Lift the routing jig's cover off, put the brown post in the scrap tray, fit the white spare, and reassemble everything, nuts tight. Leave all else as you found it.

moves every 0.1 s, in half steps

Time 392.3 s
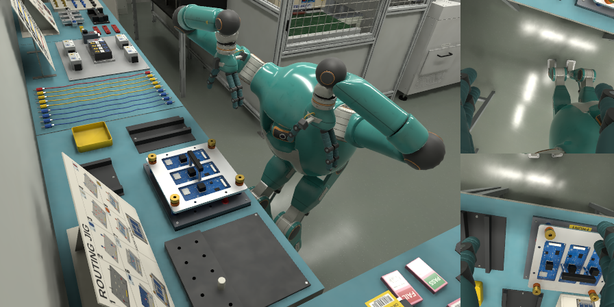C538 R508646517500600499565500424126t500425646i512574647m488574647e470608579 L569649451500600500435500576126t500575645i512426647m488426647e630627427

hold
R500496500e496504495 L500496500
R501484502e489508485 L501484502e500488500
R501470502498500501500e486504480 L501470502e501472502
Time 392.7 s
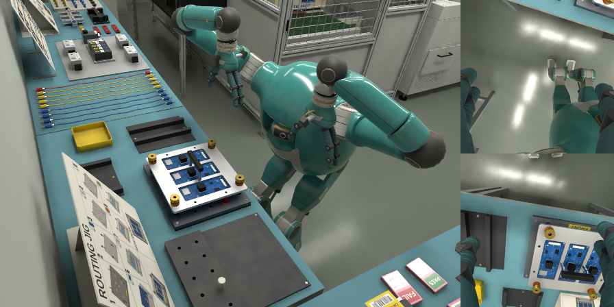C538 R508643517500600499565500424126t500425646i512574647m488574647e469609578 L569647452500600500435500576126t500575645i512426647m488426647e630625427

R500458500e491492480 L501458502498500501500e504460505
R501448502e497482479 L503448501e500456504
R501444502501500502500e500476482 L503444501e501452506
R501452502e502470490 L500450500e503454507
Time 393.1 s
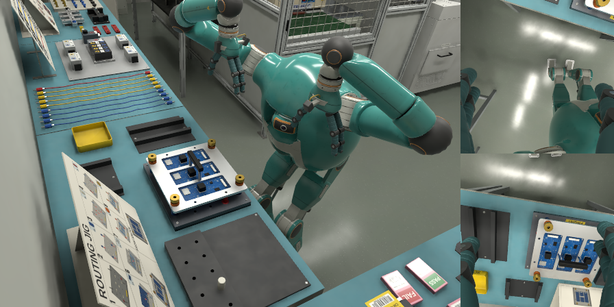C538 R508633517499600499565500424126t500425646i512574647m488574647e468606574 L569637452500600499435501576126t500575645i512426647m488426647e630616428

R500458500e504470494 L500456500498500501500e504456505
R503456501498500501500e505466497 L501456502e504458505
R503456501e506464499 L503456501e505456506
R501454502e508462503 L503454501e506454508
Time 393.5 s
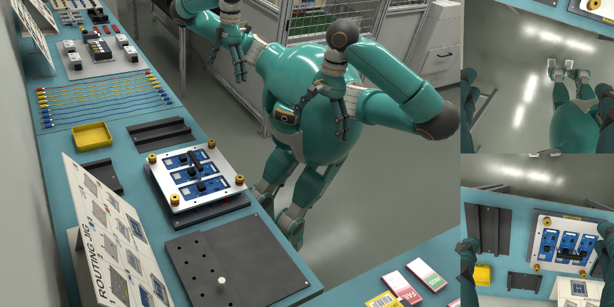C538 R509622517498600498565500424126t500425646i512574647m488574647e469599573 L570626452499600498435501576126t500575645i512426647m488426647e631606430

R501454502e510462502 L501454502e506454508
R501460502e511464504 L501460502499500503500e505460506
R500456500e514462507 L500456500e507456510
R500458500e517464508 L500458500500500500500e505456511
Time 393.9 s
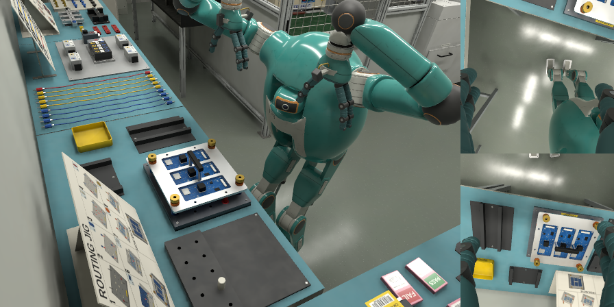C538 R509612517498600498565499424126t500425646i512574647m488574647e472590574 L570616452498600498435500576126t500575645i512426647m488426647e632596431

R499466498e519470507 L499464498e503460512
R496478497502500499500e520478510 L496476497501500497500e507464514
R493492494e514492507 L495492494503500496500e504474514
R493504494501500497500 L493504494
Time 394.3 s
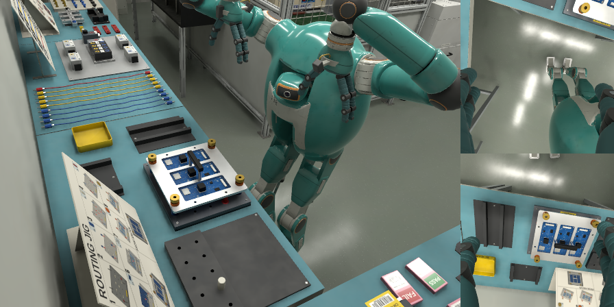C538 R508608517499600499565500424126t500425646i512574647m488574647e476585576 L569612452500600500435500576126t500575645i512426647m488426647e634588434

L496510495
R499500498 L499498498500500500500
hold
hold
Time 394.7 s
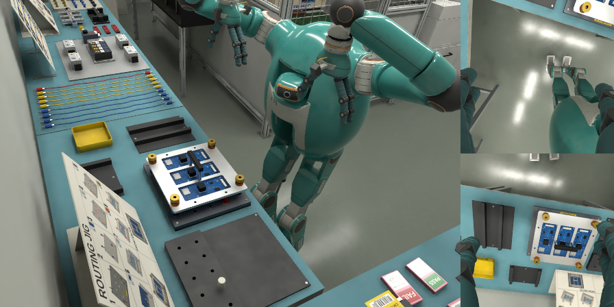C538 R508610516500600499565499424126t500425646i512574647m488574647e475587575 L569613451501600500435500576126t500575645i512426647m488426647e633589434

B501501499
B504505495
B510511489
B516518482
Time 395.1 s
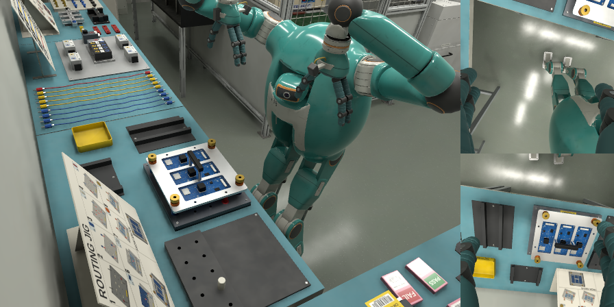C538 R507609515500600499564499423126t500425646i512574647m488574647e475586574 L566612449501600500437501577126t500575645i512426647m488426647e631589431

B522524477
B526529472
B529532469
B530533467
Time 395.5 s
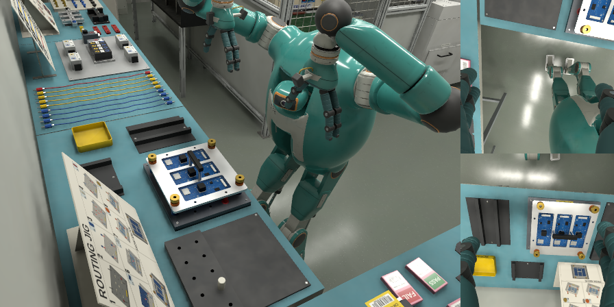C538 R502609505500600499557499418126t500425646i512574647m488574647e476586568 L556613433501600500444500583126t500575645i512426647m488426647e620589412

B529532468
B527530470
B524526474
B519521479
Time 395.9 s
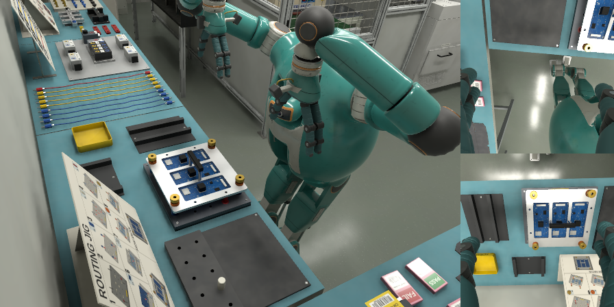C538 R497609495499600499550499413126t500425646i512574647m488574647e477586560 L545613419501600500451500587126t500575645i512426647m488426647e606589392

B513515485
B507508492
R503498505500500500500
hold
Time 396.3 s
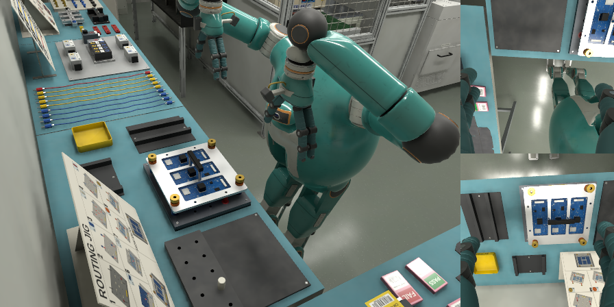C538 R496609493500600499548500412126t500425646i512574647m488574647e477586558 L542613417501600500453500588126t500575645i512426647m488426647e601589386

hold
hold
hold
hold
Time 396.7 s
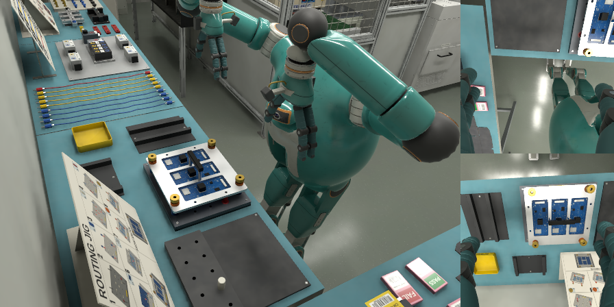C538 R496609493500600499548500412126t500425646i512574647m488574647e477586558 L542613417501600500453500588126t500575645i512426647m488426647e601589386

hold
hold
R483524492500526500500t500508500i500492500m500492500e503488516 L492522515500516500500t500492500i500509500m500509500e498496501
R464550484500556500500t500512500i500488500m500488500e509474529 L481548531500534500500t500488500i500512500m500512500e496492502
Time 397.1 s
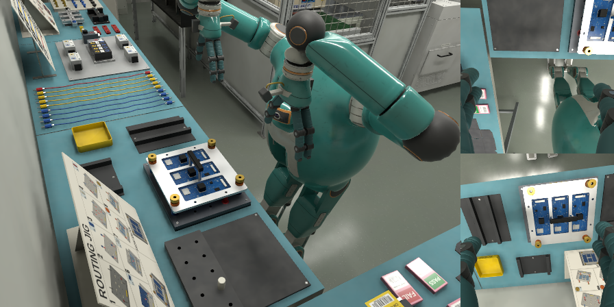C538 R494613492500600500536500407123t500429646i512569647m488569647e477585559 L541616419501600500460500592122t500571646i512431647m488431647e601588387

R448572478500578500500t500511500i500489500m500489500e509474529 L473568546500550500500t500489500i500511500m500511500e483498501
R440578475500590500500t500509499i500490499m500490499e501496513 L470574554501558502500t500491499i500511499m500511499e469512499
R435586475499596498500t500507500i500489500m500489500e492520497 L469582556500560500500t500493500i500511500m500511500e454524495
R436586472500596500500t500506500i500489500m500489500e489528492 L468580555501560502500t500494500i500511500m500511500
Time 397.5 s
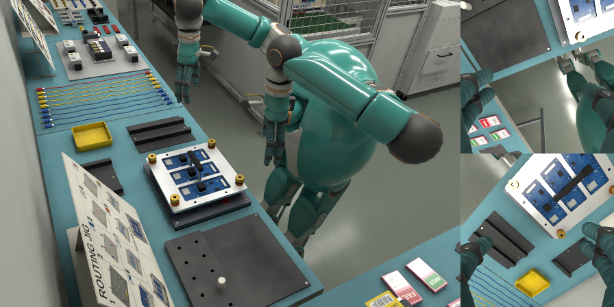C538 R480630487500600500470500405097t500441646i512555647m488555647e477584562 L535632430501600499501501600096t500559646i512445647m488445647e594591387

R436588472500596500500t500506500i500488500m500488500e488530484 L468582555500560500500t500494500i500512500m500512500
R437586474500596500500t500507500i500489500m500489500 L469582556500560500500t500493500i500512500m500512500
R435586475500596500500t500507500i500489500m500489500 L469582556501560502500t500492500i500512500m500512500
R437584474501594502500t500508500i500488500m500488500 L468580555501560502500t500492500i500512500m500512500
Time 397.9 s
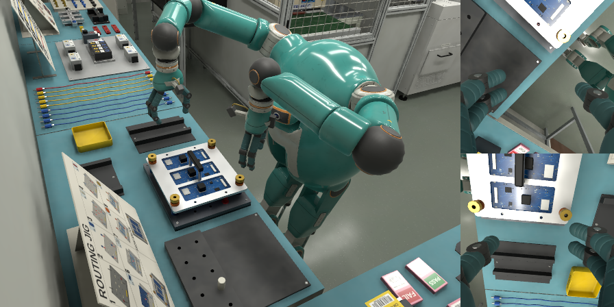C538 R468647482501600500420501440078t500448646i512544647m488544647e474592557 L529648441500600499540500592077t500552646i512457647m488457647e580599387

R439586473501596502500t500508500i500488500m500488500 L470580554500560500500t500491500i500512500m500512500
R439584473501594502500t500509500i500490500m500490500 L470578554500558500500t500491500i500505500m500505500
R445574477501582502500t500509500i500495500m500495500 L474568548503552501500t500491500i500505500m500505500e448540520
R456562481501566502500t500509500i500497500m500497500 L478556539501542502500t500489500i500503500m500503500e460532519
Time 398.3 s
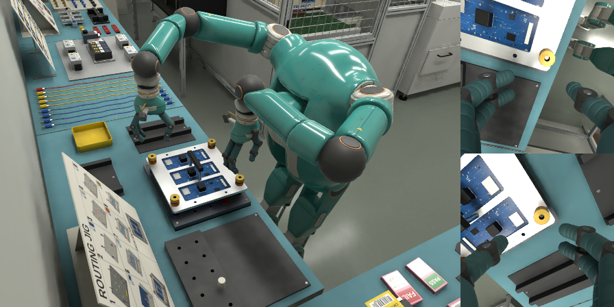C538 R454666477501600501400501510055t500459646i512532647m488532647e473601550 L522666454500600500577500564056t500540646i512467647m488467647e566609391

R477534489499540503500t500507500i500499500m500499500 L488532521501524502500t500499500i500501500m500501500e479518512
R494510496t500509498i500491498m500491498 Lt500490498i500510498m500510498
Rt500503500i500499500m500499500 Lt500496500i500501500m500501500
Rt500507499i500495499m500495499 Lt500495500
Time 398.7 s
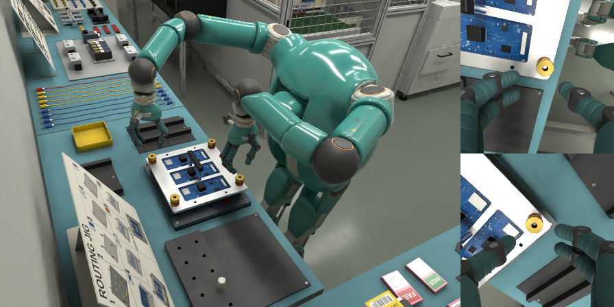C538 R452669476500600500402500521043t500467645i512527646m488527646e473603547 L521669455500600500581500558043t500532645i512472646m488472646e564611393

R500504500t500503501i500498501m500498501 L501506502500502500500t500492499i500506499m500506499
R503526501499502498500t500505500 L505528511500520500500t500497500i500503500m500503500
R507552501t500504500 L510552517500536500500t500495500i500504500m500504500
R507558501500502500500t500504499i500497499m500497499 L509560515500532500500t500491498i500506499m500506499
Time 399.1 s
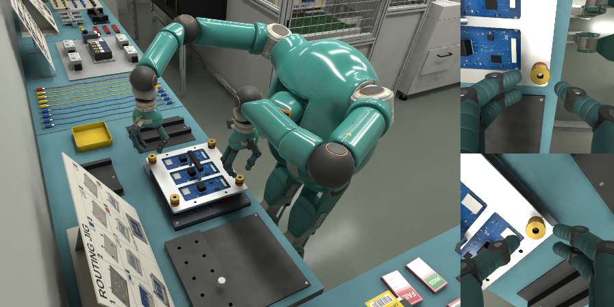C538 R453676476501600500402501522036t500472645i512525647m488525647e473606548 L523676458500600500590500544035t500527645i512475646m488475646e563615393

R504548500t500511497i500491497m500491497 L504552509500518500500t500478492i500516495m500516495
R503534501t500503499i500497499m500497499 L501538502t500497500i500503500m500503500
R503526501t500499501i500502501m500502501 L500528500t500507503i500495502m500495502
R500514500 Lt500513505i500490503m500490503
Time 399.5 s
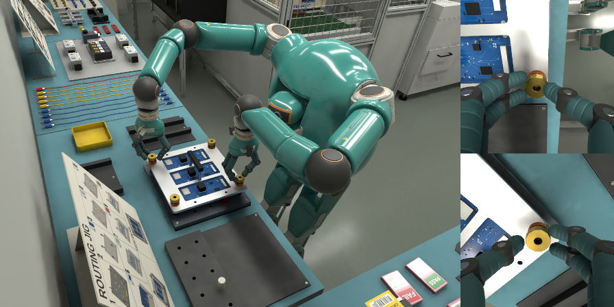C538 R454683476500600500402500522029t500476645i512522646m488522646e472610548 L523681459500600500592500539019t500515641i512479646m488479646e562620394

L499520498t500515506i500494501
Lt500516506m500498500
R497498499 Lt500518507
Rt500504500i500496500m500496500 L501514497498500501500t500509504i500504500m500504500
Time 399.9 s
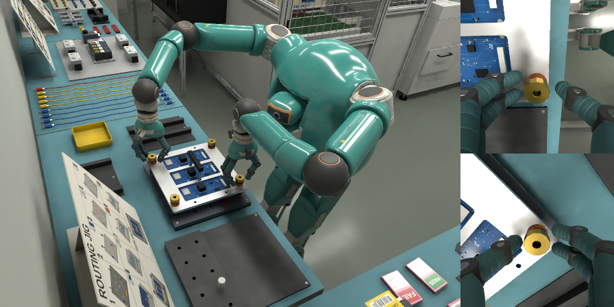C538 R453684476500600500402500522032t500475645i512524647m488524647e472611548 L523684459501600500592499540038t500531647i512475646m488475646e562621394

Rt500505500i500495500m500495500 L500506500t500499500m500505500
R500498500i500495500m500495500 L502512499498498501500t500496498i500504500
R500500500500498500500t500501500i500499500m500499500 L502510499498496501500i500505500m500505500
Rt500506497i500496498m500496498 Lt500494498i500501499m500502499
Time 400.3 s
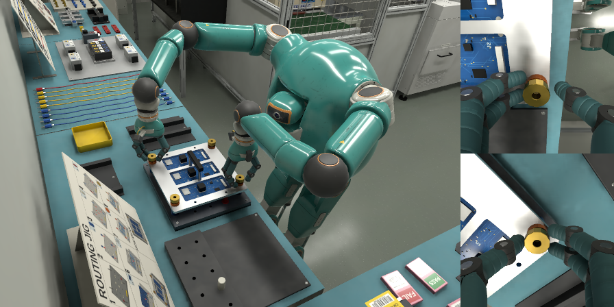C538 R453683476500600500402500521024t500478646i512520647m488520647e472611548 L523686458500600499591500541030t500528645i512481646m488481647e562622394

R498500501500498500500t500516494i500489496m500489496 L500500500500498500500t500486497i500507498m500507498
R498500501500490500500t500524489i500482493m500482493 L500500500500490500500t500477493i500513495m500514495
R498500501500450500500t500525488i500483493m500484493 L498500501500448500500t500474489i500519493m500519493
R498500501498406501500t500526488i500481493m500484494 L498500501501406502500m500517493
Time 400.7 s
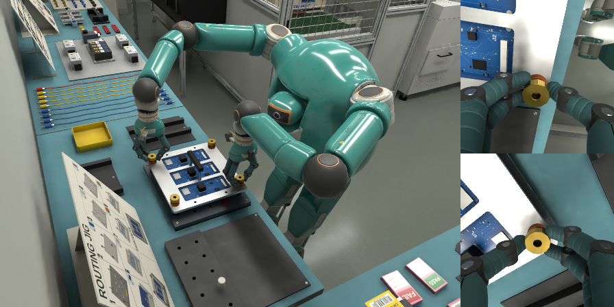C538 R453683476500600500400500496017t500481644i512517645m488514645e472611548 L523686458500600499578501563015t500518644i512486644m488484645e562623394

R498498501498384501500t500525488e499502503 L498500501501384502500t500477489i500517493m500520492
R498498501500378500500i500481492 L500498500501380502500t500478490i500515494
R498498501499380498500t500524489 L499498498501380502500i500514494e500500500
R498500501499378498500t500522489i500481492m500485494 L499498498500378500500t500479490i500514494
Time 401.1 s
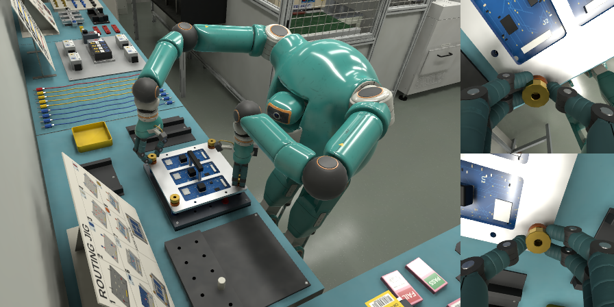C538 R453683476500600500440500420017t500482644i512517646m488514645e472613548 L523686458500600500502500600014t500517643i512488645m488485645e562624394

R498500501499380498500e500504500 L499498498500378500500t500480492i500513495m500518493
R498500501500380500500t500521491i500482493m500486495 L500500500501378502500t500481492i500512495
R498500501500380500500m500487495 L500500500499380503500t500482492m500517493
R499500503499380498500t500520491e501504502 L500500500500380500500t500484493i500510496m500516494
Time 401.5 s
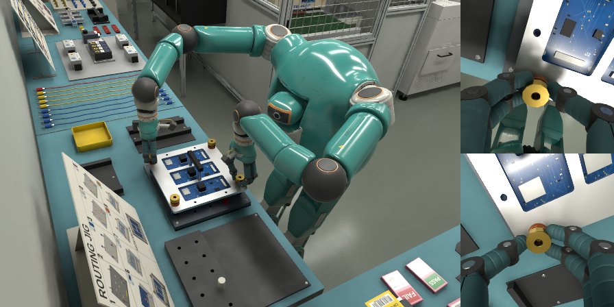C538 R453683476500600500524500403017t500482644i512518646m488515645e472614548 L523686458500600499423500564014t500517644i512487645m488485646e562625394

R499500503499380498500 L500500500500380500500t500485494i500509496m500515494
R501500502500380500500t500518492i500482493m500487495 L502500499501378502500t500486495i500508497m500514495
R501500502500380500500i500483493 L503500501499378503500t500487495
R500500504500380500500t500517493m500488495e499500503 L501500502498380501500t500488495i500507497m500513495e498504501
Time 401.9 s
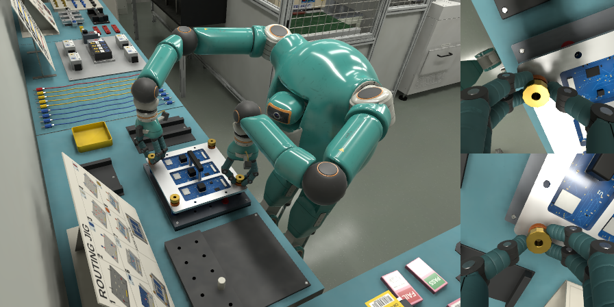C538 R453683475500600500590500457017t500483644i512518646m488515645e472616548 L523686458500600499402500480014t500518644i512487645m488485646e562628394

R500500504500378500500t500516493 L501500502500380500500m500512495
R500500504500378500500i500484494 L500500500501380502500t500488496i500506498m500512496
R498500505500380500500e499502503 L501500502501380502500t500489496m500511496
R498500505499380498500 L499500503501378502500i500505498
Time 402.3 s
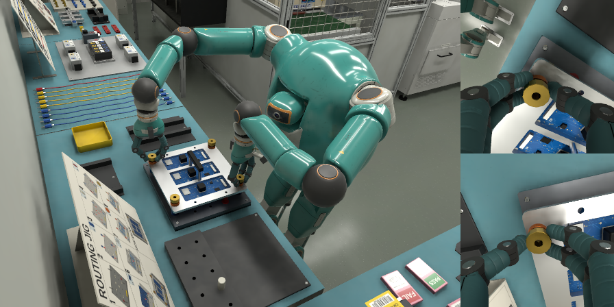C538 R453683475500600500590500544017t500482644i512518646m488515645e472616548 L523686458500600500453499411015t500518644i512487645m488484646e563629394

R498500505500380500500 L499500503500378500500
R496500506498388501500e500500504 L500500500500388500500t500490496
R496500506500428500500 L498500501500428500500
R494500507500474500500 L498500501i500505498m500510496
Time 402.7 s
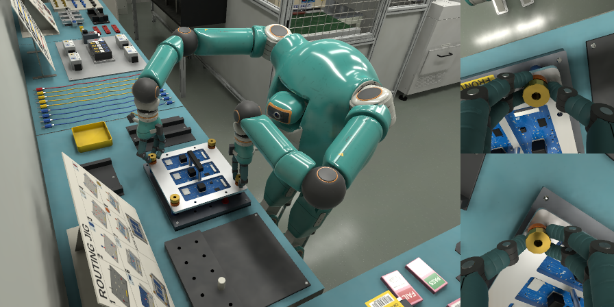C538 R454683475500600500545500589017t500482644i512517646m488515645e472617548 L523686458500600499516499401015t500518644i512487645m488484646e563631394

L498500501500494500500
hold
hold
Rt500514495i500488496m500491497 L498500501500502500500t500492497i500504498m500508497
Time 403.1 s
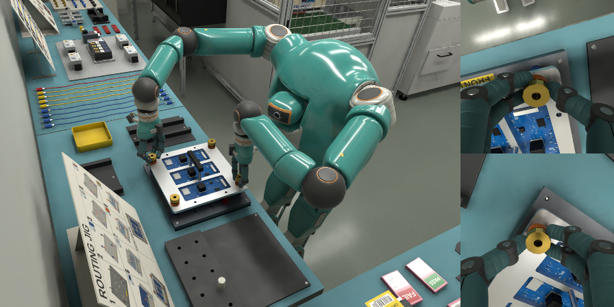C538 R453683475500600499544500590017t500482644i512517646m488515645e472617548 L523686458500600500517500401015t500518644i512487645m488484646e563631394

R494500505501512502500t500505499i500496499m500497499 L498500501500510500500t500497499i500501499m500503499
R494500505503552501500t500499500i500501500m500501500 L498500501500550500500t500501500i500499500m500499500
R494500505503596501500t500498500i500502500m500502500 L498500501500594500500t500502500i500498500m500498500e496486497
R494502505503618501500t500497500i500503500m500503500 L498500501499616498500t500503500i500497500m500497500
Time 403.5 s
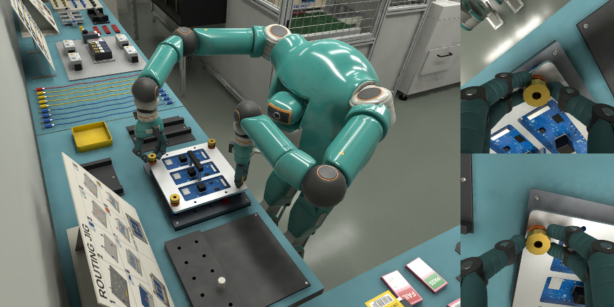C538 R453683476500600500580500560022t500479645i512519646m488518646e472617548 L523686458500600500471500404020t500520645i512485645m488482646e563630394

R497502504500622500500i500503500e499492503 L498500501499618498500t500503500i500497500m500496500
R500498500500622500500t500499499 L498498501499620498500m500497500
R500498500501620502500 L500500500499622498500t500501500
R501504502502620499500m500498499 L500502500499622498500t500499500
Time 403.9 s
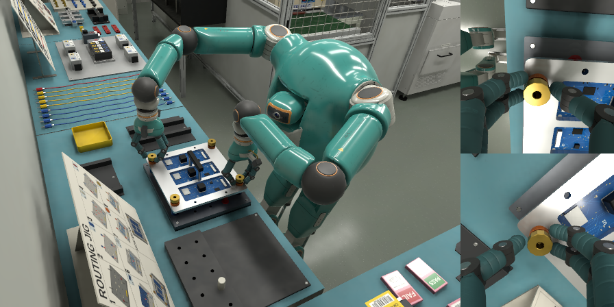C538 R453683476499600500597500476026t500478644i512521646m488521646e472616549 L523686458500600499407500463025t500523645i512482645m488479646e562628394

R500500500502620499500e500492500 L500500500500620500500t500500501i500496500m500498500
R500498500502618499500 L500498500500618500500t500501501i500495501
R500498500503620501500m500498499 L500500500499620498500t500502501
R501500502501620502500m500498499e502492499 L501500502499620498500i500497501m500499500
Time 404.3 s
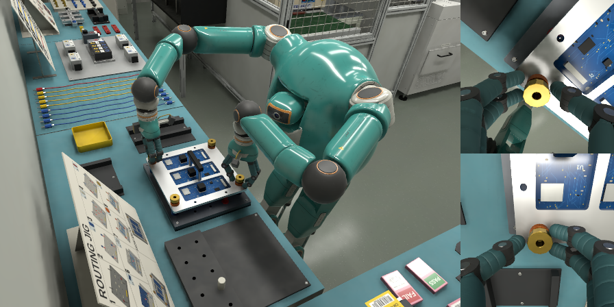C538 R453683476500600500543500410026t500478644i512521646m488520645e471615548 L523686458500600499412500548028t500523645i512478646m488478646e562626394

R501500502500620500500 L499500503499620498500
R502500499500618500500m500499500 L501500502499620498500t500501500
R502502499502620499500e500494496 L502502499501620497500
R502500499502620499500m500500501 L502500499501620497500e499486498
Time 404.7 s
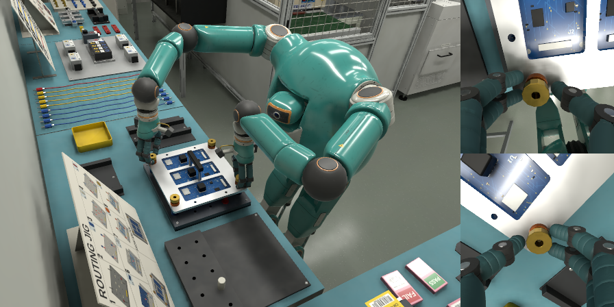C538 R453683476500600500458500409025t500478644i512522646m488519645e472613548 L523686458500600500481500598030t500524645i512477646m488477646e562625394

R500498500501620502500m500501501 L500500500499620498500
R500500500501620502500t500499501i500501500m500503501 L500500500500620500500
R499500498500620500500t500498501m500503500e501490497 L500500500500620500500
R501500497502620499500i500502500m500503500 L502500499499622498500
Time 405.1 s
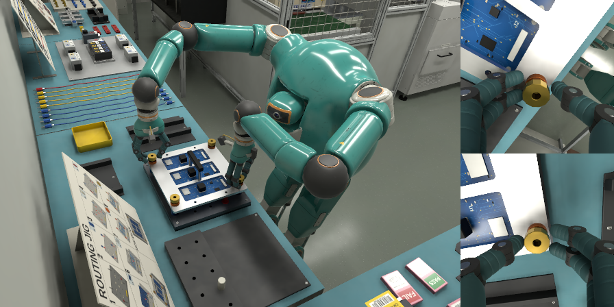C538 R453683476500600500403500475028t500477645i512522646m488521646e472612548 L523686458500600499564501577030t500524645i512477647m488477646e562623394

R500498500502620499500 L500498500499622498500
R500500500502620499500 L500498500499620498500
R500500500501620502500e503488496 L500500500499620498500
R502500499501620502500 L499500498499620498500
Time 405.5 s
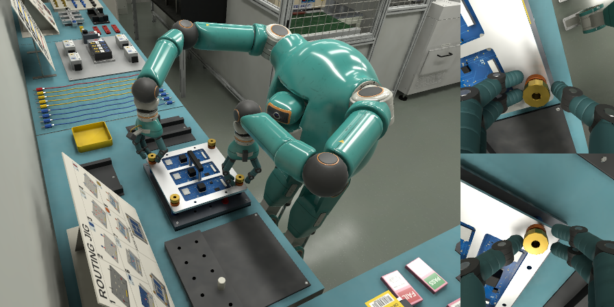C538 R453683476500600500413500550030t500476645i512524646m488523646e472610547 L523686458500600499600500510030t500524645i512477647m488477646e562622394

R499500498501620502500 L499500498502622499500
R500502500502620499500e502490495 L500502500501620497500e499490498
R500500500502612499500 L500500500499612498500
R500498500500570500500 L499498498500570500500
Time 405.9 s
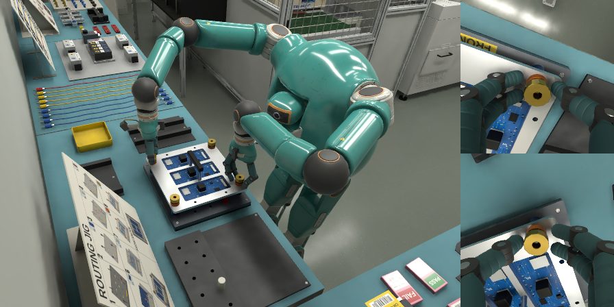C538 R453683476500600500489500599030t500476645i512524646m488523646e473608547 L523686458500600499567500425030t500524645i512477646m488477646e562620394

R500500500500526500500 L500500500500526500500
hold
R499500498500500500500
Rt500503500i500496500m500497500 L500498500t500496500i500504500m500503500
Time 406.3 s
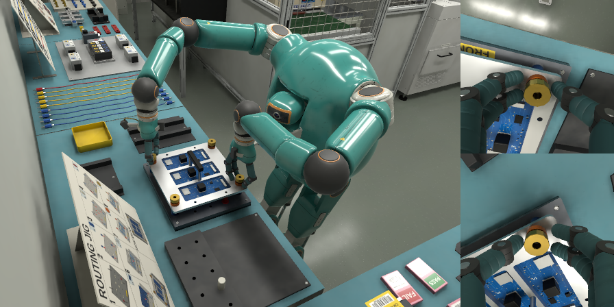C538 R453683476500600500494500600030t500476645i512524646m488523646e473608547 L523686458500600499563500422030t500524645i512477646m488477646e562620394

R500500500t500504500 L498490501t500495500i500505500m500504500
R501500502500498500500t500504500i500496500m500496500 L498484501502498499500t500495500
Rt500500501i500501500m500501500 L498488501t500499500i500501500m500499501
R500502500500496500500t500505498i500497499m500498499 L498496501500498500500t500494498i500503499m500502500
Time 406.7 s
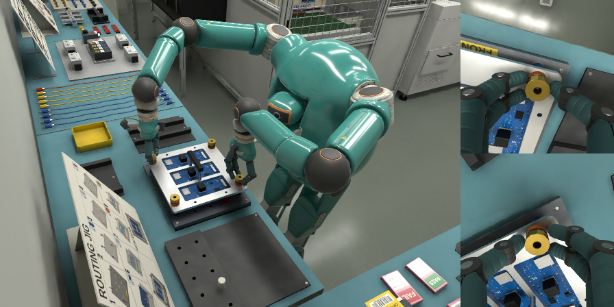C538 R453683476500600500493500600025t500478646i512520646m488520646e473608547 L523683458500600500564500423024t500522646i512481646m488480646e562619394

Rt500513495i500492497m500492497 L498500501500496500500t500487495i500508497m500508498
R500500500500490500500t500521491i500485495m500486495 L498500501500488500500t500479491i500513495m500514495
R499500503500450500500t500520491i500487495m500487495 L498498501501450502500
R500498504500406500500t500520491i500486495m500487496e499504503 L499498503501406502500t500483494i500510497m500509497
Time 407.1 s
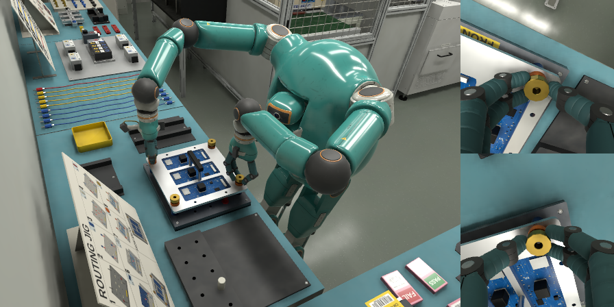C538 R453683475500600500467500595018t500482644i512517645m488516645e473609547 L523684458500600500581500442017t500519645i512484645m488484645e562619394

R500498504500384500500i500486495m500487496 L497498504500384500500t500485494m500507498
R500498504498378501500 L497498504500378500500
R498498505497378499500e498506505 L497498504498378501500t500486495i500509497m500506498
R498498505499378498500 L497498504499378503500t500487495i500507497m500505498
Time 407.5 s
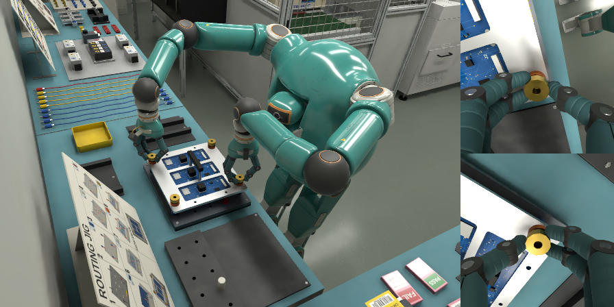C538 R453683475500600500410500544017t500482644i512516645m488515645e472610548 L523684458501600500599499515017t500519645i512484645m488484646e562620394

R497498504500380500500 L497498504501378502500t500488496i500507498e498498501
R497498504498380501500 L496498502501378502500t500489496i500506498m500504498
R495498504497378499500e498504505 L495498503501378502500t500490496
R495498504499378498500 L495498503501378502500t500491497i500506498m500504499
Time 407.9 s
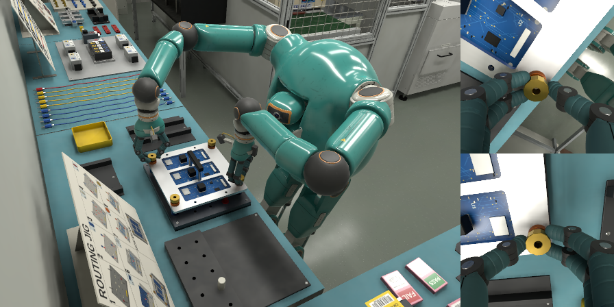C538 R453683476500600500414500448017t500482644i512517645m488515645e472612548 L523683458500600500541500591018t500518645i512484646m488483646e562620394

R495498504500380500500 L496498502501378502500
R495498504498380501500e499504503 L496498500500378500500t500490496m500506498
R495498503498378501500 L496498500500378500500
R496498502500378500500 L497498499498378501500t500491497m500506498
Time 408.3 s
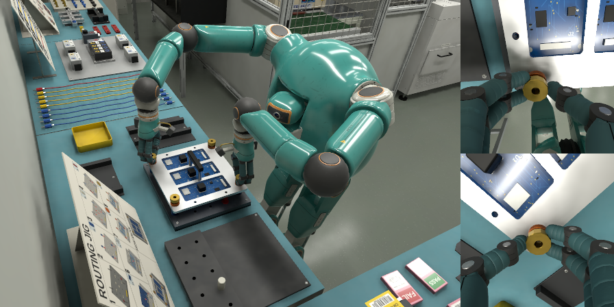C538 R453683476500600500475499403017t500482644i512517645m488516645e472613549 L523683458500600500465500594017t500518645i512484646m488482646e562621394

R496498502500380500500e500504500 L497500499498378501500t500492497
R496498502499378498500 L497498499501378502500
R496498502499380498500 L498498501501380502500e499498498
R496498502498380501500t500518492 L498500501500378500500
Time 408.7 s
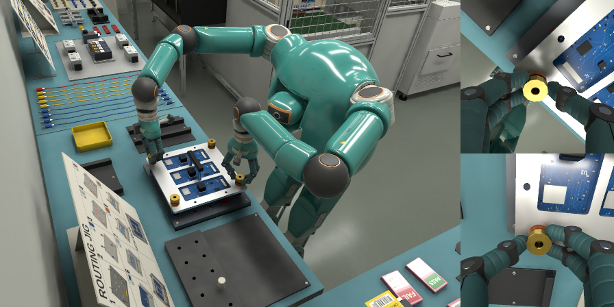C538 R453683476500600500568500427017t500483644i512517646m488516645e472615548 L523683458500600500402500520018t500518645i512483646m488482646e562622394

R498498501498380501500e500500500 L498498501500380500500
R498498501500380500500 L500498500501380502500
R498498501500378500500t500517493 L500498500501378502500
R498500501498380501500e500502500 L499500503500380500500
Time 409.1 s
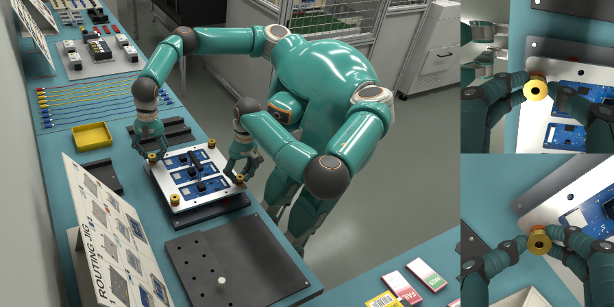C538 R453683476500600500600500508017t500483644i512517645m488516645e472616548 L523683458500600500423500436018t500518645i512483646m488482646e562623394

R499498503497378499500 L499500503500378500500
R499498503500380500500t500516493i500487495m500488495 L499498503500380500500
R499500503500378500500t500516494e498502501 L499498503501378502500
R499500503500388500500t500515494i500488496m500489496 L499498503501388502500e498500501
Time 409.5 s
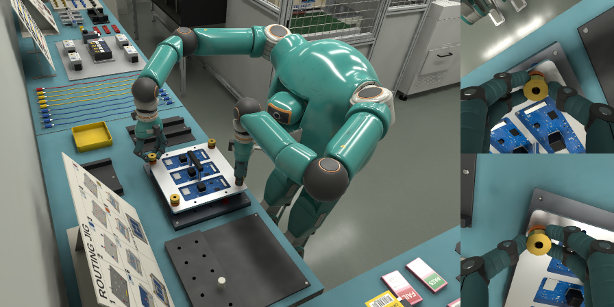C538 R453683475500600500557500582017t500482644i512516645m488516645e472617548 L523683458500600500500500400018t500518645i512484646m488483646e562625394

R500498504500428500500i500489496 L499498503500428500500
R498498505500474500500t500515494m500490496 L497498504500474500500t500490497i500507498
R497500504500496500500i500490496
Rt500514495m500491497
Rt500510496i500493498m500493498 Lt500493497i500505498m500504499
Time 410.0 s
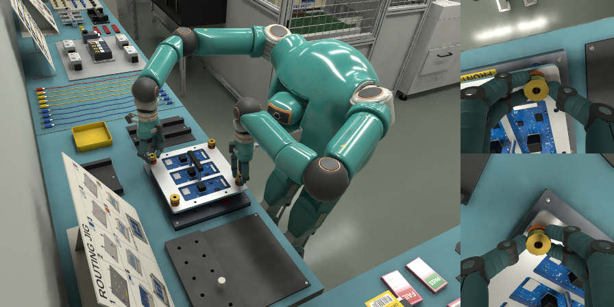C538 R453683475500600500538500592017t500482645i512516645m488516645e472617548 L523683458500600500522500402018t500519645i512484646m488483646e562624394

Rt500504499i500498499m500498499 L496500502t500497499i500502499m500501499
R498500505500510500500t500499500i500501500m500501500 L496500502500510500500t500501500i500499500m500499500
R497500504500552500500t500498500i500502500m500502500 L496500502500552500500t500502500i500498500m500498500
R497500504502596499500t500497500i500503500m500503500 L496500502500596500500t500503500i500496500m500496500
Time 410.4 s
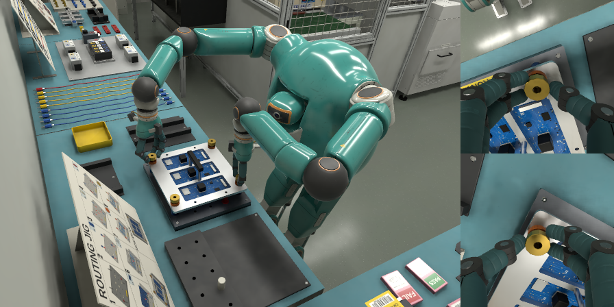C538 R453682476500600500560500580022t500479645i512518646m488518646e471617549 L523683458500600500497500400022t500522646i512482646m488482646e562624394

R499500503502618499500i500503500e500494500 L498500501500618500500t500503500i500496500m500496500
R500500500503622501500m500501500 L500500500500622500500
R500498500503622501500 L500498500500622500500
R502500499501622502500e500494500 L500500500499622498500
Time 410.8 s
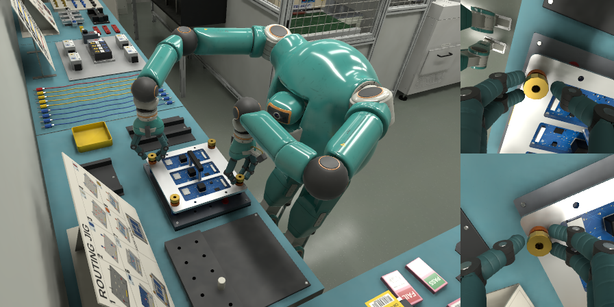C538 R453682476500600500600500503026t500477645i512520646m488521646e471616549 L523683458500600500420500440028t500524646i512479646m488479646e562624394

R500500500500622500500 L500500500499622498500i500499500m500499500
R500498500500620500500 L501500502500622500500t500501500i500498501m500498501e498488501
R501500502502622499500m500499499e502492499 L501500502500622500500
R500500500503622501500 L500500500500620500500
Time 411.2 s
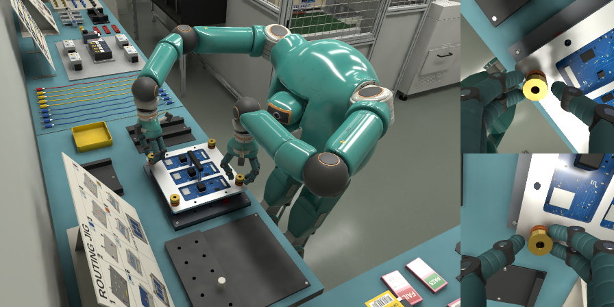C538 R453682476500600500565500424026t500477645i512521646m488521646e472615549 L523683458500600500403500525030t500524646i512477647m488477646e562622394

R500500500503620501500 L500498500500620500500
R503502501502620499500e498494501 L500502500500620500500
R500500500500622500500 L500500500500622500500
R500498500501620502500m500501501 L500500500500622500500
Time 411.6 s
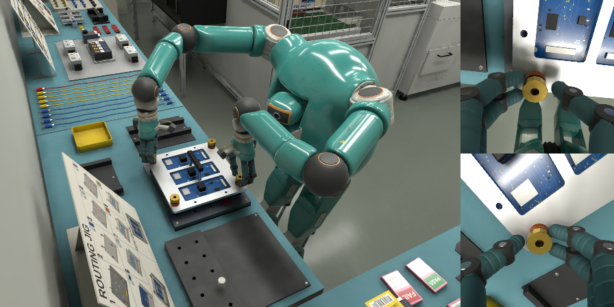C538 R453683476500600500481500402026t500477645i512521646m488520645e472614548 L523683459500600500459500591030t500525646i512477647m488477647e562622394

R500498500501620502500e502490499 L500498500500622500500
R500500500500620500500 L502498499500620500500
R500500500502620499500 L502500499500620500500
R502500499502622499500t500499500i500501500m500501500e502492495 L502502499499622498500e498492501
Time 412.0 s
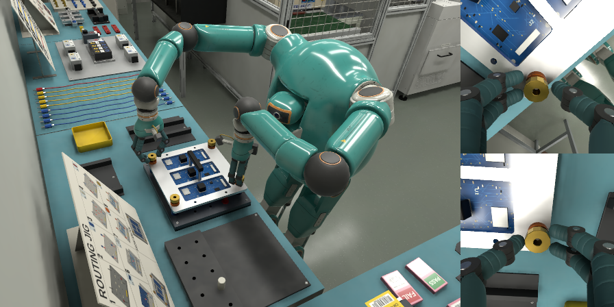C538 R453683476500600500412500452027t500477645i512521646m488521646e472613548 L523683458500600500545500589030t500525646i512477647m488477647e562621394

R501500497503620501500i500502501m500502500 L500500500499620498500
R499498498501620502500t500499500 L500498500500620500500
R502502499500622500500t500499500e501490497 L500500500500622500500
R500500500500622500500i500501500 L500500500500622500500
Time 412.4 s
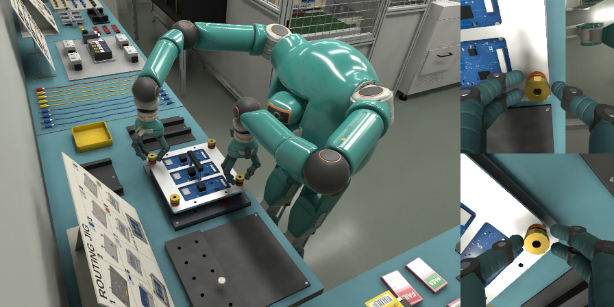C538 R453683476500600500408500539030t500476645i512522647m488523646e472611548 L523683458500600500598500521030t500525646i512477647m488477647e562620394

R500498500503622501500 L500500500500622500500
R499500498503620501500i500501500m500501501 L500500500500620500500
R499500498500620500500e502488495 L499500498500620500500e500492500
R500500500500614500500 L499500498499614498500
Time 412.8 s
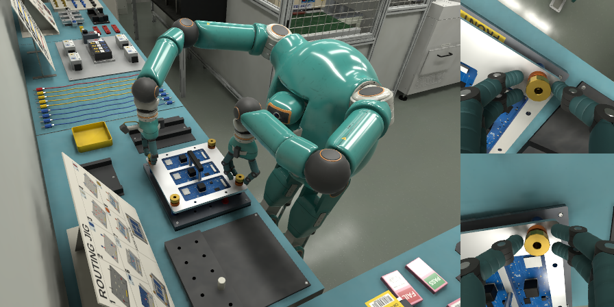C538 R453682476500600500471500596031t500476645i512523646m488524647e473609547 L523683458500600500578500438030t500525646i512477647m488477647e562619394

R500498500500572500500 L500498500499572498500
R500500500 L500500500500528500500
R500500500500504500500
L500500500500500500500
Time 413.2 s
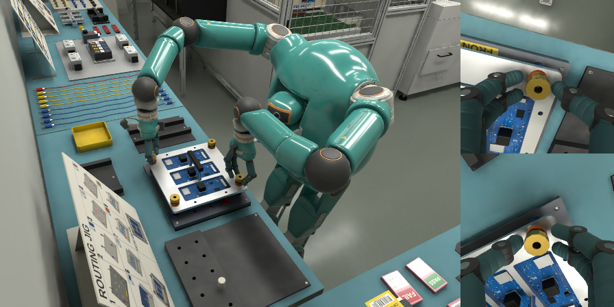C538 R453683476500600499493501600031t500476645i512523646m488524647e473608547 L523683458500600500563500422030t500525646i512477647m488477647e562619394

hold
Rt500504500i500496500m500495500 Lt500495500i500505500m500504500
R500500500500498500500t500505500i500495500m500494500 Lt500494500m500505500
Rm500494500 L501502502500498500500i500505500m500505500
R500500500502498499500t500502499i500499499m500498499 Lt500497498i500502499m500501499
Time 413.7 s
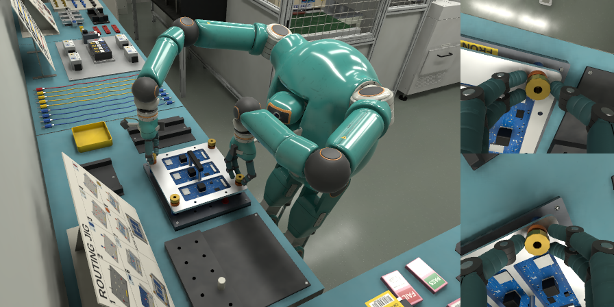C538 R453682476500600499492501600024t500478646i512519646m488519647e473608547 L523683458500600500563500423024t500522646i512481647m488481647e562619394

R501500502502498499500t500508497i500495498m500495498 L501500502500498500500t500491496i500505498m500505498
R499500503500496500500t500515494i500491497m500490496 L499500503500496500500t500497499i500501500m500501500
R499500503500488500500t500519492i500488496m500487495 L499500503500488500500i500501500
R499500503498450501500t500519492i500488496m500487495 L499500503500450500500t500489497i500507498m500505499
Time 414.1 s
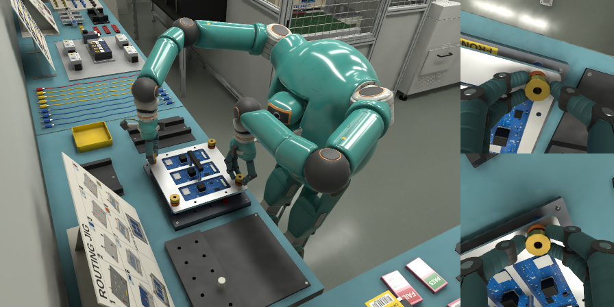C538 R453683475500600500487500599019t500481645i512516645m488516646e473608546 L523683458500600500566500425022t500522646i512483646m488482646e562619394

R499498503498406501500t500521491i500486495m500485494 L499500503501406502500t500481492i500513495m500512495
R500498504500384500500e499504503 L499500503501384502500t500480491i500514494m500514494
R500498504500378500500i500487495 L499498503501378502500t500483493i500511496m500512496
R499498503497380499500m500487495 L497498504500378500500t500485494i500510497m500510497e498496501
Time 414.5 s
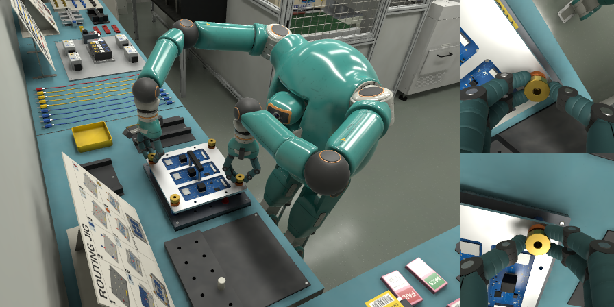C538 R453683475500600500422500562018t500481645i512516645m488516646e472610547 L523683458500600500600500493017t500519645i512485645m488484645e562620394

R498498505497380499500 L497498504500380500500t500486495m500509497
R498498505498378501500t500519492i500488496e499504503 L497498504501378502500i500509497
R497498504500378500500 L497498504501378502500t500487495i500508497m500509497
R497498504500378500500 L497498504501378502500t500488496m500508498
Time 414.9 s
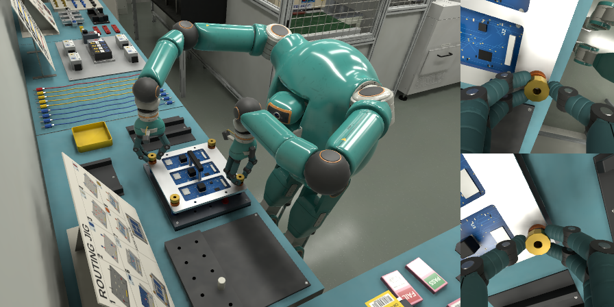C538 R453682476500600500401500490018t500481645i512516645m488516646e472612548 L523683458500600500576500565017t500519645i512485646m488484646e562620394

R497500504499380498500e497506504 L497498504500380500500t500489497i500507498m500507498
R495498504499378498500t500518493i500488496m500488496 L497498504500380500500t500490497m500507498
R495498504499380498500 L496498502501380502500t500492497i500506498m500506498
R497498504498380501500e499504503 L496498502499378503500t500495498i500505498m500505498e500498500
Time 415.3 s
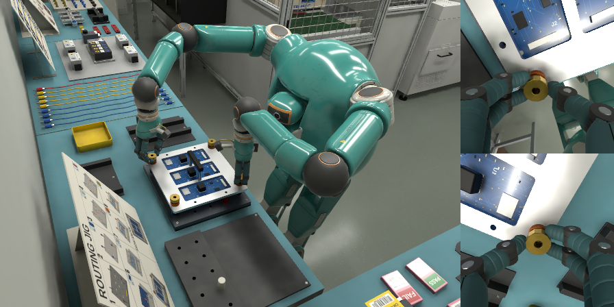C538 R453682476500600500456500410018t500481645i512517646m488516646e472614548 L523683458500600500486500599018t500518645i512484646m488483646e562621394

R496500502498380501500t500516494i500488496m500488496 L498500501500378500500t500497499i500503499m500503499
R496500502500380500500t500515494i500489496m500489496 L498500501500380500500t500498499m500503499
R496500502499380498500t500514494i500490496m500490496e500504500 L498500501500380500500i500503499m500503499
R496500502499380498500t500513495 L498500501500380500500m500504498
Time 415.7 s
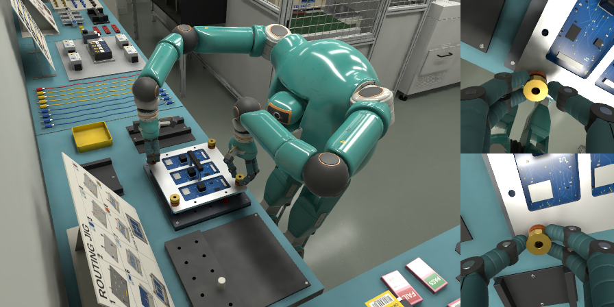C538 R453682476500600500542500409018t500481645i512517646m488517646e472615549 L523683458500600500414500551019t500519645i512484646m488482647e562622394

R496500502498380501500t500512496i500491497m500491497 L498500501501380502500t500497499i500504499m500505498
R498500501498380501500m500490497e500502500 L498500501501380502500t500495498i500505498m500506498e500500500
R498500501500380500500t500513495i500490496 L499498503500380500500t500493498i500507498m500507498
R498500501500380500500 L499498503500380500500m500508498
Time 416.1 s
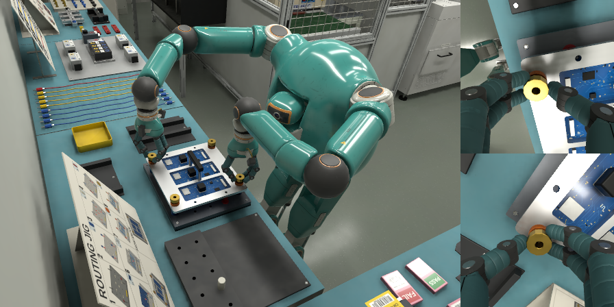C538 R453682476500600500594500465019t500482645i512517646m488517646e472615549 L523683458500600500403500476018t500519645i512484646m488482646e562622394

R498500501499378498500t500512496 L499500503500378500500t500492498i500508498
R499500503499378498500e500500500 L499500503501378502500i500507497m500506498
R501500502498378501500t500511496i500491497m500490497 L498500501501378502500t500494498i500505498m500504499
R499500503498380501500 L498498501500380500500t500495498i500503499m500503499
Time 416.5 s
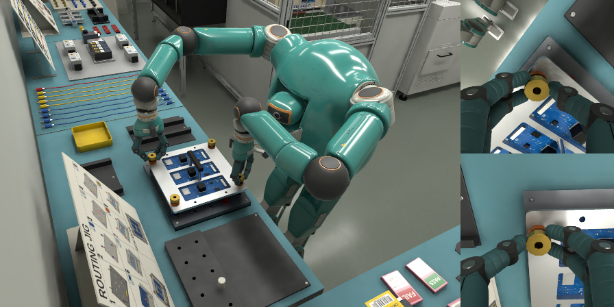C538 R453682475500600500580500560019t500481645i512517645m488517646e472616548 L523683458500600500468500405018t500519645i512485646m488484646e562624394

R499500503499388498500i500493498m500492498 L499498503500386500500t500496499i500502500m500502500e496498502
R499500503500428500500t500511496 L499500503500428500500t500497499m500501499
R499500503500474500500 L498500501500474500500
Rt500510496i500494498m500493497 Lt500497499i500501499
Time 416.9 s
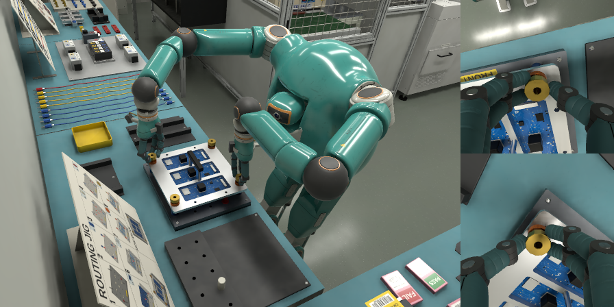C538 R453682475500600500538500593019t500481645i512517646m488517646e471617548 L523683458500600500521500402019t500520646i512484647m488483646e562624394

hold
Rt500507497i500496498m500495498 Lt500498499
Rt500503500i500499500m500499500 Lt500499500i500501500m500501500
R497500504500510500500t500499500i500501500m500501500 L498500501500510500500t500501500i500500501m500499500
R497500504500552500500t500498500i500502500m500502500e501492502 L498500501500552500500t500502500i500498500m500497500
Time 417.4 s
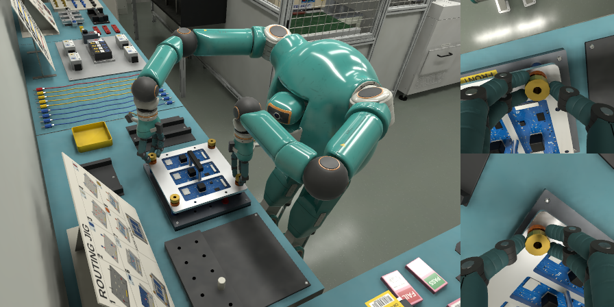C538 R453682476500600500544500590022t500479646i512517646m488518646e471617549 L523683458500600500514500401021t500521646i512483647m488483646e562624394

R499500503501596502500t500497499i500504500m500504500 L498500501500596500500t500503500i500497500m500496500
R500498500503618501500t500497500i500504500 L498500501500616500500t500504500i500496500m500496500
R502500499502620499500t500498500m500502500e501494497 L500500500500620500500
R500500500500620500500i500502500m500503500 L500500500500622500500t500501500
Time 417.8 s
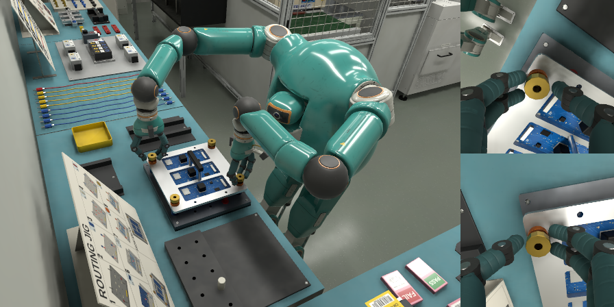C538 R453682476500600500596500526028t500476645i512521646m488521646e472616549 L523683458500600500435500424029t500525646i512480647m488479646e562623394

R500498500501622502500i500502501 L500500500499622498500i500497500
R500502500502622499500e499496498 L501500502499620498500m500499501
R500500500502622499500 L500500500500622500500
R500500500503622501500i500501500 L500500500500622500500m500499501e500490500
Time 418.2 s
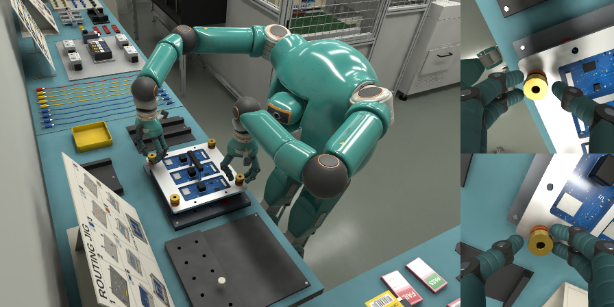C538 R453682476500600500581500441030t500476645i512523647m488524646e471615549 L523683458500600500400500503030t500525646i512477647m488477647e562623394

R502498499501622502500 L500500500500622500500i500499500m500499500
R502500499501620502500e501492502 L501498502500620500500
R501502502502622499500 L501502502500620500500
R500500500502622499500 L500500500500622500500
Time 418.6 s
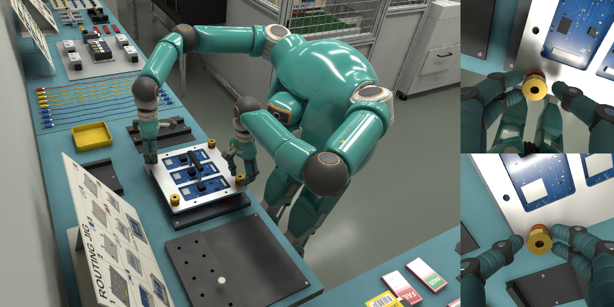C538 R453682476500600500504500400030t500476645i512523646m488524647e472614548 L523683459500600500440500580031t500525646i512476647m488477647e561621394

R500498500501620502500e502490499 L499498498500622500500
R502500499501620502500 L500498500500620500500
R502498499500620500500 L502500499500620500500
R500502500502620499500e501494497 L502502499499620498500
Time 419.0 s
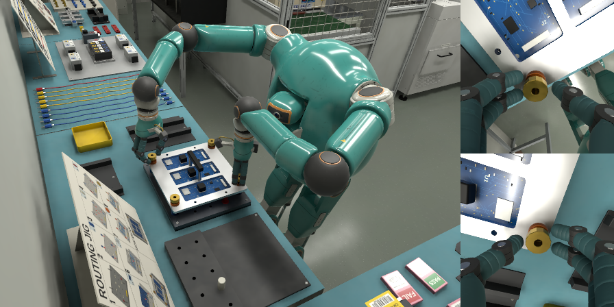C538 R453682476500600500433500426030t500476645i512523646m488524647e472613548 L523683459500600500513500599031t500525646i512476647m488477647e562621394

R500500500502622499500 L500500500499622498500e498490501
R502500499501620502500 L500500500500620500500
R500500500501620502500 L500500500500620500500
R500500500501622502500e501490497 L500500500500622500500
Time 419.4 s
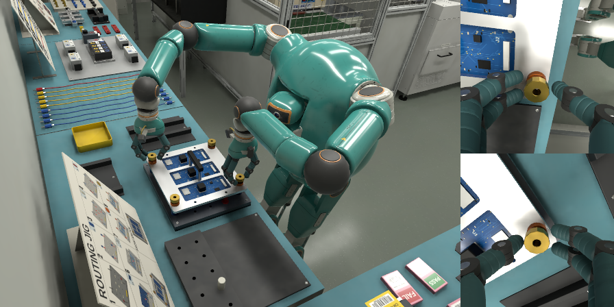C538 R453682476500600500401500517030t500476645i512523646m488524647e472611548 L523683459500600500591500542031t500525646i512476647m488477647e562620394

R499500498502622499500 L500500500500622500500
R499500498502620499500 L499500498500620500500
R500502500503620501500e501488497 L500500500499620498500
R500498500501622502500 L500500500499622498500e498492501
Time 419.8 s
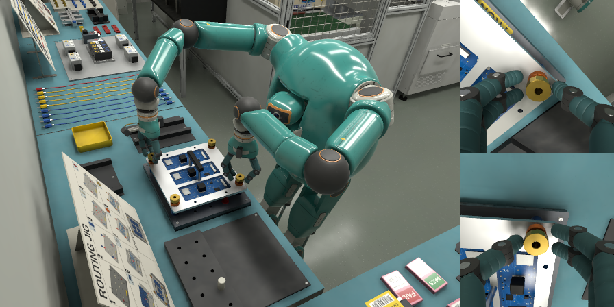C538 R453682476500600500451500587030t500476645i512523646m488524647e472609547 L523683458500600500590500456031t500525646i512476647m488477647e562620394

R500498500501614502500 L500500500500614500500
R500498500500572500500 L499498498500572500500
R502504499500528500500 L502502499499528498500
hold
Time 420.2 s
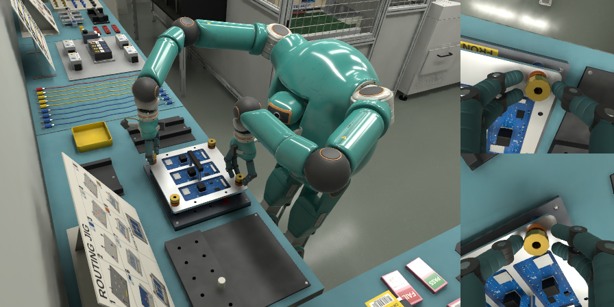C538 R453682476500600500493500600030t500476645i512523646m488524647e473608547 L523683458500600500562500422031t500525646i512476647m488477647e562619394

L500500500500500500500
Rt500504500i500496500m500496500 Lt500495500i500505500m500504500
R500500500500498500500t500505500m500495500 L500500500500498500500t500494500i500506500m500505500
Ri500496500 Lm500505500
R498500501500498500500t500501500i500499500m500499500 L498500501500498500500t500497498i500501499m500501499
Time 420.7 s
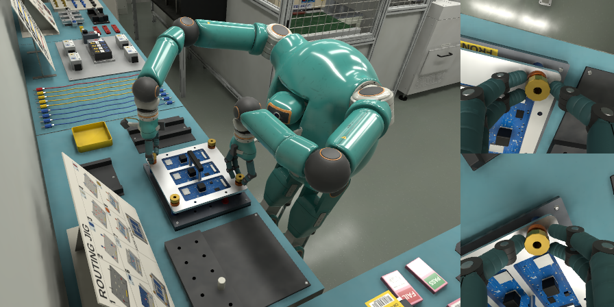C538 R453682476499600500492500600024t500479646i512520646m488520647e473608547 L523683458500600500563500422024t500522646i512481647m488480647e562619394

R498500501500496500500t500508497i500495498m500495498 L498500501501496502500t500491496i500505498m500504498
Rt500515493i500490496m500490496 Lt500497499i500501500m500501500
R501500502500490500500t500521490i500485494m500485494 L499500503500490500500t500496500
R499498503499450498500t500519491i500489496 L499498503500450500500t500494498i500503499m500502500
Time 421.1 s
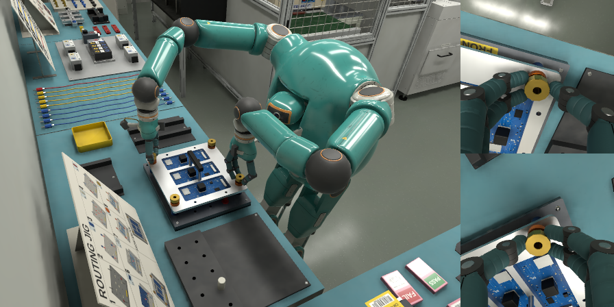C538 R453682475499600500488500599017t500482644i512515645m488517645e473608547 L523683458500600500566500425022t500521646i512482646m488482646e562619394

R500498504499406498500t500520492i500488496m500485495 L499498503500406500500t500485494i500510496m500509497
R500498504500382500500m500486495e499504503 L499500503501382502500t500480491i500514494m500513495
R500498504498378501500 L499500503501378502500t500483493i500511496m500510496
R500498504498378501500t500520491 L499498503501378502500m500509497e498498501
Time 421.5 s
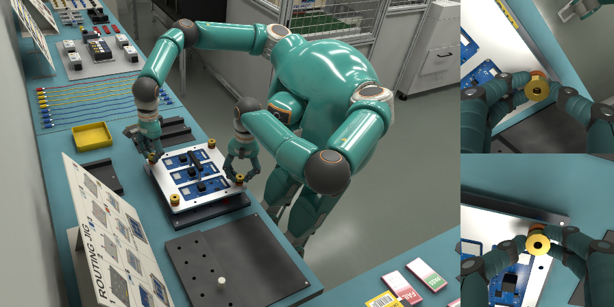C538 R453682475500600500422500563017t500482645i512515645m488516645e472610547 L523683458500600500600500492017t500519645i512485645m488485645e562620394

R498498505499378498500t500519492i500490496m500488495 L497498504500378500500t500484494
R498498505500378500500t500517493i500491497m500489496e499506503 L497498504500378500500t500485494
R498498505500378500500t500516493 L497498504501378502500i500510497
R496498506499378498500i500492497m500490497 L497498504501380502500t500486495
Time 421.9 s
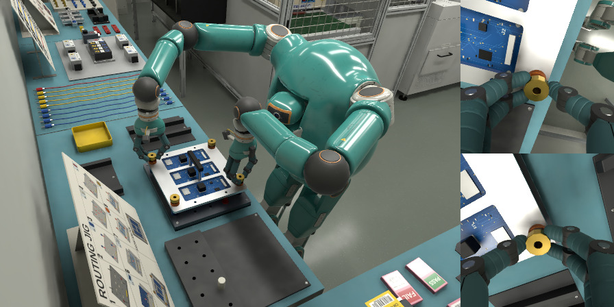C538 R454682476500600500402500479017t500482645i512515645m488517645e472612548 L523683458500600500568500573017t500519645i512485645m488484645e562620394

R495498504499378498500t500515494e499504503 L497498504501378502500m500509497
R495498504498380501500t500514494i500492497m500491497 L496498502500380500500t500487495m500508497
R495498504498378501500 L496498502500378500500t500488496i500509497
R495498504500378500500t500514495e499504503 L496498502501378502500t500490496m500507497e498498501
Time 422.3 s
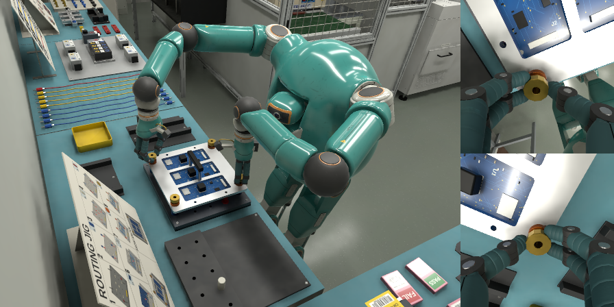C538 R454682476500600500445500416017t500482645i512515645m488517646e472613549 L523683458501600500497500600017t500518645i512484646m488484646e562621394

R495498503500378500500t500513495 L496498502501380502500t500491497i500508498m500507498
R495498503499378498500 L496500500500378500500t500492497i500507498m500506498
R495498503499378498500e500504500 L497500499500378500500t500493497
R496498502498378501500 L498500501500378500500t500494498i500507498m500505498
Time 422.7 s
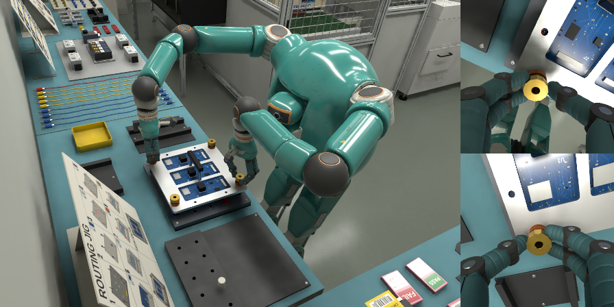C538 R453682476500600500541500409017t500483645i512516645m488518646e471615549 L523683458500600500415500552017t500518645i512483646m488483646e562622394

R496498502498378501500t500511496i500492498m500491497 L498500501501378502500
R496498502500378500500e502502499 L498500501501378502500
R498500501500378500500 L498498501500378500500
R498500501498378501500t500510496i500492497 L498500501500378500500e498498501
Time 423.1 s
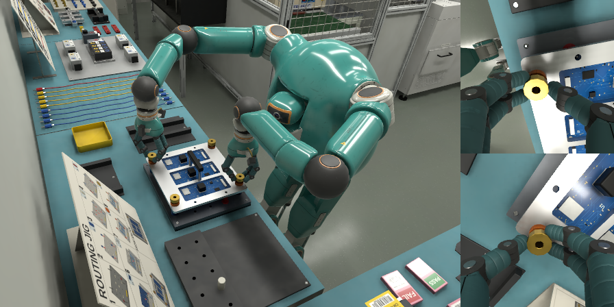C538 R453682476500600500597500475017t500483645i512516646m488518646e472615549 L523683458500600500406500466018t500519645i512483646m488483646e562623394

R498500501497378499500t500509496i500493497m500492497 L500500500500378500500
R498498501499380498500t500508497i500494498e500500500 L500498500500380500500
R499498503500380500500i500495498m500493498 L498500501500380500500
R499498503498378501500t500509497i500494498m500492498 L499500503500380500500
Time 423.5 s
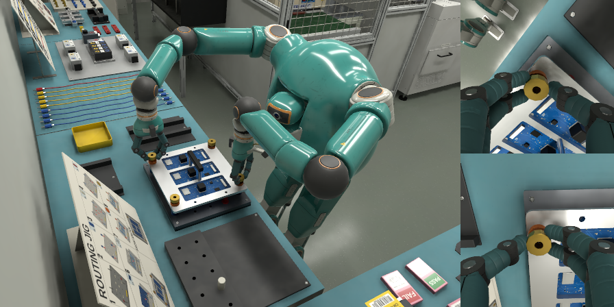C538 R453682475500600500580500560018t500482645i512516645m488518646e471616548 L523683458500600500468500405018t500519645i512484646m488484645e562623394

R499500503498388501500t500510496m500492497e501500502 L501500502501388502500
R499500503500430500500 L499500503501428502500
R499498503500472500500t500510496i500495498 L499500503500472500500i500505498m500503500
Lt500494498i500504498m500502500
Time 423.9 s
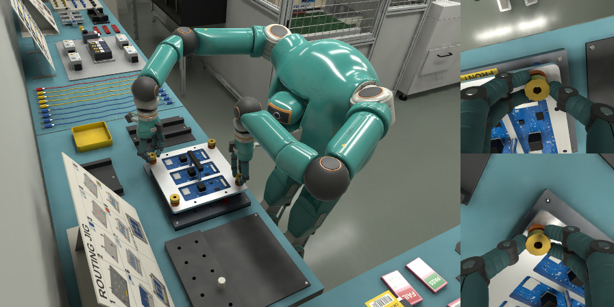C538 R453682475500600500538500592018t500482645i512515645m488517646e472617548 L523683458500600500521501402018t500520645i512484646m488484645e562624394

Lt500493497i500505498
Rt500508497i500496498m500495498 Lt500495498i500503499
Rt500503499i500499499m500498499 Lt500498500i500501500m500501500
R497500504500510500500t500499500i500501500m500501500 L498500501500510500500t500501500i500499500m500499500
R497500504503548501500t500498500i500502500m500502500 L498500501500548500500t500502500i500498500m500498500
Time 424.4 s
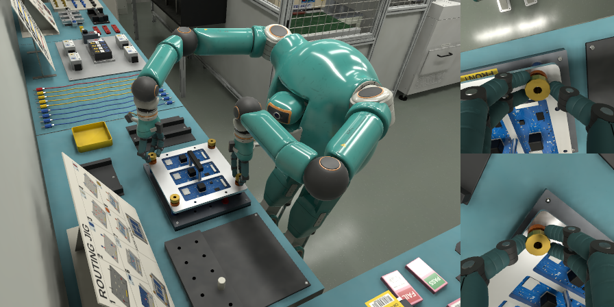C538 R453682475500600499539500592020t500480645i512516645m488518646e472617549 L523683458500600500519500402020t500521646i512484646m488484646e562624394

R497500504503590501500t500497500i500504500m500503500 L498500501500588500500t500503500i500496500m500496500
R499500503501608502500t500497500m500503500e498494501 L500500500500606500500t500503500i500496500m500495500
R501500502500610500500 L500500500500610500500
R502498499500610500500i500503501 L500500500498610501500t500501500i500497500e498490501
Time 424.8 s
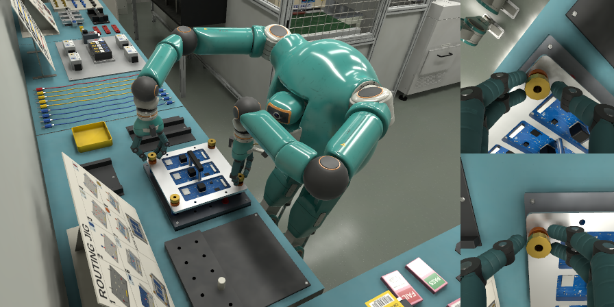C538 R453682476500600500590500543027t500477645i512519645m488521646e471616549 L523683458500600501450501413027t500525646i512480646m488480646e562624394

R502498499502612499500m500501500 L500498500498612501500i500497500m500498500
R500498500502610499500e501492497 L500498500499610498500m500498501
R500502500502610499500t500499500i500502501 L500500500499610498500
R500500500501610502500m500501501 L498500501500610500500
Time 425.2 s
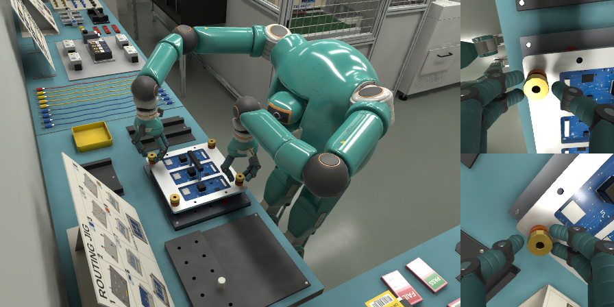C538 R453682476500600500593500463029t500476645i512522646m488522646e472615549 L523682458500600500403500478030t500525646i512477646m488477647e562622394

R501500502501610502500 L501500502500612500500m500499500
R501500502501610502500i500501500e500490500 L501500502500610500500
R500500500502610499500 L500500500500610500500
R502498499502610499500 L500500500500610500500
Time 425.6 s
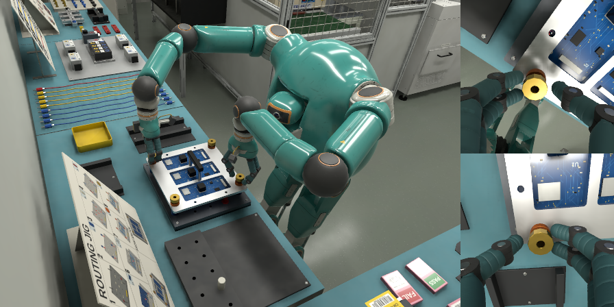C538 R453682476500600500537500407030t500476645i512523646m488523647e472614549 L523682459500600500417500556031t500525646i512477646m488477647e562622394

R502500499500612500500 L500500500500612500500e500490500
R502500499501612502500e500490500 L500500500500612500500
R500498500503612501500 L500500500500610500500
R500500500502612499500 L502500499500612500500
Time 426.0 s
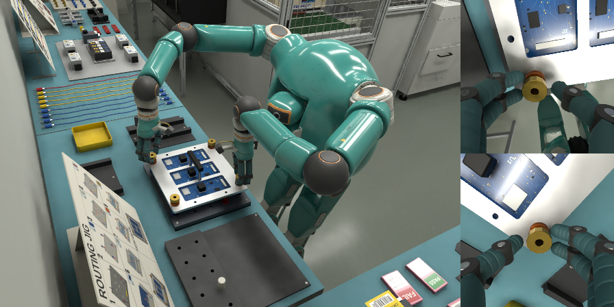C538 R453682476500600500457500410031t500476645i512523646m488523647e472613548 L523683459500600500484500599031t500525646i512477646m488476647e562621394

R500500500500610500500e502492499 L502498499500612500500
R500500500501610502500 L500500500500610500500
R501498497501612502500 L500500500500610500500
R502502499500610500500 L502502499499610498500
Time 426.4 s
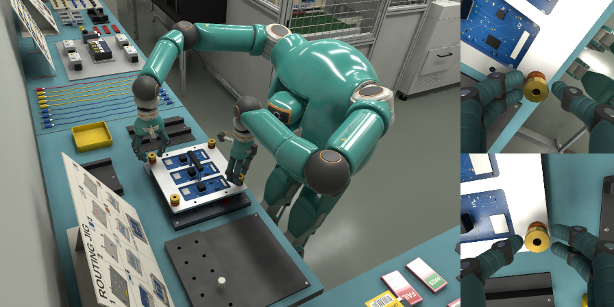C538 R453682476500600500405500470031t500476645i512523646m488523647e472612548 L523682459500600500561500579031t500525646i512477646m488476647e562620394

R500500500500612500500e501490497 L502500499500612500500
R500500500502612499500 L500500500500612500500
R499498498503604501500 L500500500500604500500
R500502500501564502500 L500500500500564500500
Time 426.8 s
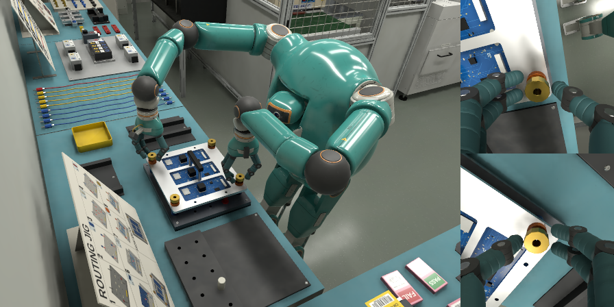C538 R453682476500600500412500548031t500476645i512523646m488523647e472610547 L523683459500600500599500511031t500525646i512477646m488476647e562620394

R500500500500524500500 L500500500500524500500
R500500500500504500500
hold
L500500500500500500500
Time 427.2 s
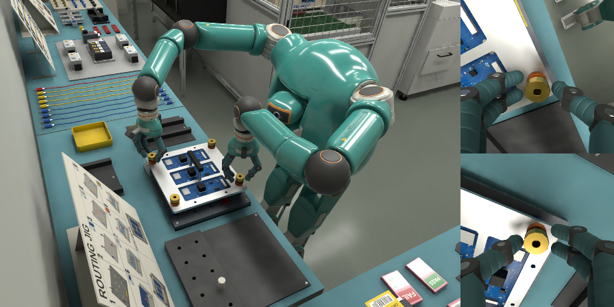C538 R453682476500600500418500557031t500476645i512523646m488523647e472610547 L523683459500600500600500500031t500525646i512477646m488476647e562620394

Rt500504500i500496500m500495500 Lt500495500i500503501m500504500
Rt500505500i500495500m500494500 Li500504501m500505500
R500500500500498500500t500505500 L499500498500498500500t500495500i500504500m500505500
R500500500500496500500t500502499i500499500m500498499 Lt500497499i500502499m500501499
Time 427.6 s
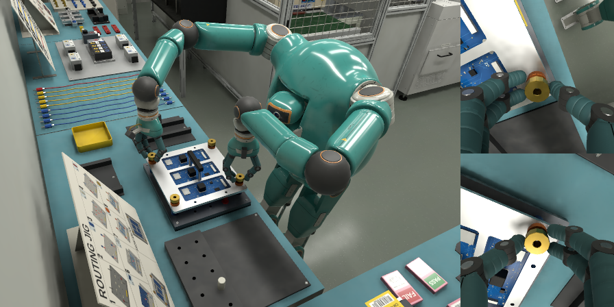C538 R453682476500600500417500556022t500479646i512519646m488518647e472610547 L523683458500600500600500500023t500521646i512480647m488481647e562620394

Rt500508497i500495498m500495498 L498500501500496500500t500491497i500506498m500505498
R498500501500498500500t500512495i500492497m500492496 L498500501t500485493i500510496m500509496
R498500501500490500500t500516494i500490496m500490496 L497500499500490500500t500483493i500511496m500511496e497492499
R499500503499450498500t500517493i500489496m500489496e499498503 L497498499498450501500t500482492i500510496m500512496
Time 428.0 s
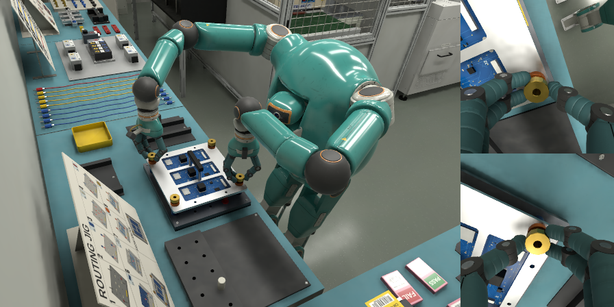C538 R453682476500600500413500549018t500481645i512517645m488515645e472611547 L523683458500600500600500509018t500519645i512485645m488482645e562620394

R497498504499406498500t500518492i500488496m500489496 L497498499498406501500t500481492m500513496
R497498504498384501500t500519492i500487496m500487496 L497498499500384500500i500510496m500513495
R499498503498378501500m500488496e497506504 L497498499501378502500t500480491i500511496m500515495
R499498503499378498500t500518493i500488496m500489496 L497498499501376502500
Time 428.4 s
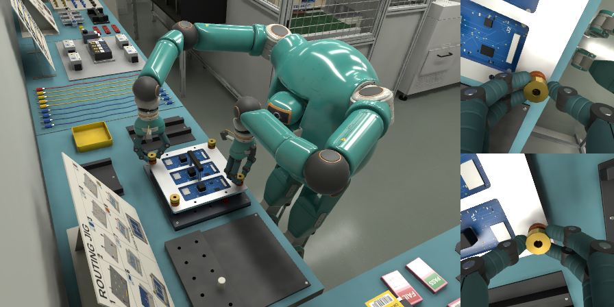C538 R453682476500600500405500468017t500482644i512517646m488515645e472612548 L523683459500600500560500580017t500518645i512485645m488482645e562620394

R496498502499380498500t500516494i500488496m500489496 L498498501500378500500t500481492m500514495
R496498502498378501500t500514495i500490497m500490497e501504502 L500498500500380500500
R498500501498378501500t500512495i500491497m500492497 L500498500500380500500t500483493i500510497
R498500501500378500500t500511496i500492498m500493498 L500498500500378500500i500509497m500513496
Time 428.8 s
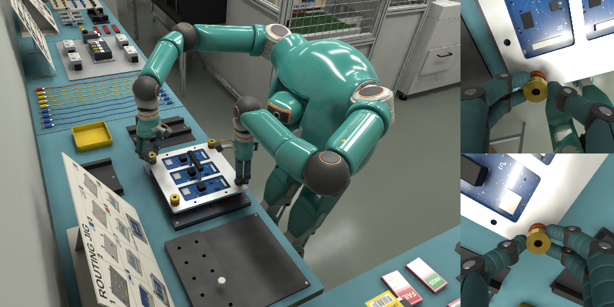C538 R453682476500600500455500411017t500482645i512517646m488515646e472613548 L523683458500600500486500599017t500518645i512485645m488482646e562621394

R498500501499380498500t500509497i500494498m500494498e497504499 L500498500500380500500t500485494e497498499
R498500501499380498500t500507497m500495498 L500498500500380500500i500508497m500512496
R500500500499378498500i500495499m500496499 L500498500501378502500t500486495
R500500500498378501500t500506498e500504500 L501498502501378502500t500487495i500507497m500511496
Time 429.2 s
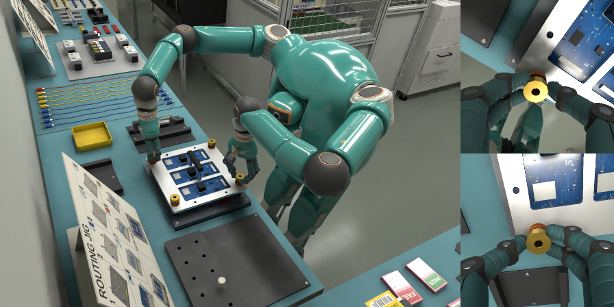C538 R453682476500600500551500414018t500482645i512518646m488516646e472615548 L523682458500600500409500542017t500518645i512485645m488482646e562621394

R500500500498378501500i500495498 L501498502500378500500t500488495
R500500500499378498500t500507498i500494498 L501498502500380500500i500506498m500510497
R499500498499380498500e501504497 L501498502501380502500t500489496
R500500500498380501500 L501498502501380502500
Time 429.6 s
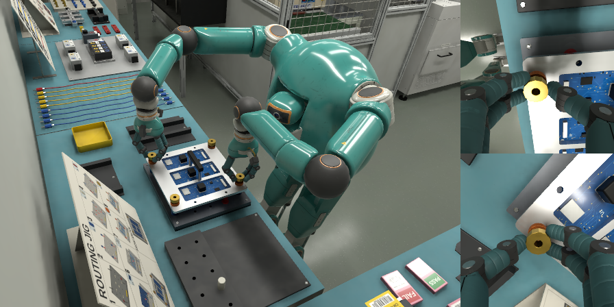C538 R453682475500600500599500485018t500482645i512518646m488516646e472615548 L523682458500600500410500456018t500518645i512484645m488482646e562622394

R500500500498380501500 L501498502500380500500
R500500500499378498500t500506498i500496499 L499498503500378500500m500509497e498498501
R500500500499378498500t500505498m500496499 L499498503500378500500
R500498500498380501500e500498500 L499498503501380502500t500490496i500505498
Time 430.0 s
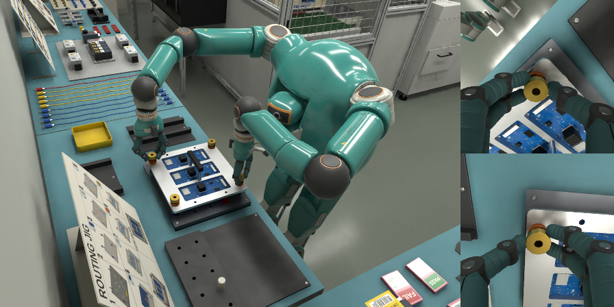C538 R453682475500600500573500568019t500481645i512518646m488516646e472617548 L524682458501600500478500402018t500518645i512485645m488482646e562623394

R500496500498388501500 L498496501501388502500
R500490500498428501500 L498490501500428500500m500508497
R500488500 L498486501
R500490500500496500500 L498490501500496500500t500491497i500504499
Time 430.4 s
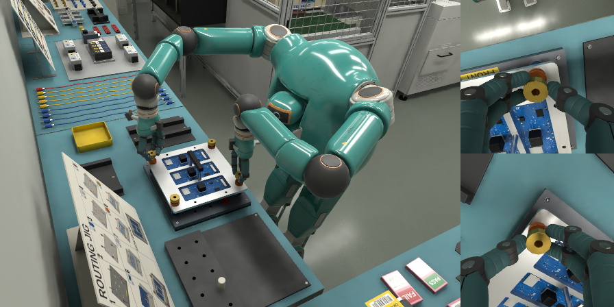C538 R453680475500600500539500592019t500481645i512518646m488516646e472616549 L523681458500600500521500402018t500518645i512484645m488482646e562622394

Rt500506498 Lt500493498i500503499m500507498
Lt500492497i500504499
hold
R500496500 L500496500t500492497
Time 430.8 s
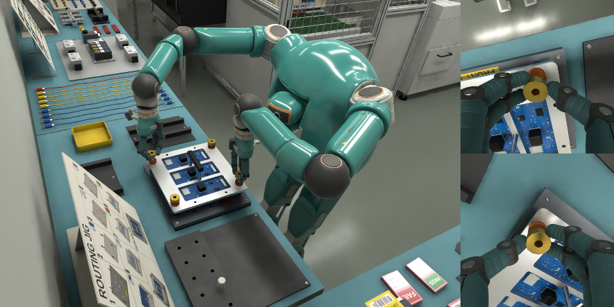C538 R453680475500600500539500592019t500481645i512518646m488516646e472616548 L523680458500600500521500402018t500518645i512484646m488482646e562622394

R500482500500502500500 L500482500500506500500
R499466507500510500500 L503468492500518500500
R503472545500526500500 L513472457500548500500
R507490585500540500500e488480587 L525488420500576500500
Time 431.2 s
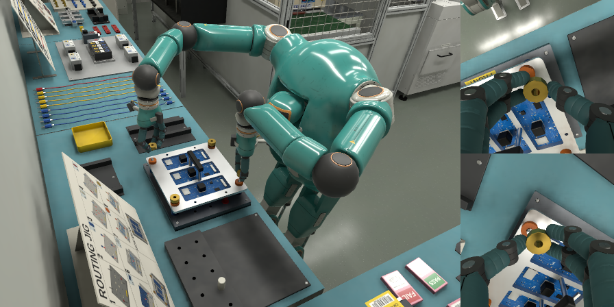C538 R454675481500600500550500586019t500481645i512518646m488516646e471613552 L525675452500600500496500400018t500518645i512484646m488482646e566619391

R507510605500548500500 L530508400500590500500
R508526602500550500500 L530522400499592498500t500491497i500505498m500509497
R506562574502552499500 L522554424499596498500t500489496i500506498m500510497e570510476
R503594540502552499500 L512586455498598501500
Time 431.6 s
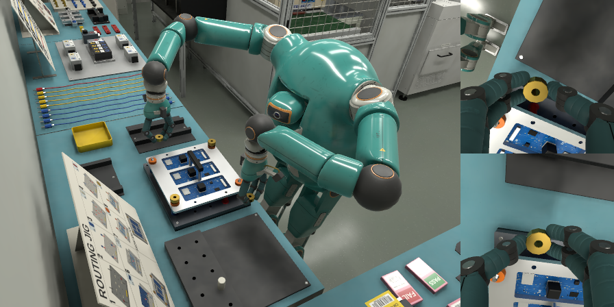C538 R455684500499600500579501562019t500481645i512518646m488516646e470613573 L530683434500600500434501425018t500518645i512484645m488482646e585619383

R502596514502540499500 L506592480498580501500i500507498m500511496
R499576503502528499500 L501576493500554500500
R500550500500516500500 L500552500500530500500
R501534502e500512496 L501534502498514501500
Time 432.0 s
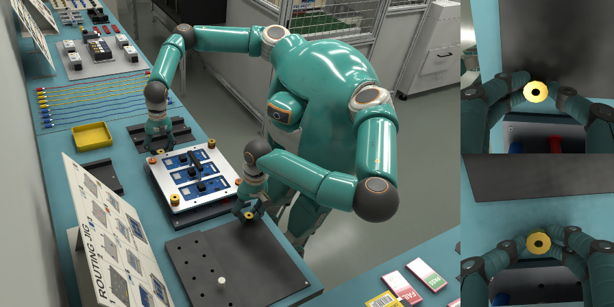C538 R455699501500600500589500547019t500481645i512518646m488516646e470622572 L530698432500600500412500453018t500518645i512484645m488482646e586627383

R500516500 L500516500t500491497i500505498m500509497
R499506498 L500506500t500494498i500503499m500507498
R500502500
Lt500493498
Rt500504499 L500502500t500493498i500504499
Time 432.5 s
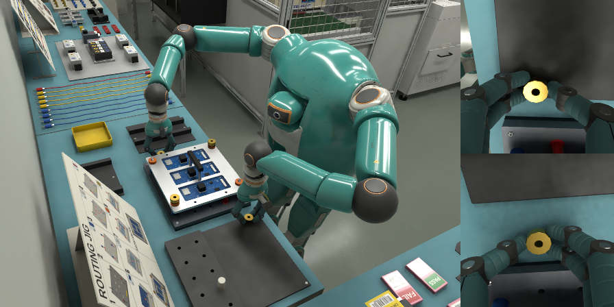C538 R455700501500600500588500547018t500481645i512518646m488516646e470622572 L530699432500600500411500454018t500518645i512484646m488482646e586628383

R500502500t500502499i500498499m500498499 Lt500497499i500502499m500503499
Rt500499500i500501500m500501500 Lt500501500i500499500m500499500
Rt500498500i500502500m500502500 Lt500502500i500498500m500498500
R500500500500502500500t500497500i500503500m500503500 L500500500t500503500i500497500m500497500
R500474500500522500500t500495500i500505500m500505500 L500478500500512500500t500505500i500496500m500496500
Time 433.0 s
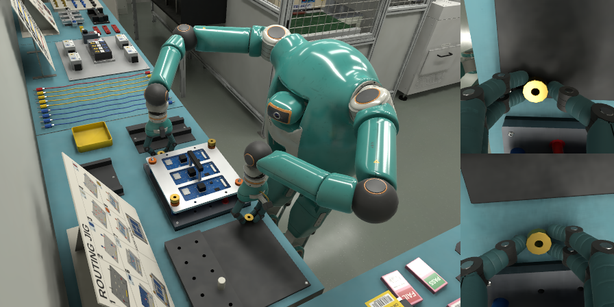C538 R455700501500600500589500546022t500480645i512519646m488518646e470623572 L530699432500600500411500454022t500520645i512482646m488480646e586628383

R498440501500550500500t500491500i500508500m500510500 L498446501500530500500t500509500i500493500m500492500
R499418498501580502500t500494500m500508500 L496422500500558500500i500493501m500494501
R502420499500602500500e503454505 L494416501501582497500
R513430499500612500500 L478428501501594497500t500501501i500497501
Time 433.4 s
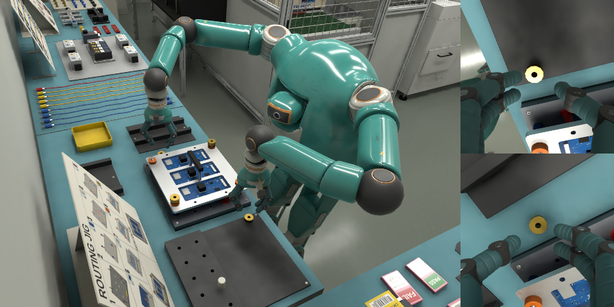C538 R455686501500600500600500494037t500473645i512527646m488526646e470615574 L530685432500600500400500492037t500528645i512475646m488473647e586620383

R524442500502614499500 L456444501500596500500i500498500
R542460500502612499500 L436464501500596500500
R555474501502608499500e503476505 L424478502499592498500e439494520
R564484499500604500500e504476503 L419486502499590498500
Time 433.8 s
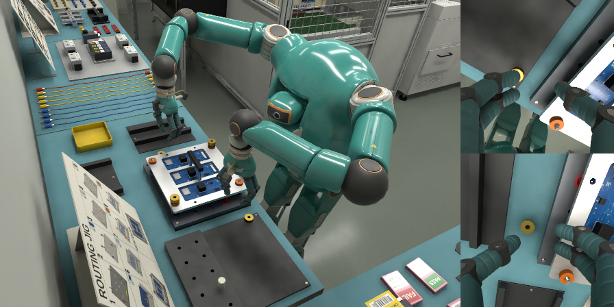C538 R464676501500600500564500423038t500472645i512527646m488527646e471609575 L517676433500600500418500558038t500528646i512473647m488473647e576618386

R568486499501606502500 L417486501500590500500
R571486500500604500500 L417488501501588502500
R571488500502606499500 L417488501501590502500
R568486499500606500500e502480490 L417488501498590501500
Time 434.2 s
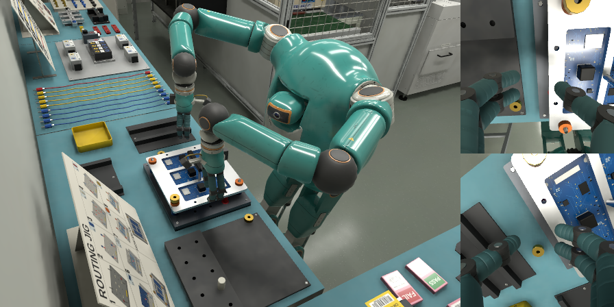C538 R479673501499600500491500400038t500472645i512527646m488527646e471605575 L499674433501600501471500596038t500528646i512473646m488473647e563618393

R570486498500606500500e503476488 L417486501498590501500
R571488500500604500500e502478486 L419488502501588502500
R571488500500604500500e502480481 L425488500501582502500
R566488500499600498500e503480479 L434492500499574503500
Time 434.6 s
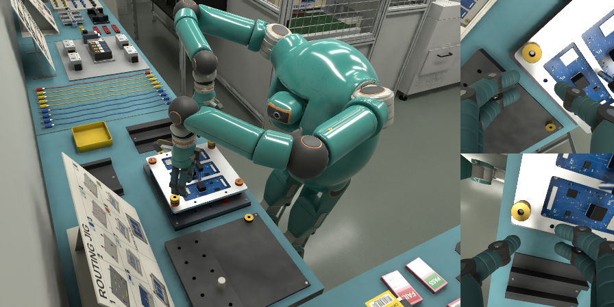C538 R492671500499600500431499427038t500472645i512527646m488527646e472601572 L484671434501600501527499596038t500528646i512473646m488473647e550617403

R544490499499566498500 L456492501499548503500
R515496500500526500500
hold
hold
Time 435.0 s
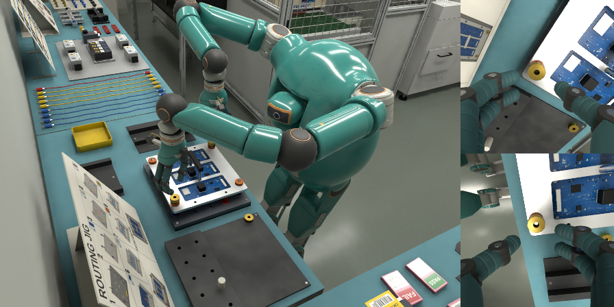C538 R500669500499600500409499460038t500472645i512527646m488527646e472598569 L476670434500600500553500585038t500528646i512473646m488473647e547616407

R500528500499498498500t500502500i500497500m500497500 L500530500500496500500t500498500i500502500m500503500
R500554500499496498500t500504499 L498556501500492500500t500494498i500503499m500504499
R501558502t500502500 L498562501499492498500t500498500i500502500m500502500
R500542500500498500500t500506499i500495499m500495499 L497544499m500501500
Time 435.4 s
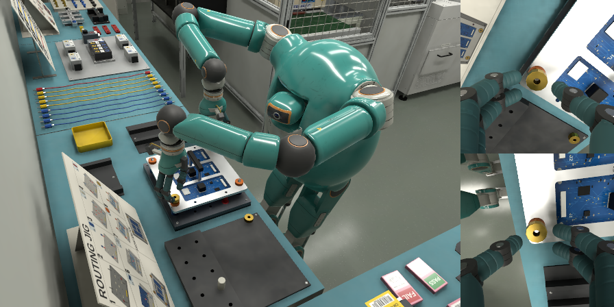C538 R500678500500600500409500458033t500475644i512525646m488525646e471604569 L476679434500600500549500587032t500524645i512475646m488475646e546621407

R502532499t500498501i500500501m500500501 L500532500
R500524500t500506499i500495499m500495499 L500524500
R500512500t500497501i500502500m500502500 L500514500
R500504500t500498501m500502500
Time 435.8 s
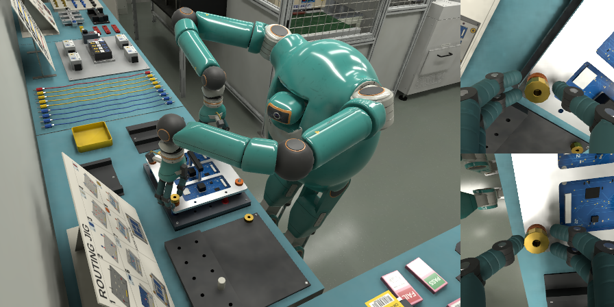C538 R500683501500600500409500457027t500477644i512522646m488522646e471607568 L476684434500600500549500587033t500526646i512475646m488475647e546624407

Ri500503501
hold
Rt500504500i500497500m500497500 Lt500495500i500504500m500504500
R500500500500498500500t500505500i500495500m500496500 L500498500500498500500t500494500i500505500m500505500
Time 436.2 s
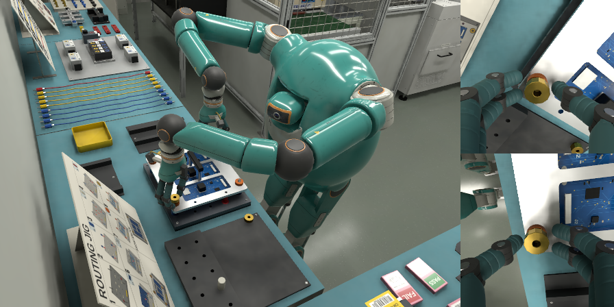C538 R500683500500600500410500457030t500476645i512523647m488523646e471607568 L476684434500600500549500587029t500523646i512477646m488477647e546624407

Rt500505500i500495500m500496500 Lt500494500m500505500
R500500500500498500500t500500499i500495500m500496500 L500500500501498502500t500496499i500505500m500505500
Rt500501500i500499500m500501500 Lt500496499i500501500m500502500
R498500501500498500500t500508498i500496499m500496499 L499500498500496500500t500489496i500506498m500507498
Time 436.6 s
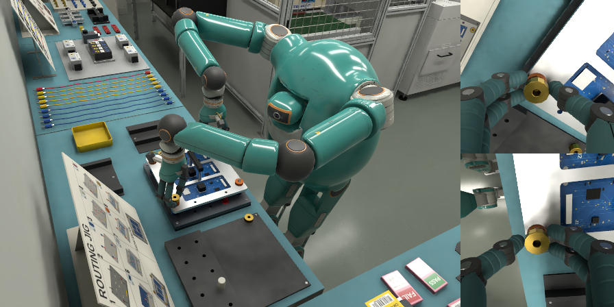C538 R500683501500600500410500456025t500478645i512519647m488520646e471607568 L476684434500600500548500588022t500520646i512481646m488481647e547624407

R498500501500488500500t500518494i500490496m500489496 L499500498500488500500t500483493i500510496m500511496
R498500501500448500500t500526488i500482493m500482493 L497500499500448500500t500483492i500510496
R497500499500406500500t500525488i500483493m500484494e501496497 L497498499500406500500t500483493m500511496
R496498497500384500500t500525488i500481492 L497498499500384500500t500483493i500509497m500512495
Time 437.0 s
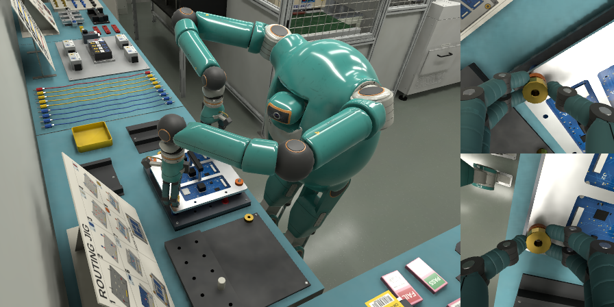C538 R500683501500600500440500420017t500482645i512517646m488515645e471607568 L476684434500600500503500600017t500518645i512484645m488482646e546624407

R496498497500378500500t500523489 L499498498500378500500t500482493i500510497m500514495
R498498496500378500500i500482493m500487495 L499498498500378500500
R499498498500380500500t500522490e500498500 L499498498500380500500
R499498498499378498500m500488496 L499498498500380500500t500483493m500513495
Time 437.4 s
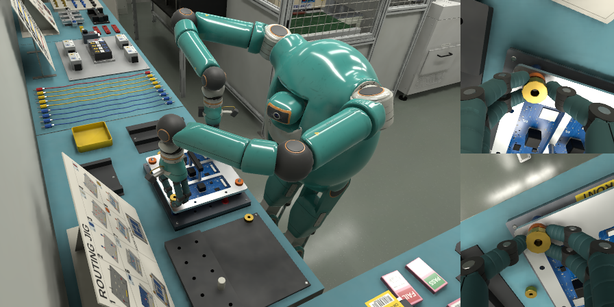C538 R500683501500600500513500401017t500482645i512517646m488515645e470607568 L476684434500600500431500573017t500517645i512484645m488482646e546624407

R499498498499378498500 L500498500500380500500t500485494i500509497m500512496
R500498500500380500500t500521491i500483494 L500498500500380500500t500486494i500508497
R500498500500380500500e501496497 L501498502501380502500t500487495i500507498m500511496
R500498500500378500500t500519492m500488496 L501498502501378502500t500488495m500510496
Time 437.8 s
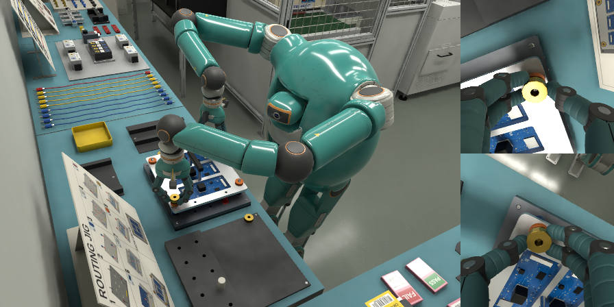C538 R499683500500600500591500458017t500483645i512518646m488516645e470608568 L476684434500600500402500482017t500517645i512483646m488482646e546625407

R500498500500380500500t500518493i500484494m500489496 L501498502500380500500
R500500500500378500500t500516493i500485494m500490496 L499500503500378500500t500488496i500507498m500510497
R501500502500380500500t500515494i500486495m500491497e499498498 L499498503500380500500t500489496
R499500503500380500500t500513494i500487495m500492497 L500498504501380502500
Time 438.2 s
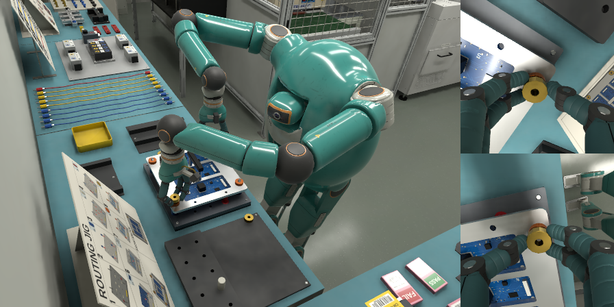C538 R500683500500600500594500534018t500482645i512518646m488516646e470608568 L476684433500600500443500418018t500517645i512483646m488482646e547626407

R499500503500378500500t500513495 L497500504501380502500
R499500503500380500500t500512495i500488495m500493497 L497498504500380500500t500490496i500506498m500508497
R497500504500380500500i500488496e502496499 L497498504500380500500i500505498
R496500502500380500500m500493498 L495500503500380500500t500491497i500504499m500507498
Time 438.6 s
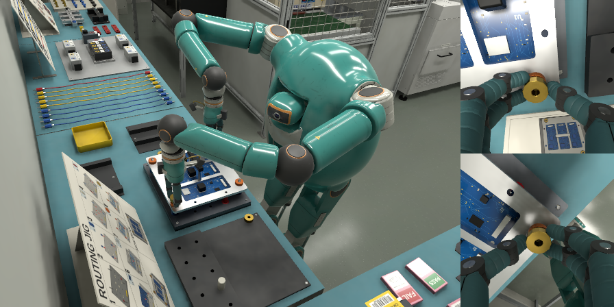C538 R500683500500600500522500598018t500482645i512518646m488516645e470609568 L477684434501600500538500408018t500518645i512483645m488483646e547627407

R496498502500388500500t500514494i500487495m500492497 L495498503501388502500
R495500503500428500500t500515494m500491497 L495498503501428502500t500489496i500505499
L496500500500472500500
Lt500490496i500503499m500506498
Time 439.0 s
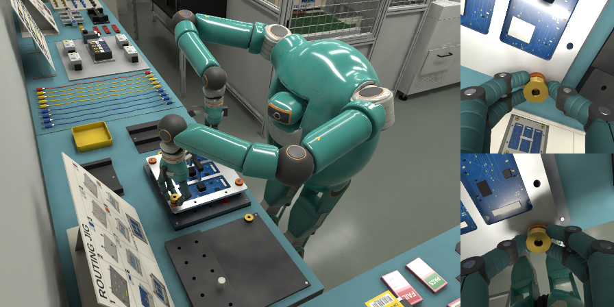C538 R500683500500600500479500598018t500482645i512518646m488516645e470609568 L477684434500600500574500432018t500519646i512484646m488483646e547627407

Lt500491497i500502499m500505498
Rt500512496i500490497m500494498 Lt500494498m500504499
Rt500504499i500497499m500498499 Lt500498500i500501500m500501500
R494500501501510502500t500499500i500501500m500501500 L494500501499510503500t500501500i500499500m500499500
R494500501501552502500t500498500i500502500m500502500 L496500500501552502500t500502500i500498500m500498500
R494500501500596500500t500497500i500504500m500503500e502494499 L496500500500596500500t500502499i500496500m500496500
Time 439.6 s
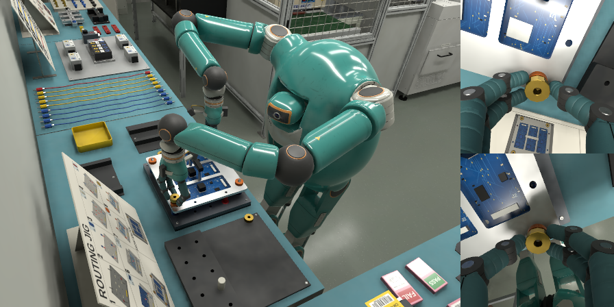C538 R500683500500600500494500600022t500479646i512518646m488518646e470609568 L476684434500600500563500422022t500521646i512482646m488482646e547627407

R496500500500616500500m500503500 L497502499500616500500t500503499i500496500m500495500
R500500500500620500500 L498500501500620500500t500504499i500496500
R502500499500620500500 L500500500500620500500
R500500500501620502500t500499500m500501500e502494499 L500500500498620501500t500501500i500498501
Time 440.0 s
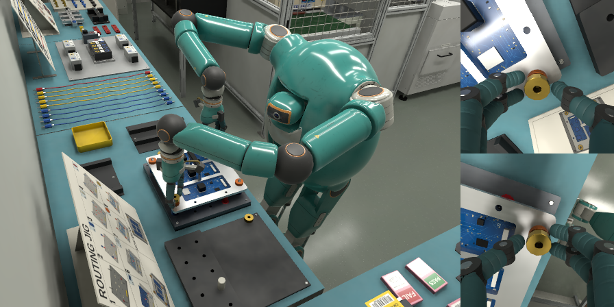C538 R499683500500600500572500569027t500477646i512522646m488521646e470609568 L476684434500600500481500402030t500525645i512478646m488477646e546626407

R500500500501620502500i500501500m500502500 L500500500498620501500
R500498500500620500500 L500498500500620500500
R501502502500620500500 L500502500499622498500
R498500501500620500500t500499500m500501501e500494500 L498500501500622500500
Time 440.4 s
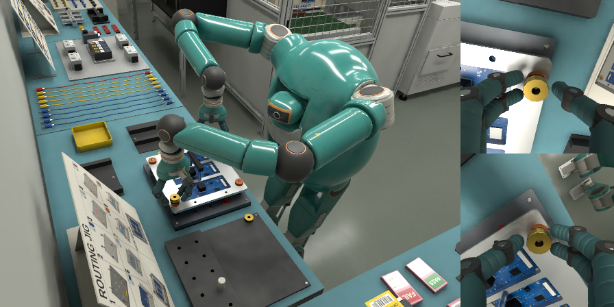C538 R499683500500600500599500488029t500476646i512523646m488522646e471608568 L476684434500600500412500452031t500525645i512477647m488477646e546625407

R500500500500620500500 L499498503500620500500
R501498502500620500500 L500500500500620500500
R501498502501618502500i500501500 L500498500500620500500
R501500502501618502500e501496497 L500500500500620500500
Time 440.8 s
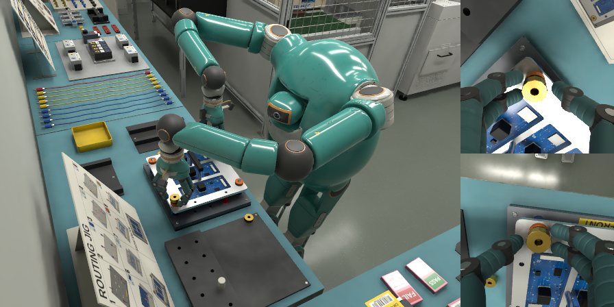C538 R499683501500600500554500416030t500476646i512523646m488523647e471607568 L476684434500600500408500538031t500525645i512477647m488477646e546624407

R502502499500620500500 L501500502500620500500
R502500499500620500500 L502500499500620500500
R500500500500618500500e500496500 L502500499500618500500
R500500500500618500500 L500498500500620500500
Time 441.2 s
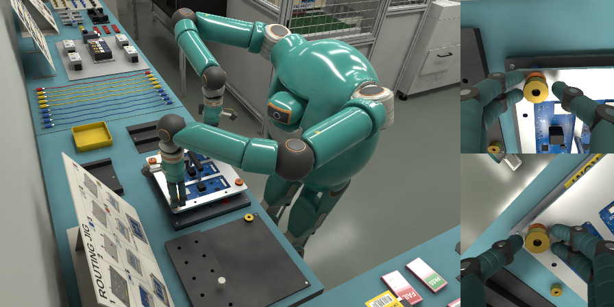C538 R500683501500600500480500402031t500476646i512524646m488523647e471607568 L476684434500600500461500592031t500525645i512477647m488477646e546624407

R500500500500620500500 L500498500500620500500
R500498500501620502500 L500500500500620500500
R500500500501620502500e501492497 L500502500500620500500
R501500497498618501500 L500500500500618500500
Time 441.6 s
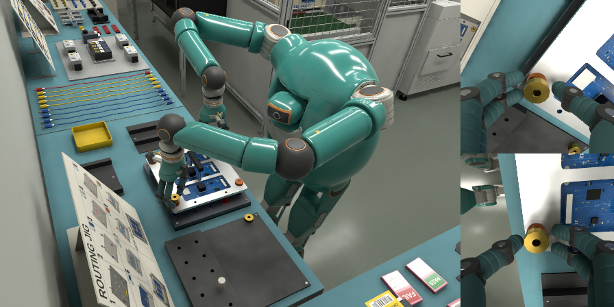C538 R500683501500600500407500464031t500476646i512524646m488523647e471606568 L476684434500600500556500583031t500525645i512477647m488477646e546623407

R501500497498618501500 L502498499500618500500
R500500500500620500500 L502500499500620500500
R500500500500620500500e501494497 L499500498500620500500
R500500500500612500500 L499500498500612500500
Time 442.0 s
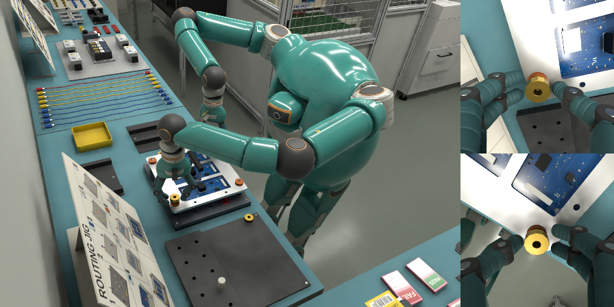C538 R500683500500600500413500549031t500476646i512524646m488523647e471606568 L476684434500600500600500509031t500525645i512477647m488477646e547623407

R500500500500570500500 L500500500500570500500
L501500502500528500500
R500500500500504500500
L500500500
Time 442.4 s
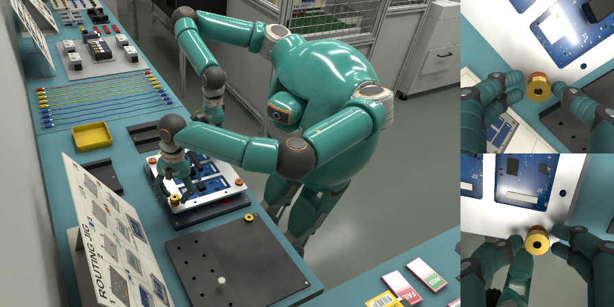C538 R500683500500600500432500573031t500476646i512524646m488523647e471606568 L476684434500600500597500477031t500525645i512477647m488477646e547622407

hold
Rt500505500i500497500m500496500 Lt500496500i500505500m500504500
Ri500496500m500495500 L500500500500498500500t500495500m500505500
R500500500500498500500t500505500i500496500m500495500 Lt500495500i500505500
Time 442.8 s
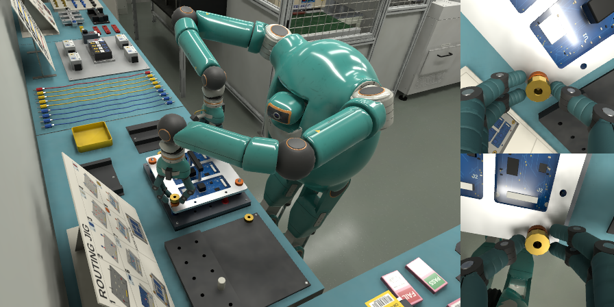C538 R500683500500600500432500573024t500479646i512521646m488520647e471606568 L476684434500600500598500478024t500522646i512481647m488480646e547622407

Rt500501500i500496501 L500500500500498500500t500498499i500502499m500501499
R498500501500496500500t500506498i500498499m500497499 L500500500500496500500t500492497i500506498m500505498
Rt500511496i500495498m500493497 Lt500485494i500511496m500510497
R498500501500490500500i500495498 L498500501500490500500t500480491i500513494m500513495
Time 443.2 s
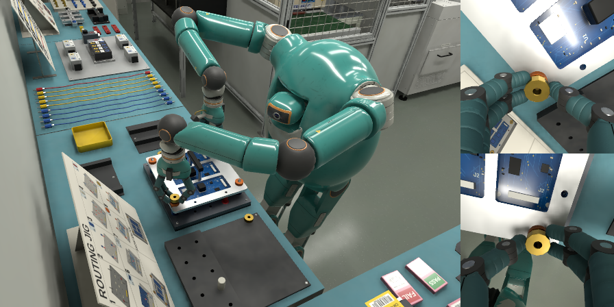C538 R500683500500600499430501571020t500481645i512517645m488518646e471606568 L477684434500600500598500481018t500519645i512485646m488484645e547623407

R498500501501450502500 L498500501500450500500t500480491i500513494m500512495
R499498503500406500500t500511496i500496499m500493498 L498498501500406500500t500480492i500514495m500512496
R499498503500384500500t500513495m500492497e501498502 L498498501500384500500i500513496
R497500504500378500500i500496498 L496498502500378500500m500512496
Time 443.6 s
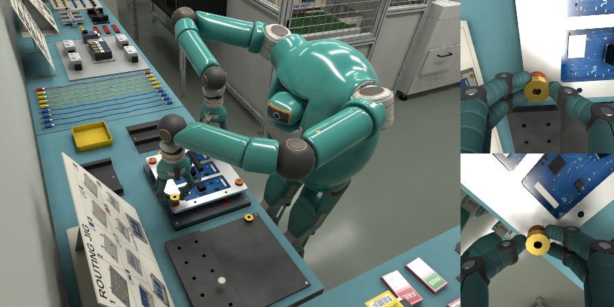C538 R500683500500600500401500512019t500481645i512516645m488517646e471606568 L477684434500600500589500546016t500518645i512485646m488485645e547623407

R496500502500376500500 L496498502500378500500t500481492
R496498502502376499500t500512495 L496500502500378500500t500483493i500511496m500510496
R496498502500378500500t500513495e500496500 L496500500500380500500t500486494i500510496m500509497
R495498503500378500500t500514494i500495498m500491497 L496500500500378500500t500487495i500509497m500508497
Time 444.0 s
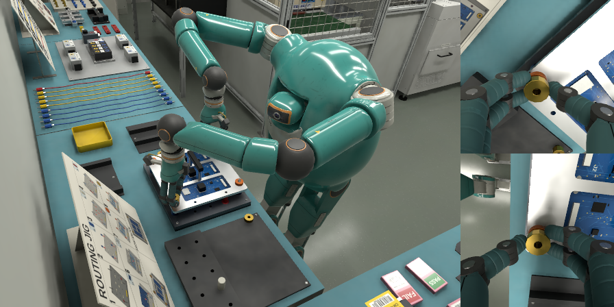C538 R500683501500600500428500430019t500481645i512516645m488518646e471607567 L476684434501600500520500598016t500519645i512485646m488485645e546623407

R494498501500378500500t500515494i500494498m500490497 L496500500501378502500t500488496i500508497m500507498
R494498501500378500500t500516494i500492498m500488496 L496500500499378503500t500489496i500507497
R494498501500378500500e502498504 L496500500500380500500m500507498
R493498499500378500500 L497500499500380500500i500507498
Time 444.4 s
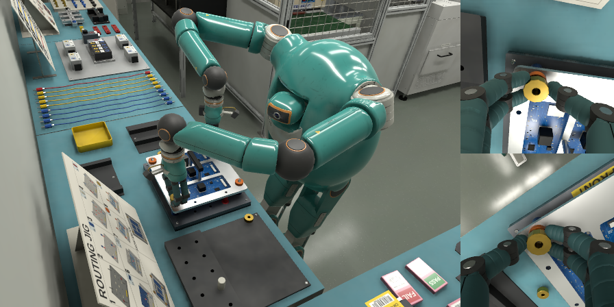C538 R500683501500600500498500400018t500482645i512516645m488518646e471607568 L476684434500600500445500584017t500518645i512484646m488484646e546623407

R495498498500378500500t500515494 L497500499500378500500t500491497m500507498
R495498498499378498500t500513495i500493498m500489497e498500501 L497500499500378500500
R495498498499378498500t500512496i500494498m500490497 L497500499500378500500m500506498
R496498495500378500500t500511496i500495498 L497500499500380500500t500492497
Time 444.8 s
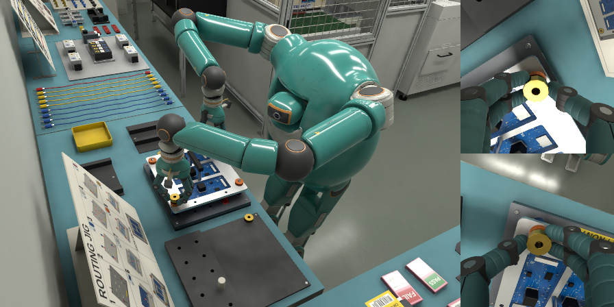C538 R500683501501600500583500445018t500482645i512517645m488518646e470608568 L476684434500600500400500498017t500518645i512484646m488483646e546624407

R496498497498378501500t500510496m500491497e501498497 L499500498500380500500t500493498i500507498
R498498496498378501500t500509497i500496499 L499500498500380500500m500506498
R498498496500376500500t500508497m500492498 L499500498500378500500t500494498i500506498m500505498
R498500496500380500500 L498500501498378501500
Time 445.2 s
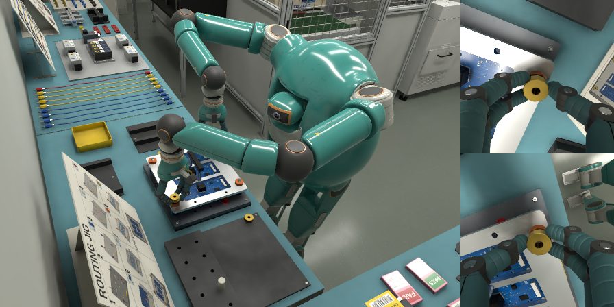C538 R499683501500600500598500520019t500482645i512517646m488518646e470608568 L476684434501600500430501429018t500518645i512484646m488483646e546625407

R499500498499380498500m500493498e502498499 L498500501498378501500t500495498i500505499m500504499e501510502
R499498498499380498500t500507498i500496499 L500500500501380502500i500505498
R502500499500378500500 L500500500501380502500t500494498
R502500499500378500500t500506498i500497499 L498500501500380500500t500493498
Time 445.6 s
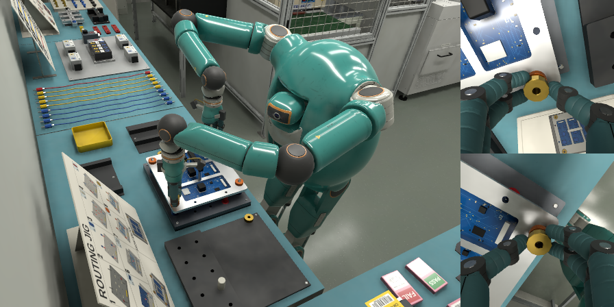C538 R500683500500600500536500593019t500482646i512517646m488518647e470608568 L476684434500600500522500403018t500519645i512484646m488484646e547626407

R500500500500378500500m500494498e500498500 L498500501500378500500
R501500502499388498500t500505498i500498499m500495499 L498500501500386500500t500492497i500505498m500504498
R501500502500428500500 L498500501500428500500
R498500501i500499499
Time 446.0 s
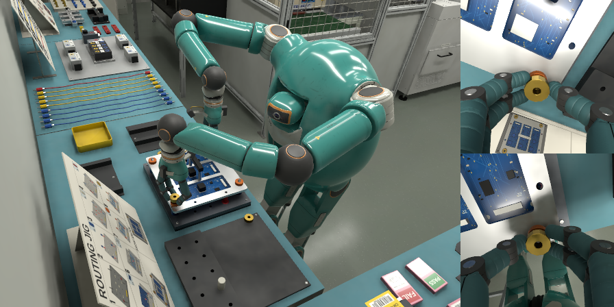C538 R500683500500600500472500596020t500481646i512517645m488518647e470609568 L476684434500600500577500436018t500519645i512484646m488484645e547627407

Rt500507498 Lt500491497i500506499m500504499
Ri500498499m500495498 Lt500489496i500507498m500506498
Rt500506498m500496498 Lt500491497i500506498m500505499
Rt500502499i500499500m500498499 Lt500497499i500502499m500502499
R499500503500510500500t500499500i500501500m500501500 L498500501500510500500t500501500i500499500m500499500
R498500501500550500500t500498500i500503500m500502500 L497500499500552500500t500502500i500497500m500497500
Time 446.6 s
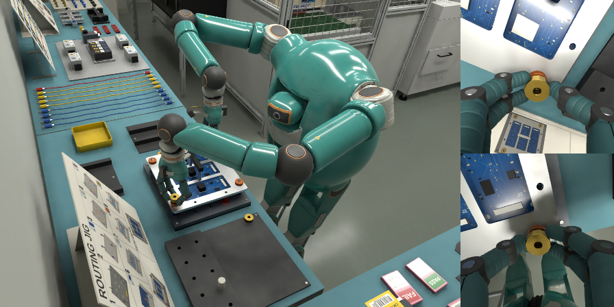C538 R500683500500600500475500597021t500480646i512517645m488518646e470609568 L476684434500600500576500435019t500520645i512484646m488484645e547627407

R498500501500594500500t500497500i500504500m500504500 L497500499500596500500t500503500i500496500m500496500
R500500500500616500500t500496500m500504500e502494499 L498500501500616500500t500503500
R500500500500622500500m500504500 L500500500500622500500
R500498500500622500500i500502501m500502500 L500500500500622500500i500497500m500498500
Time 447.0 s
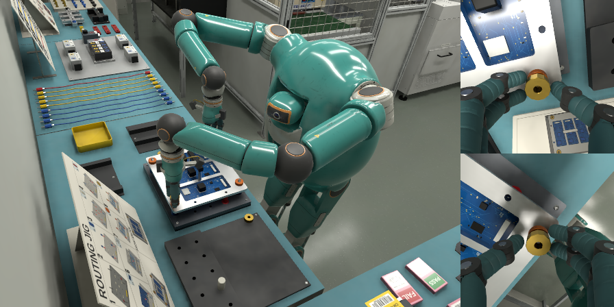C538 R499683500500600500539500592028t500476646i512520645m488522647e470608568 L476684434500600500519500402026t500523645i512480646m488481645e546626407

R500500500500622500500i500502501 L500502500500622500500m500497501
R500500500501622502500i500502501e501494497 L498500501500622500500i500497501
R500500500501622502500i500502501 L500498500500622500500
R500500500500620500500 L500498500500620500500m500498500
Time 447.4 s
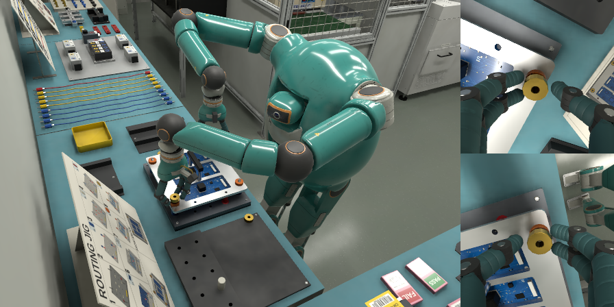C538 R499682500500600500597500526031t500475646i512522646m488524647e471607568 L476684434500600500435500424029t500524645i512478646m488478646e546625407

R501502502500620500500 L500502500500622500500m500499500
R501500502500620500500e500494500 L500502500500620500500
R500498500500622500500 L500500500500622500500
R500500500501622502500 L501498502500620500500
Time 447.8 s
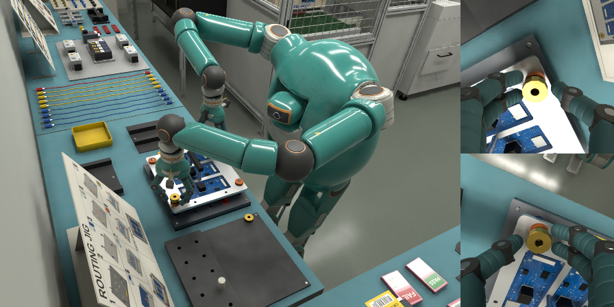C538 R500682501500600500574500433031t500475646i512523647m488524647e471607568 L476684434500600500401500514030t500524645i512477647m488477646e546624407

R500500500501622502500 L501498502500622500500
R501500502500620500500e502494499 L500500500500622500500
R500500500500620500500 L500500500500620500500
R500500500500622500500 L500498500500620500500
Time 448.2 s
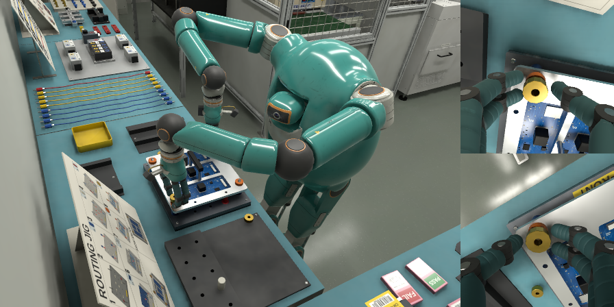C538 R499682501500600500494500400031t500475646i512523647m488524647e471607568 L476684434500600500449500586030t500524645i512477647m488477646e546623407

R502500499500622500500 L502500499500620500500
R502500499501622502500e501494497 L502500499500622500500
R502500499501620502500 L500500500500622500500
R499500498498622501500 L500500500500622500500
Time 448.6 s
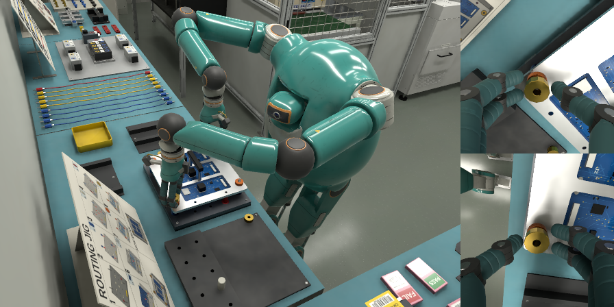C538 R500682501500600500418500442031t500475646i512523647m488524647e471606567 L476683434500600500535500594030t500524645i512477647m488477646e546623407

R500500500500622500500 L500502500500622500500
R500500500500620500500e499494498 L500500500500620500500
R499500498501620502500 L500500500500622500500
R500500500501620502500 L502500499500620500500
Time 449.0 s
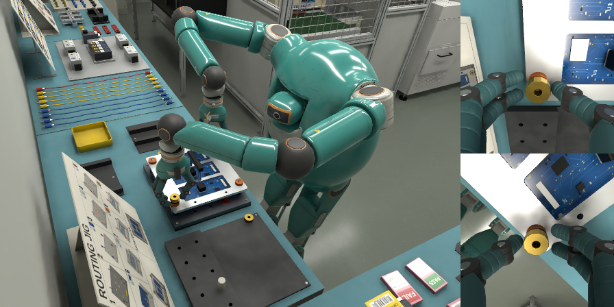C538 R500683500500600500404500527031t500475646i512523647m488524647e471606567 L476684434500600500595500531030t500524645i512477647m488477646e546623407

R500498500500614500500 L499498498500612500500
R500500500500572500500 L500500500500572500500
R500500500500526500500
hold
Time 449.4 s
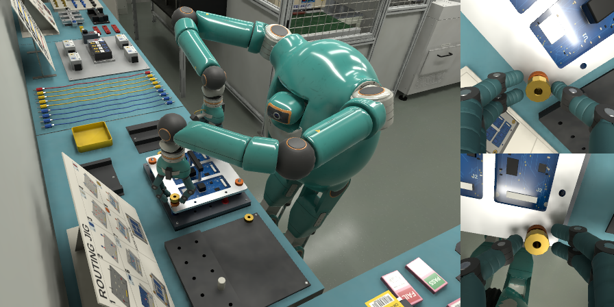C538 R500682500500600500432500573031t500475646i512523647m488524647e471606567 L476684434500600500597500477030t500524645i512477647m488477646e547622407

R500500500
Rt500505500i500496500m500496500 Lt500496500i500505500m500503500
Rt500506500i500495500m500495500 Lt500495500i500506500m500504500
R500502500500498500500i500495500m500495500 Lt500495500
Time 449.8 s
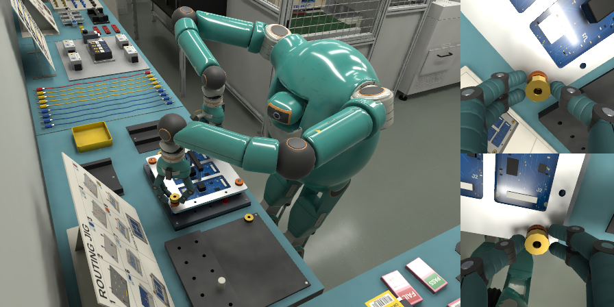C538 R500682500500600500432500573024t500479646i512520647m488520647e471606568 L476684434500600500598500478025t500522646i512481647m488480646e547622407

Rt500503499i500498500m500498500 L500500500500498500500t500499499i500501499m500499500
R500500500500498500500t500509496i500495498m500495498 Lt500494497i500504498m500503499
R498500501500498500500t500502499i500499500m500499500 L498500501500498500500t500487495i500508497m500508498
R498500501500490500500e502492499 L498500501500488500500t500480492i500514495m500514495
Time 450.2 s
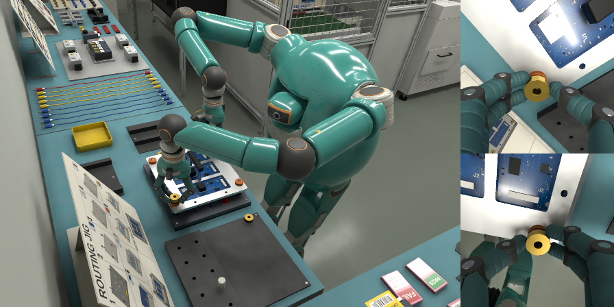C538 R500683500500600500431500572020t500481645i512517646m488518646e471606567 L477684434500600500598500479020t500521645i512483646m488482645e547622407

R498500501500448500500t500506498i500497499m500496499e502492499 L498498501500448500500t500479491i500514494m500513495
R498500501500406500500t500512496i500492498m500492498 L496498502500406500500t500478491i500515494m500513495
R499500503500384500500t500515495i500490497m500490497 L496498502500384500500t500479491
R499500503500380500500t500514495i500493498m500491497 L496498502500380500500i500513495
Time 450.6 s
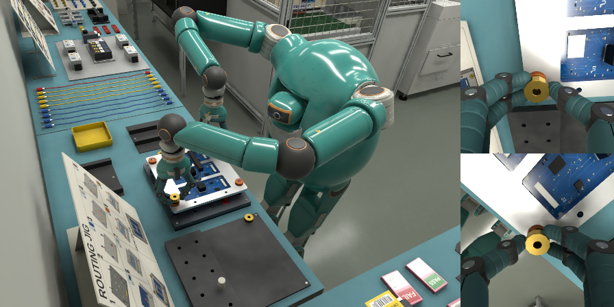C538 R500683500500600500403500523018t500481645i512514646m488517646e471606567 L477684434500600500593500536017t500519645i512485645m488483645e547623407

R499500503500378500500t500511496i500496498m500493497e499500503 L496498500500378500500t500480492m500512496
R497500504500378500500t500509497i500498499m500495498 L496498500500376500500t500481492
R496500502499380498500t500507498i500499500m500496499 L497498499499378503500
R496500502502380499500t500506498m500497499 L497498499498378501500i500512496
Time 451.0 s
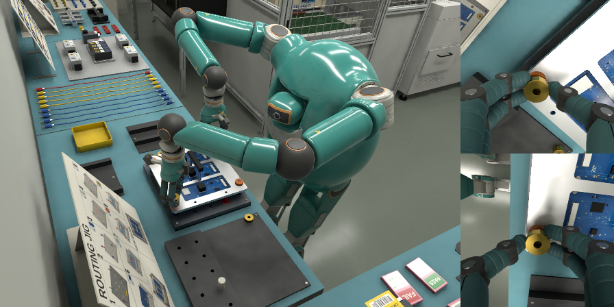C538 R500683500500600500429500430019t500481645i512515646m488518646e471607568 L476684434500600500520500598017t500519645i512485645m488483645e546623407

R495500503500380500500e501498502 L497498499500378500500t500482493m500512496
R494500501500380500500i500498499 L497498499500378500500t500483493m500511496
R494500501500378500500 L497498499500378500500i500512496
R496500500500380500500t500505498i500498499 L497500499500380500500t500485494i500511496m500511496
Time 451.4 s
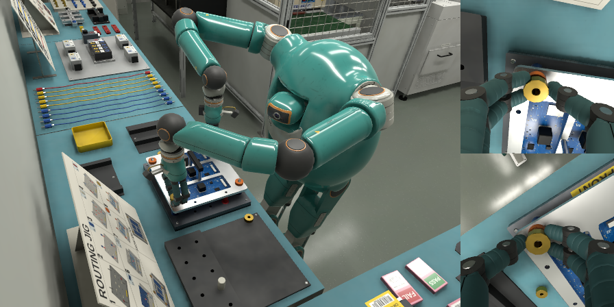C538 R500682501500600500510500401019t500481645i512516646m488518646e470607568 L476684434501600500436500577017t500518645i512484646m488483646e546623407

R496500500500380500500t500506498e500498500 L497500499500380500500t500486494i500510496m500510496
R495500498500380500500t500507498i500496499m500495499 L497500499500380500500t500487495m500510497
R495500498500380500500t500508497m500494498 L497500499500380500500i500510497
R496500497500380500500i500495498 L500500500498380501500
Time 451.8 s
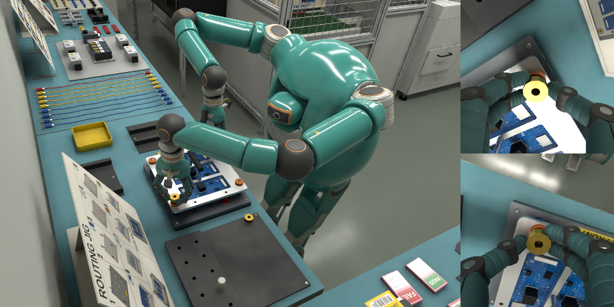C538 R500682501500600500583500445019t500482645i512516646m488518646e470607568 L476684434500600500400500499018t500518645i512484646m488482646e546624407

R496500497500380500500e502498499 L500500500500380500500
R496500497499378498500t500506498 L500500500500378500500e501508502
R498498496499380498500t500507498m500493498 L498500501500380500500t500488496m500509497
R499498498500380500500t500508497i500493498m500492498 L498500501500380500500t500489496i500509497
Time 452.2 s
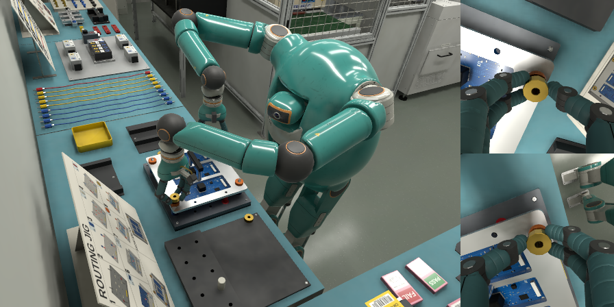C538 R500682501500600500598500520018t500482645i512516646m488519646e470608568 L476683434500600500430500428018t500518645i512484646m488482646e546625407

R499498498498380501500t500509497e499500498 L498500501500380500500m500508497
R499500498500378500500 L498500501500378500500t500490496i500508497
R499500498500378500500t500508497i500494498 L498500501500378500500m500507497
R500500500499380498500t500507498i500495499m500493498e502498499 L498500501498380501500t500491497m500506498
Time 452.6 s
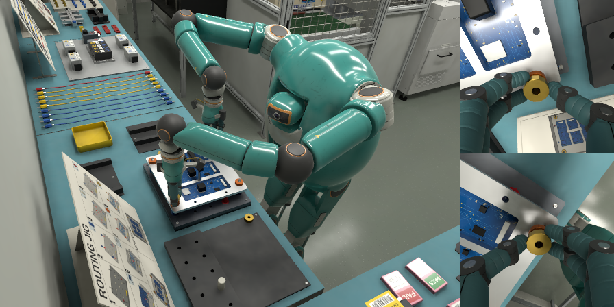C538 R500682500500600500546500589018t500482645i512516646m488518646e470609568 L476683434501600500512500401018t500519645i512484646m488483646e546626407

R500500500499380498500t500506498i500496499m500494498 L498500501498380501500t500490496
R500500500500388500500 L498500501501388502500t500488496i500508497m500507498
R500500500500428500500t500506498i500497499m500495499 L498500501501428502500
R498500501500472500500t500505498i500498499m500496499 L498500501500474500500t500487495i500508497
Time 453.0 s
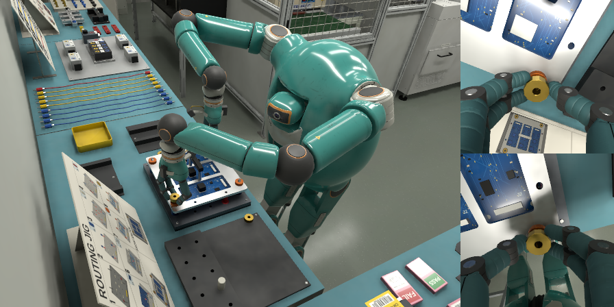C538 R500682500500600500473500596019t500481645i512516646m488518647e470609568 L477683434500600500577500436018t500519645i512484646m488483645e547627407

Rt500504499
Rm500497499
Rt500503499i500499500 Lt500491497i500506498m500506498
R498500501500502500500t500501500m500499500 Lt500497499i500502499m500502499
R498500501500510500500t500499500i500501500m500501500 L497500499500510500500t500501500i500499500m500499500
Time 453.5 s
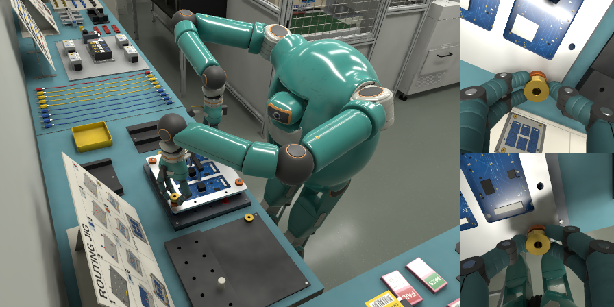C538 R500682500500600500473500596020t500480646i512516646m488519647e470609568 L477683434500600500576500435019t500520645i512484646m488483646e547627407

R498500501500552500500t500498500i500502500m500502500 L497500499500552500500t500502500i500498500m500498500
R498500501500596500500t500497500i500504500m500504500e502494499 L497500499500594500500t500503500i500497500m500496500
R500500500500616500500t500497500i500505500m500504500 L498500501500616500500i500497500m500497500
R500500500501618502500t500497499 L500500500500620500500
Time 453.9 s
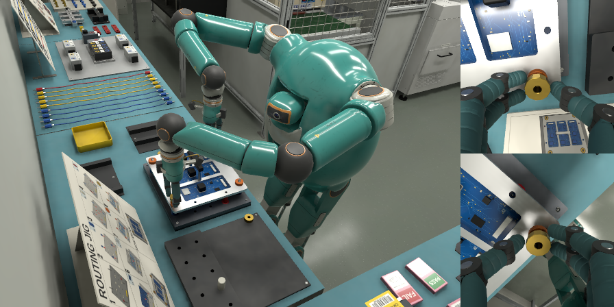C538 R499682500500600500541500591027t500477646i512520646m488522647e470608568 L476683434500600500518500402026t500523645i512480646m488479646e546626407

R500500500500622500500i500503500 L500500500500622500500
R500500500500620500500t500499500e500496500 L500500500500620500500t500501500i500497500m500499500
R500500500500620500500i500502500 L500500500500620500500m500498501
R500500500501622502500 L500500500500622500500
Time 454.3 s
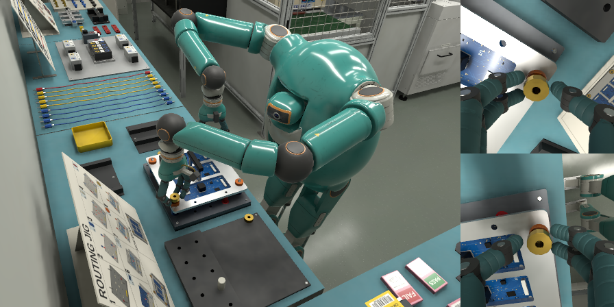C538 R499682500500600500597500526031t500475646i512523646m488523647e470608568 L476683434500600500435500424029t500524645i512478646m488478646e546625407

R500500500501622502500 L500498500500622500500
R500500500500620500500e502494499 L500500500500620500500m500499500
R501500502500620500500 L498500501500620500500
R501500502500622500500 L498500501500620500500i500499500
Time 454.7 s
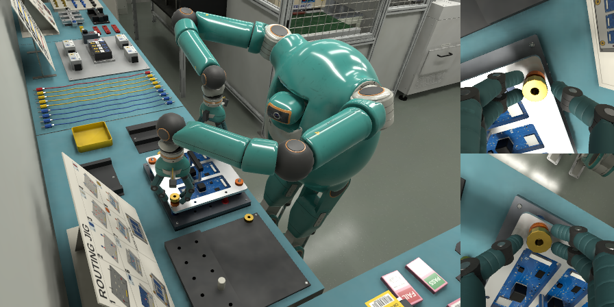C538 R499682501500600500581500441031t500475646i512523646m488523647e471607568 L476683434500600500400500503030t500524645i512477646m488477646e546624407

R501502502500622500500 L501500502500620500500
R500500500500620500500e502494499 L501500502500620500500
R500498500500620500500 L500500500500622500500
R500498500501620502500 L500500500500620500500
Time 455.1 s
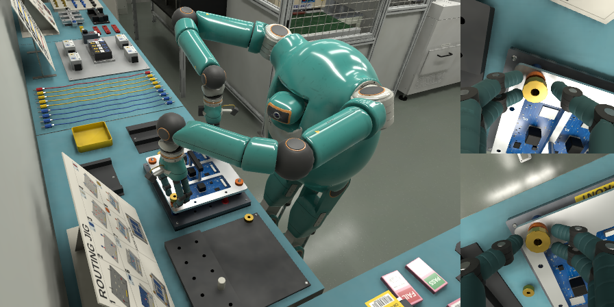C538 R500682501500600500505500400031t500475646i512523646m488523647e471606568 L476683434500600500439500580030t500524645i512476646m488477646e546623407

R502500499501622502500 L503500501500622500500
R502500499500622500500e501496497 L502500499500622500500
R500500500500620500500 L500500500500620500500
R500500500501620502500 L500500500500620500500
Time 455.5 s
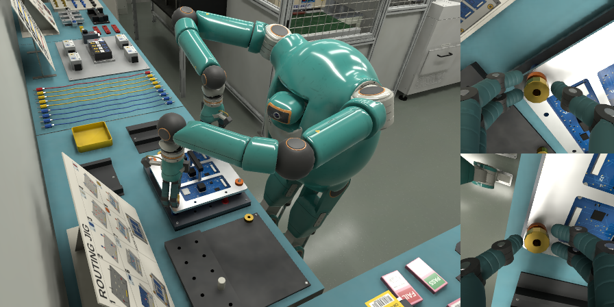C538 R500682501500600500433500426031t500475646i512523646m488523647e471606568 L476683434500600500513500599030t500524645i512476646m488477646e546623407

R500500500501622502500 L500500500500622500500
R501500497498622501500e500494500 L501500497500622500500
R499500498498622501500 L500500500500622500500
R500500500500620500500 L500500500500620500500
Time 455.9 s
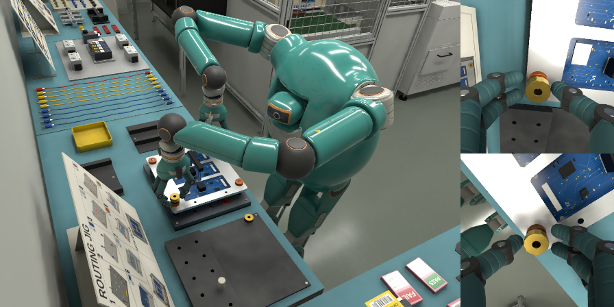C538 R500682500500600500401500517031t500475646i512523646m488523647e471605568 L476683434500600500591500542030t500524645i512476646m488477646e547622407

R500500500500622500500 L500500500500622500500
R500500500500614500500e501494497 L500500500499614498500
R500500500500572500500 L500500500499572498500
hold
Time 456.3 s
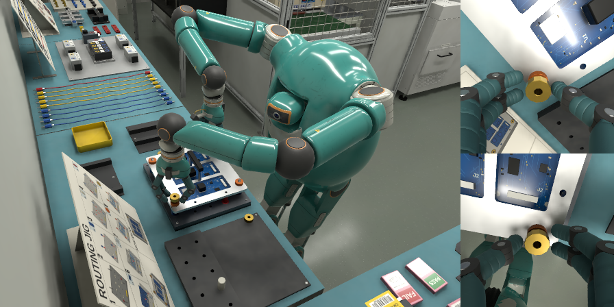C538 R500682500500600500432500573031t500475646i512523646m488523647e471605568 L476683434500600500597500478030t500524645i512476646m488477646e546622407

hold
hold
Rt500505500i500497501m500495500 Lt500496500i500503500m500504500
Ri500496501 Lt500495500i500504500
R500500500500498500500t500505500i500496500m500495500 L500500500500498500500t500495500m500504500
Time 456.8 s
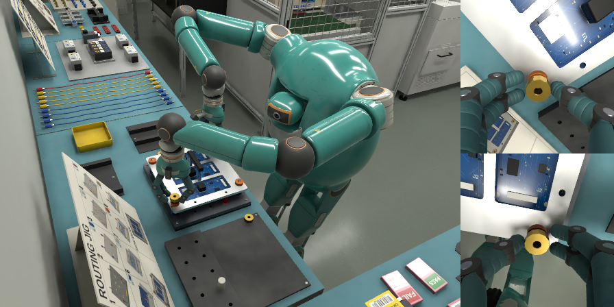C538 R500682500500600500432500573026t500478646i512522647m488520647e471605568 L476683434500600500598500478026t500522646i512478646m488479646e546622407

Rt500503499i500499499m500499499 Lt500501500i500504500m500503500
R500500500500498500500t500509497i500495498m500495498 L500500500501496502500t500495498i500502499m500503499
R498502501500488500500t500511496i500494498m500494498 L498500501501488502500t500487495i500507497m500508497
R498500501500448500500t500509497i500495499 L498500501500450500500t500479491i500512495m500513495
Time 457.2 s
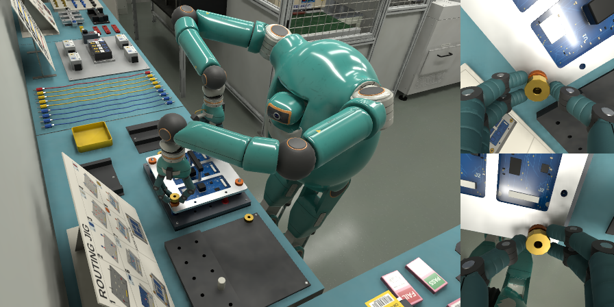C538 R500682500500600500429500570020t500481645i512517646m488517646e471605567 L477683434500600500598500482020t500520645i512482645m488483645e547622406

R498500501500406500500t500510496i500495498m500494498 L499500503500406500500t500478490i500513495m500513495
R498500501500384500500t500511495i500495498m500493497e502500499 L497498504500384500500i500514496
R496500502500378500500t500512495m500492497 L496498502500378500500
R496500502500378500500t500515494i500493498m500490497 L495498503500378500500
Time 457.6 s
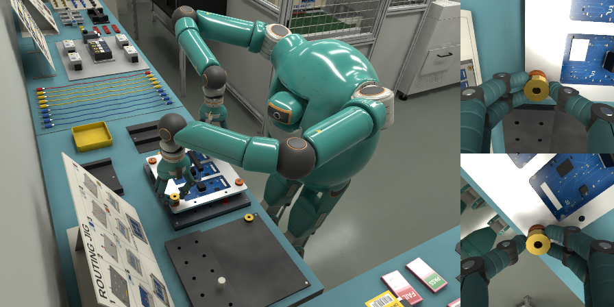C538 R500682500500600500400500501018t500481645i512516645m488517645e471606567 L477683434500600500583500556017t500519644i512483645m488485645e547622407

R496500502500378500500t500517493i500491497m500488496 L495498503501378502500m500512496
R496498502500378500500t500518493e501498502 L495498503501378502500
R496498502500378500500t500517493 L496498500500378500500
R494500501500378500500t500516494i500493498m500490497 L496498500500378500500
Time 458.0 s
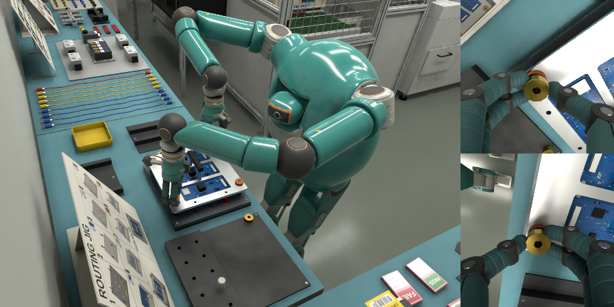C538 R500682501500600500437500423017t500482645i512515645m488516646e471606568 L477683434500600500509500600017t500518644i512483645m488485645e547623407

R494500501500378500500t500514494 L496498500500378500500t500481492i500513495
R494498501500378500500t500513495i500494498m500491497e498498501 L495498498501378502500
R495500498500378500500m500492497 L495498498500378500500
R495500498500380500500t500512496i500495499 L495498498500378500500t500482493i500513495m500511496
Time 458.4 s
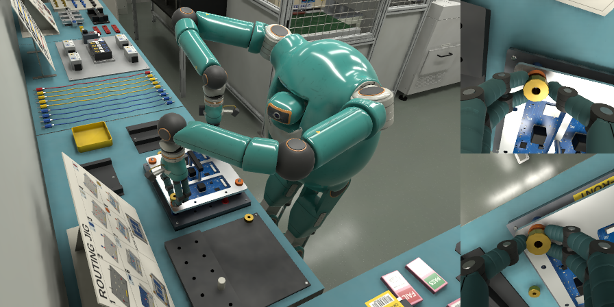C538 R500682501500600500520500402017t500482645i512516645m488516646e470607568 L476683434500600500429500570017t500518644i512483645m488485645e546623407

R495498498500378500500t500511496e503500501 L496498497498376501500t500483493
R495500498500376500500m500493498 L496500497498376501500
R496500497500378500500t500510497 L498500496500378500500t500484494i500512496m500510496
R496500497502378499500t500508497i500495498m500493498e498500496 L498500496501378502500t500485494e501510497
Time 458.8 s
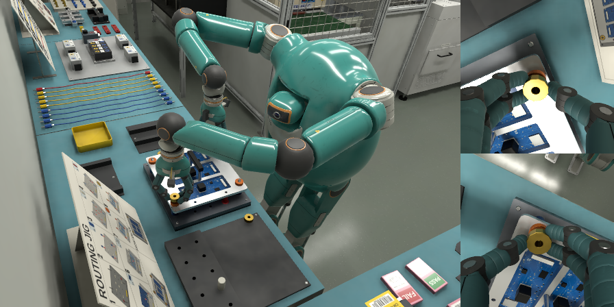C538 R500682501500600500589500454018t500482645i512517646m488517646e471608569 L476683434500600500401500488017t500518645i512482646m488484645e546623408

R498500496502378499500t500507497i500496498m500494498 L499500498500378500500t500486494i500511496
R499500498500380500500t500506498i500496499m500495499 L499498498500380500500t500486495m500509497
R499500498499378498500t500505498 L499498498500380500500t500487495i500510496
R499500498499380498500t500506498m500494498e500498500 L502500499500380500500m500508497
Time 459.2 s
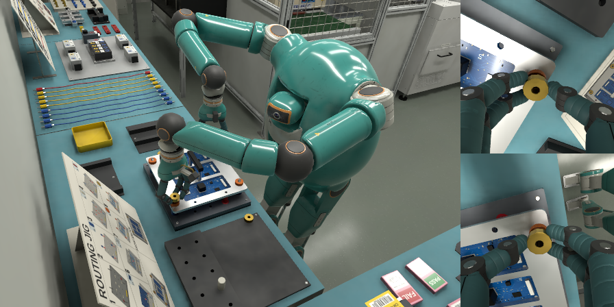C538 R499682500500600500591500540018t500482645i512518646m488518647e470608568 L476683434500600500447500415018t500518645i512482646m488484645e546625407

R500500500500378500500 L502500499500378500500i500510497
R500500500500378500500 L500500500500378500500t500488495i500509497
R500500500500378500500t500505498 L501500502500378500500
R500500500500380500500m500495498e500498500 L501500502500380500500
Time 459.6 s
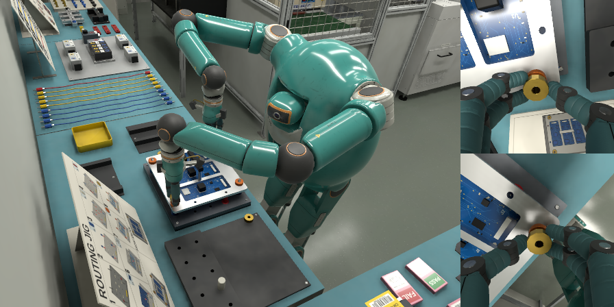C538 R500682500500600500526500597018t500482645i512517646m488517646e470609568 L476683434500600500534500406018t500518645i512482645m488484645e547626407

R498500501500388500500i500497499 L499500503500388500500
R498500501500428500500 L499500503500428500500t500486494i500510496
Rt500507498i500497499m500494498
R498500501500496500500t500508498i500496499 L499498503500496500500
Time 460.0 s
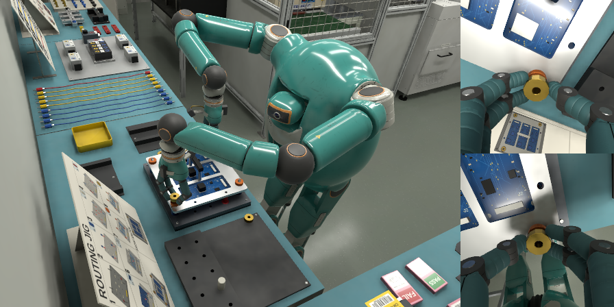C538 R500682500500600500472500596018t500482645i512517646m488517646e470608568 L476683434500600500577500436018t500519645i512483645m488484645e547626407

Rt500508497i500496498m500493498 Lt500484494i500511497m500509497
Lt500483493i500511496m500510496
Rt500505498i500497499m500495499 Lt500487495i500509497m500508497
Rt500502500i500499500m500498500 L499500503500502500500t500496499i500503499m500503499
R496500502500510500500t500499500i500501500m500501500 L499500503500510500500t500501500i500499500m500499500
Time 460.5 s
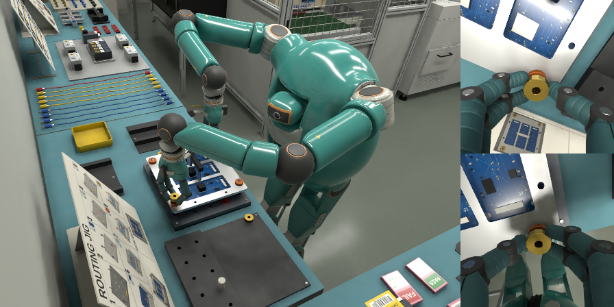C538 R500682500500600500472500596019t500481645i512517646m488517646e470608568 L476683434500600500577500437018t500519645i512482645m488484645e547626407

R496500502500548500500t500498500i500502500m500502500 L498500501500548500500t500502500i500498500m500498500
R498500501500590500500t500497499i500504500m500504499 L498500501500588500500t500503500i500497500m500496500
R498500501500608500500t500497500i500505501m500504500e500494500 L498500501500608500500
R500500500500610500500i500503500m500503500 L498498501500610500500i500499500
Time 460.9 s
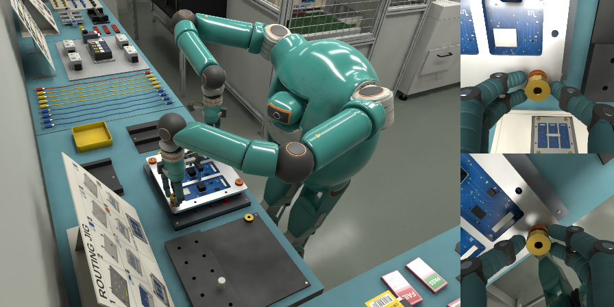C538 R499682500500600500526500597025t500478645i512520646m488521646e470608568 L476683434500600500534500406025t500523646i512480645m488481645e547625407

R500500500501610502500 L499500498500610500500t500500499
R500500500501610502500t500499500i500501500 L499498498500612500500
R501500502500612500500t500499500m500501500e503496501 L500500500500612500500t500501500i500499501m500498501
R501500502500612500500t500499500i500502501 L498500501500612500500i500498501m500497501
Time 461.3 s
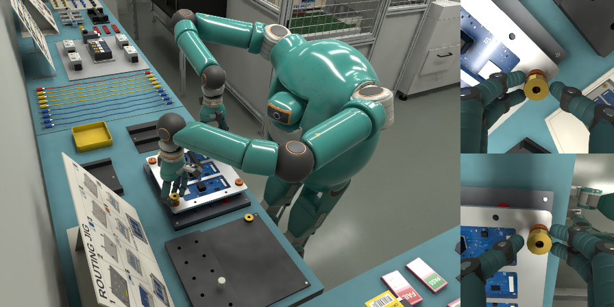C538 R499682500500600500588500548029t500476645i512522646m488522646e470608568 L476683434500600500455500411026t500523645i512479646m488480645e547625407

R500500500500612500500 L498500501500612500500t500502501
R500502500500610500500 L500502500500610500500i500498500
R500500500501610502500e499494498 L500500500500610500500
R500498500501612502500 L501498502500612500500i500499500m500499500
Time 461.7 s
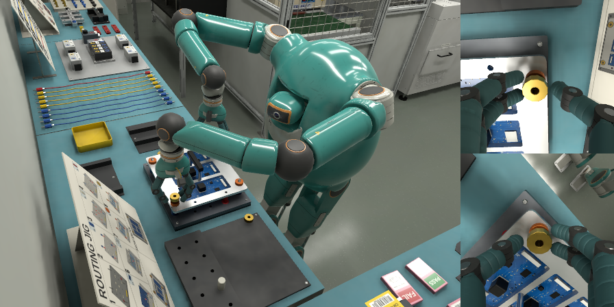C538 R499682501500600500595500468030t500476645i512523647m488523646e471607568 L476683434500600500404500473030t500524646i512477646m488478646e546624407

R500500500500610500500 L501500502500610500500
R501500502500610500500 L500498500500610500500
R501500502500610500500e502494499 L500500500500610500500
R500500500500612500500 L500500500500612500500
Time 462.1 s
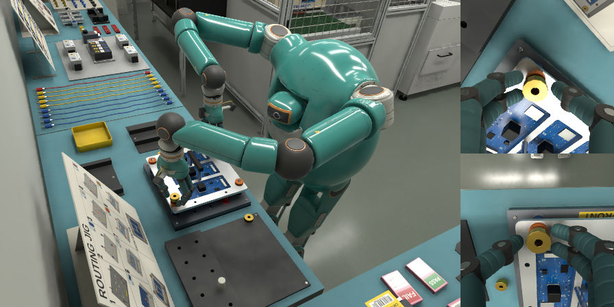C538 R500682501500600500542500409030t500476645i512523647m488523646e471607568 L476683434500600500414500552030t500524646i512477646m488477646e546623407

R500500500501612502500 L500500500500612500500
R500500500501612502500 L500500500500612500500
R502500499500610500500e501494497 L501500502500612500500
R502500499500610500500 L502500499500610500500
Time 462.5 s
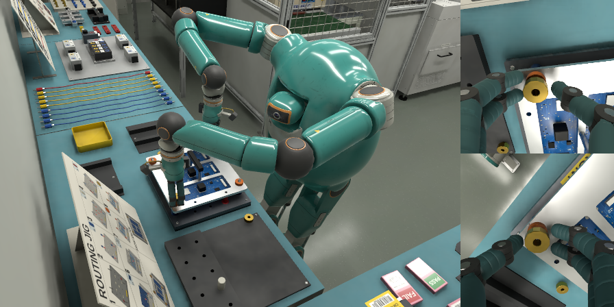C538 R500682501500600500462500407030t500476645i512523647m488523646e471606568 L476683434500600500480500598030t500524646i512477646m488477646e546623407

R500500500501612502500 L502500499500610500500
R500500500499612503500 L500500500500610500500
R500500500498610501500e502494499 L500500500500612500500
R499500498500604500500 L500500500500604500500
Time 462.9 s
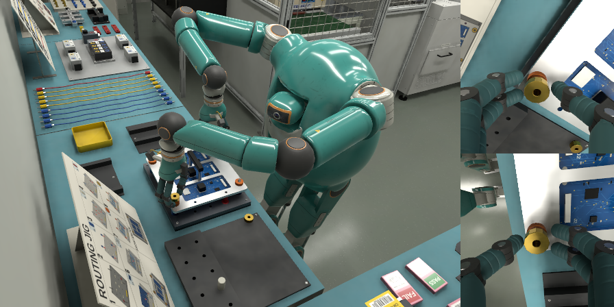C538 R500682501500600500406500465030t500476645i512523647m488523646e471605568 L476683434500600500558500582030t500524646i512477646m488477646e546622407

R499500498500566500500 L500500500500564500500
L500500500502524499500
R500500500500504500500
L500500500500500500500
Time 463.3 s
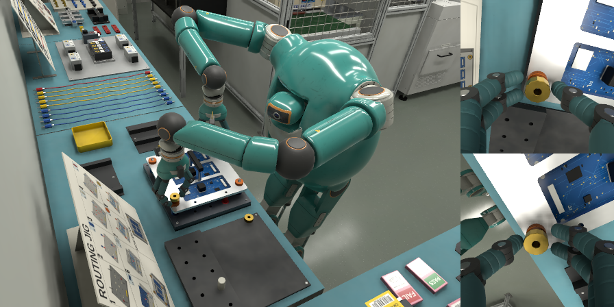C538 R500682500500600500400500493030t500476646i512523647m488523646e471605567 L476683434500600500579500562030t500524646i512477646m488477646e546622407

hold
Rt500504500i500495500m500497500 Lt500495500i500503501m500503501
R501500502500498500500t500505500m500496500 Li500504501m500504501
Rt500502500i500495500m500496500 L500500500500498500500t500495500i500505500m500504500
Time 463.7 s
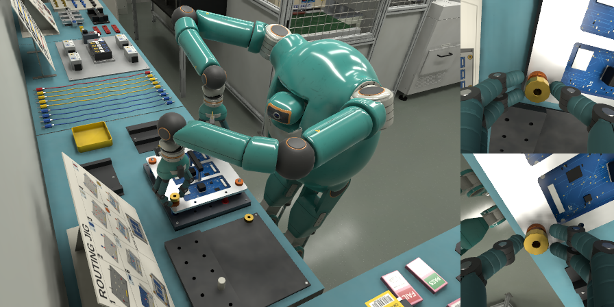C538 R500682500500600500400500493026t500478646i512520647m488521646e471605567 L476683434500600500579500562026t500521646i512478647m488479647e546622407

R500500500500498500500t500502499i500499499m500499500 Lt500497499i500502499m500502499
R500500500500496500500t500509497i500495498m500496499 L500500500500498500500t500491497i500506498m500505498
Rt500517494i500489496m500490497 L500500500500496500500t500486494i500509496m500509496
R497500499500490500500t500519492i500487495m500488495 L497500499500488500500t500483493i500511496m500511496
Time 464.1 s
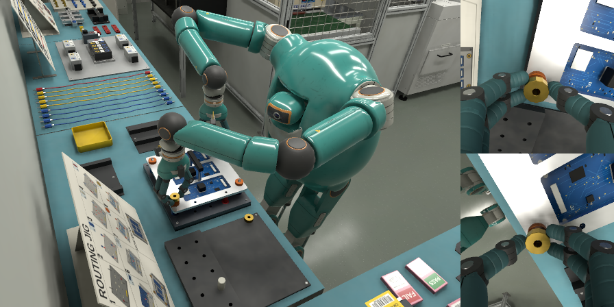C538 R500682501500600500400500491019t500481645i512518646m488517646e471605567 L477683434500600500577500563018t500519645i512483646m488482646e547622407

R497498499500450500500i500486495 L497500499500450500500i500509497
R497498499500406500500t500518492 L497498499500406500500t500483493i500510497m500511497
R497498499500382500500i500485495m500490497e501500502 L497498499500382500500
R497498499499380498500 L497498499500380500500
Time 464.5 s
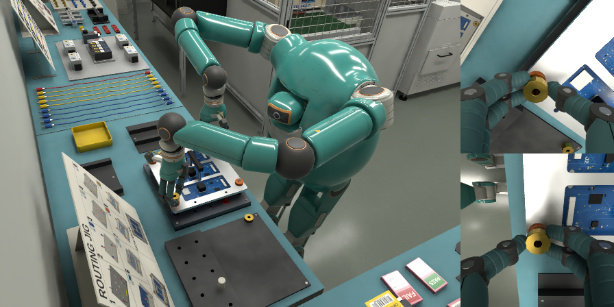C538 R500682501500600500421500439018t500482645i512517646m488515645e471606568 L476683434500600500530500595017t500518645i512484645m488483646e546623407

R497498499499378498500 L497498499500380500500t500485494i500509497m500510497
R497498499500378500500e500498500 L499500498500380500500t500487495i500508497m500509497
R497498499500380500500t500516493i500487495m500492497 L499500498500378500500t500488496i500507498
R497498499500378500500t500515494 L499500498500378500500t500489496i500506498m500508497
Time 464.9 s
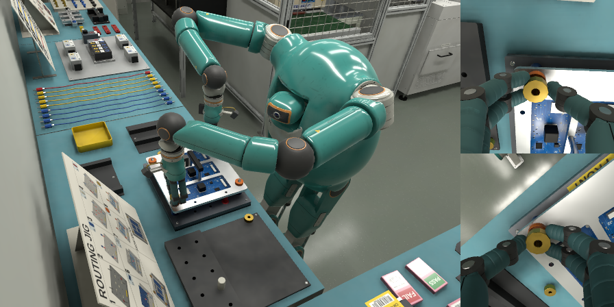C538 R500682501500600500499500400018t500481645i512517646m488515645e471606568 L476683434500600500445500583017t500518645i512484646m488483646e546623407

R497498499500380500500t500514495i500488496m500493498 L500500500500380500500t500490496i500505498m500507498
R497498499500378500500e499498498 L500500500500378500500t500491496m500506498
R499498498500378500500i500489496m500494498 L502500499500380500500t500492497i500505498
R499498498500380500500t500513495 L502500499500382500500
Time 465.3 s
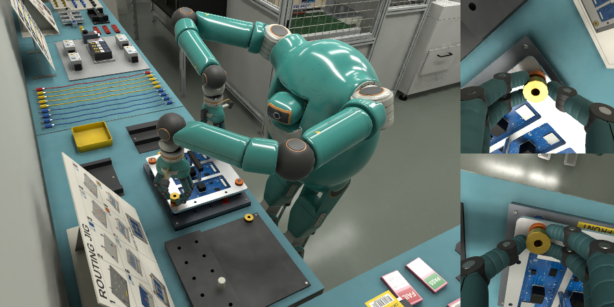C538 R500682501500600500577500436018t500481645i512517646m488516646e470607568 L476683434500600500401500510018t500518645i512484645m488483646e547623407

R499498498500380500500t500511496i500490497m500495498 L500498500500378500500t500490497
R499500498500378500500e501498497 L500500500500378500500t500489496i500506498m500507498
R499500498500378500500t500510497i500490497 L501500502500378500500
R501498497502380499500t500509497m500495499 L501500502500378500500t500490496
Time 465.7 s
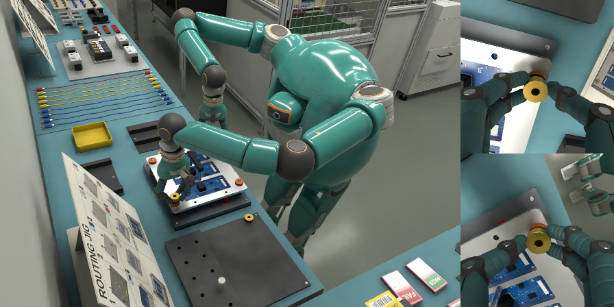C538 R500682500500600500598500519018t500482645i512518646m488516646e470607568 L476683434500600500430500429017t500518645i512483645m488483646e547624407

R502498499502378499500i500490497 L501500502500378500500i500505499e501510502
R502500499499380498500t500508497i500491497m500496499 L501498502500380500500t500491497m500506498
R500500500499378498500t500507497i500493497 L500500500500380500500
R500500500500378500500t500506498i500494498m500497499e500498500 L500500500500380500500t500492497
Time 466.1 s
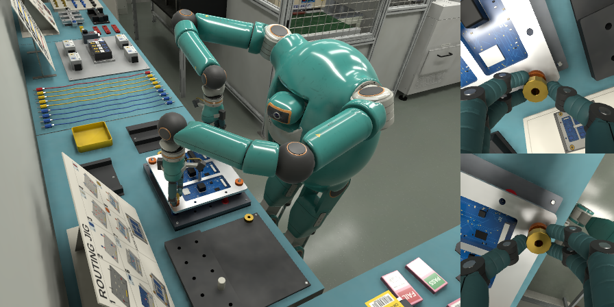C538 R500682500500600500547500589019t500481645i512518646m488517646e470609568 L477683434500600500511500401018t500518645i512483646m488483646e547625407

R500498500500380500500i500493498m500498499 L500498500500380500500i500505498m500505498
R500496500500388500500t500507498i500492498m500497499 L500496500500388500500t500493498i500504499
R500492500500430500500t500508497i500491497m500496498 L500492500500428500500m500505499
R500488500500474500500 L500488500
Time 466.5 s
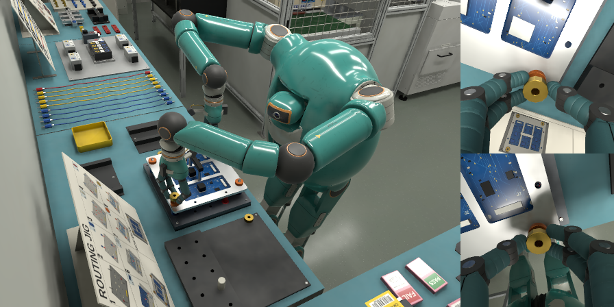C538 R500681500500600500474500597019t500481645i512518646m488517646e470608568 L477682434501600500576500435018t500518645i512483646m488482646e547626407

R500490500i500492497 L500490500
Rm500496499 L500496500500500500500t500495498i500503499m500504499
R500498500t500509497i500491497m500495499 Lt500496498i500502499m500503499
Rt500510496i500490496 Lt500497499i500501499m500502499
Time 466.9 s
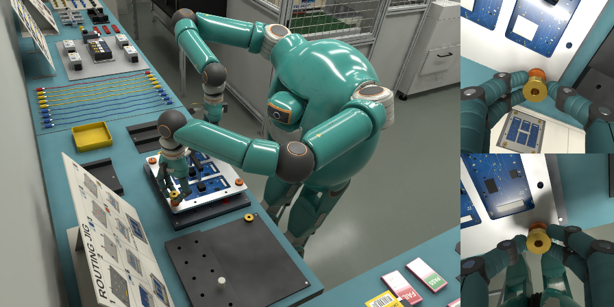C538 R500680500500600500472500596019t500481645i512518646m488517646e471608568 L477681434500600500577500436018t500518645i512483646m488482646e547625407

R500496500 L500496500500502500500t500498499
R500486500500504500500t500509497i500490497 L500480500500510500500t500495498i500503499m500505498
R497476504500512500500i500491497 L508466498500524500500t500492497i500506498m500507497
R479474521500538500500 L545470488500558500500t500490496i500508498m500509497
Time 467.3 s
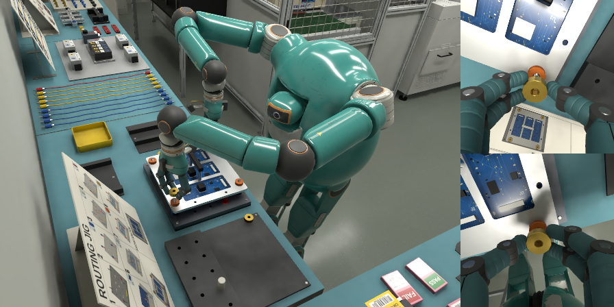C538 R500677500500600500476500597019t500481645i512518646m488517646e471606569 L477677434500600500571500430018t500518645i512482646m488482646e547623406

R457482540500564500500e507480558 L585486478500594500500t500489496
R441496554500580500500e511486575 L608498472500610500500i500508497m500509497
R435514559500588500500e514496577 L616506470500614500500t500489496
R444540550501592502500t500508497m500496498 L612514470499614498500
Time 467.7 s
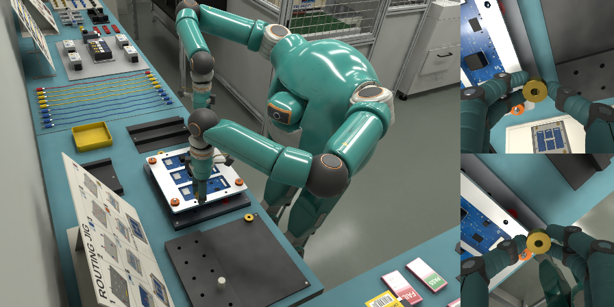C538 R488676510500600500531500595019t500481645i512518646m488517646e473604583 L498676428499600500505500400017t500517645i512483646m488482646e564622392

R461564536501592502500 L600528473501614497500i500507498
R482582517501586502500 L571560482500616496500
R492584506501574502500t500509497m500495499 L535584490499610498500
R498570501500552500500t500510496i500489496m500494498 L514588496499588498500
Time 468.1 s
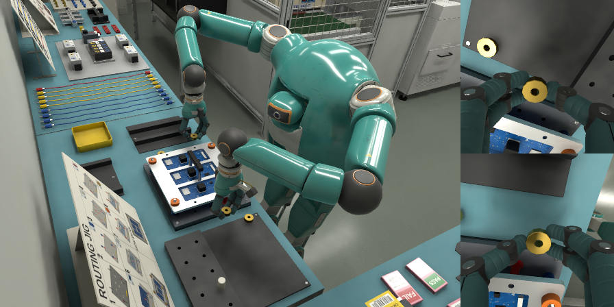C538 R483692515500600500581500559019t500481645i512518646m488517645e473612587 L513687424500600500429500430017t500517645i512483646m488482646e578626386

R500548500500530500500t500511496 L504574498501560497500t500491497m500508498
R500530500500516500500 L500550500500534500500
R502524499 L500532500500514500500
L500514500i500506498
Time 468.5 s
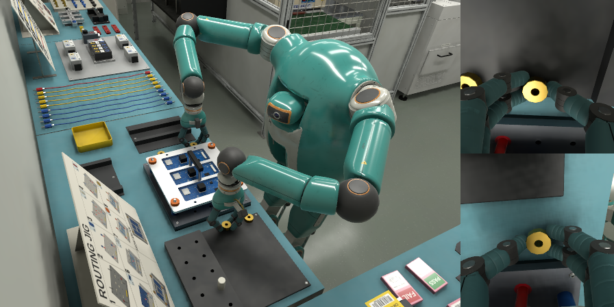C538 R483699515500600500589500546018t500482645i512518646m488516645e472617585 L513699423500600500412500453017t500518645i512483646m488483646e578632386

R500504500 L500506500500500500500t500492497m500507498
Lt500493498i500505499m500506498
hold
Rt500508497i500491497m500495499 Lt500495499i500504499m500504499
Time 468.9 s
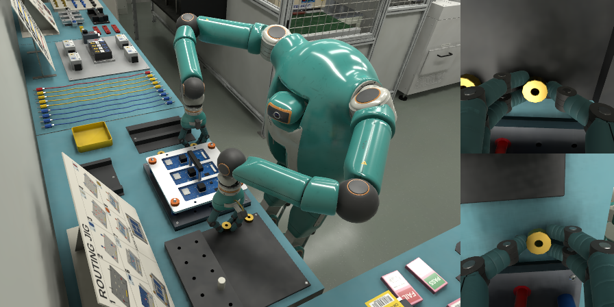C538 R483700515500600500589500546018t500482645i512518646m488516645e472617585 L514699423500600500411500454017t500517645i512483646m488482646e579632386

Rt500503499i500497499m500498499 Lt500498500i500501500m500502500
Rt500499500i500501500m500501500 L500504500500500500500t500501500i500499500m500499500
Rt500498500i500502500m500502500 Lt500502500i500498500m500498500
R500496500t500496500i500503500m500503500 L500500500500502500500t500504500i500497500m500497500
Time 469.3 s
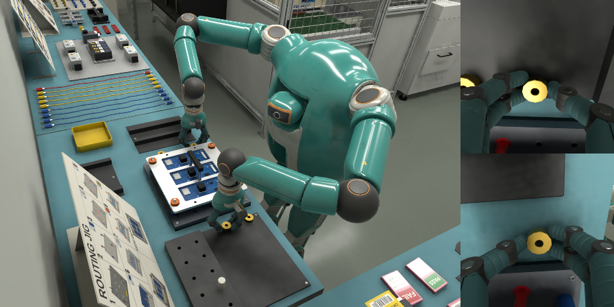C538 R483700515500600500589500546021t500481645i512519646m488518646e472617585 L513699423500600500411500454019t500518645i512482646m488481646e579632386

R500464500t500496500i500503500m500504500e502474504 L500482500500514500500t500505500i500495500m500495500
R499428498t500497500i500503500m500503500e504452509 L500462500500530500500t500508500i500492500m500492500
R499398489t500498500m500503500 L500450500500550500500i500494500m500495500
R504392476500500500500t500498500i500502500 L500454500500568500500
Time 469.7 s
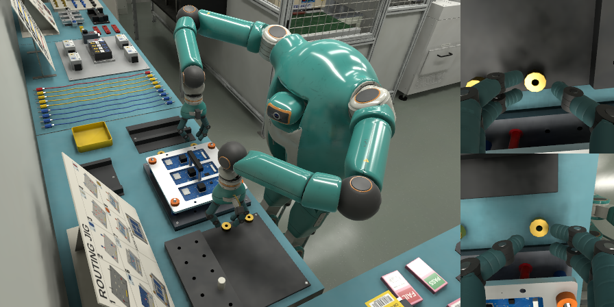C538 R483690515500600500589500546028t500477645i512522646m488521646e473609587 L513694423500600500405500469031t500525645i512476646m488476646e579629386

R507410439 L500456500500576500500
R510438407m500501500 L500458500499576498500
R512458388m500501501e490484390 L500460500499576498500
R511468382e499488384 L499460498500578500500
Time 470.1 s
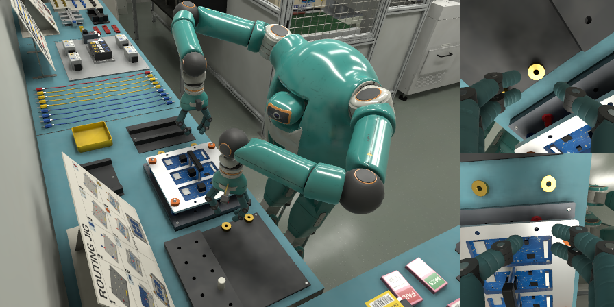C538 R485672497500600500589500546031t500475645i512524646m488523646e471603571 L513684423500600500405500530035t500527645i512474646m488475646e578623385

R512474380e507492382 L499462498502578499500
R513474381 L501464497500578500500
R513478395 L499472489500578500500
R509480414 L496480482500572500500
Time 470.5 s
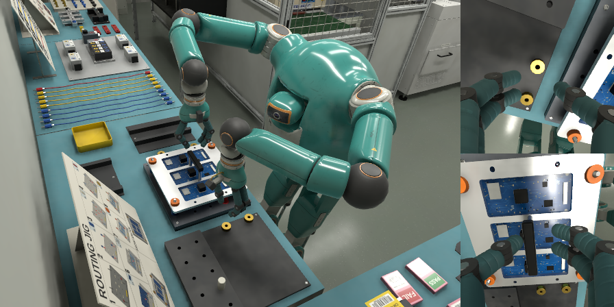C538 R487666473500600501589500546031t500475645i512524646m488524647e474602546 L513676422500600500437500578035t500527645i512474646m488475646e579620385

R506490451 L496490486499546498500
hold
R500500500 L499500503500502500500
L501500502
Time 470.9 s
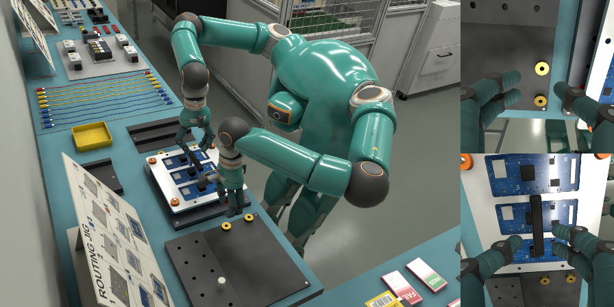C538 R488665466499600500589500546031t500475645i512524646m488524647e476602540 L513675421500600500454500589035t500527645i512474646m488475646e579619385

R500504500t500503501i500496500m500496500
R502524499499498498500t500502500i500498500m500497500
R502544499t500509497i500492498m500492497
R502548499500498500500t500503499i500498499m500497499e497520495
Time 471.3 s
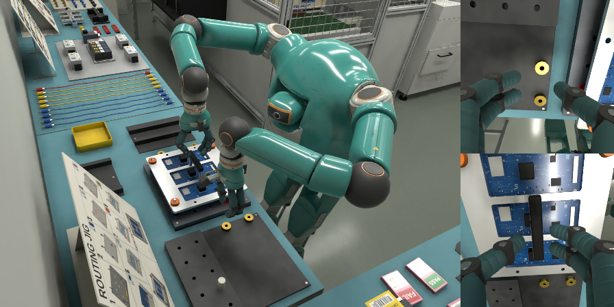C538 R488669466500600500588500547025t500478645i512521646m488520646e475605540 L513675421500600500454500589035t500527645i512474646m488475646e579619385

R502538499t500510497i500493498m500492498e500512496
R502526499t500499501i500500501m500500501
R500520500t500506498i500494499m500495499
R501514502t500494503i500503502m500505502
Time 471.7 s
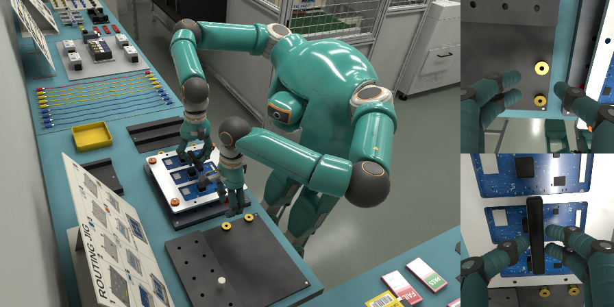C538 R489676466500600500588500548016t500483644i512517645m488516645e475607539 L513675421500600500454500589035t500527645i512474646m488475646e579619385

hold
R500500500t500493502
Rt500498500m500502500
hold
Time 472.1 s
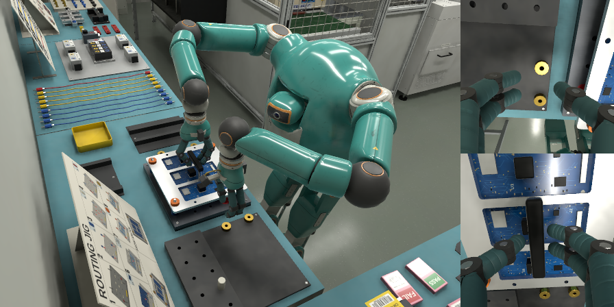C538 R489676466500600500588500548024t500478645i512519647m488520647e475608539 L513675421500600500454500589035t500527645i512474646m488475646e579619385

Rt500501500i500501500
Rt500504500i500495500m500495500
Rt500505500i500494500
Rt500505500m500495500
Rt500505500i500494500m500495500
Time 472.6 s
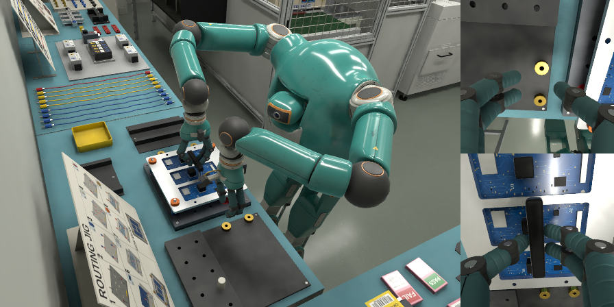C538 R489676466500600500588500548015t500483645i512515647m488515647e475608539 L513675421500600500454500589035t500527645i512474646m488475646e579619385

Rt500505500i500497500m500495500
Rt500500499i500499499m500498500
Rt500508496i500492496m500494497
Rt500517492i500485493m500487494
Rt500523489i500481492m500483492
hold
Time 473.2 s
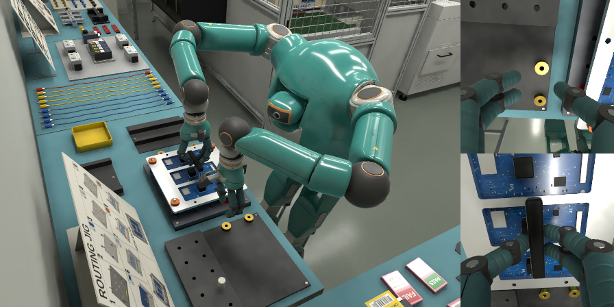C538 R489677466500600500588500548011t500485645i512513646m488513646e475608539 L513675421500600500454500589035t500527645i512474646m488475646e579619385

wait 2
R500496500
R500486500
R500472500
R500460500
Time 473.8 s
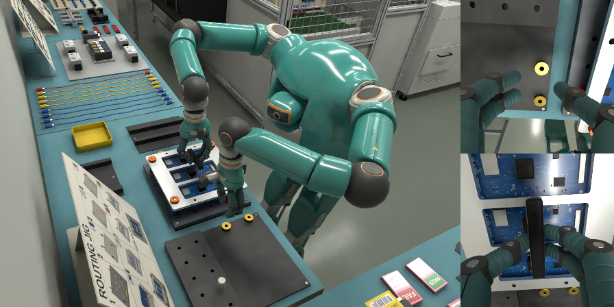C538 R488674466500600500588500547010t500486645i512513647m488513646e475607540 L513675421500600500454500589035t500527645i512474646m488475646e579619385

R502460499
R501456497
R499460498 L500502500
R498474501
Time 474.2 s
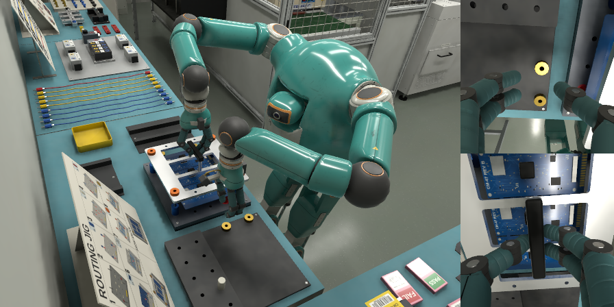C538 R489666466500600500588500547010t500486645i512513647m488513646e475603540 L513675421500600500454500589035t500527645i512474646m488475646e579619385

hold
hold
hold
R486492526
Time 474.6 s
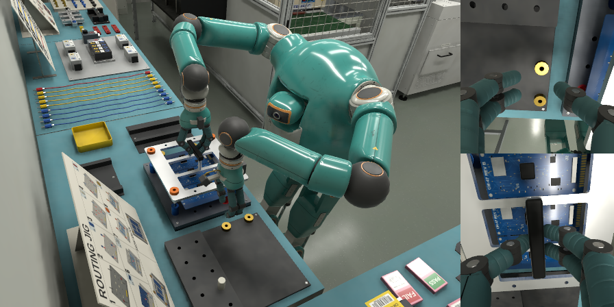C538 R488666466500600500588500548010t500486645i512513647m488513646e475603540 L513675421500600500454500589035t500527645i512474646m488475646e579619385

R471492556e485492558
R453494584e480492584
R445496599502500499500e484494598 L498500505
R439496606e487498605 L488500521
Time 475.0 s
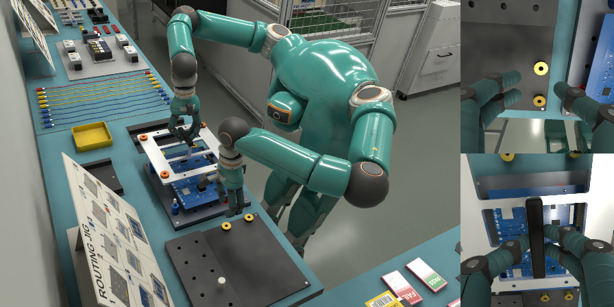C538 R478666485500600501588500547010t500486645i512513647m488513646e472602557 L512675421500600500453500589035t500527645i512474646m488475646e579619385

R439492606502502499500e497494607 L474498543
R439498610e504498604 L462504564
R438494608e512496601 L453498575
R440496608502500499500e518498595 L452500582
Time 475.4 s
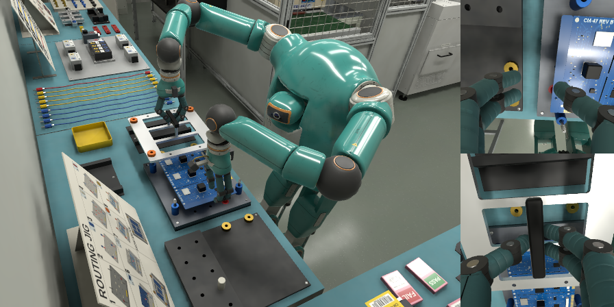C538 R464665508501600501589499546010t500486645i512513647m488513646e473601580 L504675435500600500454500589035t500527645i512474646m488475646e567620391

R440498608e522498589 L452502582
R440496608502502499500e527494582 L450498583
R444510603e527502571 L452502582
R457534578e519512551 L450498583
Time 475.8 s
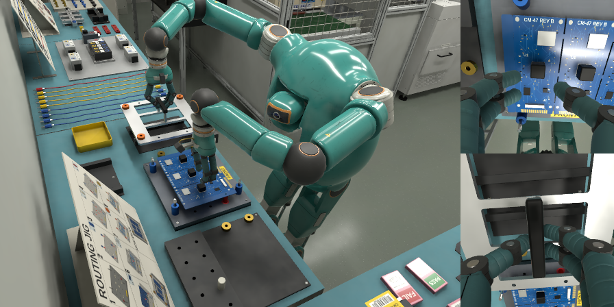C538 R452667530501600502589498546010t500486645i512513647m488513646e478601598 L494675453500600500454500589035t500527645i512474646m488475646e552621402

R473562550e507520525 L453502579
R488564521 L459502568
R495548504 L467500553
R501536497 L482498533
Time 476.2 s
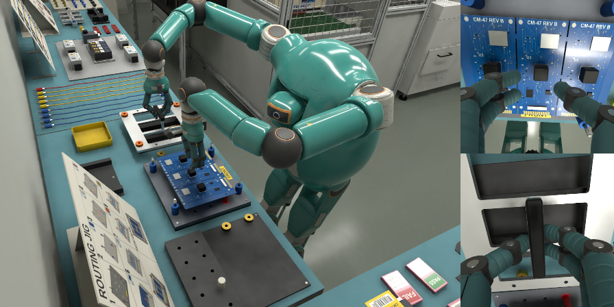C538 R449681535502600502589498546010t500486645i512513647m488513646e479606601 L486675467501600500454501589035t500527645i512474646m488475646e541621414

R502528499
R502512499
hold
hold
hold
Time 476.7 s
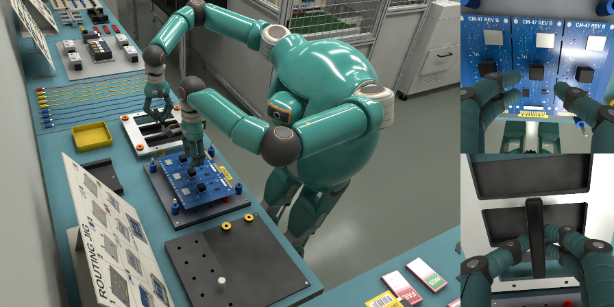C538 R450683535501600502589498546010t500486645i512513647m488513646e479608601 L486675468500600500454500589035t500527645i512474646m488475646e540621416

R502502499t500511495i500490496m500491496 L499518498t500499500i500501500m500501500
Rt500499500i500499500m500499500 L501536497t500492498i500506499m500505499
Rt500498500i500501500m500501500 L501544497t500497500i500502500m500502500
Rt500498500i500503500m500503500 L501540497t500491498i500507499m500507499
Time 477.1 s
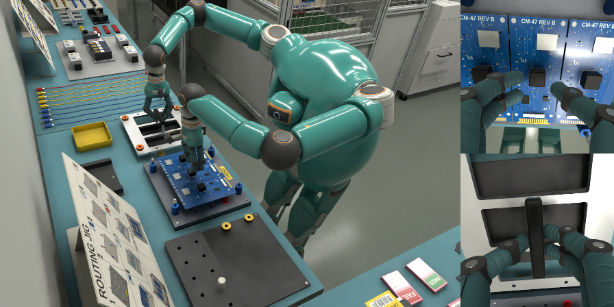C538 R450684535501600502589498546013t500483645i512514647m488514646e479608601 L486681467500600500454500589028t500523644i512477646m488477646e540625415

Rt500497500i500504500m500504500 L500532500t500504502i500498501m500498501
R500500500t500492500i500510500m500509500 L500522500t500504501
R500492500t500492500 L500516500i500496501
R500484500t500495500 L500512500
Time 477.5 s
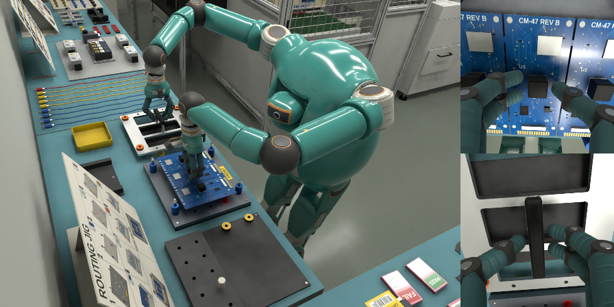C538 R450683535502600502589498546027t500477645i512521647m488521646e479608601 L486687467500600500454500589032t500525645i512476647m488476646e540628415

R498474501 L500508500
R500466500
R501456502
R500454500
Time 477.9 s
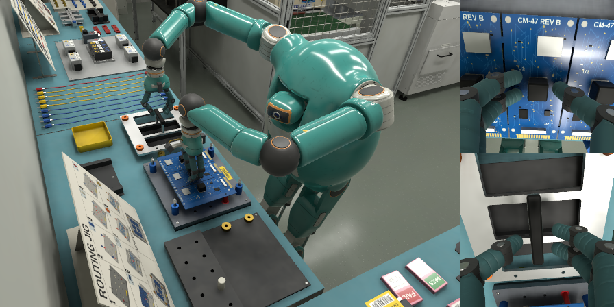C538 R450676535501600502589498546032t500475645i512524647m488524647e479605601 L486688467500600500454500589033t500526645i512475647m488476647e541628416

R500468500
hold
hold
hold
Lt500491500i500508500m500508500
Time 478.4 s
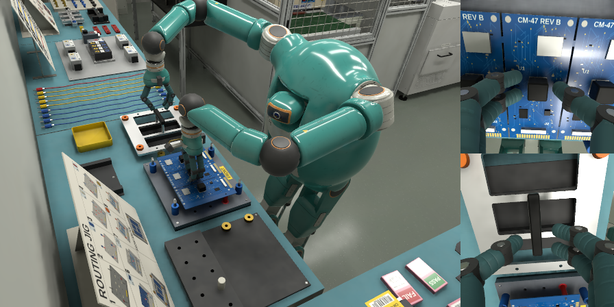C538 R450672535501600502589498546032t500475645i512524647m488524647e480604602 L486688467500600500454500589033t500526645i512475647m488476647e541628416

hold
Lt500493500
Lt500497500i500504500
Lt500497500i500503500m500503500
Lt500495499i500504499m500505499
Lt500494499i500505499m500506499
Lt500493499i500506498m500507498
Lt500493498i500507497m500508497
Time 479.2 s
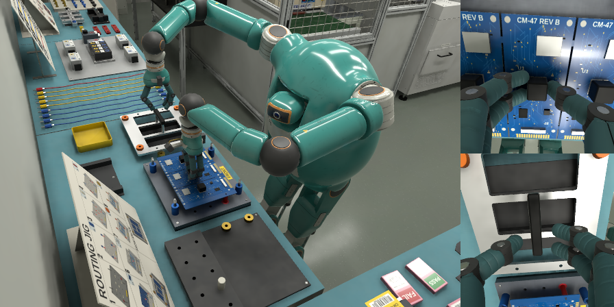C538 R450672535501600502589498546032t500475645i512524647m488524647e480604602 L486688467500600500454500589017t500518646i512483647m488483647e541628415

Li500508497m500509497
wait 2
L500494500
L500486500
L500474500
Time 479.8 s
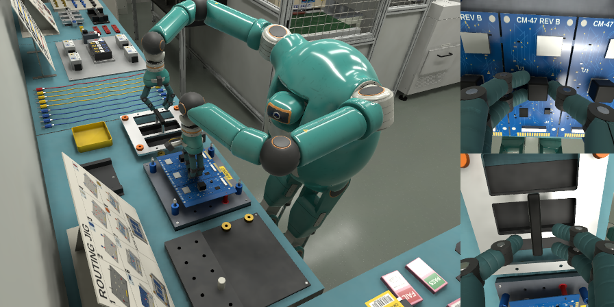C538 R450672535501600502589498546032t500475645i512524647m488524647e480604602 L486686467500600500454500589017t500518646i512484647m488484647e541628415

L500464500
L500454500
L500452500
L500470500
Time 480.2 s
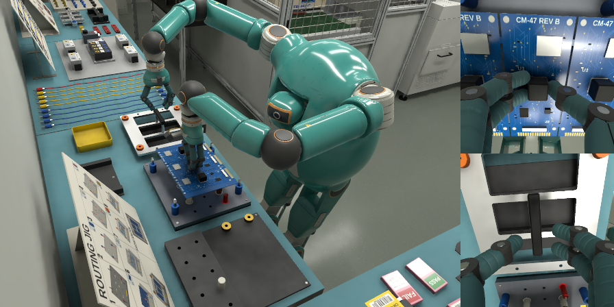C538 R450672535501600502589498546032t500475645i512524647m488524647e480604602 L486677467500600500454500589017t500518646i512484647m488484647e540623415

hold
hold
L500498500
Rt500503500i500496499m500496500 L503498496
Rm500498500 L519498474502500499500
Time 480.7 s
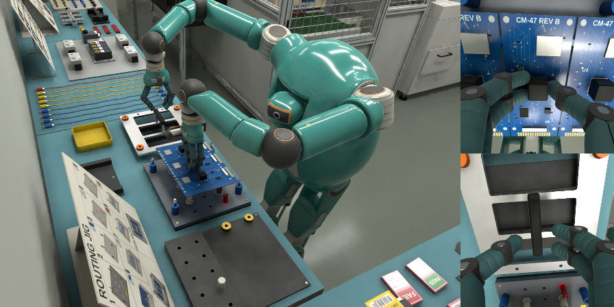C538 R450672535501600502589498546031t500476645i512524647m488523647e480604602 L486677467500600500454500589017t500519646i512484647m488484647e540622415

R501498497500502500500t500510497i500491497m500492498 L540500444
R512494479500514500500t500502500i500498500m500498500 L557500418
R525488460501526502500t500509497i500493498m500492498 L564498406502500499500
R536484441501538502500t500497502i500502501m500502501e485490463 L569500402
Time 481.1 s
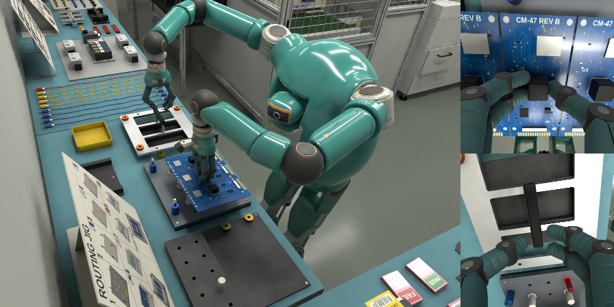C538 R452671531501600502593498537019t500482644i512518646m488518646e479603599 L496677451500600501453499589017t500519646i512484646m488484647e553622401

R543482431501546502500i500502501e483486450 L570500403501502497500
R547482425501550502500e482488442 L571500401501502497500
R548478423501550502500e484488441 L569496402
R548482423500552500500e484490437 L569502402503500496500
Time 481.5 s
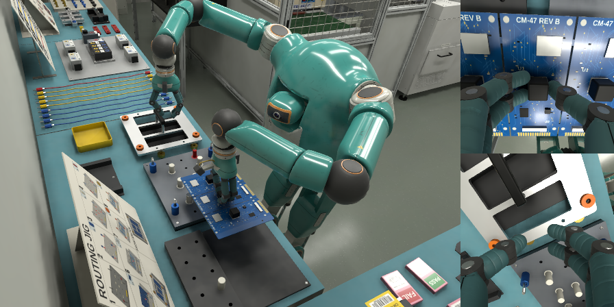C538 R462667515501600502600499502023t500479646i512519646m488520646e475601588 L511677430501600502454499589017t500519646i512484646m488484647e574621387

R546478423498552501500e488488437 L567498402
R548478423498552501500e492486431 L569498402
R549480424500552500500e495484427 L571498401502502499500
R549480424500552500500 L569506402
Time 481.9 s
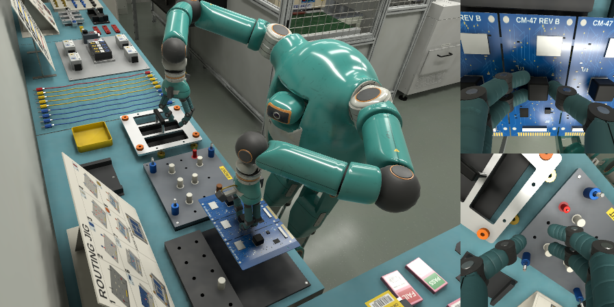C538 R471663500500600501595500469023t500479646i512520646m488520646e473598573 L523677411501600503454498589017t500519646i512484646m488484647e595617381

R548480423500552500500 L565520408501500497500
R546478423498552501500 L547552434
R547480425498552501500 L526582461
R547480425498550501500e517478424 L510584484
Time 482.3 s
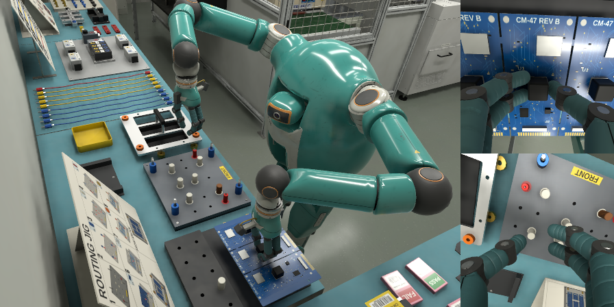C538 R482658482500600501574500432023t500479646i512520646m488520646e474595557 L535688394503600505455497589017t500519646i512484646m488484647e608618380

R545480426500548500500 L502566495
R541482437500544500500 L500546500
R533488452500534500500 L501528502
R517492475498518501500 L499512503
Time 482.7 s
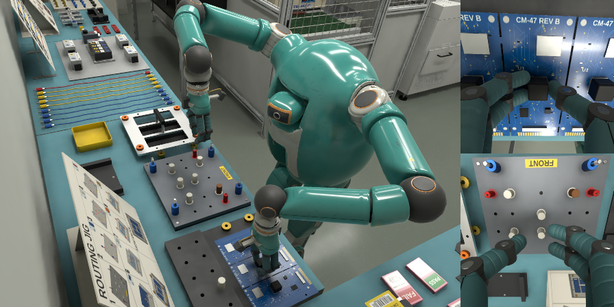C538 R491654468500600501549501413023t500479646i512520646m488520646e478591542 L536699393503600504455497589017t500519646i512484646m488484647e607623380

R505498491498506501500
Lt500498499i500499501m500500499
L500500500t500497498m500499499
R502504499500492500500 Li500499500
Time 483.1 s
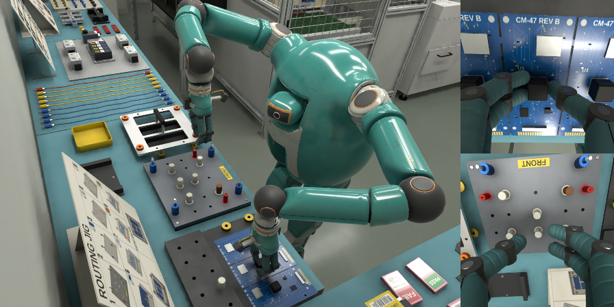C538 R491654467500600500546500411023t500479646i512520646m488520646e478591541 L536699393503600504455497589019t500519646i512483647m488483647e607623380

R510516493500458500500 Lt500499500i500501500m500501500
R521530484500420500500e500524480 Lt500500501i500500499
R526538479499400498500e500528476 Lt500502501i500499500m500499501
R527538478499396498500e501532473 Lt500503500i500497500m500497500e497494499
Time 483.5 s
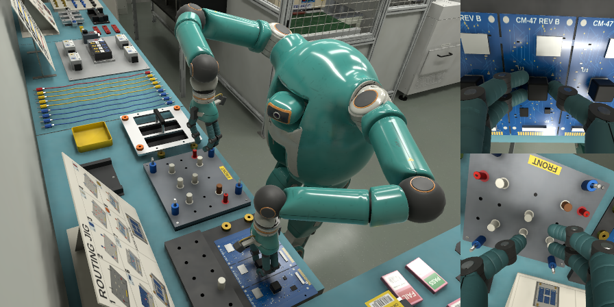C538 R494659465500600500577500436023t500479646i512520646m488520646e478595538 L536699393503600504455498589020t500520647i512483647m488482647e607623380

R526540481498396501500e501536473 L500502500t500505500i500496500m500496500
R526538481498394501500e503532474 L500498500t500506499i500493500m500495500
R526540481500394500500e505532473 L500482500t500503499i500493500
R527540478499396498500e505534473 L500464500i500497500
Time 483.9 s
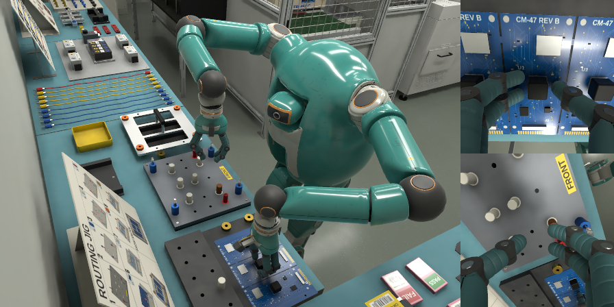C538 R501668460500600500598500518023t500479646i512520646m488520646e479603532 L536698393503600504455497589031t500525646i512477647m488478647e607621380

R527538478497396499500e508532474 L496446495t500499500
R526542481497398499500e508532474 L489438492t500499500i500501500
R523556483498410501500 L474442481
R518572487500430500500 L460456470498500501500
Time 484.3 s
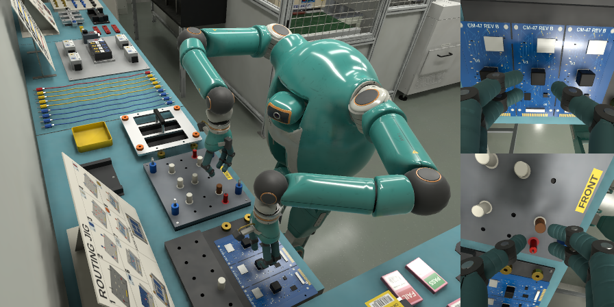C538 R506678456500600500561500579023t500479646i512520646m488520646e480610526 L533686391503600504455498589030t500524646i512476646m488477647e606617380

R510570493500460500500 L448470460
R504560498 L444484456496498502500
R500542500 L445494457496498502500
R500526500 L446496461496498502500
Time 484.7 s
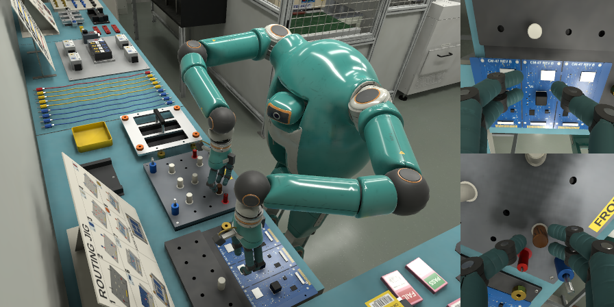C538 R507691455500600500546500589023t500479646i512520646m488520646e481618524 L521681382501600502454499589030t500524646i512477646m488477647e596619381

R500512500500500500500 L455496466496500502500
L465498472496500502500
L479498483
hold
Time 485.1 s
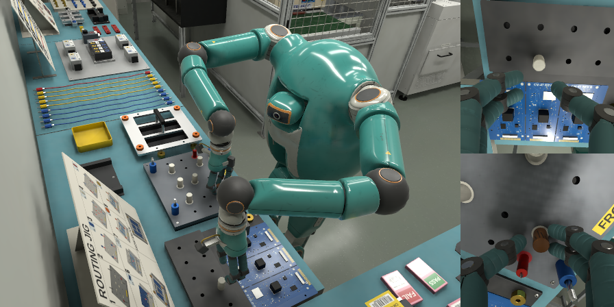C538 R507693455500600500546500589023t500479646i512520646m488520646e481619524 L513681377501600500454500589030t500524646i512477646m488477647e588620382

hold
hold
Rt500505500i500495500m500495500 Lt500498499i500501500m500502499
R503500501 Lt500493498i500505499m500506498
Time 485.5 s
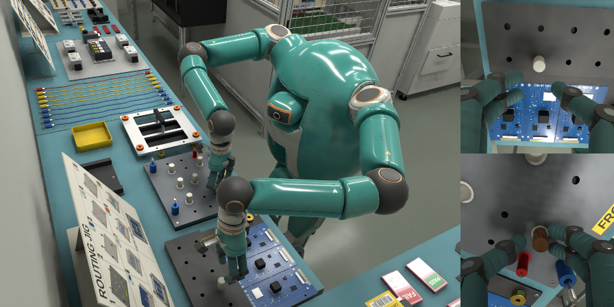C538 R507692455500600500546500589022t500480646i512519647m488519647e481619524 L513681376500600500454500589030t500524646i512477646m488477647e588620382

R504500503t500506500i500495500m500495500 Lt500498500i500501500m500502500
R504500503t500506500i500495500m500495500 Lt500493498i500505499m500506499
Rt500505500i500495500m500495500 Lt500501501i500501501m500500501
Rt500501500i500495500m500495500 Lt500496499i500504499m500503499
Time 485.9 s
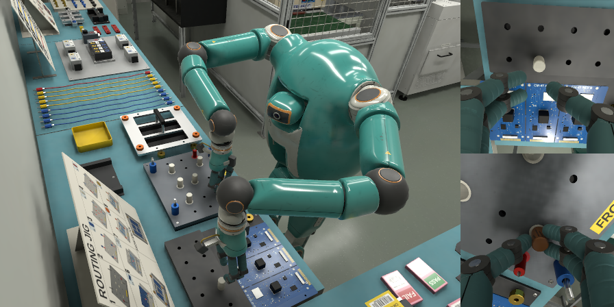C538 R508692455500600500546500589010t500486646i512514647m488514647e481619524 L513681377500600500454500589020t500518644i512481646m488482646e588620382

Rt500502499i500499500m500499500 Lt500502501i500500501m500499500
Rt500509496i500495498m500496498 L497504499m500499500
Rt500515493i500492496m500492496 L490526498
R500498500t500518492i500488495m500488495 L483548497
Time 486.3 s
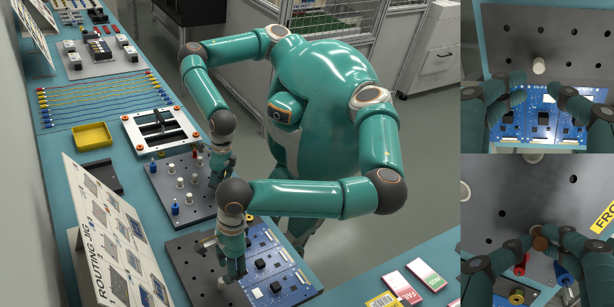C538 R508692455500600500546500589008t500488645i512513647m488512647e481619524 L513683376500600500454500589022t500520645i512481647m488481646e587621383

R500490500t500516493i500487495 L486552498
R500478500 L491542500
R500464500i500487494 L497532499
R500450500498502501500e500464504 L500524500
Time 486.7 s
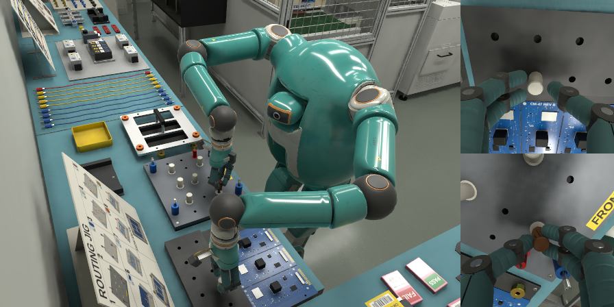C538 R508688455500600500546500589007t500489645i512513647m488512646e481617525 L510692376501600500454500589022t500520645i512481647m488481646e585626383

R498422501499510503500e501446506 L500512500
R488404508500520504500e500438513
R455426527499528507500
R418458547495534509500
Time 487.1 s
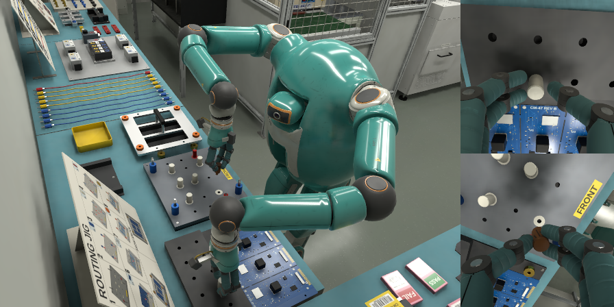C538 R504671458496600499557503582007t500489645i512512646m488512646e480606529 L511694376500600500454500589022t500520645i512481647m488481646e585627384

R397486559495534509500
R394498561497532508500
R396502562497532508500e476492577
R395502562495532509500e481492577
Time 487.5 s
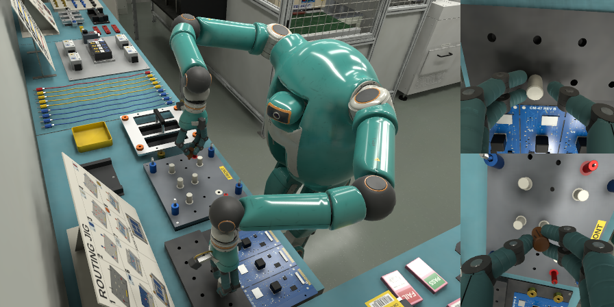C538 R482670471490599497576509565007t500489645i512512646m488512646e473604546 L510694376500600500454500589022t500520645i512481647m488481646e585627384

R394500561495532509500e486496575
R392502561494532507500e491502570
R394502561493532508500e493502565
R395504562493532508500e496504562
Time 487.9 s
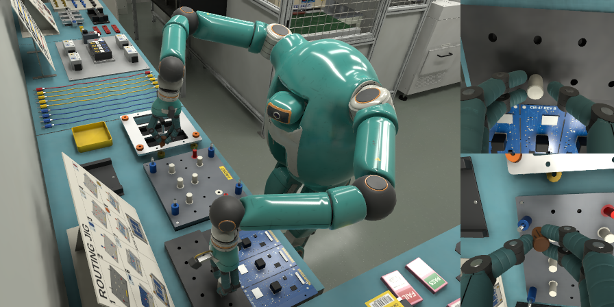C538 R461670482484599496587516547007t500489645i512512646m488512646e471604561 L510694376500600500454500589022t500520645i512481647m488481646e585627384

R395504562493532508500e498506556
R394500561493530508500e501504550
R392502561491532509500
R394502561491532509500
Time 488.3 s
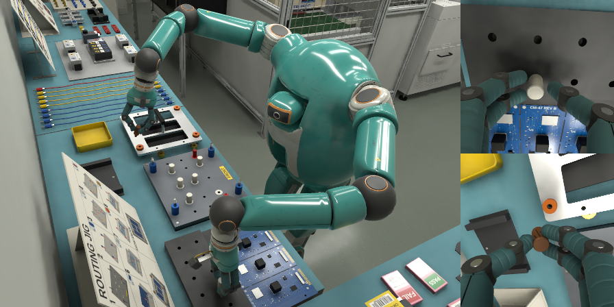C538 R435670497477597494595524522007t500489645i512512646m488512646e471605572 L510694376500600500454500589022t500520645i512481647m488481646e585627384

R394502561490532507500
R395502562490530507500
R394500561488530508500
R395504560488530508500e499510507
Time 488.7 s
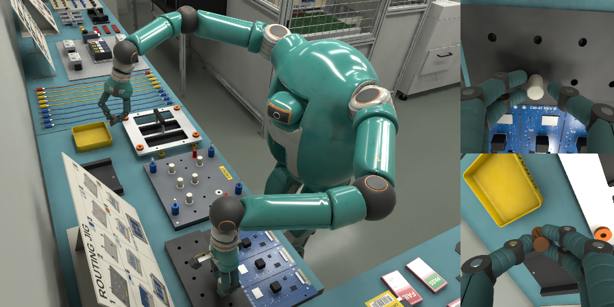C538 R412670511471595493596529498007t500489645i512512646m488512646e471609577 L510694376500600500454500589022t500520645i512481647m488481646e585627384

R395508560488532508500
R403518556488532508500
R439544535490524507500
R475566514494516505500
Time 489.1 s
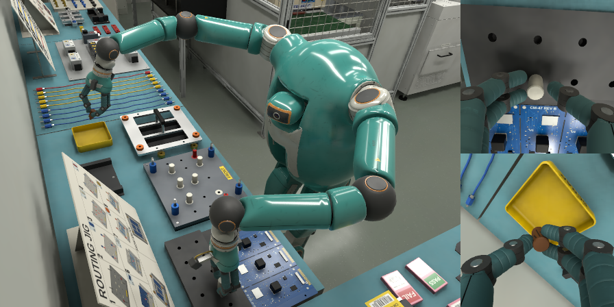C538 R393675522465593491591532475007t500489645i512512646m488512646e470614576 L510694376500600500454500589022t500520645i512481647m488481646e585627384

R496548502497508504500
R502518499498504501500
hold
hold
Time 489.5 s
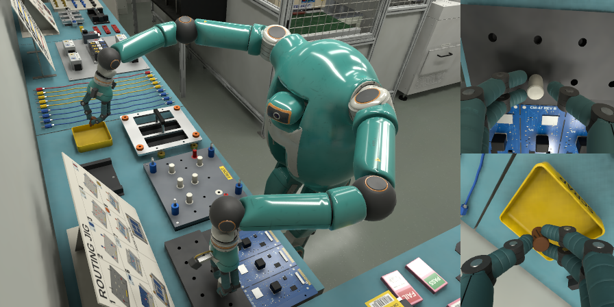C538 R393681522464593491590532470007t500489645i512512646m488512646e470617576 L510694376500600500454500589022t500520645i512481647m488481646e585627384

R499500498
hold
R500508496t500512495i500488495m500490496 Lt500496501i500506500m500504501
R499524489t500511495i500489495
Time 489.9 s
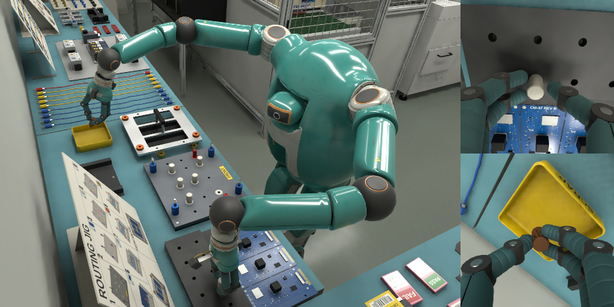C538 R393682522464593491590532470007t500488645i512512646m488512646e470617576 L510694376500600500454500589019t500518646i512483647m488482647e585627384

R499540489t500510496i500490496m500491496 Lt500495500i500506499m500505500
R499542494498500501500m500492497 L502500499t500494500i500506500m500506500
R501538497t500510496i500491496 Lt500494500i500506500m500506500
R500526500t500509496m500493497 Lt500499500m500506500
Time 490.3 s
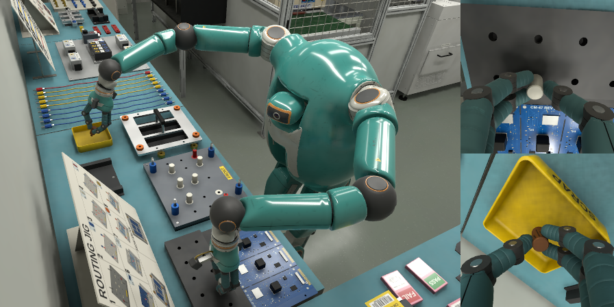C538 R392691520464593490590532470007t500488645i512512646m488512646e470622574 L511694376500600500454500589009t500514647i512488648m488487648e585627383

R500520500 Lt500497498i500502498m500503498
R500516500 Lt500492496i500504497m500505497
R500512500i500492497 Lt500488495i500506497m500506497
hold
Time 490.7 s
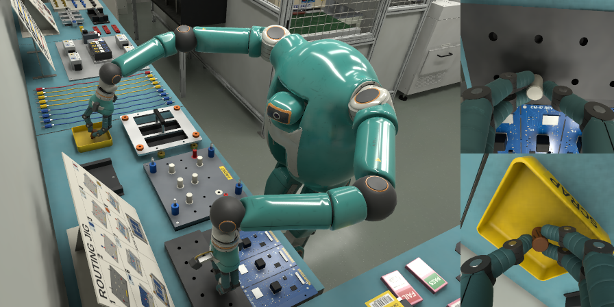C538 R392693520464593490590532470007t500488645i512512646m488512646e470624573 L511694376500600500454500589008t500513645i512489646m488487647e585627383

L500496500m500507497
Rt500509497 L500488500i500507497m500508497
L500478500
L500474500
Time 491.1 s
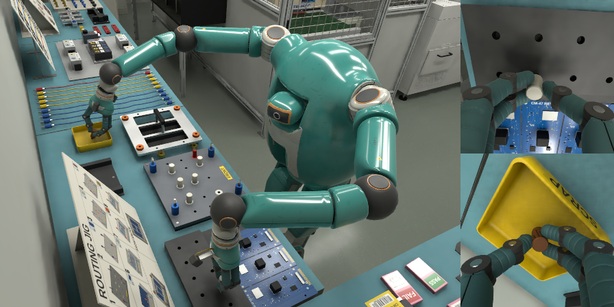C538 R392693520464593490590532470007t500487646i512512646m488511646e470624573 L511691376500600500454500589007t500513645i512489646m488487647e585626383

L498466501
L498454501
L500458500
L500478500
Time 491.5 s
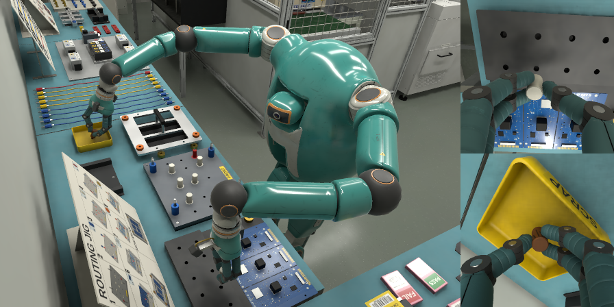C538 R392693520464593490590532470007t500487646i512512646m488511646e470624573 L511683376500600500454500589007t500513645i512489646m488487647e585622383

hold
hold
hold
Rt500507497i500494498m500496498 L499466507501472502500
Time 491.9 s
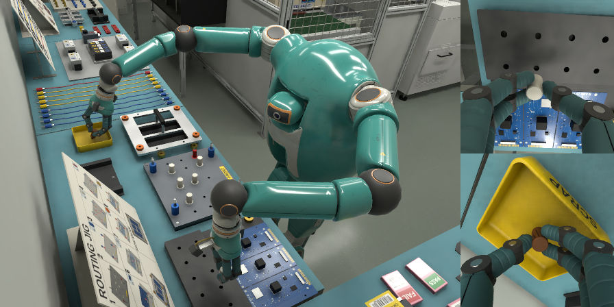C538 R392693520464593491590532470007t500487646i512512646m488511646e470624573 L511683376500600500454500589007t500513645i512489646m488487647e585622383

Rt500502499i500498499m500498499 L498436519501444502500
Rt500499500i500501500m500501500 L497442554501428502500
Rt500498500i500502500m500502500 L497472592502418499500e496482502
Rt500497500i500503500m500503500 L495488613504416498500e488488503
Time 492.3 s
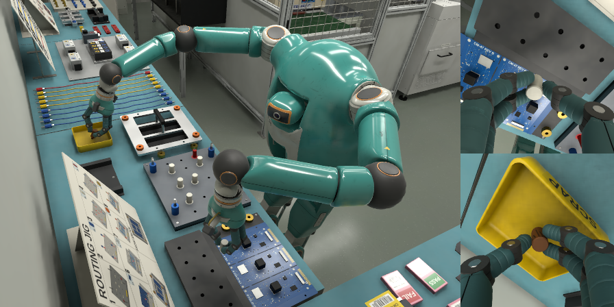C538 R393694520464593491590532470011t500485646i512514646m488513646e470624573 L510672390499600501413499549007t500513645i512489646m488487647e586617383

Rt500496500i500504500m500504500 L491496619504416498500
R500496500t500489500i500511500m500511500 L492500621502418499500
R500486500t500491499i500508500m500509500e499486498 L493500622502416499500
R500478500 L492500621504416500500
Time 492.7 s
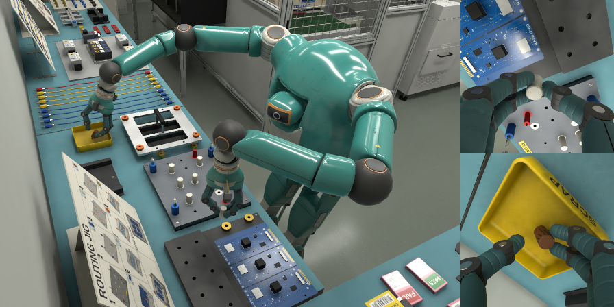C538 R392692520464593490590532470029t500476645i512523646m488522646e470623573 L509672417499600501400499491007t500513645i512489646m488487647e580617385

R500474500t500498500 L492500621504418500500
R500468500 L494502620504418498500
R497454499 L494502620504418498500
R500448500 L492502621505416497500
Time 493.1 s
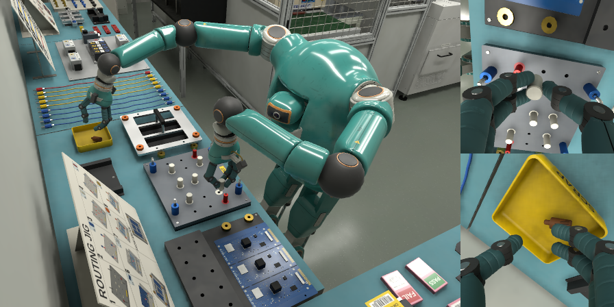C538 R392685520464593490590532470032t500475646i512524646m488524646e470619574 L508672439498600502418500442007t500513645i512489646m488487647e568618390

R500456500 L493506618505416497500
R500472500 L496532581504438498500
R500490500 L497558537502464499500
L499548507502484499500
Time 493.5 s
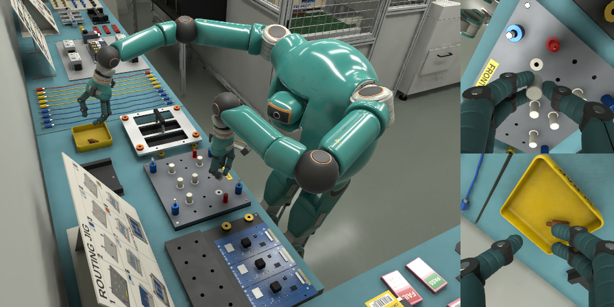C538 R392679520464593491590532470032t500475646i512524646m488524646e470616575 L508680457499600504453503412007t500513645i512489646m488487647e558623397

hold
L500502500500498500500
hold
hold
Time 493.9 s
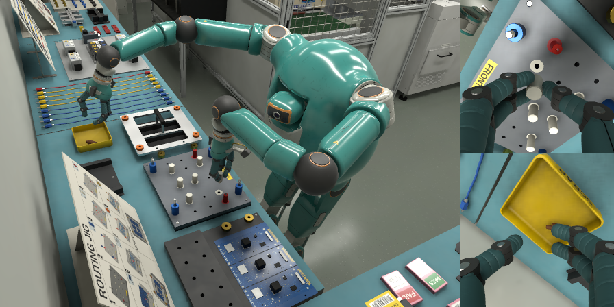C538 R392679520464593491590532470032t500475646i512524646m488524646e470616575 L508681457499600504455503411007t500513645i512489646m488487647e558624397

hold
hold
L503522496503500501500
L505542496505500502500
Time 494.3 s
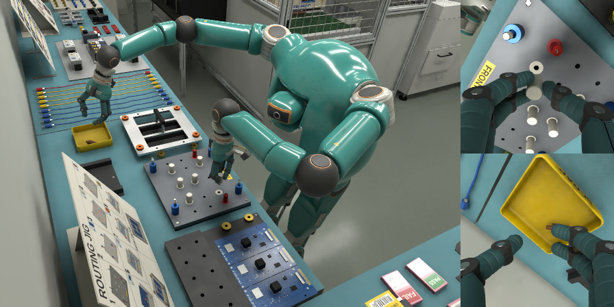C538 R392679520464593491590532470032t500475646i512524646m488524646e470616575 L508682457498600505454503411007t500513645i512489646m488487647e558625397

R500500500 L505546496
L501536497503500501500
L499526498
L500520500
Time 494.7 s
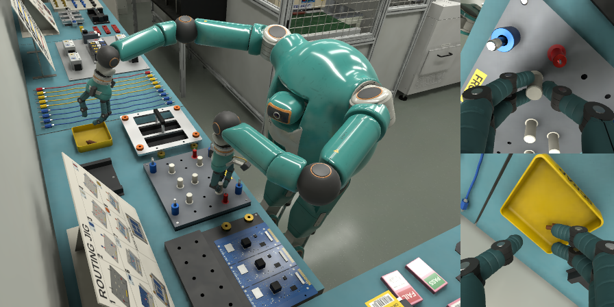C538 R392679520464593491590532470032t500475646i512524646m488524646e470616575 L508691456498600507455505411007t500513645i512489646m488487647e560630396

L500510500
hold
hold
hold
hold
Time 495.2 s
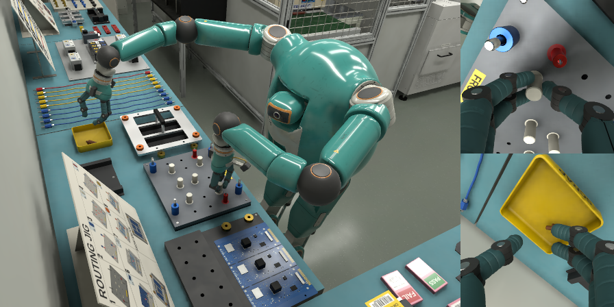C538 R393679520464593491590532470032t500475646i512524646m488524646e470616575 L508691456497600507454505411007t500512645i512489646m488487647e560631396

hold
L500502500
L500496500501500502500
L503496501504500514500
L503496501509500524500
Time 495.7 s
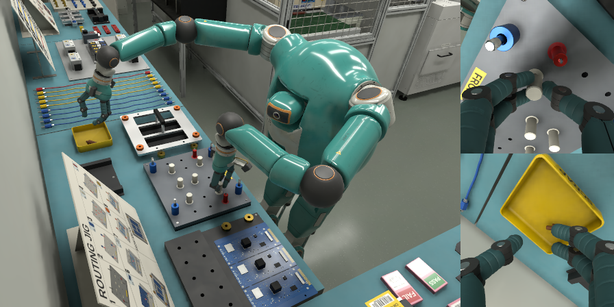C538 R392679520464593491590532470032t500475646i512524646m488524646e470616575 L508691456491599509454504411007t500513645i512489646m488487647e562631395

L503500501509500524500
L500506500506500517500e526502486
L500510500
L498510501
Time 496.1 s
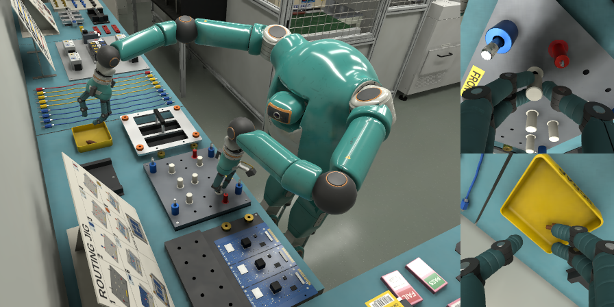C538 R392678520464593491590532470032t500475646i512524646m488524646e470616575 L508691457481597513454503411007t500512645i512489646m488487647e568632391

L500510500500500500500
hold
hold
Li500506499m500509497
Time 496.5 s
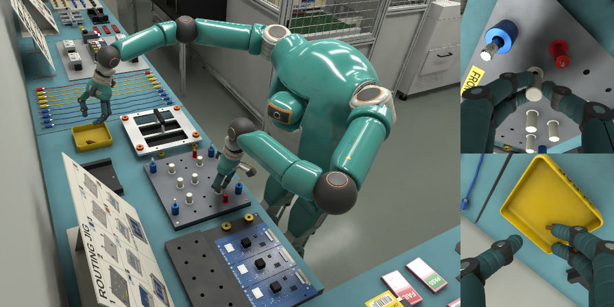C538 R393679520464593491590532470032t500475646i512524646m488524646e470616575 L508691457480597513454503411007t500512645i512489646m488487647e568632391

hold
hold
L500504500
L500498500
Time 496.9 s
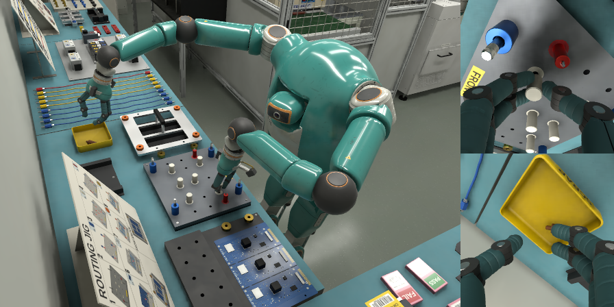C538 R393679520464593491590532470032t500475646i512524646m488524646e470616575 L508691457480597513454503411007t500512645i512489647m488487647e568632391

L500496500497500495500
L501494497496500491500
L501498497494500492500
L502504499494500492500
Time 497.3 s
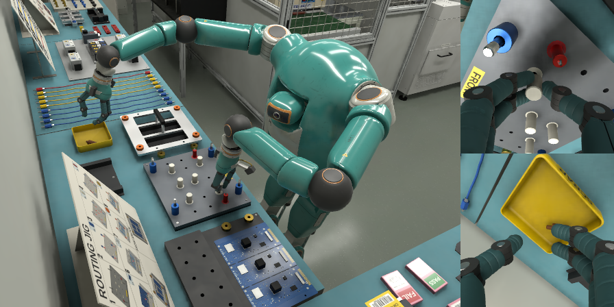C538 R392678520464593491590532470032t500475646i512524646m488524646e470616575 L509691456486598510454502411007t500512645i512489647m488487647e566630392

L502510499
L500510500
L500510500
hold
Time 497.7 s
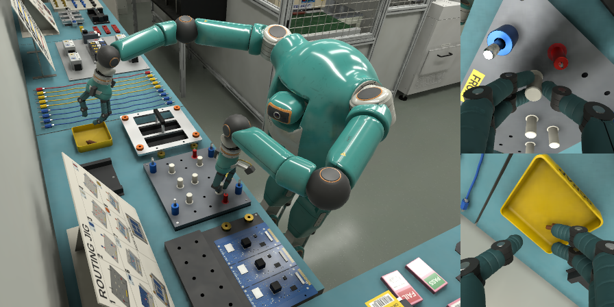C538 R393678520464593491590532470032t500475646i512524646m488524646e470616575 L509691456487599509454502411007t500512645i512489647m488487647e565631393

hold
L499504498
L499498498501500497500t500492497i500507497m500510496
L496496502501500488500
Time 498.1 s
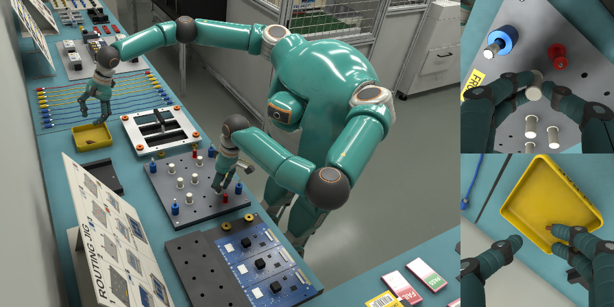C538 R392679520464593491590532470032t500475646i512524646m488524646e470616575 L509691456489599510454503411007t500512645i512489647m488487647e565631393

L493494503501500479500
L494494505501500484500
hold
hold
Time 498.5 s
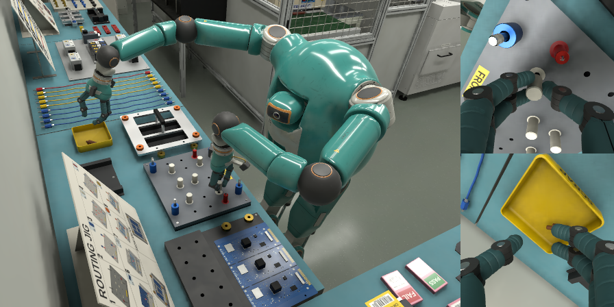C538 R392679520464593491590532470032t500475646i512524646m488524646e470616575 L508690457498599510454508411007t500513645i512489647m488488647e561630396

hold
L502502499497500504500
L504504498494500507500
L502506499
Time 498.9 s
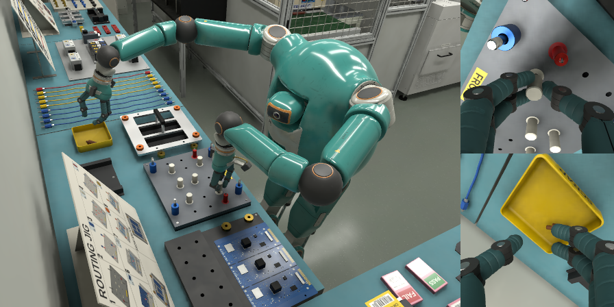C538 R392679520464593491590532470032t500475646i512524646m488524646e470616575 L508691456495600508454504411007t500513645i512489647m488488647e561630395

L500508500
L500508500
L500508500
hold
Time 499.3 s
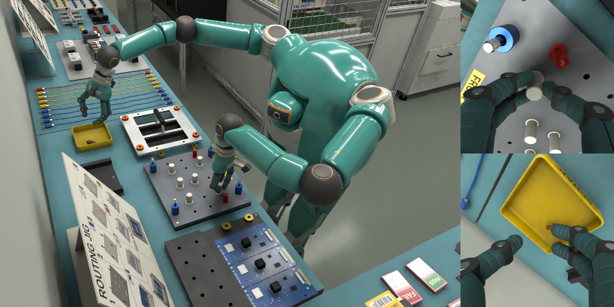C538 R392679520464593491590532470032t500475646i512524646m488524646e470616575 L508692457494600508454504411007t500513645i512489647m488488647e561631395

hold
hold
L500508500
L500516500
hold
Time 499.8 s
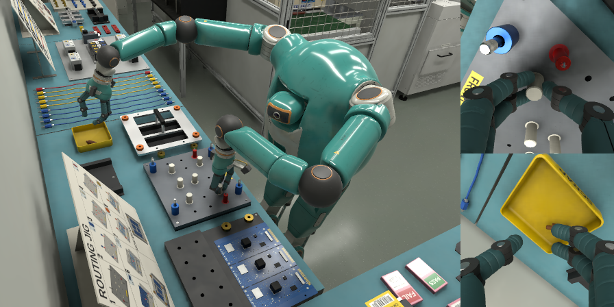C538 R392679520464593491590532470032t500475646i512524646m488524646e470616575 L508694457494600508454504411007t500513645i512489646m488488647e561632395

L502506499
hold
hold
R500482500502498499500 Lt500494498i500504498m500507497
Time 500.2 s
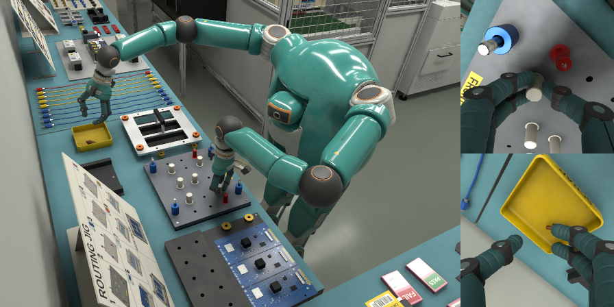C538 R392679520464593491590532470032t500475646i512524646m488524646e470616575 L508694457494600508454504411007t500513645i512490646m488488647e561632395

R503464501504494498500 Lt500498499i500501499m500502499
R520458504506486495500 L501504497t500501500i500499500m500499500
R542468509509478491500 Lt500502500i500498500m500498500
R558482515511474490500e507474539 Lt500503500i500497500m500497500
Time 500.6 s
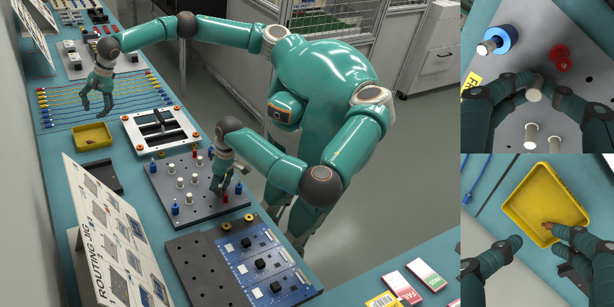C538 R396672521467594492593531478032t500475646i512524646m488524646e471612578 L508694457494600508454504411009t500514645i512488646m488486647e561632395

R568494517512474488500e509476542 L502500499t500504500i500496500m500496500
R573500519512474488500e511482543 L500486500t500507500i500492500m500493500
R573502519509474487500e512486541 L500470500498506501500m500495500
R571498520507474488500 L500440500496526502500m500497500
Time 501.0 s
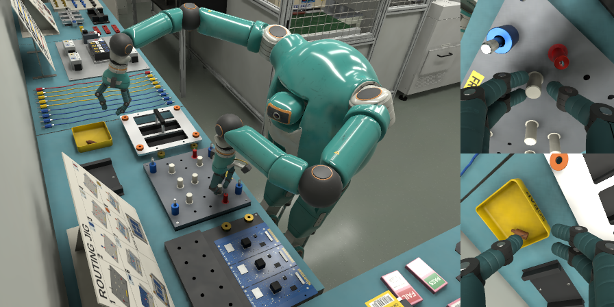C538 R412671525477597494597523501032t500475646i512524646m488524646e473607587 L508691456494600507453504412022t500520645i512481646m488480647e561630395

R573504519509474487500 L506424493496548502500
R573502519509474487500 L518434458495574503500
R570500518507474488500 L534462422492592502500
R572502517507474486500 L547484398492600502500
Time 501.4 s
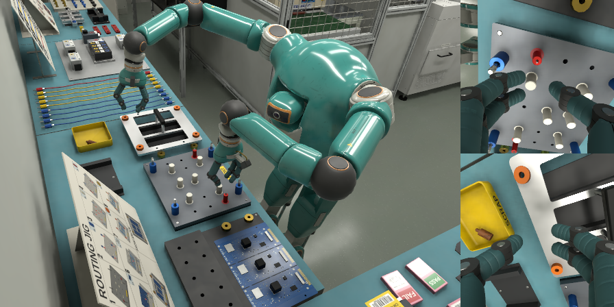C538 R428672529486599497597514521032t500475646i512524646m488524646e476606595 L512678448495600506416499446025t500522645i512479646m488479647e567621391

R572502517507472486500 L552498390494598501500
R570502518505474487500 L554506389494596501500
R566500518504476489500 L552506390494594501500
R556500516504480489500e511488519 L550504390493594499500
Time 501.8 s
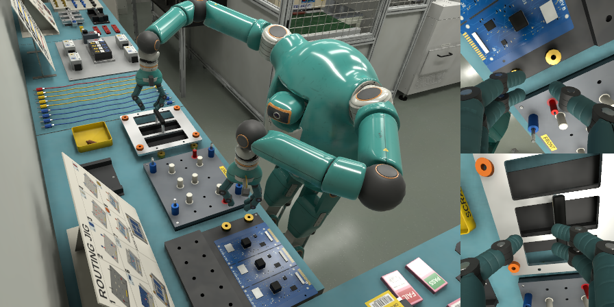C538 R444672533495600499592505540032t500475646i512524646m488524646e479604601 L523679424497600504401497514025t500522645i512479646m488479647e589618382

R543502511502484490500 L549504393493592499500e583474488
R525502506501490493500 L549506391495592498500
R510500502501496497500 L548506394495590498500
L537524419497576499500
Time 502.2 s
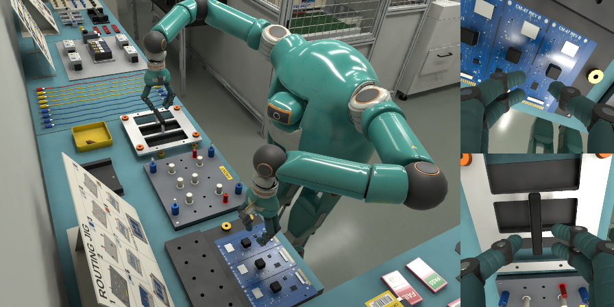C538 R450672535500600500588500547032t500475646i512524646m488524646e481603603 L533680400499600501430499572025t500522645i512479646m488479647e606613380

L525546449497558499500
R498502501 L511540477497534499500
L503516492
hold
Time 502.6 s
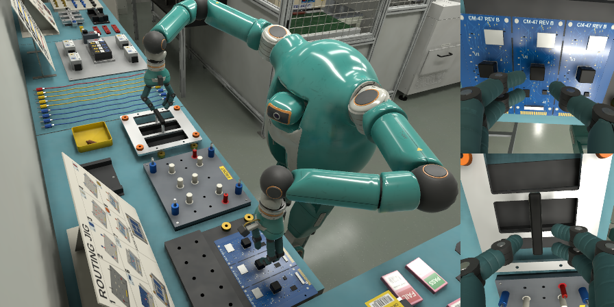C538 R450672535500600500588500547032t500475646i512524646m488524646e481603603 L536687393500600500453500588025t500522645i512479646m488479647e609615380

hold
L498524501t500503500i500497500m500497500
L497548499t500504500i500496500m500496500
L497552499t500504500
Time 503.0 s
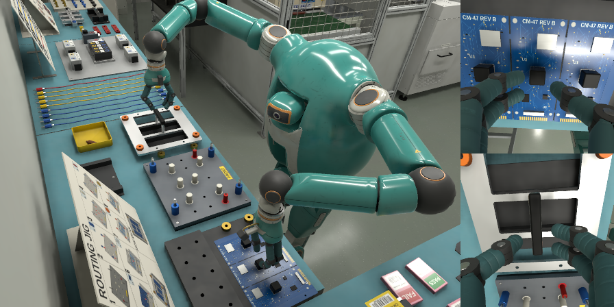C538 R450672535500600500588500547032t500475646i512524646m488524646e481603603 L536692393500600500453500588029t500524645i512477646m488477647e609617380

L498538501
L500528500
L500522500
L500512500
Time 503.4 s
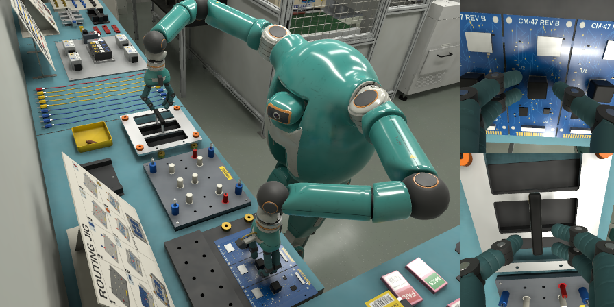C538 R450672535500600500588500547032t500475646i512524646m488524646e481603603 L536698393500600500453500588033t500526645i512475646m488475647e608620380

hold
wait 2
Lt500495500i500503501m500504500
hold
Lt500495500m500504500
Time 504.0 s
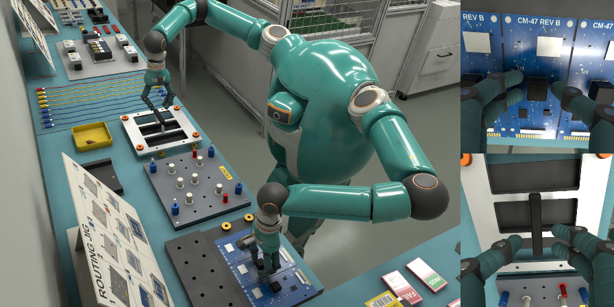C538 R450672535500600500588500547032t500475646i512524646m488524646e481603603 L536699393500600500453500588028t500523645i512477647m488478647e608621380

Lt500495500i500505500m500504500
Lt500496500i500505500m500505500
Li500505499
Lt500497500
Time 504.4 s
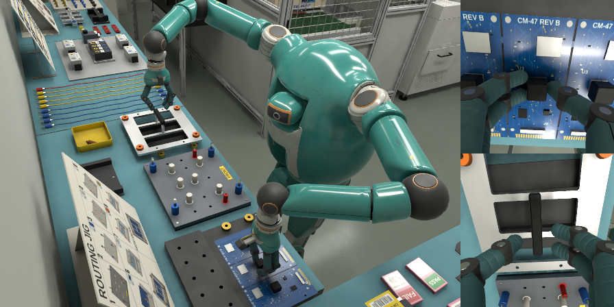C538 R450672535500600500588500547032t500475646i512524646m488524646e481603603 L536699393499600500453500588020t500519646i512481647m488481647e608621380

Lt500496500m500504500
Lt500495500i500503500m500505499
Lt500494499i500504500m500507498
Lt500494498i500505500
Lt500494497i500506499
Lt500495497i500506498
L500494500
L500486500
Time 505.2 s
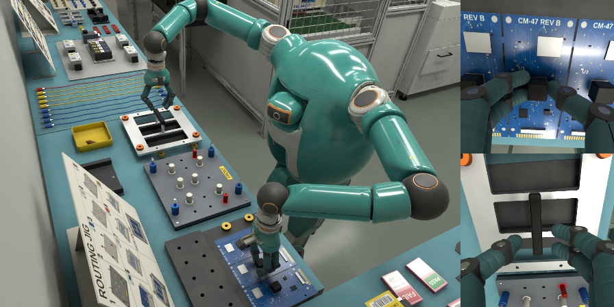C538 R450672535500600500588500547032t500475646i512524646m488524646e480603603 L536699393500600500453500588018t500519646i512484647m488483647e608620380

L500474500
L501466502
L498456501
L500454500
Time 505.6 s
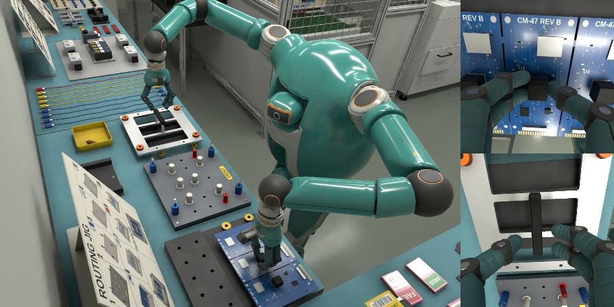C538 R450672535500600500588500547032t500475646i512524646m488524646e481603603 L536693394499600500453500588018t500519646i512484647m488484647e609618380

L500468500
hold
hold
hold
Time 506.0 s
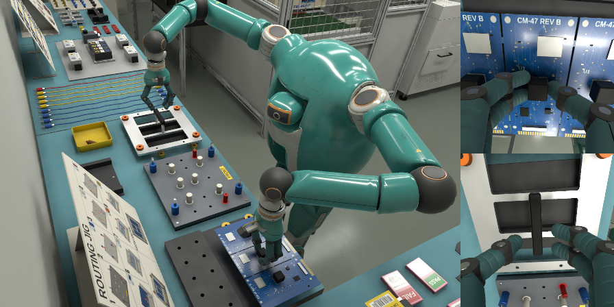C538 R450672535500600500588500547032t500475646i512524646m488524646e481603603 L536688393500600500453500588018t500519646i512484647m488484647e609616380

L494464507
L487432519e490472502
L465440552499502498500e454484501
L441470583500502496500
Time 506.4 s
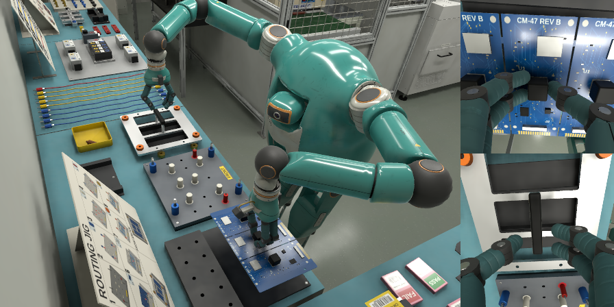C538 R450672535500600500588500547032t500475646i512524646m488524646e481603603 L532678398499600500453500588018t500519646i512484647m488484647e605612381

L427490603
L423494604501500497500
L426498605
L426500605
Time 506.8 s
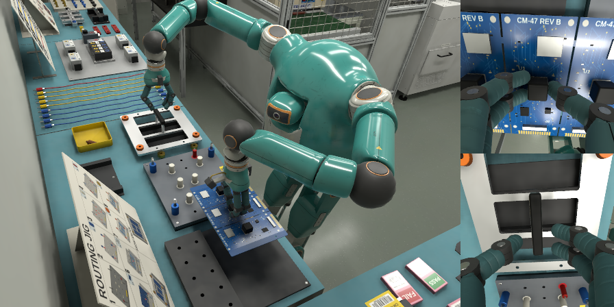C538 R450672535500600500588500547032t500475646i512524646m488524646e480603603 L515676424502600500454501589018t500519646i512484647m488484647e582618384

L424498606501500497500
L424500606e388506559
L424500606499502498500
L426498605500502500500
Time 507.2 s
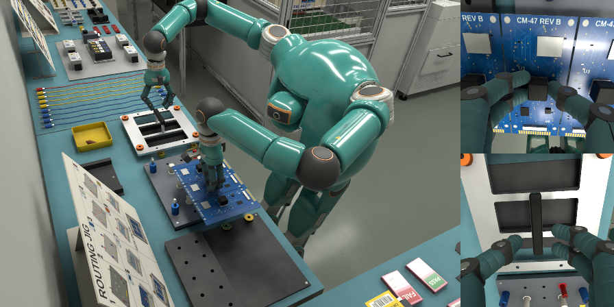C538 R450672535500600500588500547032t500475646i512524646m488524646e481603603 L501677444504600500454502589018t500519646i512484647m488484647e558620397

L427500605502502499500
L430502601
L448524577500500500500
L466544549500500500500
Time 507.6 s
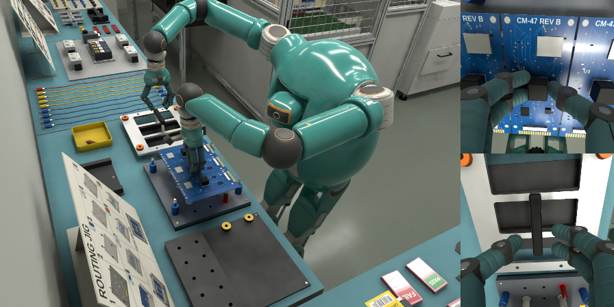C538 R450672535500600500588500547032t500475646i512524646m488524646e481603603 L487680466506600500455503589018t500519646i512484647m488484647e541622414

L483536521
hold
L500500500
hold
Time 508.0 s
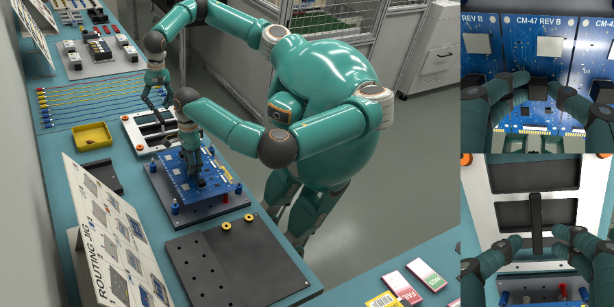C538 R450672535500600500588500547032t500475646i512524646m488524646e481603603 L485683467505600500455502589018t500519646i512484647m488484647e539624417

hold
hold
R500522500t500504500i500496500m500497501 L501504497499500498500
R500544500t500503499i500498500m500499500 L501508497500500496500
R501546502t500507498i500496499m500496499 L499510498
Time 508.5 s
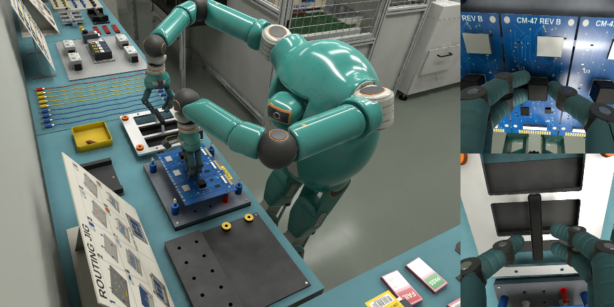C538 R450675535500600500588500547029t500477646i512522646m488523647e480605603 L486684467506600500455503589018t500519646i512484647m488484647e538625418

R500536500t500501500i500499500m500499500 L499508498
R500526500t500504499i500497499m500497499 L500508500
R502520499t500499501i500500501m500499501 L500510500
R500510500t500502500i500498500m500498500 L500510500
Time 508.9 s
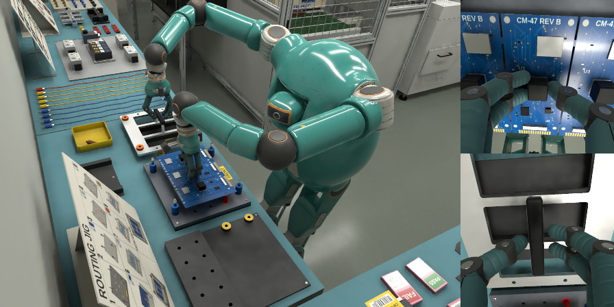C538 R450683535500600500588500547022t500481645i512520646m488520646e479608602 L485687467507600500455503589018t500519646i512484647m488484647e538626418

Rt500498501i500500501m500500501 L500508500
L500504500
Ri500501500
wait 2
Rt500505500i500495500m500494500 L500502500t500499500i500500499m500500499
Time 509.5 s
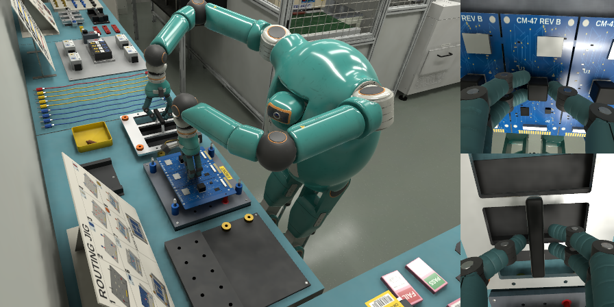C538 R450683535500600500588500547024t500479646i512520646m488520647e479608602 L485688467507600500455503589017t500519646i512484647m488484647e538627418

Ri500495500 Lt500500501i500501500m500501500
Rt500505500m500494500 Lt500502500i500499500m500499500
Rt500505500i500495500m500494500 Lt500503500i500498500m500498500
Rt500500499i500495500m500494500 Lt500505500i500496500m500496500
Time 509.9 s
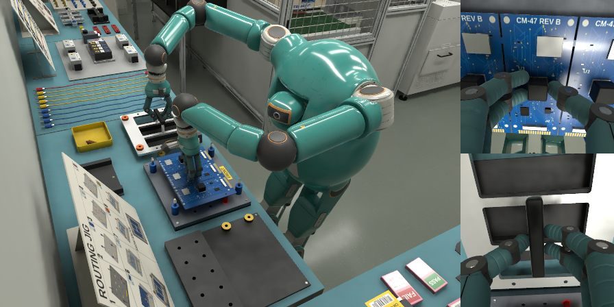C538 R450683535500600500588500547014t500484646i512515647m488514647e479608602 L485688467507600500455503589020t500520646i512483647m488482647e538627418

Ri500495500m500499499 L502496499497498499500t500509500i500491500m500491500
Rt500506498i500497499m500495498 L504466498498486501500t500511500
Rt500516494i500492496m500489495 L510436493498468501500t500507500
Rt500524490i500486493m500483493 L543442469497440504500t500501500
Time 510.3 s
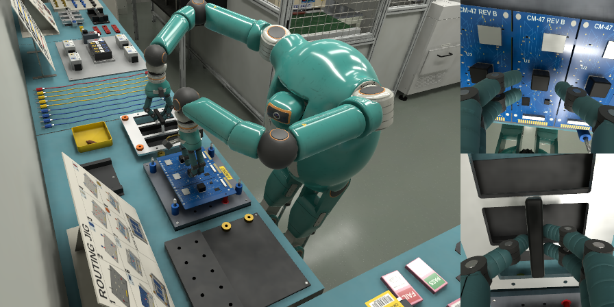C538 R450683535500600500588500547012t500484645i512513647m488513647e479608602 L486681466507600500445504583038t500530646i512475647m488474647e539623417

R500500500t500524488i500483492m500481491 L578470444495418504500
L599490428495412504500t500498500
R500498500t500522489 L603498428497414504500
R500486500 L601500428498414501500
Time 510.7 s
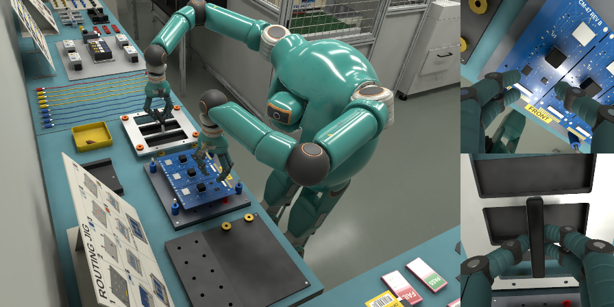C538 R450683535500600500588500547010t500486645i512513646m488513647e479608602 L505677452503600500407503536037t500528646i512474647m488473647e556621398

R502470499 L601500428498414501500
R502446499 L603502428499414503500
R504430494 L598510432499416503500
R514420474 L570534452499432503500
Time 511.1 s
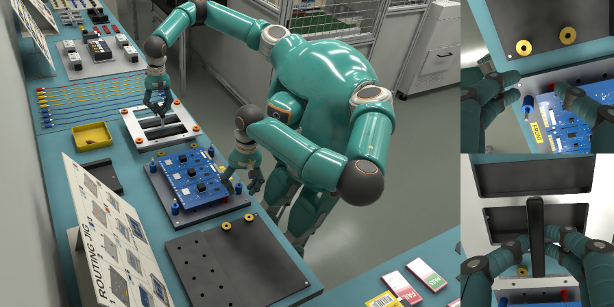C538 R450675535500600500588500547010t500486645i512513646m488513647e480605603 L526677437500600500403500474037t500528646i512474647m488473647e580619385

R529424449e491470467 L536554474500452500500
R544452420e480480443 L513542490500476500500
R556482399e471494423
R563494389e469500411
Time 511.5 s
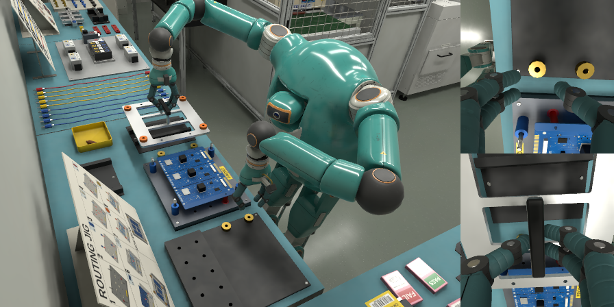C538 R459665519500600500588500547010t500486645i512513646m488513647e476601592 L530685433499600500412499453037t500528646i512474647m488473647e587621383

R564496391e475500404
R562494392e482498400
R564496391e488500393
R562498392e495500390
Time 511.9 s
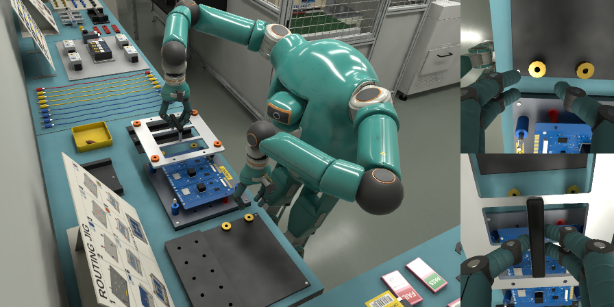C538 R472665495500600500588500547010t500486645i512513646m488513647e472601570 L530685433499600500412499453037t500528646i512474647m488473647e586622383

R562494392e506498389
R562494396500498500500e514500392
R556496403e519502399
R544508424e516508422
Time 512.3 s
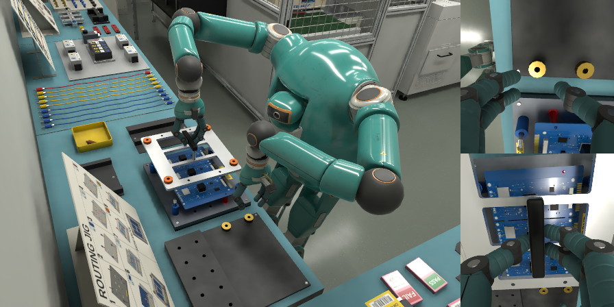C538 R485665473500600501588500548010t500486645i512513646m488513647e474602547 L530685433499600500412499453037t500528646i512474647m488473647e586621383

R531516448498500501500e513510448
R515512475e506506475
Re501500493
hold
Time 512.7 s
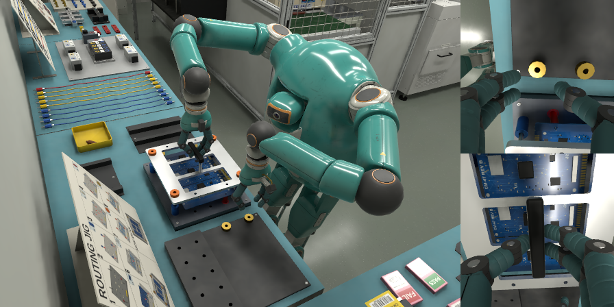C538 R489668466499600501588500548010t500486645i512513646m488513647e475604540 L530685433500600500412500453037t500528646i512474647m488473647e586622383

hold
R500494500
hold
hold
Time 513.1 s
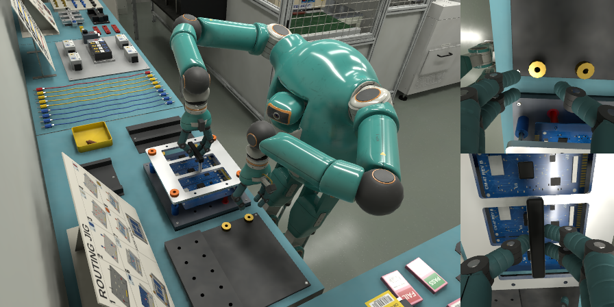C538 R489668466499600500588500548010t500486645i512513646m488513647e475603540 L530685433499600500412499453037t500528646i512474647m488473647e586622383

R500502500i500482491
R500510500500498500500
R500512500
R500512500
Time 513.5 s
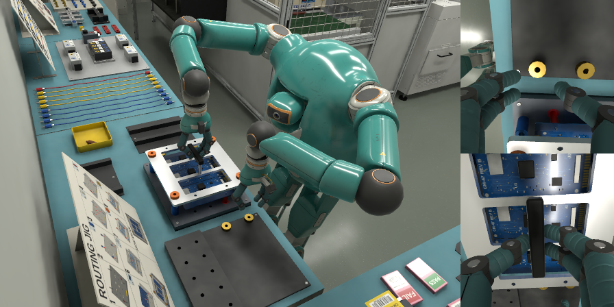C538 R489670466500600500587500549010t500486645i512513646m488513647e475605540 L530685433499600500412500453037t500528646i512474647m488473647e586622383

R500512500
R501514502
R500512500
R500512500
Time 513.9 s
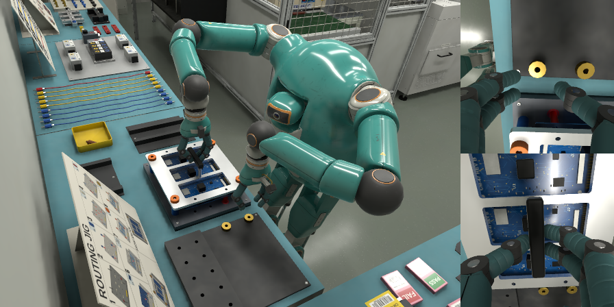C538 R489674466499600500587500549010t500486645i512513646m488513647e475607539 L530685433499600500412500453037t500528646i512474647m488473647e586622383

R500512500
R500510500
R502504499
hold
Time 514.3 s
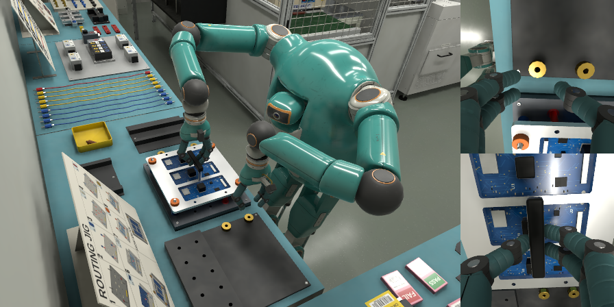C538 R488677466499600500587500549010t500486645i512513646m488513647e475608539 L530685433499600500412499453037t500528646i512474647m488473647e586622383

hold
R501502502t500517492i500486494m500486494
Rt500506498i500495498m500495498
R501502502502500499500t500499500i500501500m500501500
Rt500498500i500502500m500502500
Rt500497500i500503500m500503500 L500500500
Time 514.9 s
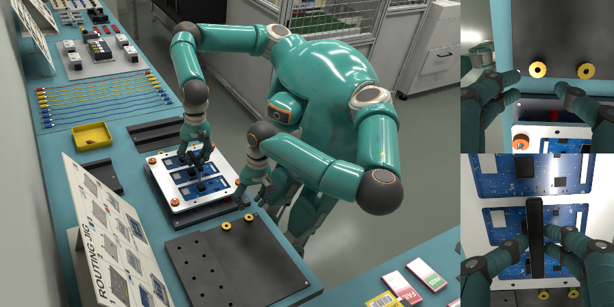C538 R489677466500600501587500549015t500483646i512515646m488515647e475609539 L530685433500600500412500453037t500528646i512474647m488473647e586622383

R500500500t500497500i500504500m500504500
R500486500t500489500i500511500m500512500
R495472504
R478464524t500493500m500508500e496474529
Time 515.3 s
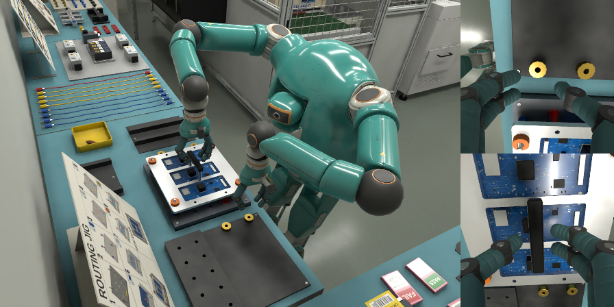C538 R488673467500600501587500549034t500473646i512524646m488525647e475607540 L531685433499600500412500453037t500528646i512474647m488473647e586622383

R456468547e488476554
R433484569500502500500e483488576
R420502584i500501500e482502590
R414508591500502500500e487504594
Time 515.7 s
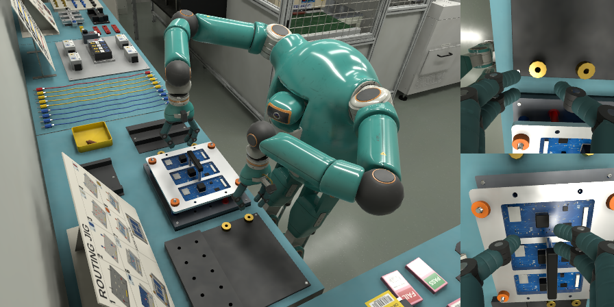C538 R473671482500600500588500548037t500472646i512526646m488526647e472605555 L530685433499600500412499453037t500528646i512474647m488473647e586622383

R416514590e491506590
R419526586500502500500e496514581
R427538576e498518567
R454560548e498526538
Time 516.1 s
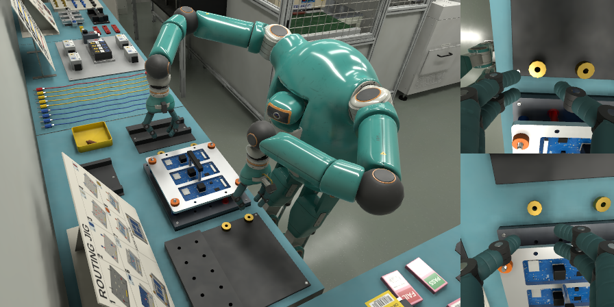C538 R457677500500600500588500547037t500472646i512526646m488526647e471607572 L530685434499600500412499453037t500528646i512474647m488473647e586621383

R483576521e496536511
R497548504
R499516498
hold
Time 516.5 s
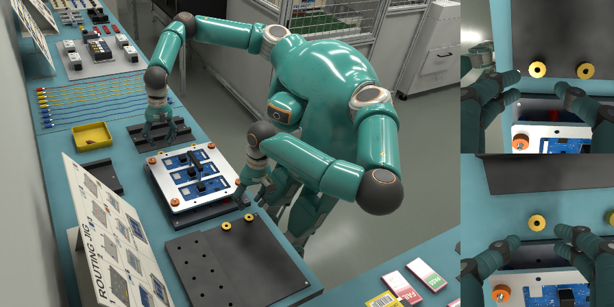C538 R456686501500600500588500547037t500472646i512526646m488526647e470612573 L530685433499600500412499453037t500528646i512474647m488473647e586621383

hold
R499530503 L501532497
R499558503 L502560495
R499562503500502500500 L502560495
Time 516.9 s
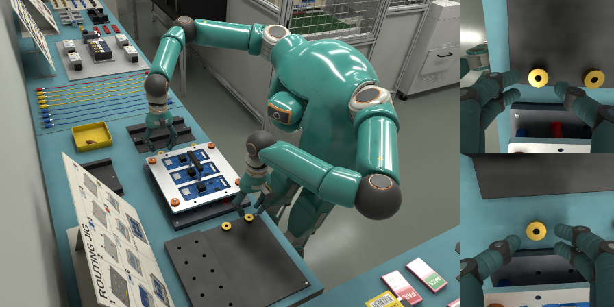C538 R456692501500600500588500547037t500472646i512526646m488526647e470616573 L531692433500600500411500453037t500528646i512474647m488473647e587625383

R498542501 L500542496500500500500e499514503
R498530501 L501532497
R500524500 L500524500
L501514502
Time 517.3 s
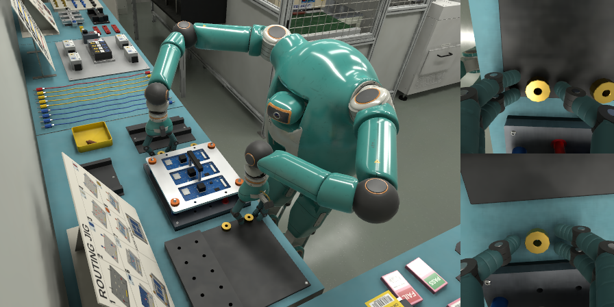C538 R456700501500600500589500546037t500472646i512526646m488526647e470620572 L531699433500600500411500453037t500528646i512474647m488473647e587628383

R500504500
hold
hold
L500478500i500499500
L498456501
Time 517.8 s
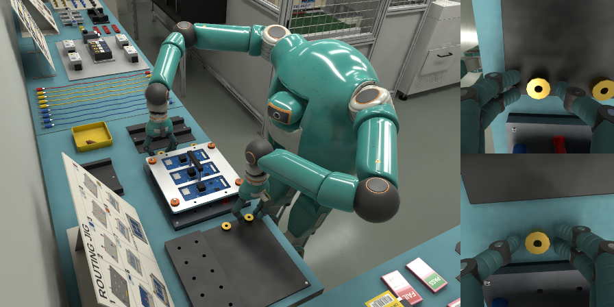C538 R456700501500600500589500546037t500473645i512526646m488527647e470620572 L531696433500600500411500453037t500528646i512474647m488473647e587628383

L498470501
L501502502
L501520502
L500522500
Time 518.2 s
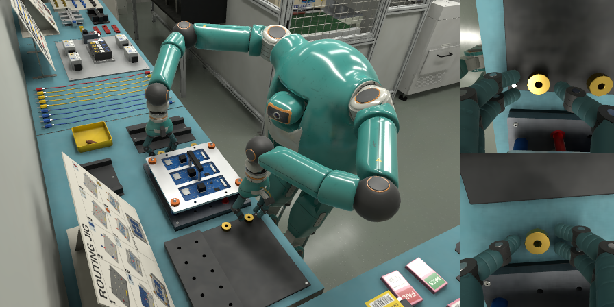C538 R456700501500600500589500546037t500473645i512526646m488526647e470620572 L531696433500600500411500453037t500528646i512473647m488473647e587627383

L499520498
L500518500
L500512500
Rt500499500
R500502500
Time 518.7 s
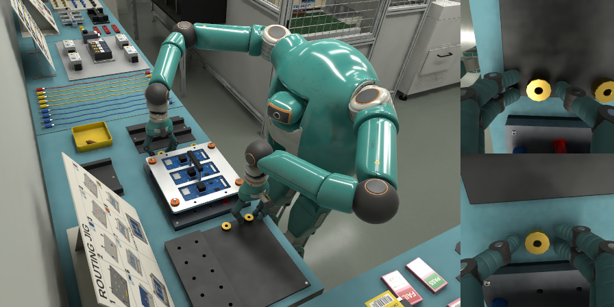C538 R456700501500600500589500546037t500472645i512526646m488526647e470620572 L531699433500600500411500454037t500528646i512473647m488473647e587629383

Li500501500
Rt500504500i500496500m500496500 Lt500496500i500505500m500505500
Rm500495500 Lt500495500
Rt500505500i500495500m500495500 Lt500495500i500505500m500506500
Rt500505500i500495500m500495500 Lt500495500i500505500m500505500
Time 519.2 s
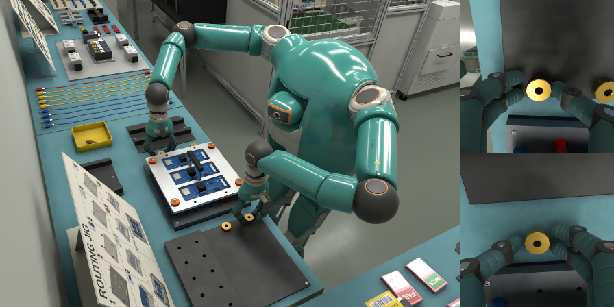C538 R456700501500600500589500546030t500475645i512523646m488523647e470620572 L531699433500600500411500454030t500524646i512477647m488477647e587629383

Rt500505500m500495500 Lt500495500i500505500m500505500
Rt500505500i500496500 Lt500496499i500503499m500503499
Rt500508497i500495498m500494498 Lt500487495i500510497m500510497
Rt500516494i500488496m500488496 Lt500480492i500515495m500515495
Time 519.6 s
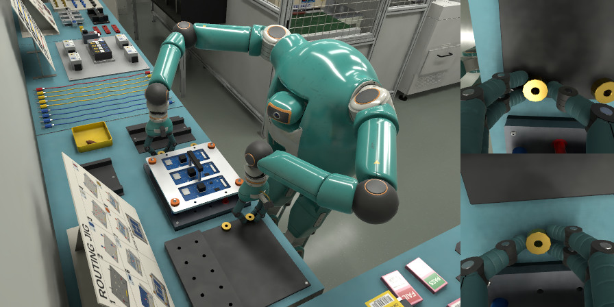C538 R456700501500600500589500546021t500480645i512518646m488518646e470620572 L531699433500600500411500453020t500519645i512482646m488481646e587629383

R500498500t500519492i500485495m500485494 L500498500t500480492i500515495m500516495
R500484500500498500500m500485495 L500486500500496500500t500482492i500514495m500517494
R499466498500494500500 L498466501500488500500t500484493i500513495m500516495
R500438500500484500500t500515494i500488496m500487496 L500436500500468500500t500486494i500512496m500514495
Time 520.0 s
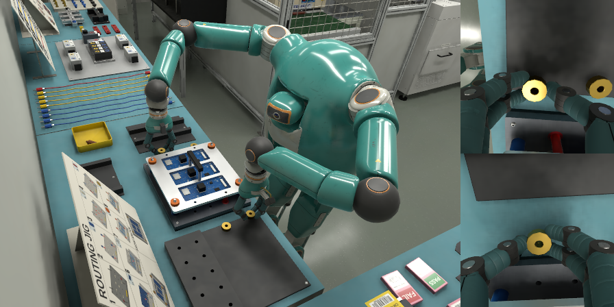C538 R456695501500600500587500549017t500483644i512516646m488516646e470618572 L531694433500600500415500448017t500517644i512483646m488481646e587627383

R500416496500472500500t500513495i500490496m500489496e503454505 L498414505500446500500t500487495i500510497m500513496
R499406478500460500500t500512496i500491497m500490497e503452488 L492410526500422500500t500489496i500509497m500512496
R497412455499452498500t500510496i500492497m500491496e503462463 L483420550500406500500m500511496
R492436426499450498500t500510497i500493498m500492497e501480431 L474444576500406500500t500490497i500508498m500510497
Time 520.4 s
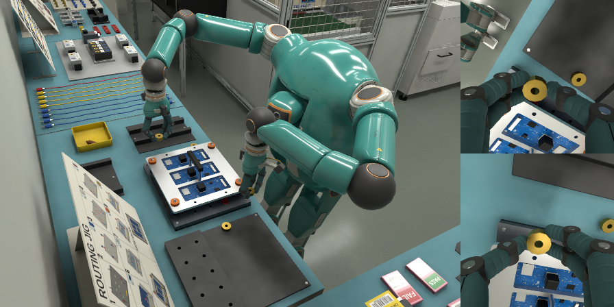C538 R455676495500600499568501573017t500482645i512516646m488516646e470609570 L529676440499600500459499409017t500517645i512483646m488481646e582619384

R489462406502454499500t500509497i500494498m500493497e503494406 L467468595502410499500t500491497i500507498m500509497e403490539
R492480407502462499500t500508497e506504404 L470484591502422499500t500492497i500506498
R492484422500470500500t500508497i500495498m500494498e510502422 L475484574500438500500t500492497i500505498m500507498
R496492458498482501500t500507497e508502456 L487492543500464500500t500494497i500504498m500506498
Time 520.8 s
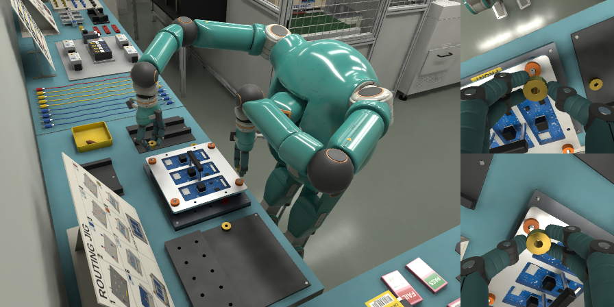C538 R453672477500600501547499588018t500482645i512517646m488516646e471609551 L523672458500600500508500400018t500518645i512483646m488481646e563618393

R500498487 Lt500494498
Li500504499
R500504500t500509497i500494498m500493498 Lt500492497i500505498m500508497
Rt500511496i500493497m500492497 Lt500490496i500507498m500509497
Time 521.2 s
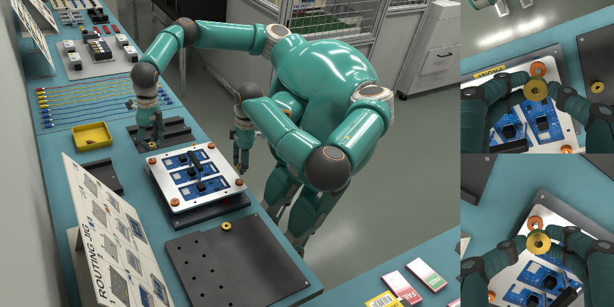C538 R453672476500600500546500589018t500482645i512517646m488517646e472609549 L523673458500600500511500401018t500518645i512483646m488482646e562618394

Ri500492497m500491497 Lt500489496
R500502500t500511496 L500502500m500509497
R501520497 L501520497i500507498
R502540495 L502540495
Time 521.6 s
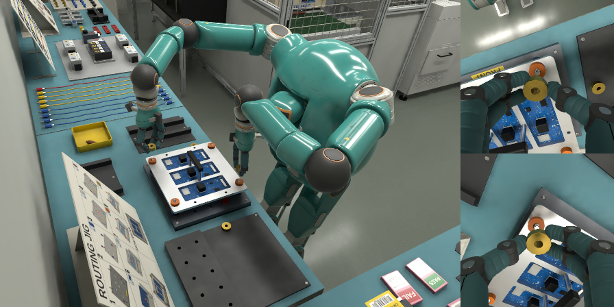C538 R453675476500600500546500589017t500482645i512516646m488516646e472610549 L523675458500600500511500401018t500518645i512484646m488482646e562619394

R502546495 L501544497
R500534496 L501536497
R500526500 L500524500
R501518502500508500500 L500518500500506500500t500491497i500506498m500509498
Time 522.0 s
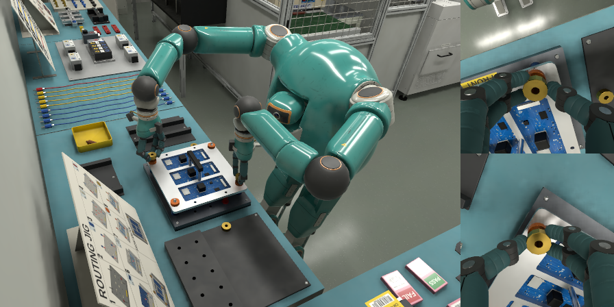C538 R453682475500600500546500589017t500482645i512516645m488516646e472615548 L523682458500600500510500401018t500518645i512484646m488482646e563623393

R500510500500548500500 L498510501500548500500
R500508500500592500500e499494498 L496506500500592500500
R501508502502616499500e500492500 L496506502500614500500m500507498
R501506502502622499500e500494500 L495506503500620500500t500491497m500506498
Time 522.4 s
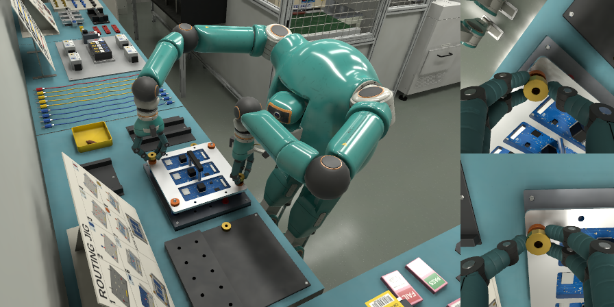C538 R453682475500600500591500541017t500482645i512516645m488516646e472614548 L523683458500600500448500415018t500518645i512484646m488483646e563623394

R501506502502620499500 L495506503500620500500t500492497i500505498
R501506502502620499500t500512496i500492498m500491497 L495506504499620498500i500505499
R501506502502620499500e500494500 L496506506500620500500t500492497
R503506501503620501500 L498504505500620500500t500489497i500508498m500509498
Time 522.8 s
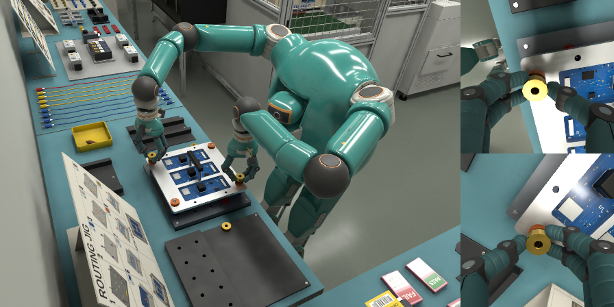C538 R453682476500600500590500456017t500482645i512516645m488516646e472613548 L523683458500600500401500486018t500517645i512483646m488482646e562623394

R504506503503620501500 L499504507500620500500t500488496i500510497m500510497
R504506503502620499500e500492500 L499504507500620500500
R503506501500622500500 L501504506500622500500t500490496i500509497e496492502
R504506500502620499500t500511496i500493498m500492498 L503504505500622500500t500492497i500508497m500508497
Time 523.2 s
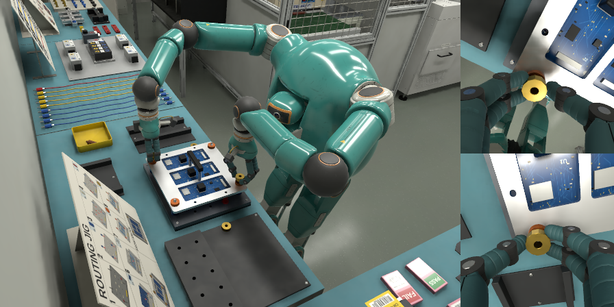C538 R453682476499600500523500403017t500482645i512516645m488516646e472610548 L523683459500600500426500567017t500517645i512483646m488482646e561621394

R504506500502620499500 L503504505500620500500t500493498i500507498m500507498
R504506500502620499500e501492497 L504504505500618500500t500494498m500508498
R504506500502620499500t500510497i500494499m500493498 L504504503499620498500t500493498i500509498
R506506499502620499500 L504504503499622498500i500509497m500510497
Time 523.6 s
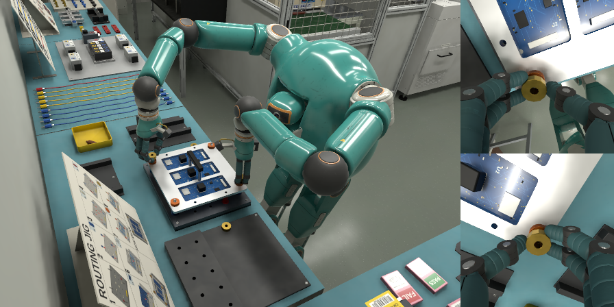C538 R453682476500600500450500414017t500482645i512516646m488516646e472609548 L523683459500600500493500600018t500516645i512482646m488481646e561621394

R505506497502620499500e504490494 L504504503501620497500
R505506497502620499500t500508497i500494498m500493498 L504504500502620499500t500494498m500508498
R503506496502620499500t500507497m500494498 L504504500502622499500i500507498e504494498
R503506496502620499500t500506498i500495499 L502504499500620500500
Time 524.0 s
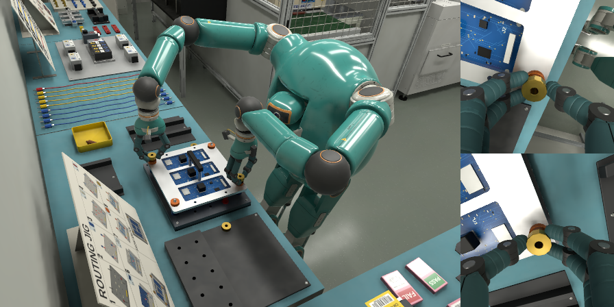C538 R454682476500600500400500494017t500482645i512516646m488517646e473607547 L524683459500600500579500561018t500517645i512483646m488481646e562620394

R503506496502620499500e503488492 L502504499500620500500t500495498
R503504496502620499500t500508497i500494498m500493498 L502504499500620500500
R503502496502620499500 L501502497499620498500
R503498496500620500500e506486493 L499498498499620498500t500493498i500507498m500508497e501490502
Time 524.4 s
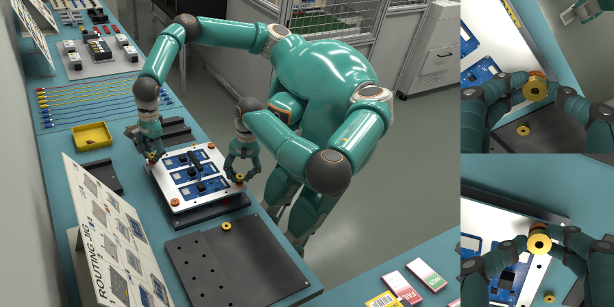C538 R453682475500600500432500574017t500482644i512517646m488517646e473604545 L524683458500600500598500478018t500518645i512483646m488482646e562619393

R501494497500620500500i500493498m500492498 L499492498499620498500t500492497m500509497
R501490497502612499500t500509497i500492497m500491497 L499488498500612500500i500507498
R504490498502572499500 L500490500500572500500m500508498
R504490498500526500500
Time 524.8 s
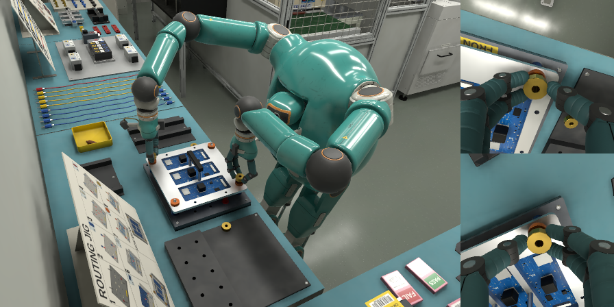C538 R453681475500600501490499599018t500482645i512517646m488517646e474602544 L524682458500600500565500424018t500518645i512483646m488482646e563618393

Rt500508497i500493497m500492497 L500494500500504500500t500493498i500506498m500506498
Rt500507498i500494498m500493498 Lt500494498i500505498m500505498
Rt500506498m500494498 Lt500495498i500504498m500504498
Rt500504499i500496499m500496499 Lt500496499i500503499m500503499
Rt500502499i500498499m500499499 L501498502t500499500i500501500m500501500
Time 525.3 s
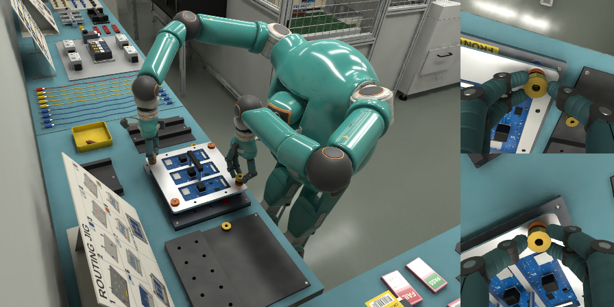C538 R453681475500600500490500600018t500482645i512518646m488517646e474602544 L523681458500600500565500424019t500519646i512483646m488482646e563617393

R504496500500490500500t500499500i500501500m500501500 L500498504500490500500t500501500i500499500m500499500
R504498500500450500500t500498500i500502500m500502500e499498503 L500500504500450500500t500502500i500498500m500498500
R503500501499406498500t500497500i500502500m500503500 L502502504500406500500t500502499i500496500m500496500
R500502500497384499500t500496500i500503500m500504500 L501504502502384499500t500503499i500495500m500495500
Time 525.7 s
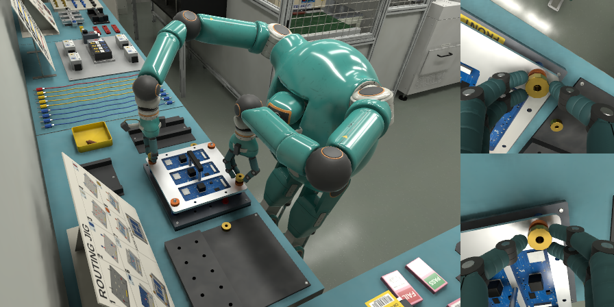C538 R454681475500600500456500590023t500480645i512521647m488519647e474602545 L524681458500600500588500452024t500522646i512481646m488481647e562618394

R498500501497382499500i500502499e496510506 L498502501500382500500e500498500
R501502502500380500500 L500502500500380500500t500502500i500498500
R500500500498378501500m500502500 L501502502501378502500i500499500
R501504502497380499500t500499500e495514504 L501504502501380502500i500499500
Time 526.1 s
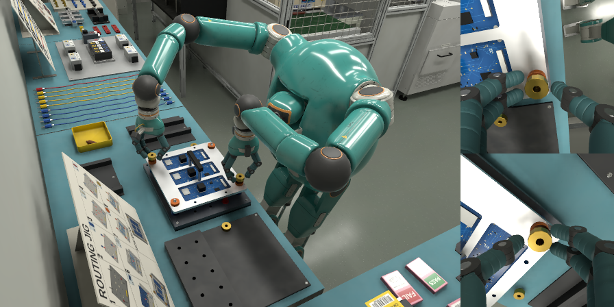C538 R454681475500600500403500523029t500477645i512523646m488522647e473605546 L523681459500600500593500537030t500524645i512478646m488477647e562618394

R499502503499382498500 L500502500500380500500
R500500500498380501500t500499500 L500500500500378500500
R500504500498380501500e497510504 L500502500502378499500e500498500
R498502501500380500500 L500502500500380500500
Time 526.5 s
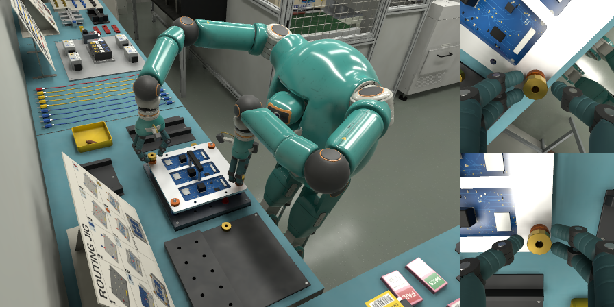C538 R454681475500600500414500449030t500476645i512523646m488523647e473608547 L523682459500600500540500591030t500524645i512477646m488477647e562619394

R498500501500380500500 L500502500500380500500
R498502501499380498500e499510503 L498502501501380502500
R498502501499380498500 L497500499501378502500
R500500500497382499500 L499500498500380500500
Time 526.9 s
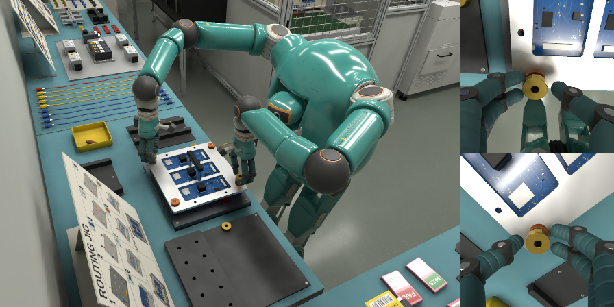C538 R453681476500600500496500400030t500476645i512523646m488523647e472610547 L523682459500600500445499583030t500524645i512477646m488477647e562619394

R500502500497380499500e499508503 L500502500500380500500
R500502500498380501500 L500502500500380500500
R499502498498382501500 L500502500500380500500
R500504500500380500500e499508498 L501502497500378500500e500500500
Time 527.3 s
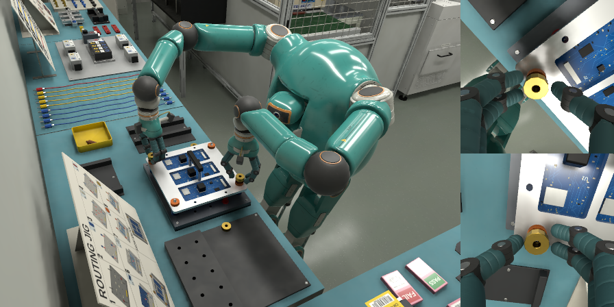C538 R453682476500600500567500425030t500476645i512523646m488523647e472612548 L523682459500600500402500521030t500524645i512477646m488477647e562621394

R500500500500378500500 L499502498500378500500
R500500500500378500500 L500500500500378500500
R500502500499382498500e500506500 L502502499500380500500
R499502498497382499500 L502502499500380500500
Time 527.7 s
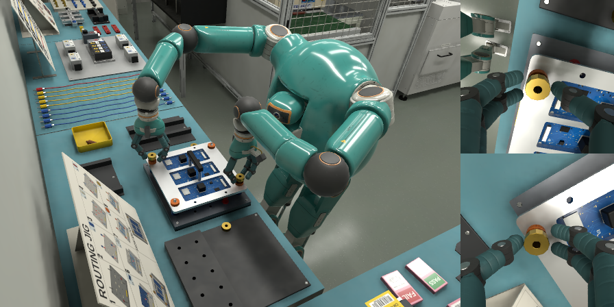C538 R453682476500600500600500505030t500476645i512523646m488523647e472614548 L523683458500600500422500437030t500524645i512477646m488477647e562621394

R499500498497380499500 L500502500501380502500
R500502500500380500500e500504500 L500500500501380502500e500500500
R502500499498388501500 L500500500500388500500
R502500499498428501500 L500500500500428500500
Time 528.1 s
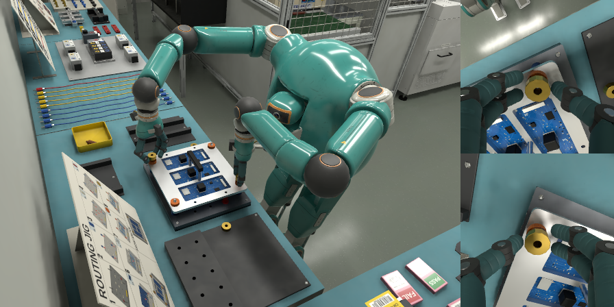C538 R453682475500600500560500580030t500476645i512523646m488523647e472615548 L523683458500600500500500400030t500524645i512477646m488477647e562622394

R500500500500474500500 L500500500500474500500
hold
R500500500
Rt500504500i500497500m500496500 Lt500496500i500503500m500504500
R498500501500502500500t500505500i500496500m500495500 Lt500495500i500504500m500505500
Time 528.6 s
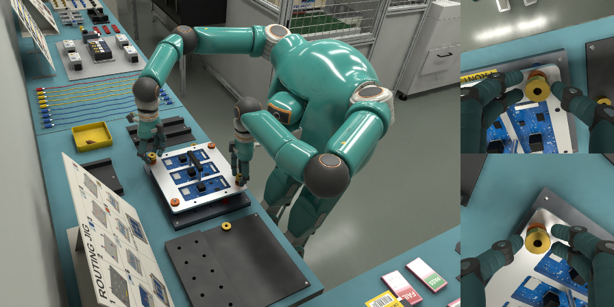C538 R454682475500600500542500591029t500476645i512523646m488523647e472615548 L523683458500600500520500402029t500524645i512477646m488477647e562622394

Rm500495500 L500502500500502500500t500495500i500504500m500505500
R500502500500502500500t500501500i500499501m500499500 Lt500499500i500499500m500501500
R500502500500502500500t500505498i500498499m500497499 L501500502500502500500t500495498i500503499m500503499
R501500502500504500500t500512495i500493497m500492497 L501500502500504500500t500488495i500508497m500508497
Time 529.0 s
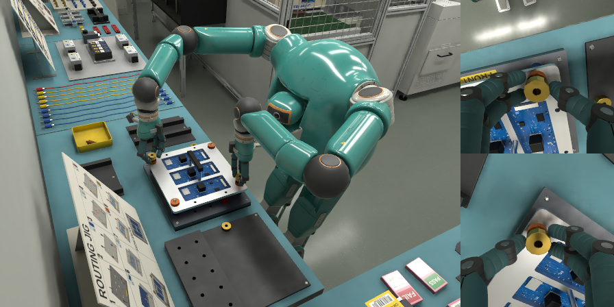C538 R453682475500600500543500590023t500479646i512520646m488519647e472615548 L523683458500600500520500402023t500521646i512480646m488481647e562622394

R501500502500512500500t500515494i500490496m500490496 L501500502500512500500t500481491i500514495m500514494
R501500502500550500500t500515494i500491497m500490496e500494500 L499500503502550499500t500480491i500513496m500513495
R501498502500594500500t500516493i500490497m500490496 L499498503500594500500t500479491i500513496m500514495
R501498502502616499500t500518492i500488496m500489496 L499498503500616500500
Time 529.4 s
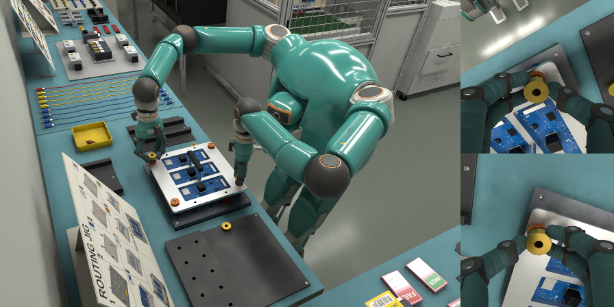C538 R453683475500600500572500569017t500482644i512517645m488516645e472615548 L523683458500600500484500401016t500518644i512484645m488484645e562622393

R502498504502622499500t500519492m500488496e501492497 L500498504500624500500
R504498503503622501500t500520491i500487495m500487495 L500498504500622500500t500481492i500512496m500513495
R504498503503624501500m500488496 L500498504500624500500t500482493i500511496m500512496e496490502
R504498503500622500500i500488496 L500498504500622500500t500483493i500510496m500511496
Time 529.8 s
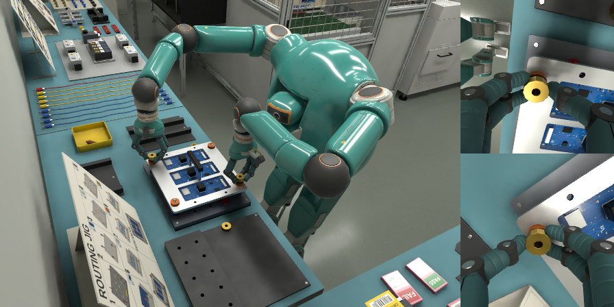C538 R453683475500600500599501487017t500482644i512516645m488515645e472614548 L523683458500600500413500451016t500518644i512484645m488485645e562621394

R505498502500620500500e500488500 L502498504500622500500t500484493m500510496
R505498502502622499500t500519492 L502498504500622500500t500485494i500509497
R506498499502622499500 L502498504500622500500t500486495i500508497m500509497
R506500499502622499500t500518493i500489496m500489496e501490497 L502498504500622500500t500487495
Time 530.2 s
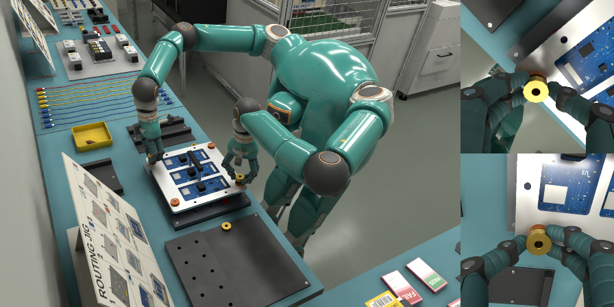C538 R453683476500600500552500415017t500482644i512517645m488515645e472612548 L523683458500600500407500537017t500518645i512484645m488484646e562621394

R506498499500620500500t500517493m500490496 L502500504500622500500e498492501
R506498499500620500500 L504500503500622500500t500488495i500508497m500508497
R505500497502622499500t500516494i500490497m500491497 L503498501500622500500t500489496i500507498
R505500497502622499500t500515494i500491497 L503500501500622500500
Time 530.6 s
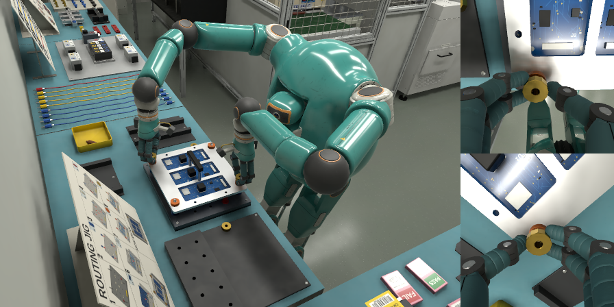C538 R453683476500600500467500406017t500482645i512517645m488515645e472610548 L523683459500600500470500595017t500518645i512483645m488484646e562620394

R505498496503622501500m500492497e504486494 L503500501500622500500
R505500496501622502500t500514494 L501500502500622500500t500490496
R505500496500622500500t500513495i500492498m500492498 L500500500500622500500m500508497
R503500496500622500500e504488494 L500500500500622500500e500490500
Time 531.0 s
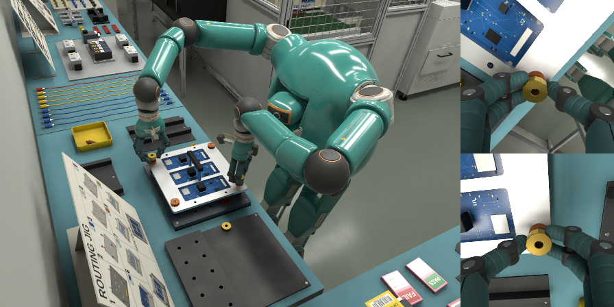C538 R454683476500600500406500466017t500482645i512517645m488516645e472608547 L524683459500600500556500583017t500517645i512483646m488483646e562620394

R502500495502622499500 L500500500500622500500
R502500495500620500500t500512495m500493497 L500498500500620500500
R500500496500622500500t500511496i500492498m500493498e504486494 L498500501500622500500
R501500497500622500500t500510497i500493498 L498500501500622500500
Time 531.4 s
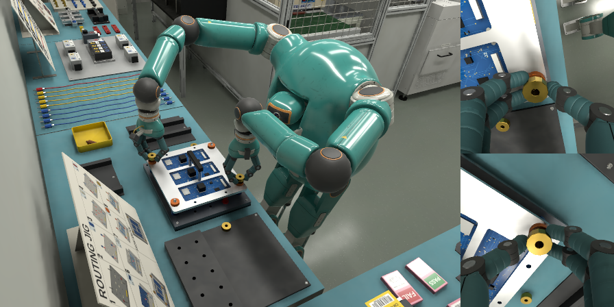C538 R454683476500600500415500552017t500483645i512518646m488516646e473605546 L524684458500600500600500509017t500518645i512483646m488483646e562618394

R501500497502622499500m500494498 L498498501500620500500
R499500498502622499500t500509497e505488491 L498500501500622500500
R499500498502612499500t500508497i500494498m500495498 L498500501500612500500
R500500500500570500500t500506497i500495498 L499498503500572500500
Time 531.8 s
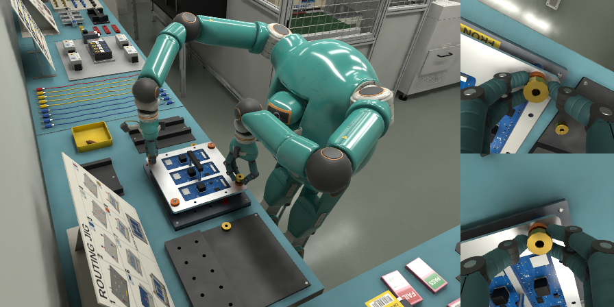C538 R453683475500600500485500599018t500483645i512518646m488517646e474603544 L524684458500600500571500430017t500518645i512484646m488484646e562618393

R501500502500528500500t500505498i500496499m500496499 Lt500488495m500508497
hold
R503500501t500508497i500494498m500495499 L499498503500500500500
Rt500510496i500492497m500494498
Rt500507497i500494498m500495498 Lt500491497i500506498m500506498
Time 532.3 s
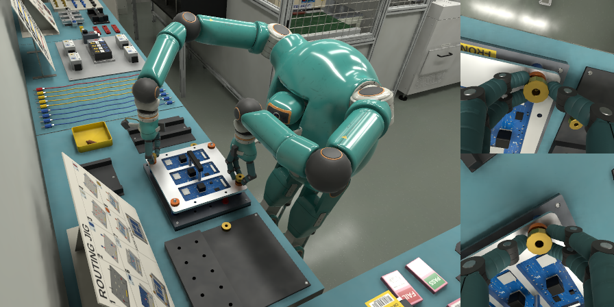C538 R453683475500600500497500600018t500482645i512518646m488516646e474603544 L524684458500600500562500421017t500518645i512484645m488484645e562618394

R502500499500498500500t500502499i500498499m500499499 L499498503500498500500t500497499i500502499m500502499
R502500499500490500500t500499500i500501500m500501500 L499498503500488500500t500501500i500499500m500499500
R503500501500448500500t500498500i500503500m500503500 L499500503500448500500t500502500i500498500m500498500
R501500502498404501500t500497500i500504500m500504500e498508505 L499500503501406502500t500503500i500496500m500496500e498496501
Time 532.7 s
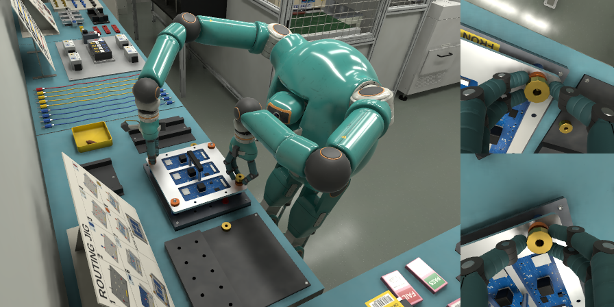C538 R454683475500600500472500596022t500480645i512521646m488518646e474603544 L523683458500600500580500439022t500521645i512482646m488482646e562618394

R498500501497384499500t500497500m500504500 L501500502501384502500
R498500501497380499500i500502500 L501500502500378500500
R501502502500380500500e495510504 L500502500502378499500i500498500m500498500
R501500502498378501500t500498500i500500501m500501500 L500500500500378500500t500501500
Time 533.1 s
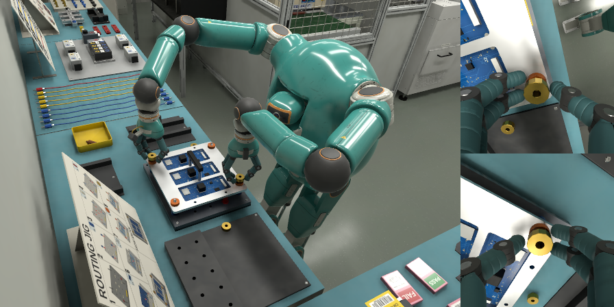C538 R454683476500600500408500539028t500478645i512523646m488522646e473606546 L523684459500600500597500524026t500523645i512479646m488479646e562619394

R500498500497378499500m500502500 L500498500500380500500i500498501m500498501e500498500
R498498501499380498500 L498498501500380500500t500501500i500498501
R498500501500378500500t500499500e500508500 L500500500500378500500t500501500m500498501
R500504500498380501500m500501501 L500502500500378500500
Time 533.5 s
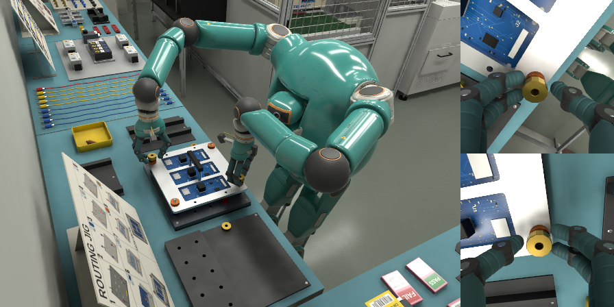C538 R454683476500600500412500452030t500476645i512523647m488523646e473608547 L523683459500600500542500591029t500524645i512477646m488477647e562619394

R500500500497378499500i500501500 L500500500501378502500i500499500
R498500501499380498500e499508503 L500500500501380502500
R498500501500380500500 L499500498500380500500
R499498498498380501500 L497500499500380500500e498498501
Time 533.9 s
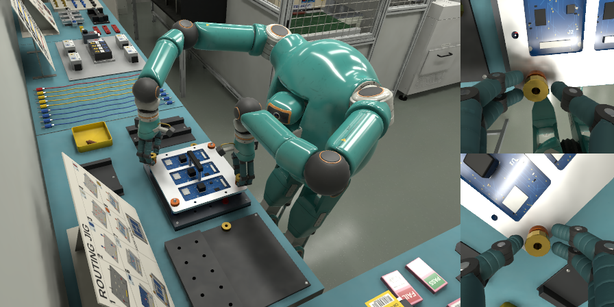C538 R454683476500600500481500402031t500476645i512524647m488524647e472610547 L523683458500600500456500590030t500524645i512477646m488477647e562620394

R500500500497378499500 L498500501500378500500
R498500501499378498500e500506500 L500500500500378500500
R498502501500380500500 L500500500500380500500
R499500498498378501500 L499500498500378500500
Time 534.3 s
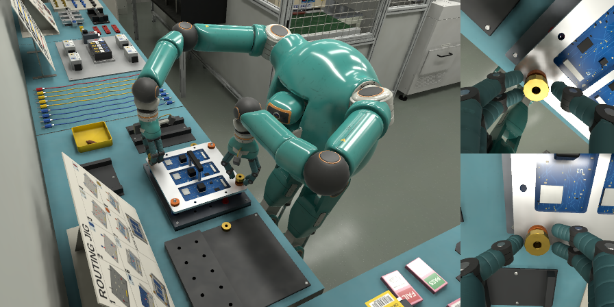C538 R453683476500600500565500424031t500476645i512524647m488524647e472612548 L523683459500600500402500522030t500524645i512477646m488477647e562620394

R502502499497378499500e500506500 L500500500500378500500
R500500500499378498500 L500500500500378500500
R500498500500378500500 L502500499500378500500
R502502499498378501500e498506501 L501502497500378500500e501502497
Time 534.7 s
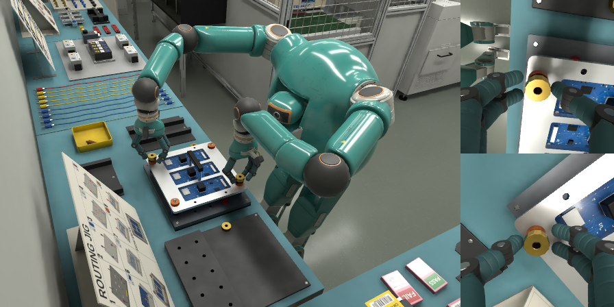C538 R454683475500600500600500504031t500476645i512524647m488524647e472614548 L523683458500600500422500437030t500524645i512477646m488477647e562622394

R499500498498378501500 L499500498500380500500
R498498501498380501500 L500500500500380500500
R500500500499378498500e500504500 L503500501500378500500
R500500500499386498500 L501500502501386502500
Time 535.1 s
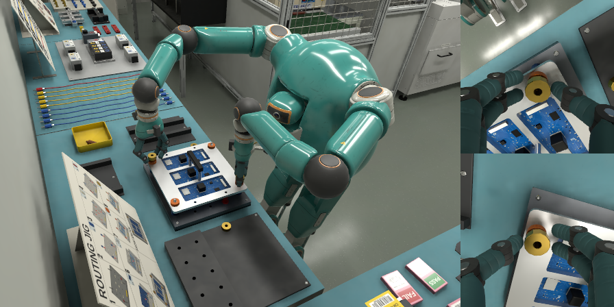C538 R453683475500600500560500580031t500476645i512524647m488524647e472615548 L523683458500600500499500400030t500524645i512477646m488477647e562623394

R502500499500430500500 L500500500500428500500
R500500500500474500500 L500500500500474500500
R500500500 L500500500
hold
Rt500503501i500495500m500495500 Lt500496500i500504500m500504500
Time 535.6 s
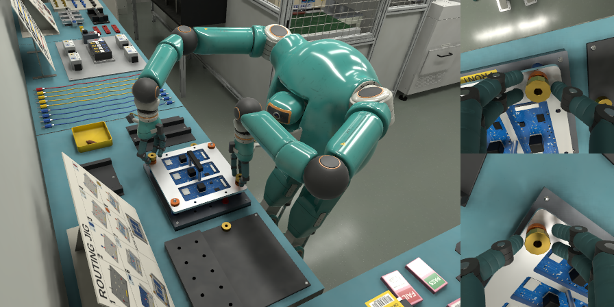C538 R454683475500600500542500591031t500476645i512524647m488524647e472615548 L523683458500600500521500402030t500524645i512477646m488477647e562623394

R500500500500502500500t500504501m500494500 Li500505500m500505500
Rt500504500i500495500 L500500500500502500500t500496500m500505500
R500500500500502500500t500503499i500497499m500497499 Lt500498499i500501499m500501499
R500500500500502500500t500509497i500493498m500493498 L500500500500502500500t500492497i500505498m500505498
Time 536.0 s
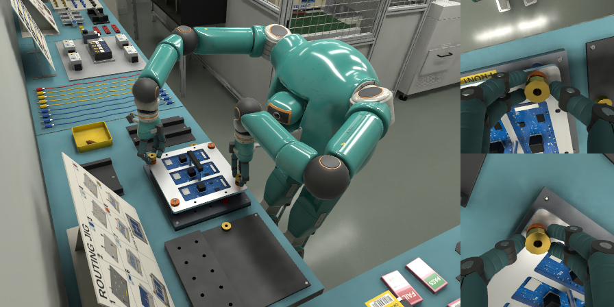C538 R454683475500600500543500590023t500479646i512519647m488518647e472615548 L523683458500600500520500402023t500522645i512481646m488481647e562623394

R500500500500504500500t500512496i500491497m500492497 L500500500500504500500t500484494i500510496m500510496
R501500502500512500500 L501500502500512500500t500479491i500514495m500514495
R499500503500550500500t500509497i500493498 L501500502500550500500
R499500503501594502500t500508497i500494498m500496499e500492500 L499498503500594500500t500479491i500515495m500514495e498490501
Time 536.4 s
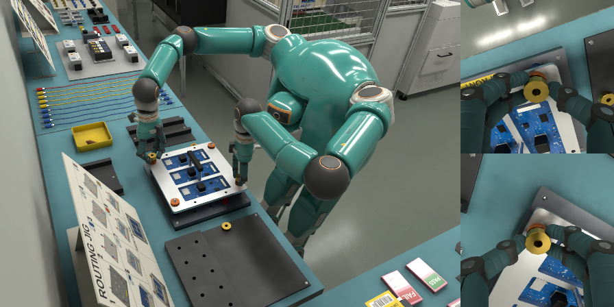C538 R454683475500600500557500582019t500481645i512518646m488516646e472616548 L523684458500600500503500400018t500519644i512483645m488484645e562623393

R499500503501616502500t500509497 L499498503499616498500
R501500502503620501500t500510496i500493497m500495498 L499498503499620498500
R502500504502620499500m500494498e502492499 L500498504500620500500
R502500504502620499500i500493498m500495498 L502500504500622500500t500481492i500514495m500512496
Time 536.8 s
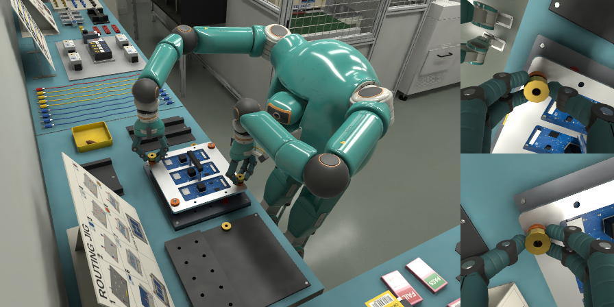C538 R453683475500600500598500521019t500481645i512517646m488516646e472614548 L523684458500600500434500425017t500519644i512483645m488485645e562622394

R504500503500620500500t500511496i500493498m500494498 L502498504500622500500
R504500503502620499500t500513495i500491497m500493498e500492500 L502498504500622500500
R504500503502622499500 L501500502500622500500t500482493i500513496m500511496e498490501
R505500502503622501500 L501500502500622500500
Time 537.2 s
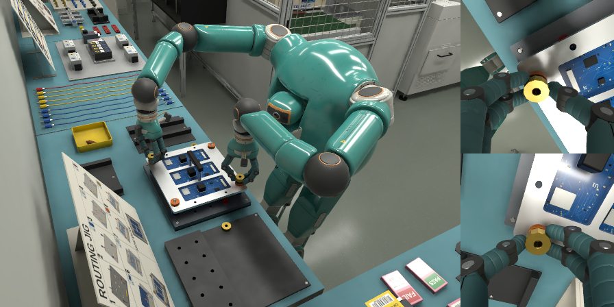C538 R453683475500600500578500437018t500481645i512517646m488516646e472612548 L523684458500600500400500504017t500518644i512483645m488485645e562621394

R507500501503622501500 L502498504500622500500t500483493
R507500501502620499500e501490497 L501500502500620500500t500484493i500512495m500510496
R506500499500620500500 L501500502500620500500t500485494i500512496
R508500498500620500500 L501500502500620500500t500486495i500511496m500509497
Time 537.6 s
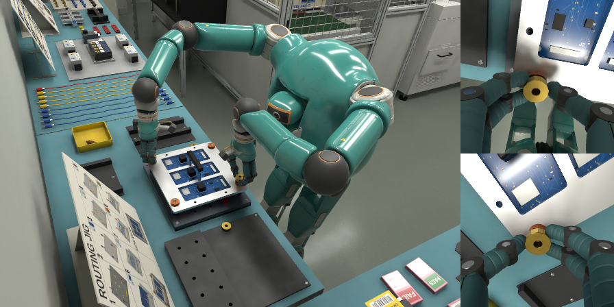C538 R453683476499600500487500401018t500481645i512517646m488516646e472611548 L523684458501600500450500587017t500518644i512483646m488484646e562620394

R508500498502618499500e503490496 L501500502500620500500
R507500497502620499500e504486494 L503500501500622500500t500487495
R506500495500622500500e502488495 L503500501501622502500
R506500495500620500500e502490495 L500500500500620500500t500488495i500511496m500509497
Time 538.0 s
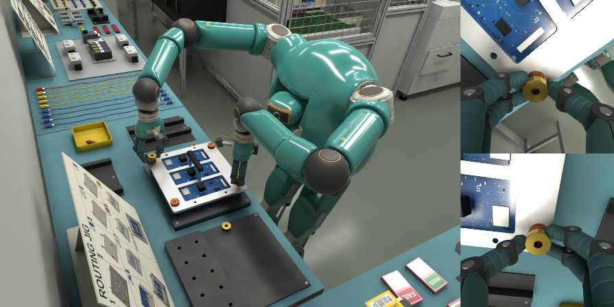C538 R453683476499600500415500447018t500481645i512517646m488516646e472609547 L524684459500600500536500593018t500518645i512482646m488484646e562620394

R505500496500620500500t500511496i500492498m500494498e504490494 L500500500500622500500t500489496
R504500494500620500500 L500500500500620500500i500510497m500508497
R504500494500620500500 L500500500500622500500
R502500495500620500500e503488492 L500500500499620498500e497492499
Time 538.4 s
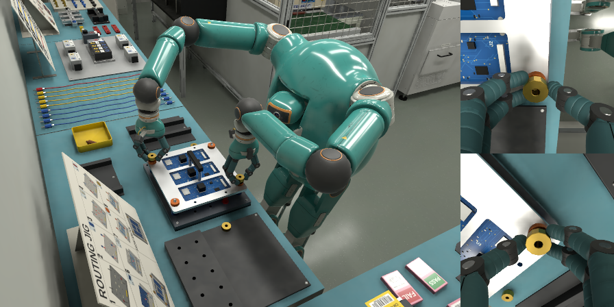C538 R454683476499600500405499532019t500481645i512518646m488516646e473607546 L524684458500600500595500531018t500518645i512482646m488484646e562619394

R502500495500622500500 L498500501499622498500
R500500496500622500500 L498500501500622500500
R500500496502620499500t500510496e505484491 L498500501502622499500t500490496i500509497m500507498
R501500497502612499500t500509497 L499500503500612500500i500508497
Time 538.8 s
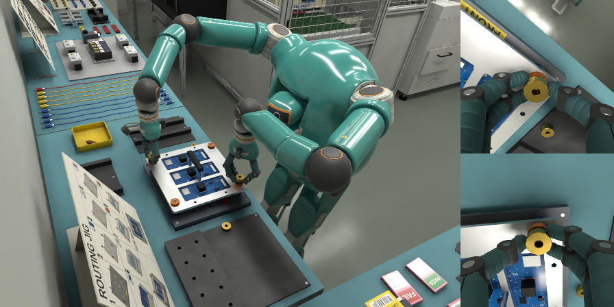C538 R454683475500600500466500594018t500482645i512518646m488516646e474604545 L524684458500600500584500445018t500519645i512483646m488484646e562618393

R501500497500570500500 L499500503500572500500
R500500500500526500500 Lt500488496
R500500500500504500500
L501500502500500500500
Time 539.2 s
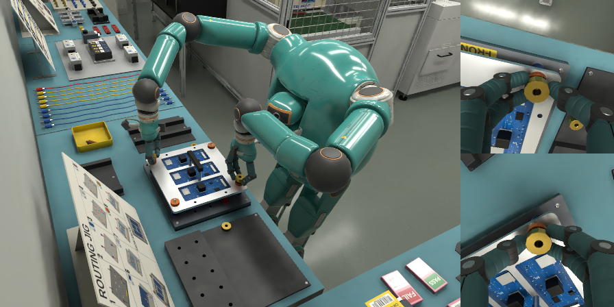C538 R454683475500600500497500600019t500482645i512518646m488516646e474603544 L523684458500600500562500422018t500519645i512483646m488484646e562618393

Rt500506498i500494498m500496499 Lt500490496i500506498m500505498
Rt500502499i500498499m500499499 Lt500497499i500502499m500502499
R502500499500490500500t500499500i500501500m500501500 L501500502500490500500t500501500i500499500m500499500
R502500499498448501500t500498500i500502500m500502500 L501500502500448500500t500502500i500498500m500498500e499494503
R500500500497404499500t500497500i500503500m500503500 L501500502500404500500t500503500i500497500m500497500
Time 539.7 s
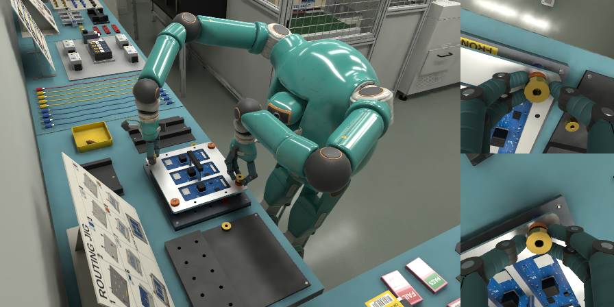C538 R454683475500600500481500598022t500480645i512521647m488517646e474603545 L524684458500600500573500432022t500522645i512482646m488483646e562618394

R498500501497384499500t500496500i500502500m500504500e498512505 L501500502500382500500i500497500m500497500
R498502501499380498500i500501500m500503500 L500502500502378499500t500502500
R502500499500380500500 L500500500501378502500t500501500
R501502502498380501500i500501500m500502500e495510504 L500500500500380500500i500498500m500498500
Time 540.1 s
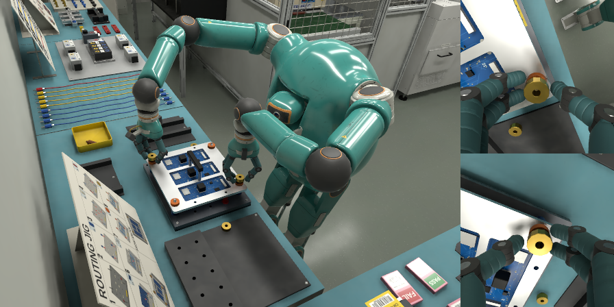C538 R454683475500600500413500549028t500477645i512522647m488521646e473607546 L524684458500600500599500513027t500524645i512479646m488480646e562618394

R501500502497378499500t500499500 L500500500500378500500m500497500
R499498503497378499500m500502500 L498500501500378500500
R498500501500378500500e497510504 L500500500500380500500i500499501e500498500
R499500498500378500500 L500500500501380502500t500501500i500499501
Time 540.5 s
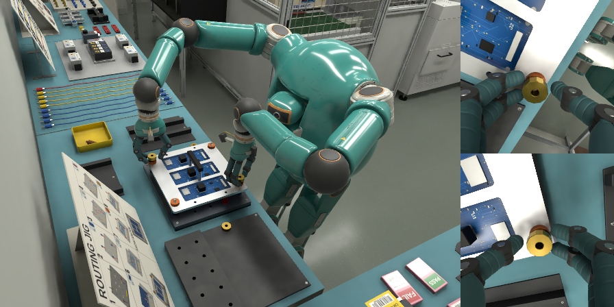C538 R454683476500600500407500462030t500476645i512523647m488523646e473609547 L523684459500600500552500585029t500524645i512478646m488477646e562619394

R500502500500380500500 L500500500501378502500m500499501
R501500502497380499500e497506504 L500500500500380500500
R498500501497378499500 L498500501500378500500
R497498499497378499500 L498500501500378500500
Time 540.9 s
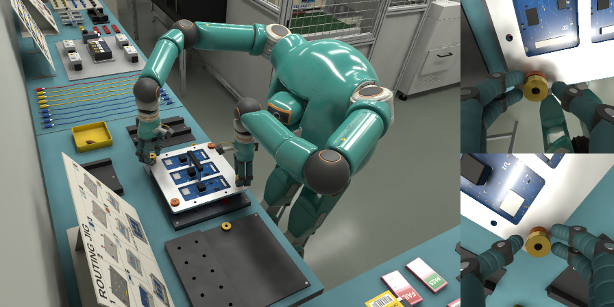C538 R454683476500600500471500404031t500476645i512523647m488523646e472610548 L523684459500600500467500594031t500525645i512477647m488476647e562620394

R500502500500378500500e500508500 L499500498500378500500e500500500
R500500500500378500500 L499500498500380500500
R499500498500380500500 L499500498500380500500
R500502500499380498500e498506501 L500502500500378500500
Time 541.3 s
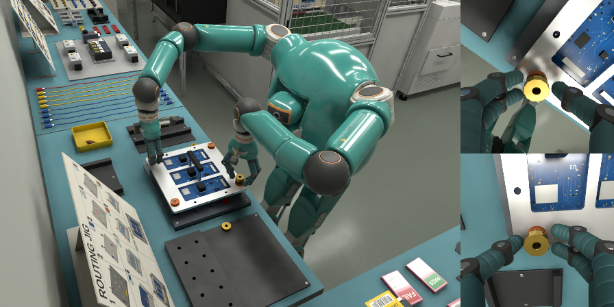C538 R453683475500600500557500418031t500476645i512523647m488523646e472613548 L523684458500600500406500533031t500525645i512477647m488476647e562621394

R500500500497380499500 L500500500500378500500
R498498501497378499500 L500500500500378500500
R500498500498378501500e502504499 L502500499500378500500e503498501
R500502500500378500500 L502500499500380500500
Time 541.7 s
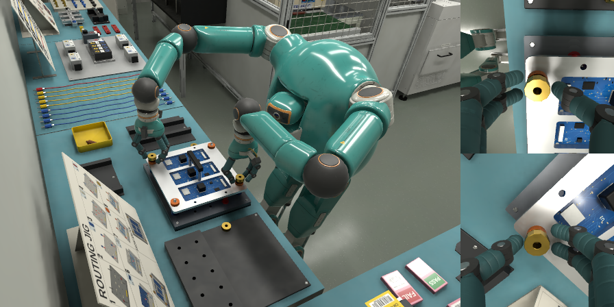C538 R453683476500600500600500492031t500476645i512523647m488523646e472614548 L523684458500600500415500447031t500525645i512477647m488476647e562622394

R501500497500378500500 L499498498501378502500
R502504499499378498500e498506501 L500502500500378500500
R500500500497380499500 L502500499500380500500
R498500501498386501500 L501500502500388500500
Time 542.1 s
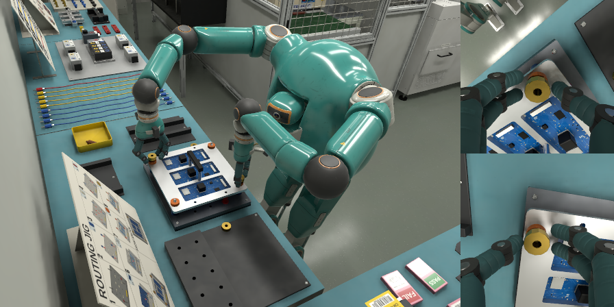C538 R454683475500600500568500573031t500476645i512523647m488523646e472615548 L523684458500600500488500401031t500525645i512477647m488476647e562623394

R500498500498428501500 L500500500500428500500
R500500500500472500500 L500500500500472500500
hold
hold
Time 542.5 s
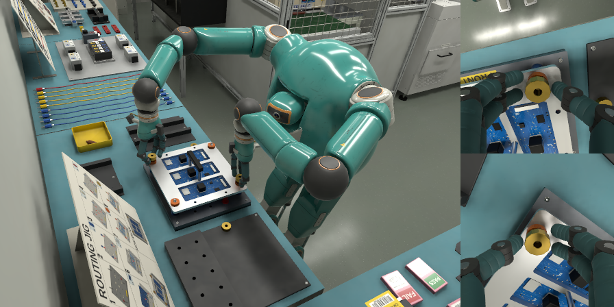C538 R453683475500600500541500591031t500476645i512523647m488523646e472616548 L523684458500600500521500402031t500525645i512477647m488476647e562624394

R502500499500502500500t500503500i500496500m500497500 L500500500500502500500t500496500i500504500m500505500
R502500499500504500500t500504500i500495500m500496500 Lt500495500i500505500m500506500
Ri500495500 L500500500500502500500i500505500
R500500500500502500500t500504500m500496500 L500500500500504500500t500498499i500501499m500502499
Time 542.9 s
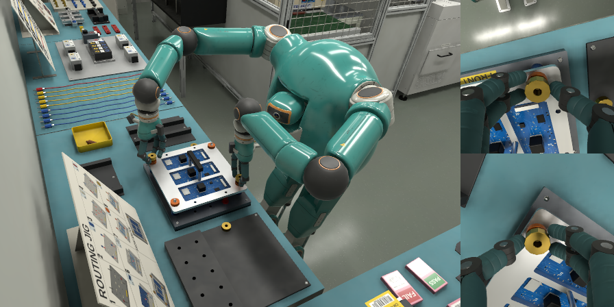C538 R454683475500600500543500590024t500479645i512519647m488520646e472616548 L523684458500600500519500402023t500522646i512481647m488481647e562624394

R500500500500502500500t500505499i500496499 Lt500492497i500505498m500506498
R500500500500510500500t500511496i500491497m500493498 L500500500500510500500t500487495i500508497m500509497
R498500501500552500500t500508497i500492497m500495498e502492499 L500500500500550500500t500490496i500506498m500506497e500490500
R498500501500596500500t500509497i500491497m500495498 L499500503500596500500t500488496i500506498m500508497
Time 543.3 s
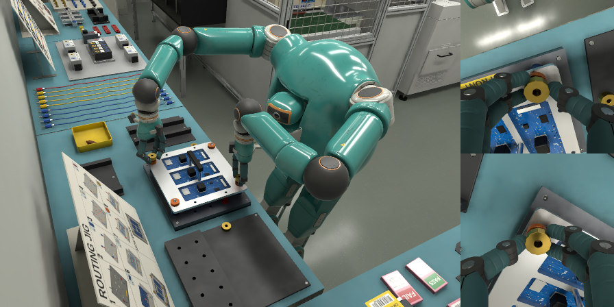C538 R454683475500600500549500587019t500481645i512518647m488516645e472615548 L523684458500600500512500401019t500520645i512484645m488483646e562623393

R501500502500616500500t500509497i500490497 L499500503500618500500i500507498m500509497
R501500502502620499500t500511497i500489497m500495499e500492500 L499500503500620500500t500486494i500508497m500510496
R501500502502622499500t500512496m500495499 L499500503500620500500t500484493i500509496m500512495
R501500502503622501500t500514494i500488496m500495498 L499500503500622500500t500482492i500511496m500513495
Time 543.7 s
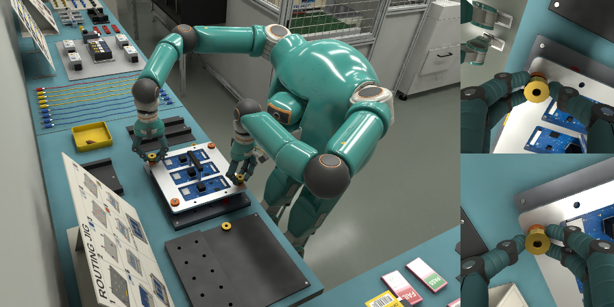C538 R453683475500600500600500509018t500481645i512517647m488514645e472614548 L523684458500600500426500433018t500519644i512485645m488483645e562622393

R504500503503620501500t500513495m500495498e502492499 L499498503500622500500t500481492m500514495
R504500503502620499500t500512495i500490496m500496498 L500498504500620500500t500480492i500513496m500515495
R504500503502620499500t500511496i500491497m500497499 L502498504500620500500e496488502
R505500502502620499500t500510496m500498499 L502500504500620500500t500481492
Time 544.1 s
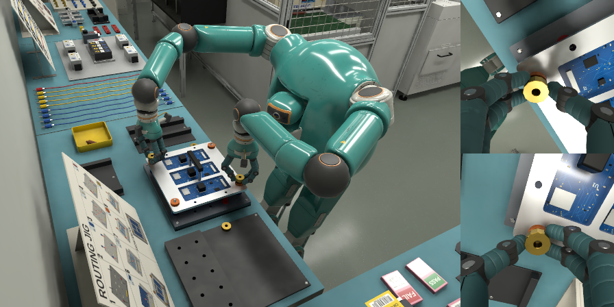C538 R453683475500600500570500429018t500481645i512517646m488515645e472613548 L523684458500600500401500516017t500518644i512484645m488483646e562621394

R507500501500620500500e502488499 L502500504500622500500
R506500499500622500500 L502500504500622500500t500483493i500512496m500514495
R506500499502620499500m500497499 L504500503500622500500t500485494i500511496m500513495
R506500499502620499500t500511496m500496499e500492496 L504500503500620500500t500486494i500510496
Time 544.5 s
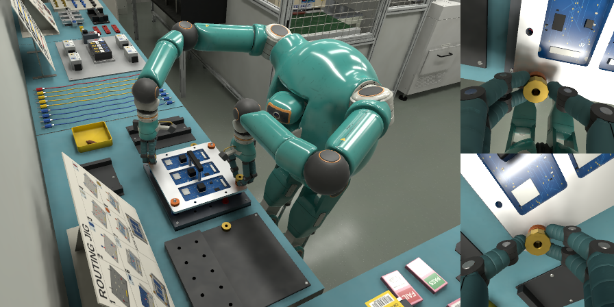C538 R453683476500600500488500401018t500481645i512517647m488515645e472612548 L523684458500600500451500587017t500518644i512484646m488483646e562620394

R507500497502620499500i500490497 L503500501500620500500t500487495m500512496
R507500497502620499500 L503500501500622500500
R507500497501620502500e504488494 L503500501500622500500i500509497m500511496e500492500
R506500495501620502500e504484494 L503500501500622500500
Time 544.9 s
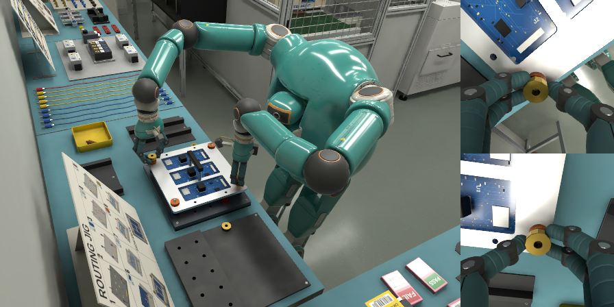C538 R453683476500600500415500447018t500482645i512518647m488515645e472609547 L523684458500600500537500593018t500518644i512484646m488483646e562619394

R505500496500620500500e504488494 L502500499500620500500
R504500494500620500500 L500500500500620500500t500488496
R504500494500620500500t500509497i500490497m500497499 L500500500500620500500
R502500495500620500500t500508497i500491497e503486492 L500500500499622498500
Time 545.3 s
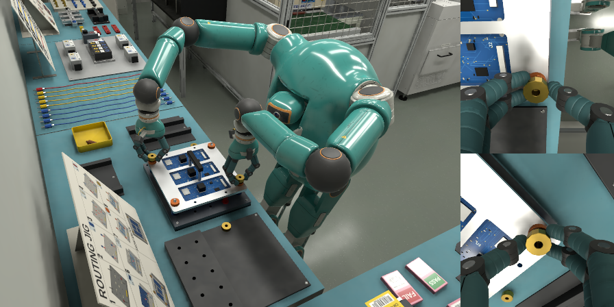C538 R454683476499600500402499522018t500482645i512518647m488515645e473607546 L524684458500600500591500540018t500519645i512484646m488483646e562618394

R502500495502620499500 L500500500499620498500i500508497
R502500495502620499500 L500500500500620500500
R501500497500622500500t500507498e504486494 L500500500500622500500t500489496m500509497
R501500497500612500500 L500500500500614500500t500490496i500507498
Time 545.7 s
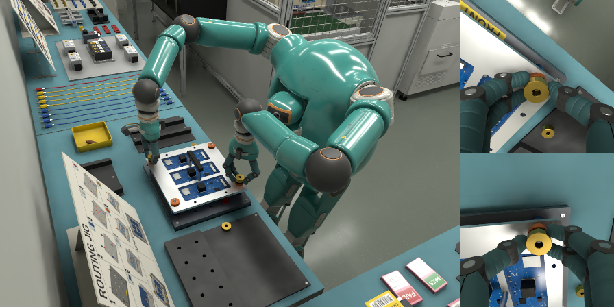C538 R454683475500600500466500594018t500482645i512519647m488516645e474605545 L524684458500600500583500445018t500519645i512484645m488483646e562618394

R501500497500570500500 L498500501500570500500
R501500497500528500500 L498500501500526500500i500506498
R502500499i500491497
Rt500506498i500492498m500498500
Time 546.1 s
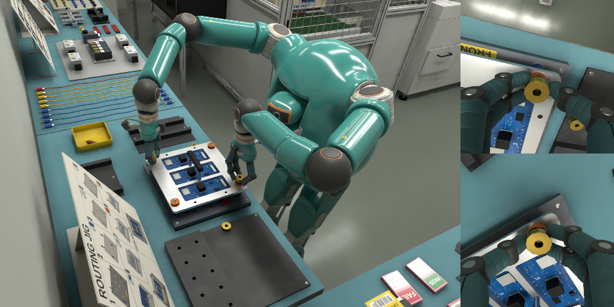C538 R453683475500600500497500600018t500482645i512519647m488516645e474604544 L524684458500600500562500421018t500520645i512485645m488483646e562618394

Rt500504498i500494498 Lt500491497i500505498m500506498
R502500499500498500500t500502500i500498500m500499500 Lt500497499i500502499m500502499
R502500499500490500500t500499500i500501500m500501500 L500500500500492500500t500501500i500499500m500499500
R502500499500450500500t500498500i500502500m500502500 L501500502500452500500t500502500i500498500m500498500e498494501
R502502499499410498500t500497500i500503500m500504500 L501500502500410500500t500503500i500496500m500497500
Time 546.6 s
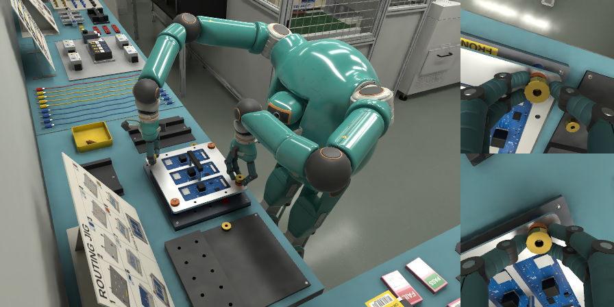C538 R454683475500600500482500598021t500481645i512521647m488517646e474604545 L524684458500600500573500431021t500521645i512484645m488482646e562618394

R500502500497392499500t500496500i500503500m500504500e496510506 L500500500500390500500t500503500m500497500
R498500501498388501500m500504500 L500500500500388500500i500496500m500497500
R498498501498386501500 L500500500500386500500t500501500i500496501m500497500
R499500503499386498500e498510505 L500500500501386502500
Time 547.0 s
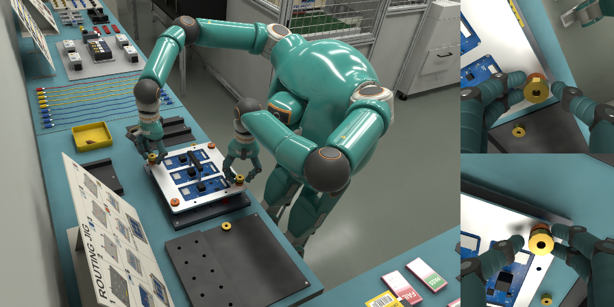C538 R454683475500600500415500553029t500477645i512524647m488521646e473607546 L524684458500600500600500507028t500524645i512479646m488478646e562619394

R499500503499388498500 L500500500501386502500
R500500500498386501500i500500499m500499500 L500500500502386499500i500498500e500498500
R500502500498386501500t500499500m500501500 L500502500502386499500i500499500
R498500501499388498500e499508503 L498500501500388500500
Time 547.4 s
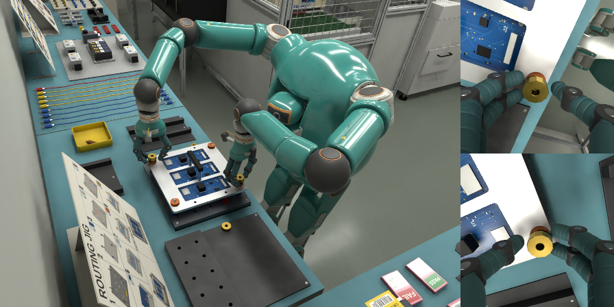C538 R454683475500600500404500474029t500476645i512524647m488522646e472609547 L524684458500600500562499578030t500524645i512477646m488477646e562619394

R498500501499386498500m500501501 L498500501500386500500
R500500500498384501500 L500500500500384500500
R500502500498384501500e499506503 L500500500500384500500
R498500501500388500500 L500500500498388501500
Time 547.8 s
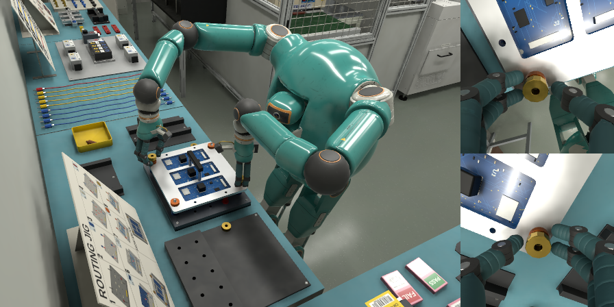C538 R454684476500600500447500415030t500476645i512524647m488523647e472611547 L523684459501600501493499600030t500524645i512477646m488477646e562620394

R500500500499388498500m500501500 L499500498498386501500
R500502500499386498500e498508501 L499502498500386500500
R498500501498386501500 L499500498501386502500
R499498498498386501500 L500500500501386502500e502498499
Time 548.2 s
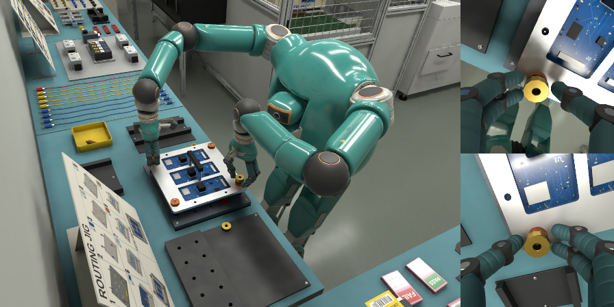C538 R453684476500600500537500407031t500476645i512524647m488524647e472612548 L523684458500600500415500553030t500524645i512477646m488477646e562621394

R500500500500386500500 L500500500500386500500
R500500500499386498500 L500500500500386500500
R500502500499386498500e500504500 L500500500500386500500
R499500498498386501500 L500500500500386500500
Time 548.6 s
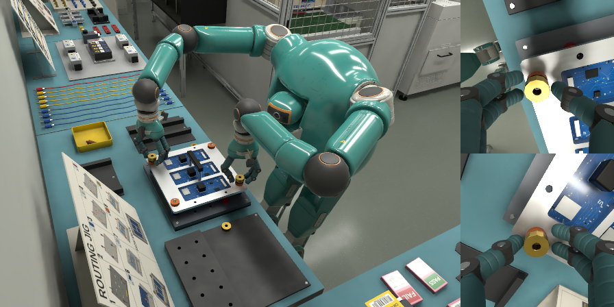C538 R454684476500600500594500466031t500476645i512524647m488524647e472614548 L523684458500600500404500472030t500524645i512477646m488477646e562622394

R499498498498388501500 L502500499500388500500
R500502500500386500500e500506500 L502500499500386500500
R500500500499388498500 L500500500501388502500
R500500500499394498500 L500500500501394502500e502500499
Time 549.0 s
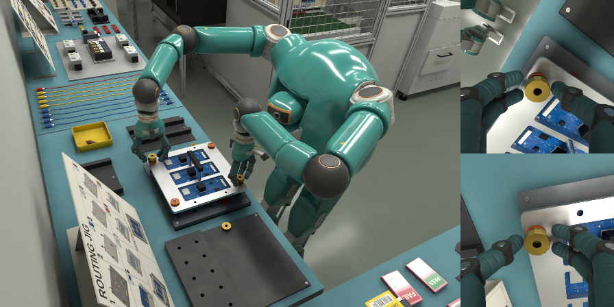C538 R453683475500600500588500547031t500476645i512524647m488524647e472615548 L523684458500600500457500410030t500524645i512477646m488477646e562623394

R500500500500434500500 L500500500500432500500
R500500500498474501500
hold
hold
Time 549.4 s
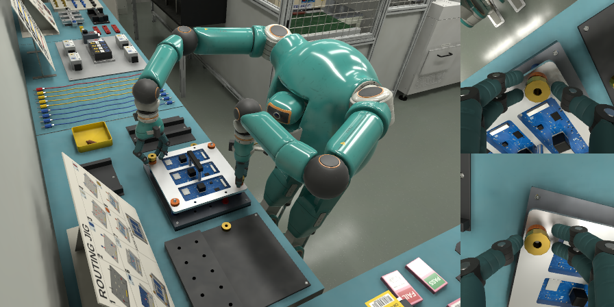C538 R454684475500600500570500571031t500476645i512524647m488524647e472616548 L523684458500600500485500401030t500524645i512477646m488477646e562623394

Rt500504500i500496500m500495500 Lt500496500i500503500m500503500
R500498500500502500500t500505500i500495500 L500500500500502500500i500504500m500504500
R500498500500504500500m500495500 Lt500495500i500504500
Ri500498499m500498499 L500500500500502500500t500498500i500501500m500501500
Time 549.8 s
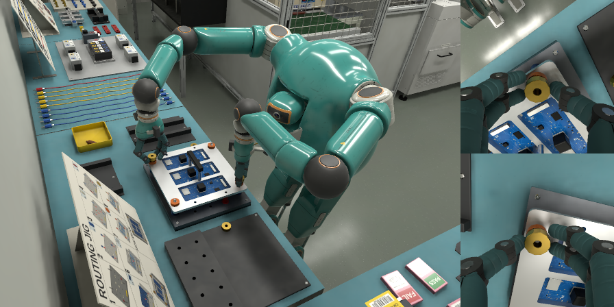C538 R453683475500600500571500570024t500479645i512520647m488520647e472616548 L523684458500600500485500401025t500522646i512480646m488480646e562623394

R500500500500502500500t500508497i500494498m500494498 L500500500500504500500t500492497i500504498m500504498
R500500500500510500500t500515494i500489496m500489496 L501500502500510500500t500485493i500510496m500510496
R501500502502550499500t500519492i500487495m500487495e501492497 L501500502500550500500t500479491i500514495m500514495
R501500502503592501500i500487495 L499500503502592499500t500480491
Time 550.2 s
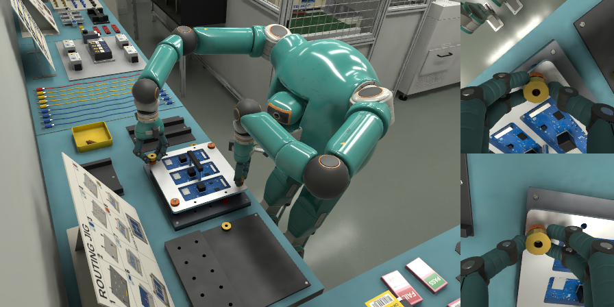C538 R453683475500600500581500558018t500482645i512518646m488515645e472615548 L523684458500600500469500405018t500519644i512484645m488483645e562623394

R501500502503612501500i500486496m500490497 L499498503500614500500t500480491i500512496m500514495
R503500501500616500500i500487496e500494500 L500498504500618500500i500512496
R504500503500618500500t500516493i500488496m500491497 L500500504500618500500
R504500503502616499500t500515494i500489496m500492497 L500500504500618500500
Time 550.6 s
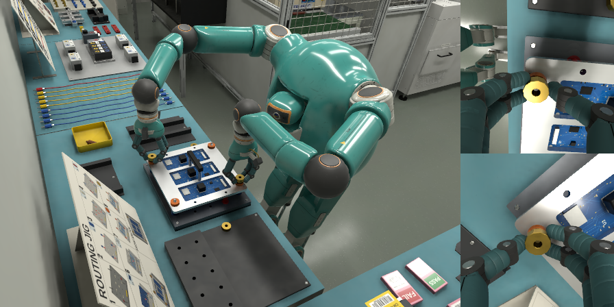C538 R453683475500600500599500488017t500482645i512517646m488514645e472614548 L523684458500600500413500450018t500518644i512484645m488483645e562622394

R504500503502616499500t500514495i500490497m500493498e501492497 L502498504500618500500e496490502
R505500502502616499500t500513495m500494498 L502498504500620500500
R505500502503616501500t500512495i500491497 L502500504500618500500
R506500499503616501500t500511496i500492497m500495498e501492497 L502500504500618500500
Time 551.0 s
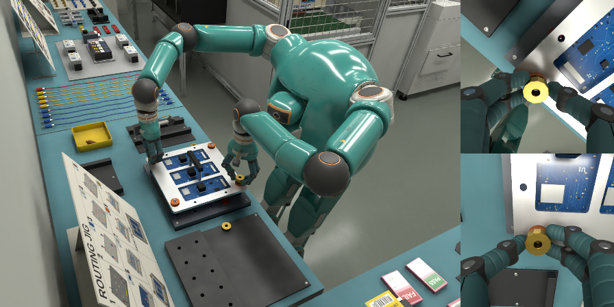C538 R453683476500600500547500412018t500481645i512517646m488515645e472613548 L523684458500600500410500543017t500518644i512484645m488483645e562621394

R506500499500616500500 L504498503500618500500
R506500499500616500500i500493498m500496499 L504498503500618500500
R506500499500618500500t500510496e503490496 L503500501500618500500e500490500
R505500497502616499500t500511496m500495498 L503500501500618500500
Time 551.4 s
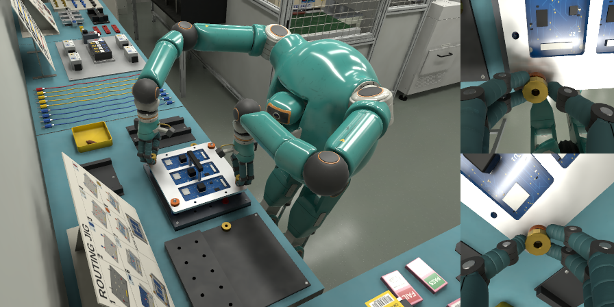C538 R453684476500600500474500403018t500481645i512518646m488515645e472611548 L523684459500600500464500593018t500518644i512484645m488483645e562620394

R507500497502616499500 L503498501500618500500
R505502496500616500500e502490495 L502500499500616500500
R505500496500618500500 L502500499500618500500t500481492i500515494
R503500496500618500500i500493498m500490497 L498500501500618500500
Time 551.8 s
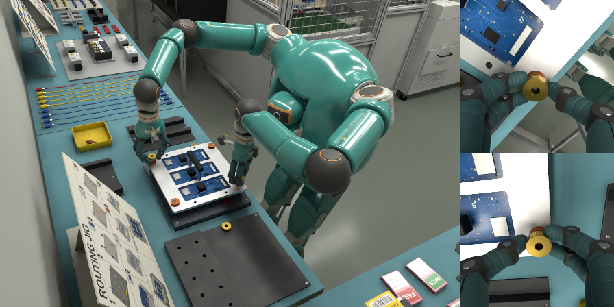C538 R454683475500600500406500466018t500483645i512516646m488520646e473609547 L524684458500600500556500583016t500517644i512481646m488486644e562619394

R500502500502618499500t500509497i500496499m500487496e502490495 L496498502500620500500i500518493m500510496
R498502501502610499500 L496498502500612500500
R500500504502576499500m500487496 L496498502500576500500
R502500508502538499500t500505498i500503501m500489497 L495498504500538500500t500483493m500508497
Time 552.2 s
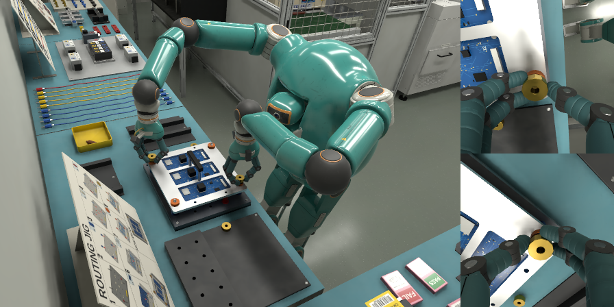C538 R453683474500600499407500537014t500485644i512511645m488521647e473607545 L524684457501600500597499524016t500517644i512481646m488487644e562619394

R504502509502514499500t500502499i500506501m500490497 L496498506501514502500
Rt500501500i500507502m500491498 L497498508501506502500t500483493i500517494m500505498
Rt500499500i500508502m500492498 Lt500484493i500516494m500504499
Lt500484494
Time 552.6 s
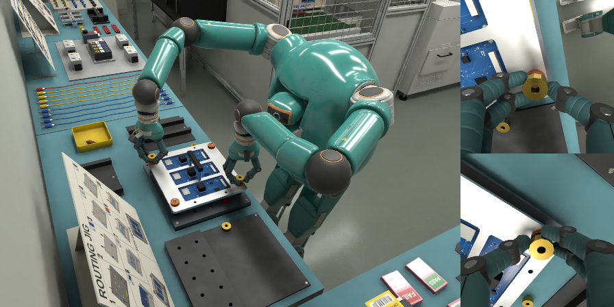C538 R453683474500600499410500543016t500484645i512512645m488522647e473607545 L524684457501600500598500518016t500518644i512481646m488488644e562619393

R502502510t500501500i500506502m500486496 Lt500481492i500519493m500506498
Rt500510496i500497498 Lt500471484i500527487m500515493
R504502509502508499500t500519491i500487494m500480493 L497498508501508502500
R504500505502544499500t500524488i500480491m500478492 L495498509501544502500t500470484i500528487m500516493e496492502
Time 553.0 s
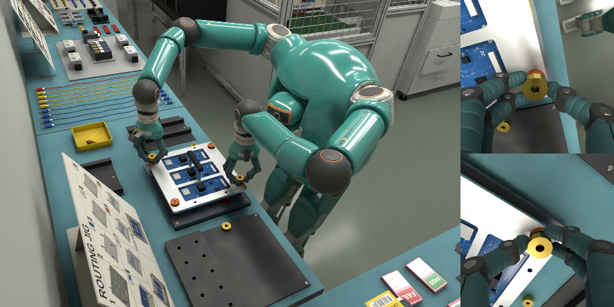C538 R453684475500600500411500545017t500484644i512515645m488520647e473607546 L524685457500600500599500516014t500517644i512481646m488489644e562619393

R503500505502574499500 L495498509500574500500e495492504
R503500505500556500500t500523488m500476491 L497498512502558499500t500472485i500529487m500512495e495496504
Lt500474486i500529487m500507497
Rt500522489i500484493m500477491 L500498513t500475487i500528487m500504498
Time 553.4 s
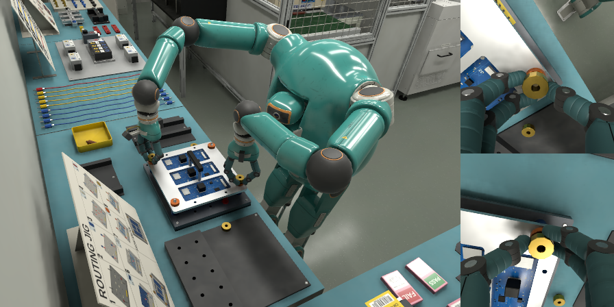C538 R453684474499600500432500573015t500485644i512513645m488520647e473606545 L524685457501600500598499480011t500516644i512481646m488494643e563618393

Lt500477489i500527488m500503499
Rt500516492i500488495m500483494 Lt500482492i500520492m500502499
Rt500506498i500496499m500494499 Lt500494498i500507498m500501500
Rt500499500i500501500m500501500 Lt500501500i500499500m500499500
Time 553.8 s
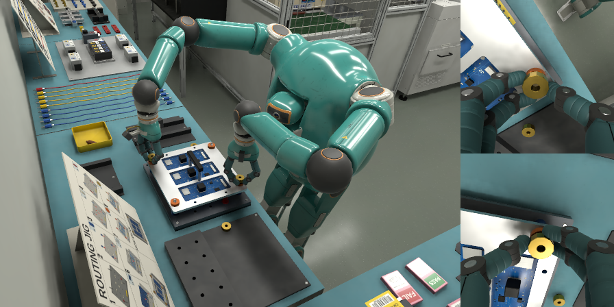C538 R453684474499600500432500573017t500484644i512514645m488521647e473606545 L524685457501600500598499480013t500517644i512480646m488493644e563618393

Rt500498500i500502500m500502500 Lt500502500i500498500m500498500
R505496506500498500500t500497500i500503500m500503500 L500494513501498502500t500503500i500497500m500497500
R505472506500476500500t500497500i500504500m500504500 L501474513501482502500t500503500i500496500m500495500
R505446506499448498500t500492500i500509500m500505499 L501452513501460502500t500508500i500494500m500483502
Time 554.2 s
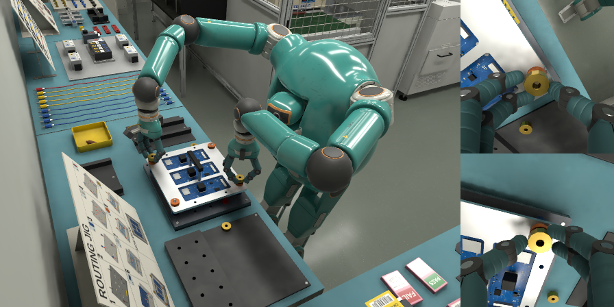C538 R454682475500600500427500569024t500481644i512519646m488524648e473606546 L523683457500600500599500485019t500520644i512477646m488490644e563617393

R508444512499420498500i500510500m500503499e500474515 L500448509501434502500t500508501i500496501m500480502
R514464520500402500500t500494501i500507501e498482523 L497462495500416500500t500505501i500498500m500485502
R520484528500394500500i500503501e493490536 L494478478502408499500m500494501
R526492536497392499500e493494547 L492486468502406499500
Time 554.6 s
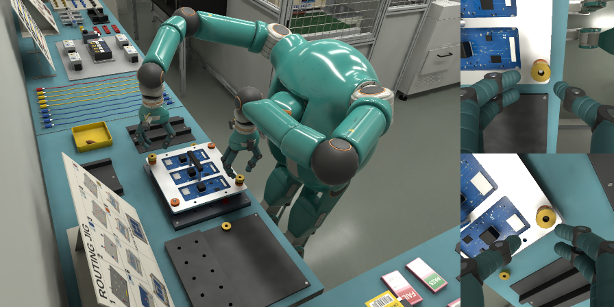C538 R457673479500600500400500508037t500473645i512527646m488527647e473601551 L523674456500600500591500541037t500527645i512474646m488472646e564612393

R531498543499394498500e492498550 L492496464500406500500
R532496545500392500500e494498549 L489498463500406500500
R534504544500392500500e495504546 L490502460500406500500t500501500
R531500543500392500500e498500547 L489498459500406500500
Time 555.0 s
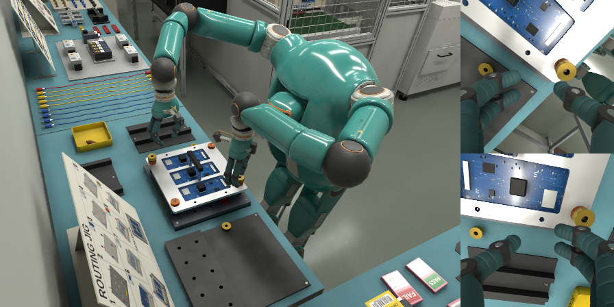C538 R464673489499600500431499427037t500473645i512527647m488527647e472601562 L520674447500600500536500593037t500527645i512474646m488473646e569611390

R531498543499394498500e501500544 L490500460500408500500
R534502544501394497500e501504544 L491502462500408500500
R532498545500392500500e502500543 L490498460498406501500
R532502545500392500500e502502543 L490502460500408500500
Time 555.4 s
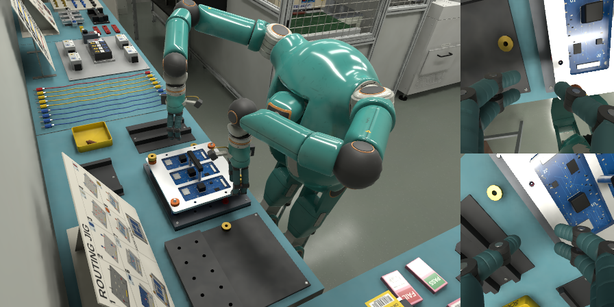C538 R472673499499600500504500400037t500473645i512527647m488527647e472601572 L518674439500600500468500595037t500528645i512474646m488473646e573609388

R531500543500392500500e502502543 L489500459500408500500
R531498543502392499500e505500540 L489498459500406500500
R534500544502392499500e507502539 L490500460500406500500
R534500544499390498500e509500542 L489500461500406500500
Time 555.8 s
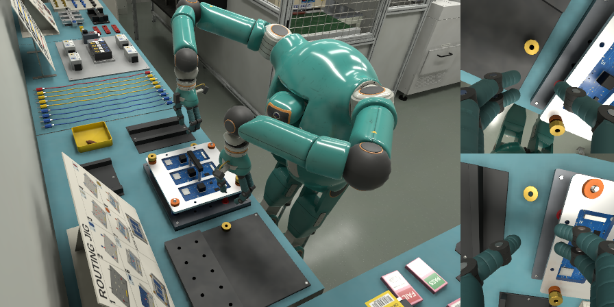C538 R479673508499600500574500433037t500473645i512527647m488527647e473601581 L516674430500600501415500553037t500528645i512474646m488473646e577609387

R530506541501392497500e506504537 L491506467500408500500
R526512536502392499500e505508531 L493512470498406501500
R517522523500394500500e502512519 L495520480498408501500
R510538513499396498500e500520509 L498532490500410500500
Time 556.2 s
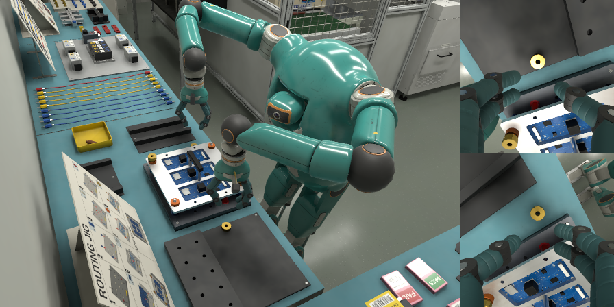C538 R484677515500600500600500507037t500473645i512527647m488527647e474603588 L514677425500600500401500486037t500528645i512474646m488473646e579609386

R503556507502410499500e495530498 L498548496500424500500
R501556502500432500500e493530494 L497548499500444500500
R500542500500460500500 L500536500500468500500
R500514500 L502512499
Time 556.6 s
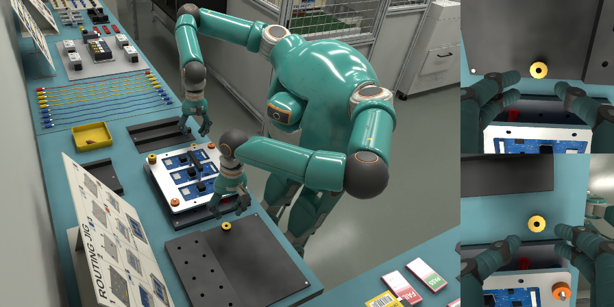C538 R484687515500600500588500547037t500473645i512527647m488527647e473609587 L514686424500600500412500453037t500528645i512474646m488473646e577614386

hold
hold
hold
hold
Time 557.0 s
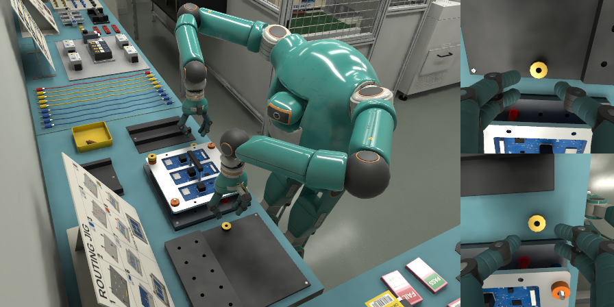C538 R484686515500600500588500547037t500473645i512527647m488527647e473609587 L514685424500600500412500453037t500528645i512474646m488473646e578613386

R498530501 L500530496
R497558504 L501558493
R497562504 L502562495
R498544501 L499544498
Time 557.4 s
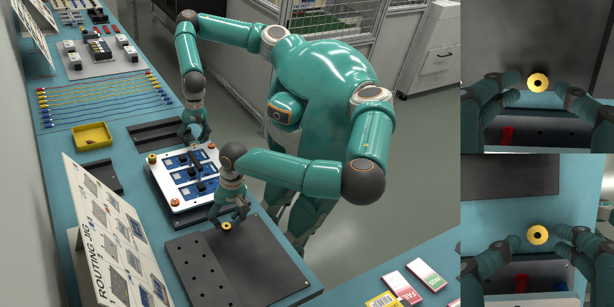C538 R484695516500600500588500547037t500473645i512527647m488527647e472614586 L514694424500600500412500453037t500528645i512474646m488473646e577618386

R500532500 L500532500
R502524499 L500524500
R500514500 L500514500
hold
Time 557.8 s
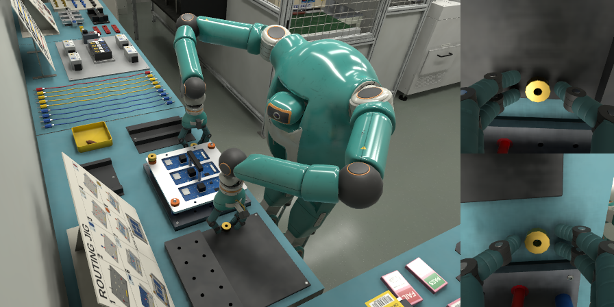C538 R484700515500600500588500547037t500473645i512527647m488527646e472617586 L514699423500600500412500453037t500528645i512474646m488473646e577621386

Rt500499500
Rm500499500 Lm500500501
L500498500i500499501
L500476500t500499500e502480499
L500456500
L498470501
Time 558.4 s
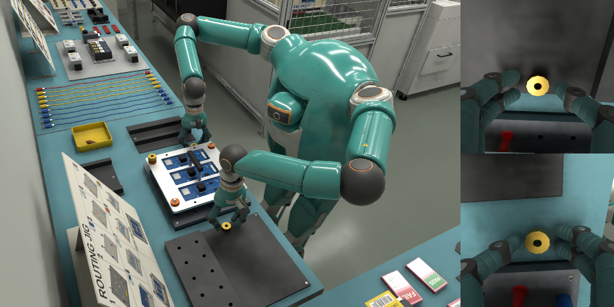C538 R484700515500600500588500547037t500473645i512527646m488527646e472617586 L514695423500600500412500453037t500527645i512473647m488473647e577617386

L501504502i500501500
L500522500
Rm500499501 L497522499
L498520501
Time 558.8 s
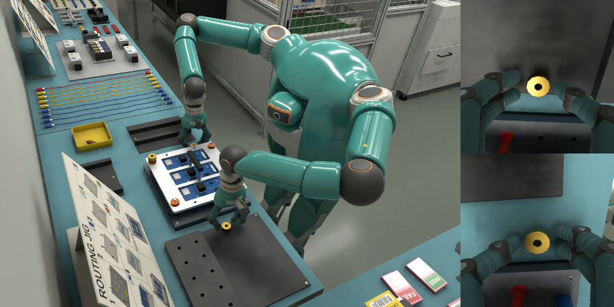C538 R484700515500600500588500547037t500473645i512527646m488527646e472617586 L514697424500600500412500453036t500527645i512473647m488473647e577619386

Rt500499501 L500518500
L500512500
hold
Rt500500499
hold
Rt500505500i500496500m500495500 Lt500496500i500505500m500505500
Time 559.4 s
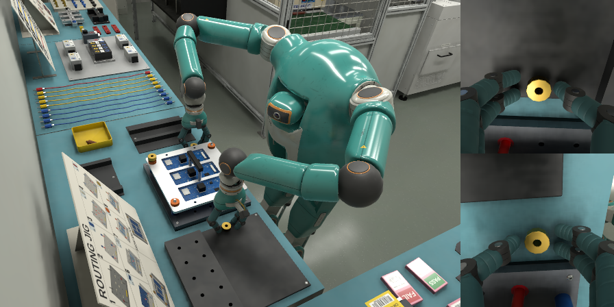C538 R484700516500600500588500547037t500472645i512527647m488526647e472617586 L515699424500600500412500453036t500527645i512474647m488473647e576620386

Ri500495500m500494500 Lt500495500
Ri500495500 Lt500495500i500505500m500505500
Rt500505500i500495500m500494500 Lt500495500i500505500m500505500
Rt500505500i500495500m500495500 Lt500496500i500505500m500505500
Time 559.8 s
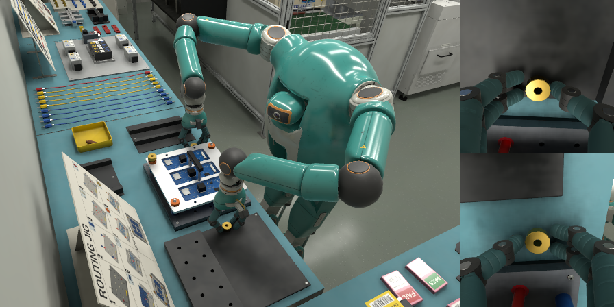C538 R484700515500600500588500547027t500477646i512521647m488521647e472617586 L515699424500600500412500453027t500522645i512478647m488478647e576620386

Rt500506498i500497499m500496499 Lt500499500i500501500m500501500
Rt500514495i500490497m500489497 Lt500491497i500507498m500507498
Rt500521491i500485494m500484494 Lt500483494i500513496m500513496
R500500500i500484494 L499500498t500479491i500517494m500517494
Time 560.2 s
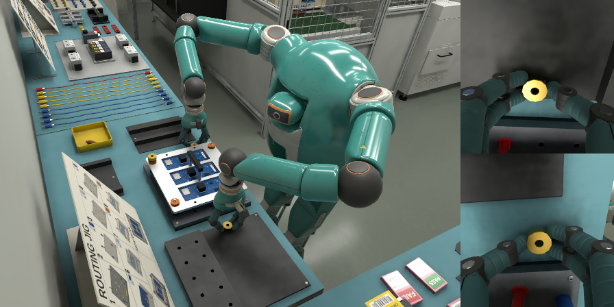C538 R484700516500600500588500547018t500483644i512519646m488516646e472617586 L514700424500600500412500453018t500517644i512483646m488481646e576620386

R500490500500498500500i500484494 L499486498500496500500t500482492i500514495
R500478500500494500500t500516494i500485495m500488496 L500464500500486500500t500484493m500514495
R500458500500482500500t500514494i500486495 L500432500500460500500t500487495i500510497m500512497
R502442499500466500500t500514495i500487496m500489497 L496412502500434500500t500489495i500509497m500510497
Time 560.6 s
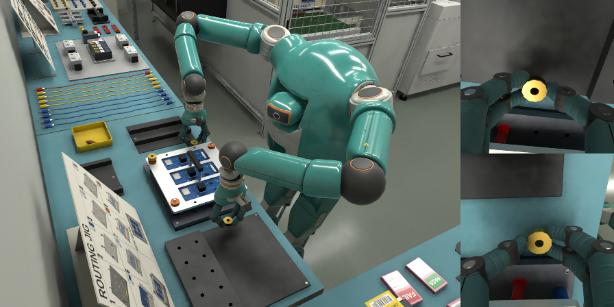C538 R484696516500600500585500552017t500483644i512518646m488516646e472614587 L514692424500600500419500442016t500516644i512483646m488482646e577617386

R501424497500446500500t500513495i500488496m500490497e507452506 L477412507500412500500t500490496i500508497m500509497
R506420495501432497500t500512496m500491497e507452501 L453428513500402500500t500491497i500507498m500508498
R520426482501422497500t500511496i500490497m500492497e503462488 L422452521502396499500t500492497i500506498
R533442467500420500500t500509496i500491497m500493497e496474469 L399474525502398499500t500493498m500507498
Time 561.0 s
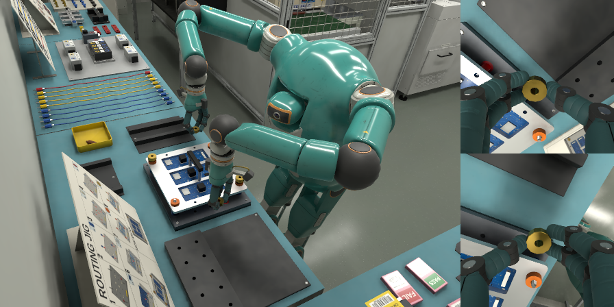C538 R486680514500600500552500585018t500482645i512518646m488516646e474605587 L505676426500600500475500403017t500517645i512483646m488482647e570610389

R549458453500420500500t500508497i500492498m500494498e490484445 L389486527500398500500i500505499m500506498
R557474447502426499500m500495498e488492433 L391488527500400500500t500494498i500504499
R554482450500438500500e494496435 L401490524500410500500t500495498i500503499m500504498
R541486461499452498500e498496448 L419490520499428503500t500496499i500503499m500504499
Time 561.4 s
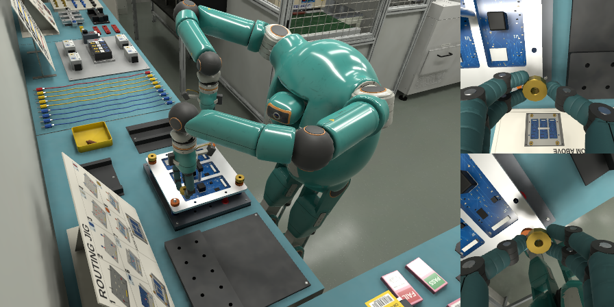C538 R495673505499600500506500600018t500482645i512518646m488516646e472603574 L484674432501600501539500408018t500517645i512483646m488482647e551610403

R525494477499474498500 L455498512499460503500t500497499i500502499m500503499
L486500504498486501500m500504499
L499498498
R500500500500500500500
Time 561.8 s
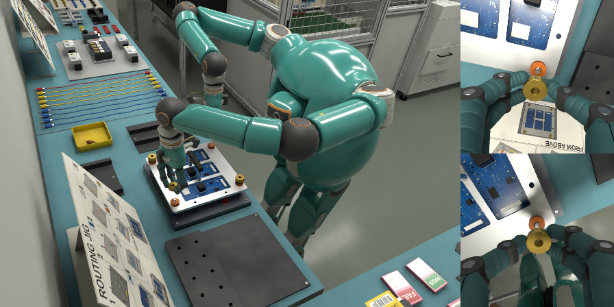C538 R500672500500600500489500599018t500482645i512518646m488516646e472602570 L476673434500600500561499421019t500518645i512482646m488481646e546610408

Lt500495498i500503499
hold
R500504500 L500504500
R504522498 L504522498i500504499m500505498
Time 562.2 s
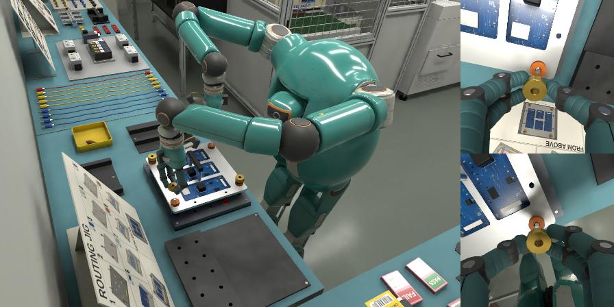C538 R500672501500600500489500599018t500482645i512518646m488516646e471603570 L476673434500600500561500421018t500518645i512482646m488481646e546610408

R505540497 L505540497t500494498
R504544498 L505544496m500506498
R502536499 L501534497501500502500i500505499
R502526499 L500526500t500493498
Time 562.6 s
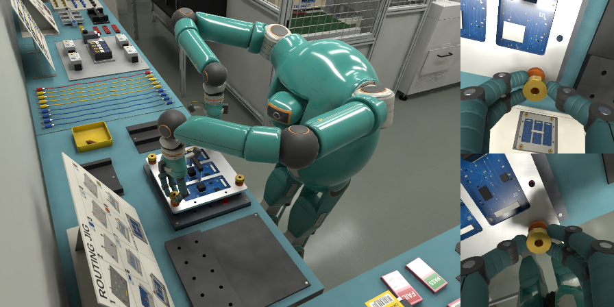C538 R500680500500600500489500599018t500482645i512518646m488516646e471608568 L477681433500600500561500421018t500518645i512483646m488482646e547615407

R500518500500508500500 L500518500500508500500
R500510500500548500500 L499512498500548500500t500494498
R498508501500592500500 L496510497500590500500i500504499m500503499
R498506501500612500500e498500501 L495510498499610498500t500495498i500503499
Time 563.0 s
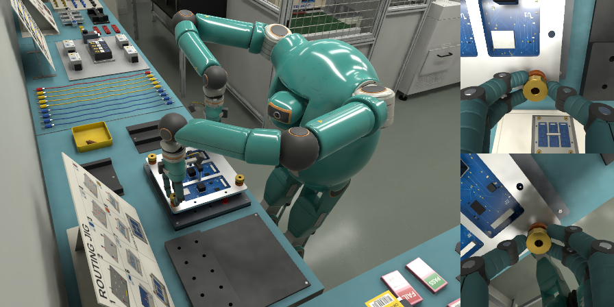C538 R500682500500600500522500597018t500482645i512518646m488516646e470609568 L477683433499600500532501405017t500518645i512483646m488483646e547616407

R498506501500618500500 L496508500499616498500
R498506501500618500500t500509497i500491497m500494498 L496506500500618500500i500504499
R498504501500620500500t500510497e501498502 L496504500500618500500t500492497i500506498m500505499
R497506504500620500500i500490497 L496504502498618501500t500490497i500508498m500506499
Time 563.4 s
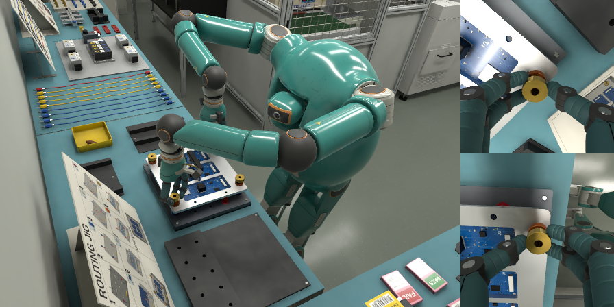C538 R500682500500600500589500546018t500482645i512518646m488516646e470609568 L476683433500600501449501414018t500517645i512482646m488483645e546617407

R497506504500618500500t500511496m500494498 L495504503498616501500t500489496i500509497m500507498
R499504503500618500500 L495504504500618500500
R500504504500620500500t500510496i500491497e500498500 L498504505500618500500t500491497
R500506504502620499500 L498504505500618500500t500492497i500508497m500506498
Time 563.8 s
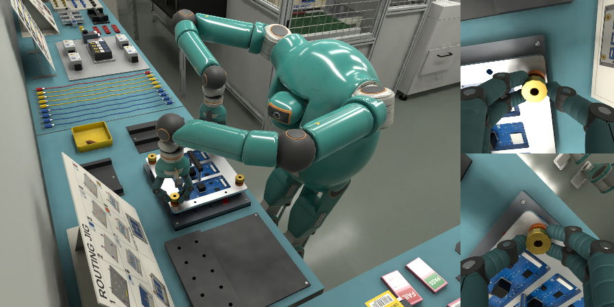C538 R500682500499600499596500473018t500482645i512518646m488516646e470608568 L476683434500600500404500471017t500517645i512482646m488483646e546618408

R500504504502618499500 L498504505500616500500
R502504504500618500500t500511496i500490497m500493498e501498502 L500504504500616500500t500493498i500508498m500506499
R502504504500620500500t500513495i500489496m500492497 L501502506501618502500t500492497
R502504504500620500500i500488496 L503502505501620502500t500491497i500510497m500508498
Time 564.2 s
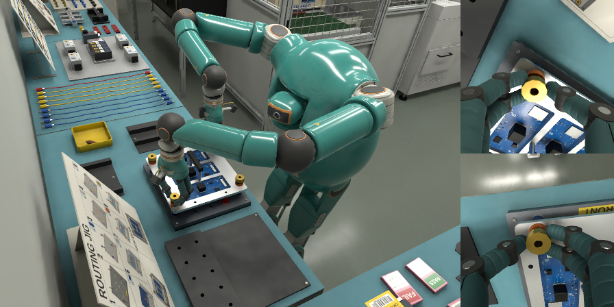C538 R500682501500600500532500405018t500482645i512518646m488516646e471608569 L476683434500600500421500561017t500516645i512482646m488482646e546618408

R504504503500620500500 L502504504500620500500i500510497m500508498
R504504503500620500500t500513495e499496498 L502504504500618500500t500493497i500508497m500507498
R504504503500620500500t500514495m500491497 L504504503500618500500t500494498i500507498m500506499
R504504503502620499500 L504504503500618500500i500506498m500505499
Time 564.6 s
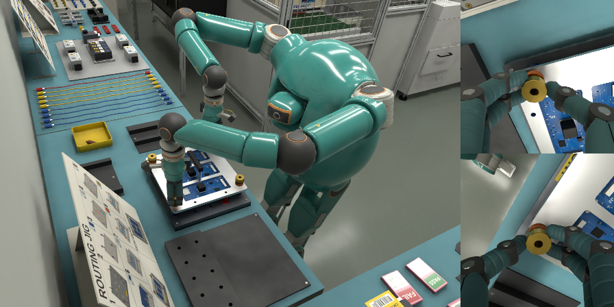C538 R500682501499600499448499415018t500482644i512518646m488516645e470607568 L477684435500600500495500600017t500517645i512482646m488482646e546619407

R504504500502620499500 L503502501500618500500i500507498
R504504500500618500500e501498497 L503504501502618499500
R504504500500620500500 L503502501502618499500t500495498
R502500499500620500500t500512496 L502500499500616500500
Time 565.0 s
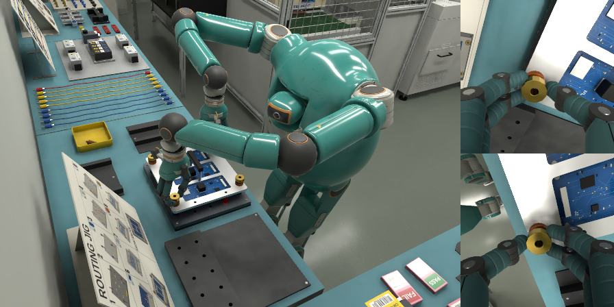C538 R500682501499600500401499485017t500483644i512518646m488516646e471607568 L477683434500600500572500569018t500517645i512482646m488482646e547619406

R502498499500618500500e501496497 L502498499500616500500
R502492499500618500500t500511496i500488496m500492498 L502492499500618500500
R502488499500610500500i500489496m500493498 L501488497500610500500
R502490499500570500500t500510496 L500488500500570500500
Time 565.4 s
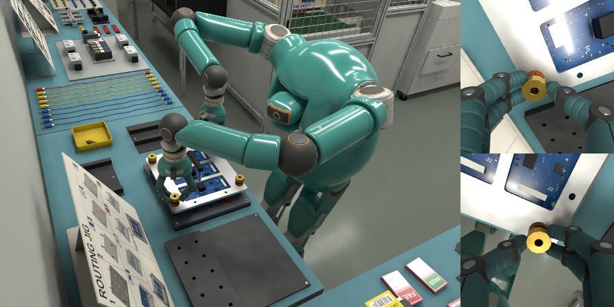C538 R501682501500600500418500557018t500482645i512518646m488516646e471607568 L477683434500600500600500501018t500517645i512482646m488482646e547619406

R502490499500526500500t500509497i500491497m500495498
Rt500508497i500493497m500496498 L501494502500504500500i500506498m500504498
Rt500507498i500493498m500497499 Lt500495498i500505498
Rt500505498i500495498m500498499 Lt500496499i500503499m500503499
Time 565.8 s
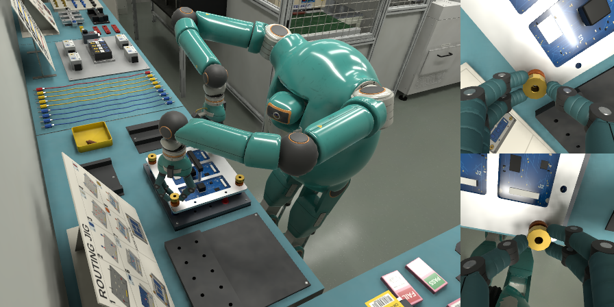C538 R501681500500600500432500573019t500482645i512519646m488516646e471606568 L477682434500600500598500481018t500518645i512482646m488482646e547618406

R500498500500498500500t500501500i500498500m500499500 L498498501t500499500i500501500m500501500
R498498501500490500500t500499500i500501500m500501500 L496500502500490500500t500501500i500499500m500499500
R498500501500450500500t500498500i500502500m500502500e501496502 L497500504500448500500t500502500i500498500m500498500
R498502501500406500500t500497500i500503500m500503500 L499502503500406500500t500502499i500496500m500496500
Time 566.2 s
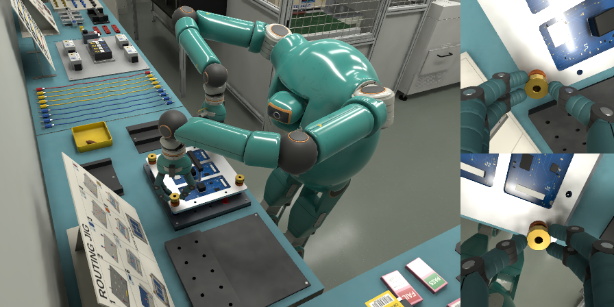C538 R501680500500600500421500562022t500480646i512521647m488518646e471606568 L477681434500600500600500496022t500520646i512482646m488481647e547618407

R499504503500382500500t500496500i500503500m500504500 L500504500502384499500t500503499i500495500m500495500
R499504503501378497500i500502500 L500506500502380499500
R500502500501378497500m500503500e498502501 L500504500500380500500m500498500e497494499
R500502500500380500500 L500502500500380500500t500501500
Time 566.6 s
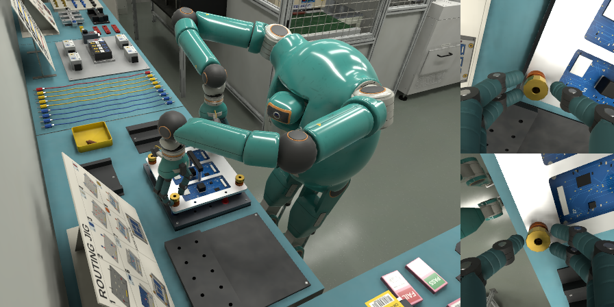C538 R500681501500600500402500478029t500476646i512523647m488521646e471607568 L477682434500600500567500574029t500523645i512477646m488476647e547618407

R501502502500380500500t500499500m500502500 L500500500500380500500t500501501
R501502502500378500500 L499502498500380500500
R498502501499378498500e501500502 L498502501500380500500
R498502501499378498500 L500502500500380500500
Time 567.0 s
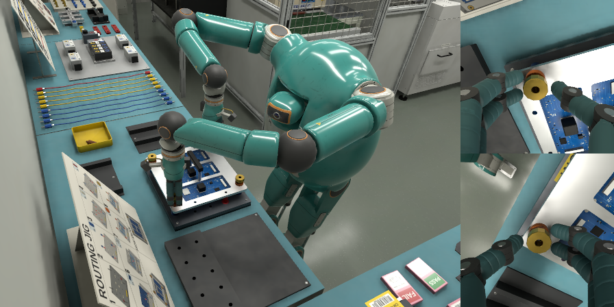C538 R500682501500600500455500410030t500476646i512523647m488523647e471608568 L476682434500600500486500599030t500524646i512477646m488476647e546617407

R500500500500378500500 L500500500500380500500
R500502500500380500500 L499502498500380500500
R500502500500380500500e499500498 L499502498500380500500
R498502501500378500500 L500502500500378500500
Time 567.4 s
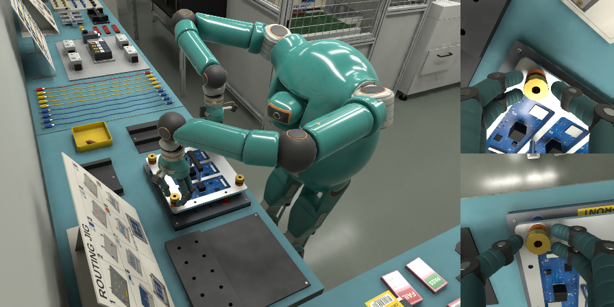C538 R500682501500600500552500414031t500476646i512523647m488523647e470608569 L476683434500600500409500542030t500524646i512477646m488476647e546617407

R500500500500378500500 L500500500500380500500
R499500498500378500500 L499500498500380500500
R499502498500378500500e501500497 L499500498500380500500
R499502498500380500500 L500502500500380500500
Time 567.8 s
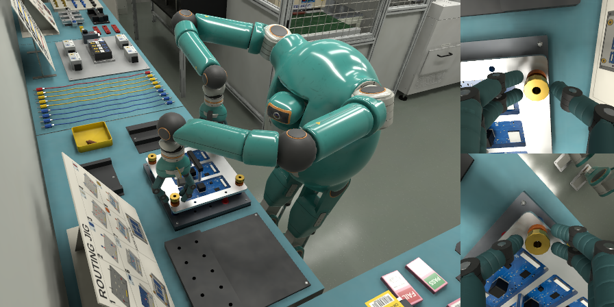C538 R500682501500600500599500487031t500476646i512523647m488523647e470609568 L476683434500600500410500456030t500524646i512477646m488476647e546617407

R500500500500380500500 L500500500500380500500
R500502500502378499500 L502504499500380500500e500492500
R500502500500378500500 L500502500500380500500
R502502499499380498500e500498500 L500500500501380502500
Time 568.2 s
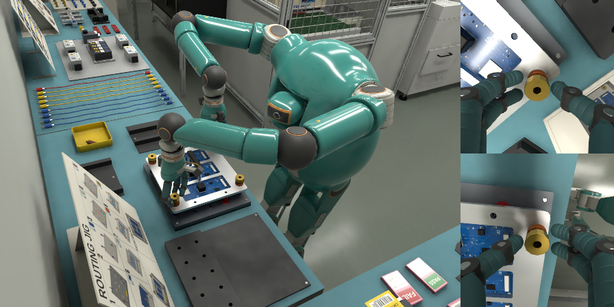C538 R500682501500600500572500569031t500476646i512523647m488523647e470610568 L476683434500600500478500403030t500524646i512477646m488476647e546616407

R502502499499378498500 L503502501500380500500
R499500498500380500500 L502502499500382500500
R500502500500378500500 L500502500502378499500
R500502500500386500500e500498500 L500500500502386499500
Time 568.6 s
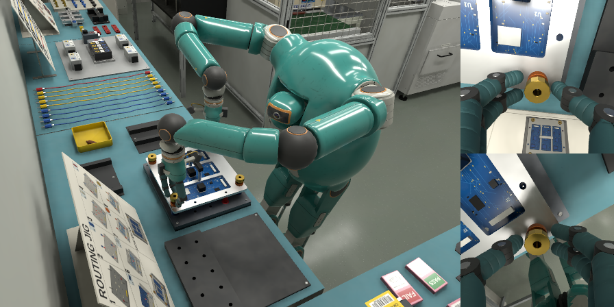C538 R500683501500600500492500600031t500476646i512523647m488523647e470610568 L477684434500600500561500421030t500524646i512477646m488476647e546615407

R500500500500428500500 L501500502500430500500
L501500502498474501500
R501500502500496500500 L500500500
hold
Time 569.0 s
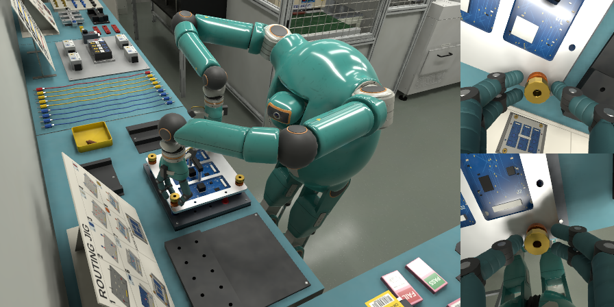C538 R500683501500600500471500596031t500476646i512523647m488523647e470610568 L477684434500600500576500435030t500524646i512477646m488476647e546615407

R500500500
hold
Rt500505500i500495500m500495500 Lt500494500i500505500m500505500
R500500500500502500500
Rt500505500i500495500m500495500 L500500500500502500500m500505500
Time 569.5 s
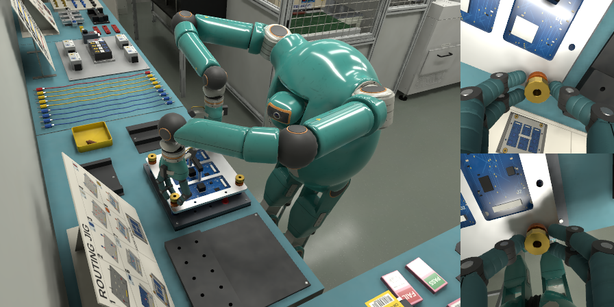C538 R500683501500600500472500596023t500479646i512519647m488520647e470610568 L477684434500600500576500435023t500521646i512481646m488480647e546615407

R502500499500502500500t500503499i500498499m500498499 Lt500497498i500501499m500501499
R500502500500504500500t500509497i500494498m500495498 L498502501502502499500t500492496i500504498m500504498
L498502501502504499500t500498499i500501500m500501500
R498500501500528500500t500507498 L498500501501530502500t500495499i500502500m500503500
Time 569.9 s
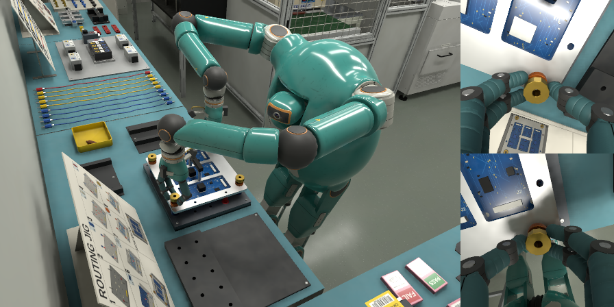C538 R500683500500600500475500597019t500481645i512518646m488517645e470610568 L477684434501600500573500432021t500520645i512482646m488482646e546615407

R498500501500574500500t500508497i500493498m500496499 L498498501499574503500t500487496i500508498m500508498
R499500503500608500500t500509497m500495499 L498500501500608500500t500479491i500514495m500514495
R499500503500620500500e500496500 L497500504500620500500
R499500503500620500500t500510497 L497500504500620500500t500484493i500511496m500511496
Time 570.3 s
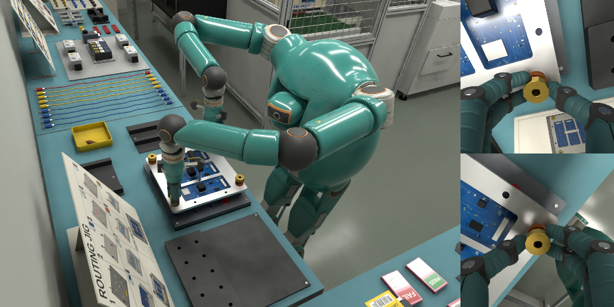C538 R500683500500600500550500586018t500481645i512517646m488516645e470610568 L477684434500600500505500400016t500518645i512484646m488484646e546616407

R499500503500622500500i500493498 L499498503500622500500t500487495i500508497m500508497
R499500503500620500500 L499498503500622500500t500489496i500507498m500507498
R502500504500620500500t500509497i500494498e502496499 L500500504500622500500t500490497i500506499m500506498
R502500504503622501500t500507497i500495498m500497499 L500500504498620501500t500491497i500505499
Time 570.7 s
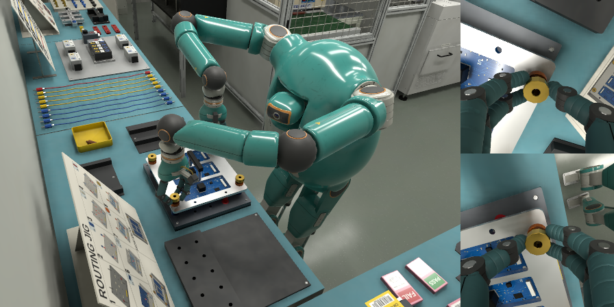C538 R500683500500600499599500515018t500481645i512517646m488516646e470610569 L476684434500600500425500434017t500518645i512483646m488484646e546617407

R502500504502622499500t500506498i500496499m500498500 L500500504500620500500t500492497m500505498
R502500504500620500500t500505498i500497499m500499500 L500500504500620500500t500493498i500503499m500504499
R504500503500620500500e500496500 L500500504500620500500t500494498m500503499
R504500503500620500500 L502500504500622500500t500495498i500502499m500503499
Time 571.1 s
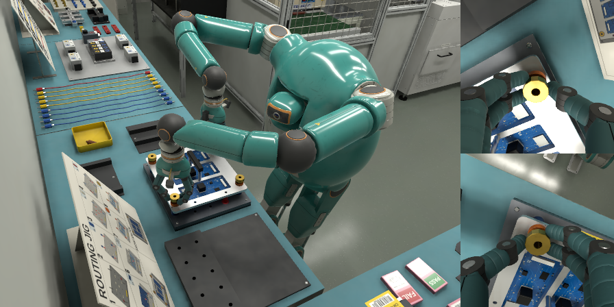C538 R500683501500600500574500432019t500481645i512517646m488516646e470610568 L476684434500600500401500516018t500518645i512483646m488483646e546618407

R504500503500622500500 L501500502500622500500m500503499
R503500501500620500500m500498499 L501500502500620500500t500496499m500503499
R503500501500620500500m500497499e501496497 L501500502500620500500t500495499i500504499m500504499
R503500501500622500500t500506498i500496499m500496499 L503500501500622500500t500494498i500505498m500505498
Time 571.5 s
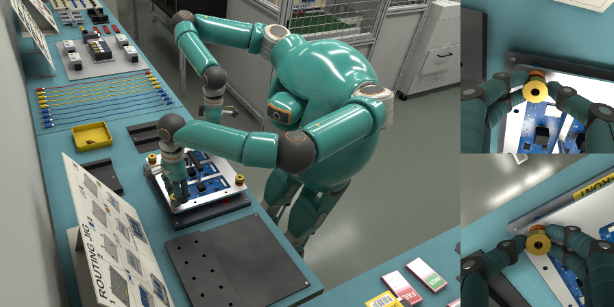C538 R500683501500600500494500400019t500481645i512517646m488517646e470609568 L476684434500600500451500587018t500518645i512482646m488482646e546618407

R503500501500622500500t500507498i500495499 L503500501500622500500i500505499
R502500499500620500500e501498497 L502500499500622500500t500495498i500504499m500504499
R502500499500620500500m500495498 L500500500500622500500
R502500499500622500500t500505498 L500500500500622500500
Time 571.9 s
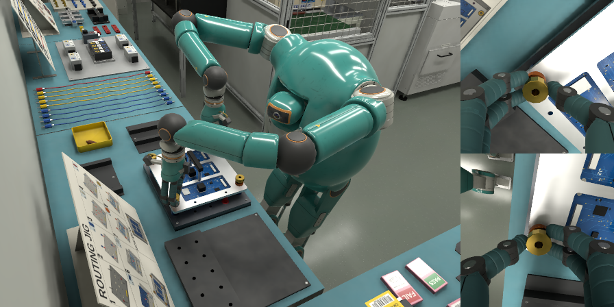C538 R500683501500600500419500442018t500482645i512518647m488517646e470609568 L477684434500600500537500593018t500518645i512482646m488483646e546619407

R502502499500622500500t500504499i500496499m500497499 L500500500500620500500i500503499
R500502500500620500500t500503499i500497499e501496497 L500500500500620500500t500496499
R500500500500622500500 L500500500500622500500
R500500500500620500500t500503499 L500500500500620500500
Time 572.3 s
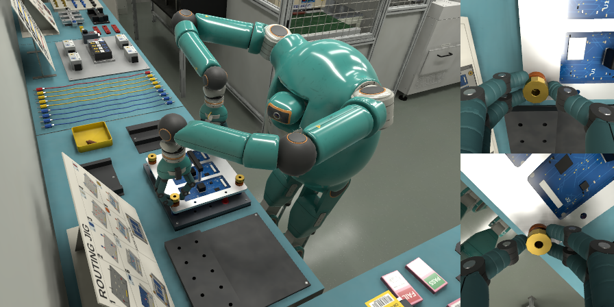C538 R500683500500600500404500527019t500481645i512518647m488517646e470609568 L477684434500600500595500530018t500519646i512483646m488483646e547619407

R500502500500620500500 L498500501500622500500
R500500500500594500500e501496497 L498500501500596500500i500502500m500503499
R500500500500548500500 L498500501500546500500m500502499
Rt500504499 Lt500496499i500501500
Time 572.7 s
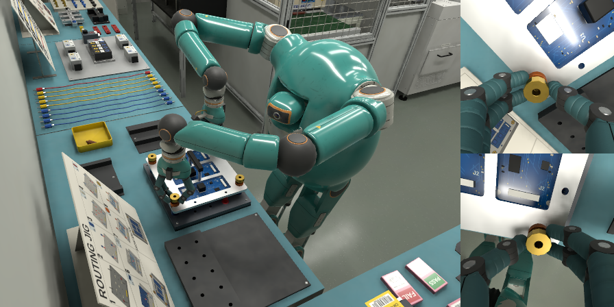C538 R500683500500600500431500573019t500481645i512518647m488517646e470608568 L477684434500600500597500476019t500519646i512483646m488483646e547619407

Ri500496499 Lt500497499m500501500
L499500503500500500500i500500499
Lt500498499i500499500
Rt500502499i500498499m500498499 Lt500499500i500500501m500501500
R501500502500498500500t500499500i500500501m500499500 L498500501500498500500t500499500i500501500m500500499
R501500502500472500500t500498500i500502500m500502500 L498500501500470500500t500501500i500499500m500499500
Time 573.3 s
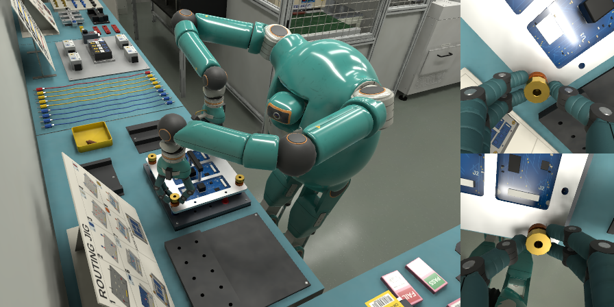C538 R500683500500600500429500571020t500480646i512518647m488517646e470608568 L477684434500600500598500478020t500520646i512483647m488483646e547619407

R501500502500426500500t500497500i500503500m500503500 L501500502500424500500t500502500i500497500m500497500
R500500500500392500500t500496500i500504500m500505500 L501500502500392500500t500504500i500495500m500496500
R500500500500380500500i500504500e500498500 L500500500500380500500t500504500m500495500e500492500
R500500500500378500500 L500500500500378500500i500497500m500497500
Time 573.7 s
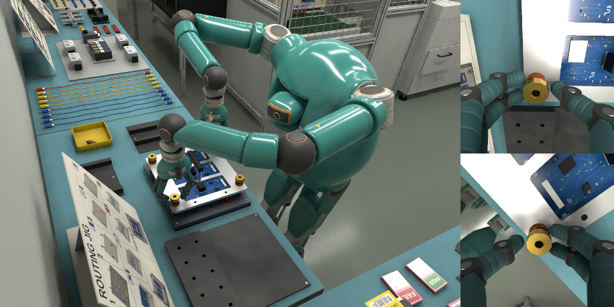C538 R501683501500600500400500501029t500476646i512522647m488521646e470609568 L477684434500600500585500553029t500524646i512478646m488478646e546619407

R498500501500380500500t500499500m500502501 L500500500501378502500
R498500501500378500500 L500502500500378500500t500500499m500499500
R498500501500380500500e500498500 L499502498500380500500i500499500
R500500500502378499500 L498500501500380500500
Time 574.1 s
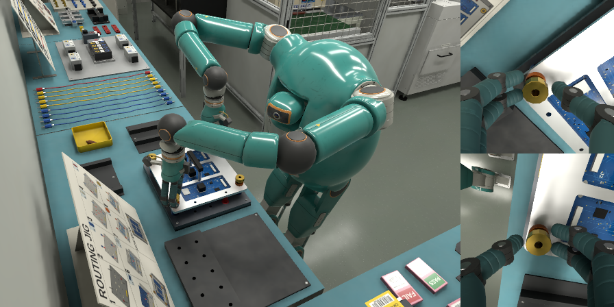C538 R500683501500600500437500422030t500476646i512523647m488523647e470609568 L476684434500600500511500599030t500525645i512477647m488477646e546618407

R500500500502378499500 L500500500500380500500
R500500500499380498500 L500498500500378500500
R498502501499380498500e502498504 L499500498500378500500
R498500501500378500500 L499500498500380500500
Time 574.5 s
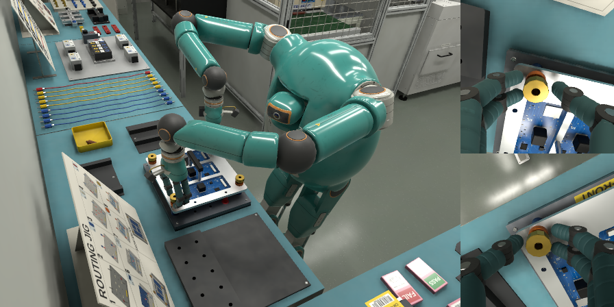C538 R500683501500600500521500402030t500476646i512523647m488523647e470610568 L476684434500600500429500571031t500525645i512477647m488477646e546618407

R499500498500378500500 L500500500500380500500
R502502499500380500500 L500502500500380500500
R500500500500380500500e499498498 L500500500500378500500
R498500501500380500500 L500500500500378500500
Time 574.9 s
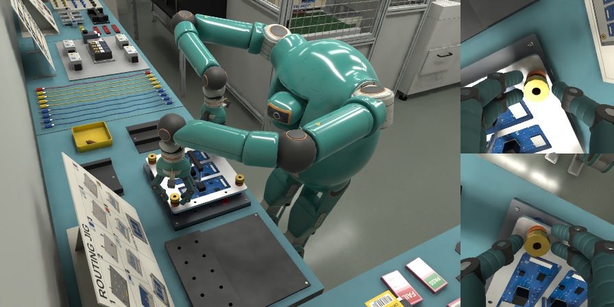C538 R500683501500600500584500446030t500476646i512523647m488523647e470610568 L476684434500600500400500500031t500525645i512477647m488477646e546618407

R499500498500380500500 L500500500500380500500
R499500498500380500500 L499498498500380500500
R500500500500378500500e501496497 L499500498500380500500e501490502
R502500499500380500500 L500502500500380500500
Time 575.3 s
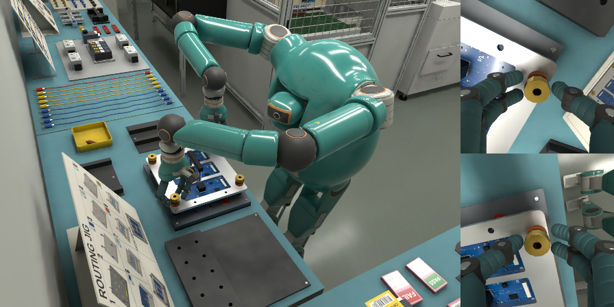C538 R500683500500600500591501542030t500476646i512523647m488523647e470610568 L476684434500600500446500416031t500525645i512477647m488477646e546617407

R502498499500380500500 L500498500500378500500
R500500500502378499500 L502500499500378500500
R500500500502378499500 L502500499500378500500
R502500499499380498500e500498500 L503500501500380500500
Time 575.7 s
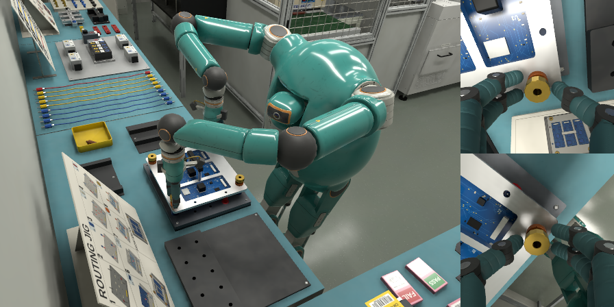C538 R500683500500600500524500597030t500476646i512523647m488523647e470610568 L477684434500600500532500405031t500525645i512477647m488477646e546616407

R502500499499378498500 L501500502501378502500
R500500500500406500500 L500500500501406502500
R500500500500452500500 L500500500502454499500
L500500500502488499500
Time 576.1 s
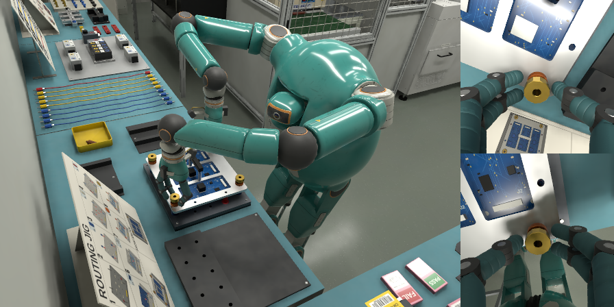C538 R500683500500600500470500595030t500476646i512523647m488523647e470610568 L477684434500600500576500435031t500525645i512477647m488477646e546615407

hold
hold
R500500500500502500500t500505500i500494500m500494500 L498500501500502500500t500496500i500505500m500504500
hold
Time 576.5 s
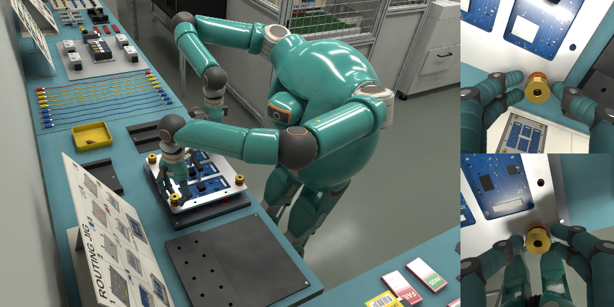C538 R500683500500600500471500596029t500477646i512523647m488522647e470610568 L477684434500600501576500435030t500524645i512477647m488477646e546615407

R498500501500502500500t500501500i500498500m500499500 L501500502500502500500t500496500i500505500m500504500
R498500501500504500500t500507498i500495498m500495498 L500500500498504501500t500499500i500501500m500501500
Rt500503500i500499500m500499500 Lt500492497i500505498m500505498
R500502500500510500500i500499500 L499500503500510500500t500485494i500510496m500510496
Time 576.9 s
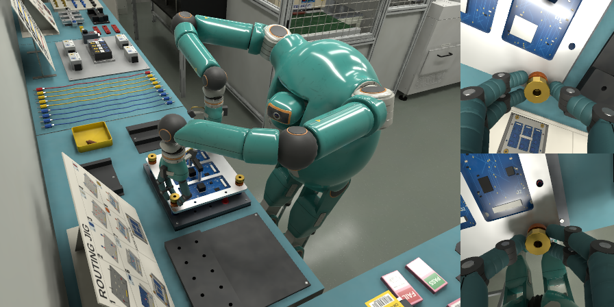C538 R500683500500600500473500596021t500480646i512518646m488518646e470610568 L477684434500600500575500434023t500521645i512482646m488481646e546615407

R500500500500550500500t500505498i500497499m500497499 L501500502500550500500t500479491i500515494m500515494
R499500503500594500500t500511495i500492497m500492497e501494502 L498498501500594500500m500512496
R499500503500616500500t500511495i500491497m500491497 L498498501500618500500t500480492i500515495m500513496
R501500502501622502500t500509497i500493498m500495498 L499498503500622500500
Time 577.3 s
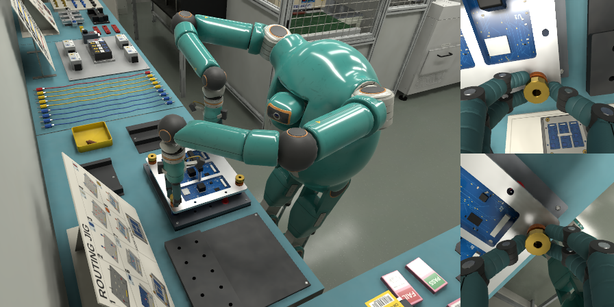C538 R500683500500600500529500596018t500481645i512516646m488516646e470610568 L477684434500600500527500404017t500519644i512484645m488485645e546616407

R501500502501622502500t500510497m500495499 L499498503500622500500
R501500502500620500500e501496502 L499500503500620500500m500512496
R501500502500620500500t500510497 L499500503500620500500t500482492i500513495m500510496
R502500504500620500500t500508497i500495498 L499498503500620500500t500483493i500512495
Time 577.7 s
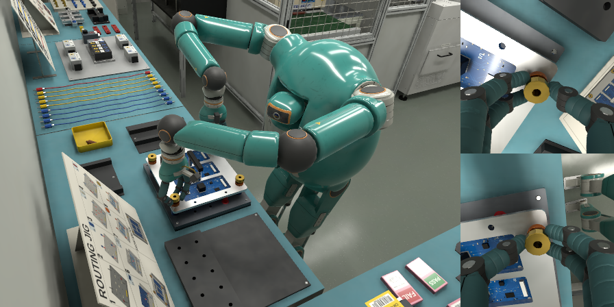C538 R500683500500600500596500526018t500481645i512516646m488516646e470610568 L476684434500600500433500426017t500519645i512484646m488485645e547617407

R502500504500620500500t500507498i500496499m500497499 L499500503500620500500t500484494i500511496m500509497
R502500504500620500500t500505498i500497499m500498499e500496500 L499500503498620501500t500485494
R502500504502622499500i500498499m500499499 L500500504498622501500m500508497
R502500504502622499500t500504499m500499500 L500500504500622500500i500511496
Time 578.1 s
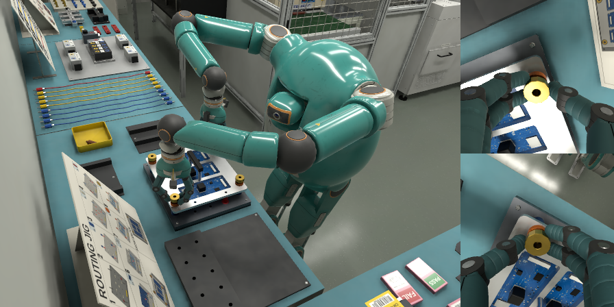C538 R500683501500600500581500442019t500481645i512517646m488517646e470610568 L476684434500600500400500505017t500519645i512484646m488485645e546618407

R503500501500620500500 L500500504500622500500
R503500501500622500500t500507498i500496499m500496499e502496499 L500500504500622500500t500486495
R503500501500620500500t500508497m500495498 L502500504500620500500
R503500501500622500500 L501500502500622500500m500509497
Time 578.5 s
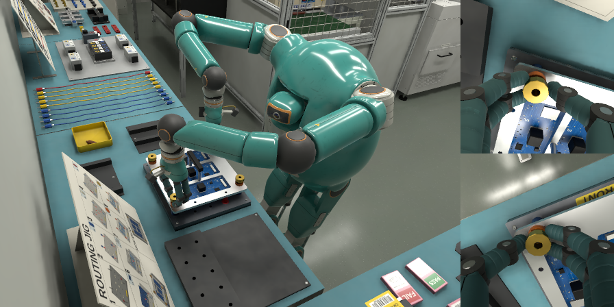C538 R500683501500600500516500401018t500481645i512517646m488517646e470609568 L476684434500600500433500574018t500518645i512483646m488484645e546618407

R503500501500620500500t500506498m500496499 L501500502500622500500t500487495
R503500501500620500500t500505498 L501500502500620500500
R502500499501622502500e501494497 L501500502500620500500
R502500499501622502500 L501500502500622500500t500488495i500510496m500508497
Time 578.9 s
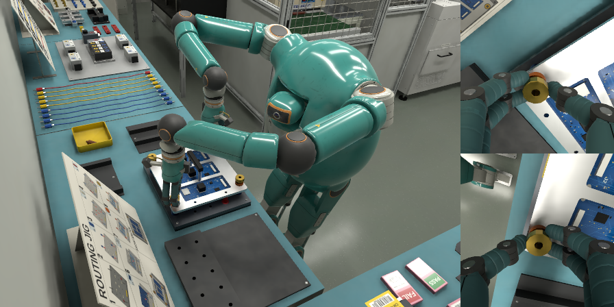C538 R500683501500600500434500425018t500482645i512517646m488517646e470610568 L476684434500600500515500599018t500518645i512483646m488484646e546619407

R500500500500620500500t500504499 L500500500500622500500
R500500500500620500500 L500500500500620500500t500489496i500510497
R500500500500622500500e499496498 L500500500500620500500t500488495
R500500500500622500500 L500500500500620500500t500487495i500511497m500509497
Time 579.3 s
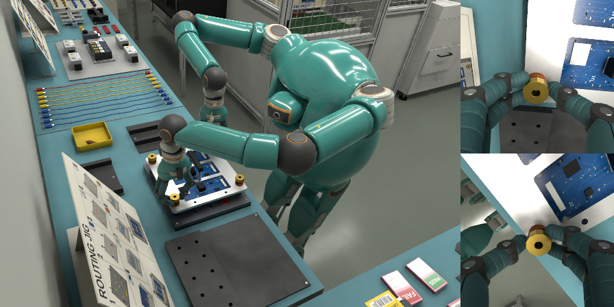C538 R500683500500600500401500516019t500481645i512517646m488517646e470609568 L477684434500600500592500540018t500519645i512483646m488484645e547619407

R500500500500620500500i500497499m500496499 L500500500500622500500
R500500500500612500500t500503499m500497499 L498500501500612500500
R501500502500572500500 L498500501500572500500
R501500502500526500500i500498499 L498500501500528500500t500488496i500509497m500507498
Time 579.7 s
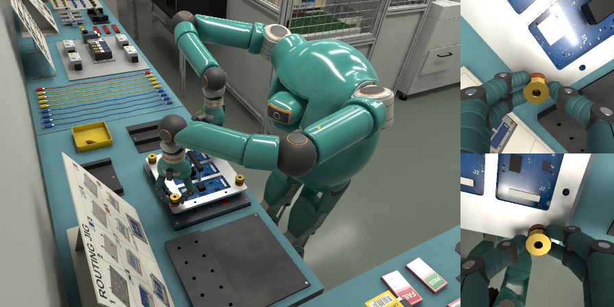C538 R500683500500600500431500572019t500481645i512517646m488517646e470610568 L477684434500600500597500477017t500519645i512484646m488484645e547620407

Rm500498499
R501500502500500500500i500497499m500497499
Rt500504499 Lt500489496i500507497m500505498
L500500500500498500500t500492497i500505498m500504499
Rt500501500i500499500m500499500 Lt500497499i500502499m500501499
R501500502500490500500t500499500i500501500m500501500 L499500503500488500500t500501500i500499500m500499500
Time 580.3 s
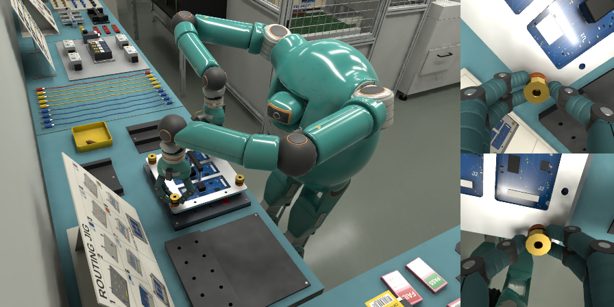C538 R500683500500600500431500572020t500481646i512517646m488517646e470610568 L477684434500600500597500477019t500520645i512483646m488484645e547620407

R501500502500448500500t500498500i500503500m500502500e501494497 L499500503500448500500t500502500i500498500m500498500
R501500502500404500500t500496500i500504500m500504500 L499500503500404500500t500503500i500497500m500497500
R500500500500382500500t500496500i500504500m500505500 L500500500500384500500t500503500i500496500m500497500
R500500500500378500500 L499500498500380500500t500502500i500497500m500498500
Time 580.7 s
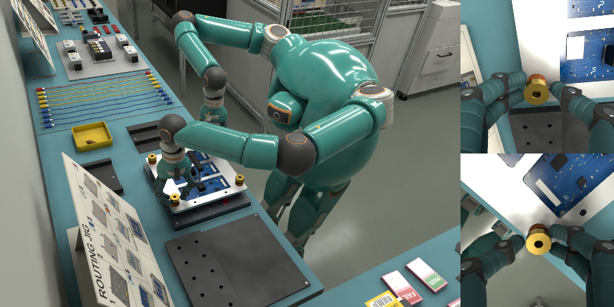C538 R500683501500600500401500511028t500477646i512521646m488521646e470609568 L477684434500600500590500544026t500524645i512480646m488480646e546620407

R500500500500378500500i500502500e500496500 L500500500500378500500e500492500
R500500500500380500500 L500500500500378500500i500498500m500498500
R498500501499380498500i500501500m500501500 L500498500500380500500m500498501
R498500501499380498500 L500500500500380500500
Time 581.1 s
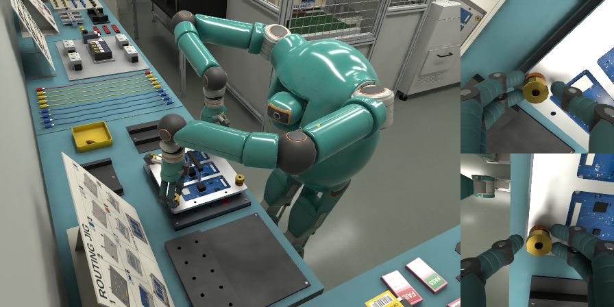C538 R500683501500600500429500430030t500476646i512523646m488523646e470610568 L476684434500600500522500598029t500524645i512478646m488478646e546619407

R498500501500378500500e500498500 L500500500500378500500i500499501
R500500500500380500500 L500502500500378500500t500501500m500499500
R500500500500380500500 L499500498500378500500i500499500
R500500500500380500500e502498499 L499500498500380500500
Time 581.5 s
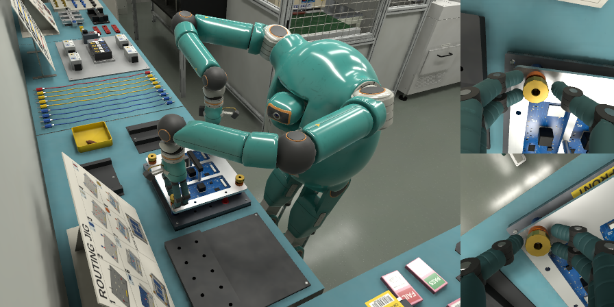C538 R500683501500600500510500400031t500476646i512523646m488523646e470610568 L476684434500600500437500578030t500525645i512477647m488477646e546618407

R500500500500380500500 L500500500500380500500
R500500500500378500500 L500500500500380500500
R500502500502380499500 L500502500500380500500
R499500498500380500500e499498498 L500500500500378500500
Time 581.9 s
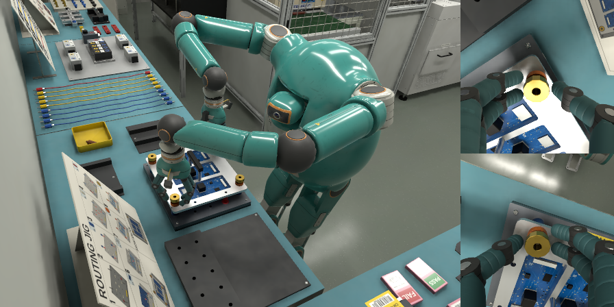C538 R500683501500600500583500445031t500476646i512523646m488523646e470610568 L476684434500600500400500501031t500525645i512477646m488477646e546618407

R499500498499380498500 L500500500500378500500
R500500500500378500500 L499500498500378500500
R500500500500380500500 L499498498500380500500
R500500500500378500500e502496499 L502500499500380500500e502490499
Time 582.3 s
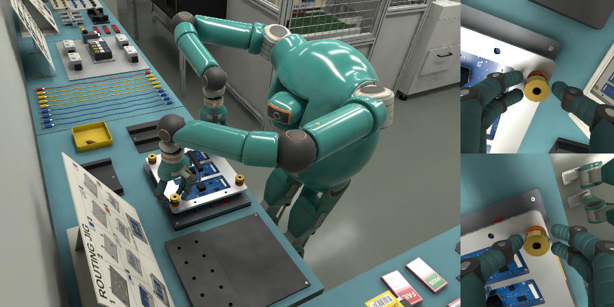C538 R500683501500600500595500531031t500476646i512523646m488523646e470610568 L476684434500600500437500422031t500525645i512477646m488477646e546618407

R500500500500380500500 L502500499500380500500
R500498500500378500500 L500498500500378500500
R502500499500378500500 L500502500500378500500
R500500500499378498500e501498497 L500502500500378500500
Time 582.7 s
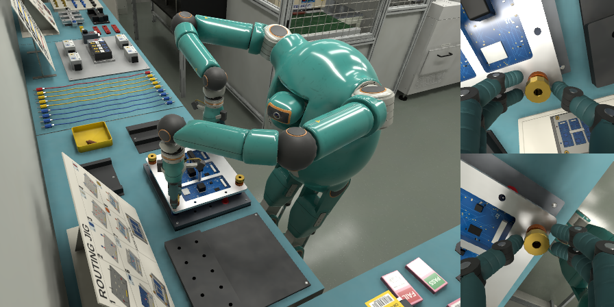C538 R500683500500600500535500594031t500476646i512523646m488523646e470610568 L476684434500600500522500402031t500525645i512477646m488477646e546616407

R500500500499378498500 L500500500500378500500
R500500500500388500500 L501498502500388500500
R500500500500428500500 L501498502500428500500
hold
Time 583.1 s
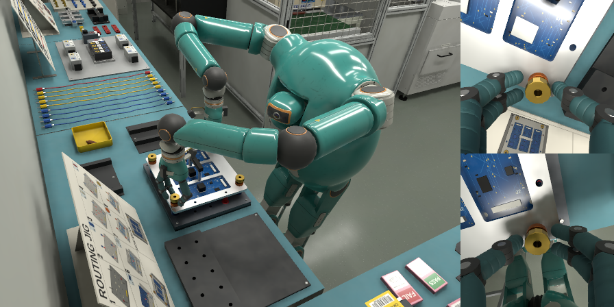C538 R500683501500600500473500596031t500476646i512523646m488523646e470610568 L477684434500600500575500434031t500525645i512477646m488477646e546615407

R500500500500496500500
hold
Rt500505500i500496500m500496500 Lt500496500i500504500m500504500
R500500500500502500500t500506500i500495500m500495500 Lt500495500m500505500
Lt500495500i500504500
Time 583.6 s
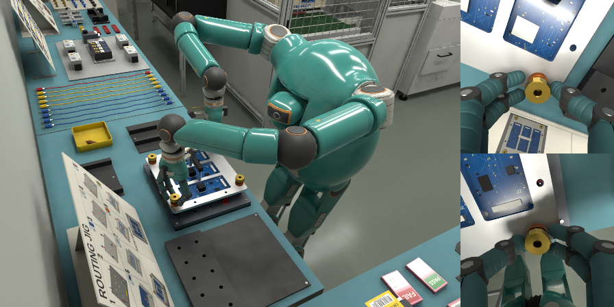C538 R500683500500600500471500596024t500479646i512520646m488520646e470610568 L477684434500600500576500435025t500522646i512480646m488480646e546615407

R500500500500502500500t500503499i500499500m500499500 L500500500501502502500t500498500i500501500m500501500
R500500500500504500500t500509496i500496498m500496498 Lt500492497i500505498m500504498
Rt500512495i500493497m500493497 L500500500500504500500t500485493i500510496m500510496
R498500501500510500500t500513495i500492497m500492497 L498500501500512500500t500488495i500507497m500507497
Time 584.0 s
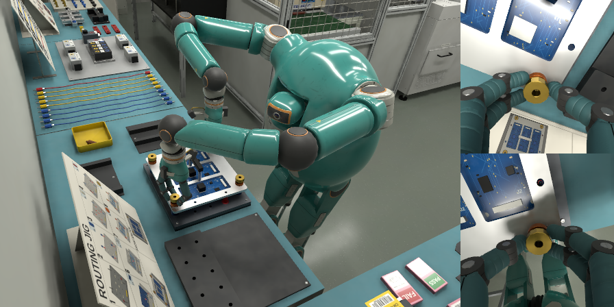C538 R501683500500600500473500596020t500481645i512518646m488518645e470610568 L477684434500600500575500434019t500519645i512483645m488482646e547615407

R499500503500550500500t500516493i500489496m500490497 L498500501500550500500t500488495i500506498m500508497
R499500503500594500500t500519492i500487496m500489496e501494502 L498498501500594500500t500487495i500507498m500510497
R499500503501618502500 L496498502500618500500t500485494i500509497m500511496
R499498503501622502500t500520492i500487496m500489497 L496500502500622500500t500482492i500510496m500513495
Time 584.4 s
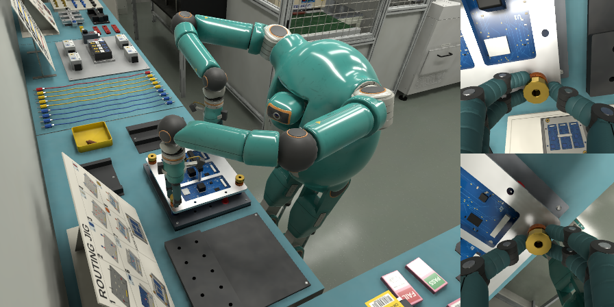C538 R500684500500600500540500592017t500482645i512517646m488515645e470610568 L477684434500600501516500401018t500519644i512484645m488483645e547616407

R500498504500622500500t500518492i500488496m500490497 L497500504498620501500t500481492i500511496m500513495
R500500504500622500500t500517493m500491497e502496504 L497498504498622501500t500480492i500512496m500515495
R500500504500622500500t500515494i500490497m500493498 L497498504500622500500
R502500504500622500500t500513495i500492497m500494498 L497498504500622500500
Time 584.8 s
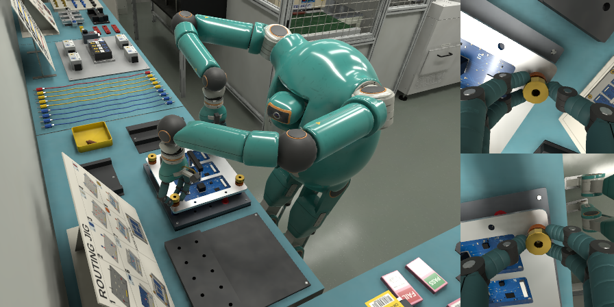C538 R500684500499600499597501526017t500482645i512517646m488516645e470610568 L476684433500600500433500426017t500518644i512484645m488482646e547617407

R503500505502622499500t500512496i500493498m500495499 L500500504500620500500
R503500505502620499500t500511496i500494498m500496499e500496500 L500500504500620500500
R504500505500622500500t500510496 L500500504500622500500t500482492m500515495
R504500505500622500500t500509497i500495499m500497499 L500500504500622500500t500483493i500511496m500514495
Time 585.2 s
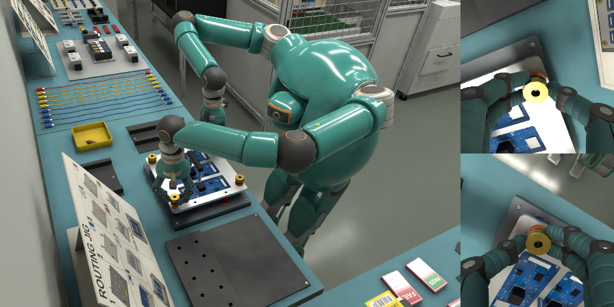C538 R500683500500600500587500451018t500481645i512517646m488516646e470610568 L476684434500600500400500493017t500518645i512484645m488482646e546618407

R504500503500624500500t500508497i500496499 L502500504500622500500
R505500502500622500500m500497499e499496498 L502500504500622500500t500484493m500513495
R504500500500622500500t500507498i500496499m500497499 L502500504500622500500i500510497
R504500500500622500500i500497499 L502500504500622500500t500485494
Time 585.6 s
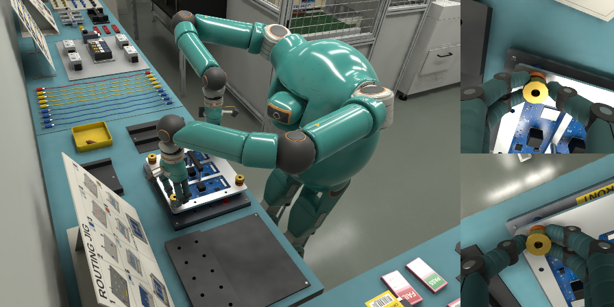C538 R500683501500600500505500400018t500481645i512517646m488517646e470610568 L476684434500600500441500581017t500518645i512484645m488482646e546619407

R504500500500620500500 L504500503500620500500
R504500500500620500500m500497499e501498497 L503500501500620500500
R504500498500620500500t500506498m500497499 L503500501500620500500
R502500499500622500500t500505498i500497499 L503500501500622500500
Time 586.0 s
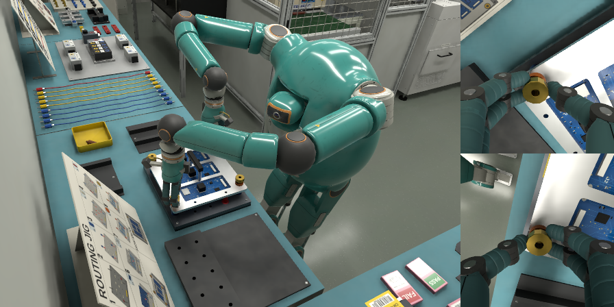C538 R500684501500600500426500433018t500482645i512517646m488518646e470610568 L476684434500600500526500597018t500518645i512484645m488482646e546619407

R502500499500622500500t500504498m500497499e500498500 L502500499500622500500
R500500500500620500500 L502500499500620500500
R499500498500620500500t500505499m500496499 L500500500500620500500
R500500500500622500500t500507497i500495498m500494498 L499500498500620500500t500486495i500509497m500512496
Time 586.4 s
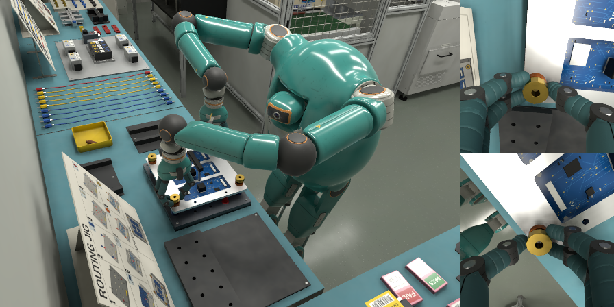C538 R501684500500600500401500516019t500482645i512517646m488518646e470610568 L477685434500600500591500541017t500518645i512484645m488482646e547619407

R500500500501620502500t500509497i500494498m500493498e501496497 L499500498500620500500
R500502500501614502500t500508497m500494498 L499500498500614500500
R500500500500572500500 L500500500500572500500t500486494i500508497m500511496
R499500503500528500500 L498500501500528500500
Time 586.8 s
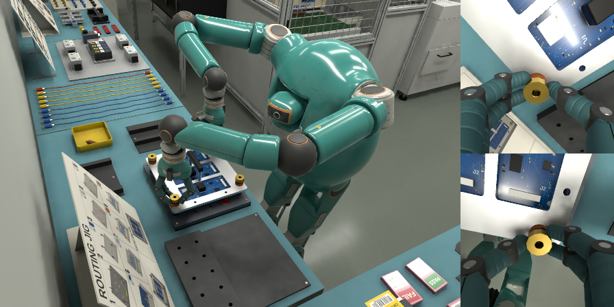C538 R500684500500600500431500572018t500482645i512517646m488517646e470610568 L477685434500600500597500477018t500519645i512484645m488483646e547620407

Ri500495498 Lt500487495i500507498m500510497
R501500502
Rt500506498i500496499m500496499 Lt500490496i500505498m500508497
Rt500502500i500499500m500499500 L498500501500498500500t500497499i500502499m500503499
R501500502500490500500t500499500i500501500m500501500 L498500501500490500500t500501500i500499500m500499500
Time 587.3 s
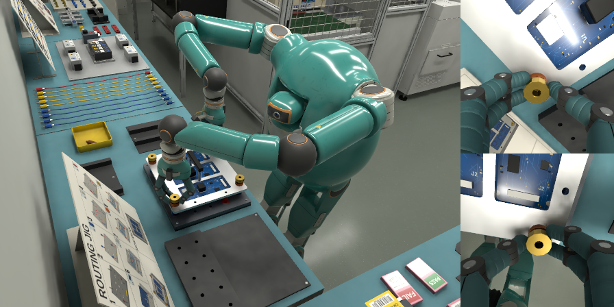C538 R500684500500600500432500573019t500482645i512517646m488517646e470610568 L477685434500600500597500477019t500519645i512484645m488483646e547620407

R501500502500450500500t500498500i500502500m500502500 L498500501500450500500t500502500i500498500m500498500
R501500502500408500500t500497500i500503500m500503500 L500500500500408500500t500503500i500496500m500496500
R498500501500390500500t500497500i500503500m500504500e500496500 L500500500500388500500
R498500501500386500500 L500500500500384500500m500498500
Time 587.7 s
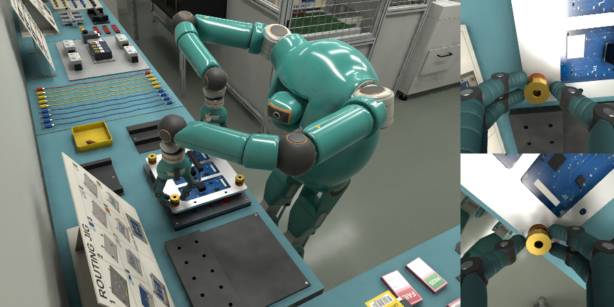C538 R500684501499600500401500516026t500478646i512521646m488521646e470610568 L477685434500600500591500542026t500523645i512481645m488479646e547620407

R500500500499386498500t500498500m500501500 L500500500500384500500i500498500
R500500500499384498500t500498500i500501500m500501500 L501500502500384500500t500501500i500498501m500499500e498492501
R500500500500384500500i500501500 L499500503500384500500i500497501m500498501
R500500500500386500500i500501500m500501501e501494497 L500500500500384500500t500501500
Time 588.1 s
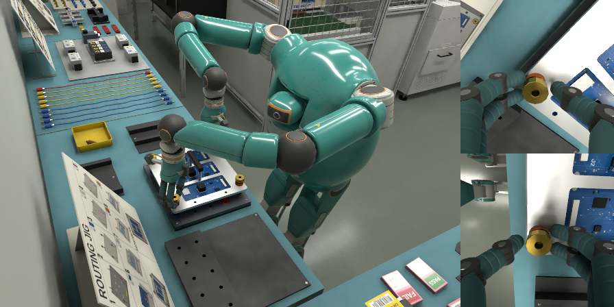C538 R501684501500600500424500436029t500476646i512522646m488522646e470610568 L476685434500600500527500596028t500524645i512478646m488478646e546619407

R500500500500386500500i500501500m500501501 L499500498500384500500
R498500501500386500500 L499500498500384500500
R498500501500386500500i500501500m500501500 L500500500500384500500
R498500501500384500500 L500500500500382500500i500499500
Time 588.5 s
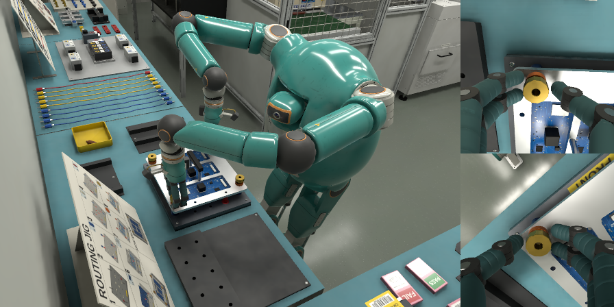C538 R500684501500600500486500401030t500476646i512523646m488523647e470610568 L476685434500600500454500589030t500524645i512478646m488477647e546618407

R500500500500384500500e499496498 L500500500501382502500
R500500500500386500500 L500500500501384502500
R499500498500386500500 L499500498500384500500
R499500498500384500500 L499498498500384500500
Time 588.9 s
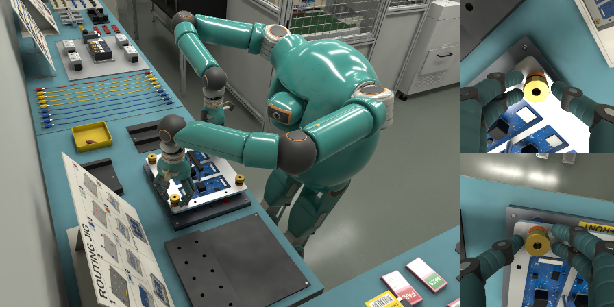C538 R500684501500600499573500432031t500476646i512523646m488524647e470610568 L476684434500600500401500512030t500524645i512477646m488477647e546618407

R500500500502384499500e501498497 L500500500500382500500
R500500500502386499500 L500500500502384499500
R499500498500384500500 L500500500502382499500
R500502500499386498500 L502502499500384500500
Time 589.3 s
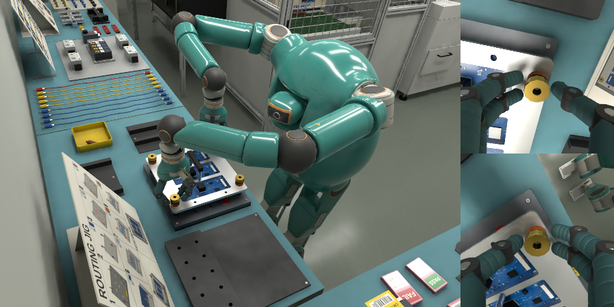C538 R500684501500600500600500500031t500476646i512523646m488524647e470610568 L476684434500600500419500441030t500524645i512477646m488477647e546618407

R500500500499386498500e500496500 L500500500500384500500
R500498500500384500500 L500500500500382500500e498490501
R502500499498384501500 L502500499500382500500
R502500499500384500500 L500498500500384500500
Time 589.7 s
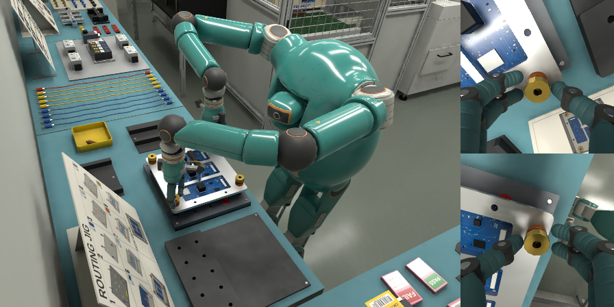C538 R500684500500600500566500575031t500476646i512523646m488524647e470610568 L476684434500600500492500400030t500524645i512477646m488477647e546616407

R500500500500384500500 L500500500502384499500
R500500500500392500500e500496500 L500502500502390499500
R500500500500434500500 L502500499500432500500
R500500500500476500500 L500498500500474500500
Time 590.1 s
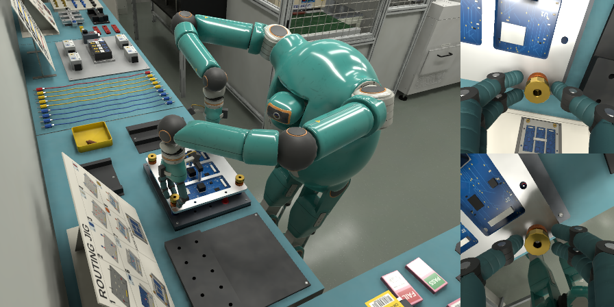C538 R500684500500600500501500600031t500476646i512523646m488524647e470610568 L477685434500600500560500420030t500524645i512477646m488477647e546616407

L500500500
R500500500
hold
hold
Rt500505500i500495500m500495500 L500500500500502500500t500495500i500504500m500505500
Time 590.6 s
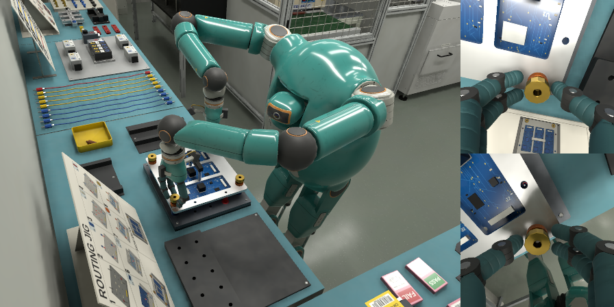C538 R500684500500600500500500600031t500476646i512523646m488524647e470610568 L477685434500600500562500421030t500524645i512477646m488477647e546616407

R500500500500502500500
Rt500505500m500495500 L500500500500502500500m500505500
R500500500500502500500t500502499i500499499m500498499 L501500502500504500500t500499500i500500501m500501500
R500500500500502500500t500508497i500495498m500495498 Lt500494498i500503499m500504498
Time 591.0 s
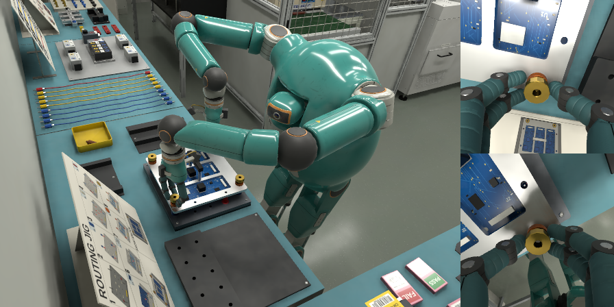C538 R500684500500600500501500600022t500480646i512519646m488518646e470610568 L477685434500600500560500420023t500521646i512480647m488481647e546616407

R501500502500510500500t500512495i500493497m500492497 L498500501500510500500t500487495i500509497m500509496
R501500502500550500500t500509496i500495498m500495498 L498500501500550500500t500481492i500514495m500514495
R499500503500594500500t500511495i500493498m500494498 L499498503500594500500i500511496m500513495
R499500503500616500500t500513495i500491498m500494498 L499498503500618500500t500481492m500514495
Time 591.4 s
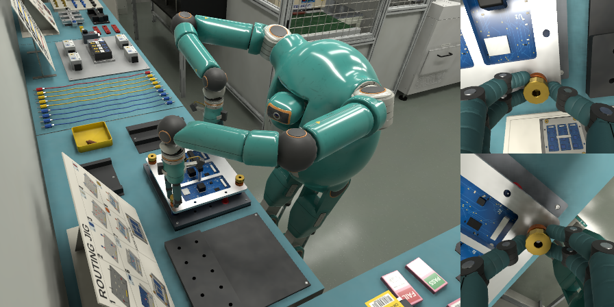C538 R500684500500600500545500589018t500482644i512517645m488516645e470610568 L477685434500600500518500402017t500518645i512485645m488483646e546616407

R499498503500618500500t500516493i500489496m500492497e500494500 L499498503500622500500t500482493
R502498504500620500500t500518492i500488496m500490496 L499498503500622500500t500483493i500509497
R502500504500620500500t500519492i500488495m500489496 L499498503501622502500i500508497m500513496
R502498504500620500500t500520491i500487495m500489496 L500498504501622502500t500484494m500512496
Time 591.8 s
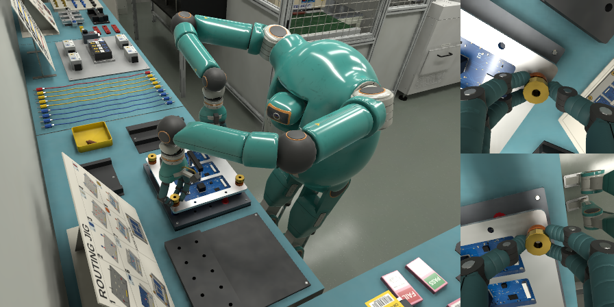C538 R500684500500600499597500522017t500482644i512516645m488515645e470610568 L476685434500600501435500424017t500518645i512484645m488483646e546617407

R502498504502618499500t500520492e503496501 L500498504498620501500t500485494
R504500503502620499500t500519492i500488496 L500498504498622501500t500486494
R504498503500618500500 L500498504500620500500t500486495i500507498m500511497
R504498505500618500500t500517493i500489496m500491497 L500498504500620500500t500487495
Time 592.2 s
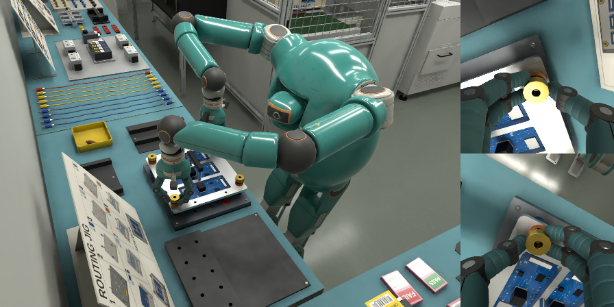C538 R500684500500600500580500440017t500482645i512517645m488515645e470610568 L476685434500600500400500503017t500518645i512484645m488483646e546618407

R505500502500618500500t500516493e499496498 L502498504500620500500i500506498m500510497
R505500502500618500500t500515494i500490496m500492497 L502500504500620500500t500488496
R505498502500620500500t500514495i500490497 L502500504500622500500t500489496i500505498m500509497
R504498500500620500500i500491497m500493498 L502498504500622500500t500490496
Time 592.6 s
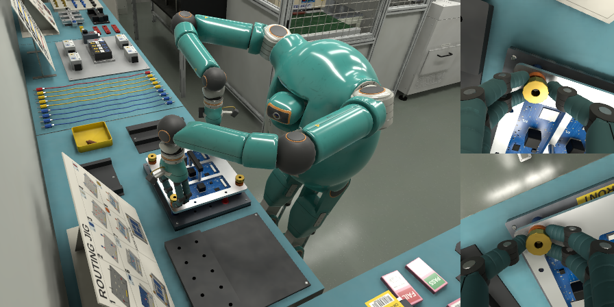C538 R500684501500600500505500400017t500482645i512517645m488515645e470610569 L476685434500600500440500580018t500518645i512483646m488482647e546619407

R506500499500620500500e501496497 L503498501500622500500t500491497m500508497
R506500499500618500500t500513495i500491497m500493498 L503500501500620500500t500492497i500505498
R504500498500620500500t500511495i500492497m500494498 L503500501500622500500
R504500498500618500500t500510496i500493498 L502500499500620500500
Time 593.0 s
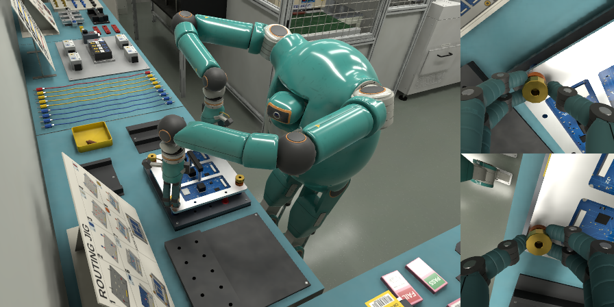C538 R500684501500600500427500432017t500482645i512517646m488516646e470610568 L477685434500600500523500597018t500518645i512481646m488484646e546619407

R504500498500614500500t500509496m500495498 L500498500501614502500t500491497i500508498
R502500499500578500500m500493498e499496498 L498498501500578500500t500489496i500511497
R498500501500536500500t500510496m500491497 L496498502500536500500
R499500503500512500500t500512495i500492497m500488496 L495498503501514502500m500503499
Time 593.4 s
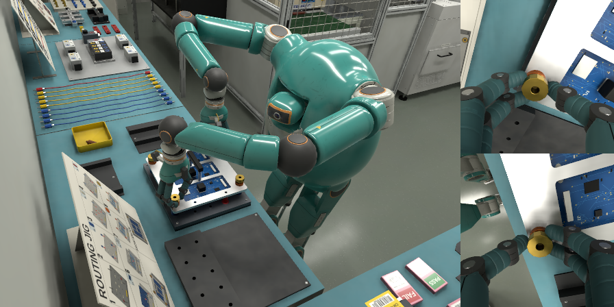C538 R501684500500600500404500471018t500482645i512517646m488519646e470610568 L478685434501600500564499577017t500518645i512481646m488487645e547620407

Rt500514495i500491497m500487496 Lt500490496
Li500510497m500501500
R497500504t500513495 Lt500491497m500500501
Rt500516493i500490496m500484494 Lt500489496i500512496m500502500
R497500504500502500500t500525487i500482492m500477490 Lt500480491i500519493m500509497
R497500504500510500500t500527485i500481491m500475489 L493498503500508500500t500476488i500522491m500513494
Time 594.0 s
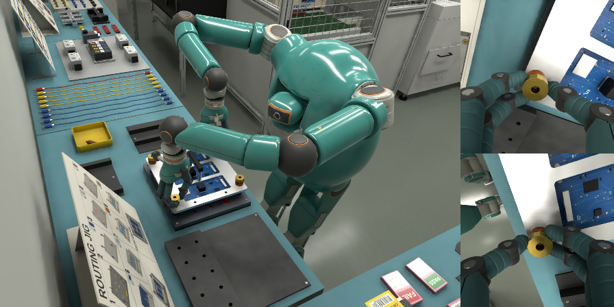C538 R501684500500600500404500473017t500483645i512516645m488519646e470610568 L478685434500600500566500575016t500518645i512481646m488487646e547620406

R497500504500544500500t500528485i500480491m500474489 L494498505500544500500m500512495
R497500504500572500500i500481492 L494498505501574502500t500476489i500522491
R497500508502556499500m500472488 L493496508501556502500t500479491m500507498
R498500510502524499500t500526486i500486493 L492496511501524502500t500480491m500504499
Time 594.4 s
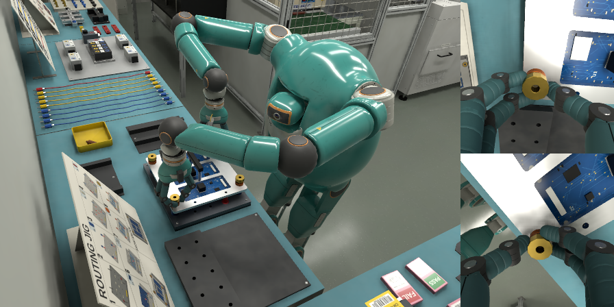C538 R501684499500600500400500508013t500485644i512511644m488520646e470610567 L478685433501600500588499547012t500516644i512481646m488492644e547620406

Rt500525487i500489495m500472488 L492496511t500481491i500522491m500502499
R501500511t500524488i500490495m500473488 Lt500482492i500521491
Rt500518492i500493497m500480492 Lt500487495i500516495m500501500
Rt500506498i500497499m500493498 Lt500495499i500505499
Rt500499500i500500499m500501500 Lt500501500i500499500m500499500
Rt500498500i500501499m500502500 Lt500502500i500498500m500498500
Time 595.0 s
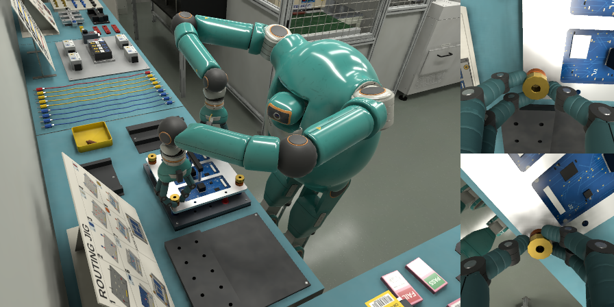C538 R501684499500600500401500510017t500483644i512513645m488521647e470610567 L477685433501600500589499546015t500518645i512480647m488491645e547620406

Rt500497500i500502499m500503500 Lt500503500i500497500m500496500
Rt500496500i500502500m500503500 Lt500503499i500496499m500494500
R499498507t500486500i500515501m500511500 L494492511t500513500i500488500m500478502
R500482504t500479501i500527501m500518500 L494464511t500520500i500481500m500464501
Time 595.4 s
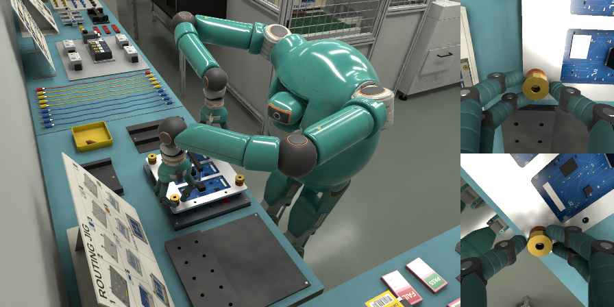C538 R501684500500600500401500511028t500477645i512519645m488525647e470610568 L478685433501600500589499545024t500523645i512475646m488488644e547620406

R499462503t500479501i500531500m500518500 L496432511t500521501i500481501m500456500
R495444504i500517500m500512500 L522416501i500488500m500477500
R492434506i500505500e509456520 L550416499m500495500
R483432515 L578434501m500505501
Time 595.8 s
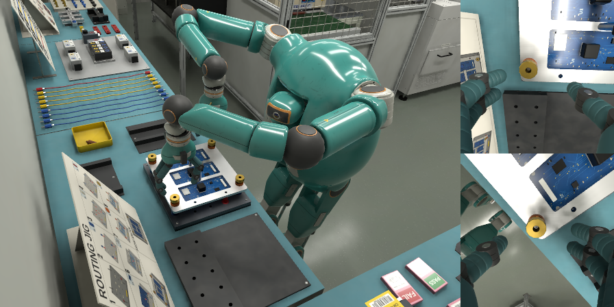C538 R500675501500600500401500511069t500458646i512545646m488542647e471603571 L480671435500600500589500545071t500543646i512458647m488451645e551611403

R470436525 L598454503
R457448536 L609470502e577472447
R452456538 L607472503e578470455
R449462542 L610472504
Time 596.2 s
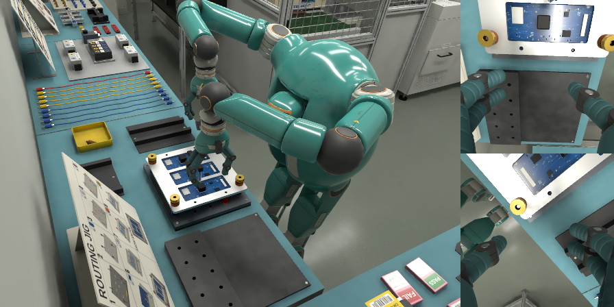C538 R491661508500600500401500511069t500457646i512543646m488543647e474598581 L504661434500600500589500545070t500544646i512457647m488456646e567605392

R451464541 L607472503
R457474536 L598478501
R466480527 L578482501
R481488516 L543490502
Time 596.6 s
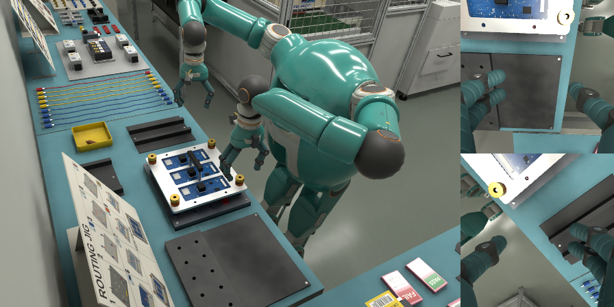C538 R482655516500600500401500511069t500457646i512543646m488543647e477596591 L524655435499600500589500545070t500544646i512457647m488457646e582601386

R494496505 L513498500
L500500500500500500500
hold
hold
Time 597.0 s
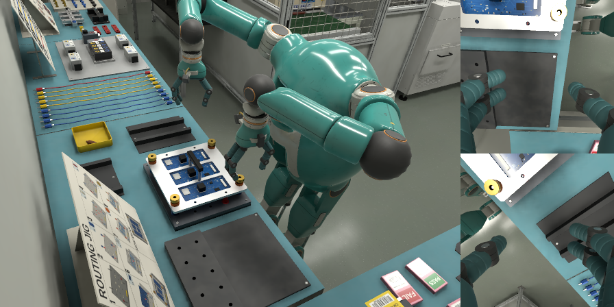C538 R481654516500600500401500511069t500457646i512543646m488543647e478596592 L526655435500600500589500545070t500544646i512457647m488457646e583601386

hold
hold
hold
hold
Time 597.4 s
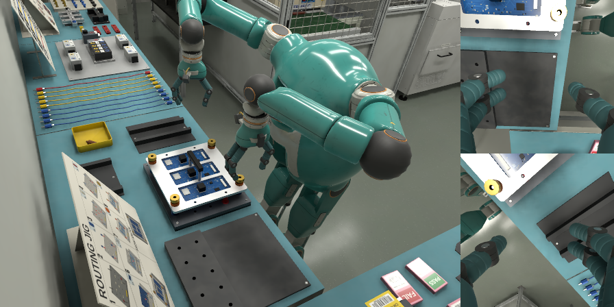C538 R482654516500600500401500511069t500457646i512543646m488543647e478596592 L526655435500600500589500545070t500544646i512457647m488457646e583600386

hold
hold
hold
hold
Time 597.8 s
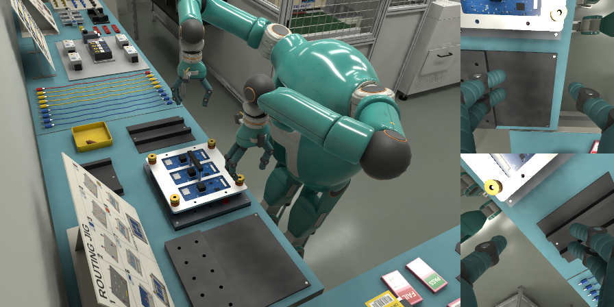C538 R482654516500600500401500511069t500457646i512543646m488543647e478596592 L526655435500600500589500545070t500544646i512457647m488457646e583600386

done
